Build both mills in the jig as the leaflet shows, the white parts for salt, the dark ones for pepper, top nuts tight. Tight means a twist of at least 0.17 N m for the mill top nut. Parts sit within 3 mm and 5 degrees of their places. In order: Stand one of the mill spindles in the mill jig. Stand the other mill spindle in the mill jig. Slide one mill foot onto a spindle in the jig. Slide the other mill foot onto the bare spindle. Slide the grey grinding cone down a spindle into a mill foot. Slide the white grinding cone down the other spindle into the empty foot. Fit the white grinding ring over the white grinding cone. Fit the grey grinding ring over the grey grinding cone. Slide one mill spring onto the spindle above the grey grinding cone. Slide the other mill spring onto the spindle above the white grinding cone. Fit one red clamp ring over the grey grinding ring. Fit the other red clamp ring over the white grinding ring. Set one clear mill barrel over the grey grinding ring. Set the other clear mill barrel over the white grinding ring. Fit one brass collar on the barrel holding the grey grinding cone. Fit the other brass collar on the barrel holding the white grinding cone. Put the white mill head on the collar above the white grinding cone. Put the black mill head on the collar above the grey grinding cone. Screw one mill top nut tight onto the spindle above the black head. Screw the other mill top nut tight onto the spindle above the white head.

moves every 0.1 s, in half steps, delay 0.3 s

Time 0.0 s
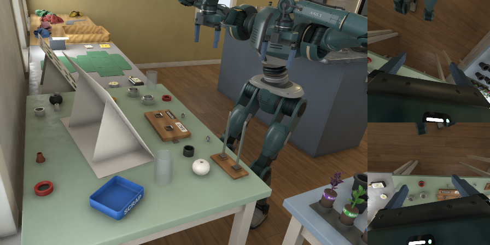C528 R531573569501600501563500423110e509528639 L597576523499600500564500423110e657534480

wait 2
L496500500500500502500
L492502500500500504500
L486504500502502508500
L480504501502502512500e502514496
L476504499502502514500e502520494
L472504499503502518500e504524494
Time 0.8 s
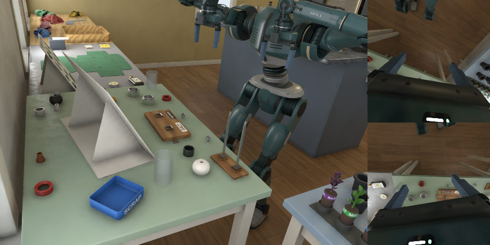C528 R531573569501600501563500423110e509528639 L595576523496600501564503423110e657535480

L466502497503502522500e506526494
L462500497503502524500e506528494
L458498495505502528500e510530496
L454496494503502530500e512534494
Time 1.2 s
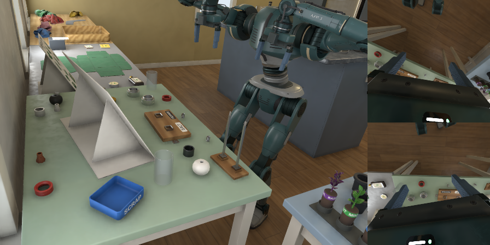C528 R531573569501600501563500423110e509528639 L589577523483598503561513422110e658539478

L452492490501502532500e508536496
L450488488501500536500e510540498
L447484482501500540500e518540499
L449478478499500540500e518540499
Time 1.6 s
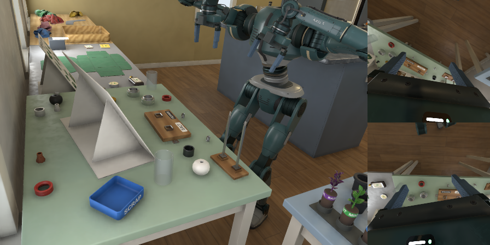C528 R531573569501600501563500423110e509529639 L579576522462592505556527421110e659547477

Re500498498 L453472474495498542500e520540501
L457466467493498544500e524542505
L461460461489498544500e528540505
L466456455485496545500e530536507
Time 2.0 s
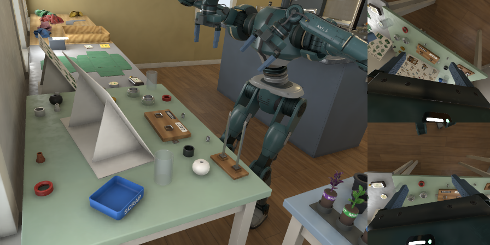C528 R531573569501600501563500423110e509528639 L568571517436577504545542421110e663556477

L474452453483494545500e532538509
L484448450479494545500e534536513
L492444448473494545500e539534515
L500442450469494543500e543530515
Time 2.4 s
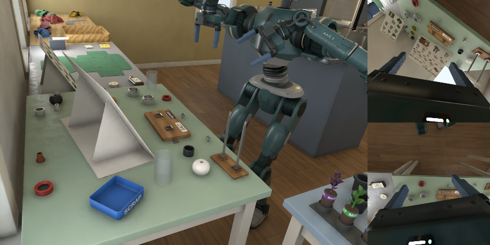C528 R531573569501600501563500423110e509528639 L561561507414551496532547418110e669564479

L510442454465494539500e541524517
L517440459459494537500e539520519
L523440467455494534500e541516519
L529444479451494532500e539510521
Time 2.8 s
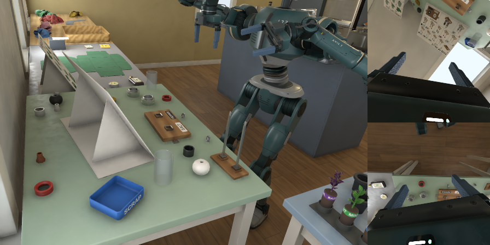C528 R531573569501600501563500423110e509529639 L561549496403519484522535409110e678570482

L532448489447496528500e539506521
L530450501443498524500e537502519
L529452515439502520500e533500517
L529452527435504520500e529504517
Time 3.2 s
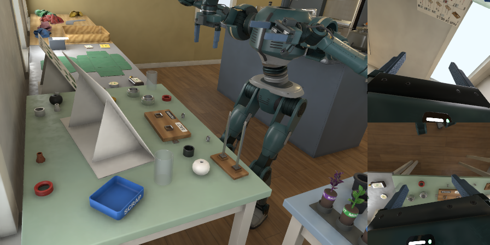C528 R531573569501600501563500423110e509528639 L567536491403489479520504402110e687573486

L531450535429504522500e525512515
L535454537421504525500e521520517
L539466535413502523500
L539486529410498515500
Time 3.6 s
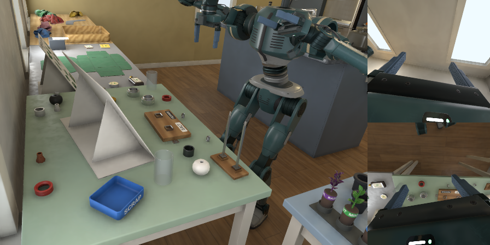C528 R531573569501600501563500423110e509528639 L573526497406466493521459411110e694573490

L539506521408492509500
L534528511408488503500e523522525
L528546495412484495500e521524525
L523562481416482487500e523516525
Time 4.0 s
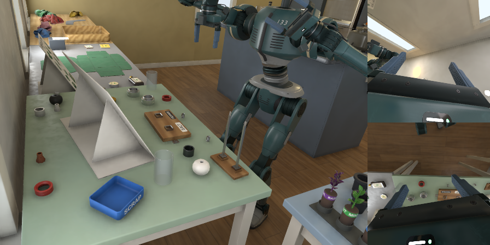C528 R531573569501600501563500423110e509528639 L582522503410460519529415456110e699577495

L525574467419480479500e525510527
L528582453423480473500e525506527
L534586439431478466500e525502527
L542588429437476460500e527498527
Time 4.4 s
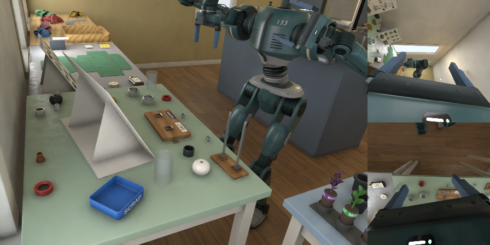C528 R531573569501600501563500423110e509528639 L588535500405484525521405521110e704581501

L551586422443476458500e525494525
L561580420449478456500e523494523
L571572420456478453500e521490521
L578562423462478453500e523486521
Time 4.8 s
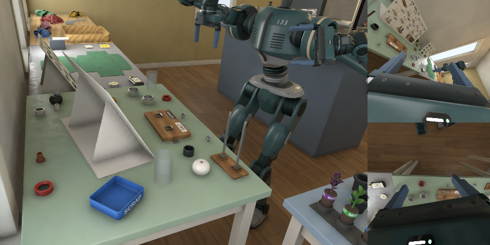C528 R531573569501600501563500423110e509528639 L597554484402521507489426566110e710582507

L582554427466478455500e519488519
L584544433473480459500e515492518
L584536441479480461500e517488517
L582528449483482463500e517486515
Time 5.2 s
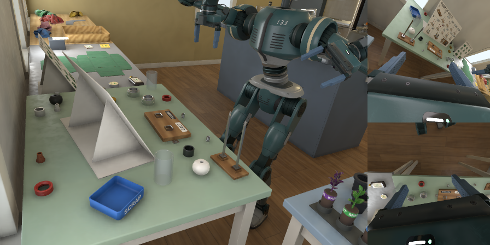C528 R531573569501600501563500423110e509528639 L615569467416551481456458579110e715580512

L575520460485484466500e510492512
L567514466487486472500e510492512
L557510474491488478500e508490510
L547506480493490480500e506492506
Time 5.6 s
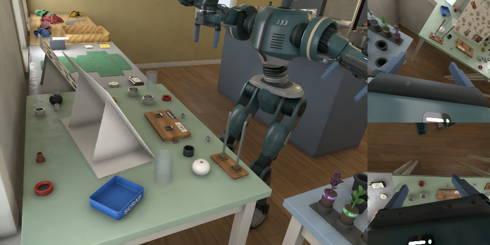C528 R531573569501600501563500423110e509528639 L633575456437568462437485576110e718578516

L534502487496492486500e504494504
L522502491498494490500
L512502496
hold
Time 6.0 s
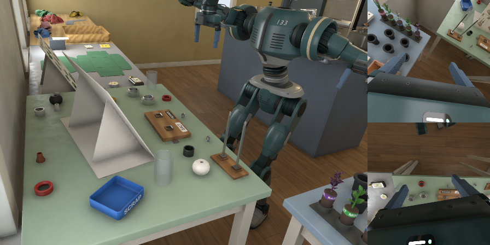C528 R531573569501600501563500423110e509528639 L643577451450574454430498572110e719577518

L500500500
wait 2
B503499498
B512498490
B526495479
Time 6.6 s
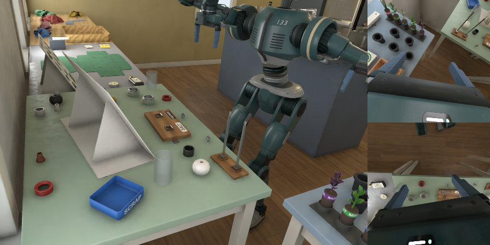C528 R531573569501600501563500423110e509528639 L645577451453574453429500571110e720576518

B539491468
B550489460
B555488456
B557487454
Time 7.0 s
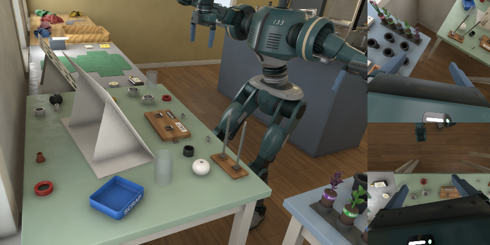C528 R520573570500600500559500419110e502528641 L627577445450574456434500575110e705576508

B555487455
B548489461
B538491469
B525494479
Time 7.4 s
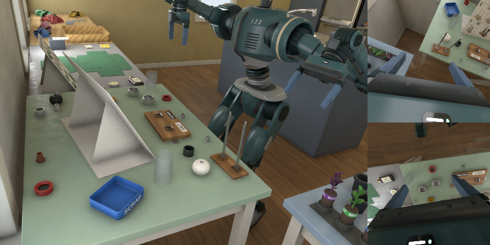C528 R492573574501600500547500412110e485528648 L581577436444574463445500583110e668576488

B511498490
hold
hold
hold
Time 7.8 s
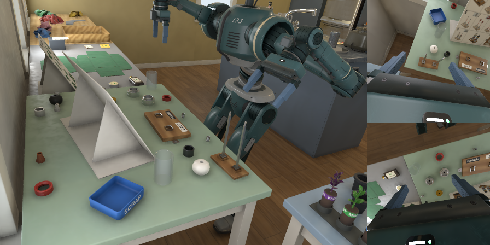C528 R479573578501600500541500409110e477528652 L558577434442575467450500587110e648576479

hold
hold
hold
R496512498502524496472 L502524500500500500460e500518508
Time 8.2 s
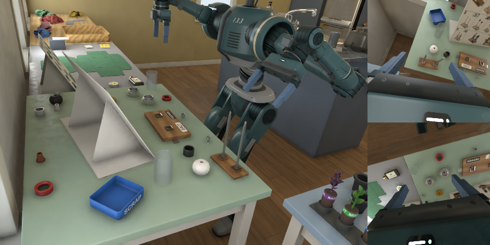C528 R480573578501600500541500409110e477528652 L559577434442574467450500587110e649576480

R490526496502550490500 L502550500500500500460e501538518
R484536493502570486500 L502570498500500500460e499554528
R482544491499586482500 L502584498500498500460e505550536
R480548489497592482500 L502590498500498500460
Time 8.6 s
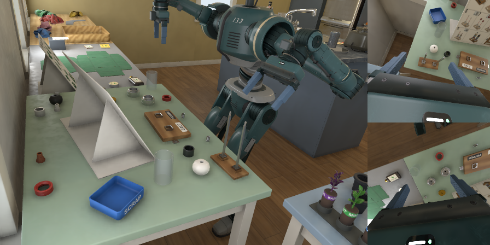C528 R479576578504600501523500403095e477529651 L559582434442574467450500587099e649580481

R480546489493594482500 L504590498500500500460
R478546487489596482500 L504592498
R475546485487594484500e503522532 L504588500
R473546485486592488500e507514536 L504574500
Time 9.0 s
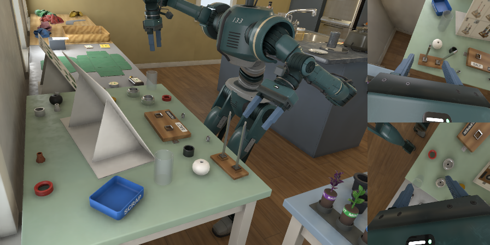C528 R475586575516598492457500410082e476534654 L560602434442574467450500587063e651589489

R471546485484594491500 L504558498
R471544485482594493500 L502532500
R470544487480594497500
R468544489480592501500
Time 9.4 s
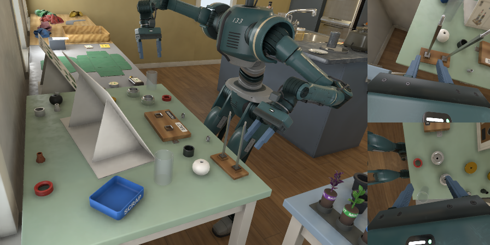C528 R469596572512595471408500461082e477539661 L560618433442574467450500587041e652594495

R468542491482588503500
R468540491482582505500
R470538493484580507500
R470536495486580508500
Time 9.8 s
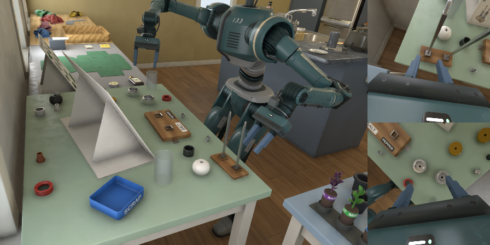C528 R462606570487590458404499528082e478542665 L560620434442574467450500587041e652594495

R468538497486584510500
R466540499488588514500
R466542503491592516500
R470540503493588518500
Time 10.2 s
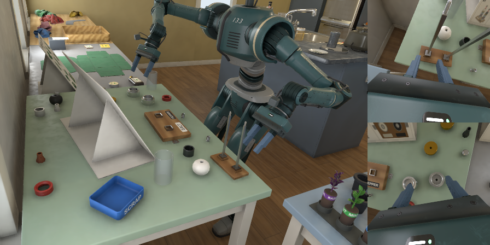C528 R456615568457584466438500578082e474547658 L560620434442574467450500587041e652594495

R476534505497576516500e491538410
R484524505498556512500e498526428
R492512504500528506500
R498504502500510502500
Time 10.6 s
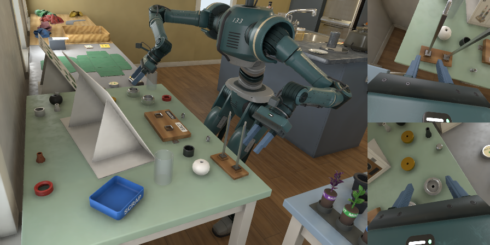C528 R449623569435576498496500600082e471556640 L560620433442575467450500587041e652594495

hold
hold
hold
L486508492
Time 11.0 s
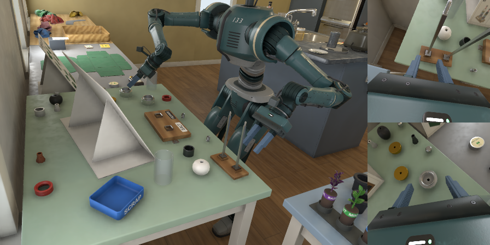C528 R448625570433574507510500600082e471558635 L560620434442574467450500587041e652594495

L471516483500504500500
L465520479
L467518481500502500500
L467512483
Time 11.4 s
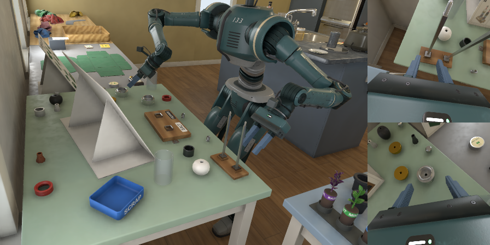C528 R448625570433574507510500600082e471558635 L557621432442574467451500587041e650594492

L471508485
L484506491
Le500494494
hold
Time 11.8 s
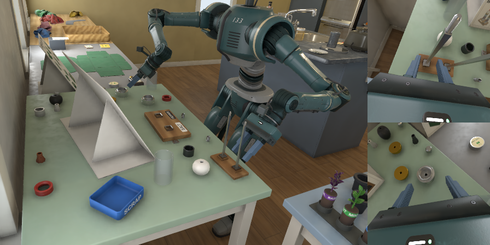C528 R448625570433574507510500600082e471558635 L550624428442575468452500588041e645593486

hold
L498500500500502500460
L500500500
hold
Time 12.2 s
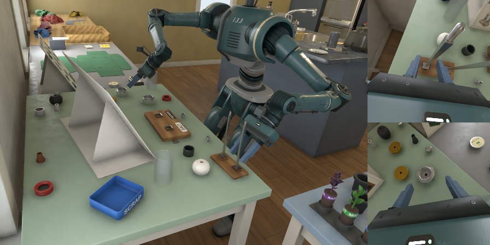C528 R448625570433574507510500600082e471558635 L550625427442575468452500588041e645592485

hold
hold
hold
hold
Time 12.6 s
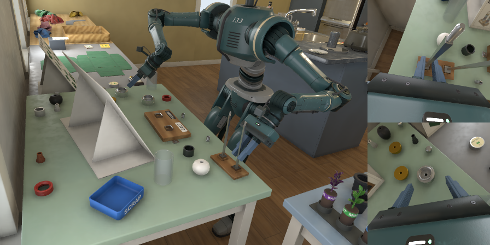C528 R448625570433574507510500600082e471558635 L550625427441575468452500588008e645592485

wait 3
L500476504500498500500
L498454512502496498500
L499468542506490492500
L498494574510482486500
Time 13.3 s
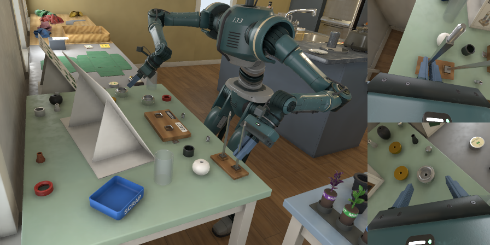C528 R448625570433574507510500600082e471558635 L550624428442575468452500588005e645592485

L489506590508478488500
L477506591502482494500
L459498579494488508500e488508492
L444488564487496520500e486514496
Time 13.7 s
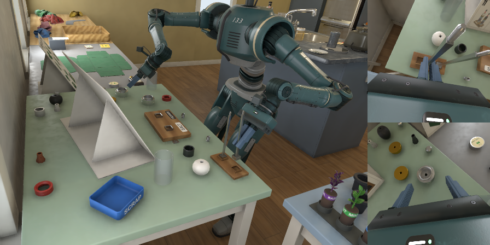C528 R448625570433574507510500600082e471558635 L549619439450580466444500583005e645591484

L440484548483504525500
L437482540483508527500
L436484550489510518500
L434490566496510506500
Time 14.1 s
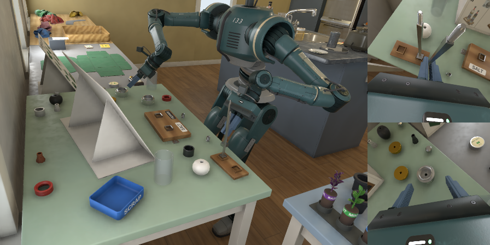C528 R448625570433574507510500600082e471558635 L541619454449575459438501578005e643593483

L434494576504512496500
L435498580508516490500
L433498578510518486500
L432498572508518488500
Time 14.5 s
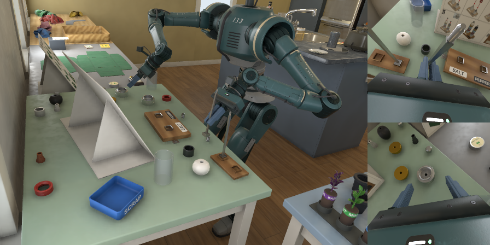C528 R448625570433574507510500600082e471558635 L525615467437565457443500582005e629599478

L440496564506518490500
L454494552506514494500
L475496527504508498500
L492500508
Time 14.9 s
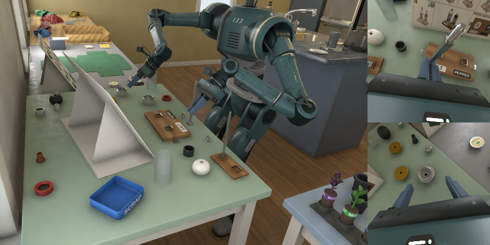C528 R448625570433574507510500600082e471558635 L511615484439572468454501589005e605607475

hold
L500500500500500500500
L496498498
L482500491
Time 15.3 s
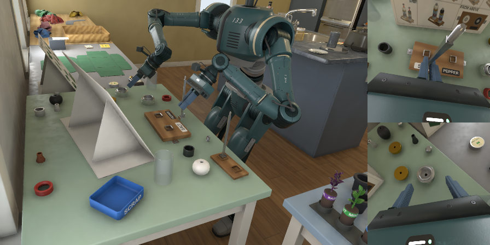C528 R448625570433574507510500600082e471558635 L506614489439574473459500591005e600608475

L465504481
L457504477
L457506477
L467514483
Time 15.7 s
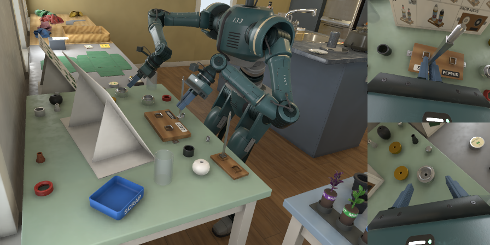C528 R448625570433574507510500600082e471558635 L502615487439574473459500591005e597608475

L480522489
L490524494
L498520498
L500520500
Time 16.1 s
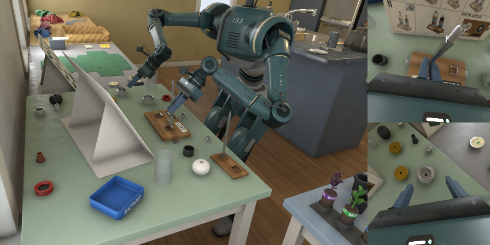C528 R448625570433574507510500600082e471558635 L495618483439575473459500591005e593609476

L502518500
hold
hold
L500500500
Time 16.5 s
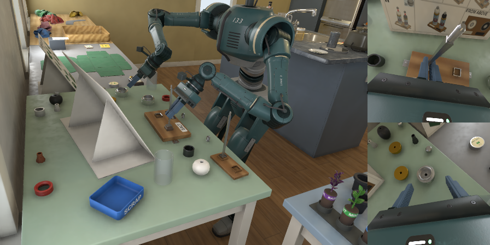C528 R448625570433574507510500600082e471558635 L495622482439574473459500591005e595610477

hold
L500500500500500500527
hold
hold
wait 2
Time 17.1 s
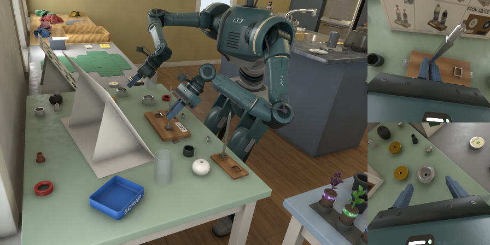C528 R448625570433574507510500600082e471558635 L495622482439574473459500591010e595610477

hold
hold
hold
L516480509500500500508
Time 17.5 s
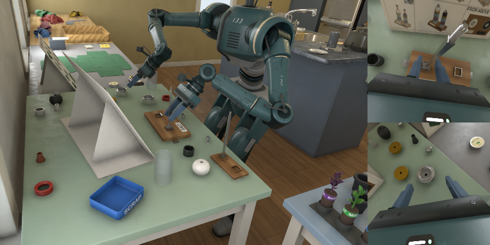C528 R448625570433574507510500600082e471558635 L495622482439574473459500591032e595610477

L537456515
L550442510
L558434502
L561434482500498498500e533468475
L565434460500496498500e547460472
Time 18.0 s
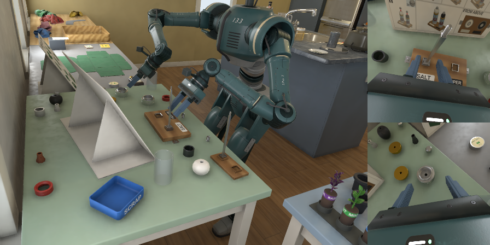C528 R448625570433574507510500600082e471558635 L501614485439574473459500591040e598608475

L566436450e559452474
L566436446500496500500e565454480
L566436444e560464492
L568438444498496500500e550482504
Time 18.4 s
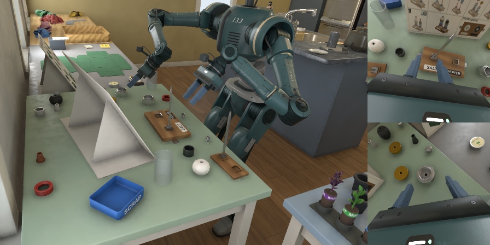C528 R448625570433574507510500600082e471558635 L515600478440574472457500590040e608599469

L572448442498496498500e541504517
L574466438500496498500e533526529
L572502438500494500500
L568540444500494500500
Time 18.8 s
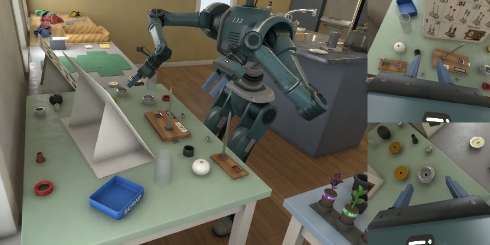C528 R448625570433574507510500600082e471558635 L530587466440574470455500589040e619596470

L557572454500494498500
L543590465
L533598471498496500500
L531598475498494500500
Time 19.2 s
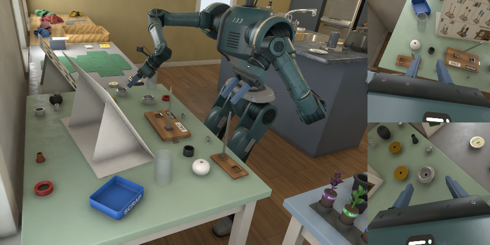C528 R448625570433574507510500600082e471558635 L544594454441574469452499588040e627608484

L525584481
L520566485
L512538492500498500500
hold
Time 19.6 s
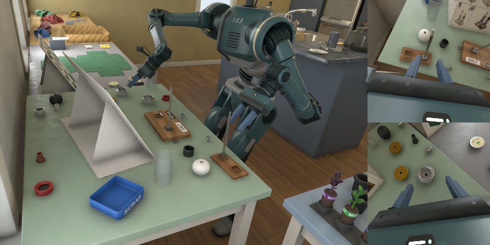C528 R448625570433574507510500600082e471558635 L551614449442574466450500587040e634616503

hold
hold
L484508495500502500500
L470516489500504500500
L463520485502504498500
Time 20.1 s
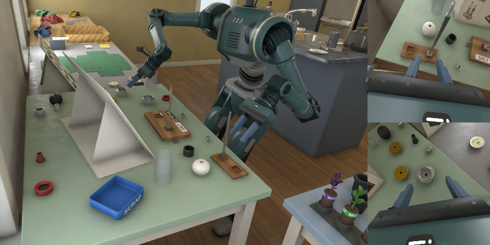C528 R448625570433574507510500600082e471558635 L552619448442574466449500586040e635617507

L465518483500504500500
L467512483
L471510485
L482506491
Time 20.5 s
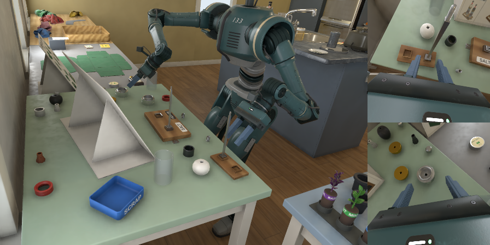C528 R448625570433574507510500600082e471558635 L546622445442575468452500588040e631617502

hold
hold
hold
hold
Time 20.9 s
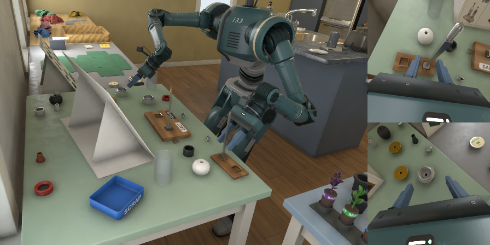C528 R448625570433574507510500600082e471558635 L541624443441574468452500588040e629617499

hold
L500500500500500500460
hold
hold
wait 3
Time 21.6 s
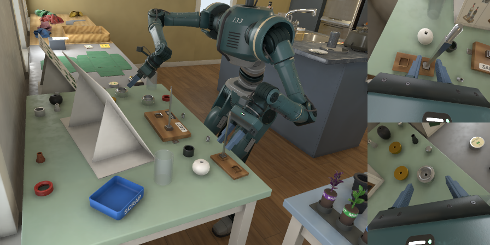C528 R448625570433574507510500600082e471558635 L541624443441574468452500588026e629617500

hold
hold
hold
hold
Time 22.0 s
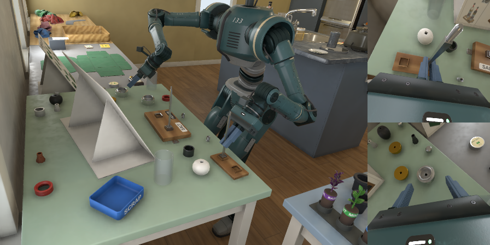C528 R448625570433574507510500600082e471558635 L541624443441574468452500588005e629617500

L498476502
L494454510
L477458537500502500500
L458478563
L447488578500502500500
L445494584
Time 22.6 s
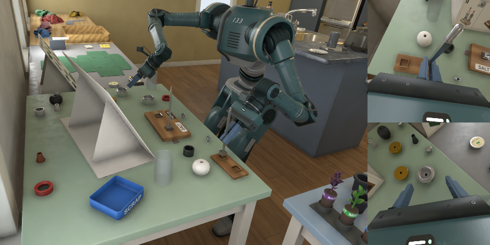C528 R448625570433574507510500600082e471558635 L540618445441574468452500588005e627616496

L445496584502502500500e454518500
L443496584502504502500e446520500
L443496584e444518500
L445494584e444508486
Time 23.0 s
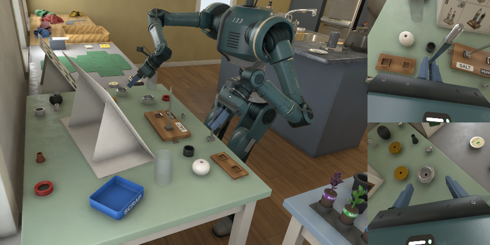C528 R448625570433574507510500600082e471558635 L529616462441574468453501588005e619619495

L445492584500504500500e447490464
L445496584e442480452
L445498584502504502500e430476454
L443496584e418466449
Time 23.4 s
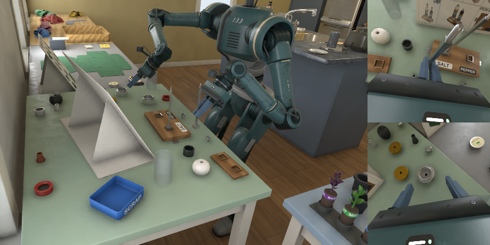C528 R448625570433574507510500600082e471558635 L516615480440574469455500589005e607620491

L445496586502504500500e406452447
L449498582e403450457
L456498569e413462477
L464498553502504500500e432472494
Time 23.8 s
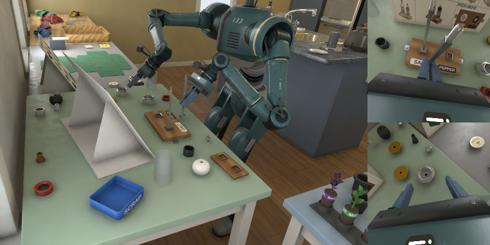C528 R448625570433574507510500600082e471558635 L504614499439574470456500590005e589613481

L479498531e462486499
Le488494500
L500500502
L500500500500500500500
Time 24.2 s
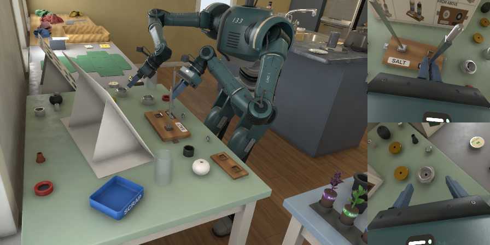C528 R448625570433574507510500600082e471558635 L495613512439574471458500591005e574607478

L496502498
L482504493e492486490
L465504485e483472483
L455506479e481468481
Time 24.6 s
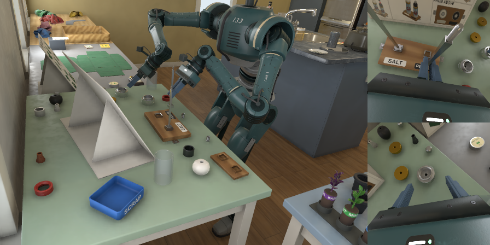C528 R448625570433574507510500600082e471558635 L495613512439574472458500591005e574606478

L455508479e481470483
L467514483e492484490
L480522491
L490524496
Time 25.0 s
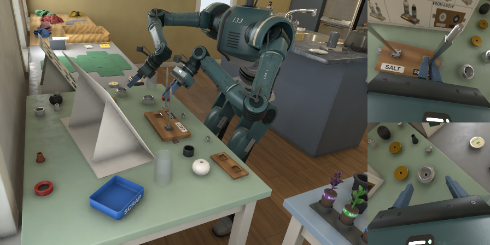C528 R448625570433574507510500600082e471558635 L487615509439574471458500591005e570600474

L498522500
L502520500
L500516500
L500510500
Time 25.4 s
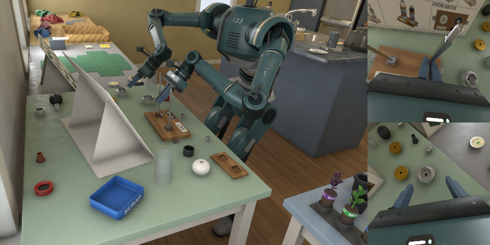C528 R448625570433574507510500600082e471558635 L483619507439574472458500591005e570601474

hold
hold
L500502500500500500527
hold
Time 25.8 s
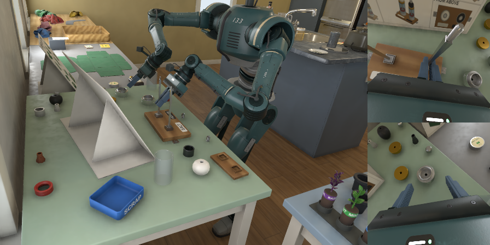C528 R448625570433574507510500600082e471558635 L483622507439574472458500591005e571602475

hold
hold
hold
hold
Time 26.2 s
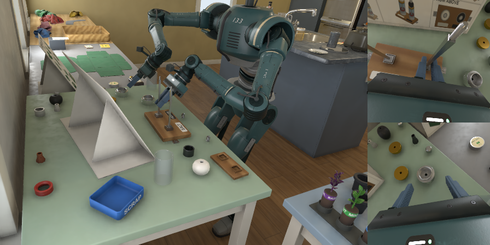C528 R448625570433574507510500600082e471558635 L483622507439574471458500591022e571602475

hold
hold
R492500498500492500500 L516480507500500500540
R480502497500484500500 L535458515500500500540
R470502497500478500500 L546442510502502498540e501462472
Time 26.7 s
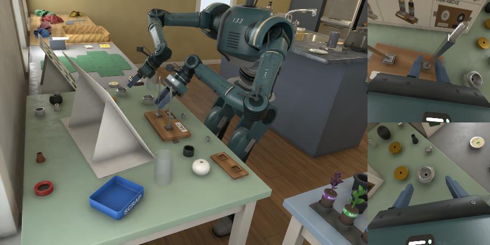C528 R448625570433574507510500600082e471558635 L483622507439574472458500591032e571602475

R466502495500474498500 L552438496502504496536e509448460
R464502493500472498500 L551440466502508492500
R464502495500472500500 L548446440504514488500
R470502497500476500500 L544450427504516486500
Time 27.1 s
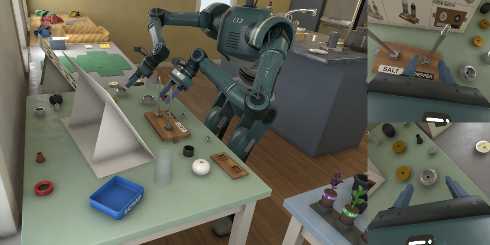C528 R443625569433574498497500600082e471557640 L491613509439574473459500591059e572595470

R478502497500482500500 L542450425504516488500
R488500498500490500500 L543450423504516488500
L543450423504516486500
R500500500 L544452425504516486500
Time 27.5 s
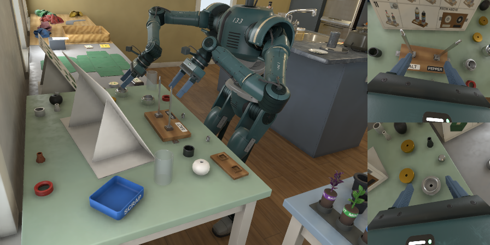C528 R436626568435575485478500598082e471556646 L501601496443580480468500595081e588582460

L543452423504516486500
L542452425502516486500
L542452427502516486500
L536460437502514488500
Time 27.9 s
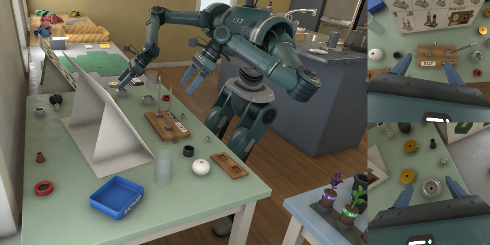C528 R435626568436575484475500597082e471556646 L511590479449586490480500598081e604569456

L528468449500510492500
L515482471
L506496492500502498500
L500500498
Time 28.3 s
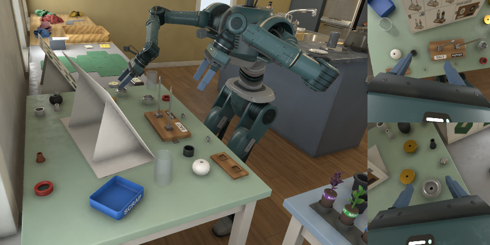C528 R435626568436575484475500597082e471556646 L519580464456590496491500600081e611562456

hold
R500504500
R500522500
R502542500e500518490
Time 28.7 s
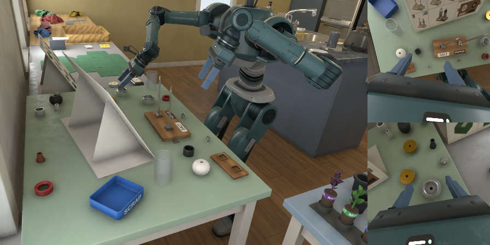C528 R435626568436575484475500597082e471556646 L521579462458591497493500600081e611562456

R502552500e500520488
R500546498
R500530500
hold
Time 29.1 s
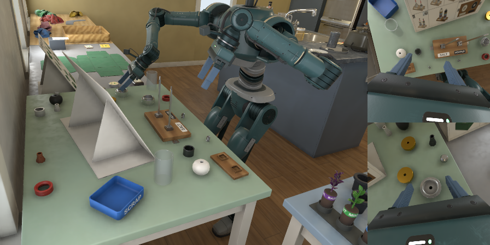C528 R435632568436575484475500597082e471560644 L521579462458591497493500600081e611562456

hold
hold
R500500500500500500460
R500500500500500500460
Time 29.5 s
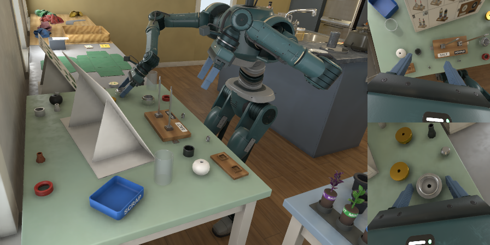C528 R435637568436575484475500597082e471562643 L521579462458591497493500600081e611562456

R500500500500500500460
R500500500500500500460
R500500500500500500460
R500500500500500500490
R500500500500500500490
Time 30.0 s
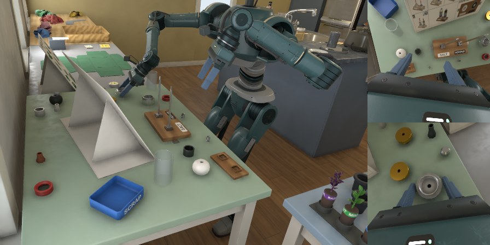C528 R435637568436575484475500597060e471562643 L521579462458591497493500600081e611562456

R500500500500500500490
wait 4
R502474498
R508446492
R519430475500498500500
R533428459500496500500e495462478
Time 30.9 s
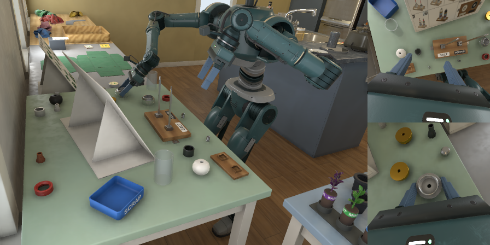C528 R436635568436575484475500597060e471561644 L521579462458591497493500600081e611562456

R542430449500494500500e499460462
R546430444500494500500 Le500500500
R546434444500496500500
R546430442500496500500
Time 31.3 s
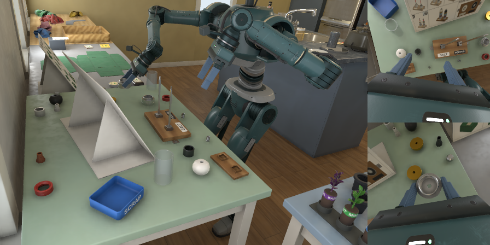C528 R442620560436575482472500596060e471553640 L521579462458590497493500600081e611563456

R548436442500494500500
R546434442500494500500
R546434442500496500500
R548432440500496500500
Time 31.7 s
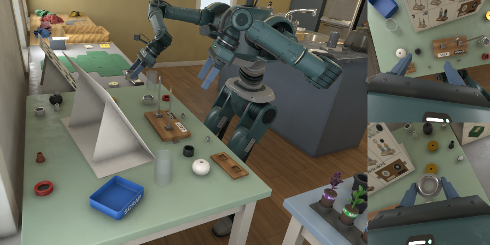C528 R452605547437575479469500595060e472545629 L521579462458591497493500600081e611562456

R548436440500494500500
R550442438500494500500
R554454434500494502500
R560466428498494502500
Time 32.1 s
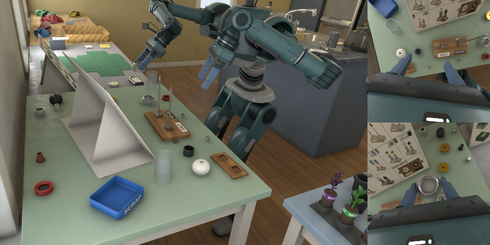C528 R462591534438575477465500594060e475539617 L521579462458591497493500600081e611562456

R562484426498494500500
R558500428500494500500
R550512438500494500500
R540518453e529504455
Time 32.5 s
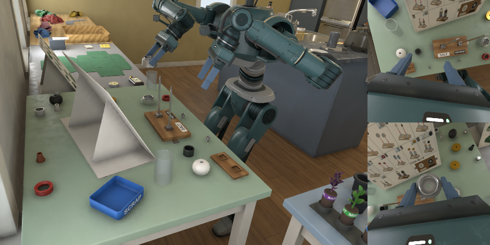C528 R475583519439575474461500592060e481536602 L521579462458591497493500600081e611562456

R521512475
R506502492
hold
hold
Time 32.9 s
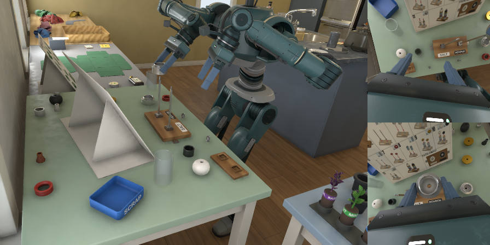C528 R483586508439575473459500591060e488537592 L521579462458591497493500600081e611562456

R500510500
R500522500
R498530500
R498534500
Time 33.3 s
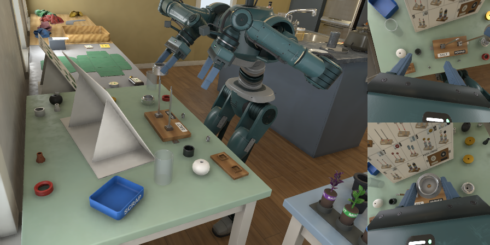C528 R483587508439575473459500591060e487537592 L521579462458591497493500600081e611562456

R500540502
R502546500
R502562500
R500576500
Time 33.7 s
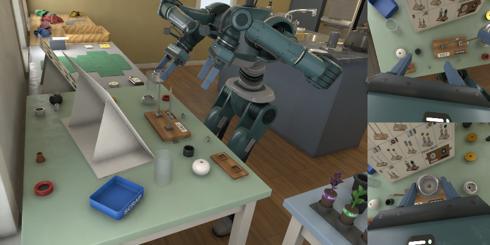C528 R483594508439575473459500591060e487541591 L521579462458591497493500600081e611562456

R500584500
R500586500
R500584500
R500576502
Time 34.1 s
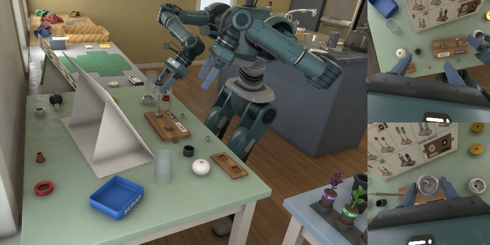C528 R483610508439575473459500591060e487550589 L521579462458591497493500600081e611562456

R502562502500498500500
R502544500
R500530500
R500524500
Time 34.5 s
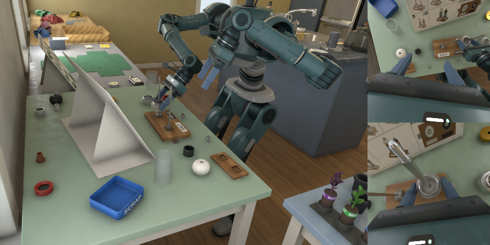C528 R483627509439575473458500591060e488559588 L521579462458591497493500600081e611562456

R502514500
R500504500
hold
hold
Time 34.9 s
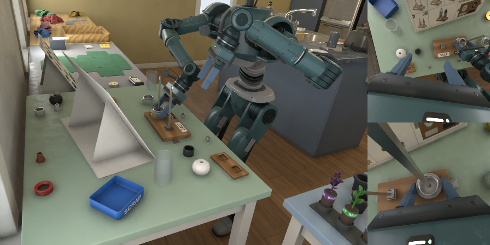C528 R483632509439575472458500591060e489563587 L521579462458591497493500600081e611562456

R500502500500500500517
hold
hold
hold
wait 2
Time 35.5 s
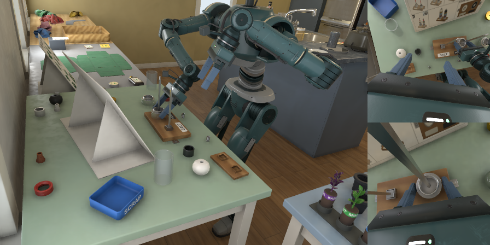C528 R483633509439575472458500591074e489563587 L521579462458591497493500600081e611562456

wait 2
R522488511
R543474525e496478502 L500502504
R538460545e483466519 L495510524500498502500
R516456562e471462535 L488522548500498504500
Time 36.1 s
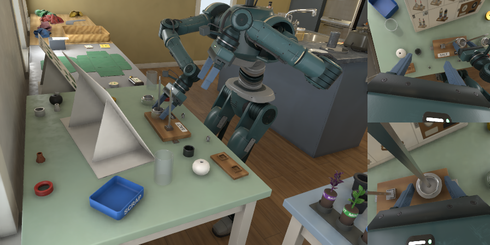C528 R485632509439575472458500591077e489562587 L521579462458591497493500600081e611562456

R480458571 L480532571500500506500
R448460574 L477536583500500506500
R430466572 L477540589500500506500
R422474569502502498500 L477540589500500508500
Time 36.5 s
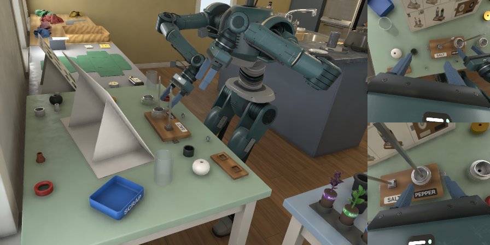C528 R488623521439574472458500591077e483554595 L518583471455589497492500600081e610564456

R416480561e471476585 L477540589500500508500
R410486555e479478581 L475540589500500508500
R404494547e484484575 L471540587500500508500
R399500539 L465542585500500508500
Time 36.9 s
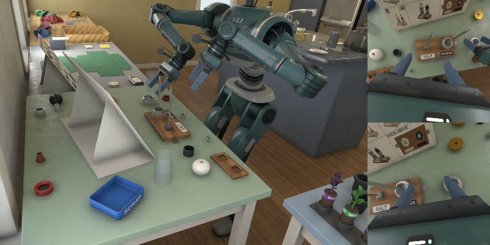C528 R472616536440575473459500591077e474548614 L513592491450587496492500600081e600572456

R399504531 L459540581498500508500
R397508527 L455542580498500508500
R397510525500500498500 L448540576500500508500
R399510525e499504522 L442540572500500508500
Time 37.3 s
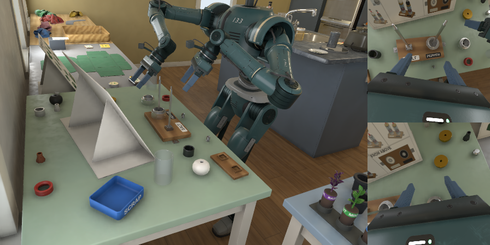C528 R453616545440575473459500591077e472546626 L506600508446584496492500600081e587581459

R399510525 L438540568500500508500
R397508525 L434540564500500508500
R399510527 L432538562500500508500
R399510525500500500500 L432540560500500508500
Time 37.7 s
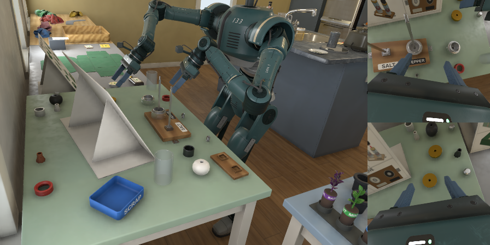C528 R428619551441576473459500591077e471549634 L493610526440580495492500600081e566595472

R399510525 L430540562500500508500
R401510523 L432538560500500506500
R415508521500500500500 L444532550500500506500e461500541
R434506516 L455526539500500506500e467482523
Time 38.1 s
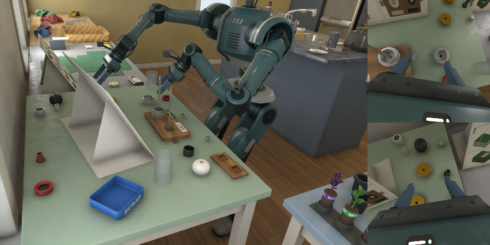C528 R405621557441576473459500591077e471553634 L478619540436577494491500600081e554601485

R464502507 L475514521e478484509
R490502502 L492504504e494494500
R500500498
hold
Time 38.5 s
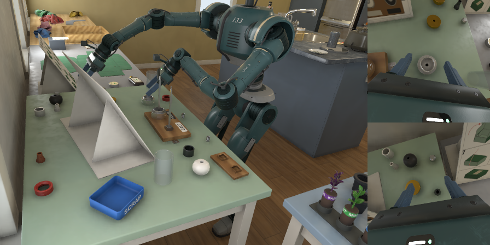C528 R390622561441576473459500591077e471558628 L468625549433574494491500600081e546600492

hold
hold
hold
R502500498
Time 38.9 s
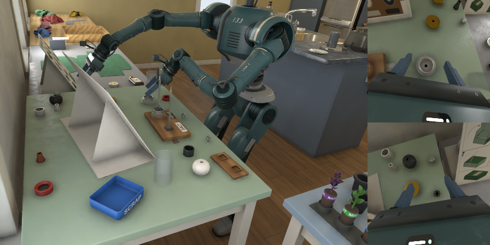C528 R390622561441576473459500591077e471558628 L468625549433574494491500600081e546600491

hold
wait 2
L500522500
L500544500
L502554498
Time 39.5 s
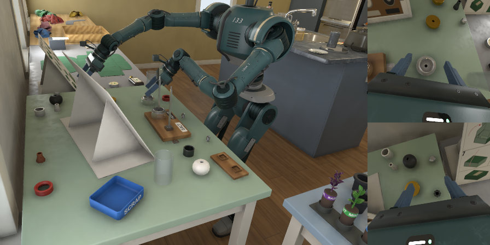C528 R390622561441576473459500591077e471558628 L468625548433574494491500600081e547600491

L500548498e512510498
L500530500
hold
hold
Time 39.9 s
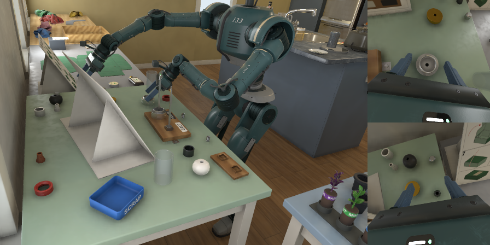C528 R390622560441576473459500591077e471558628 L468634548433574494491500600081e549603492

hold
hold
L500500500500500500460
L500500500500500500460
L500500500500500500460
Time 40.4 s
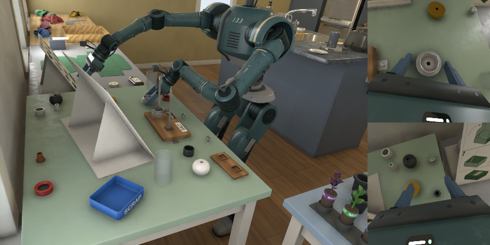C528 R390622561441576473459500591077e471558628 L468636548433574494491500600081e549603492

L500500500500500500460
L500500500500500500460
L500500500500500500490
L500500500500500500490
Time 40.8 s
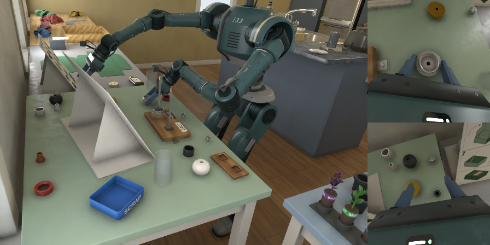C528 R390622561441576473459500591077e471558628 L468636548433574494491500600060e549603492

L500500500500500500490
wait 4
L502474498
L504446492
L507424478
L513418464
L518414453
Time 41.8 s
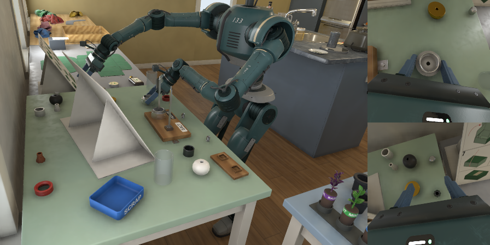C528 R390623561441576473459500591077e471558628 L468632548433574494491500600059e549601491

L520416449
L520418447
L520416445
L520416445
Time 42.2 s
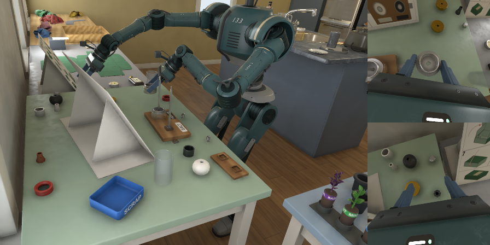C528 R390622560441576473459500591077e471558628 L472614540433574495491500600059e550593482

L520420447498500500500
L522422441
L526432435
L530446425
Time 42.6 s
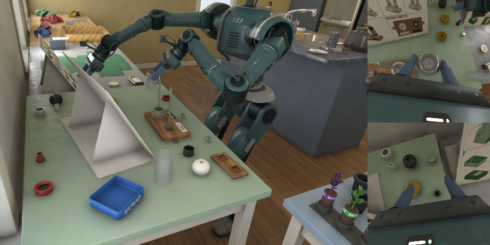C528 R390622561441576473459500591077e471558628 L476596528433574495491500600059e553584474

L533458415
L535478411
L535496411
L535510411e599486467
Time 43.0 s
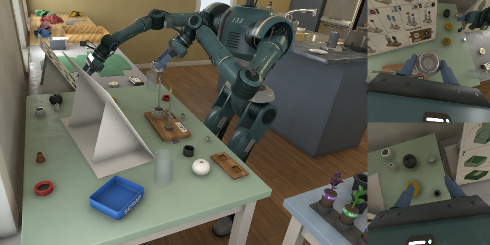C528 R390622561441576473459500591077e471558628 L482582513433574494492500600059e564577465

L535518413e601482475
L530518425
L524514441
L513508466
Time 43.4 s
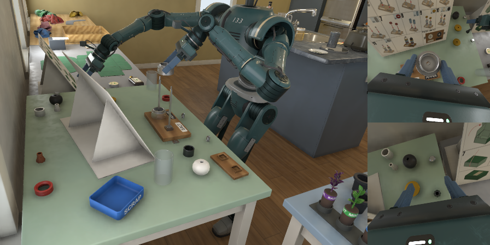C528 R390623561441576473459500591077e471558628 L490582493433574494492500600059e585574457

L504502490
L500500500
hold
L500502500
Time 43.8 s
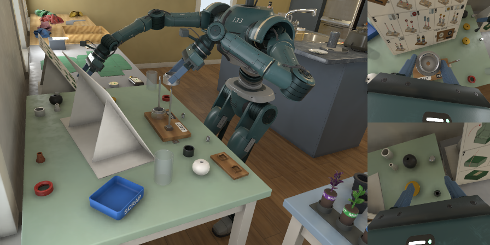C528 R391622560441576473459500591077e471558628 L495585482433574495492500600059e594573456

L500510502
L500522502
L500530502
L500534500
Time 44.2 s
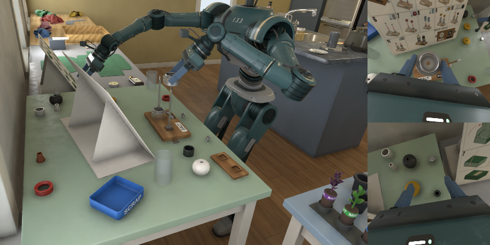C528 R390622561441576473459500591077e471558628 L494586483433574494491500600059e594573456

L500538500
L500546500
L502560500
L502576500
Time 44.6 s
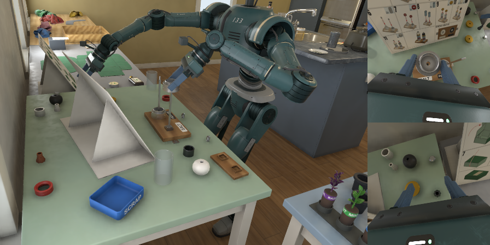C528 R390622561441576473459500591077e471558628 L494593483433574494491500600059e597575457

L500584500
L500588500
L502584500
L502578500
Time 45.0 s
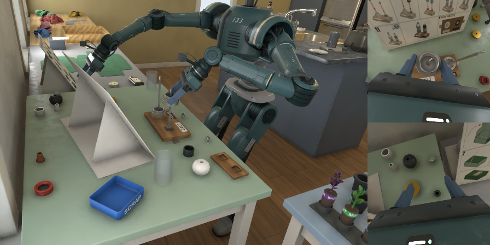C528 R391622561441576473459500591077e471558628 L494609483433574494491500600059e600579458

L500562502
L500544500
L500530500
L502526502e500504500
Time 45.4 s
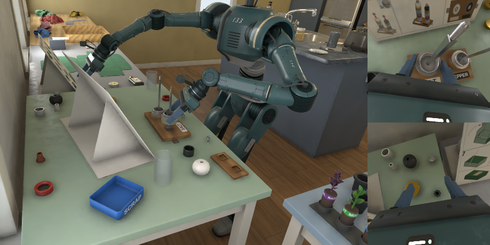C528 R390622561441576473459500591077e471558628 L494626483433574494492500600059e602585461

L500514502
hold
hold
hold
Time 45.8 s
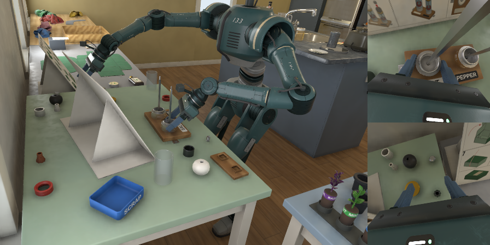C528 R391623561441576473459500591077e471559628 L494631483433574494491500600059e602586461

L500502500500500500517
hold
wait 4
L500500500
hold
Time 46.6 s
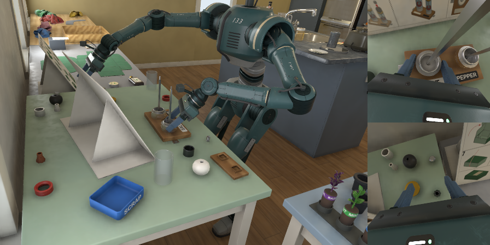C528 R390622561441576473459500591077e471558628 L494631483433574494491500600072e602586461

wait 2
R504514510500500498465 L518480501
R511528520 L536458503
R513536526 L546440498500500498500
R513538524502500500500 L546428494500498496500
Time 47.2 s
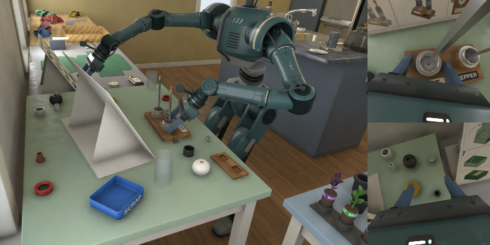C528 R391624561442577473459500591071e471559629 L496630483433574494491500600076e603585460

R506540514 L535416483500498494500
R502536506e502510494 L523410473502496490500
R502522500 L515406467502496490500
R500506500 L513406466502496490500
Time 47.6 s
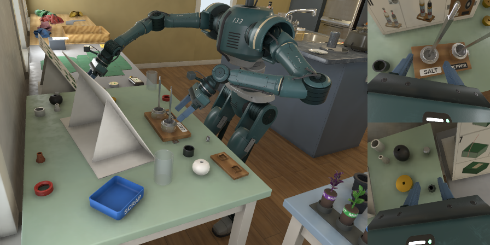C528 R393632566442577474459499591042e471562632 L505614481435576493490500600076e611573458

R500500500 L511408464502494488500
L511410466502494488500
L509420472500496492500
L507438478500496494500
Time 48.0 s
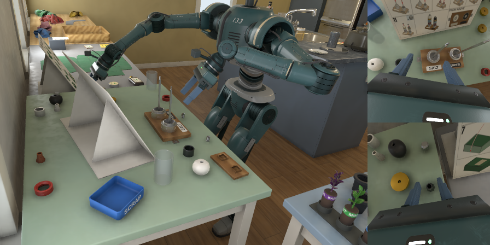C528 R393634566442577474459500591042e471562631 L509594474442581492486500599076e611566457

L504466488
hold
hold
hold
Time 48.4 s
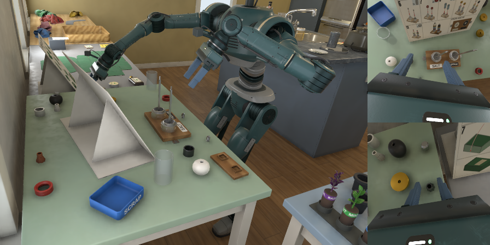C528 R393635566442577474459500591042e471562631 L510580469446584491484500599076e606565456

hold
hold
R500500502
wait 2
R498500500
hold
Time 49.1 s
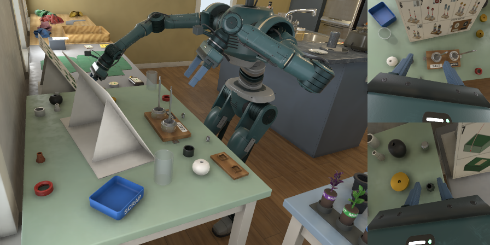C528 R393635566442577474459500591042e471562632 L510580469446584491484500599076e606565456

R500500500500500500460
R500500500500500500460
R500500500500500500460
hold
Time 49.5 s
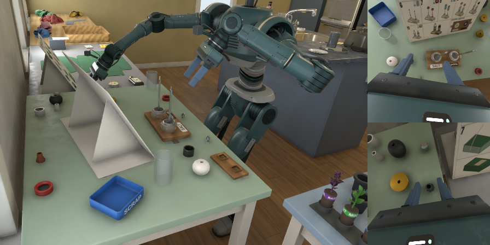C528 R393635566442577474459500591041e471562631 L510580469446584491484500599076e606565456

hold
hold
hold
hold
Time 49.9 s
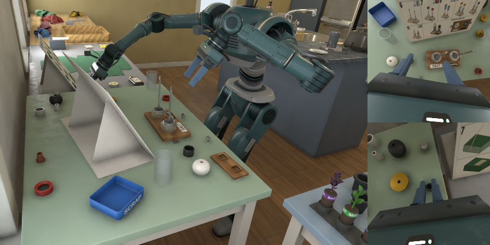C528 R393634566442577474459500591015e471562632 L510580469446584491484500599076e606565456

R504474498
R512448492500496500500
R535438477500492500500
R561444462500488500500
R573450454500486500500
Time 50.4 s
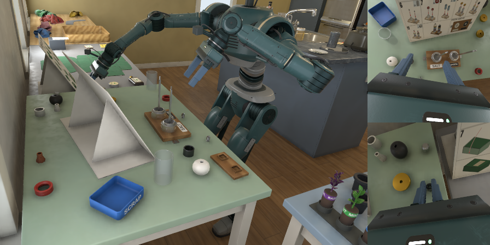C528 R394629565442577473458499591014e471559633 L510580469446584491484500599076e606565456

R576456449500484498500
R578456449500484498500
R580458449500484500500e502468494
R578458449500484500500e504466492
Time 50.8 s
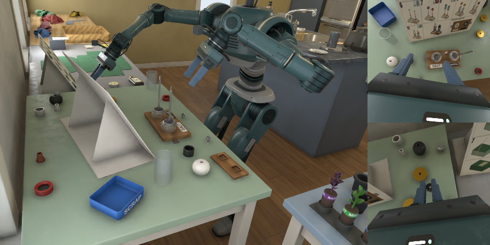C528 R409618556445577467449500586014e471551637 L510580469446584491484500599076e606565456

R580458449500484500500e504470486
R580458449500484500500e503474482
R580458447500484500500e505472478
R578458449500484498500
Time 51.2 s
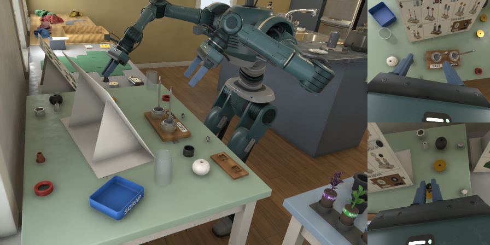C528 R426608545449577461439500579014e472544635 L510580469446584491484500599076e606565456

R580458447500484498500
R578458449500484500500
R580458449500484500500
R580456449500484500500e513470464
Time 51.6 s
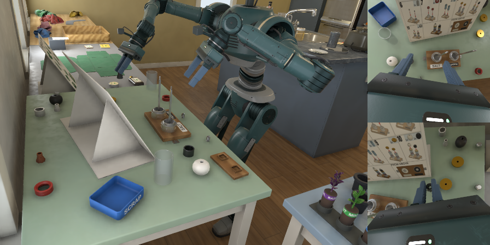C528 R444599533455577455430500571014e473538630 L510580469446584491484500599076e606565456

R580458449500484500500e517466461
R580458449500482500500
R580458449500482500500
R578458451500484500500
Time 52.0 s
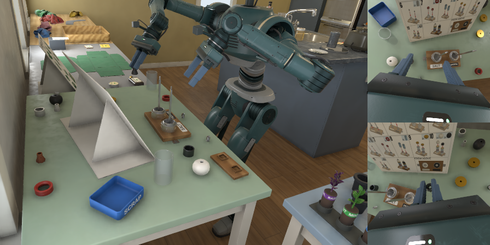C528 R461589522460577450422500562014e476532622 L510580469446584491484500599076e606565456

R577464453500486500500
R559490462500488500500
R537516475500492500500
R518518487 L500500500
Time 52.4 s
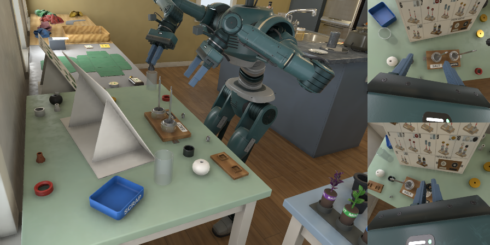C528 R479580511467577446415500552014e480527613 L510580469446584491484500599076e606565456

hold
hold
hold
R500510500
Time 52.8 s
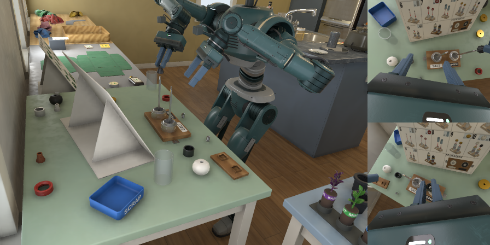C528 R484583508468577444413500549014e481528609 L510580469446584491484500599076e606565456

R500520500
R500526500
R500526500
R500526500
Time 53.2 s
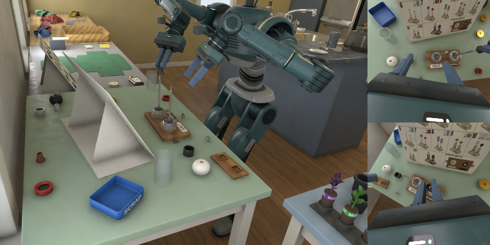C528 R484585508468577444413500549014e480529609 L510580469446584491484500599076e606565456

R500524500
R500516500
hold
hold
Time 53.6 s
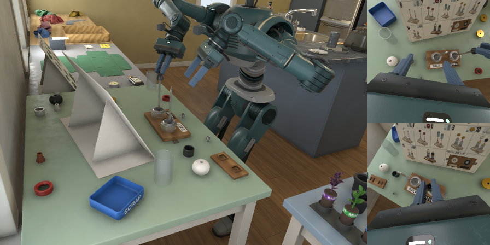C528 R484591508468577444413500549014e480532608 L510580469446584491484500599076e606565456

hold
R500526500e500506496
R500556500e496524492
R500576500e494538488
R500586502e494546488
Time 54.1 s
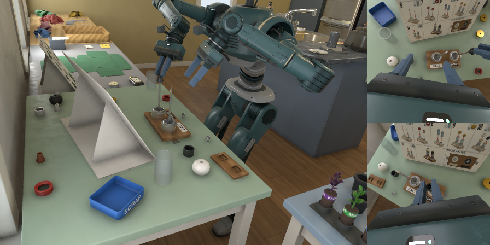C528 R484594508468577445413500549014e480533608 L510580469446584491484500599076e606565456

R500590502e496552486
R500586500e498554486
R500568500e500544488
R500548502e500532494
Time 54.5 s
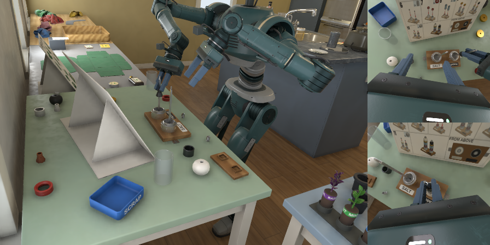C528 R484612508469577444413500549014e478543605 L510580469446584491484500599076e606565456

R500534502e500524496
R500526500e502516494
R500514502
R500506502
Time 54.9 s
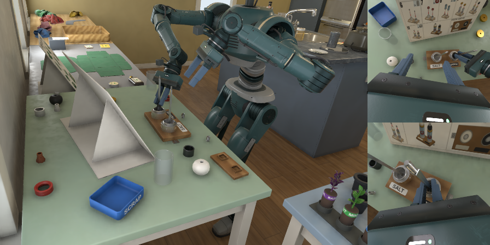C528 R484624508469577444413500549014e478551603 L510580469446584491484500599076e606565456

hold
hold
R500502500502500500514
hold
R500500500500500500500
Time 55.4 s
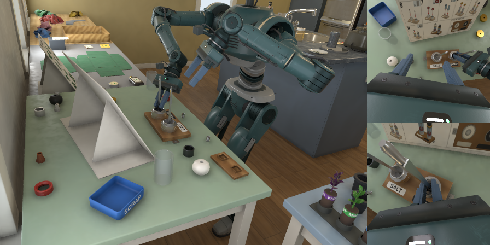C528 R484625508469577444413500549014e478552603 L510580469446584491484500599076e606565456

hold
hold
R500500500
hold
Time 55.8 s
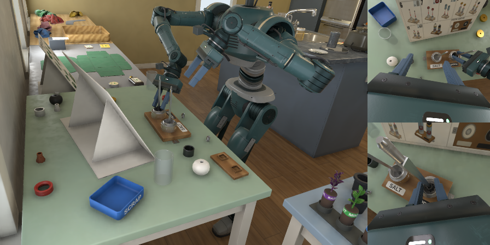C528 R484626508469577444413500549028e478552603 L510580469446584491484500599076e606565456

hold
R509478516
R515456534
R510442550
R496442560e484452561
R466452569e483454579
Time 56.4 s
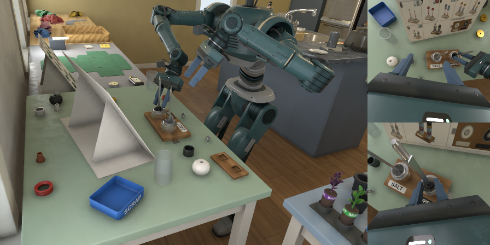C528 R486621512469577444413500549028e477549606 L510580469446584491484500599076e606565456

R438466570500498500500e485466587
R426472572
R424472573
R424474573502498500500
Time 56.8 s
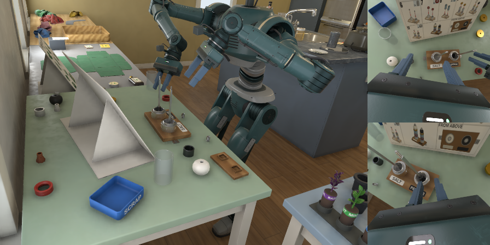C528 R479610526469577444412500548028e474540622 L510580469446584491484500599076e606565456

R422474573e509474584
R424472571500498500500
R426472570
R424474573
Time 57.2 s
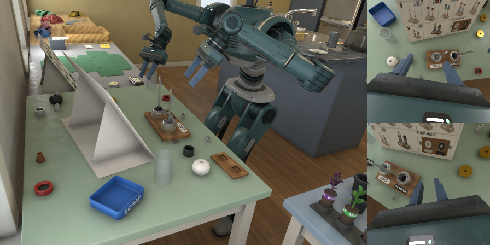C528 R463604542470577444412500547028e474535642 L510580469446584491484500599076e606565456

R424474571500498500500e518496565
R424474573
R426472570
R426474572
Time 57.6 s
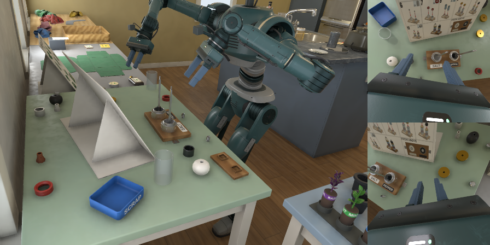C528 R446599558471577443411500546028e477534659 L510580469446584491484500599076e606565456

R426474570500498500500
R426474570
R424474573502498502500
R426474570502498502500
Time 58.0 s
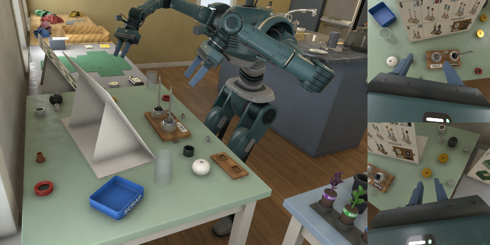C528 R430593573471577443411501546028e481538670 L510580469446584491484500599076e606565456

R426474570500498500500e502504506
R426474570500498500500
R426472568
R438478560
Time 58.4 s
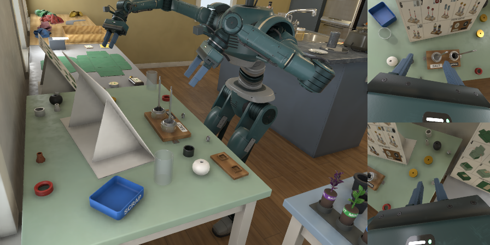C528 R414587589472577442410500544028e482540674 L510580469446584491484500599076e606565456

R451484546
R473492525500500500500
hold
hold
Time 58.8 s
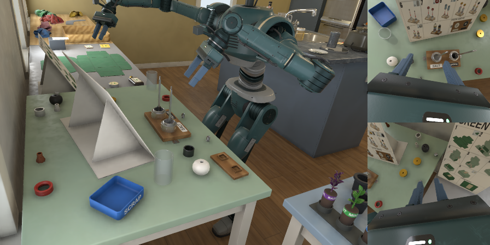C528 R400582602472577442410500544028e480542671 L510580469446584491484500599076e606565456

R500500500
B500500501
B506502509
B518505525
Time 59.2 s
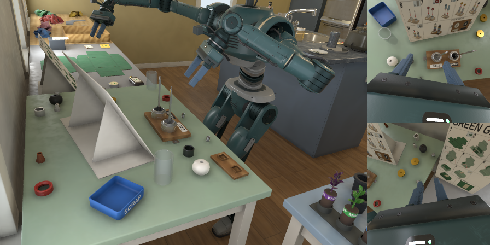C528 R399582603472577442410500544028e480542671 L510580469446584491484500599076e606565456

B531508542
B540511555
B546514563
B548515566
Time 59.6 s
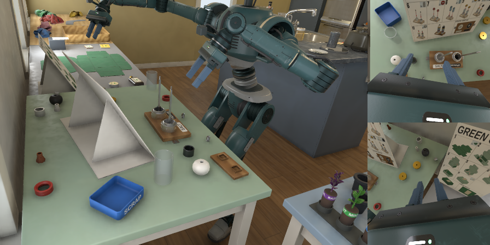C528 R393581586476576440407500537028e469542659 L514580460446583487477500597076e610565453

B545514562
B540511554
B530508542
B518505526
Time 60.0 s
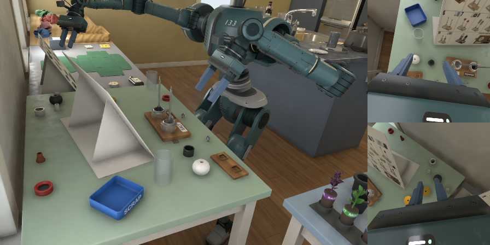C528 R382582534488577437402500519028e443542621 L524580434450584477459500591076e620565446

hold
hold
hold
hold
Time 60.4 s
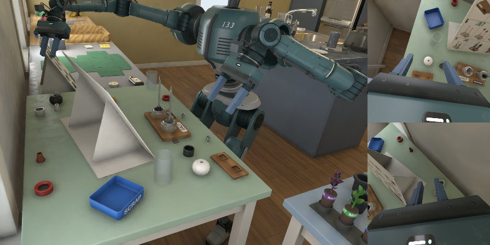C528 R380582511494577437401500510028e433542602 L531580423452584473451500587076e625565444

hold
hold
hold
hold
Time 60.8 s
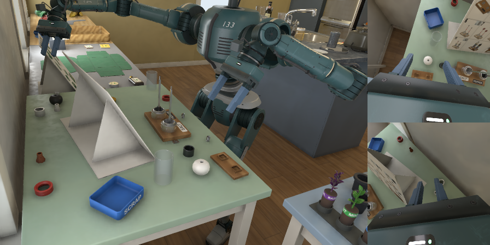C528 R380582512493577436401500511028e433542603 L530580424452584473451500587076e625565444

R500524500500500500514
R500550500
R500574500
R500584498
R502590498
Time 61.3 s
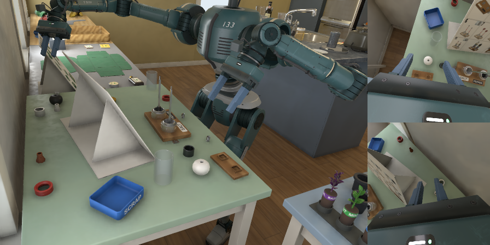C528 R380583512493577436401500510031e433543603 L531580424452584473451500587076e625565444

R502592498500498500500
R500592500
R500588498
R502574498
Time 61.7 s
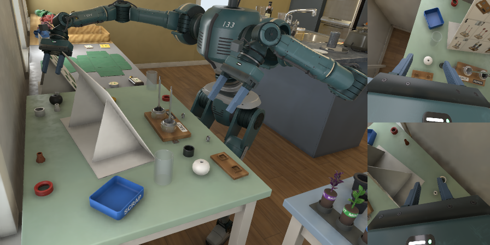C528 R381604512494577436401500510042e432552603 L530580424452584473451500587076e625565444

R502558500
R500532500
R500510500502500500500
R500500500
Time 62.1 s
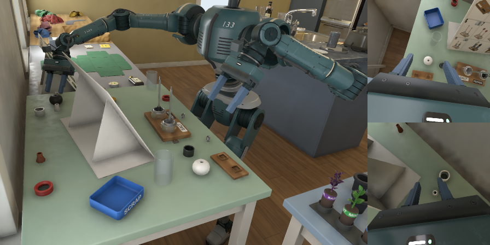C528 R381621512494577436400500509042e432560600 L530580424452584473451500587076e625565444

hold
R500502502500502500500
R496508506500508500500e500490504
R492516510500516500500e500492508
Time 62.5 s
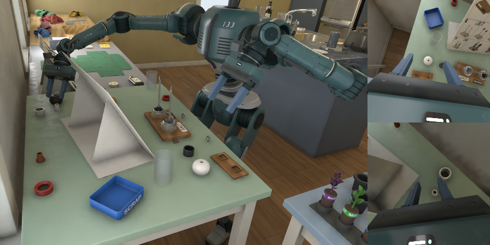C528 R381624512494577437400500509042e432560600 L530580424452584473451500587076e625565444

R493522516500520500500
R493530518500522500500
R492536512500516500500
R496540506500508500500
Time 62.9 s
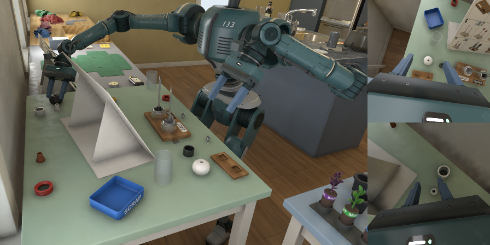C528 R380626513489577438402500517042e432559602 L530580424452584473451500587076e625565444

R500530502
hold
hold
hold
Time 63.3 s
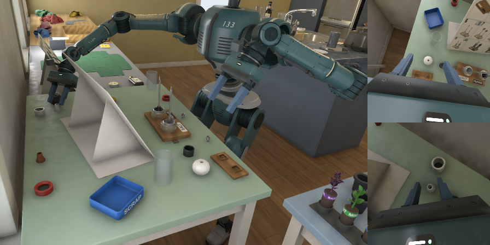C528 R379634516483577439404500527042e432562602 L530580424452584473451500587076e625565444

R500500500500500500460
R500500500500500500460
R500500500500500500460
hold
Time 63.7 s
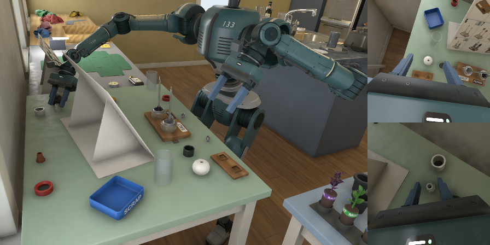C528 R379635516483577439404500527040e432562602 L530580424452584473451500587076e625565444

hold
hold
hold
hold
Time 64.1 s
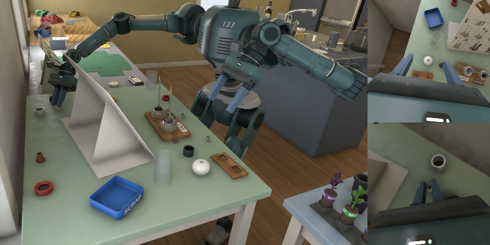C528 R379635516483577439404500527015e432562602 L530580424452584473451500587076e625565444

R502470502
R508438504
R526418505
R542412509
R552408510
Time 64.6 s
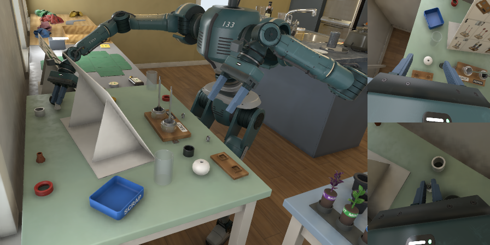C528 R380628516483577439404500527014e432558604 L530580424452584473451500587076e625565444

R556410510500498500500e516452548
R558410510
R560408512
R560410510
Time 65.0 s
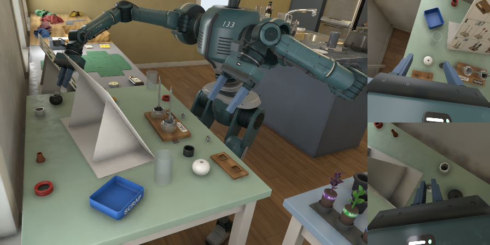C528 R390609518482577439404500527014e435547615 L530580424452584473451500587076e625565444

R564412508
R572420500
R582432491
R589448481502498500500e506472500
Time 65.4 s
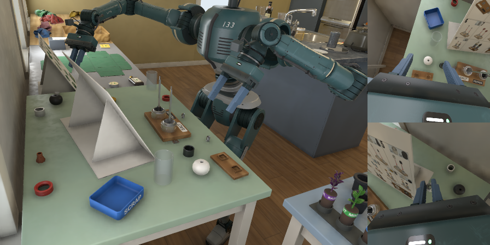C528 R404589520483577438404500527014e439542624 L530580424452584473451500587076e625565444

R595466473e502468488
R599484465500498498500e497470474
R599498459e495470462
R599506455e492468450
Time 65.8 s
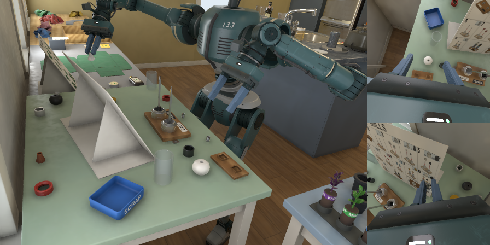C528 R423577516483577439403499526014e440536624 L530580424452584473451500587076e625565444

R596510453500498500500e494464438
R598512453e496460428
R598510453e499460420
R599510455e505462414
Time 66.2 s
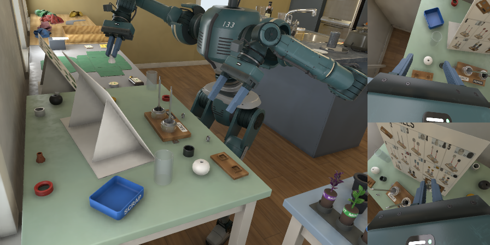C528 R444578507484577439403500525014e439529613 L530580424452584473451500587076e625565444

R597512455e511466408
R597510455e517468403
R597510455e525472399
R597510455e533476397
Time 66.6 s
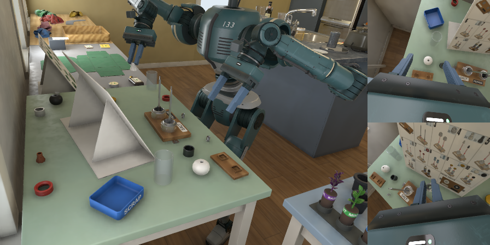C528 R466580496484577439403500525014e440520594 L530580424452584473451500587076e625565444

R595510455500498498500e539480401
R585508461e539486415
R565506470e534492435
R536504485
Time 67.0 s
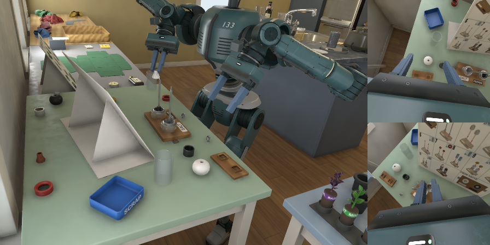C528 R487582486484578439403500525014e447514571 L530580424452584473451500587076e625565444

R512502496
hold
hold
R498510500
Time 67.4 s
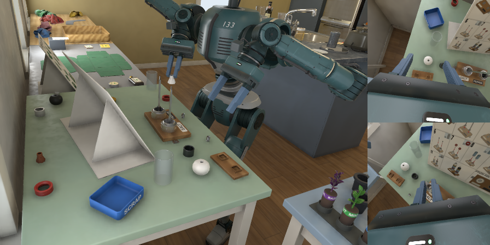C528 R496583482485577439403500524014e452513562 L530580424452584473451500587076e625565444

R498520500
R500524500
R500524502
R500526502
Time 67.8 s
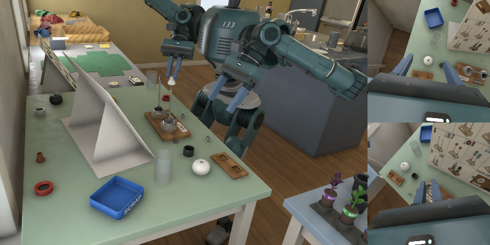C528 R496585482485577439403500524014e452515562 L530580424452584473451500587076e625565444

R500526500
hold
R500504500
hold
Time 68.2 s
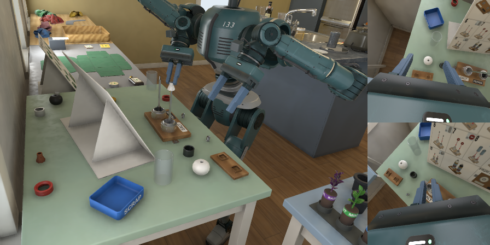C528 R496591482485577439403500524014e451518559 L530580424452584473451500587076e625565444

hold
R498528500
R498556500e497530476
R500576500e497542468
R502586500e497556464
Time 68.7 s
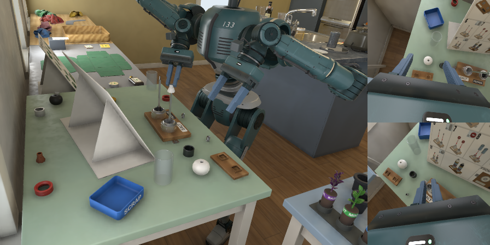C528 R496594482485577439403500524014e450520558 L531580424452584473451500587076e625565444

R500588500e497562466
R500586500e497564470
R500568500e495554480
R500550502e496542488
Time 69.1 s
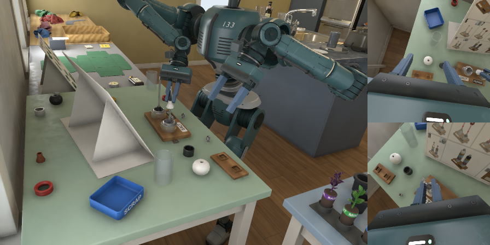C528 R496612482485578439403500524014e450531551 L530580424452584473451500587076e625565444

R500534502e502528490
R500526502
R500514500
hold
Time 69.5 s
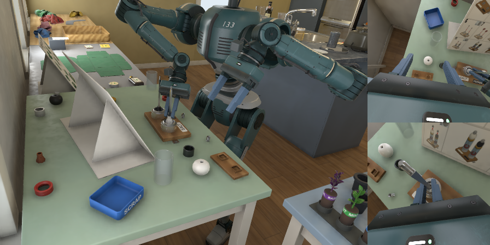C528 R496624483485577439403500524014e449541547 L530580424452584473451500587076e625565444

hold
R500502500500500500514
hold
hold
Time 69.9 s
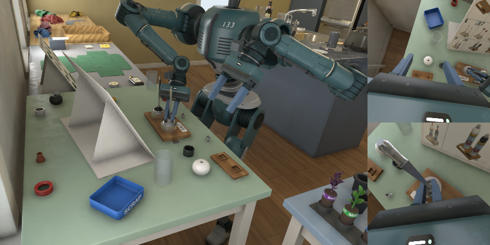C528 R496625483485577438403500524014e449542547 L530580424452584473451500587076e625565444

hold
hold
hold
R505484524500500500532
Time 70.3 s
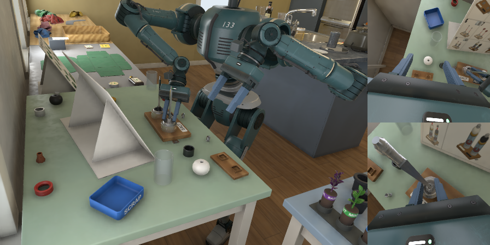C528 R496626483485577438403500524028e449542547 L530580424452584473451500587076e625565444

R510464548
R512442554e495452526
R514424546e499436530
R509408530e501426540
R503398518e506420550
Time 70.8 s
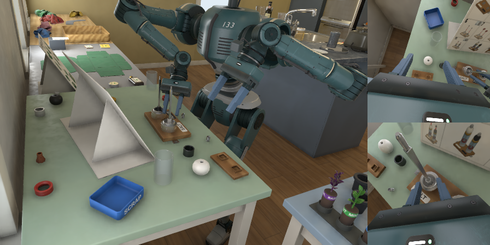C528 R498618491485577438403501524047e448537551 L530580424452584473451500587076e625565444

R494396512502498500500e504422562
R482402513504498500500e499434576
R449440520508498500500e479468593
R415478527512496498500e464502607
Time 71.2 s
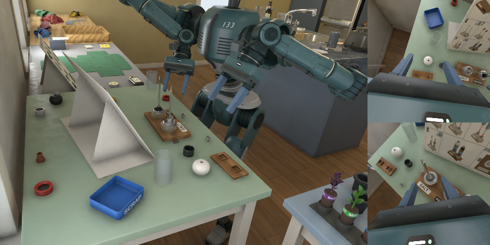C528 R498597495485577438403500524060e448520562 L530580424452584473451500587076e625565444

R399504529514494496500e461522605
R397516529516494497500e469530593
R399520527516494499500e477532581
R397520527516494497500e484532571
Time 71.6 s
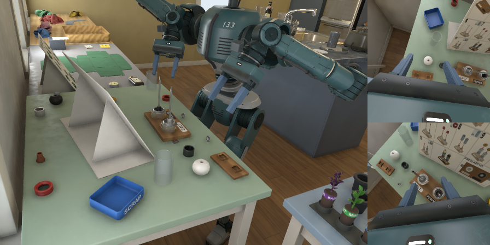C528 R482589501489582444402501521060e442518584 L530580424452584473451500587076e625565444

R397520529514494498500
R397520531514494500500
R397518529516494499500
R397518529516494499500
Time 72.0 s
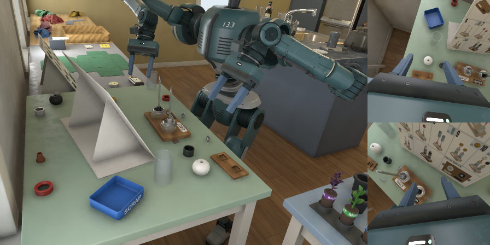C528 R460594507493588453401501516060e438526600 L530580424452584473451500587076e625565444

R397520529516494499500
R399520529516494499500e496514506
R399518529514494500500e498508500
R399518527514496500500
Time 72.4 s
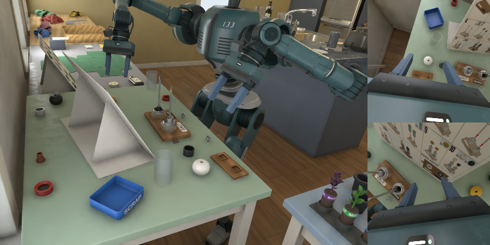C528 R437598514496593464401501512060e436532607 L530580424452584473451500587076e625565444

R397520523512500500500
R397520517508504502500
R398522505502514502500
R404522493494524502500
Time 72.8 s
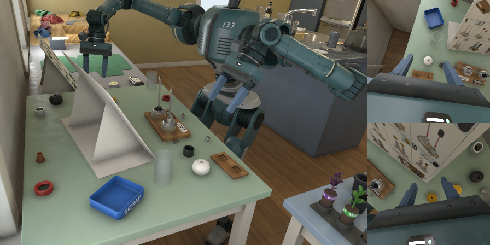C528 R415602520498596473400501509060e435535606 L530580424452584473451500587076e625565444

R421520483488528504500
R441516476484532505500
R451514472482534507500
R455514471482534509500
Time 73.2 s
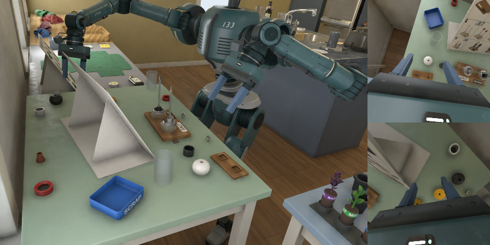C528 R394607520493596472403500524060e433540600 L530580424452584473451500587076e625565444

R457514473482532509500e500502486
R457512473482532511500
R457510473484532511500
R455512475484532511500e497518480
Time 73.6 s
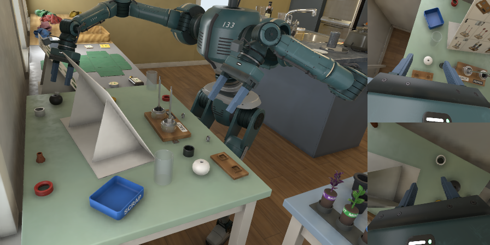C528 R384611514480591463412500548060e433542596 L530580424452584473451500587076e625565444

R455514477484532513500e497520480
R453514478484534515500
R455520475486532514500e501518464
R459534479488530512500e501530462
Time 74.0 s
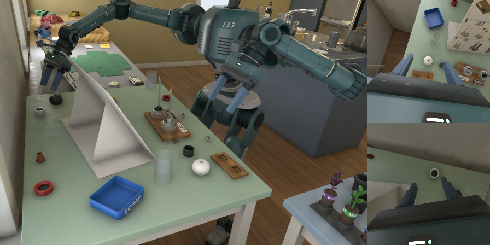C528 R374614509463584460426500568060e432544591 L530580424452584473451500587076e625565444

R472552487492522508500
R486558492496510506500
R496540498
hold
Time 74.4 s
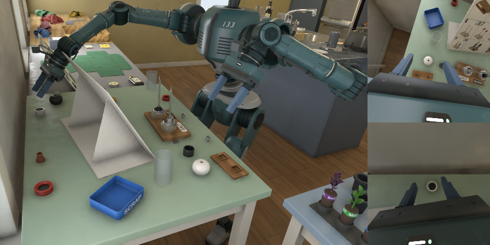C528 R366621505448577463442501581060e433550583 L530580424452584473451500587076e625565444

R500500500500500500500
hold
R500504500
R500516500
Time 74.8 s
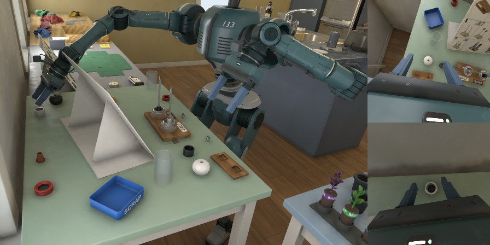C528 R365626504447576463443500582060e433553581 L530580424452584473451500587076e625565444

R502532500
R502540500e502532498
R500536500e500536496
R498524502e502516496
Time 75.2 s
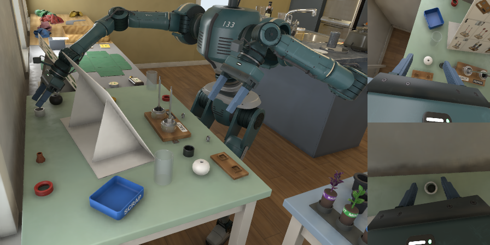C528 R366630504447576463443500582060e433555580 L531580424452584473451500587076e625565444

Re500504496
hold
hold
R500500500500500500460
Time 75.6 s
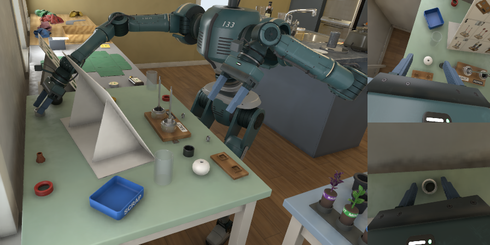C528 R365635504447576463443500582060e433559580 L530580424452584473451500587076e625565444

R500500500500500500460
R500500500500500500460
R500500500500500500460
R500500500500500500460
R502500500500500500490
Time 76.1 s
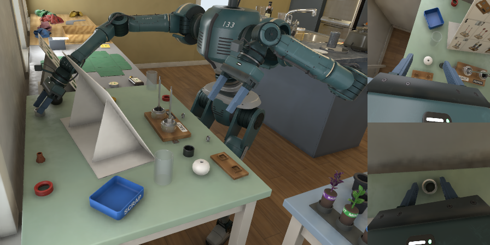C528 R365635504447576463443500582046e433559580 L530580424452584473451500587076e625565444

R500500500500500500490
R500500500500500500490
hold
hold
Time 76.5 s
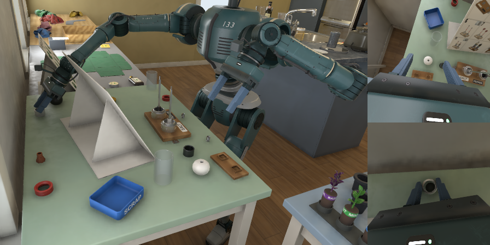C528 R366635504447576463443500582036e433559580 L530580424452584473451500587076e625565444

hold
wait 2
R502474504502498498500
R508448508502496496500
R525448521506486492500
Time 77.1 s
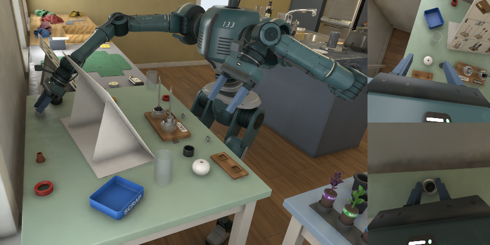C528 R366635504447576463443500582036e433559580 L530580424452584473451500587076e625565444

R541466533512476486500
R545478539515470483500
R547482538515470483500
R549484540516470485500
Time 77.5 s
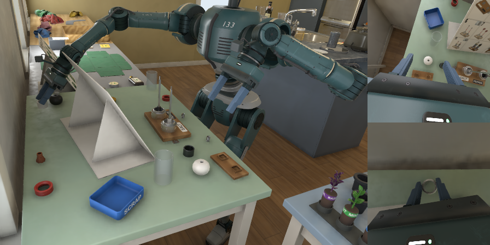C528 R371625509455581462435500576036e432553589 L530580424452584473451500587076e625565444

R549484542518470485500
R547484542520472485500
R547484540520472487500
R553482540520470489500
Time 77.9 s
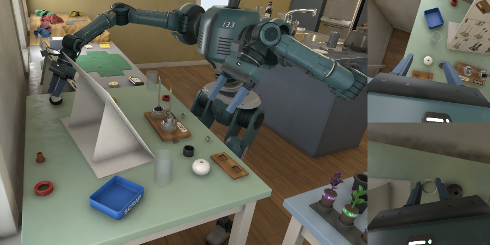C528 R381621517473589464420500560036e432550599 L530580424452584473451500587076e625565444

R561478540520470489500e505480526
R577470525516476493500e507474528
R590466509510484496500e507476524
R596464489502494498500
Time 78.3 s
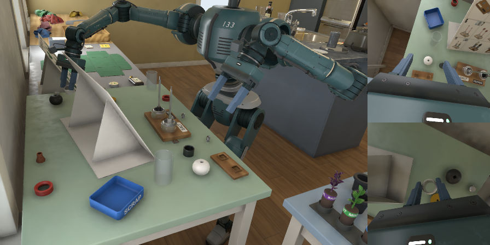C528 R393617526488595473409500541036e433547605 L530580424452584473451500587076e625565444

R593466475496504500500
R593466463492510502500
R589466457490512504500
R588466453488512504500
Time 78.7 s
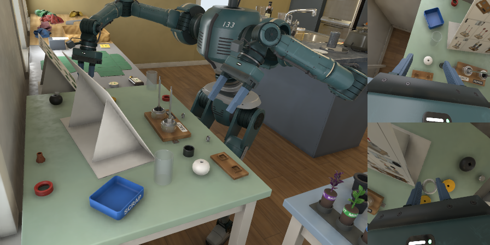C528 R413609524490596475407500536036e435542610 L530580424452584473451500587076e625565444

R588466453486512504500e501472472
R587468455488512506500e503464460
R587468457488514506500
R589466455488514504500
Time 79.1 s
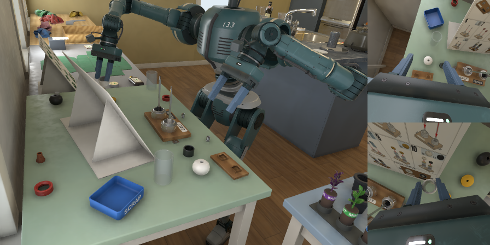C528 R432602515484593467411500545036e435537606 L530580424452584473451500587076e625565444

R587466455488512504500
R587468455488512506500
R587466455488514506500e523458417
R589466457488514506500e533454411
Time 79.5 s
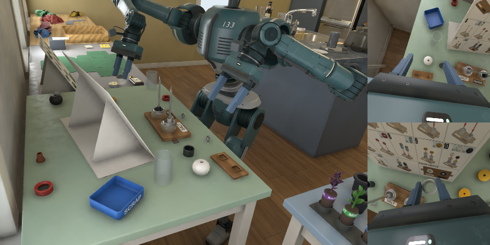C528 R451594505476589461415500553036e436530593 L530580424452584473451500587076e625565444

R589466457488512508500e541458407
R587466457488512508500e549462406
R585466457490514506500e559464408
R587468457490514506500e569466410
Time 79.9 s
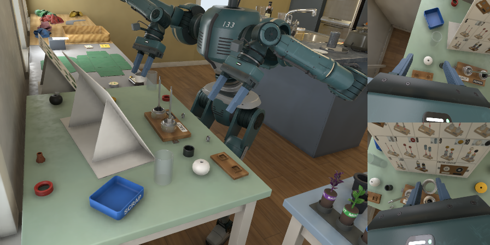C528 R471587495466584457421500561036e443521574 L530580424452584473451500587076e625565444

R585472459490512508500e575470417
R563496470492508506500
R541520479494506504500
R518520489
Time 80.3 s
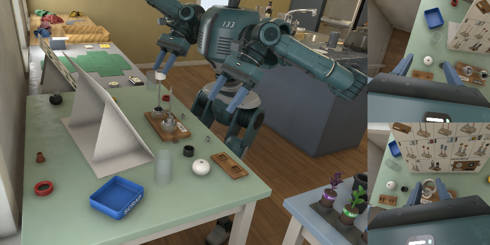C528 R489580486457578455428500569036e457513554 L531580424452584473451500587076e625565444

hold
hold
hold
R500524500
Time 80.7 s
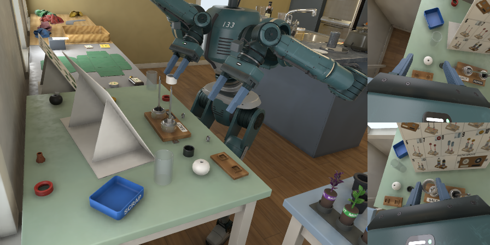C528 R494583483454576454430500571036e463514548 L530580424452584473451500587076e625565444

R500550500
R500572500
R500584500
R500588500e511546464
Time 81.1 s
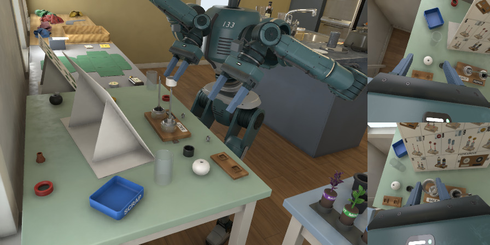C528 R494588483454576454430500571036e462517546 L530580424452584473451500587076e625565444

R500588500e511544466
R502586500
R502582502
R500566502
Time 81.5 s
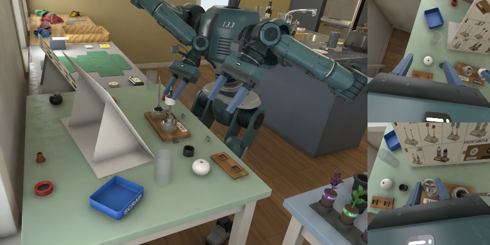C528 R494607483454576454430500571036e464526538 L530580424452584473451500587076e625565444

R500546500
R500534500
R500526500
R500514500
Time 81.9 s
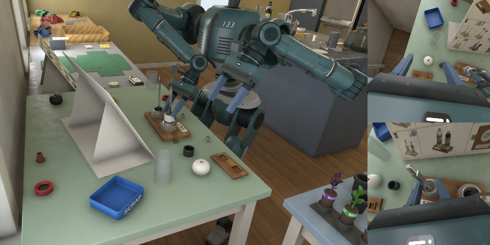C528 R495622483454576454430500571036e465536533 L530580424452584473451500587076e625565444

hold
hold
R500502500500500500518
hold
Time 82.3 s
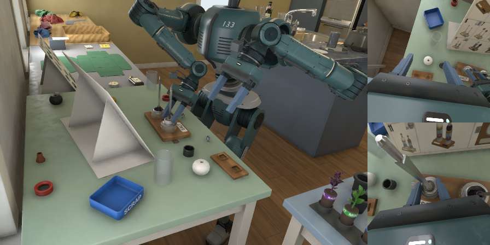C528 R495625483454576454430500571036e465539532 L530580424452584473451500587076e625565444

hold
hold
hold
hold
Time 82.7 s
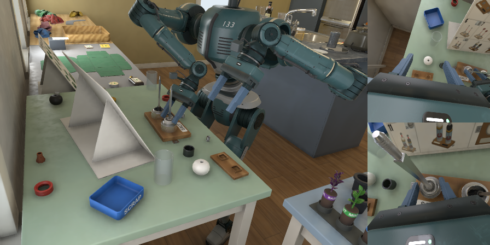C528 R495626483454576454430500571054e465539532 L530580424452584473451500587076e625565444

R512480514e506480502
R525458525e508466504
R529440533e504460510
R521428535502500500500e497452520
R501418530504498498500e479444541
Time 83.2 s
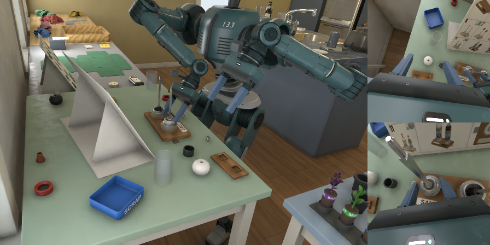C528 R497621486454576454430500571054e466535533 L530580424452584473451500587076e625565444

R481410525504494496500e464436563
R469410523504494496500
R463412523504494498500
R455418526504494498500
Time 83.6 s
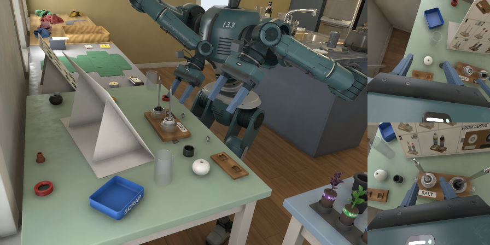C528 R498603492456577454428500569054e462523541 L531580424452584473451500587076e625565444

R445426532504494496500
R433444540506492496500
R423462545506492498500e450502616
R416480549504494498500e454518620
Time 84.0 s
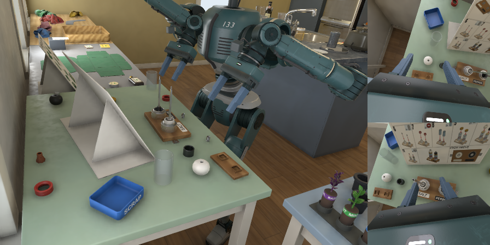C528 R488585498461580454425500566054e451515562 L531580424452584473451500587076e625565444

R416496549504494498500e460534617
R412500551504494498500e470542619
R414500551506494498500e480544613
R427500542504496498500e489540592
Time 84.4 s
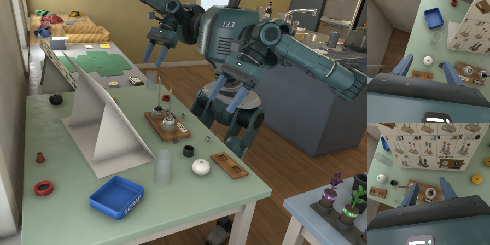C528 R471580509465582455421500561054e441519588 L531580424452584473451500587076e625565444

R443502534504498498500
R469500519
hold
hold
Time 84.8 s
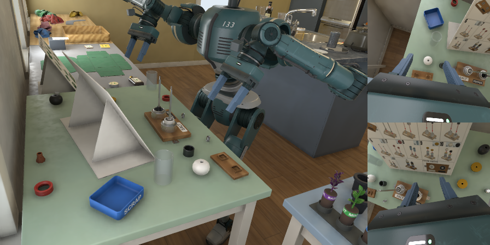C528 R455580518469584456419500558054e438528609 L530580424452584473451500587076e625565444

R500500498
B499500499
B494504490
B485511475
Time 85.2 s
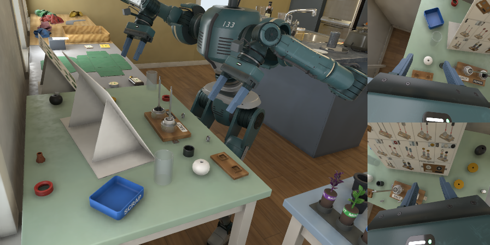C528 R454580519469584456419500558054e438528610 L531580424452584473451500587076e625565444

B474519458
B466525446
B462529438
B461530435
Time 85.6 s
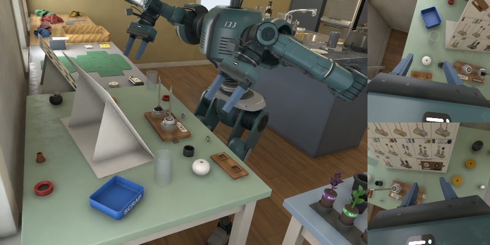C528 R458580528466585459423500564054e449528619 L528580427451584477457500590076e624565440

B463528439
B469524448
B477517461
B487510477
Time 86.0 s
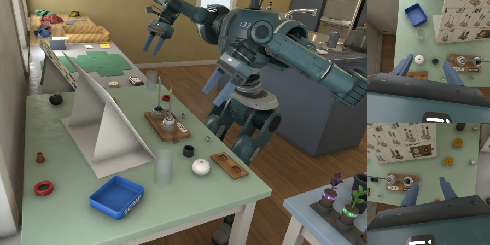C528 R475580549458584466437500577054e483528641 L524580437447584486475500597076e621565432

hold
hold
hold
hold
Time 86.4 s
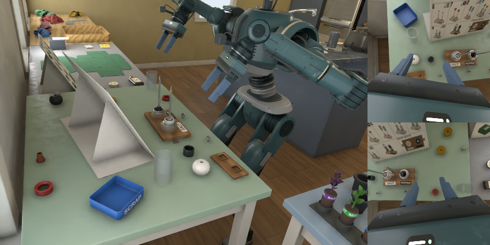C528 R483580557456584469443500582054e498528647 L523580442446584491483500599076e619565428

hold
hold
hold
L494526504500504502484
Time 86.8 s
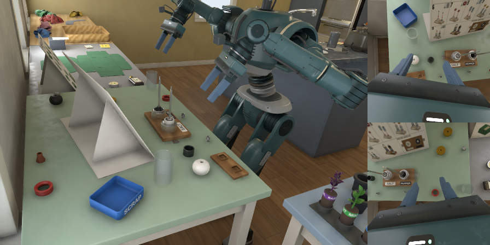C528 R482580556456584469443500582054e497528647 L523580441446584491483500599076e619565429

L488552510500510504500
L484574513498512506500
L481586517498514508500
L479594519500516508500
L479594517500516508500
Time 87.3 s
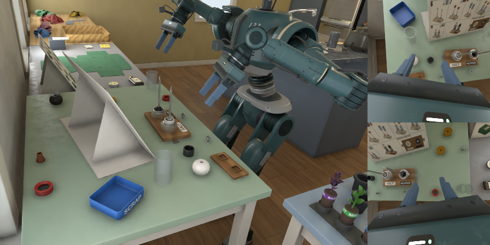C528 R482580556456584469443500582054e498528647 L521588443444582493487500599060e622566429

L481596517500516510500
L481592517500516510500
L485578517500514508500
L488560512500510504500
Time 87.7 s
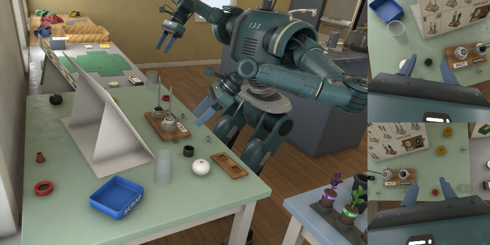C528 R482580556456584469443500582054e498528647 L516609446439579499499500600060e623571430

L492534506500506502500
hold
hold
L502500500
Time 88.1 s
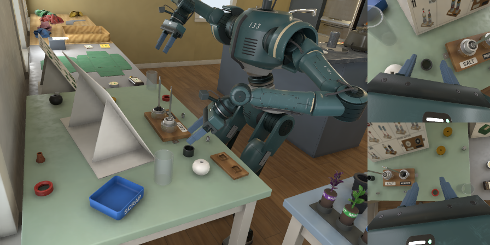C528 R482580556456584469443500582054e498528647 L513624449435576506509500600060e622577432

L502502500
L500516500
L500532500
L500540500
L500536498
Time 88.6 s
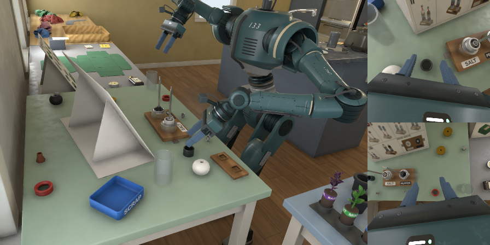C528 R482580556456584469443500582054e498528647 L513625449435576506509500600060e622577432

L500522498
hold
hold
hold
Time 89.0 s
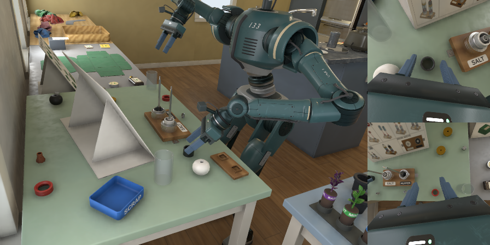C528 R482580556456584469443500582054e498528647 L513633449435576506509500600060e622580433

L500500500500500500460
L500500500500500500460
L500500500500500500460
L500500500500500500460
L500500500500500500461
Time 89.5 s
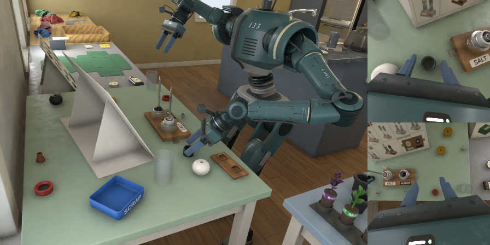C528 R482580556456584469443500582054e498528647 L513633449435576506509500600053e622580433

hold
hold
hold
L498472504
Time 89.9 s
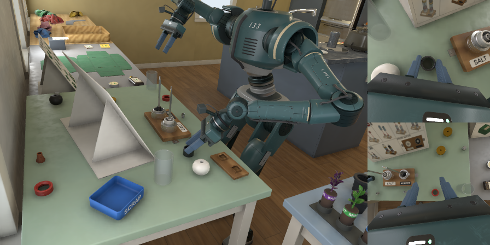C528 R482580556456584469443500582054e498528647 L513633449435576506509500600037e622580433

L496444514
L493430538
L490430564
L487432578e460512497
L485436583
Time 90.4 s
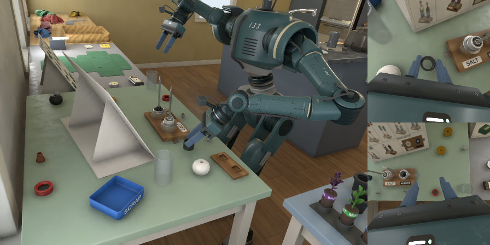C528 R482580556456584469443500582054e498528647 L512624453435576506509500600037e621578432

L485438587
L485440585
L483438585
L481438585
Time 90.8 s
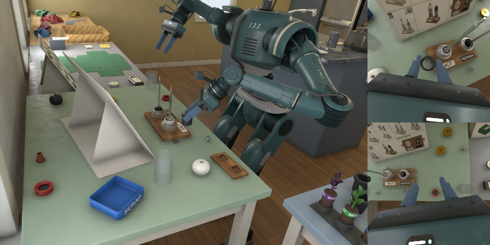C528 R482580556456584469443500582054e498528647 L509609471435576506509500600037e609583432

L477438583502500500500
L471438579
L458438571
L446440566
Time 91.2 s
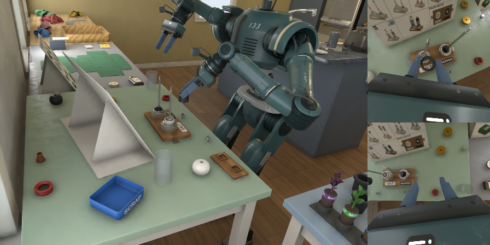C528 R482580556456584470443500582054e498528647 L505596490435576506509500600037e587587437

L432442554
L423452541
L437482526500500502500
L456510515
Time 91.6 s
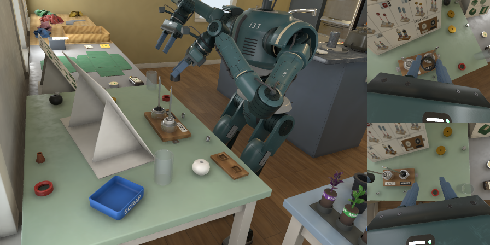C528 R482580556456584470443500582054e498528647 L493583504435576506509500600037e563582447

L478514507
hold
hold
hold
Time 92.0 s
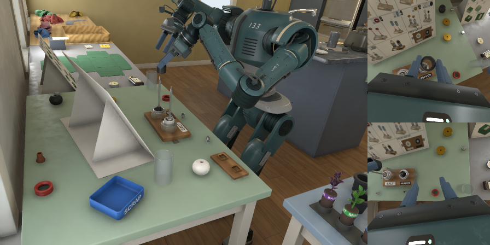C528 R482580556456584469443500582054e498528647 L483582508435576506509500600037e556580452

L500524500
L500550500
L500570500
L500582500
L500588500
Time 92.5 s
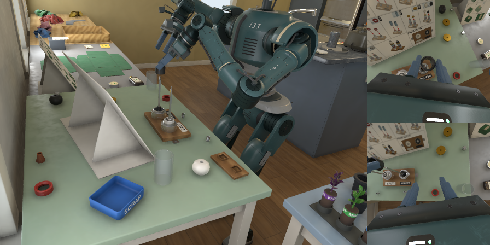C528 R482580556456584469443500582054e498528647 L483586508435576506509500600037e558583452

L500590498
L500588500
L500584500
L502566500
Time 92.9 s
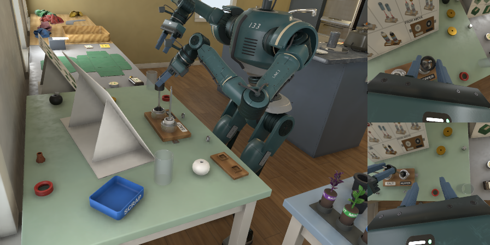C528 R482580556456584469443500582054e498528647 L483604508435576506509500600037e565592452

L502548500
L500532500
L500526500
L500514500
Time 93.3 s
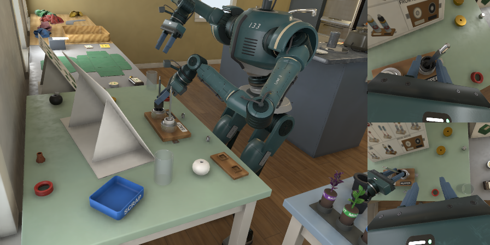C528 R482580556456584469443500582054e498528647 L483620508435576506509500600037e570599453

hold
hold
L500502500500500500517
hold
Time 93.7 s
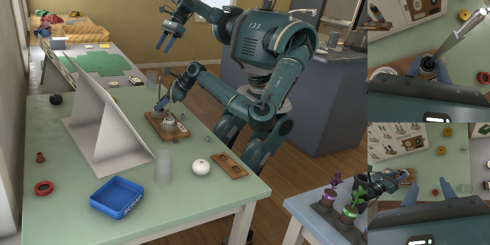C528 R482580556456584469443500582054e498528647 L483625508435575506509500600037e571600453

hold
hold
hold
hold
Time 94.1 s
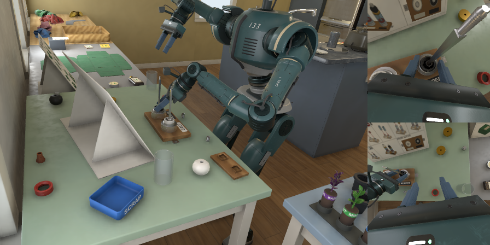C528 R482580556456584469443500582054e498528647 L483625508435575506509500600054e571600453

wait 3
L500498498
hold
L498500500
hold
R502504498500500500482 L504498500
R510518486 L522488497
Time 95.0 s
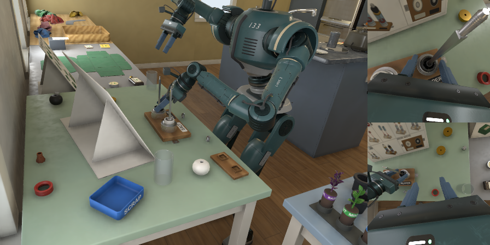C528 R482580556456584469443500582054e498528647 L483625507435575506509500600054e571600453

R521538469498500502500 L544480495
R531554455498500504500 L562476488500502500500
R536566447498500504500 L571478478500506498500
R538570445496500504500 L573494462500510498500
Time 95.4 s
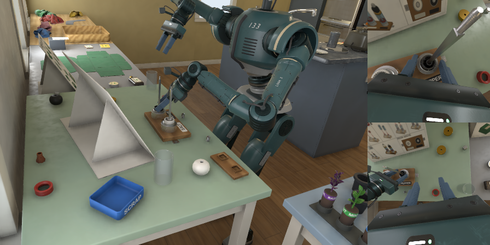C528 R484583554456584469443500582040e495528643 L486623507435575506509500600054e574600451

R540572443496500504500e467518399 L570508448500516500500e596464443
R540570443496500504500e472524393 L568516442500520500500
R538570443496500504500e478538393 L568518440500520498500
R540572445496500504500e486548392 L568518438500518498500
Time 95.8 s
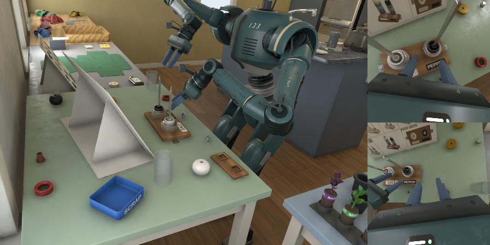C528 R492598543453582468443500582036e487531622 L501620501435576509515500599054e590595440

R540572445496500504500 L568518438500518500500
R540570445496500504500 L568518440500520500500
R536566447496500504500 L564516442500518498500
R532558453e516552425 L554514448500516498500
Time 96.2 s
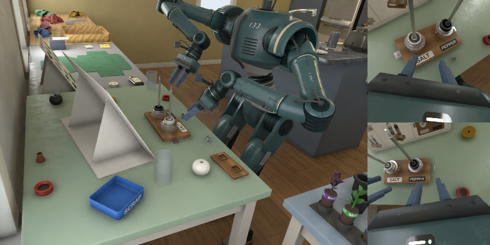C528 R500613530450580466443500582036e484541599 L516624487438576518529500596054e614581432

R527546463498500502500e516536441 L543512461500512500500
R513526480 L523506479500506500500
L508502494
hold
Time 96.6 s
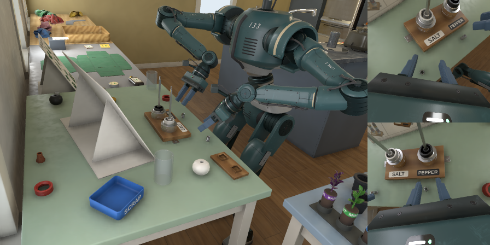C528 R508627519448578465444500583036e487552582 L529627475441576526541500591054e629566431

hold
R502498500
hold
R500510500
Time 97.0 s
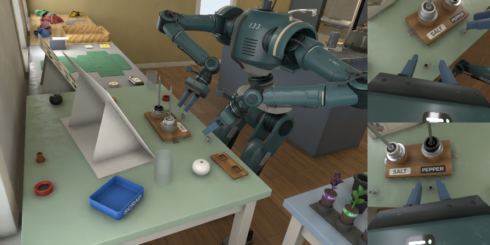C528 R509629518448577464444500583036e487553581 L531628474442576527542500591054e630565431

R500526500
R500536500
R502540500
R502532500
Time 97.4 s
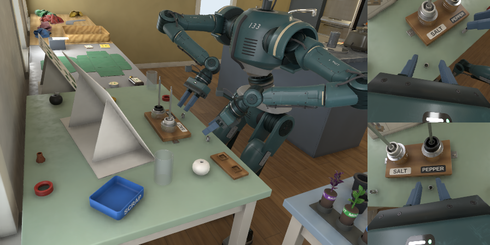C528 R509630518448577464443500582036e487555581 L531628474442577527542500591054e630565431

R500514502
hold
hold
R500500500
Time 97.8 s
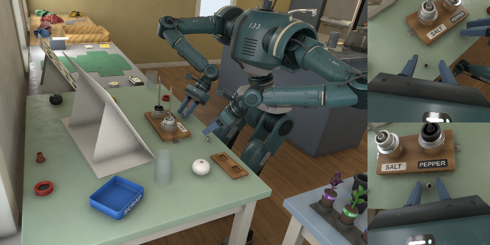C528 R509638518448577464443500582036e487560580 L531628474442577527542500591054e630565431

hold
hold
hold
R498500500
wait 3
R500500500500500500464
hold
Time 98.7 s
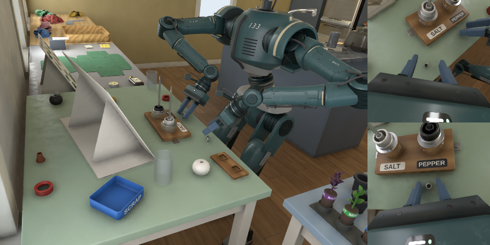C528 R509638518448577464443500582036e487559580 L531628474442577527542500591054e630565431

hold
hold
hold
hold
hold
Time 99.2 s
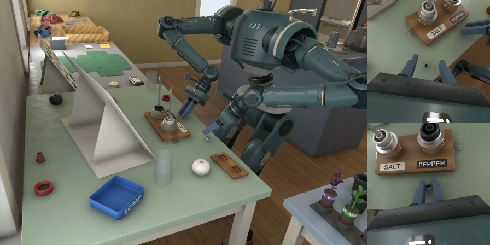C528 R509638518448577464443500582013e487559580 L531628474442577527542500591054e630565431

hold
R500474498
R496446498e496460506
R488426496e495444516
R480416493e495438524
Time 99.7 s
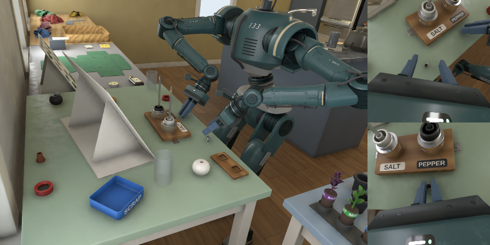C528 R509635518448577464443500582013e487558581 L531628474442577527542500591054e630565431

R474410491e499436526
R470410487e499438530
R466410487e501442534
R464410487e503444536
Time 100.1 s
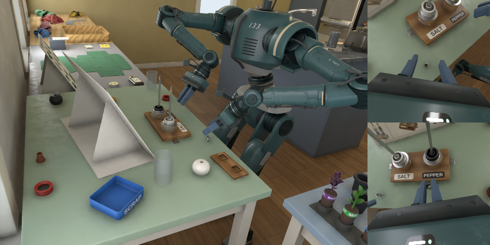C528 R505618516448577464443500582013e486545585 L531628474442577527542500591054e630565431

R459412485
R455416483
R447422480
R443434478
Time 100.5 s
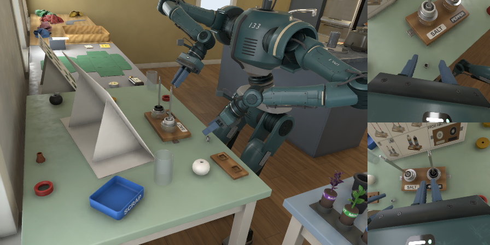C528 R497598513448578464443500582013e487533593 L531628474442576527542500591054e630565431

R451470482
R466502487
R482512493
hold
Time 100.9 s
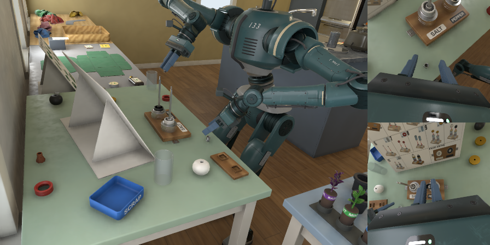C528 R485585509448578464443500582013e487529597 L531628474442576527542500591054e630565431

hold
R500500500
R500502500
R500510500
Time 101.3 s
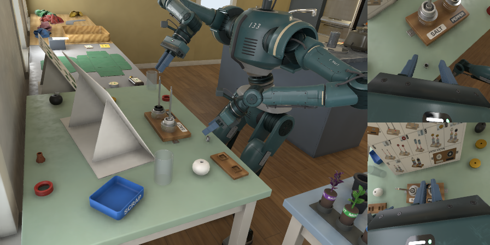C528 R483587508448577464444500583013e487530597 L531628474442577527542500591054e630565431

R500520500e500502496
R500524500
R502524500
R502526500
R500526500
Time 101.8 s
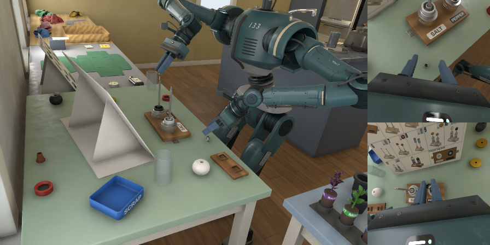C528 R483589508448577464444500583013e487531596 L531628474442577527542500591054e630565431

R500516502
hold
R500500500
hold
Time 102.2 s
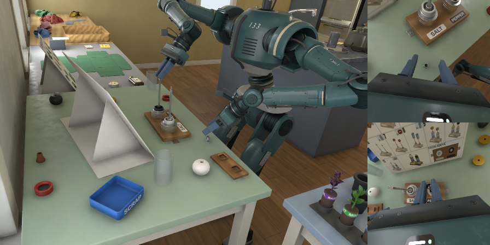C528 R483595508448577464444500583013e486534595 L531628474442577527542500591054e630565431

R500504500
R500522500
R500542500
R500562500
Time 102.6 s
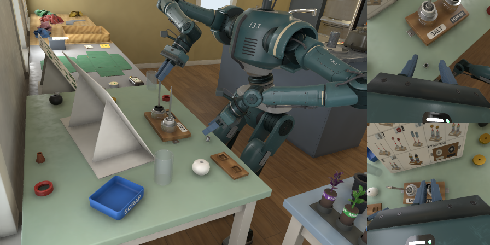C528 R483595508448577464444500583013e486534595 L531628474442577527542500591054e630565431

R498572500e495540484
R500574500e496538486
R500566500e498538486
R500550500e498530492
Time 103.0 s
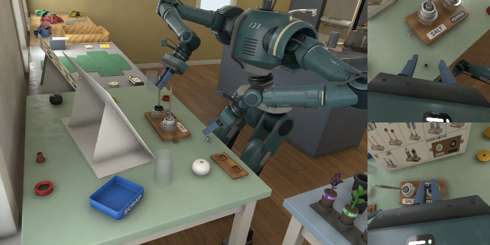C528 R483608508448577464444500583013e485541593 L531628474442577527542500591054e630565431

R500534502e500520494
R500526500
R500522500
R500512500
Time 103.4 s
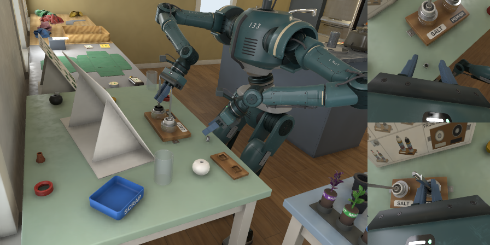C528 R483619508448577464443500582013e484547591 L531628474442577527542500591054e630565431

hold
hold
R502502500500500500517
hold
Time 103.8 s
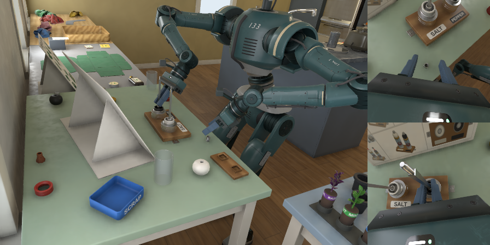C528 R483622508448577464443500582013e484549591 L531628474442577527542500591054e630565431

R500500500
hold
hold
hold
R521488515500500500536 L500518498500502500482
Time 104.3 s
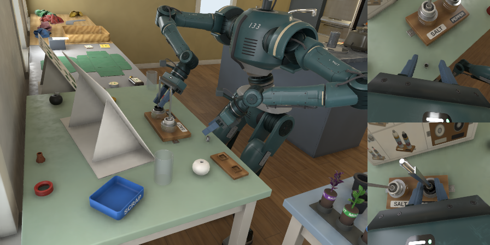C528 R483622508448577464443500582030e484549590 L531628474442577527542500591054e630565431

R539476533500498500500 L502536498
R544476551500492500500 L502542498500500498500
R538484565500484500500e494478554 L500538498
R519502575500476500500e493482582 L500524500
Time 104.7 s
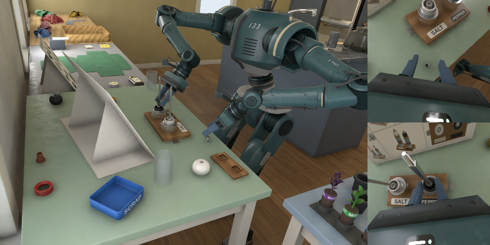C528 R488620512448577464443500582039e484548592 L532632473442577528543500590043e630566431

R499516578500468502500 L502508500
R491524580502464502500
R493522580500464500500e516514632
R495522580500464500500e529530647
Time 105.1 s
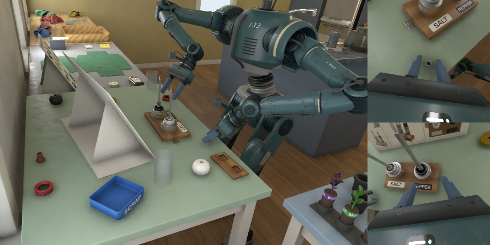C528 R492619527455577455430500571066e482545610 L532637473442577528543500590036e628569431

R493522582500464500500e549546648
R491522582500464500500e565540640
R493522578502464500500e572524618
R494520570502470500500e567512592
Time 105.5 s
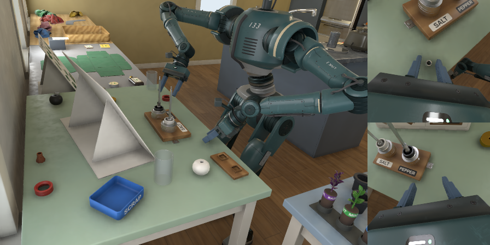C528 R491624545469577444413500549066e489551641 L532637473442577527543500590036e629568431

R496514554500476500500e548506560
R497510530500486502500
hold
hold
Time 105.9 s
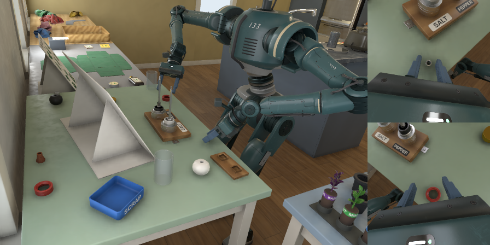C528 R490628560482577438404501528066e503555662 L532637473442577527543500590036e629569431

hold
L500500500500500500464
hold
hold
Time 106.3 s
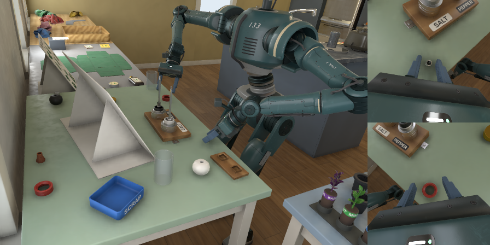C528 R490628561483577438404500526066e504555663 L532637473442577527543500590036e629569431

hold
hold
hold
hold
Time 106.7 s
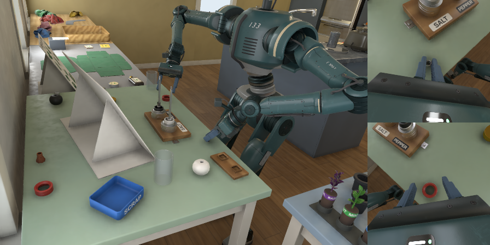C528 R490628561483577438404499526066e504555662 L532637473442577527543500590013e629569431

hold
L496472500
L490442502
L474426507
L456420513
L444420516500500500500
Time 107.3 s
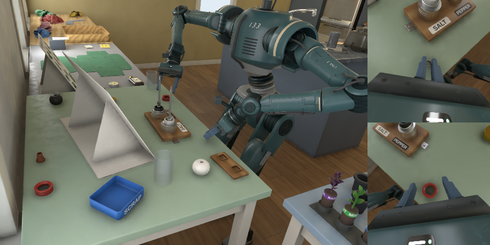C528 R490628561483577438404499526066e504555662 L531631473442577527543500590013e629567431

L440420516
L439418518
L437418518
L436418516e416506497
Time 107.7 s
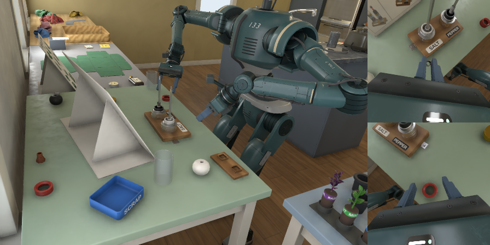C528 R490628561483577438404499527066e504555662 L520613476443577527543500590013e619571430

L438420516
L438420516
L440426516
L450456516
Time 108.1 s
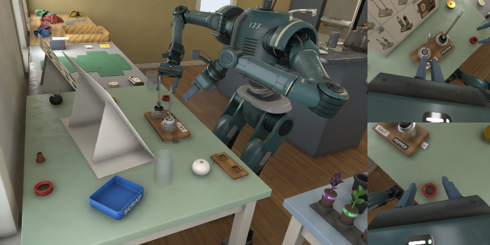C528 R490628561483577438404499526066e504555663 L506595480443577527543500590013e601573429

L464490511
L482504505
hold
hold
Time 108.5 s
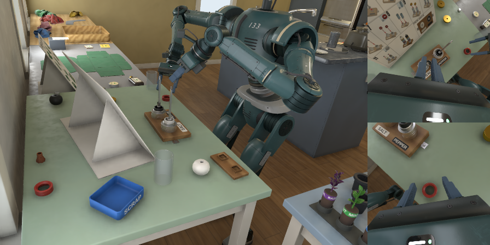C528 R490628561483577438404499527066e504555663 L495585484443577527543500590013e586571432

hold
L500510500
L500520500
L500526500
L500526500
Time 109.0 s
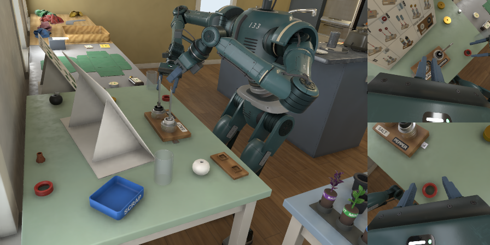C528 R490628561483577438404499526066e504555663 L495586484442577527543500590013e586572432

L500526500
L500524500
L500516500
hold
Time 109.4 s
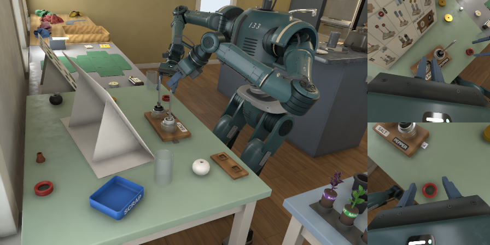C528 R490628561483577438404499526066e504555663 L495591484442577527543500590013e587574432

hold
L500522500
L500546500
L500564500
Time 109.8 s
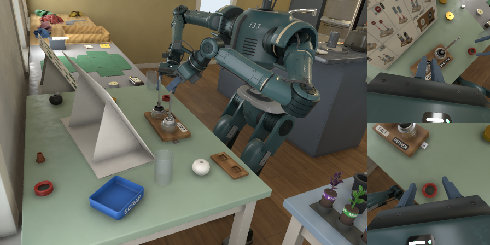C528 R490628561483577438404499526066e504555663 L495594484442577527543500590013e588575432

L500572498
L500574498
L500566500
L500550502
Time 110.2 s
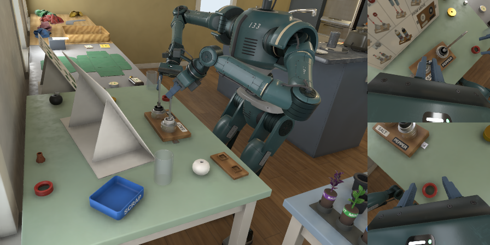C528 R490628561483577438404499526066e504555663 L494605484442577527543500590013e591580433

L500534500
L500526498
L500520500
L500512500
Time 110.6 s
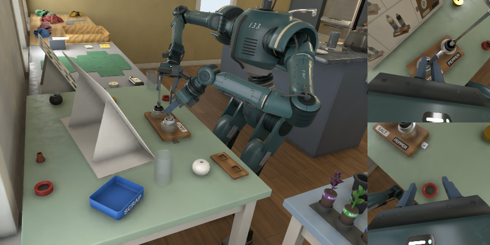C528 R490628561483577438404499526066e504555663 L495618484442577527543500590013e593585434

hold
hold
L500502500500500500517
hold
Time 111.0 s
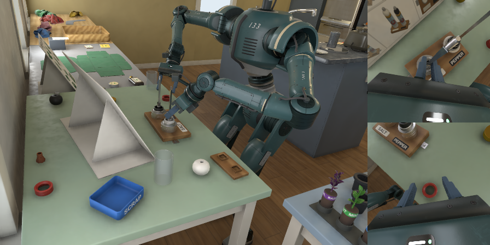C528 R490628561483577438404499526066e504555663 L494621483442577527543500590013e593586435

hold
hold
hold
hold
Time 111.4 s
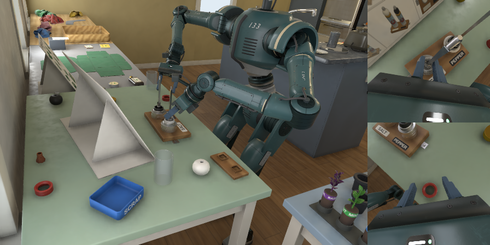C528 R490628561483577438404499526066e504555663 L495622483442577527543500590029e593586435

R506516506 L516478493500500500536
R510534510500500498500e506522506 L530458485
R508542508e502530502 L539444475500496500500e537458479
R504540502e500530498 L539440465498494498500
R500526500 L532440447498486494500
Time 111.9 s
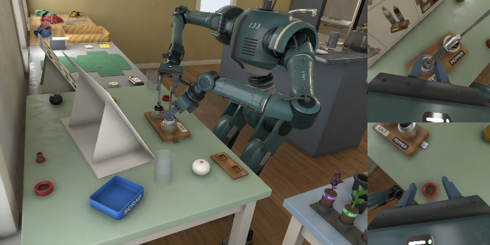C528 R491631561483577438404500526066e504557663 L497618482442577527543500590036e596583433

L522442431498478490500
L517440419498474490500
L515442417498472490500
L513444418498472490500
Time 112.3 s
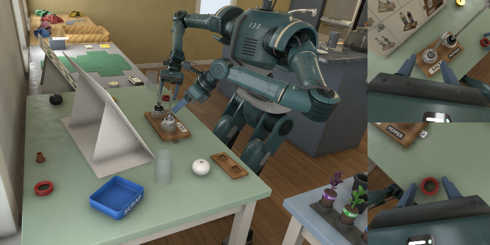C528 R492638562483577438404500526066e504561663 L504605473442579522535500594066e604574429

L513442416498470488500
L513444418498470488500
L513446422498472490500
L512454434498476492500
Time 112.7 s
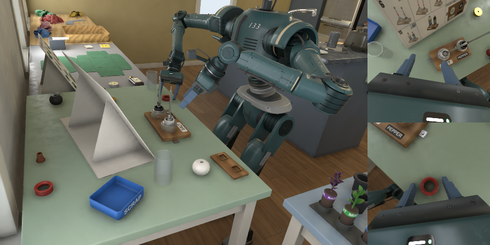C528 R492638562483577438404500526066e504561663 L508592455445583508514499599066e607567428

L510464450500482492500
L505480472500490496500
L502494490
hold
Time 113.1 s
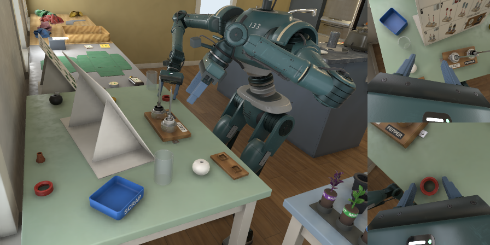C528 R492638562483577438404500526066e504561663 L511581439451587497495500600066e605563427

L500500500
R500500500500500500460
R500500500500500500460
R500500500500500500460
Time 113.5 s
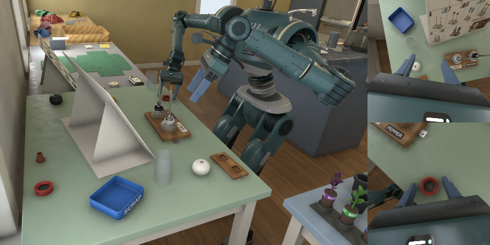C528 R492638562483577438404500526066e504561663 L511580437452588496492500600066e605563427

R500500500500500500460
R500500500500500500460
R500500500500500500490
R500500500500500500490
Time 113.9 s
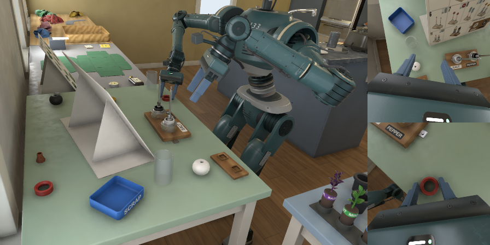C528 R492638562483577438404500526045e504561663 L511580437452588496492500600066e605563427

R500500500500500500490
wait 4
R500470498
R500440490
R499424472500498500500
R494416454500494500500
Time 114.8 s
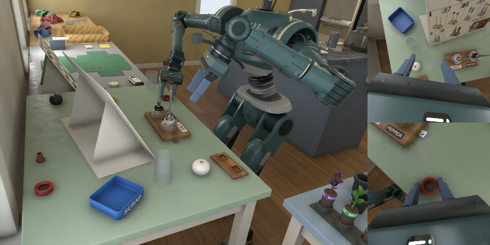C528 R491635562483577438404500527045e505560663 L511580437452588496492500600066e605563427

R494414442500492500500e465462461 Le500500500
R494416436500492500500e460456453
R494416434500494500500e462458447
R494418432500494500500e464458441 Le500496500
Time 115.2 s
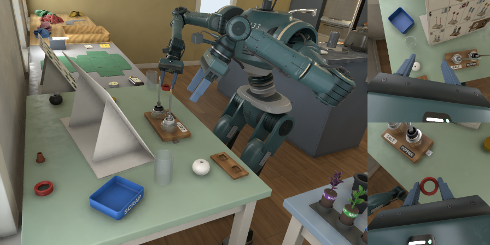C528 R491617553485577438403500523045e500554659 L511580437452588496492500600066e605563427

R492422428500492500500e466458437
R491426422498492500500e470454431
R491436420498494500500e474460425
R489440414500494502500e473470419
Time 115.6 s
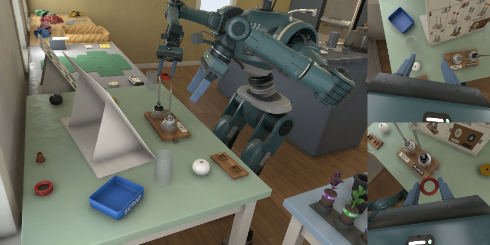C528 R489599538489577437402500518045e492544646 L511579437452587496492500600066e605562427

R489448408500492500500e477472411
R491460410498492500500
R492488428
R494514452498498500500
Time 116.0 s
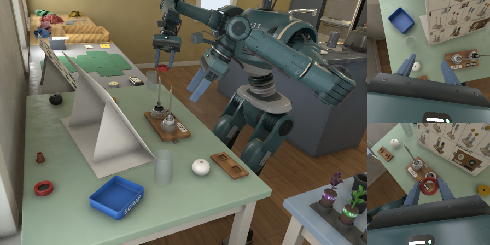C528 R486586519492577437401500513045e487536628 L511579437452587496492500600066e605562427

R495518478500498500500
hold
R500502500
hold
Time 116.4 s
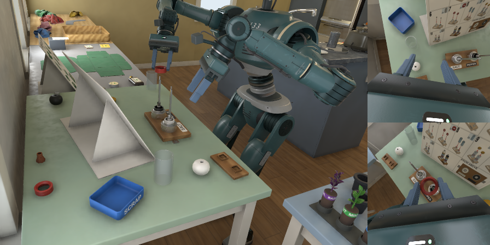C528 R485586508494577436400500510045e484537617 L511580437452588496492500600066e605562427

R500504500
R500520500
R500542500
R500562500
R500576500
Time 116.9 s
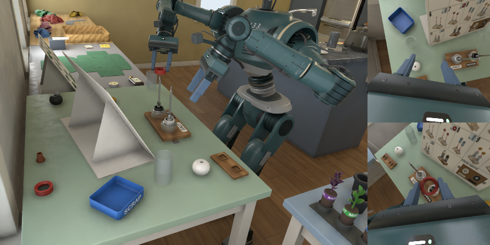C528 R485587507494577436400500509045e484537617 L511580437452587496492500600066e605562427

R500582502e494534494
R500582502e496532488
R500580500
R500574500
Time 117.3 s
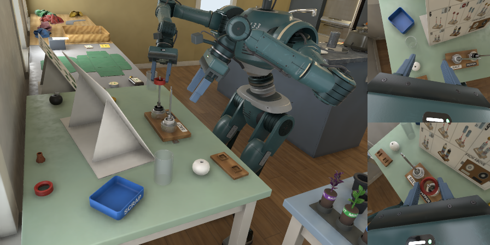C528 R485602508494577436400500509045e483545615 L511580437452588496492500600066e605562427

R500554500
R500538500
R500530502
R500524502
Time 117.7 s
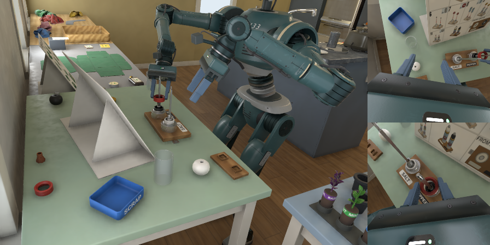C528 R485619508494577436400500509045e482553613 L511580437452588496492500600066e605563427

R500514500
hold
hold
R500502500500500500517
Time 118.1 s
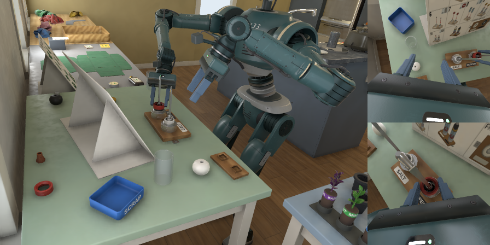C528 R485624508494577436400500509045e482556613 L511580437452587496492500600066e605563427

hold
hold
hold
hold
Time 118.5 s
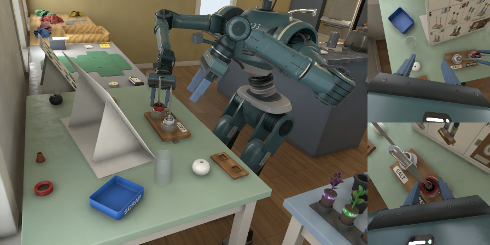C528 R485625508494577436400500509051e482556613 L511580437452587496492500600066e605563427

hold
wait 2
R501478518500500500516
R503454538
R506442556e508456562
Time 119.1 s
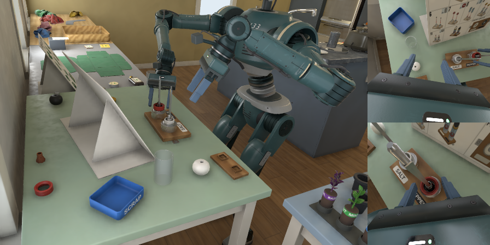C528 R485625508494577436400500509062e482556613 L511580437452588496492500600066e605563427

R508442570504498500500e514454572
R509452584506496500500e523464581
R511462594508494498500e531476591
R511462600508494498500e539478595
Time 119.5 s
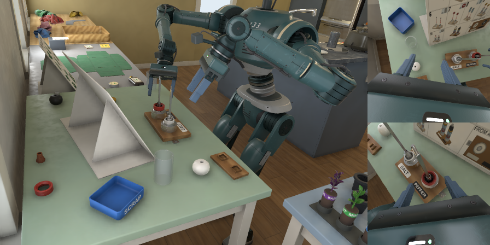C528 R486615517494577436400500509078e483551621 L511579437452587496492500600066e606562427

R513466604510494500500
R513468604510494500500
R511468602510494500500
R511466602510494500500
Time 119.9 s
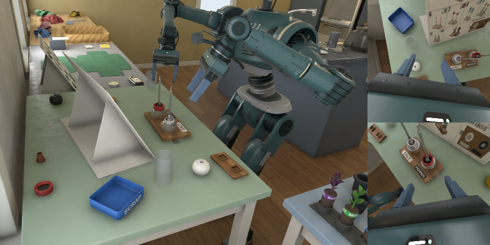C528 R489605541497581441400500505078e492544646 L511579437452587496492500600066e605563427

R513466604510492500500
R513468604510492498500
R511468602510494498500
R511466604510494500500
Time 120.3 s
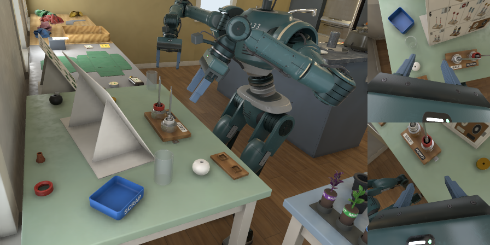C528 R492597563499584446400499501078e507547666 L511580437452587496492500600066e605563427

R511466604512494500500
R511466604512494500500
R511466600510494500500
R509470588508494500500e551534516
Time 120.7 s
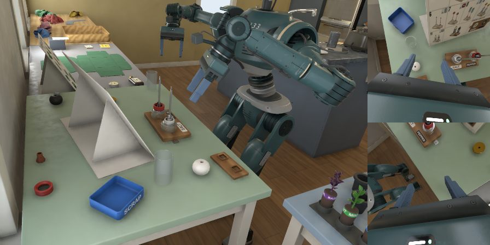C528 R495590585501588452400500496078e525555678 L511580437452587496492500600066e605563427

R506478570508496500500e534532511
R503488540e516516503
hold
hold
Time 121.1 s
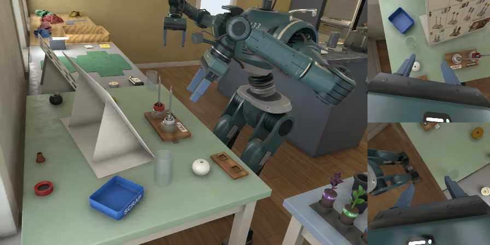C528 R497583604503590457400499492078e537563682 L511579437452587496492500600066e606562427

hold
hold
hold
B503501500
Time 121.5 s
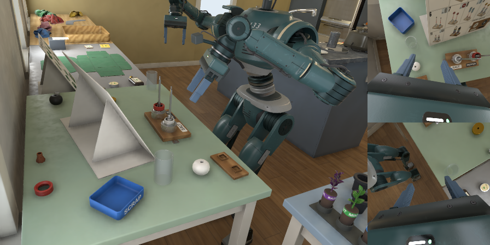C528 R497583605503591458400500492078e537563682 L511580437452587496492500600066e606562427

B511506500
B522514500
B533522500
B541527500
R500500498 B547530500
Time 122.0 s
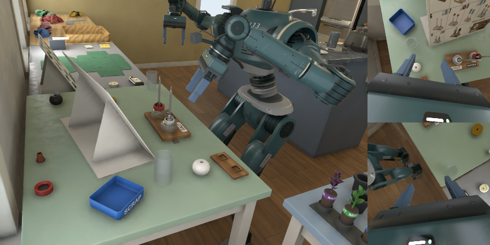C528 R494583602503591458400500492078e534563678 L509579433452587496492500600066e602562423

B551532500
B551533501
B549532501
B543528500
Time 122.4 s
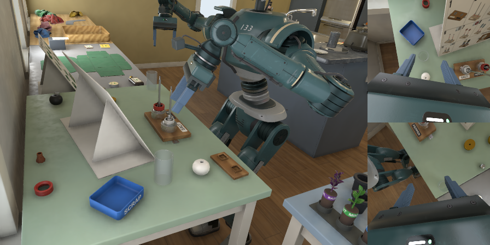C528 R481583581503591458400500492078e521563658 L496579413452587496492500600066e590562403

B536523500
B527517500
B516510500
hold
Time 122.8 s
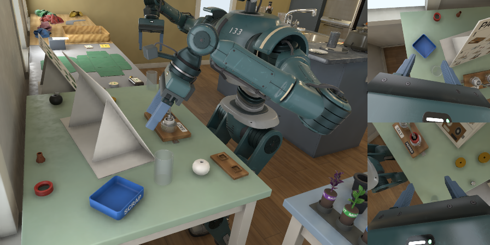C528 R469583561503591458400500492078e509563638 L483580392452588496492500600066e578562383

hold
hold
hold
hold
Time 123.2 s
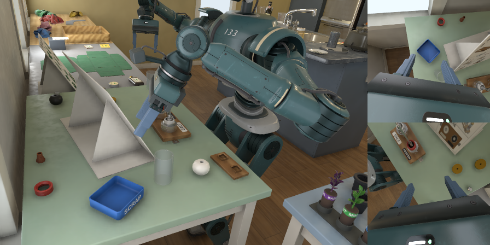C528 R466583557503591458400500492078e506563634 L481580389452588496492500600066e575562379

hold
hold
L478516503500500502500
L452534506500500504500
L432548508500500506500
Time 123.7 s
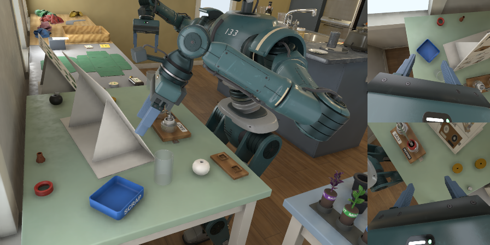C528 R466583557503591458400500492078e506563635 L481580389452587496492500600066e575562380

L420556509498500506500
L416560509498500508500
L416560509500500508500
L416560509500500508500
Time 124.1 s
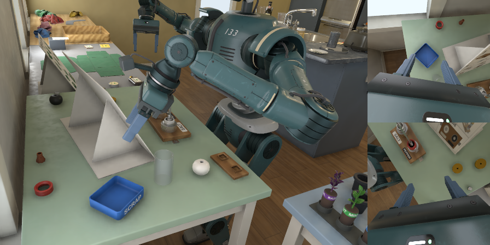C528 R466583557503591458400500492078e506563634 L470588390449586496492500600066e565567381

L414560509498500508500
L414560511498498508500
L414560511498498508500
L414560509498500508500
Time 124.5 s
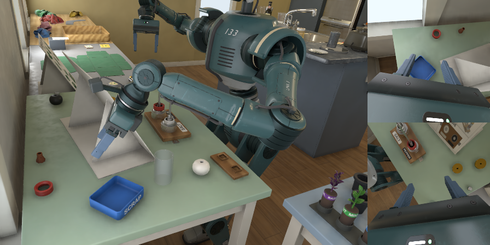C528 R466583557503591458400500492078e506563634 L451601392445583496492500600066e552574386

L416558509500500508500
L416560509500500508500
L418558509498500508500
L428550508498498508500
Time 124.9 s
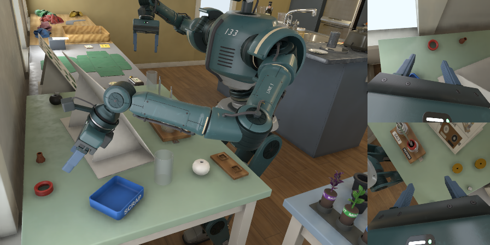C528 R466583557503591458400500492078e506563634 L433614394441581495492500600066e538580394

L442538506498498506500
L470520501498500504500
L490506500
hold
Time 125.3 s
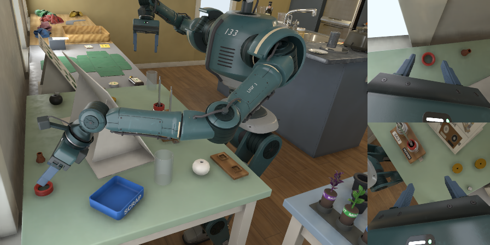C528 R466583557503591458400500492078e506563634 L416626396437578495491500600066e524582406

hold
hold
hold
hold
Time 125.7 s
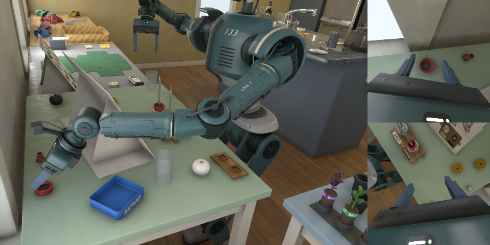C528 R466583557503591458400500492078e506563634 L414628396436577494492500600066e523582408

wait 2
L502516500
L502532500
L500542502
L500538500
L502524500
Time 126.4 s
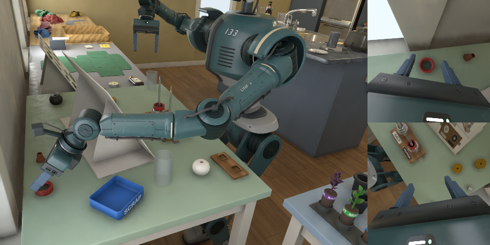C528 R466583557503591458400500492078e506563634 L414631396436577494492500600066e523583408

hold
hold
hold
L500500500500500500460
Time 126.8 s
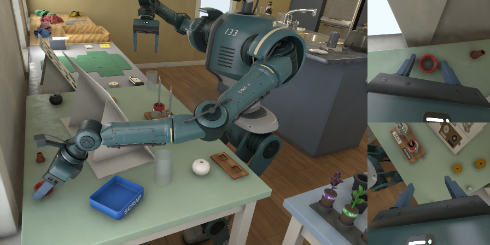C528 R466583557503591458400500492078e506563634 L414636396436577494492500600066e523585410

L500500500500500500460
L500500500500500500460
L500500500500500500460
L500500500500500500460
L500500500500500500490
L500500500500500500490
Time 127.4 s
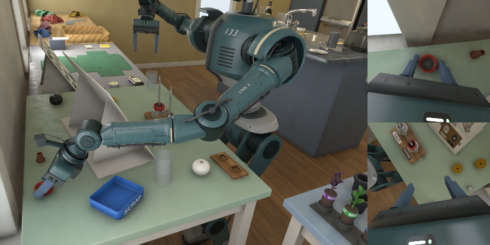C528 R466583557503591458400500492078e506563634 L414636396436577494492500600044e523585410

L500500500500500500490
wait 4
L504472502500502500500
L512444504500506500500
L532442509500518500500
L553456518502530498500
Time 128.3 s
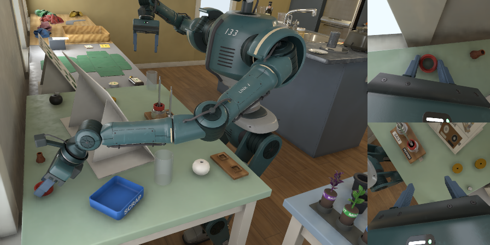C528 R466583557503591458400500492078e506563634 L414634396436577495492500600044e524585409

L565466520500536498500
L565468522500538498500
L567472522500538498500
L565472522502538498500
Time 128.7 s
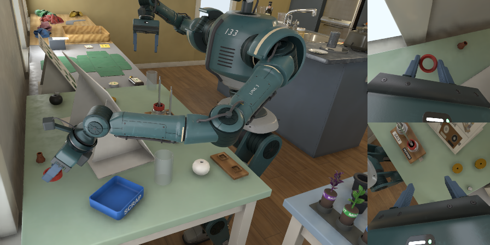C528 R466583557503591458400500492078e506563634 L424623399437577506511501599044e534583399

L565472522502538498500
L567472522500538498500
L567474522500536498500
L567472522500536500500
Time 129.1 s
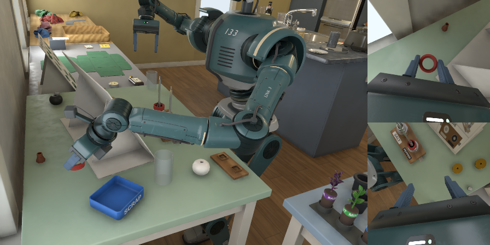C528 R466583557503591458400500492078e506563634 L439617404442578524538500592044e545582391

L567472520500538500500
L571470520500538498500
L573470524500538498500
L577468527500536500500
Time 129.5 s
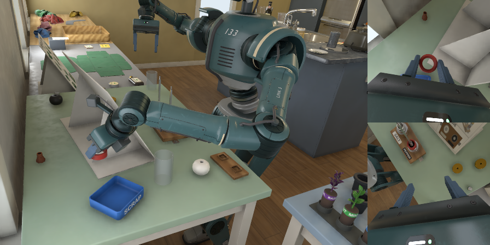C528 R466583557503591458400500492078e506563634 L453611409451578538562501579044e555580387

L585464533504530502500
L589462541508520504500
L586462549512504508500
L578460557516490509500
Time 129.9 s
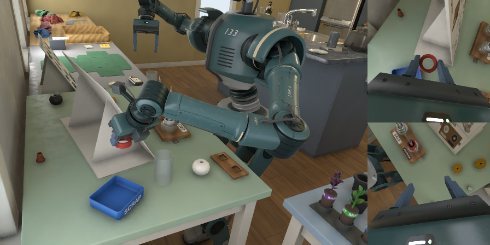C528 R466583557503591458400500492078e506563634 L470604415462578549580501561044e565577383

L566454568518486513500
L549450578521486515500
L527446587521490515500
L511446592518494513500
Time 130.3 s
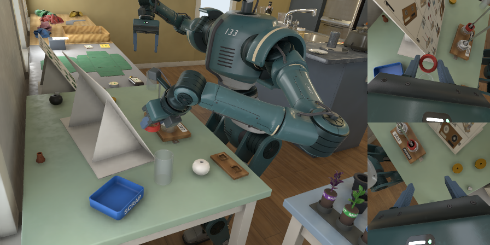C528 R466583557503591458400500492078e506563634 L487595427454570555577501563044e585571381

L505458596510500508500
L505472602502504502500
L507488604494508494500e406524501
L509500604488510488500
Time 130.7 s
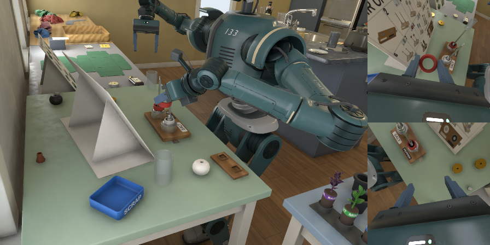C528 R466583557503591458400500492078e506563634 L491584447446559560574500567044e586570381

L511506604481510485500
L511510600479510485500
L511512584482510487500
L510510566486508488500
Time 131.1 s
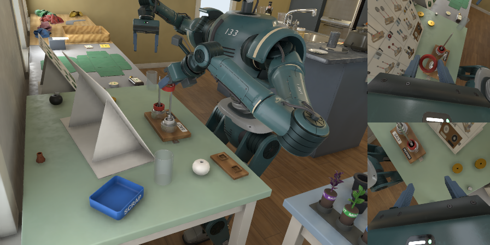C528 R466583557503591458400500492078e506563634 L493583470454568558579500562044e561575383

L505504536
hold
hold
hold
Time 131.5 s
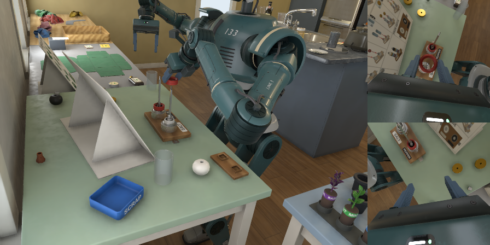C528 R466583557503591458400500492078e506563634 L495585485463577552582501558044e539573391

L500522502
L500544502
L500562500
L500576498
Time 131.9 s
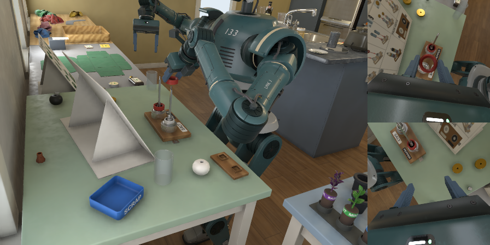C528 R466583557503591458400500492078e506563634 L495587485463577552582500558044e540575391

L500582498
L500582500
L500580500
L500572498e528526503
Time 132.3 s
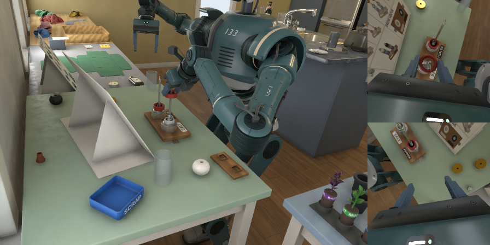C528 R466583557503591458400500492078e506563634 L495603485463577552582500557044e547584391

L502556500
L500538500
L500530500
L500524500
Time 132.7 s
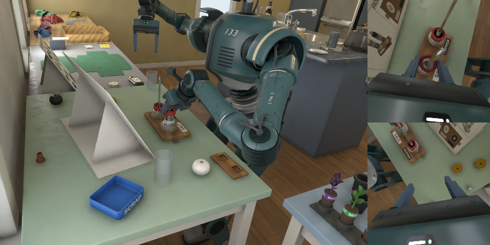C528 R466583557503591458400500492078e506563634 L495619484463577552582500557044e553590392

L502514498
hold
L500502500498500498500
hold
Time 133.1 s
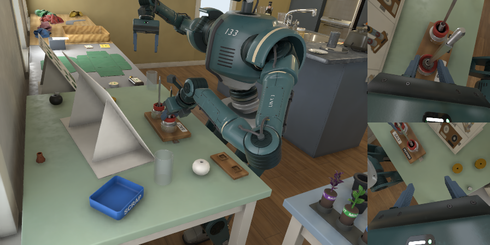C528 R466583557503591458400500492078e506563634 L495624484463577553582500557044e555593393

hold
hold
L500502498500500500518
hold
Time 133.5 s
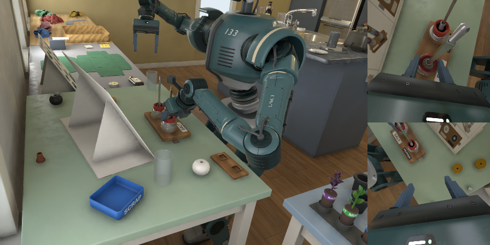C528 R466583557503591458400500492078e506563634 L495624485463577552582500557044e555593393

hold
hold
hold
hold
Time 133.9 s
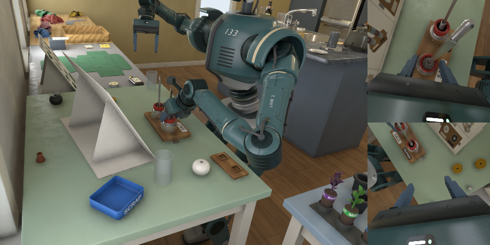C528 R466583557503591458400500492078e506563634 L495624484463577552582500557060e555593393

L513486480500500500516
L529472457
L530464435498494498500
L521464423498486498500
L505466416496476496500
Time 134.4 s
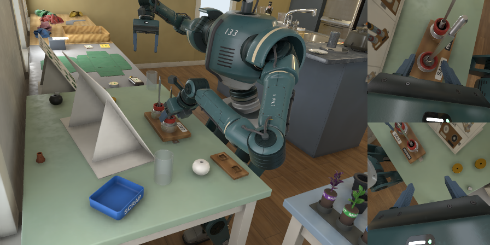C528 R466583557503591458400500492078e506563634 L498621480463577552582500558075e560589389

L491468414496468494500
L483470415496464494500
L483472413496464494500
L483470413496464494500
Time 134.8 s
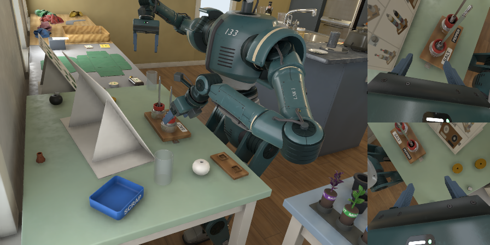C528 R466583557503591458400500492078e506563634 L500613462457579543571500571078e574578383

L485470412496464494500e534460493
L483470413496464494500
L485470412496464494500
L485470412496464494500
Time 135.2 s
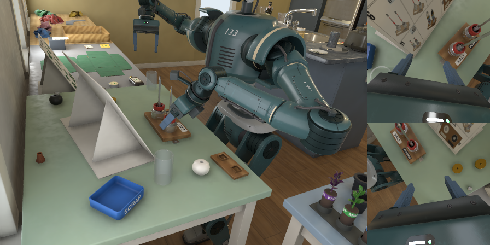C528 R466583557503591458400500492078e506563634 L496606442450582528549499587078e582569381

L485470412498464494500
L485470412498464494500
L487470414498464492500
L487468412498464494500
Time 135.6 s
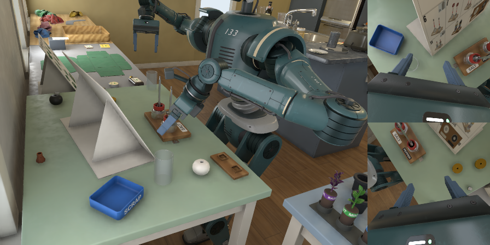C528 R466583557503591458400500492078e506563634 L493599423448585512523500597078e587564380

L487470412500464494500
L487470412500464494500
L487470414500464492500
L487468414500464492500
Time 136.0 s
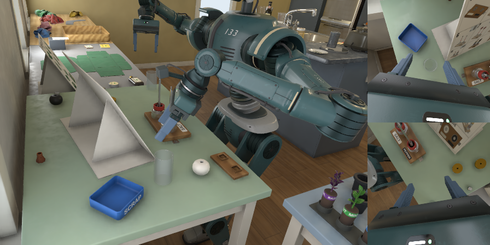C528 R466583557503591458400500492078e506563634 L491592404451587498495499600078e586562380

L489468416500464494500
L492474428500470496500
L492480444500476496500
L495488468500486498500
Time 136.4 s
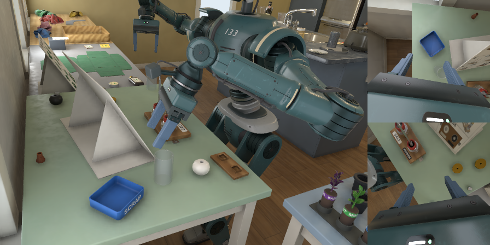C528 R466583557503591458400500492078e506563634 L488585385458590486469500595078e581562379

hold
hold
hold
hold
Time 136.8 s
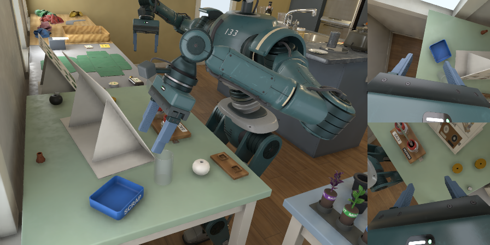C528 R466583557503591458400500492078e506563634 L487583377462591483458500591078e577561379

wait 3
R502500502
hold
R500500500
hold
B499498500
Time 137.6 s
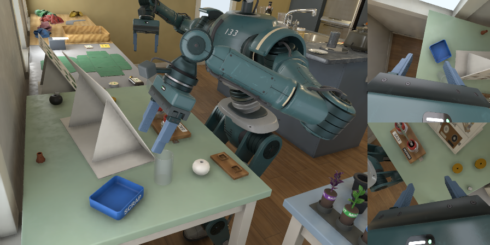C528 R466583558503591458400500492078e506563635 L487583378461591482458500591078e578561379

B495493500
B491486500
B487479500
L500498502 B484473500
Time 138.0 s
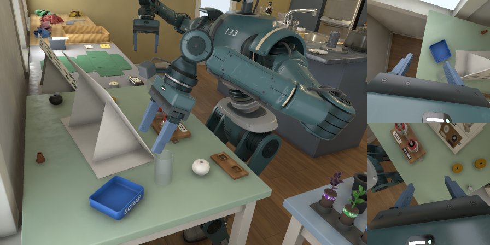C528 R466583558503591458400500492078e506563636 L487583379461591483458500591078e578561381

B482469500
B481468500
B481468500
B482470500
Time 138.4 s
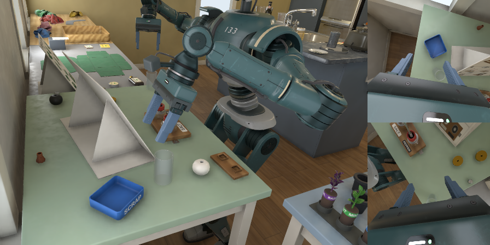C528 R468583572503591458400500492078e508563649 L489583392461591482458500591078e579561394

B485474500
B488479500
B491485500
B495493500
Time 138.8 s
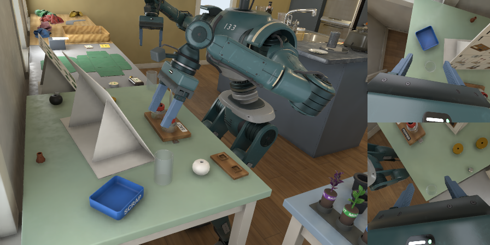C528 R469583587503591458400500492078e509563664 L490582407461591482458500591078e581561409

hold
hold
hold
hold
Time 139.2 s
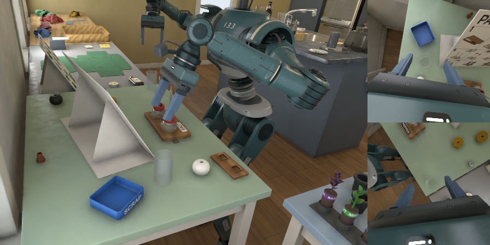C528 R470583592503591458400500492078e510563669 L491582412461591482458500591078e581561414

R500504502
R500522502
R502542502
R502562504
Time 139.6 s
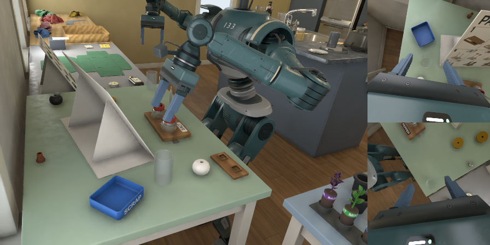C528 R470583592503591458400500492078e510563669 L491583412461591482458500591078e581561413

R502576508
R502582508e534518505
R502580508e530516503
R502568506e524510503
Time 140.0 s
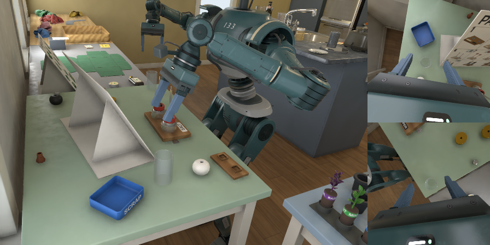C528 R470596593503591458400500492078e516566670 L491583412461591482458500591078e581561414

R502552504
R500528502
hold
hold
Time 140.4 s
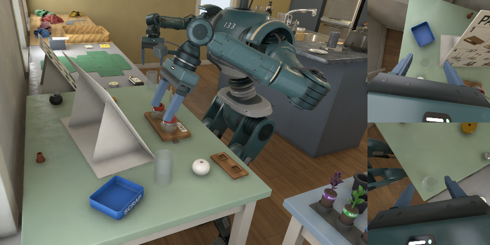C528 R471611594503591458400500492078e521568671 L491583412461591482458500591078e581561414

hold
R500500500
hold
R500500498
R498500498
hold
R500500500
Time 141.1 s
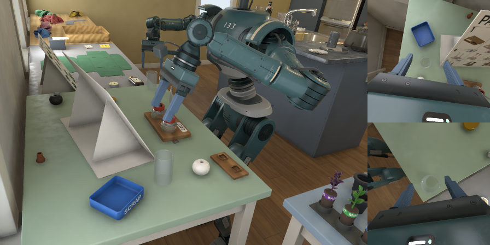C528 R471612594503591458400500492078e521568671 L491583412461591482458500591078e581561414

hold
R500504500
R500524500
R502544500
R502554502
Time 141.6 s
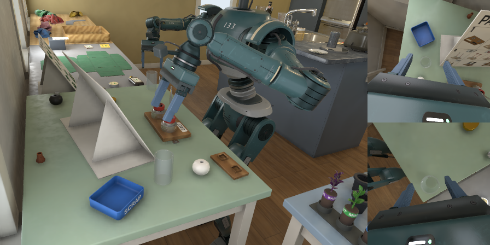C528 R471612594503591458400500492078e521568671 L491583412461591482458500591078e581561414

R500550502
R500530500e500504500
hold
hold
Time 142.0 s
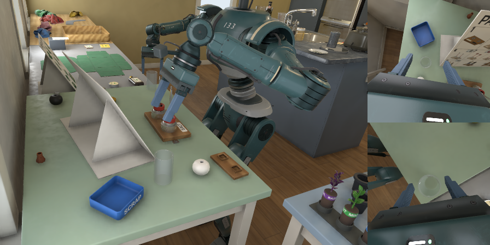C528 R471622594503591458400500492078e521566671 L491583412461591482458500591078e581561414

hold
R500500500500500500460
R500500500500500500460
R500500500500500500460
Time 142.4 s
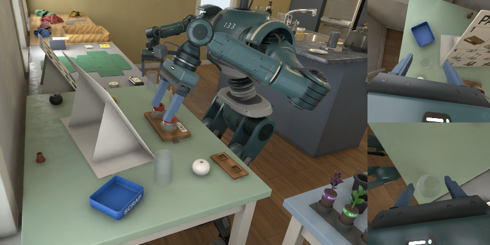C528 R471624594503591458400500492078e521567671 L491583412461591482458500591078e581561414

R500500500500500500460
R500500500500500500460
R500500500500500500490
R502500500500500500490
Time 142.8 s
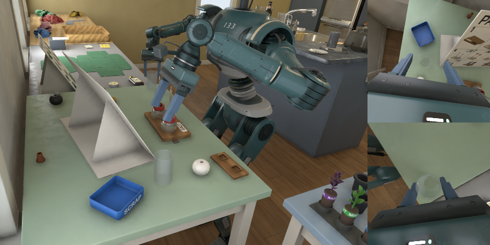C528 R471624594503591458400500492055e521567671 L491583412461591482458500591078e581561414

R502500500500500500490
R500500500
hold
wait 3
R500474496
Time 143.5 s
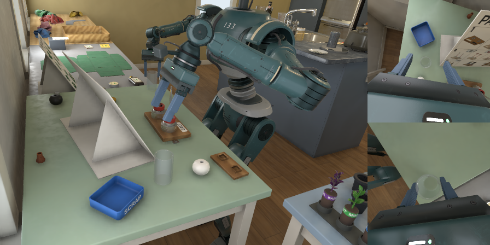C528 R471624594503591458400500492055e521567671 L491583412461591482458500591078e581561414

R502446490
R507434468500502500500
R508432446500504498500
R510432432500504500500
R512434426500504500500
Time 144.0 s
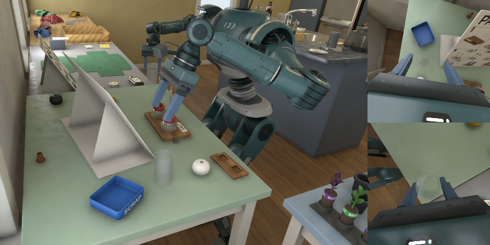C528 R472614591503591458400499493055e519566670 L491583412461591482458500591078e581561414

R513434424498504500500
R513436424498506500500
R513438424
R513438422500504500500
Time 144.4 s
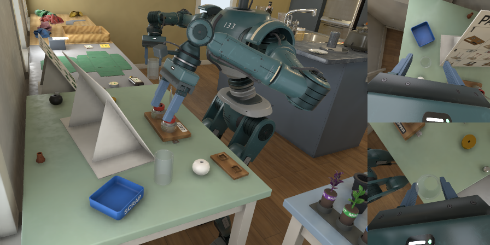C528 R474600575501591458400500496055e502558666 L491583412461591482458500591078e581561414

R513442420498506500500e428424440
R515446417498506500500
R515450415498504500500
R515456411500504498500
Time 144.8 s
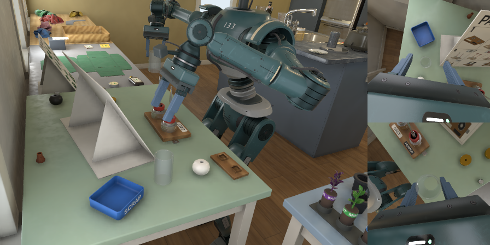C528 R477586558500591458400500500055e485544655 L491583412461591482458500591078e581561414

R515460409500506498500
R515466409e467434405
R517470407498504500500e477440405
R515472407498506500500e483450403
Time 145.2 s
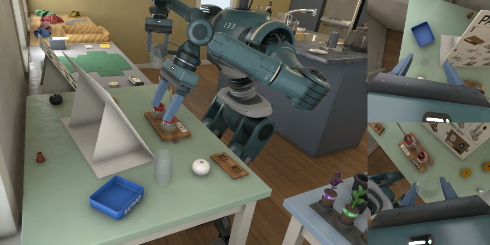C528 R480576539499591459400500504055e472527635 L491583412461591482458500591078e581561414

R515472407e491456402
R515478411498504502500
R512502434
R507524458500502500500
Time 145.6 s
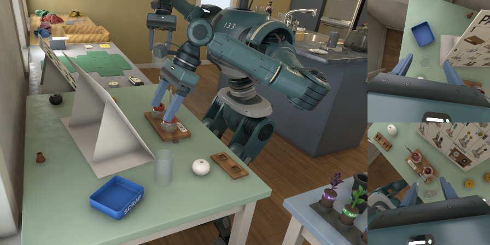C528 R483570518497591459400500507055e468515614 L491583412461591482458500591078e581561414

R501522482
hold
hold
hold
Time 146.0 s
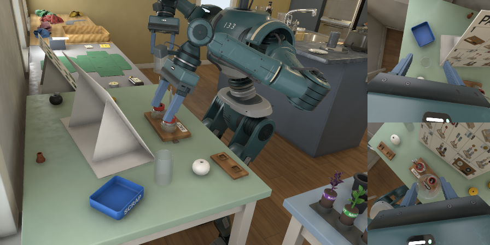C528 R485573507496591459400500509055e467513602 L491583412461591482458500591078e581561414

R498522500
R498548500
R498568500
R500578502
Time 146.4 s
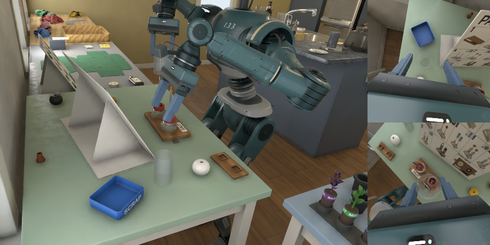C528 R485574508496591459400500509055e467513601 L491583412461591482458500591078e581561414

R500584502e487522480
R500586500
R500584500
R502576502
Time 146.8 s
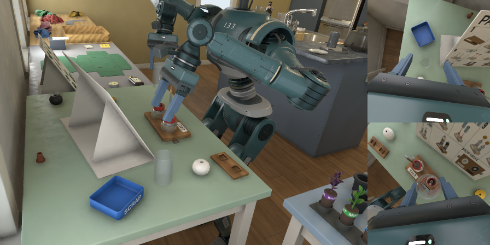C528 R485591508496591459400500509055e464519598 L491583412461591482458500591078e581561414

R500560502
R500542500
R500532500e496512486
R500526500
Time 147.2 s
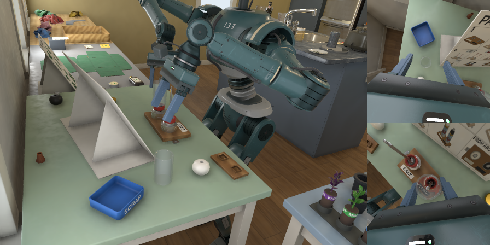C528 R485608508496591459400500509055e460526593 L491583412461591482458500591078e581561414

R500514500
hold
hold
R500502502500500500517
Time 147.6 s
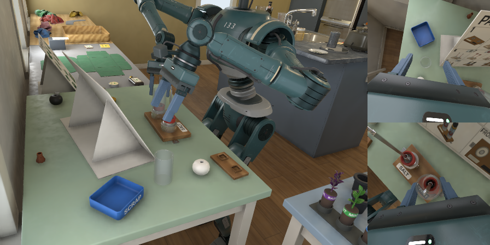C528 R485613508496591459400500509055e460528591 L491583412461591482458500591078e581561414

hold
hold
hold
hold
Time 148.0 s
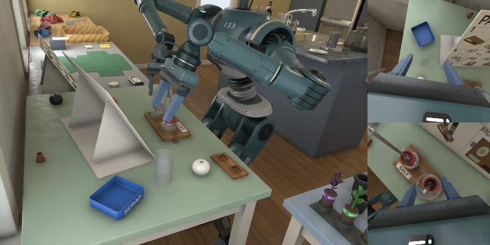C528 R485613508496591458400500509069e459528591 L491583412461591482458500591078e581561414

hold
R503486526500500500506 L502520502
R500476552500502500500 L504542504
R480480565496506500500 L506562506
R454492568492510502500e511506600 L506574506
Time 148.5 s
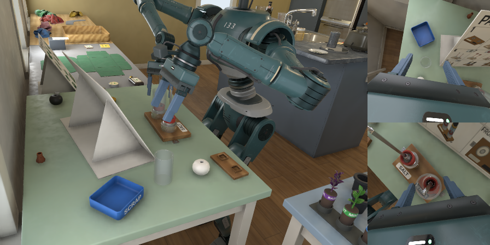C528 R485612510496591459400500509072e460528594 L491584412461591482458500591078e582561414

R428510554488516502500e511522596 L506580506
R409524539486520502500e507552586 L508576506
R399532533486526502500e505568580 L508566506
R399532533488530502500 L504550506
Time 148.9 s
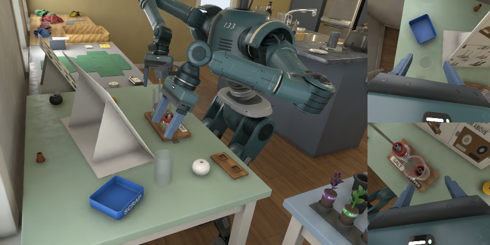C528 R476610523492588454401500517078e462529614 L492599413461591482458500591078e587565414

R405530533494534502500 L502528502
R415528529498538502500
R429522524502538500500 L500500498
R441518522504536498500
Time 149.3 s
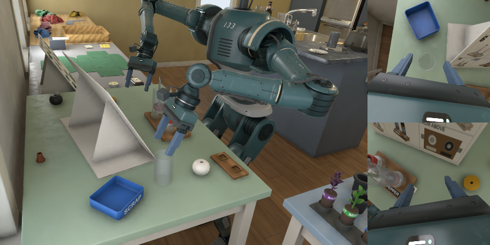C528 R455617531480584450407500538078e463541627 L493611414461591482458500591078e589566415

R449516520506536496500e493500484
R453514518506538496500
R453514518506538496500
R455514520506536494500
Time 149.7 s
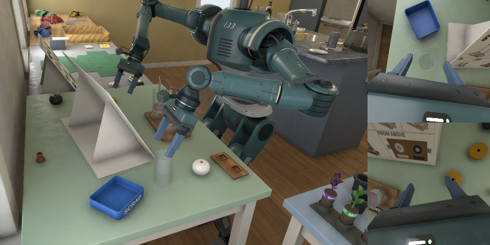C528 R441622536468586460422500562078e462544626 L493611414461591482458500591078e589566415

R457516519506534494500
R457516519504534494500
R460514515504532494500e491500478
R468510513504526496500e493498482
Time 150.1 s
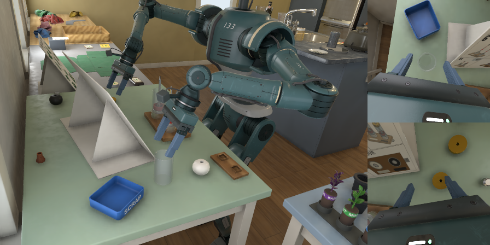C528 R431625540463589473442500581078e461545622 L493611414461591482458500591078e589567415

R482504507502514498500e498496492
hold
hold
hold
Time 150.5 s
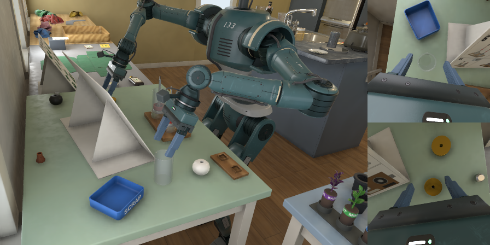C528 R424628543462591482458500591078e459545619 L493611414462591482458500591078e589567415

L500524500
L500548500
L500558500
L500550500
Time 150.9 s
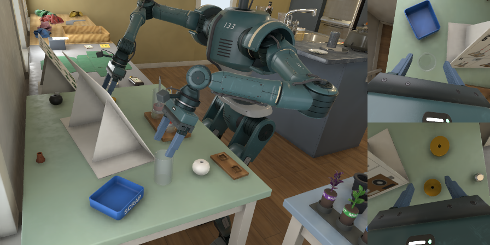C528 R424627543462591482458500591078e459545619 L493612414461590482458500591078e589567415

L500530500
L500510500
hold
hold
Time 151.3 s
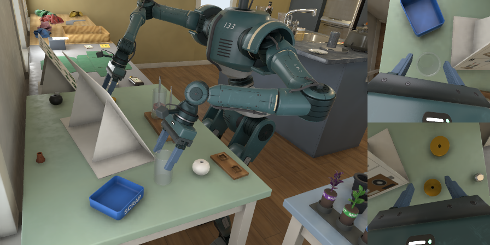C528 R424627543462591483458500591078e459545619 L493623413462591482458500591078e589570415

L500500500500498500460
L500500500500498500460
L500500500500500500460
L500500500500500500460
L502500500500500500460
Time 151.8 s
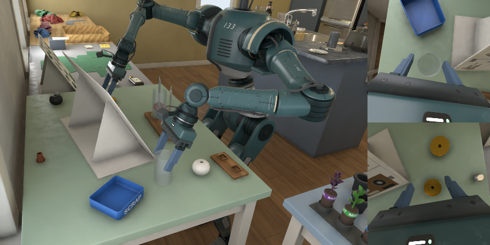C528 R424627543462591483458500591078e459545619 L493623414462591482457500590064e589570415

L500500500500500500490
L500500500500500500490
L500500500500500500490
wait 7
L500500498
hold
hold
hold
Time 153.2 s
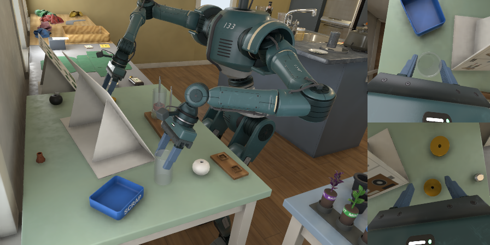C528 R424627543462591482458500591078e459545619 L493623413462591482458500591055e589570415

L500472504
L500446512
L499432538500498500500
L500432562500496500500
L503436578500494500500
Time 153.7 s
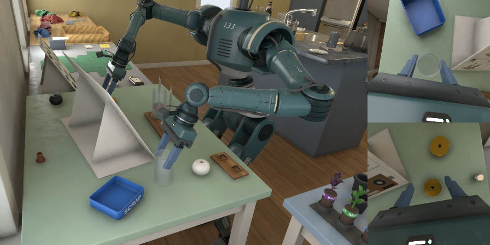C528 R424627543462591483458500591078e459545619 L493619414461590482457500590055e589568415

L503440582500494500500e462494497
L501440584500494500500e450494498
L503442582500494498500
L503442582500494498500
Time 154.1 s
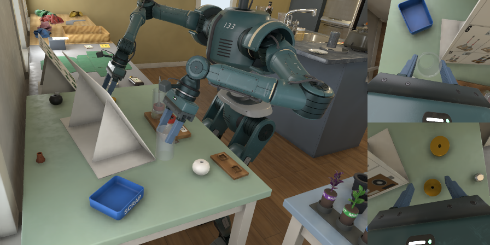C528 R424627543462591483458500591078e459545619 L494604428462590480454500589055e583567414

L501440584502494500500
L501440584502494500500e414476513
L501440584500494500500e418446513
L501442584500494500500e423424517
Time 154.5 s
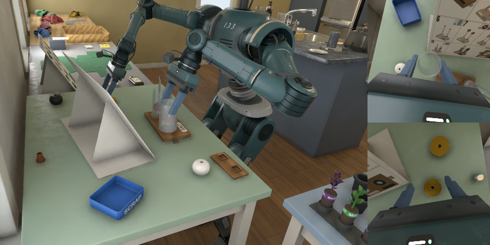C528 R424627543462591483458500591078e459545619 L494591446463590478450500587055e568566415

L503440584500494500500e429410524
L503440584500494500500e435402532
L503448580502494498500e445402540
L500476564502496498500e463424535
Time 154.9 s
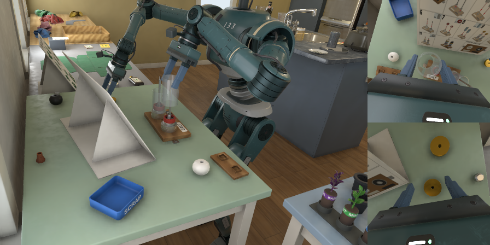C528 R424627543462591483458500591078e459545619 L494578465464590477446500584055e551551419

L499506544500498500500e479456523
L501512522e490482510
hold
L500500500502500500500
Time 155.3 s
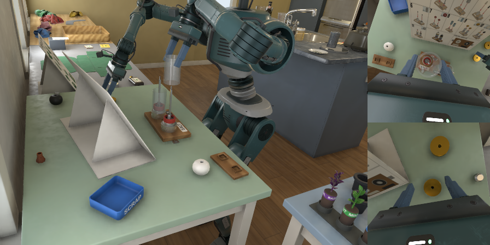C528 R424627543462591482458500591078e459545619 L495570479465590475443501582055e543536425

hold
L500504500
L500522500e504498498
L500546500e506498498
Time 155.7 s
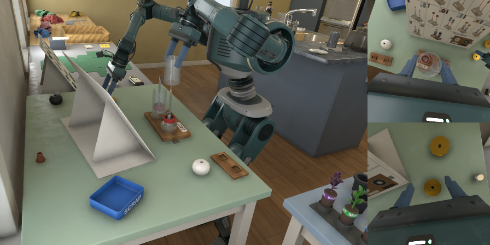C528 R424627543462591483458500591078e459545619 L495571482465590476443500582055e542534427

L500566500e500514496
L500578500
L500584500
L500586500
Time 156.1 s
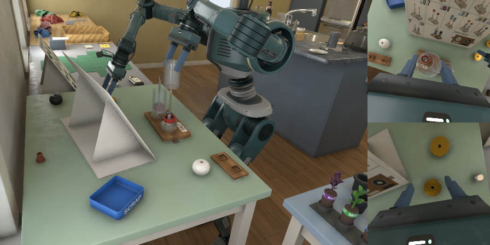C528 R424627543462591482458500591078e459545619 L495578482465590475442500582055e542535426

L500582500
L502576500
L502558500
L502542500e496518502
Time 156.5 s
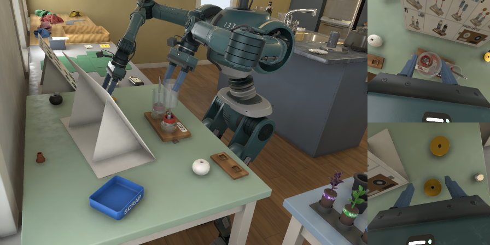C528 R424627543462591483458500591078e459545619 L494597482465590475442500582055e540546425

L500532500
L500526500
L500514500
hold
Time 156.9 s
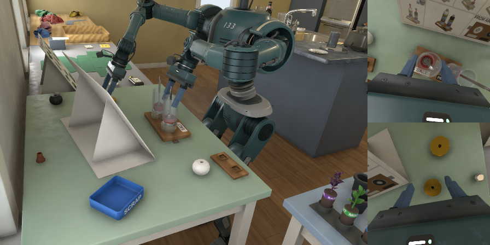C528 R424627543462591483458500591078e459545619 L495609482465590475443500582055e539551425

hold
L500502500500500500517
hold
hold
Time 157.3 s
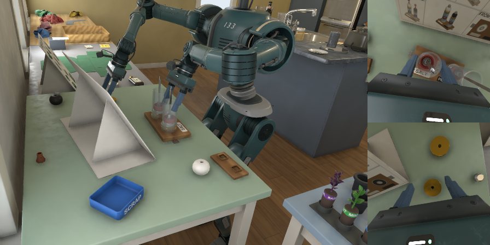C528 R424627543462591482458500591078e459545619 L495612482465590475443500582055e539552425

hold
hold
hold
hold
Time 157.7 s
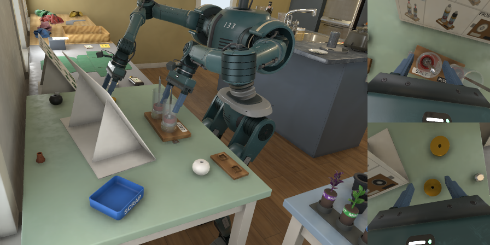C528 R424627543462591483458500591078e459545619 L495612482465590475443500582072e539552425

hold
R506520508 L500470500500500500504
R512538514500500498500 L500438500
R510546512 L500414500
R506542504 L502406494e516444499
R502526500 L509422474502494496500
L518450451506488492500
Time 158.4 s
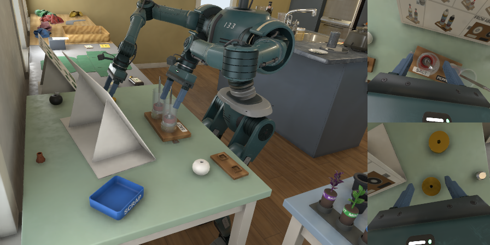C528 R426633545462591483458500591078e459548619 L495603482465590475443500582076e540546425

R500500500 L530494431508486490500
L535532417508486490500
L539552413506490492500
L539556413506494494500
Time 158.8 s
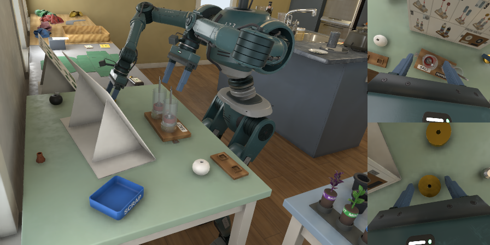C528 R426637545462591482458500591078e459550619 L498589475469592476438500579076e552542420

L539556417504502494500
L537558419502508496500
L537560421500514500500
L539562423498520502500
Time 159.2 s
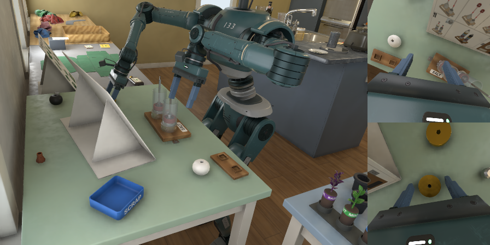C528 R426637545462591482458500591078e459550619 L506600456477595480433500575076e575551414

L540562425496526504500
L538560429496526504500
L534554437496524504500
L526542451498520504500
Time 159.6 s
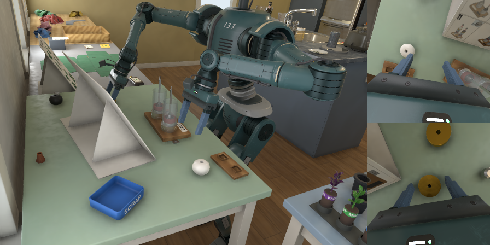C528 R426637545462591482458500591078e459550619 L515613438475595483443500582076e599556415

L515522471
L506506492
L500500500
hold
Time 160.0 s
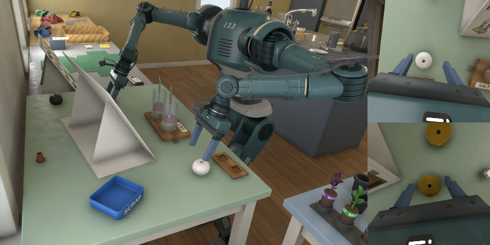C528 R426637545462591482458500591078e459550619 L522624426469594486458500591076e610556419

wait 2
R500500500500502500460
R500500500500502500460
R500500500500500500460
R500500500500498500460
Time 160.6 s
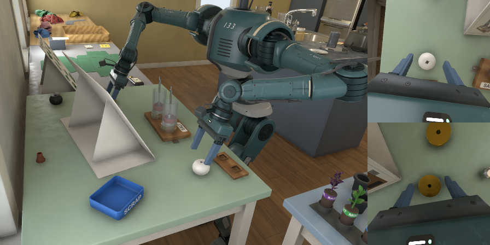C528 R426637545462591483458500591078e459550619 L522624425469594486458500591076e610556419

R500500500500500500460
R500500500500500500490
R500500500500500500490
R500500500500500500490
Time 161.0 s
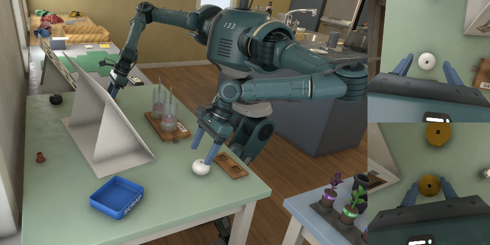C528 R426637545462591483458500591055e459550619 L522624425469594486458500591076e610556419

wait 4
R504472498
R510442496
R525424483500504500500e504460500
R545420472e504454490
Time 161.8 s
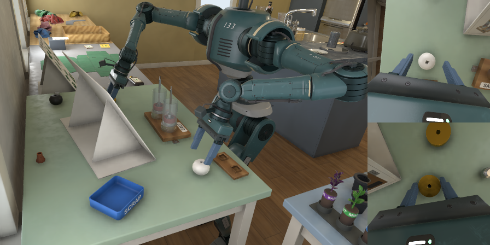C528 R427635545462591483458500591055e459549619 L522624425469594486458500591076e610556419

R555420464500506500500
R559422464500506500500
R561424462500506500500
R563426462500506500500
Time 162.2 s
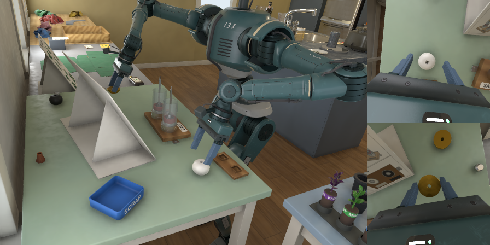C528 R435618540462591484461500592055e460540618 L522624425469594486458500591076e610556419

R565428460502506500500
R567432458500506498500e506450446
R571438456500506498500
R573444454500506500500
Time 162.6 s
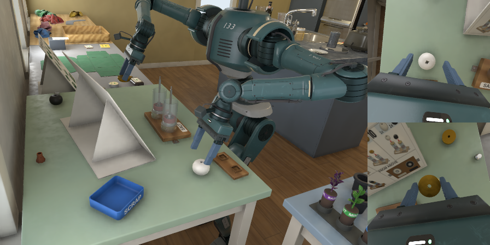C528 R449601531460591486466500594055e460531610 L522624425469594486458500591076e610556419

R576452451500506500500
R578458449500506500500
R582462447500506500500
R580470449500506500500e529464419
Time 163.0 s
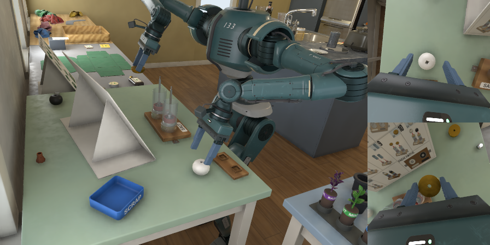C528 R465589521460591488470500595055e462521596 L522624425469594486458500591076e610556419

R561496462
R539520475500502498500
R518520487
hold
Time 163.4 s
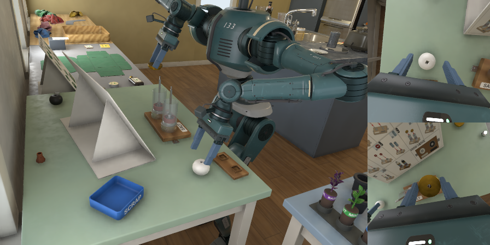C528 R481583510459591490474499597055e468515579 L522624425469594486458500591076e610556419

hold
hold
R500512500
R500524500
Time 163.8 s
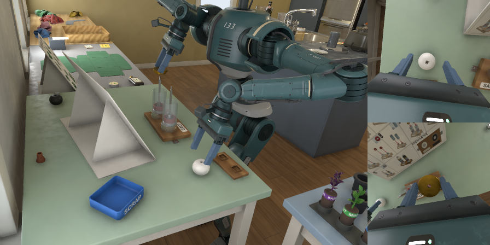C528 R483586509460591490475500597055e468516576 L522624425469594486458500591076e610556419

R500532500
R500534500
R502540500
R502546500
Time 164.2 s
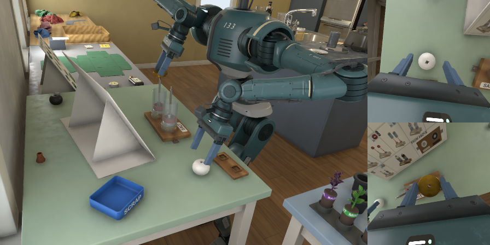C528 R483590509460591490475500597055e467518575 L522624425469594486458500591076e610556419

R500546500
R500540500
R500534500
R500526502
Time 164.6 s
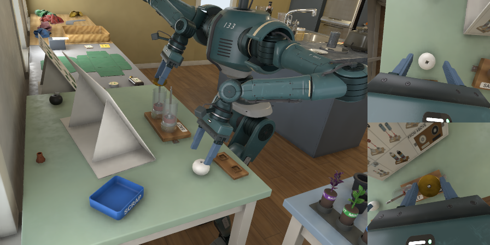C528 R483600509460591490475500597055e466522572 L522624425469594486458500591076e610556419

R500514502
hold
hold
R500502500500500500516
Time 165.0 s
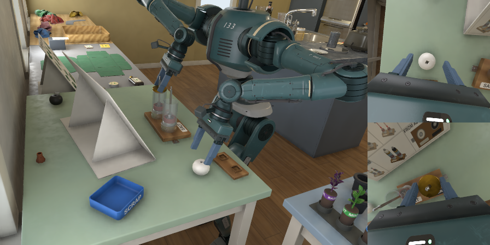C528 R483605509460591490475500597055e465525570 L522624425469594486458500591076e610556419

hold
hold
hold
hold
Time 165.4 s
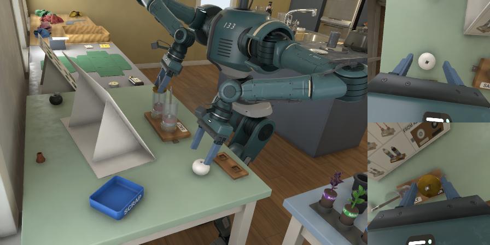C528 R483606509460591490475500597069e465526570 L522624425469594486458500591076e610556419

hold
R512476502500500500507e508480502
R520450505e514464508
R514432514
R497428520
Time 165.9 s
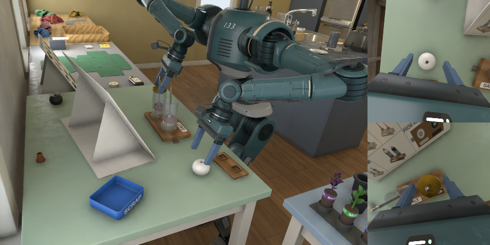C528 R484604509460591490475500597073e466524570 L522624425469594486458500591076e610556419

R459442525500498500500
R425464528500496500500
R407482533500496500500
R405498533500496500500
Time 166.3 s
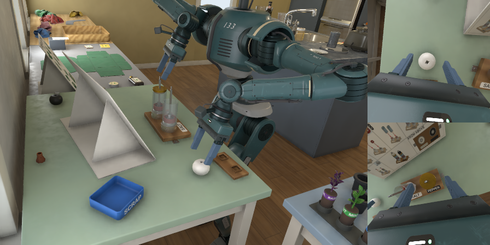C528 R482590513460591489474500597078e466517579 L522624425469594486458500591076e610556419

R403512531500494500500
R407524531
R411536531500496502500e492530550
R413544529500496502500e493528542
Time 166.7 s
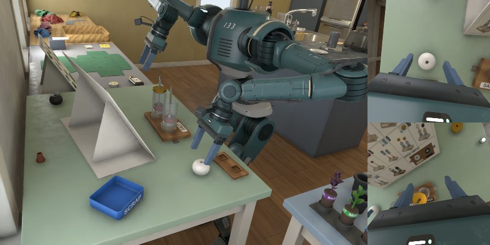C528 R462589520461591487470500595078e462522597 L522624425469594486458500591076e610556419

R417548529500496500500
R417552529500496500500
R417554529500496502500
R417552529500496502500
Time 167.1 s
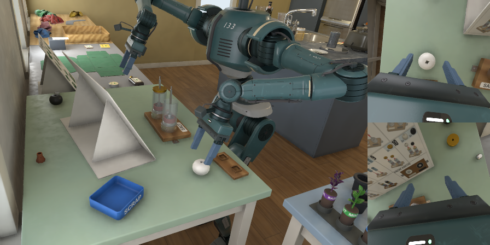C528 R443598527461591486467500594078e460529607 L522624425469594486458500591076e610556419

R419550527500494500500
R419552527
R419552529500496500500
R419552529500496500500
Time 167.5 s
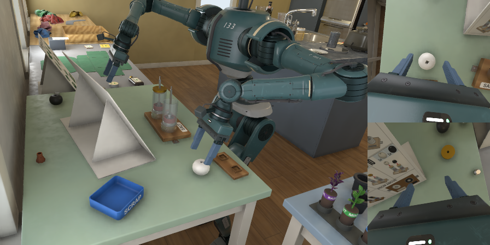C528 R425610533462591485463500593078e459538612 L522624425469594486458500591076e610556419

R419552527498496502500e494528492
R421550525498496502500
R433542522500496500500
R447532518
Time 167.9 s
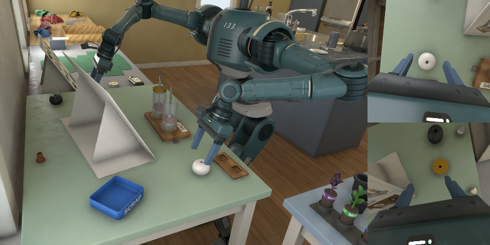C528 R407622540462591484461500592078e457545612 L522624425469594486458500591076e610556419

R470518509500498502500
hold
hold
hold
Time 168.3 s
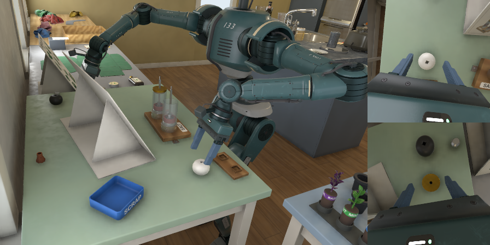C528 R395629544462591483459500591078e456551609 L522624425469594486458500591076e610556419

R498516498
R498534498
R500542500
R498536500
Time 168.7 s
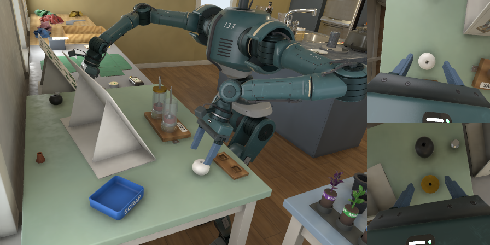C528 R395630543462591483458500591078e456551609 L522624425469594486458500591076e610556419

R500522500
hold
hold
hold
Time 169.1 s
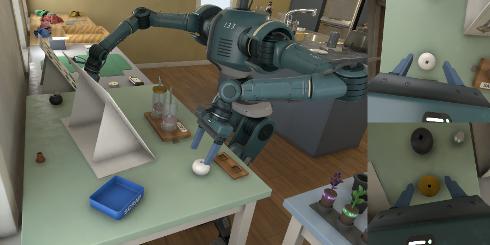C528 R395638543462591483458500591078e456555607 L522624425469594486458500591076e610556419

R500498500500500500460
R500500500500500500460
R500500500500500500460
R500500500500500500460
R500500500500500500460
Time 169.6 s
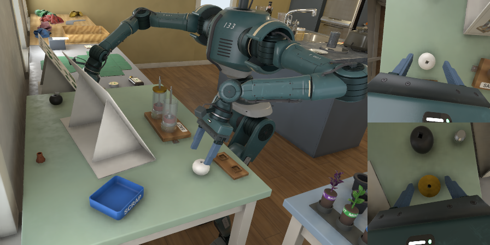C528 R395637544462591483458500591071e456555607 L522624425469594486458500591076e610556419

R500500500500500500490
R500500500500500500490
R500500500500500500490
hold
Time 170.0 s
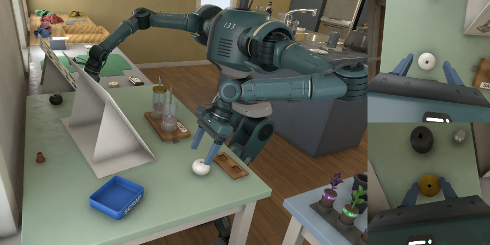C528 R395637544462591483459499591054e456555607 L522624425469594486458500591076e610556419

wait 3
R504472498
R512444496
R538434485
R563438476
R577442469e506456510
R583446469
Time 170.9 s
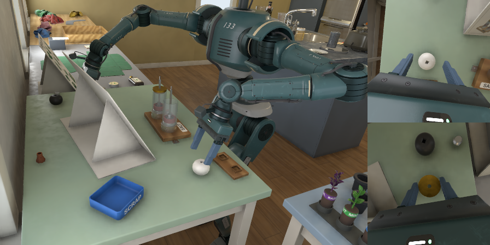C528 R399628542462591483458500591054e457550610 L522624425469594486458500591076e610556419

R583450469
R583448467
R585446467
R585446467
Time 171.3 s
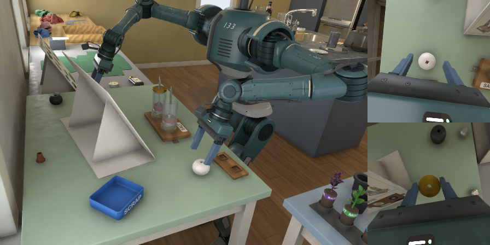C528 R416616535462591483459500591054e458542612 L522624425469594486458500591076e610556419

R585448467e505460478
R585450467
R585448467
R585448467
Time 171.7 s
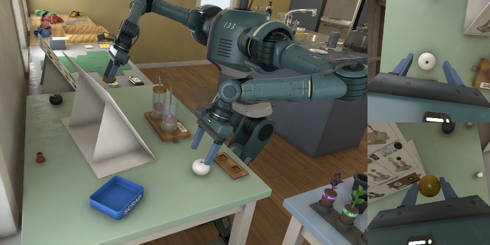C528 R435604528462591483459500591054e459534609 L522624425469594486458500591076e610556419

R583448467
R585448465
R583452463e516456449
R585456459e520456441
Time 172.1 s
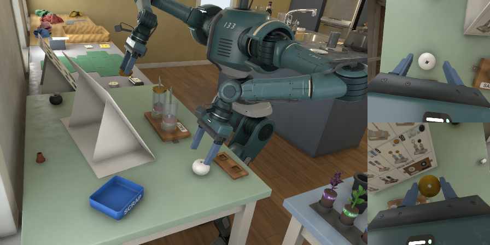C528 R453592521462591483459500591054e461526602 L522624425469594486458500591076e610556419

R584464449e522464429
R580476441e525472419
R576488431
R572500426
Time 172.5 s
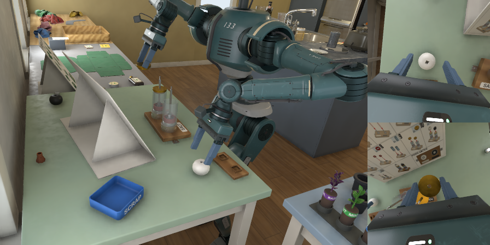C528 R471583512462591483459500591054e465517589 L522624425469594486458500591076e610556419

R563512420
R557520418
R546520428
R534516445
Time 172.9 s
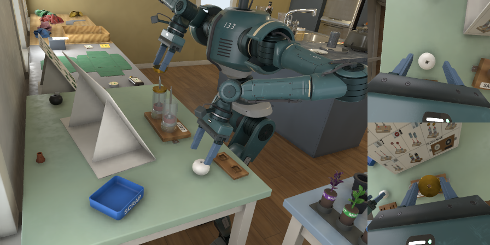C528 R487582495462591484459499591054e472515568 L522624425469594486458500591076e610556419

R517508471
R506502492
hold
hold
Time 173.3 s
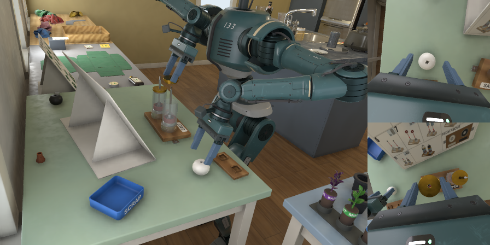C528 R494586483462591483459499591054e478518554 L522624425469594486458500591076e610556419

R498512500
R498524500
R498530500
R500536500
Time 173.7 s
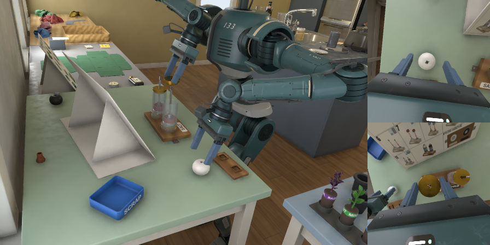C528 R494587483462591483459500591054e477518554 L522624425469594486458500591076e610556419

R500542500
R500546500
R502544500
R500540502
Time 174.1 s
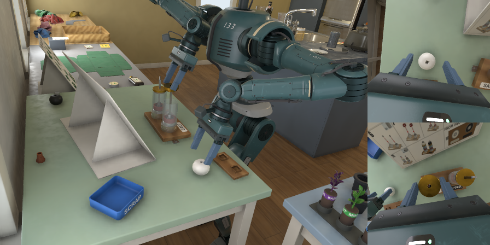C528 R494595483462591483459499591054e477521552 L522624425469594486458500591076e610556419

R500534500
R500526500
R500516500e502502496
hold
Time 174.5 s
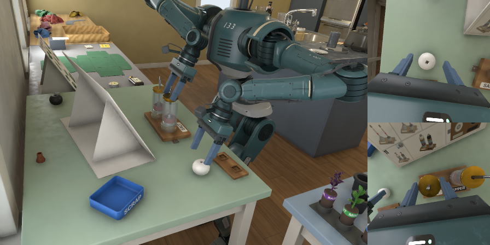C528 R494604483462591483459500591054e476526550 L522624425469594486458500591076e610556419

hold
hold
R500504500500500498517
hold
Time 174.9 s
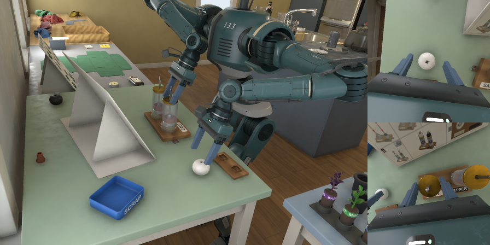C528 R494605483461591483459500591054e477526549 L522624425469594486458500591076e610556419

hold
hold
hold
hold
R500470500500500500505 L500516500
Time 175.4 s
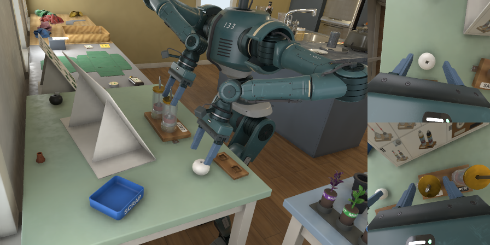C528 R494606483462591483459500591071e476526550 L522624425469594486458500591076e610556419

R500440500 L502532500
R498418502 L504538502
R488412506500500502500 L504540502
R459436523 L502538502
R427468540498500504500 L502534500
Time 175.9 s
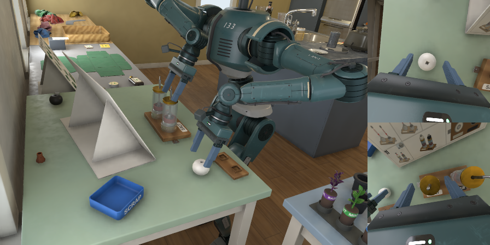C528 R494597484462591483459500591076e476521553 L522629425469594486458500591076e609556419

R412492549498500504500 L500520500
R408504551498500506500
R408510551498500506500e468506575
R408510551498500506500e472508575
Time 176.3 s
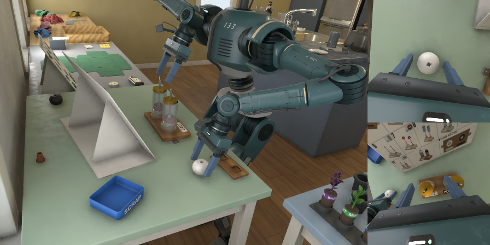C528 R483586490460590482458500591076e471518566 L522636425469594486458500591076e607557418

R408508549498500504500e476512573 L500500500
R406510551498500504500
R406510551496500506500
R408510551496502506500
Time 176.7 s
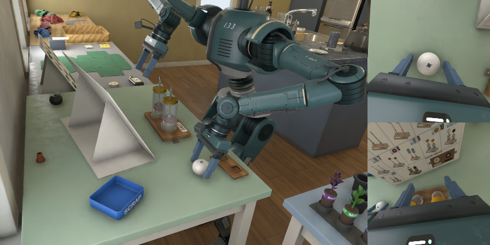C528 R463587501457588480458500591076e464520583 L522637426469594486458500591076e607557418

R410508551498502506500
R408508551498500506500e496516558
R408508551498500506500
R408508551498500506500
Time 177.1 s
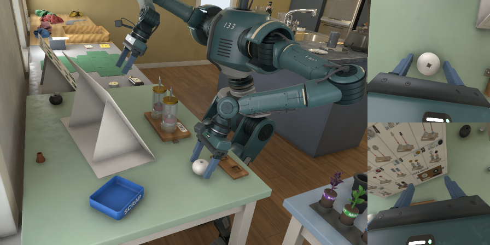C528 R443590512454586479459500591076e461525598 L522637426469594486458500591076e607557418

R406514547498500506500
R403520543496500506500
R405528535
R407536529498500504500e492530504
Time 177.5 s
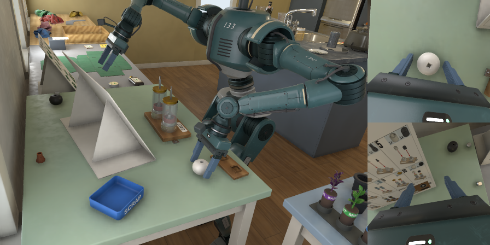C528 R422592524450584477458500591076e460530609 L522637425469594486458500591076e607557418

R409544519498500506500e490530488
R410550511496500508500e487536480
R416558503496500506500e485544468
R416564497496500506500e485548456
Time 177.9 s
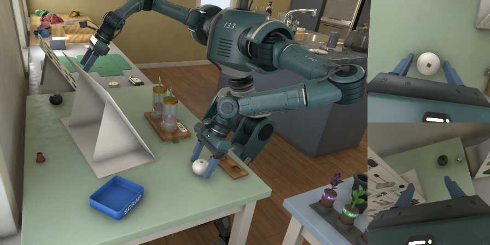C528 R401599531448582476458500591076e459537610 L522637425469594485458500591076e607557418

R418564493496500506500
R422562491
R434556492498500504500
R450544494498500504500
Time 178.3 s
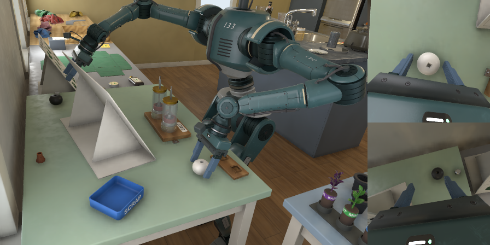C528 R382612532444579474458500591076e455547602 L522637426469594485458500591076e607557418

R472524495
R492506494498500502500
R500498496
hold
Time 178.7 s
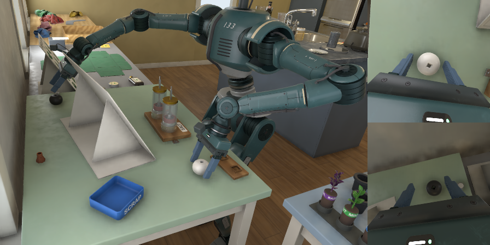C528 R369623532442577474458500591076e455558592 L522637425469594485458500591076e607557418

hold
hold
hold
R500498498
hold
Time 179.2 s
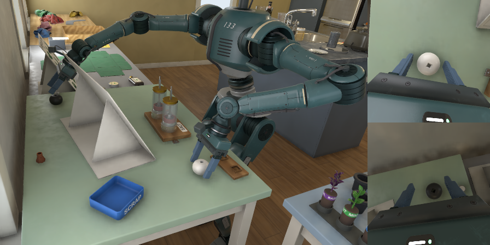C528 R369624531442577473458500591076e455558592 L522637425469594485458500591076e607557418

R500500498
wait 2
L500500500500500500460
L500500500500500500460
L500500500500500500460
L500500500500500500460
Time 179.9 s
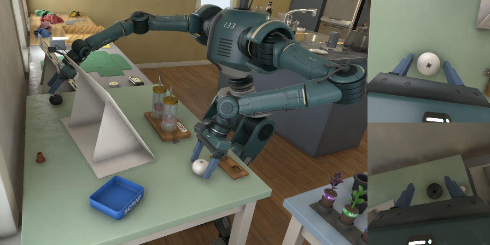C528 R369623531442577473458500591076e455558592 L522637425469594485458500591076e607557418

L500500500500500500460
L500500500500500500490
L500500500500500500490
L500500500500500500490
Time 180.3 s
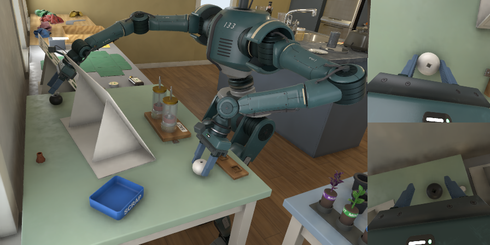C528 R369623531442577473458500591076e455558592 L522637425469594485458500591053e607557418

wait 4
L500474502
L496446506500498500500
L491428520500496500500
L483420537500494500500
R500500500 L478418547500492500500
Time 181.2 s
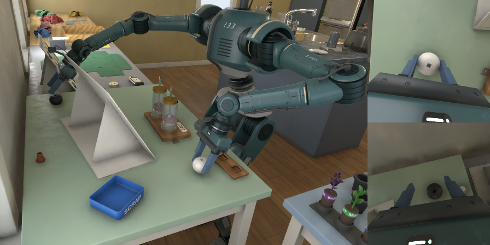C528 R369623531442577473458500591076e455558592 L522631426469594485457500590052e609556419

L474420549500490500500
Re498500500 L474422551500490500500e445488484
L474422553500490500500e436482486
L472424555500490500500e426474486
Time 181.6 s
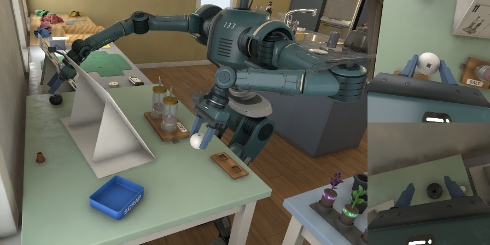C528 R369623531442577473458500591076e455558592 L518613435470594483452500588052e604556417

L470428559500490500500
L468436565500490500500
L466446571500490498500
L463458577500490498500
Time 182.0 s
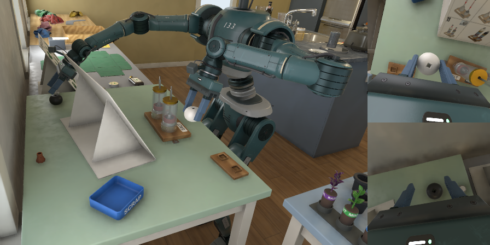C528 R369623531442577473458500591076e455558592 L511596448471594481445500584052e588550414

L459470581502490500500
L457482585502490502500e385464536
L459490585500492500500e389466544
L464496575500492500500e407476545
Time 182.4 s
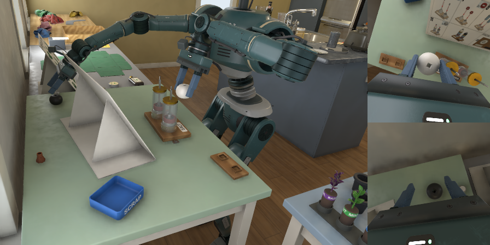C528 R369623531442577473458500591076e455558592 L503586465473594479439500579052e563543416

L472498557
L485500531502498500500
hold
hold
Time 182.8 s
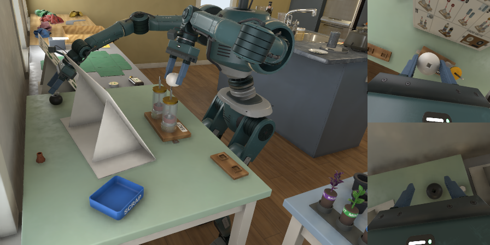C528 R369624531442577473458500591076e455558592 L495585481474594477434501575052e542537426

L500500500500500502500
hold
hold
L500510498
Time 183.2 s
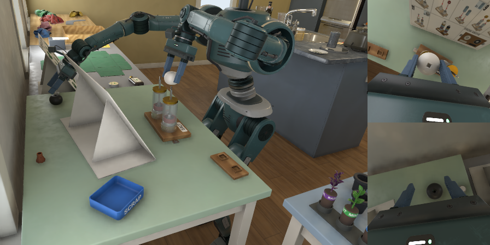C528 R369623531442577473458500591076e455558592 L495585482474594477434500575052e541537426

L500520498
L500526500
L500530500
L500534500
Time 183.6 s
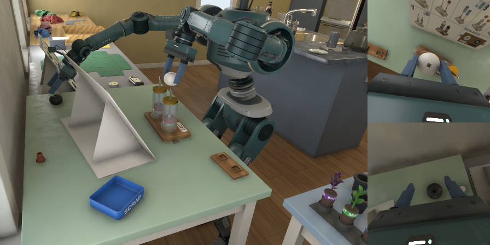C528 R369623531442577473458500591076e455558592 L495587482474594477434500575052e541538426

L500534500
L502532500
L500530500
L500528500
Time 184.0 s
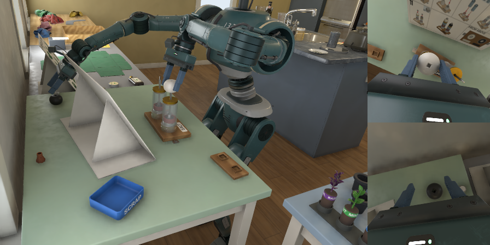C528 R369623531442577473458500591076e455558592 L495595482474594477434500575052e540542426

L500522500
L500512500
L500504500
hold
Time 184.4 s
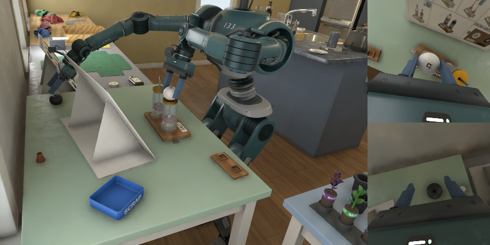C528 R369623531442577473458500591076e455558592 L495601482474594477434500575052e540545426

hold
L500502500500500500517
hold
hold
hold
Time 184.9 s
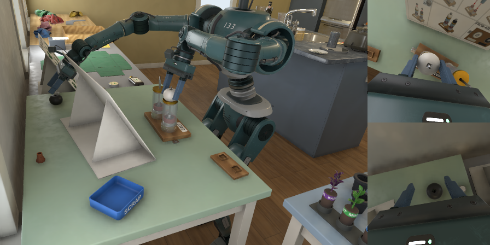C528 R369623531442577473458500591076e455558592 L495601482474594477434500575054e539546426

hold
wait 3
R506516510 L521486517
R511532520500502498500 L539472531498498500500e484472515
R509542516 L541458519494486506500
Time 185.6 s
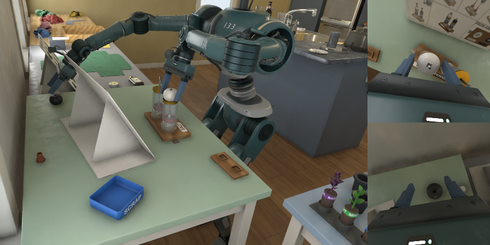C528 R369623531442577473458500591076e455558592 L495601482474594477434500575069e539546426

R504546506 L538450493488470512500e497442516
R502546500 L525448457480456515500e511414520
R500540500 L510450428473448517500e527400521
R500526500 L503450412472454515500e550406512
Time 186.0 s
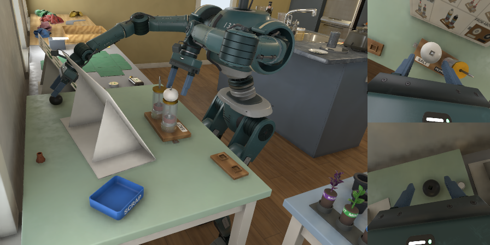C528 R370631534442577473459500591076e455561593 L502594485473592472428500570069e537537429

L503450402478470511500e572434494
L501456400490502506500e607486456
L501468406500536500500
L501474408506556494500
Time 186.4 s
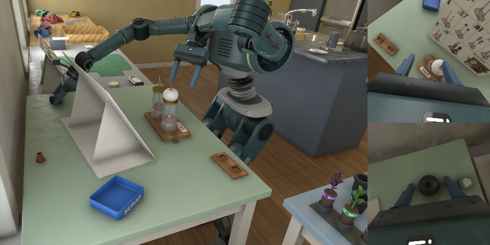C528 R370638534442577473459500591076e456565592 L505583469475581447409500542069e548519430

L499476414508562492500
L499478416508566492500
L503478414508568490500
L505478414506568488500
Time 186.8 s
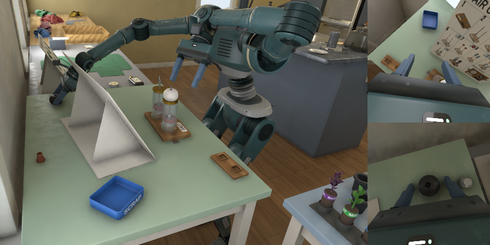C528 R370637534442577473459500591076e456565592 L505576449463583457424500565069e580531417

L505480418504566486500
L504482430502556488500
L504486446500544492500
L503492470500526496500
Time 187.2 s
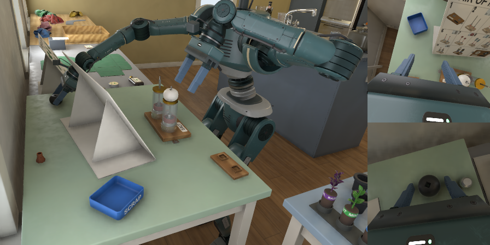C528 R370637534442577473459500591076e456565592 L506571430456588484465500594069e599545416

hold
L500500500
hold
hold
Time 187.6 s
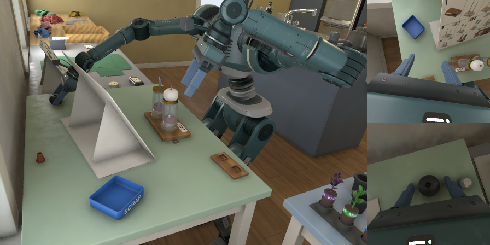C528 R370637534442577473459500591076e456565592 L507569420457590497492499600069e600546416

hold
R500500500500500500460
R500500500500500500460
R500500500500500500460
R500500500500500500460
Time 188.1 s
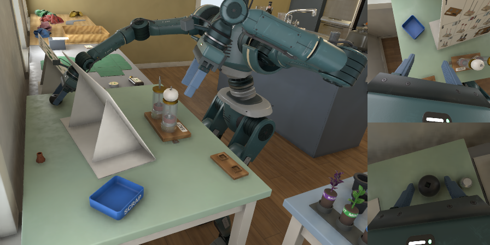C528 R370637534442577473459500591075e456565592 L507569421457590497491500600069e600546416

R500500500500500500460
R500500500500500500490
R500500500500500500490
R500500500500500500490
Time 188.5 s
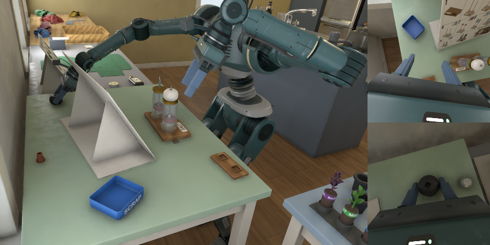C528 R370637534442577473459500591052e456565592 L507569421457590496491500600069e600546416

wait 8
R504474502
R514448502500498500500
R542438503500494500500
R572448502500490500500e502436566 Le500500500
R588454503500488500500
R596460503502486500500
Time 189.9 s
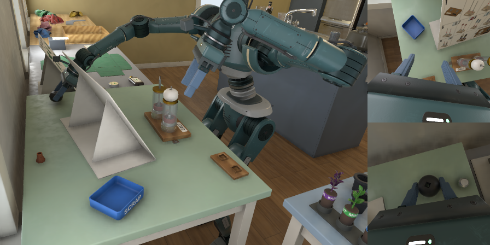C528 R373630534442577473458500591052e455557598 L507569421457590496491500600069e600546416

R596462503502486500500
R596462503500486498500
R594462503500488498500e518474549
R594462501500488500500e517476541
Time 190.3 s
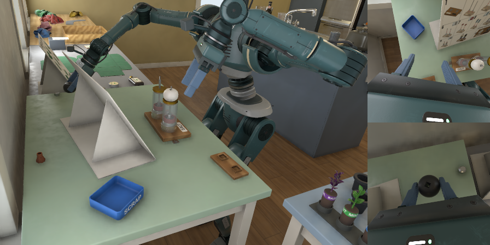C528 R392620534444577468449499586052e457547613 L507569421457590497491500600069e600546416

R596462499500486500500e517480537
R596462495500486498500e517480533
R594462489500486498500e513482518
R593462481502486500500e508480510
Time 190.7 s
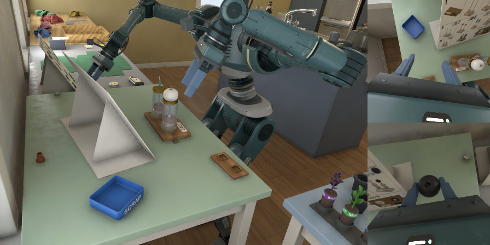C528 R413612535448577463442500581052e461542624 L507569421457590497491500600069e600546416

R591462475502486500500e504476498
R593462469500486498500
R589462465500488500500
R587462461500488500500
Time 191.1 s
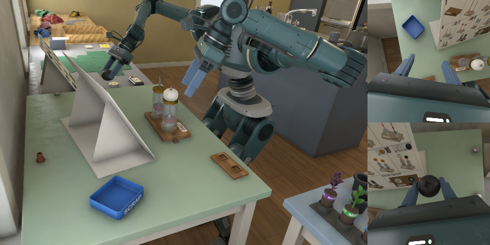C528 R434603532452577458433500574052e464538626 L507569421457590496491500600069e600546416

R587462457500486500500e494464454
R587462455500486500500
R587462455500486498500
R587462457500488498500
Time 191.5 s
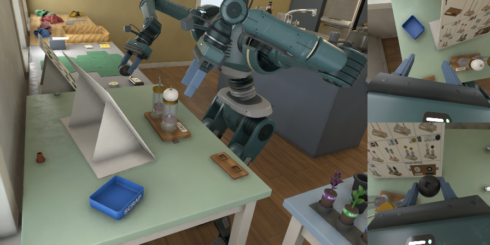C528 R453594524457577453427500568052e462531619 L507569421457590496491500600069e600546416

R587462457500488500500e506456434
R583468459500488500500e510458434
R565494468500490500500e504478442
R541518479500492500500
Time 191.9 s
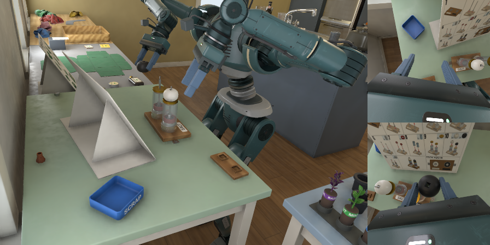C528 R472586514461577449420500561052e462523606 L507569421458590496491500600069e600546416

R518518489
hold
R500500500
R500500500
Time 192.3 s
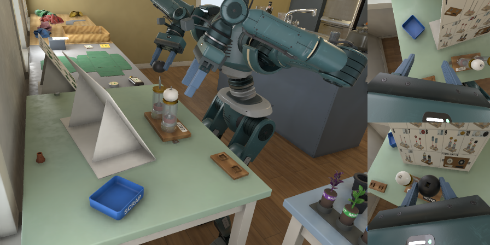C528 R484586508465577447416499555052e463521596 L507569421457590496491500600069e600546416

R500502500
R500510500
R500520500
R500528500
R500530500
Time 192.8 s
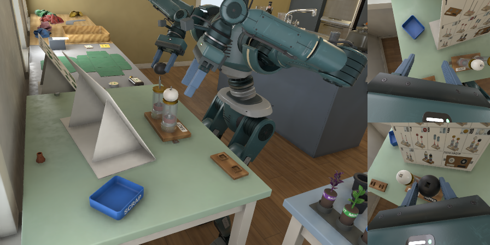C528 R484586508465577447416500555052e462521595 L507569421457590496491500600069e600546416

R500532500
R500534500e494516488
R500534500
R500530500
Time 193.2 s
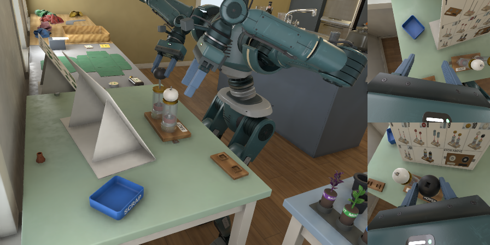C528 R484592508465577447416500555052e460526593 L507569421457590496491500600069e600546416

R500526500
R500522500
R502514502
hold
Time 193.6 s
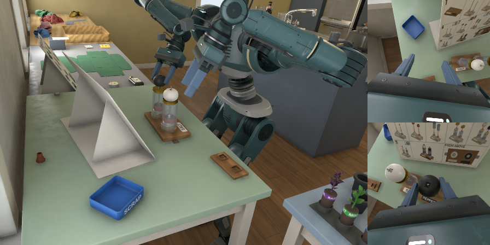C528 R484599508465577447416500555052e459530591 L507569421457590496491500600069e600546416

hold
hold
R498504500502500498517
hold
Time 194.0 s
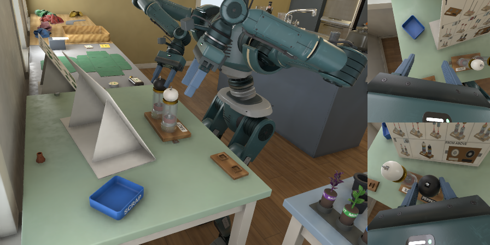C528 R484601508465577446416500555052e459531590 L507569421457590496491500600069e600546416

hold
hold
hold
hold
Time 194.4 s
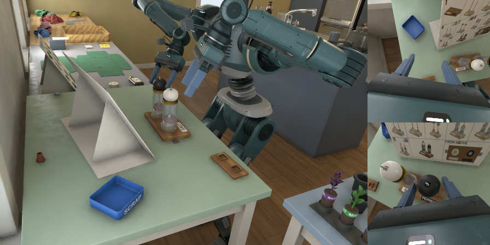C528 R484602508466577447416500555069e459531591 L507569421457590496491500600069e600546416

R500472500
R500444502e515456520
R494426508504498500500
R487426516508492496500
R471464531514486492500
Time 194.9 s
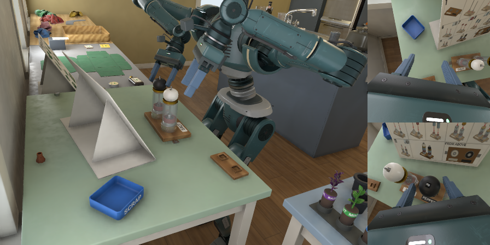C528 R484596508465577447416500555069e460527593 L507569421457590496491500600069e600546416

R455510543520480489500
R448534552522476489500
R448538554524476489500e502528560
R448538554526476491500e504522546
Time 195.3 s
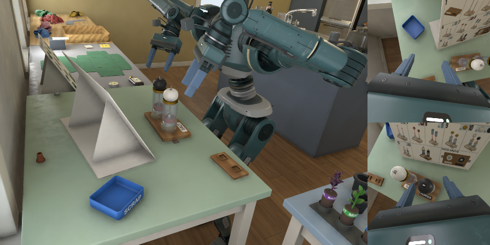C528 R478588514475584452411500546069e462523607 L507569421457590497491500600069e600546416

R448536554526476493500e503520534
R448538556526476493500
R448538554526476493500
R448536554526476495500
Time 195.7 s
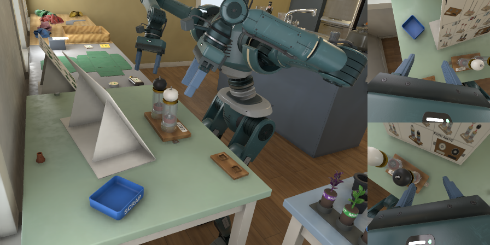C528 R467596526489593465404500529069e463529618 L507569421457590497491500600069e600546416

R446534554526476497500
R444536556528476499500
R442538558528478499500
R438540560524482501500e496510496
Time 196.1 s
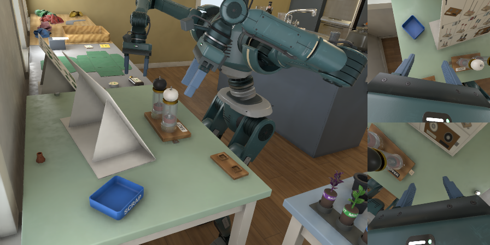C528 R455604538498598482401500512069e462534621 L507569421457590496491500600069e600546416

R434542564520486501500e498510502
R430542566516496501500
R428542564512504502500
R428544562506512500500
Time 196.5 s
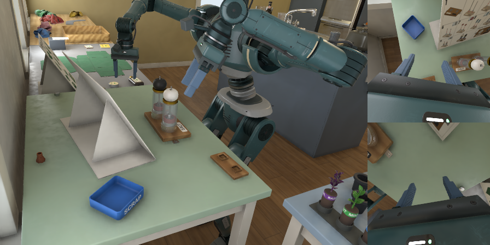C528 R442613552500600500400500497069e462537621 L507569421457590496491500600069e600546416

R430544560500520500500
R432544558496526502500
R434542556494530502500
R442534548494528502500
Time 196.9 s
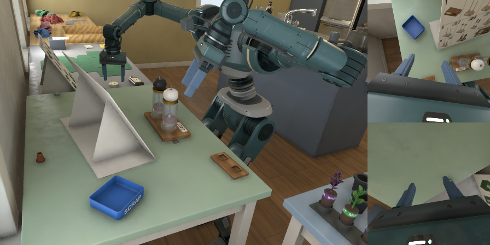C528 R426623566501600505400501506069e461543624 L507569421457590496491500600069e600546416

R453526538496522502500e500510502
R473516521498512502500
hold
R500500500
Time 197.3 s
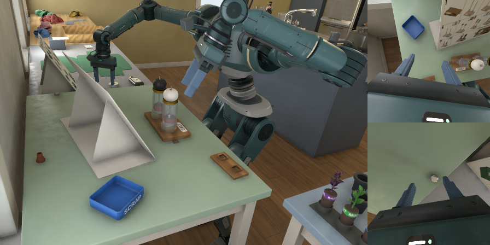C528 R414631577501600501403500526069e462547626 L507569421457590496491500600069e600546416

hold
R500502500500500500477
R500516500
R502532500
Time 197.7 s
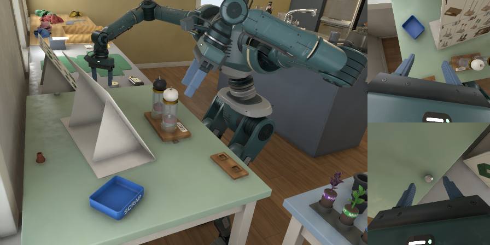C528 R413631577500600501404500527069e462547626 L507569421457590496491500600069e600546416

R502538500
R502536500
R502522498
hold
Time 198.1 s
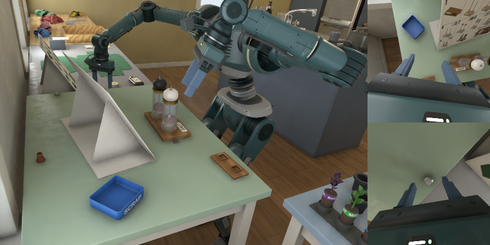C528 R413637577500600501404500527057e461550625 L507569421457590496491500600069e600546416

R500500500
hold
hold
hold
R500500500500500500460
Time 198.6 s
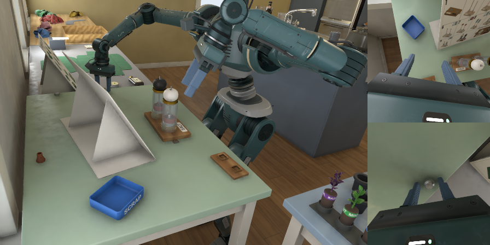C528 R413640577500600501404500527046e461551624 L507569421457590496491500600069e600546416

R500500500500500500460
R500500500500500500460
hold
hold
hold
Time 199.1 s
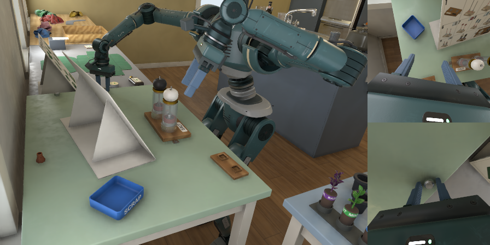C528 R413640577500600501404500527027e461551624 L507569421457590496491500600069e600546416

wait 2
R502470498500496500500
R508442492500488500500
R531436471500460500500
R556444448500430500500
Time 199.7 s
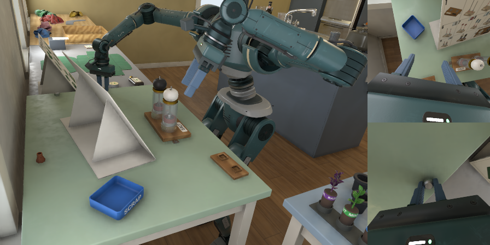C528 R413640577500600501404500527024e461551624 L507569421457590496491500600069e600546416

R566450438502416500500e502468494
R570452434502412500500
R572452434500410498500
R572452434500410498500
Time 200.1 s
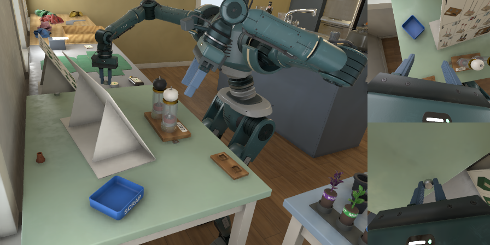C528 R422626569499600500401499489024e462544626 L507569421457590496491500600069e600546416

R570454436500412500500
R570454434500410500500e493474464
R570454434502412498500e493470458
R572452434502410498500e492474450
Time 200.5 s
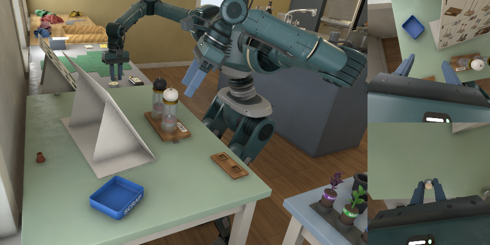C528 R437615555499600500430500429024e461539622 L507569421457590496491500600069e600546416

R570454436500410500500e494476450
R570452434500410500500
R572452434500410498500
R570454434502412498500
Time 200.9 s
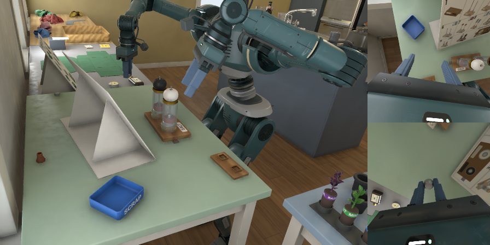C528 R452605540500600500491500400024e460533611 L507569421458590496491500600069e600546416

R570454436500412500500
R570454436500410500500e506478430
R570454436500410500500e512478426
R568460438500416500500e512486430
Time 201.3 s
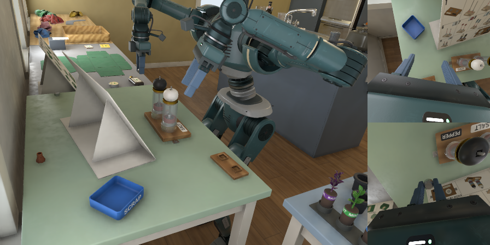C528 R468594525500600501556500417024e459529597 L507569421457590496491500600069e600546416

R551488454500438500500e508500444
R529516471500462500500
R512520488500482500500
hold
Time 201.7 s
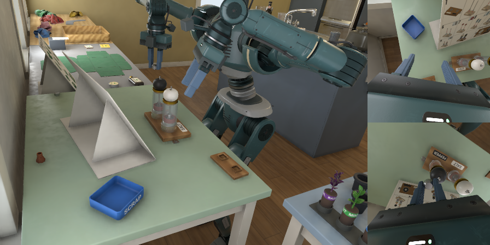C528 R481586513500600500593500462024e461526585 L507569421458590496491500600069e600546416

hold
hold
R498502500500492500500
R498506500500482500500
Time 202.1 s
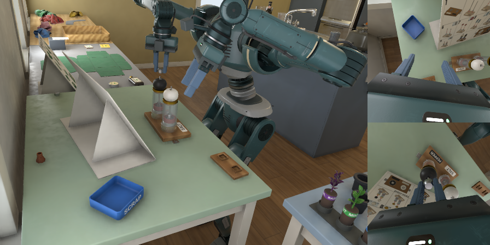C528 R485588509500600500598500480024e461528580 L507569421457590496491500600069e600546416

R498506500500480500500
R500506500500480500500
R500512500500486500500
R500516500
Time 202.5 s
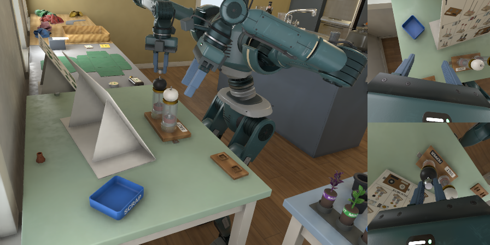C528 R485589509500600500599500488024e461529580 L507569421457590496491500600069e600546416

R500518500
R500518500
R500512500
hold
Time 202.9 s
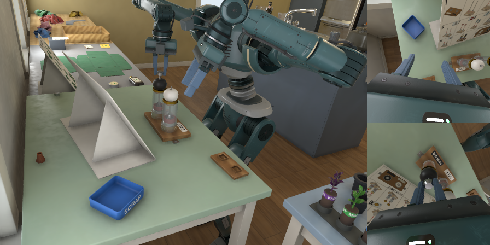C528 R485592509500600500600500496024e460531579 L507569421457590496491500600069e600546416

hold
R500502500500546500500
R500502500500592500500e506480500
R500502500500608500500
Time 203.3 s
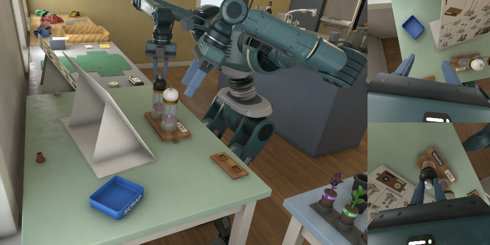C528 R485594509500600500600500496024e460532579 L507569421457590496491500600069e600546416

R500502500500610500500
R500502500498610498500e510476502
R500502500498610498500
R500502500498610500500
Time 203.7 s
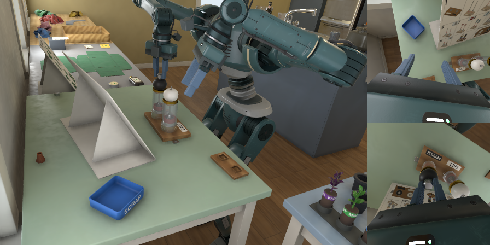C528 R485594509500600501577501436024e461528579 L507569421457590496491500600069e600546416

R500502500498610500500
R500502500498610500500e514472498
R500502500498610500500
R500502500498608498500e516470497
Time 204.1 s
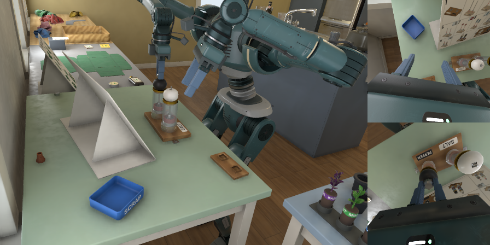C528 R485594509500600500505500400024e464523579 L507569421457590496491500600069e600546416

R500502498498608498500
R500502498500610500500
R500502500500610500500
R500502500498610500500e526466493
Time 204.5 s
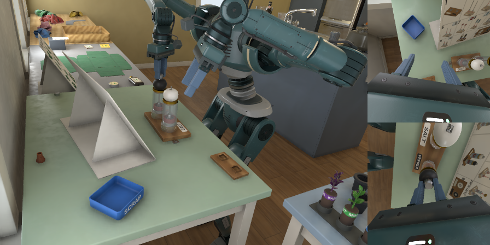C528 R485594509500600500429500429024e467516578 L507569421457590496491500600069e600545416

R500502500498608500500
R500502500500610500500
R500502500500610500500
R500502500500610500500e536466487
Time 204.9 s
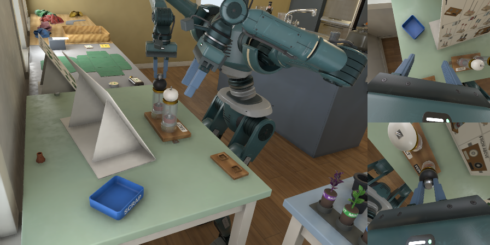C528 R485594509500600500400500505024e472509577 L507569421457590496491500600069e600546416

R500502500500608500500
R500502500500610500500
R500502500498610500500
R500504500498610500500
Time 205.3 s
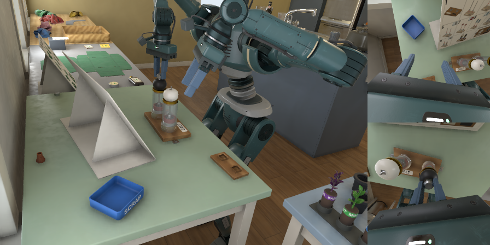C528 R485594509500600500437500577024e479502574 L507569421457590496491500600069e600546416

R500504500500608500500e549470474
R500504500500610500500
R500504500500604500500e531486483
R500504500500562500500
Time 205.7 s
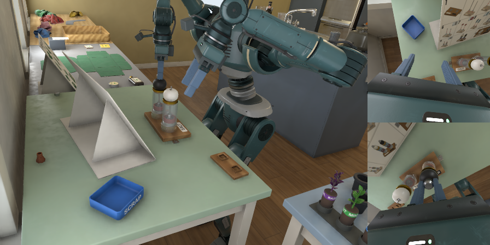C528 R485594509500600500514500599024e489495570 L507569421457590496491500600069e600546416

R498502500500522500500
hold
hold
R500504500500524500500
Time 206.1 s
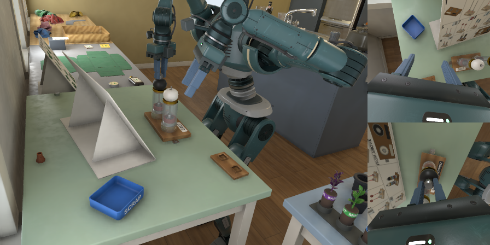C528 R485594509500600500568500574024e493493568 L507569421457590496491500600069e600546416

R500504500498552500500
R500504500498562500500
R500504500500560500500
R500504500500538500500
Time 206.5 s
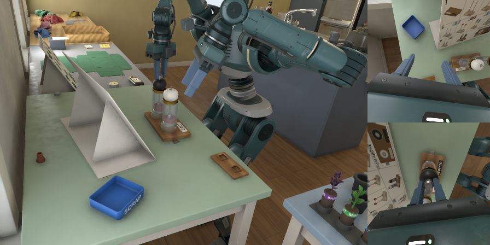C528 R485594509500600500577500563024e496492567 L507569421457590496491500600069e600546416

hold
hold
R500504500500498500510
R500504500500498500508
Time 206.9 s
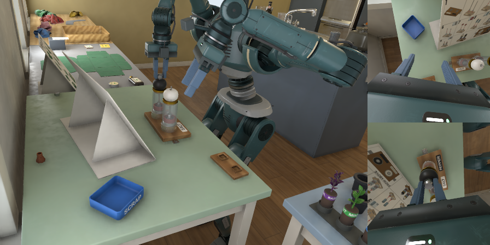C528 R485594509500600500595500532024e500491565 L507569421457590496491500600069e600546416

hold
hold
hold
hold
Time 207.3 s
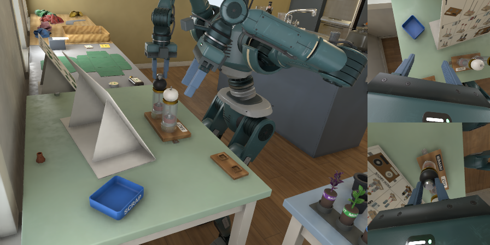C528 R484594509500600500595500533032e500491565 L507569421457590496491500600069e600546416

R500500500502454500500
R500500500502408500500
R500500500500394500500
R500498500500392500500
R500498500500392502500 L500500500
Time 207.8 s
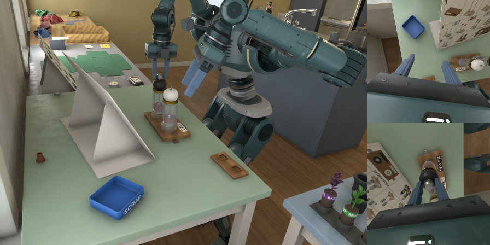C528 R485594509500600501584500554032e495493567 L507569421457590496491500600069e600546416

R498500498500394500500
R500502500500392500500
R500500500500394500500
R500500500500392500500
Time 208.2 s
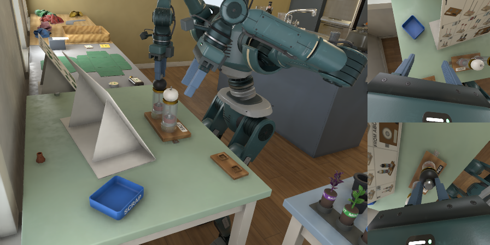C528 R485594509499600500518500598032e485498572 L507569421457590496491500600069e600546416

R500500500500392500500
R500500500500392502500
R500500500502394502500
R500500500502394500500e476528507
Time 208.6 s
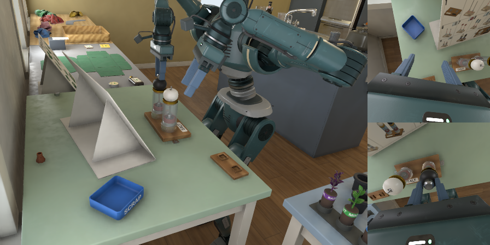C528 R485594509500600500440500580032e475506576 L507569421457590496491500600069e600546416

R500500500500394500500
R500500500500392500500
R500500500500392500500
R500500500500392500500e482528505
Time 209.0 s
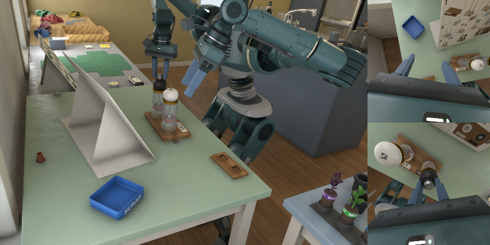C528 R485594509500600500401500512032e470512578 L507569421457590496491500600069e600546416

R502502500502394500500
R502500500502392500500
R500500500500394500500e488524502
R498500500500392500500
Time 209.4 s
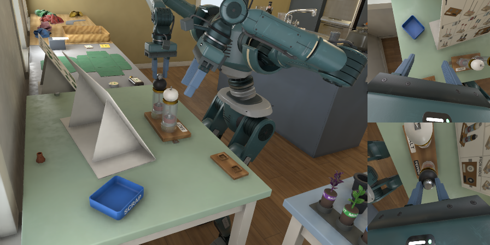C528 R485594509500600500423500436032e465519579 L507569421457590496491500600069e600546416

R500500500500392502500
R500500500500392500500
R500500500502394500500e492520500
R500500500502394500500
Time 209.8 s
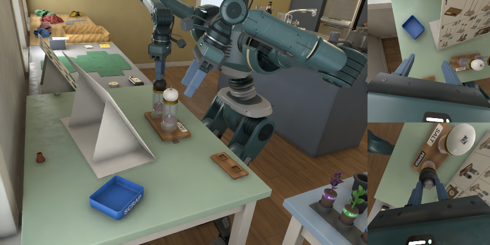C528 R485594509500600500494500400032e462525579 L507569421457590496491500600069e600546416

R500500500500400500500
R500500500500438500500
R500502500500478500500
hold
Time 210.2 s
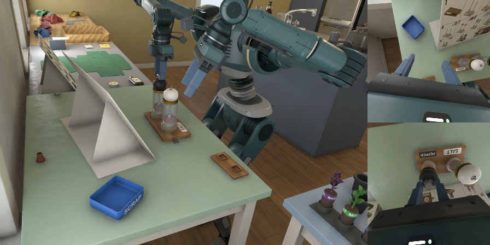C528 R485594509500600500568500427032e461530579 L507569421457590496491500600069e600546416

R500500500
R500500500500500500468
hold
R500500500
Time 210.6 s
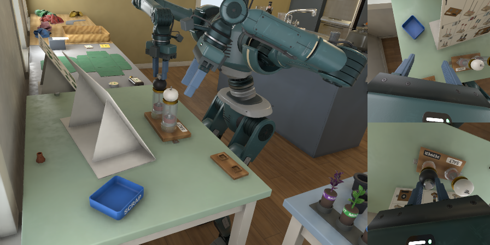C528 R485594509501600500580500440032e460531579 L507569421457590496491500600069e600546416

hold
hold
hold
R500500500500546500500e506482500
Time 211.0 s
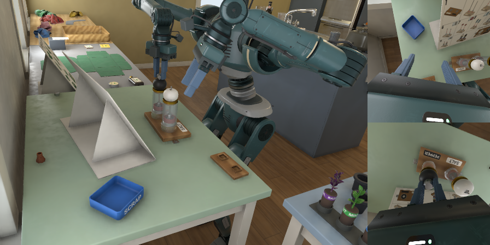C528 R485594509501600500580500441023e460531579 L507569421457590496491500600069e600546416

R500500500500590500500
R500500500500606500500
R500500500500604500500
R500500500498606500500e510474500
R500500500498606500500
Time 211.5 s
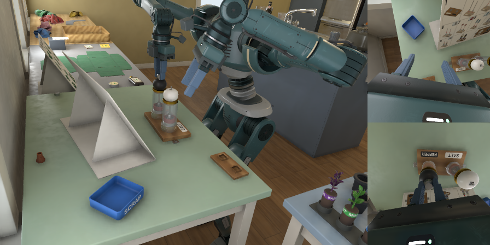C528 R485594509500600500548500412022e462527579 L507569421457590496491500600069e600546416

R500500500500606500500
R500500500500608500500e514474498
R500500500498606500500
R500500500498604500500
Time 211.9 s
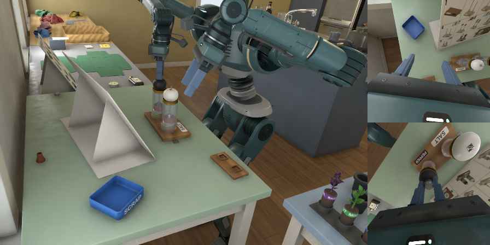C528 R485594509500600500470500404022e464522579 L507569421457590496491500600069e600545416

R500500498498608500500e520468495
R500500498498606500500
R500500500498606500500
R500500500500606500500
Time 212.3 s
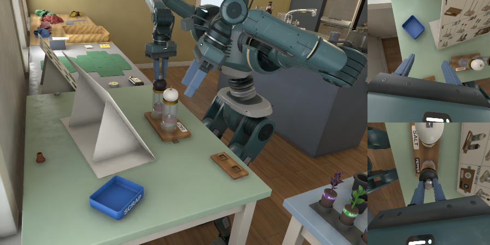C528 R485594509500600500411500455022e467516578 L507569421457590496491500600069e600546416

R500500500500606500500e528466489
R500500500500606500500
R500500500500606500500
R500500500500604500500
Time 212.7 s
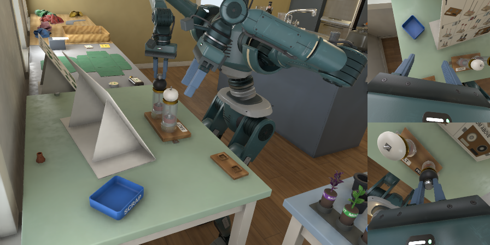C528 R485594509500600500406500533022e472509577 L507569421457590496491500600069e600546416

R500500500500606500500
R500500500500608500500e541464483
R500500500500608500500
R500502500500606502500
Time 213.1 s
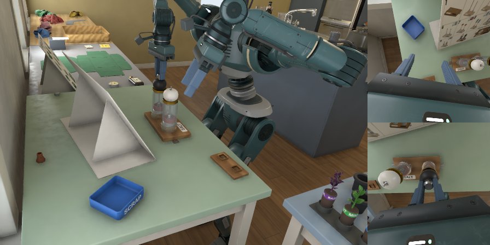C528 R485594509500600500459500591022e479503574 L507569421457590496491500600069e600546416

R500502500500604502500
R498502500498598500500
R498502500498560500500
hold
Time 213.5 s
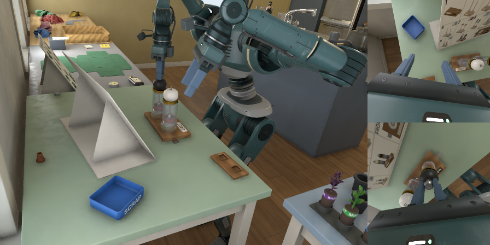C528 R485594509500600500538500592022e488496570 L507569421457590496491500600069e600546416

R500500500500502500500
hold
hold
R500502500500524502500
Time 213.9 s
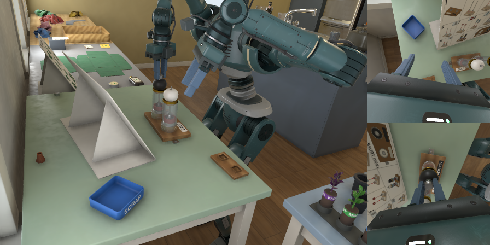C528 R485594509500600500569500572022e491494569 L507569421457590496491500600069e600546416

R500502500500550500500
R500502500500560500500
R500502500500556500500
R500502500500534500500
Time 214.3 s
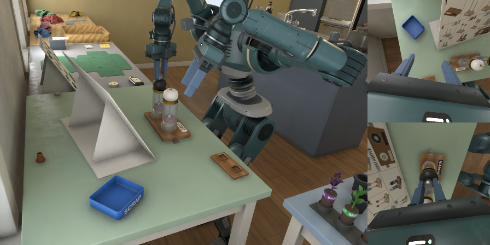C528 R485594509500600500581500559022e494493568 L507569421457590496491500600069e600546416

hold
R500502500500502500500
hold
R500502500500500500510
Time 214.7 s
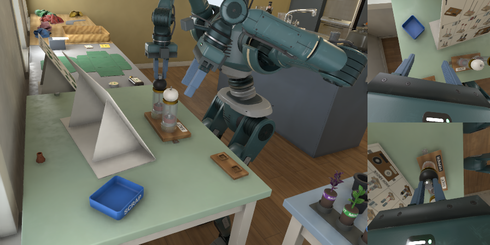C528 R485594509500600501594500535022e498492566 L507569421457590496491500600069e600546416

R500502500500498500509
hold
hold
hold
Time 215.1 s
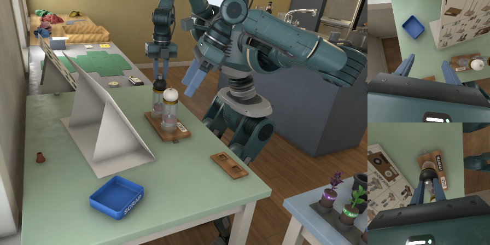C528 R485594509500600501594500535031e498492566 L507569421457590496491500600069e600546416

hold
R500500500500456500500
R500500500500410500500
R498500500500392500500
R498500500500392500500
R500498500500392500500
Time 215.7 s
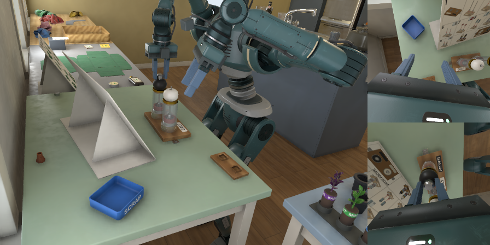C528 R485594509500600500583500556031e493493568 L507569421457590496491500600069e600546416

R500500500500394502500
R500500500500394502500
R500500500502394500500
R500500500502392500500
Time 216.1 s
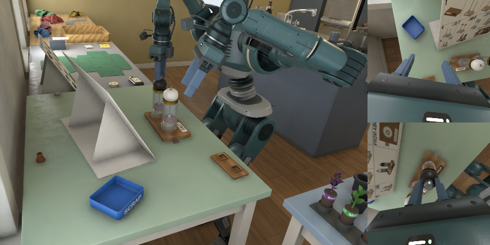C528 R485594509500600500515500599031e483499573 L507569421457590496491500600069e600546416

R500500500500390500500
R500500500500392500500e472530511
R500500500500392500500
R500500498500394500500
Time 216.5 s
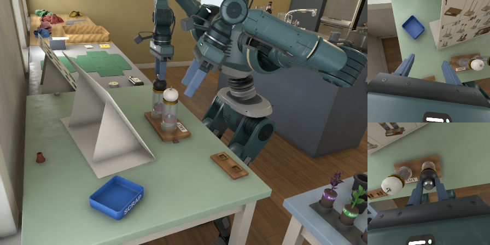C528 R485594509500600500439500579031e474507576 L507569421457590496491500600069e600546416

R500500500500394500500
R500500500500394500500e482526505
R500500500502394502500
R500500500502390502500
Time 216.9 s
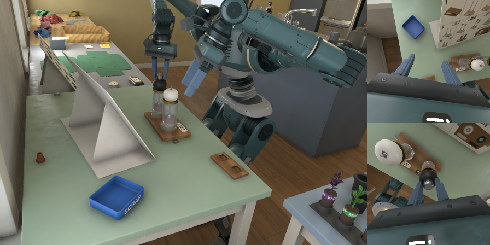C528 R485594509500600500400500509031e468514578 L507569421457590496491500600069e600546416

R500500500500392500500
R500500500500392500500e486526504
R500500500502392500500
R502500500502392500500
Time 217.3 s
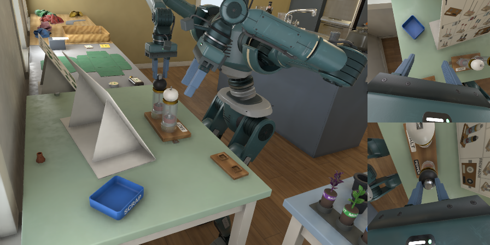C528 R485594509500600500425500433031e465520579 L507569421457590496491500600069e600546416

R500502500500394500500e490522502
R500502500500392500500
R500500500500390500500
R500500500502392500500
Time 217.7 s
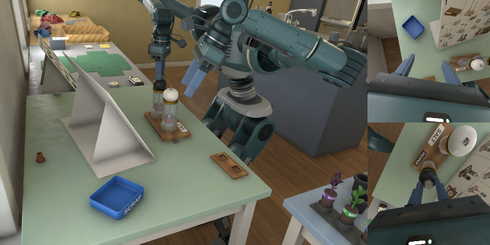C528 R485594509500600500497500400031e462525579 L507569421457590496491500600069e600546416

R500500500502400502500e494514498
R500500500500438500500
R500500500500478500500
hold
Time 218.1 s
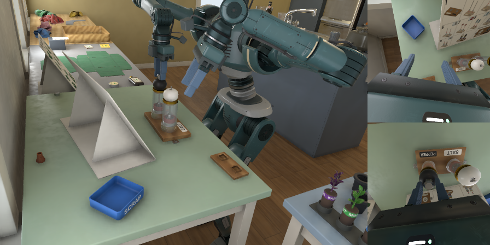C528 R485594509500600500571500430031e460530579 L507569421457590496491500600069e600546416

hold
R500500500500502500469
hold
hold
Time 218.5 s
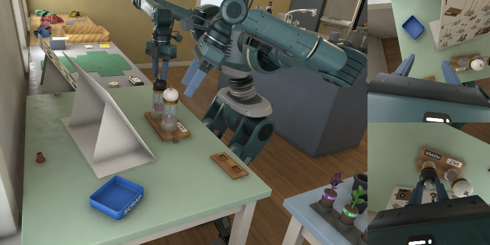C528 R485594509500600500583500444031e460531579 L507569421457590496491500600069e600545416

hold
hold
hold
R500500500500544500500
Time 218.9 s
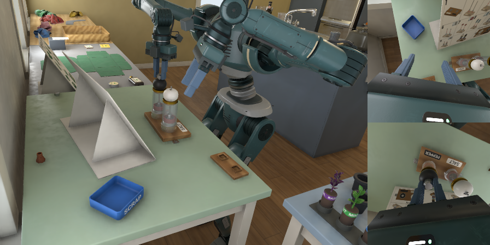C528 R485594509500600500583500444023e460531579 L507569421457590496491500600069e600545416

R500500500500590500500
R500500500500606500500e510474500
R500500500498606500500
R500500500498606500500
R500500500500606498500
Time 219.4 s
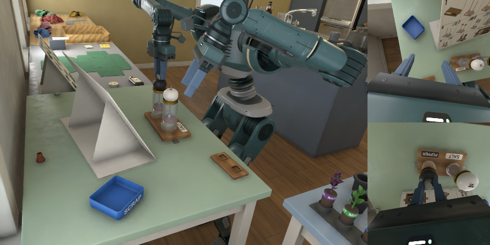C528 R485594509500600500551500414023e461528579 L507569421457590496491500600069e600546416

R500500500500606498500e512474500
R500500500498608500500
R500500500498608502500
R500500498500606500500
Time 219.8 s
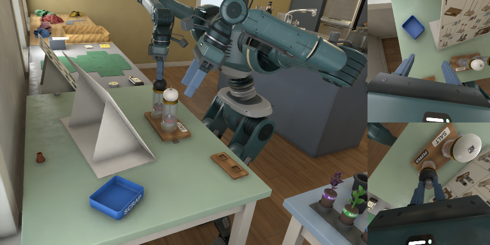C528 R485594509501600500474500404023e463523579 L507569421457590496491500600069e600546416

R500500498500608500500e518468495
R500500500498608500500
R500500500498606502500
R500500500500604500500
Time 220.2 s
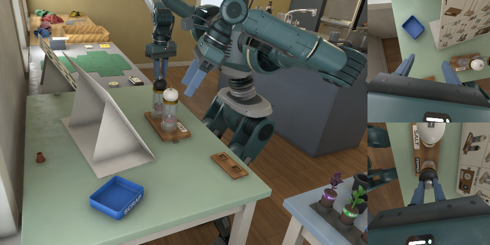C528 R485594509501600500412501453022e467517578 L507569421457590496491500600069e600546416

R500500500500606500500e526466491
R500500500500606500500
R500500500500606500500
R498500500500606500500
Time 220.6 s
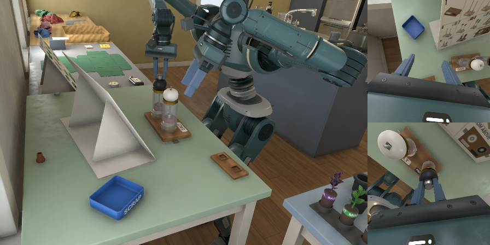C528 R485594509500600500405500531022e471510577 L507569421457590496491500600069e600546416

R500500500500606500500e538464487
R500500500500606502500
R500500500500608502500
R500500500498606500500
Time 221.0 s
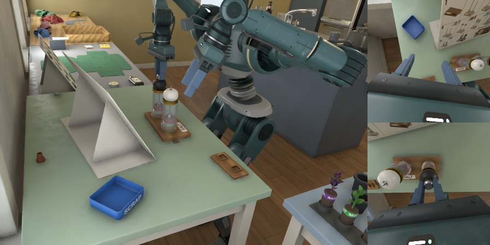C528 R485594509500600500457500590022e478503575 L507569421457590496491500600069e600546416

R498500500498606500500
R498502500500600500500
R500500498500562502500
hold
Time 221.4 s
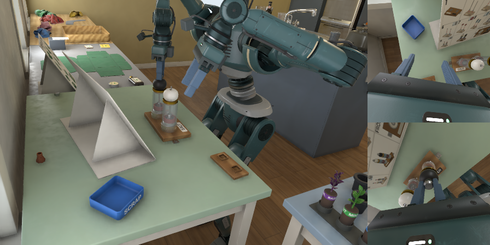C528 R485594509500600500536500593022e487497571 L507569421457590496491500600069e600546416

hold
R498500500
hold
hold
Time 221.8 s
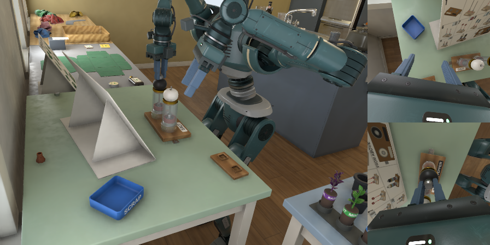C528 R485594509500600501568500573022e490495569 L507569421457590496491500600069e600546416

R498500500500524500500
R498502500498548500500
R500502500498556502500
R500502500500552502500
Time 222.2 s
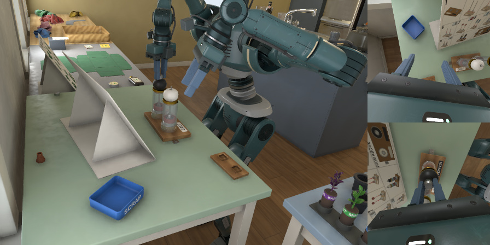C528 R485594509500600501573499568022e491494569 L507569421457590496491500600069e600546416

R500502500500532500500
R498502500500512500500
hold
hold
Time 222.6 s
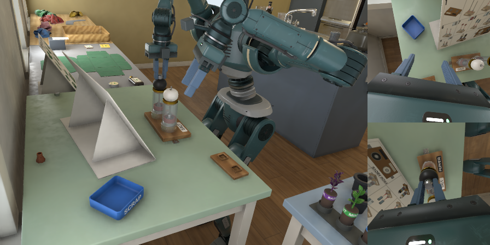C528 R485594509500600500592500539022e496492567 L507569421457590496491500600069e600546416

R500502500500500502510
R500502500500500502509
R500500500
hold
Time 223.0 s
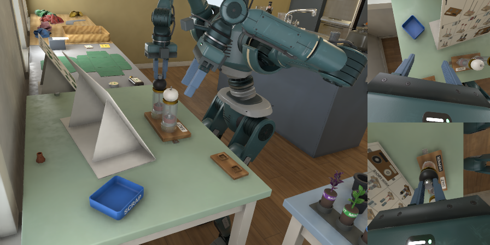C528 R485594509500600500593500537027e496492566 L507569421457590496491500600069e600546416

hold
hold
R500500500500454500500
R500500500500408500500
R500500500502394500500
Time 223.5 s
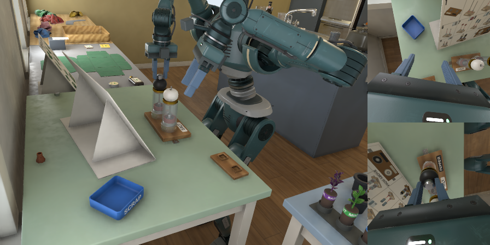C528 R485594509500600500593500537031e496492566 L507569421457590496491500600069e600546416

R500500500502392500500
R500500500500392500500
R500500500500392500500
R500500500500392500500
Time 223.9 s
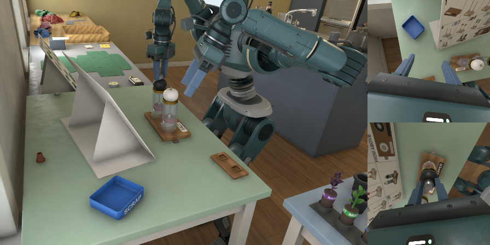C528 R485594509500600501543500591031e487497571 L507569421457590496491500600069e600546416

R500500498500394500500
R500500500502392500500
R500500500502394500500e472530509
R500500500500390500500
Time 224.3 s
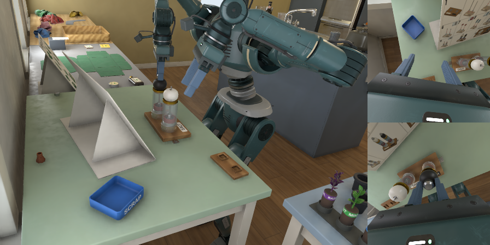C528 R485594509500600500462500593031e477504575 L507569421457590496491500600069e600546416

R500500500500392500500
R500500500500394500500
R500500500500394500500e480526507
R500500500500392500500
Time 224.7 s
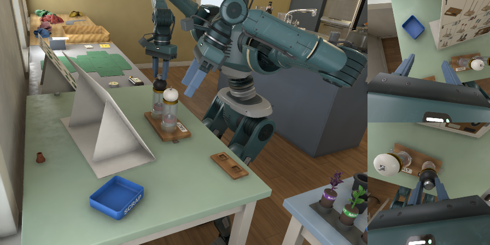C528 R485594509500600500406500535031e471511577 L507569421457590496491500600069e600546416

R500500500500392500500
R500502500500394502500
R500500500500392502500e488524500
R500500500502392500500
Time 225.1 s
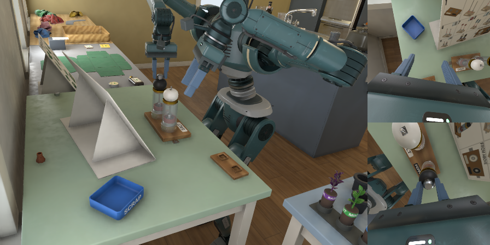C528 R485594509500600500410500456031e466518579 L507569421457590496491500600069e600546416

R500500500502390500500
R500500500500392500500e490522500
R500500500500392500500
R500500500500394502500
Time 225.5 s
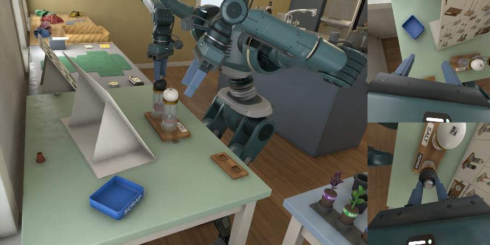C528 R485594509500600500471500404031e463524579 L507569421457590496491500600069e600546416

R500500500502392500500
R500502500502390500500e494518498
R500502500500400500500
R500500500500438500500
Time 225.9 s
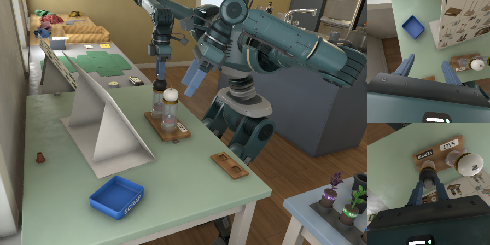C528 R485594509500600500551500414031e461529579 L507569421457590496491500600069e600546416

R500500500500480500500
hold
R502500500500500500500
R500500502500500500469
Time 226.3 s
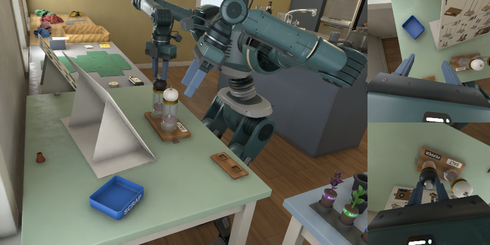C528 R485595509500600500585500447031e460531579 L507569421457590496491500600069e600546416

hold
R500500500
hold
hold
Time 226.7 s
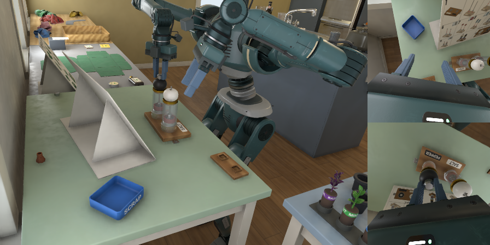C528 R485595509500600500585500447024e460531579 L507569421457590496491500600069e600546416

hold
R500500500500546500500
R500500500500590500500
R500500500500606500500e508476500
R500500500500608500500
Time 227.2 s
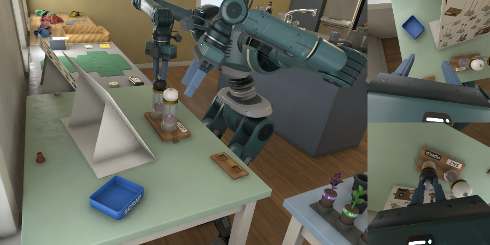C528 R485595509500600500577500436023e460531579 L507569421457590496491500600069e600546416

R500500500498608500500
R500500500498608500500e510476502
R500500500498608500500
R500500498500608500500
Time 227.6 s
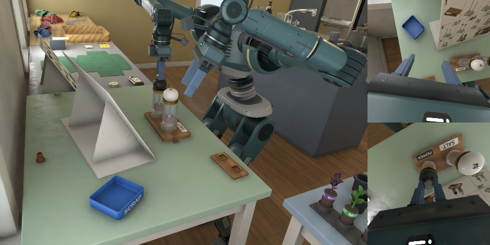C528 R485595509500600500507500400023e462526579 L507569421457590496491500600069e600546416

R500500498500608500500e514472498
R500500500498608500500
R500500500498610500500
R498500500498610500500e518470495
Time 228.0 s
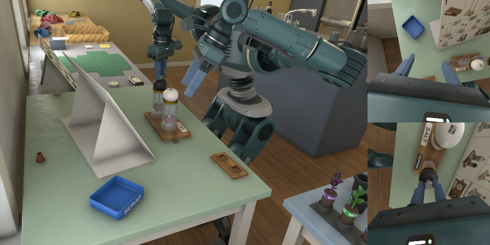C528 R485595509500600500432500426023e465521578 L507569421457590496491500600069e600546416

R498500500500606500500
R500500500500606500500
R500500500500608500500e526466491
R500500500500608500500
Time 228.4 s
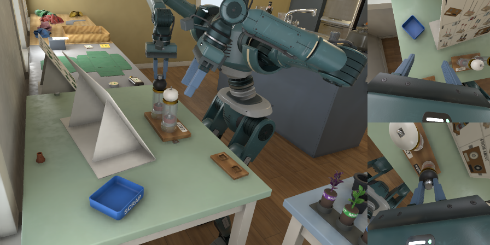C528 R485595509500600500400500500023e468515578 L507569421457590496491500600069e600546416

R500500500500606500500
R500500500500608500500
R500500500500610500500
R500500500500608500500e538464485
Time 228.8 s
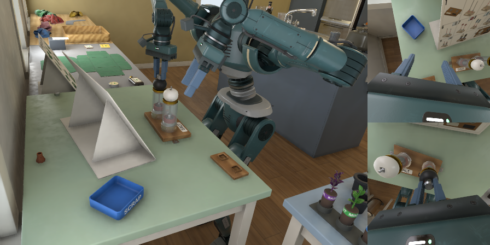C528 R485595509500600500431500572023e474508576 L507569421457590496491500600069e600546416

R500500500500608500500
R500500500500606500500
R498500500500608500500
R500500500500598500500
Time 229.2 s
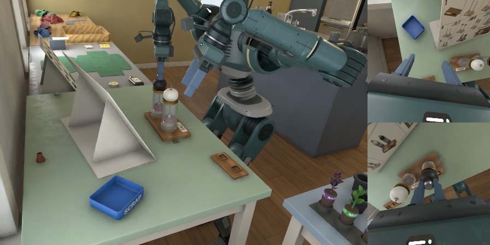C528 R485595509500600500506500600023e481500573 L507569421457590496491500600069e600545416

R500500500500562502500
hold
hold
hold
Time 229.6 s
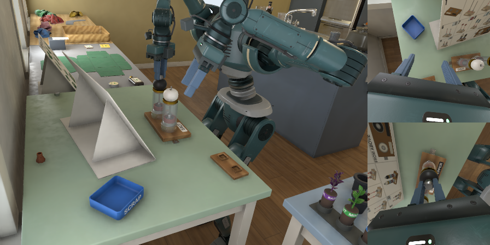C528 R485595509500600501567500574022e489495570 L507569421457590496491500600069e600546416

R500500500498546500500
R500500500498584500500
R500500500500562500500
hold
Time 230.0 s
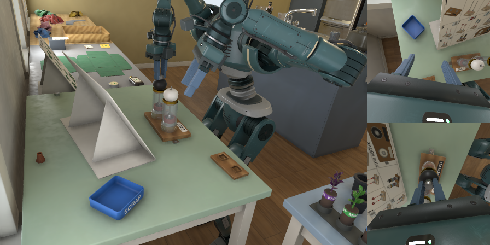C528 R485595509500600500578500563022e491494569 L507569421457590496491500600069e600545416

hold
hold
R500500500500500502510
R500500500500500502509
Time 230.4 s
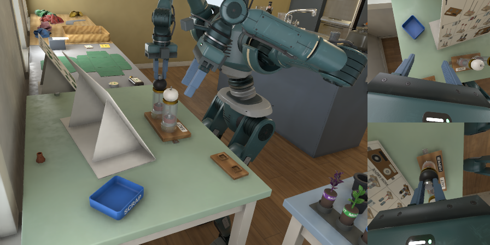C528 R485595509500600500592500540022e494493567 L507569421457590496491500600069e600546416

hold
hold
hold
hold
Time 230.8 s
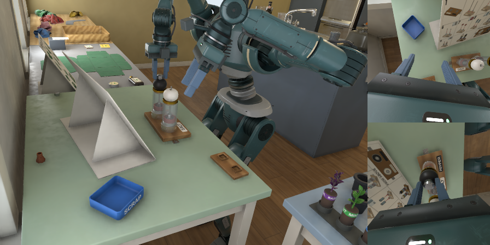C528 R485595509499600500592500540031e495493567 L507569421457590496491500600069e600545416

R500500500500454500500
R500500500500408500500
R498502500502392500500
R500500500502392500500
R500500498500392500500
R500500500500392500500
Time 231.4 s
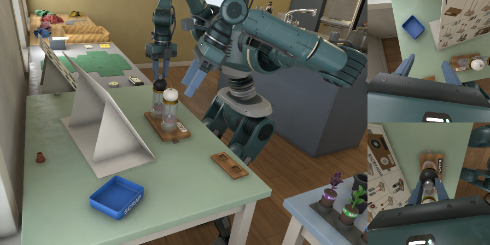C528 R485595509500600500566500575031e487496570 L507569421457590496491500600069e600546416

R500500500500392500500
R500500500500392500500
R500500500500392502500
R500500500500392502500e474528509
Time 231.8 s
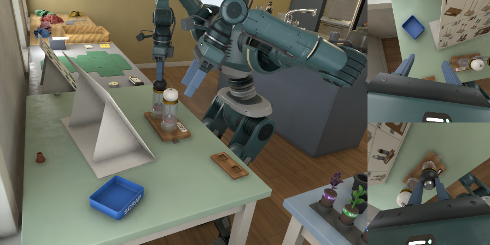C528 R485595509500600500490500599031e478503575 L507569421457590496491500600069e600546416

R500500500502394500500
R500500500502392500500
R500500500500392500500
R500500500500392500500e482528507
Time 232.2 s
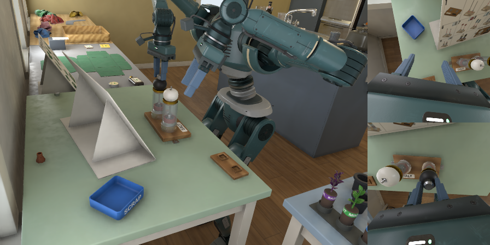C528 R485595509500600500420500560031e471510577 L507569421457590496491500600069e600545416

R500500500500392500500
R500500500502392500500
R500500500502390500500
R500500500500392500500e486524502
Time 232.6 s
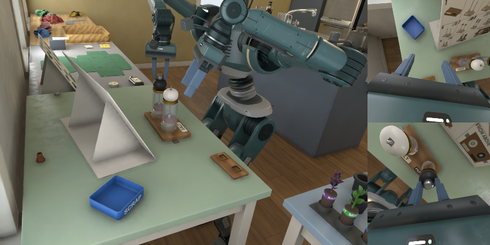C528 R485595509500600499401500483031e467517579 L507569421457590496491500600069e600546416

R500500500500392500500
R502500500500392500500
R500500500500390500500e490524502
R500500500500392502500
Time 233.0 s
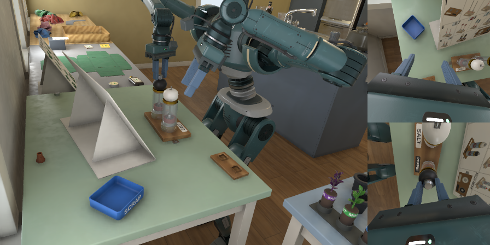C528 R485595509500600500445500416031e463523579 L507569421457590496491500600069e600545416

R500500500500392502500
R500500500502392500500e492520498
R500500500502392500500
R500502500500400500500
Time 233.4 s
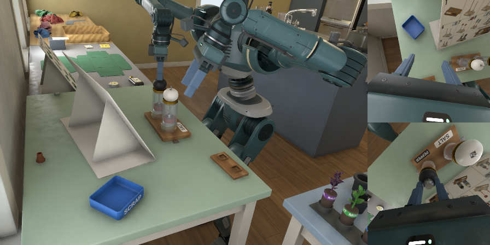C528 R485595509500600500524500403031e461529579 L507569421457590496491500600069e600546416

R500502500500438500500
R500500500500478500500
hold
hold
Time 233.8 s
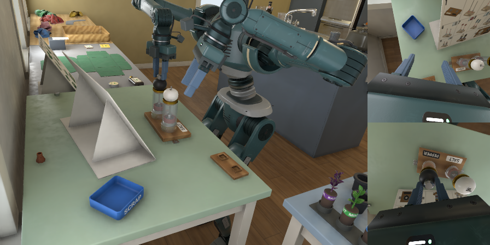C528 R485595509501600500584500446031e460533579 L507569421457590496491500600069e600545416

R500500500500502500469
hold
hold
hold
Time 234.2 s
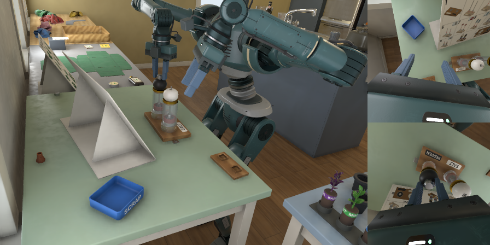C528 R485595509500600500586500450031e460533579 L507569421457590496491500600069e600545416

hold
hold
R500500500500546500500e506484500
R500500500500592500500
R500500500500608500500
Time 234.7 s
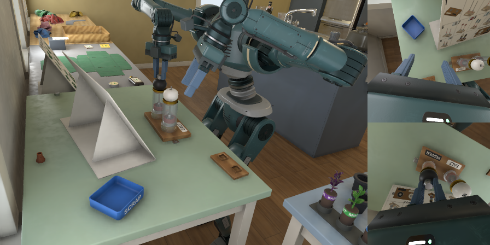C528 R485595509500600500586500449023e460533579 L507569421457590496491500600069e600545416

R500500500500608500500
R500500500500608500500e508476502
R500500500498610500500
R500500500498612500500
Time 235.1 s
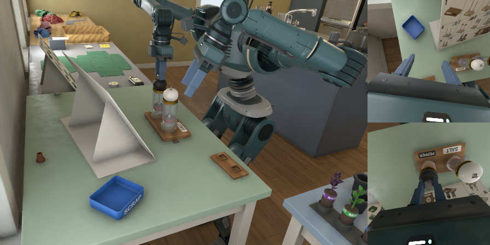C528 R485595509500600500528500404023e461528579 L507569421457590496491500600069e600546416

R500500500498608500500e512472500
R500500500498610500500
R500500498498610500500
R500500498500610500500e516472495
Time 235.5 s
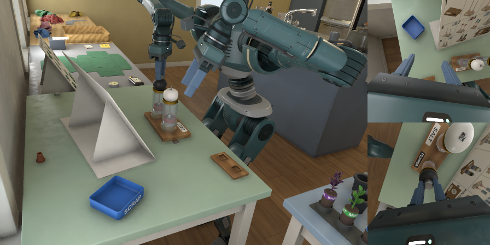C528 R485595509500600500448500414023e463523579 L507569421457590496491500600069e600546416

R498500500500610500500
R498500500498610500500
R500500500498610500500e522466495
R500500500500610500500
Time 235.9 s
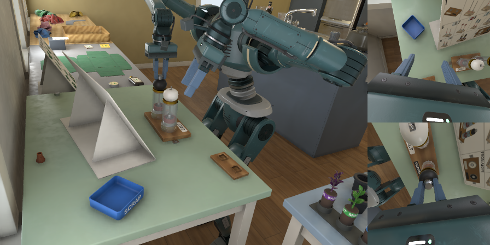C528 R485595509500600500402500481023e467517578 L507569421457590496491500600069e600546416

R500500500500610500500
R500500500500610500500
R500500500500612500500e534464489
R500500500500610500500
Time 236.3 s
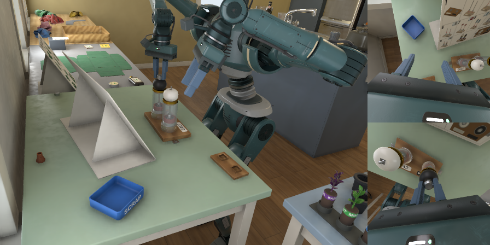C528 R485595509500600500419500559023e471510577 L507569421457590496491500600069e600545416

R500502500500604500500
R498502500500566500500
R500500500500524500500
R500500500
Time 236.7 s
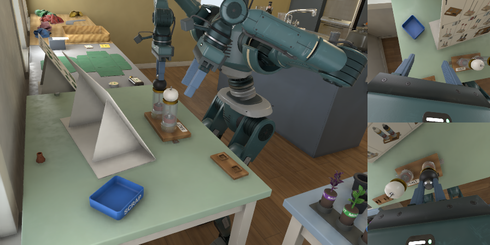C528 R485595509500600500488500599024e478503574 L507569421457590496491500600069e600546416

hold
R500500500500506500500
R500500500500542500500
R500500500500574500500
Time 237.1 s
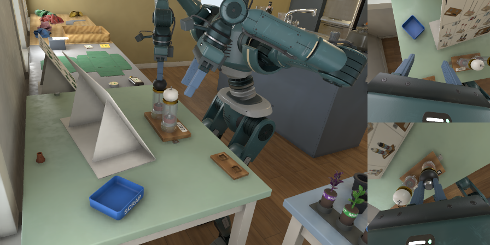C528 R485595509500600500498500600024e479502574 L507569421457590496491500600069e600546416

R500500500500556500500
hold
hold
hold
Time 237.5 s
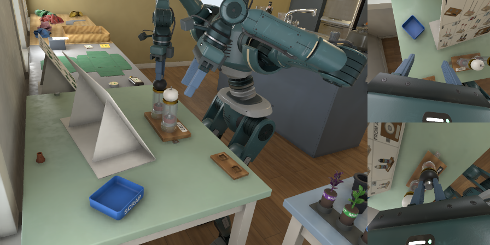C528 R485595509500600500534500594023e483499572 L507569421457590496491500600069e600546416

R500500500500522500500
R500500500500538500500
R500500500500528500500
hold
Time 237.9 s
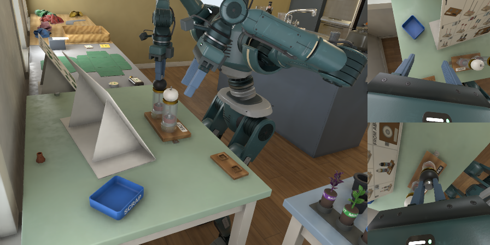C528 R485595509500600500540500592022e484499572 L507569421457590496491500600069e600546416

hold
R500500500500502500515
hold
hold
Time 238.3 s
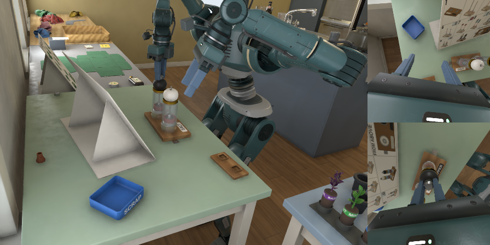C528 R485595509500600500550500586022e485498571 L507569421457590496491500600069e600546416

hold
hold
hold
R500472500
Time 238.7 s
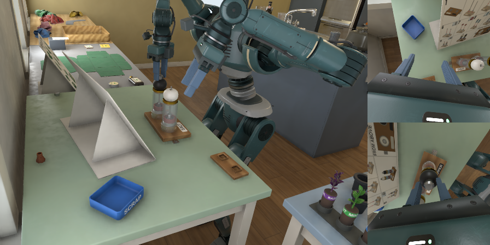C528 R485595509500600500551500586038e485498571 L507569421457590496491500600069e600546416

R496448508500498500500
R483448535498490500500
R470464565500482500500
R461482583500478500500
R457494591500474500500e469516599
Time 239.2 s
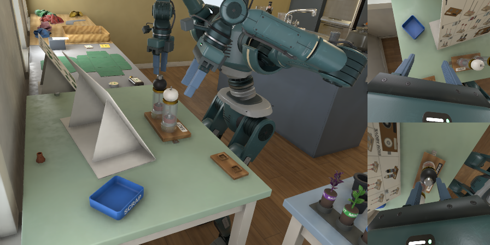C528 R483587512500600500548500588038e485495578 L507569420457590497491500600069e600546416

R455498592502472500500e458538607
R453500594502474502500e460552611
R455500594500474502500e470560613
R455500596502474500500e480568613
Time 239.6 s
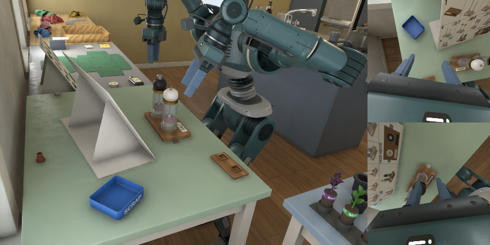C528 R474584532500600500531500595038e479499601 L507569421457590497491500600069e600546416

R455500594502474500500e491568602
R455500594502474500500e501572598
R455500594502474500500e511572592
R455500594502474500500
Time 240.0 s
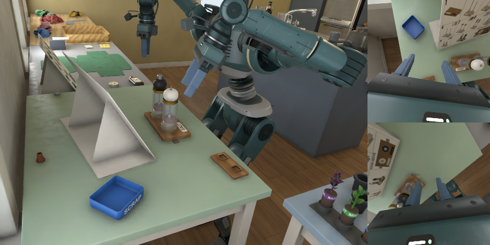C528 R465584552500600499511501599038e474513625 L507569421457590497491500600069e600546416

R455498594502474502500
R455498594502472502500e530564567
R455498596502472500500
R455500594502474500500
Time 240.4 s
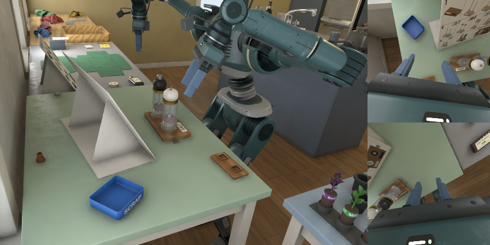C528 R455584573500600499491501600038e479528644 L507569421457590497491500600069e600546416

R455498594502474500500
R455498594502474500500
R453498594502474500500
R453498596502472500500
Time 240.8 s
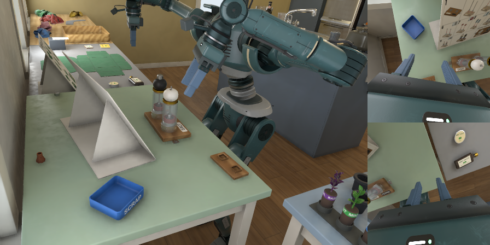C528 R446584594500600500471500596038e486541656 L507569421457590497491500600069e600546416

R453498596500472500500
R453498594500474502500
R455498594502474502500
R455498594502474500500
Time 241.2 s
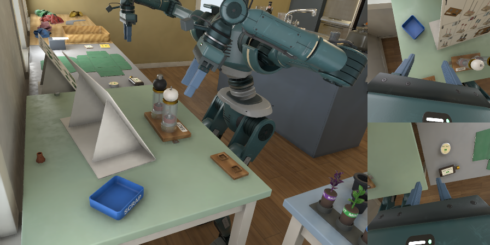C528 R436584614501600499452501588038e491548660 L507569421457590497491500600069e600546416

R455498592502474500500
R453498594502472502500
R453498594502472502500
R453498592500474502500e484476487
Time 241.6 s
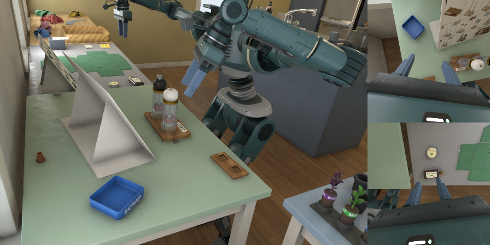C528 R426584635501600499435501576038e493550661 L507569421457590497491500600069e600546416

R453496592500474502500
R453494590502474502500
R459498577502476502500
R466498559502482502500
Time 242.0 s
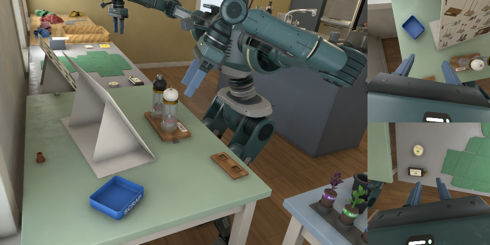C528 R417584655500600499421501562038e489546659 L507569421457590496491500600069e600545416

R479496533502490502500
hold
hold
hold
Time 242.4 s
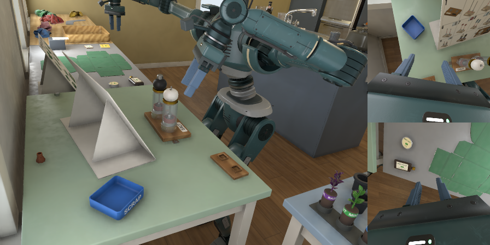C528 R411584669501600499414501550038e482541653 L507569421457590496491500600069e600545416

hold
hold
R500500500 B500500503
B499498510
B497495521
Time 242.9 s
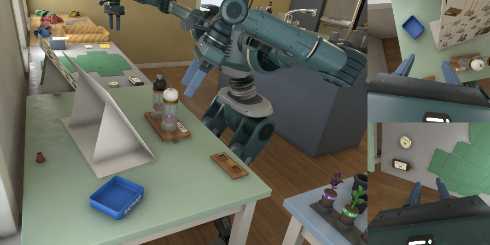C528 R410583669500600500414500550038e482541653 L507569421457590496491500600069e600545416

B495492533
B493489544
B492487553
B492485560
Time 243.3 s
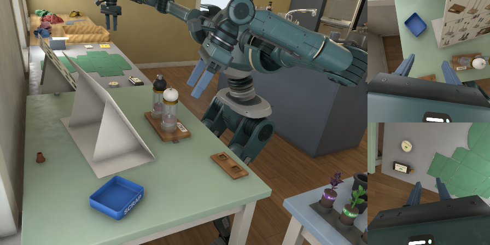C528 R405584663500600500411500546038e479541651 L512569419458590495487500599069e604545418

B491484566
B490482572
B490482575
B490481578
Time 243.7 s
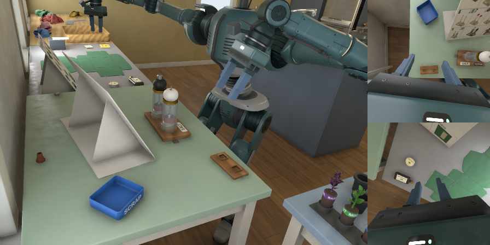C528 R389583641500600500405500531038e465541642 L535569419459590488471500596069e624545432

B490481578
B490481575
B490482572
B491484567
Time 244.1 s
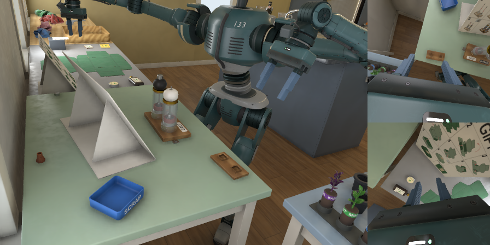C528 R371583602500600500400500505038e442541621 L570569425464590477447500585069e655546464

B492486561
B493487552
B494490542
B495492533
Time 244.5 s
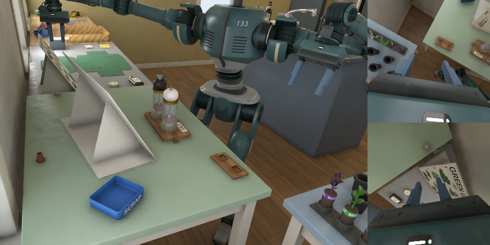C528 R364583568500600500401500484038e430541601 L596569437469590470430500572069e671546493

B496495522
B498498511
hold
hold
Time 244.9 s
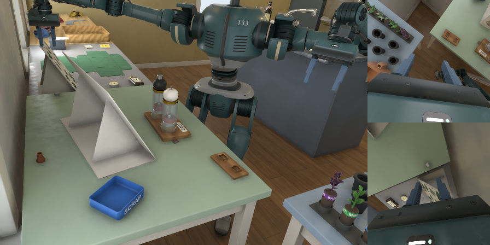C528 R363583551500600500403500474038e426541591 L607569445472590467423500564069e676546508

hold
hold
R504524506498490500508
R508550510496482500500
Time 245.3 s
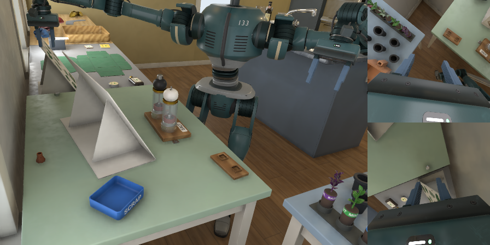C528 R364584550500600500403500474038e426541591 L608569445473590467423500564069e677545508

R506576514496480498500
R506594514498484498500
R506604512
R502604510500502500500
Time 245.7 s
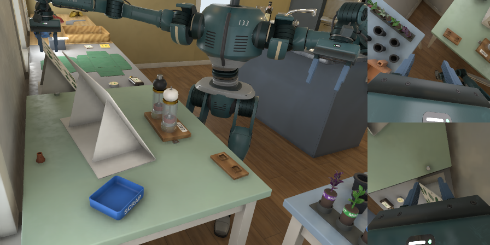C528 R365593552501600498407500464046e426546596 L608569445473590467423500564069e677545508

R498602506502512500500
R496600504502518502500
R496588502502518502500
R496568502502516502500
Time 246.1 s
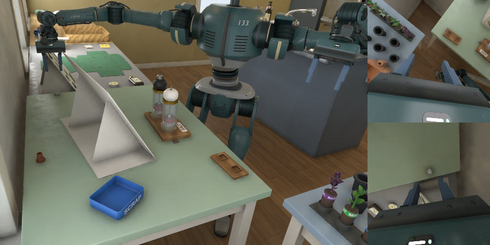C528 R366616555501600499407501464046e425552598 L608569445473590467423500564069e677545508

R498536500
R500510500
hold
hold
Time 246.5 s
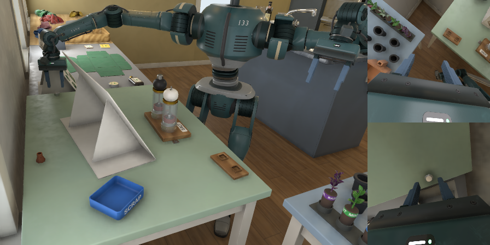C528 R365631555500600501403500475046e425554594 L608569445473590467423500564069e677545508

hold
hold
R500516500
R498534500e500516488 Le500498500
R498542500
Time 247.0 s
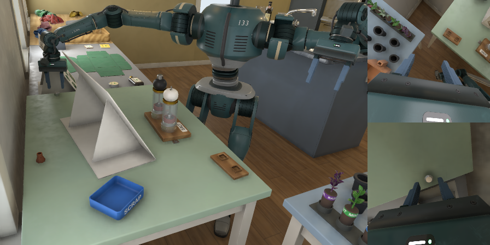C528 R365631555500600500403500475046e425554595 L608569445473590467423500564069e677545508

R500538500
R500520498500500500500
R500506500
hold
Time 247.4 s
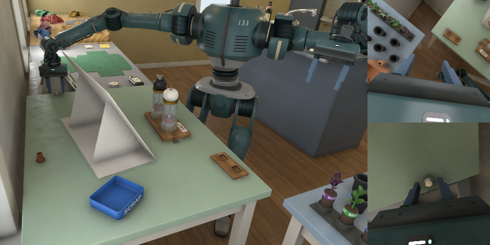C528 R365639555500600500403500474046e425557592 L608569445473590467423500564069e677545509

hold
R500500500500500500460
R500500500500500500460
R500500500500500500460
hold
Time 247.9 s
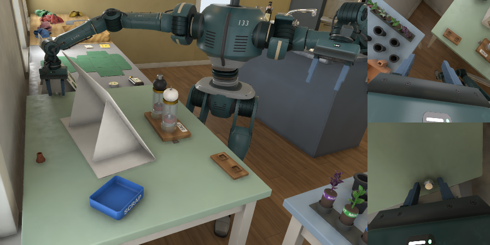C528 R365640555500600501403500475044e425557591 L608569445473590467423500564069e677545509

hold
hold
hold
hold
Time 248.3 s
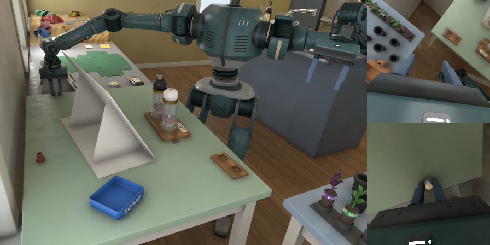C528 R365640555500600501403500475022e425557591 L608569445473590467423500564069e677545509

R504472498500498500500
R512444494500492500500
R539436481500474500500
R567442466500454500500
R581448457500444500500
R585454457500442500500
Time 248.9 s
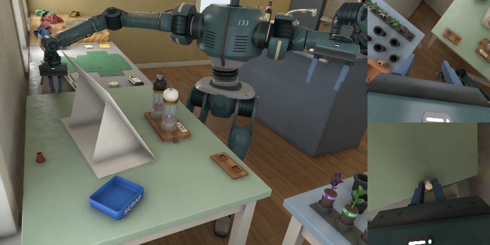C528 R367632554499600501405500470022e425555598 L608569445473590467423500564069e677545509

R587456455502440498500
R587456455502440498500
R587456455500440498500
R587456455500440498500
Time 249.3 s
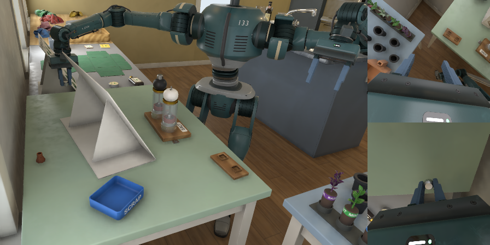C528 R385621545499600500426499433022e427555606 L608569445473590467423500564069e677545509

R586456453500440498500
R588456453502440500500
R587456455502442500500
R586456453500442498500
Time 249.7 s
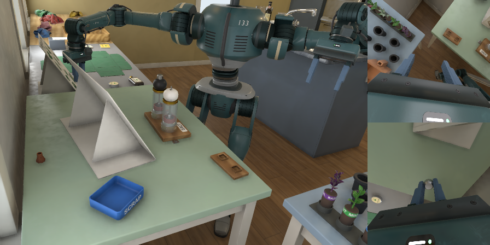C528 R401612536499600500457499410022e427554606 L608569445473590467423500564069e677545508

R586456453500442498500e497472458
R587456455500442498500e494472452
R587454455500440500500e496472448
R587458455502440500500e498470442
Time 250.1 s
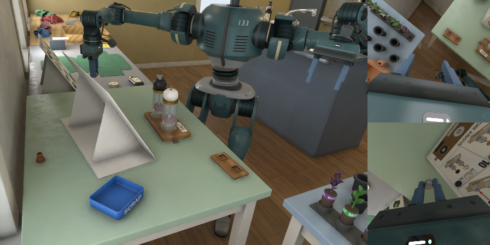C528 R422601524499600500507500400022e425550598 L608569445473590467423500564069e677545509

R586456453500440500500e502466438
R587456455500442498500e508462434
R588458453500440498500
R588464453500440500500
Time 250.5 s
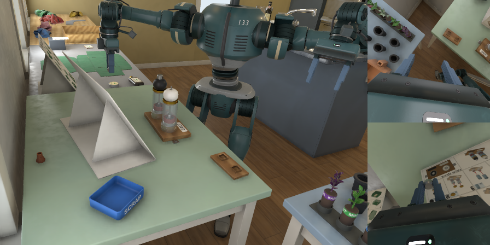C528 R441591514499600500550500414022e425543585 L608569445473590467423500564069e677545509

R590476453500440500500
R592488451500438500500
R594504449502438500500
R594516449500440500500e537488415
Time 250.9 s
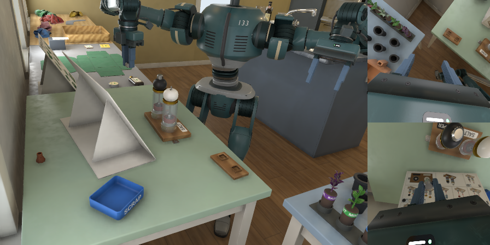C528 R460583504500600500583500445022e429536568 L608569445473590467423500564069e677545509

R590522451500442498500e541490421
R586522453500444498500
R577520459500452500500
R561516468498462500500
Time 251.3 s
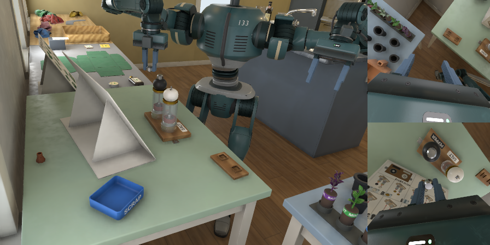C528 R479584494499600501599501483022e434533554 L608569445473590467423500564069e677545509

R533510483498478500500
hold
hold
hold
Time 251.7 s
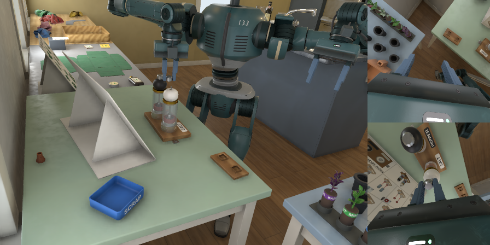C528 R496588485500600501598500522022e444534538 L608569445473590467423500564069e677545509

hold
hold
hold
hold
hold
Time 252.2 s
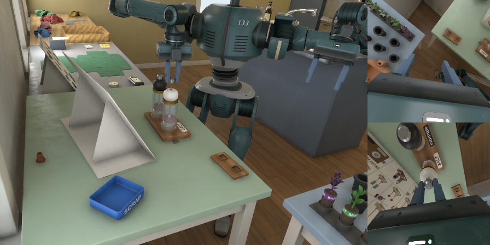C528 R496588485500600500597500522022e444534538 L608569445473590467423500564069e677545509

R498502500500490500500
R498504498500482500500
R498506498500478500500
R500506498500478500500
R500510500500486500500
R500516500500494500500
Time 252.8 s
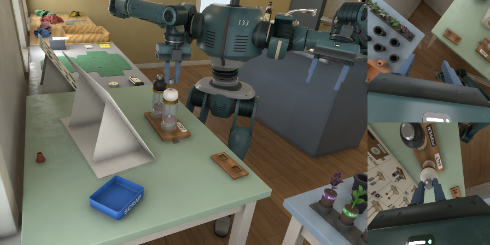C528 R496589484500600500594500533022e444535538 L608569445473590467423500564069e677545509

R500520500
R500520500
R500512500
hold
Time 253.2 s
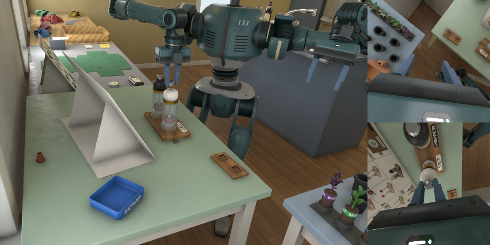C528 R496593484500600500592500540022e444537537 L608569445473590467423500564069e677545509

hold
R500500500500542500500e502488502
R500500500500586500500
R500500500500600500500
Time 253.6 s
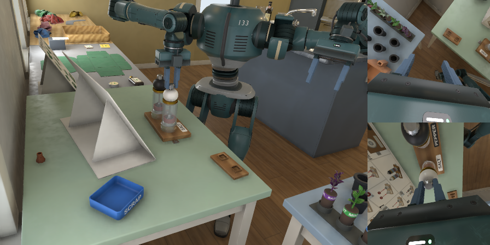C528 R496594484500600500592500540022e444537537 L608569445473590467423500564069e677545509

R500500500500602498500
R500500500500602498500e502486504
R500500500500604498500
R500500500500602498500
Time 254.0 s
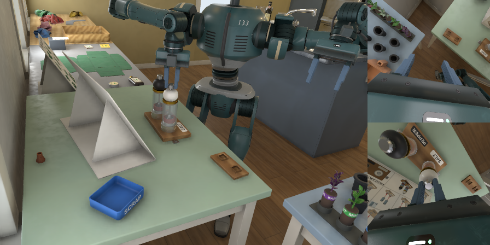C528 R496594484500600501596500472022e444535538 L608569445473590467423500564069e677545509

R500500500500602498500
R500500500498600498500e504482504
R502500500498602498500
R502500498498602498500
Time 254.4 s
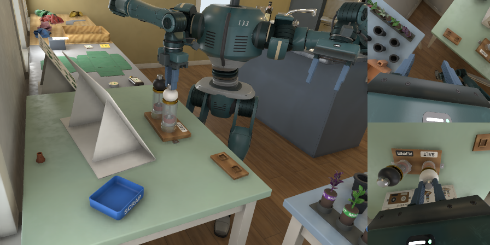C528 R496594484500600501548500412022e445532538 L608569445473590467423500564069e677545509

R500500498498602498500
R500500498498602498500e506482502
R500500500498600500500
R500500500498602500500
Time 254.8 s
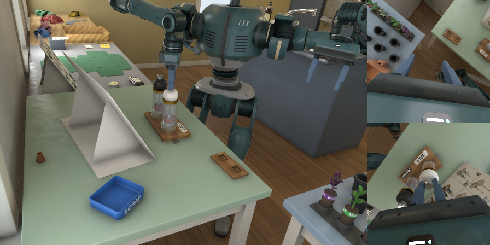C528 R496594484501600500473500404022e445529539 L608569445473590467423500564069e677545509

R500500498498602498500
R498500498500602498500e510480502
R500500500500602498500
R500500500500602500500
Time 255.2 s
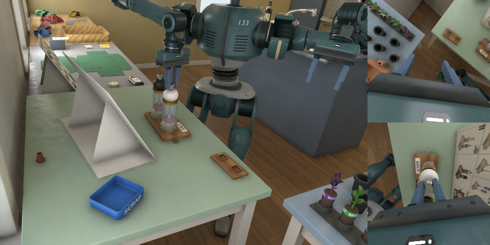C528 R496594484500600499413500450022e446526540 L608569445473590467423500564069e677545509

R500500500500602500500
R500500500500604498500e514476502
R500500500500602498500
R500500500500602498500
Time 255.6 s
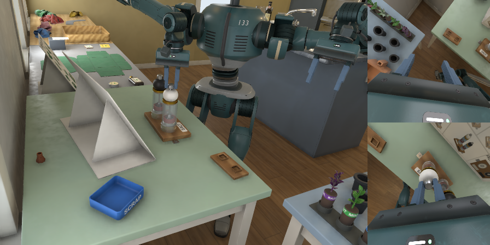C528 R496594484500600499403500525022e449521540 L608569445473590467423500564069e677545509

R500500500498602498500
R500500500498602498500
R500500498500600498500e520474501
R500500498500602500500
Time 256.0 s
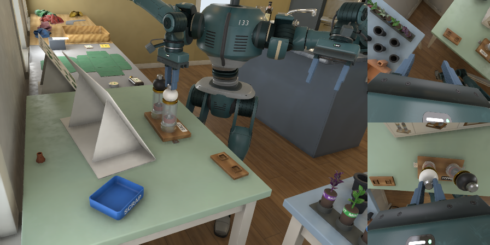C528 R496594484500600500449500586022e452516540 L608569445473590467423500564069e677545509

R500500500498596500500
R500500500498558500500
R500500498498520500500
hold
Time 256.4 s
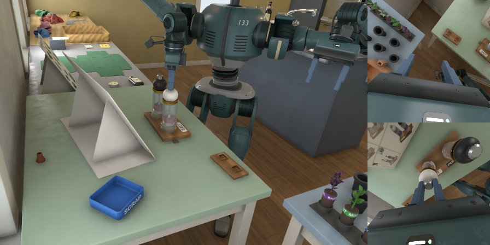C528 R496594484499600500521500598022e456511541 L608569445473590467423500564069e677545509

hold
R500500500500500500510
R498500500500500500509
hold
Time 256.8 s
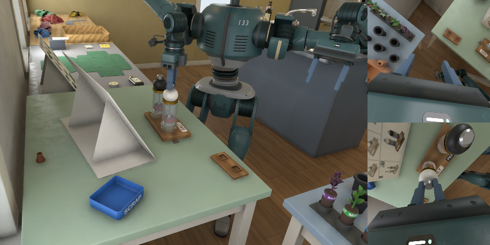C528 R496594484499600500530500595022e456510541 L608569445473590467423500564069e677545509

hold
hold
hold
R500500500500456500500
R500500500500410500500
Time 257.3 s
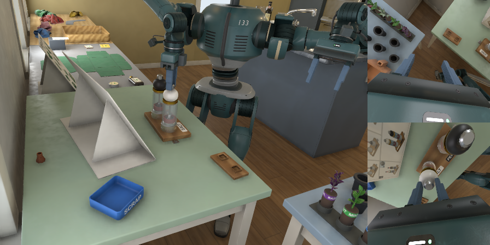C528 R496594484499600500530500595031e456510541 L608569445473590467423500564069e677545509

R500502500500394500500
R500502500500392502500
R502500500500394502500
R502500500500394500500e488518498
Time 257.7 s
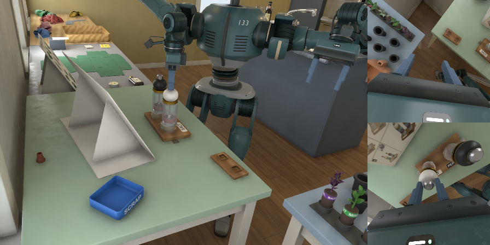C528 R496594484500600500477500597031e453514541 L608569445473590467423500564069e677545509

R500500500500392500500
R500500500500392502500
R500500500500394502500
R500500500500394500500
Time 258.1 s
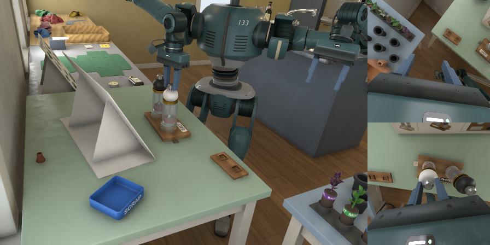C528 R496594484500600499414500550031e450519540 L608569445473590467423500564069e677545509

R500500500500394500500e490518500
R500500500500392500500
R500500498500392502500
R500500500500392502500
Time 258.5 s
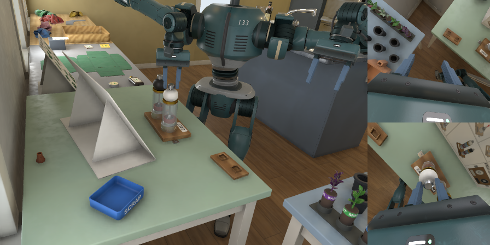C528 R496594484500600499404500472031e447524540 L608569445473590467423500564069e677545509

R500500500500394500500e496512498
R500500500500394500500
R500500500500394502500
R500500500500394502500
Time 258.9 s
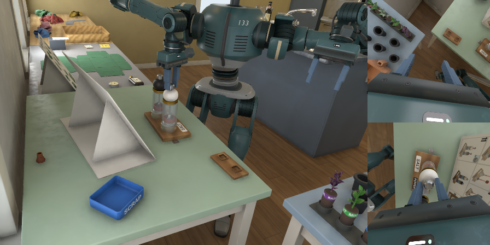C528 R496594484500600499446500416031e446528539 L608569445473590467423500564069e677545509

R500500500500392500500e498512496
R500500502502394500500
R500500500500394502500
R500502500500394502500
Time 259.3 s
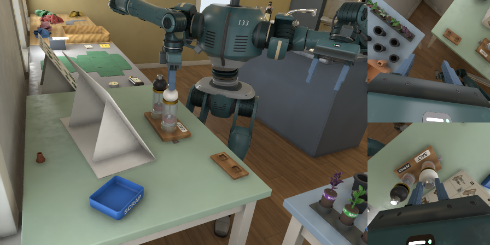C528 R496594484501600500533500405031e445531539 L608569445473590467423500564069e677545509

R500502500500392502500e500512496
R500500500500394500500
R500498500500394500500
R500500500500400502500e500506498
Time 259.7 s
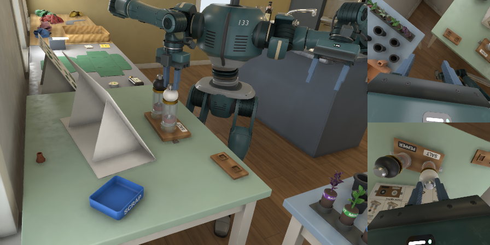C528 R496594484500600500591500459031e444535538 L608569445473590467423500564069e677545509

R500502500500438502500
R500500500500478500500
hold
hold
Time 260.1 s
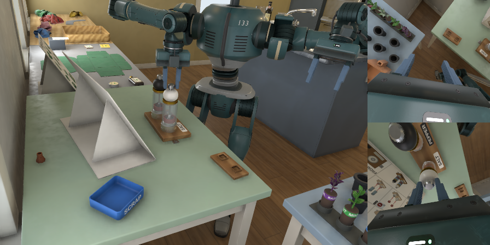C528 R496594484500600500598500522031e444536538 L608569445473590467423500564069e677545509

R500500500500500500469
hold
hold
hold
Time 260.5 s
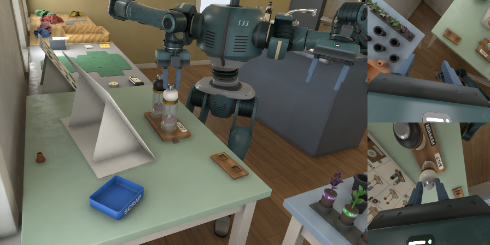C528 R496594484500600500597500525026e444536538 L608569445473590467423500564069e677545508

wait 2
R500500500500546500500
R500500500500590500500
R500500500500606500500
R500500500500606498500e504484502
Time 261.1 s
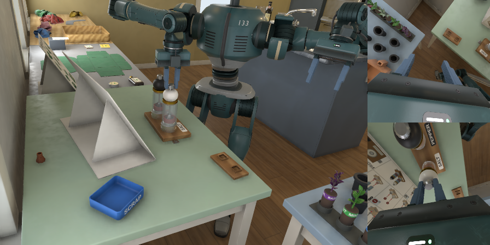C528 R496594484500600500598500521024e444536538 L608569445473590467423500564069e677545509

R500500500500608498500
R500500500500606498500
R500500500500608498500
R500500498500608500500e504482504
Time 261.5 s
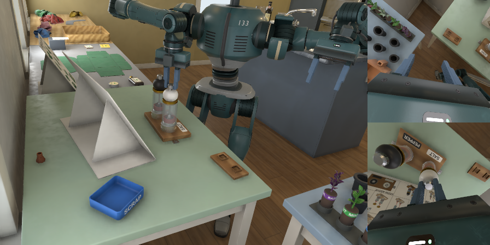C528 R496594484500600501583500445024e444533538 L608569445473590467423500564069e677545509

R500500498500608500500
R500500500498608500500
R500500500498606500500
R500500500498608500500e506480504
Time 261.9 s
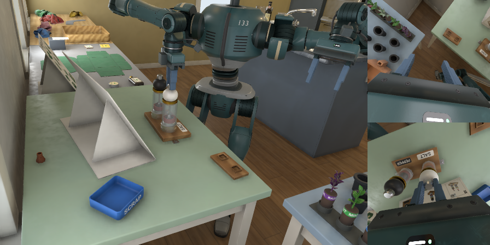C528 R496594484501600501517501401024e445530538 L608569445473590467423500564069e677545509

R500500498498608500500
R500500498498608500500
R498500500500608500500e508480502
R498500500500608500500
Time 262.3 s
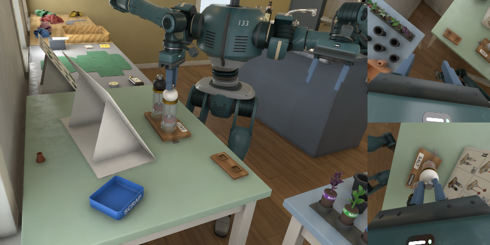C528 R496594484500600500441500420024e446527539 L608569445473590467423500564069e677545508

R500500500498608500500
R500500500500608500500e510476504
R500500500500608498500
R500500500500608500500
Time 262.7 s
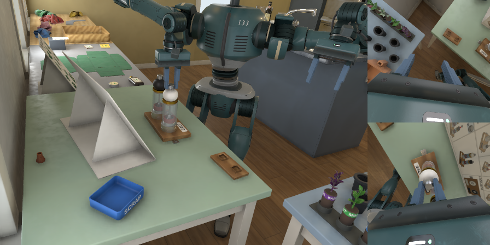C528 R496594484500600499401500488023e448523540 L608569445473590467423500564069e677545509

R500500500500606500500
R500500500500606498500e516476503
R500500500498606498500
R500500500498608500500
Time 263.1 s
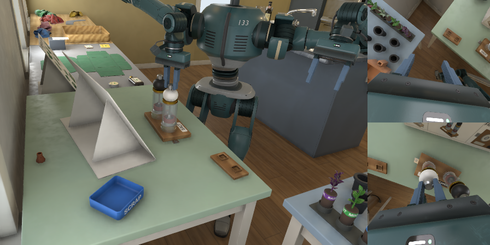C528 R496594484499600500423500564023e450518540 L608569445473590467423500564069e677545509

R500500500500608500500
R500500500500600500500
R500500500500562500500
R500500500500522500500
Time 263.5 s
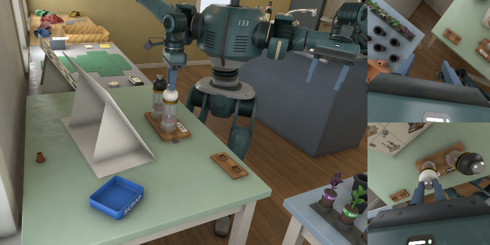C528 R496594484499600500494500600023e454513541 L608569445473590467423500564069e677545509

hold
hold
R500500500500500500510
R500500500500500500508
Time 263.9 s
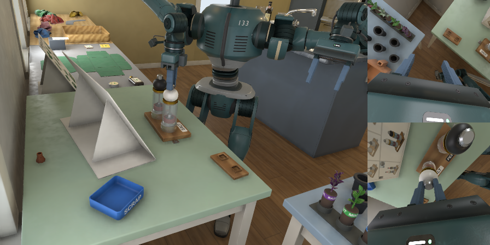C528 R496594484499600501531500595023e456511541 L608569445473590467423500564069e677545508

hold
hold
hold
hold
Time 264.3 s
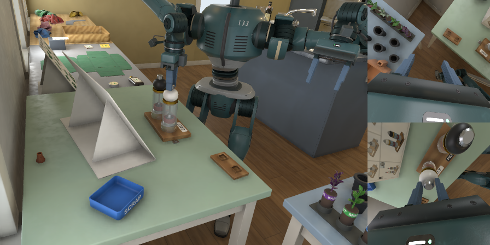C528 R496594484499600501531500595031e456511541 L608569445473590467423500564069e677545508

R500500500500454500500
R500500500500410500500
R498500500500394500500e482520499
R500500500500394500500
R500500500500392502500
R500500500500394502500
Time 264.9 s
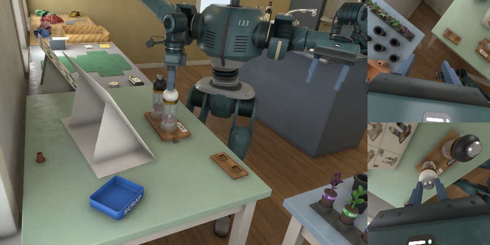C528 R496594484499600500489500599031e453515540 L608569445473590467423500564069e677545509

R500500500500394500500
R500500500500392500500e488520500
R500500500500392500500
R502500500500392500500
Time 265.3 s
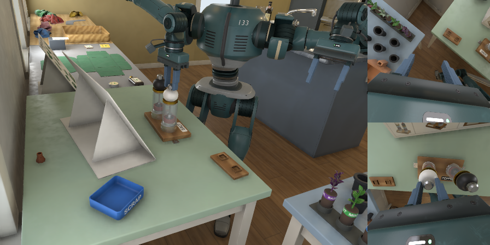C528 R496594484499600500420500560031e449520540 L608569445473590467423500564069e677545509

R500500498500392502500
R500502500500392502500e494514498
R500500500500394500500
R500500500500394500500
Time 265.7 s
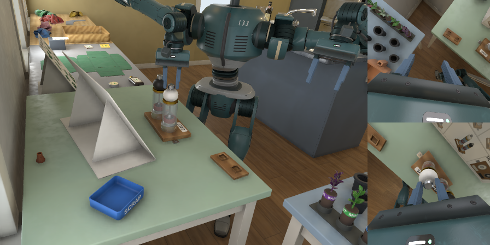C528 R496594484500600499402500482031e447525539 L608569445473590467423500564069e677545509

R500500500500392500500
R500500500500392502500e496512498
R500500500500392502500
R502500500500392500500
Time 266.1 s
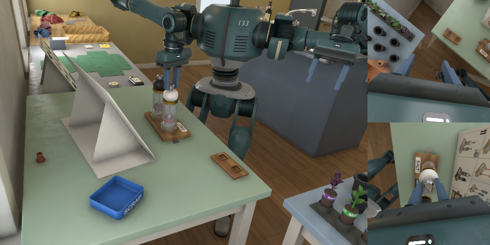C528 R496594484501600499445500416031e445529539 L608569445473590467423500564069e677545509

R500500500500394500500
R498500500500392502500e498508498
R500500500500392502500
R500500500500392502500
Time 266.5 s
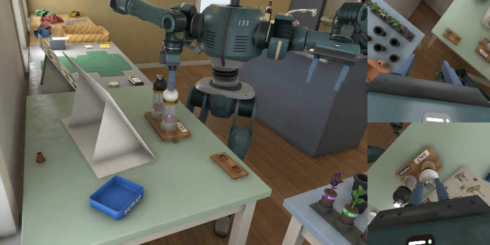C528 R496594484501600500523500403031e444532538 L608569445473590467423500564069e677545509

R500502500502392502500
R500500500502392500500e498510498
R500500500500394500500
R500500500500400500500
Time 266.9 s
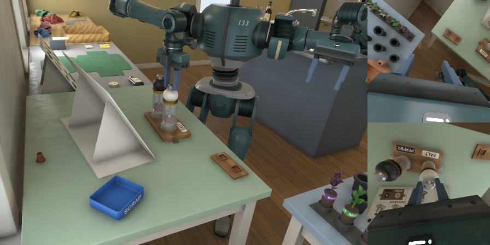C528 R496594484500600500587500451031e444535538 L608569445473590467423500564069e677545509

R500502500500438502500
R500500500500478500500
R500498502500496500500
hold
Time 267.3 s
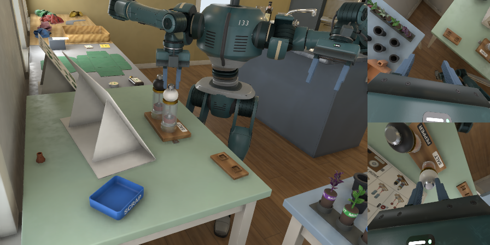C528 R496594484500600501597500523031e444537537 L608569445473590467423500564069e677545509

R500500500500502500469
hold
R500500500500500500500
hold
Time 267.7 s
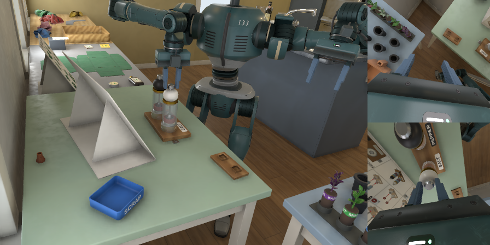C528 R496594484500600501596500527030e444537537 L608569445473590467423500564069e677545509

hold
hold
R500500500500546500500
R500500500500590500500e502486502
R500500500500606500500
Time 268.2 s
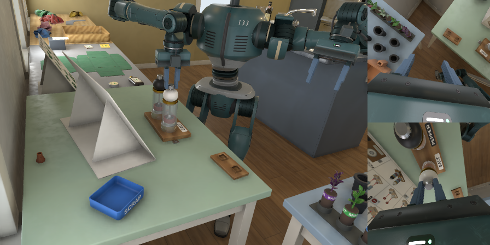C528 R496594484500600501596500526024e444537537 L608569445473590467423500564069e677545509

R500502498500608498500
R500500498500608498500e502486504
R500500500500608500500
R500502500500608500500
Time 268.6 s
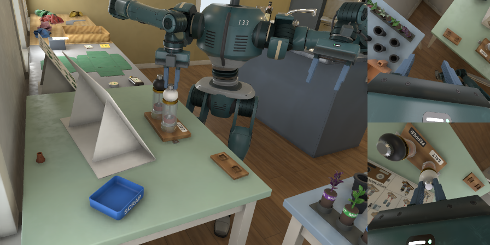C528 R496594484500600501593500464024e444535538 L608569445473590467423500564069e677545509

R500502500498608500500
R500500500498608500500e504482504
R500500500500606498500
R500500498500606498500
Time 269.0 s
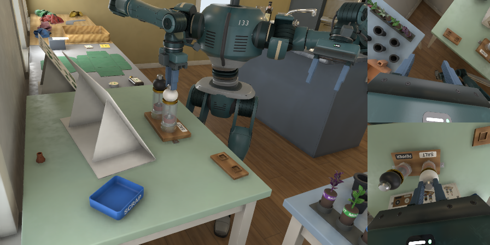C528 R496594484500600501537500407024e445532538 L608569445473590467423500564069e677545509

R500502498498606500500e506480504
R500502500498608500500
R498500500500608500500
R498500498500606500500
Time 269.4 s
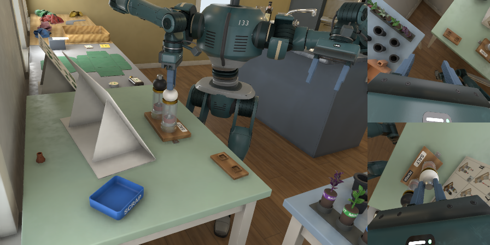C528 R496594484501600500459501409024e446528539 L608569445473590467423500564069e677545509

R500502500500608500500e510478502
R500500500498606500500
R500500500498606500500
R498502500500608500500
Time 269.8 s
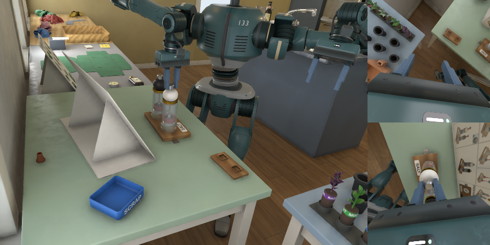C528 R496594484500600500405500468024e447524539 L608569445473590467423500564069e677545509

R500502500500606500500e514476502
R500500500500608500500
R500500500500608500500
R500500500500606498500
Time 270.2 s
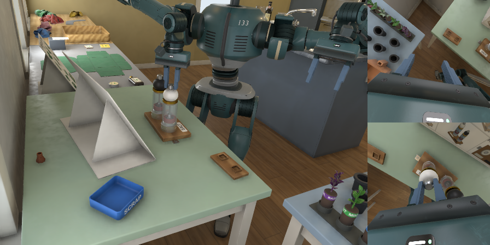C528 R496594484500600499411500546024e450520540 L608569445473590467423500564069e677545509

R500500500498608498500
R500500500498608500500e520472503
R500500500500600500500
R500500498500564500500
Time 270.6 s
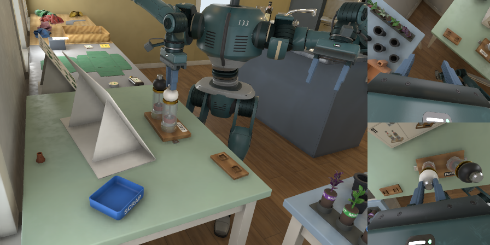C528 R496594484500600500473500596024e452515540 L608569445473590467423500564069e677545509

hold
hold
hold
R500500500498500500510
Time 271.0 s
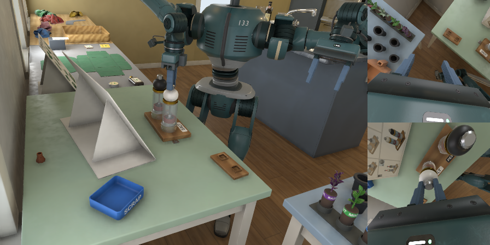C528 R496594484499600501530500595024e456512540 L608569445473590467423500564069e677545509

R500500500498500500508
hold
hold
hold
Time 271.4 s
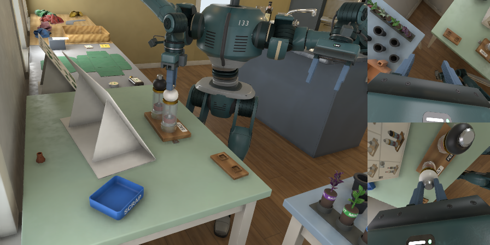C528 R496594484499600500531500595034e455512541 L608569445473590467423500564069e677545509

hold
R500500500500454500500
R500500500500410500500
R500502500502394500500
R500500500500392502500e486520496
R500500500500394502500
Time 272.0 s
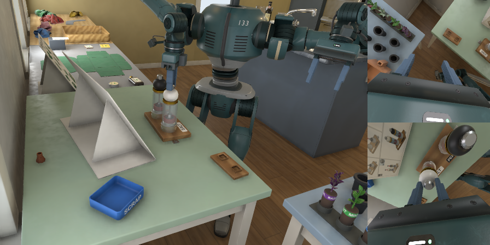C528 R496594484499600499507501600032e453514541 L608569445473590467423500564069e677545509

R500500500500392500500
R498502498500392500500
R500500500500392502500e492518498
R500500500500392502500
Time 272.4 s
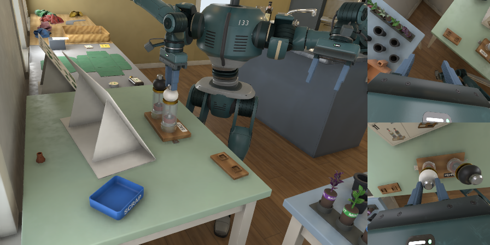C528 R496594484499600500433500574032e450519540 L608569445473590467423500564069e677545509

R500500500500394500500
R500500500500394500500
R500500500500392502500e494514498
R500500500500392502500
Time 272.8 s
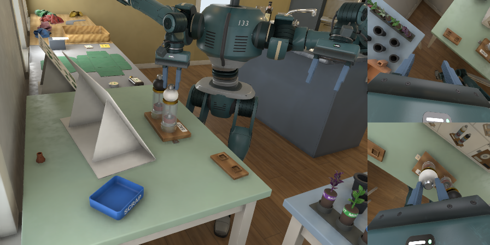C528 R496594484500600499400500502032e447524540 L608569445473590467423500564069e677545509

R502500500500392500500
R500502500500394500500e494516498
R500500500500392502500
R500500502500392502500
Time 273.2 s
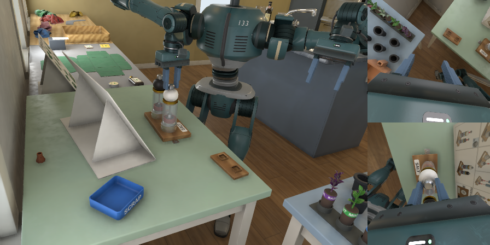C528 R496594484500600499430500429032e446528539 L608569445473590467423500564069e677545508

R500500500502392500500
R500500500502394500500e498510496
R500500500500394502500
R500500500500392502500
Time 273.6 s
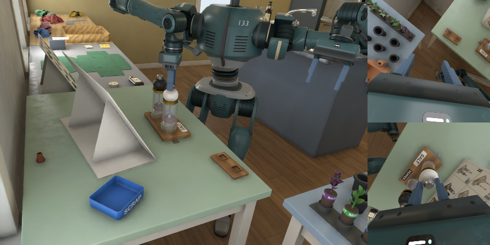C528 R496595484501600500504500400032e445532538 L608569445473590467423500564069e677545508

R500502500500392500500
R500500500500394500500e496512500
R500500502500394502500
R500498500500392502500
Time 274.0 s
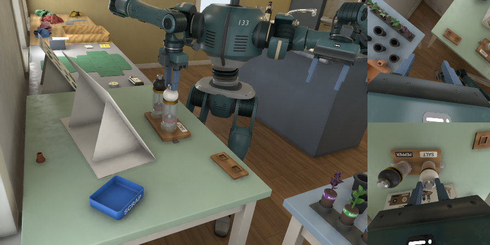C528 R496594484500600501569500427032e444534538 L608569445473590467423500564069e677545509

R500500500500398500500e500506498
R500502500500438500500
R500500500500478500500
hold
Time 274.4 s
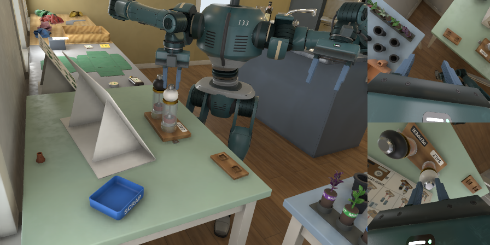C528 R496594484500600500600500500032e444537537 L608569445473590467423500564069e677545509

hold
R500500500500502500468
hold
hold
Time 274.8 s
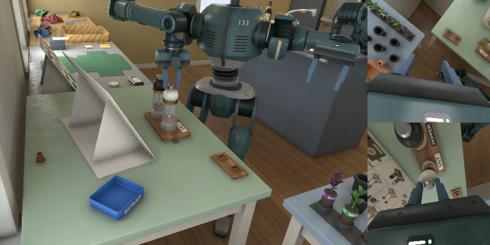C528 R496594484500600500596500528032e444537537 L608569445473590467423500564069e677545509

hold
hold
hold
R500500500500544500500
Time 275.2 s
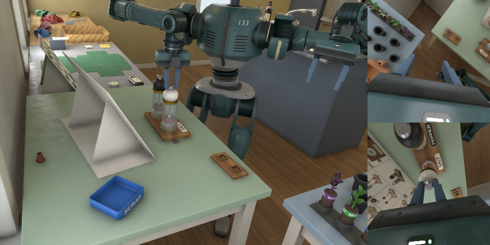C528 R496594484500600500596500527023e444537537 L608569445473590467423500564069e677545509

R500500500500590500500
R500500500500608500500
R500500500500608500500e502484504
R500500500500606498500
R500500500500606498500
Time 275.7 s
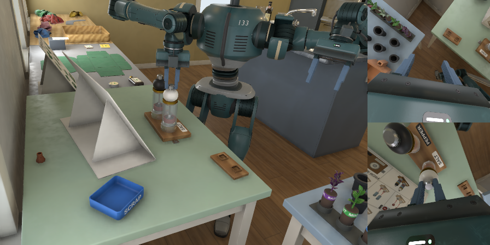C528 R496595484500600501599500484022e444536538 L608569445473590467423500564069e677545509

R500500498500608498500
R500500498500608500500e504480504
R500500500498608500500
R500500500498608500500
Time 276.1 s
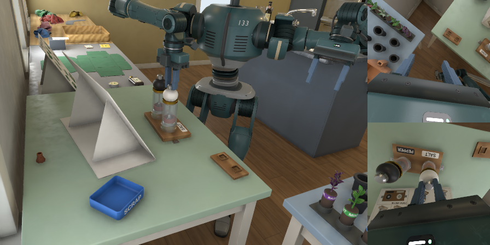C528 R496595484501600501557500418022e444533538 L608569445473590467423500564069e677545509

R500500498498608498500
R500500498498606498500e504482504
R500500500498608500500
R500500500498610500500
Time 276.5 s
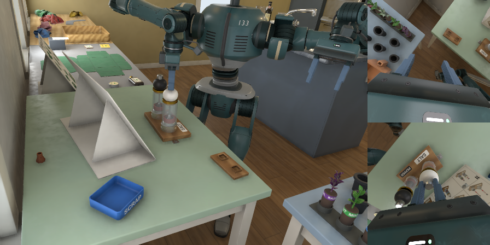C528 R496595484501600500479500402022e445530539 L608569445473590467423500564069e677545509

R498500498500608500500
R498500498500608500500e510480502
R498500500498608500500
R500500500498608500500
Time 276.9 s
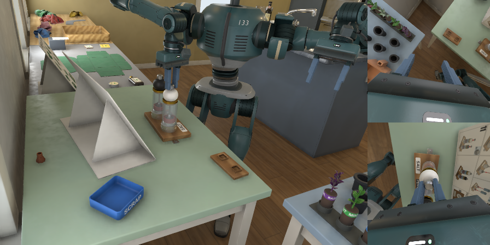C528 R496595484501600499414500449022e446526539 L608569445473590467423500564069e677545509

R500500500500608500500e512476502
R500500500500606500500
R500500500500606500500
R500500500500608500500
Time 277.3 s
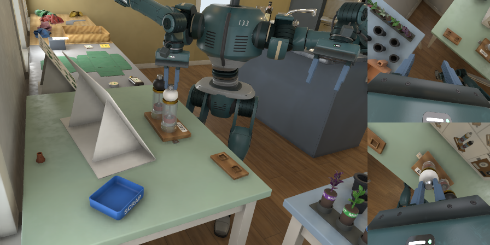C528 R496595484500600499404500528022e449521540 L608569445473590467423500564069e677545509

R500500500500608500500e516474503
R500500500498608500500
R500500500498608500500
R500500498500600500500
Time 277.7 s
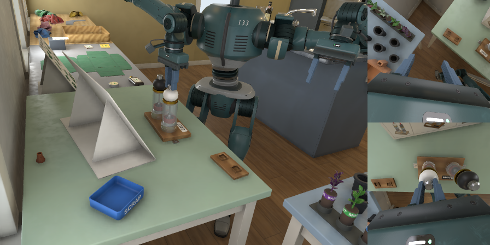C528 R496595484500600500454500589022e452517540 L608569445473590467423500564069e677545509

R500500498500562500500
R500500500498522500500
hold
hold
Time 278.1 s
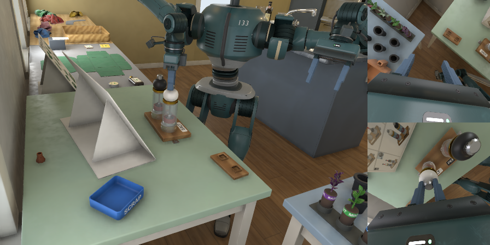C528 R496595484499600501527499596022e455513540 L608569445473590467423500564069e677545509

R500500498498498500510
R500500498498500500509
R500500500500500500500
hold
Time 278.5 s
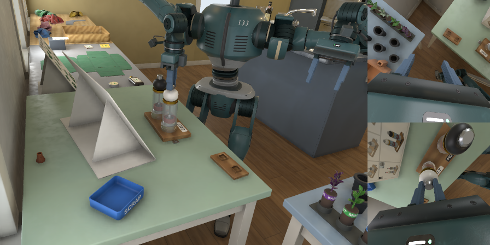C528 R496595484499600501531500595022e455512540 L608569445473590467423500564069e677545509

hold
hold
R500500500500454500500
R500500500500410500500e486518498
R498502500500394500500
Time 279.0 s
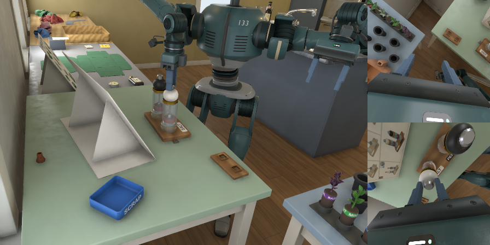C528 R496595484499600500531500595031e455513540 L608569445473590467423500564069e677545509

R500500500500394502500
R500500500500392502500
R500500500500392500500
R500500500500394500500e490518498
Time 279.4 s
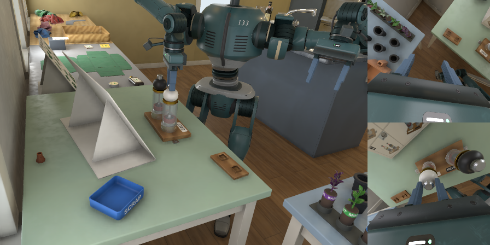C528 R496595484499600500458500591031e451517540 L608569445473590467423500564069e677545509

R500500500500394502500
R500500500500392502500
R500500500500392500500
R500500500500394500500e492516498
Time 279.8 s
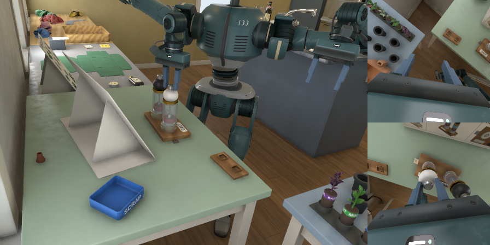C528 R496595484500600499409500541031e449521540 L608569445473590467423500564069e677545509

R500500500500392500500
R500500500500392500500
R500500500500392502500
R500500500500394502500e498512496
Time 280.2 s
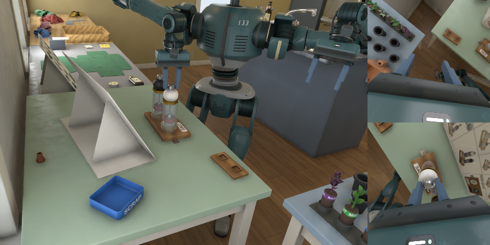C528 R496595484500600499412500453031e446526539 L608569445473590467423500564069e677545509

R502502500500394500500
R500500500500392500500
R498500500500390502500
R500500500500392502500e500510496
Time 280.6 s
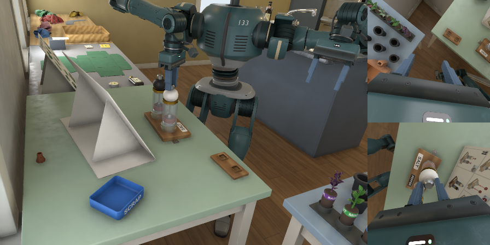C528 R496595484501600499473500404031e445530539 L608569445473590467423500564069e677545509

R502500500500392500500
R500500500500394500500
R498500500500394502500
R500500500500392502500e500510496
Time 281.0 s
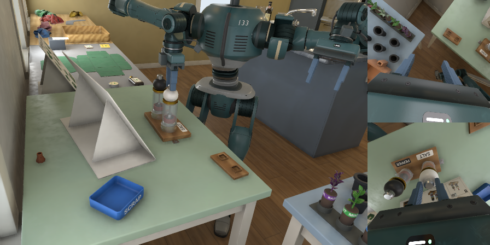C528 R496595484501600500553499415031e444533538 L608569445473590467423500564069e677545509

R500500500500394502500
R500500500500392502500
R500502500502398500500e500506498
R500500500502438500500
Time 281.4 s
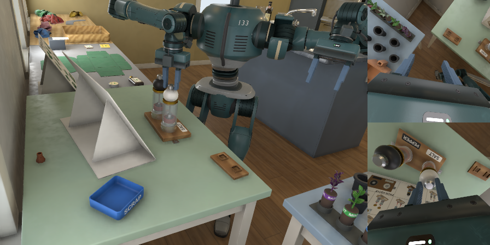C528 R496594484500600500598500480031e444536538 L608569445473590467423500564069e677545509

R500500500500478500500
hold
hold
R500500500500500500469
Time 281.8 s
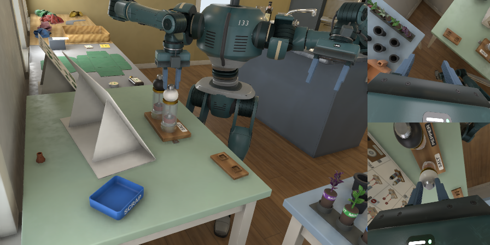C528 R496595484500600501596500528031e444537537 L608569445473590467423500564069e677545509

hold
hold
hold
hold
hold
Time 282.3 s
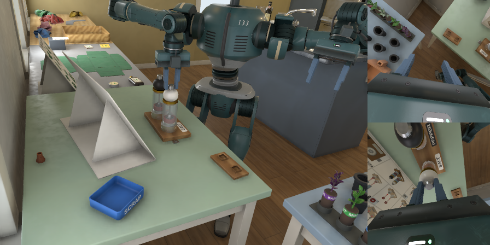C528 R496595484500600501596500528024e444537537 L608569445473590467423500564069e677545509

R500500500500544500500
R500500500500588500500
R500500500500602500500
R500500500500602500500e502488502
R500500500500602500500
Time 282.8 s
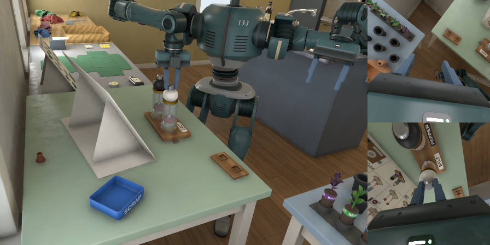C528 R496595484500600501600500506023e444537537 L608569445473590467423500564069e677545509

R500500500500602500500
R500500500500602498500e502484504
R500500500498604498500
R500500500498604500500
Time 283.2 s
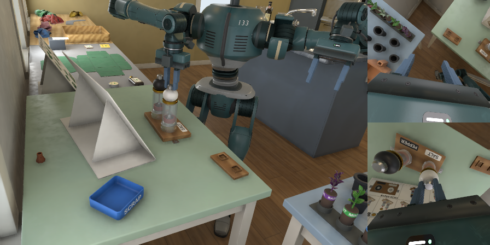C528 R496595484500600501576500435023e444534538 L608569445473590467423500564069e677545509

R500500498500602500500
R500500498500602500500e504484504
R500500500498602500500
R500500500498604500500
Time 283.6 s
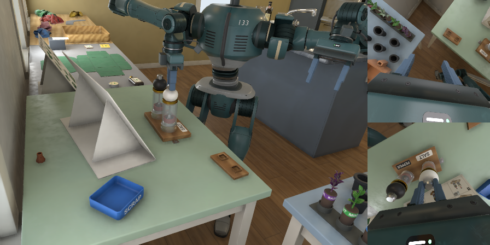C528 R496595484501600500508500400023e445532538 L608569445473590467423500564069e677545509

R500500500500604498500e504482504
R500500500500602498500
R500500500500602500500
R500500500500602500500
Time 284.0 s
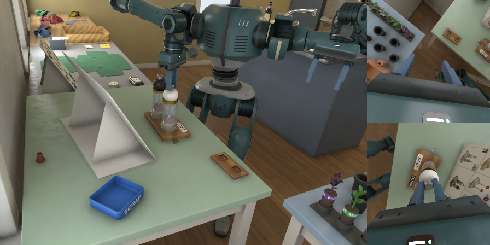C528 R496595484501600500436500424023e446528539 L608569445473590467423500564069e677545509

R498500500500602500500e510478504
R498500500500604500500
R500500500500604500500
R500500500500604500500
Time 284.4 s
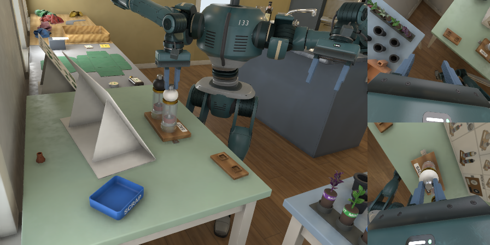C528 R496595484500600499400500490023e447524540 L608569445473590467423500564069e677545509

R500500500500602500500
R500500500500604500500e514476502
R500500500498596500500
R500500500498560500500
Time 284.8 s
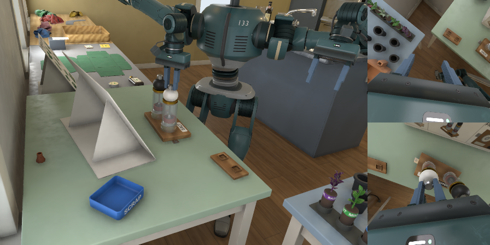C528 R496595484500600500422500563023e450520540 L608569445473590467423500564069e677545508

R500500500500522500500
hold
hold
R500500500500502500514
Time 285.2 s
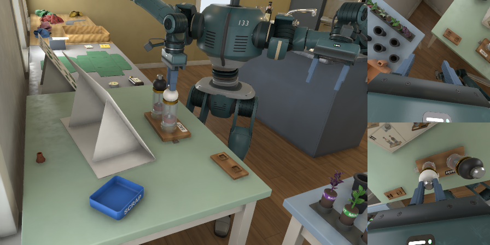C528 R496595484499600500466500594023e452517540 L608569445473590467423500564069e677545509

hold
hold
hold
hold
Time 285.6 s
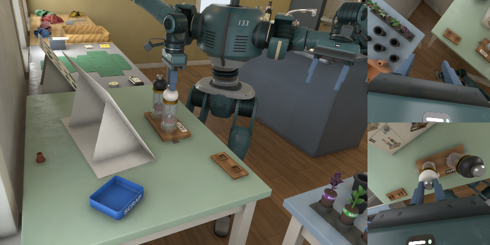C528 R496595484499600500467500595028e452517540 L608569445473590467423500564069e677545509

hold
R498470500500498500523
R496442502500496500500
R482440509500486500500
R464454515500474500500
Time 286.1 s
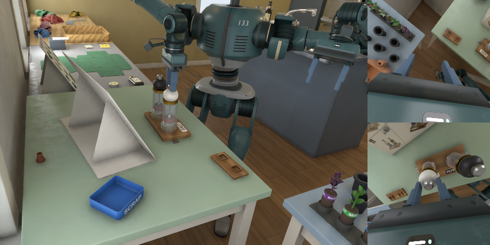C528 R496593484499600500467500594040e452516541 L608569445473590467423500564069e677545509

R455470520500466500500
R453480520500464500500
R453484520502462500500
R453486520502462500500e475508535
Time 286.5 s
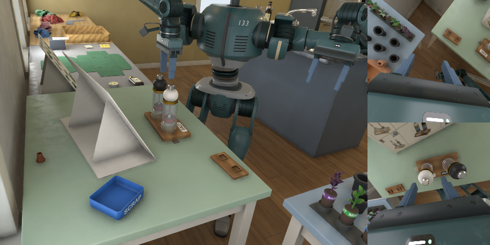C528 R490583486499600499455500589060e449514546 L608569445473590467423500564069e677545509

R453486520500464500500
R453484522500464500500
R453484520500464500500
R455484520500464502500
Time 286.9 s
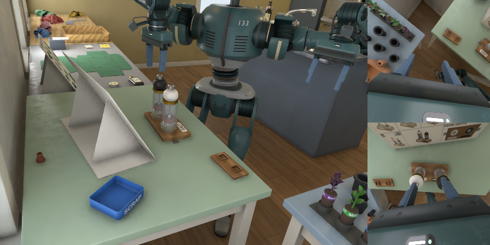C528 R479579491500600500429500570060e441517556 L608569445473590467423500564069e677545509

R461486517502468502500
R468490513502476500500
R482494507500486500500
hold
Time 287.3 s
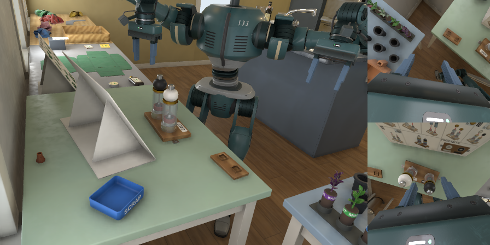C528 R469575496500600500413500549060e436520563 L608569445473590467423500564069e677545509

hold
hold
hold
hold
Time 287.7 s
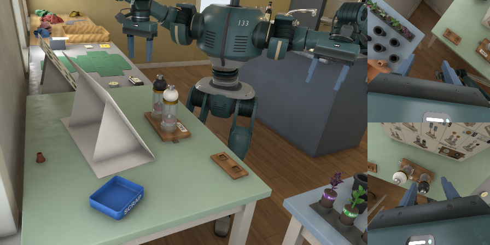C528 R467574497500600500410500543060e435521564 L608569445473590467423500564069e677545509

hold
hold
hold
hold
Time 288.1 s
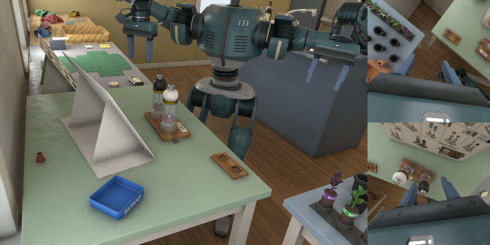C528 R467575497500600500410500544060e435521564 L608569445473590467423500564069e677545508

hold
hold
hold
hold
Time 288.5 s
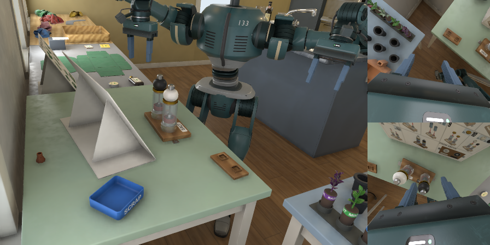C528 R467575497500600500410500544060e435521564 L608569445473590467423500564069e677545508

done
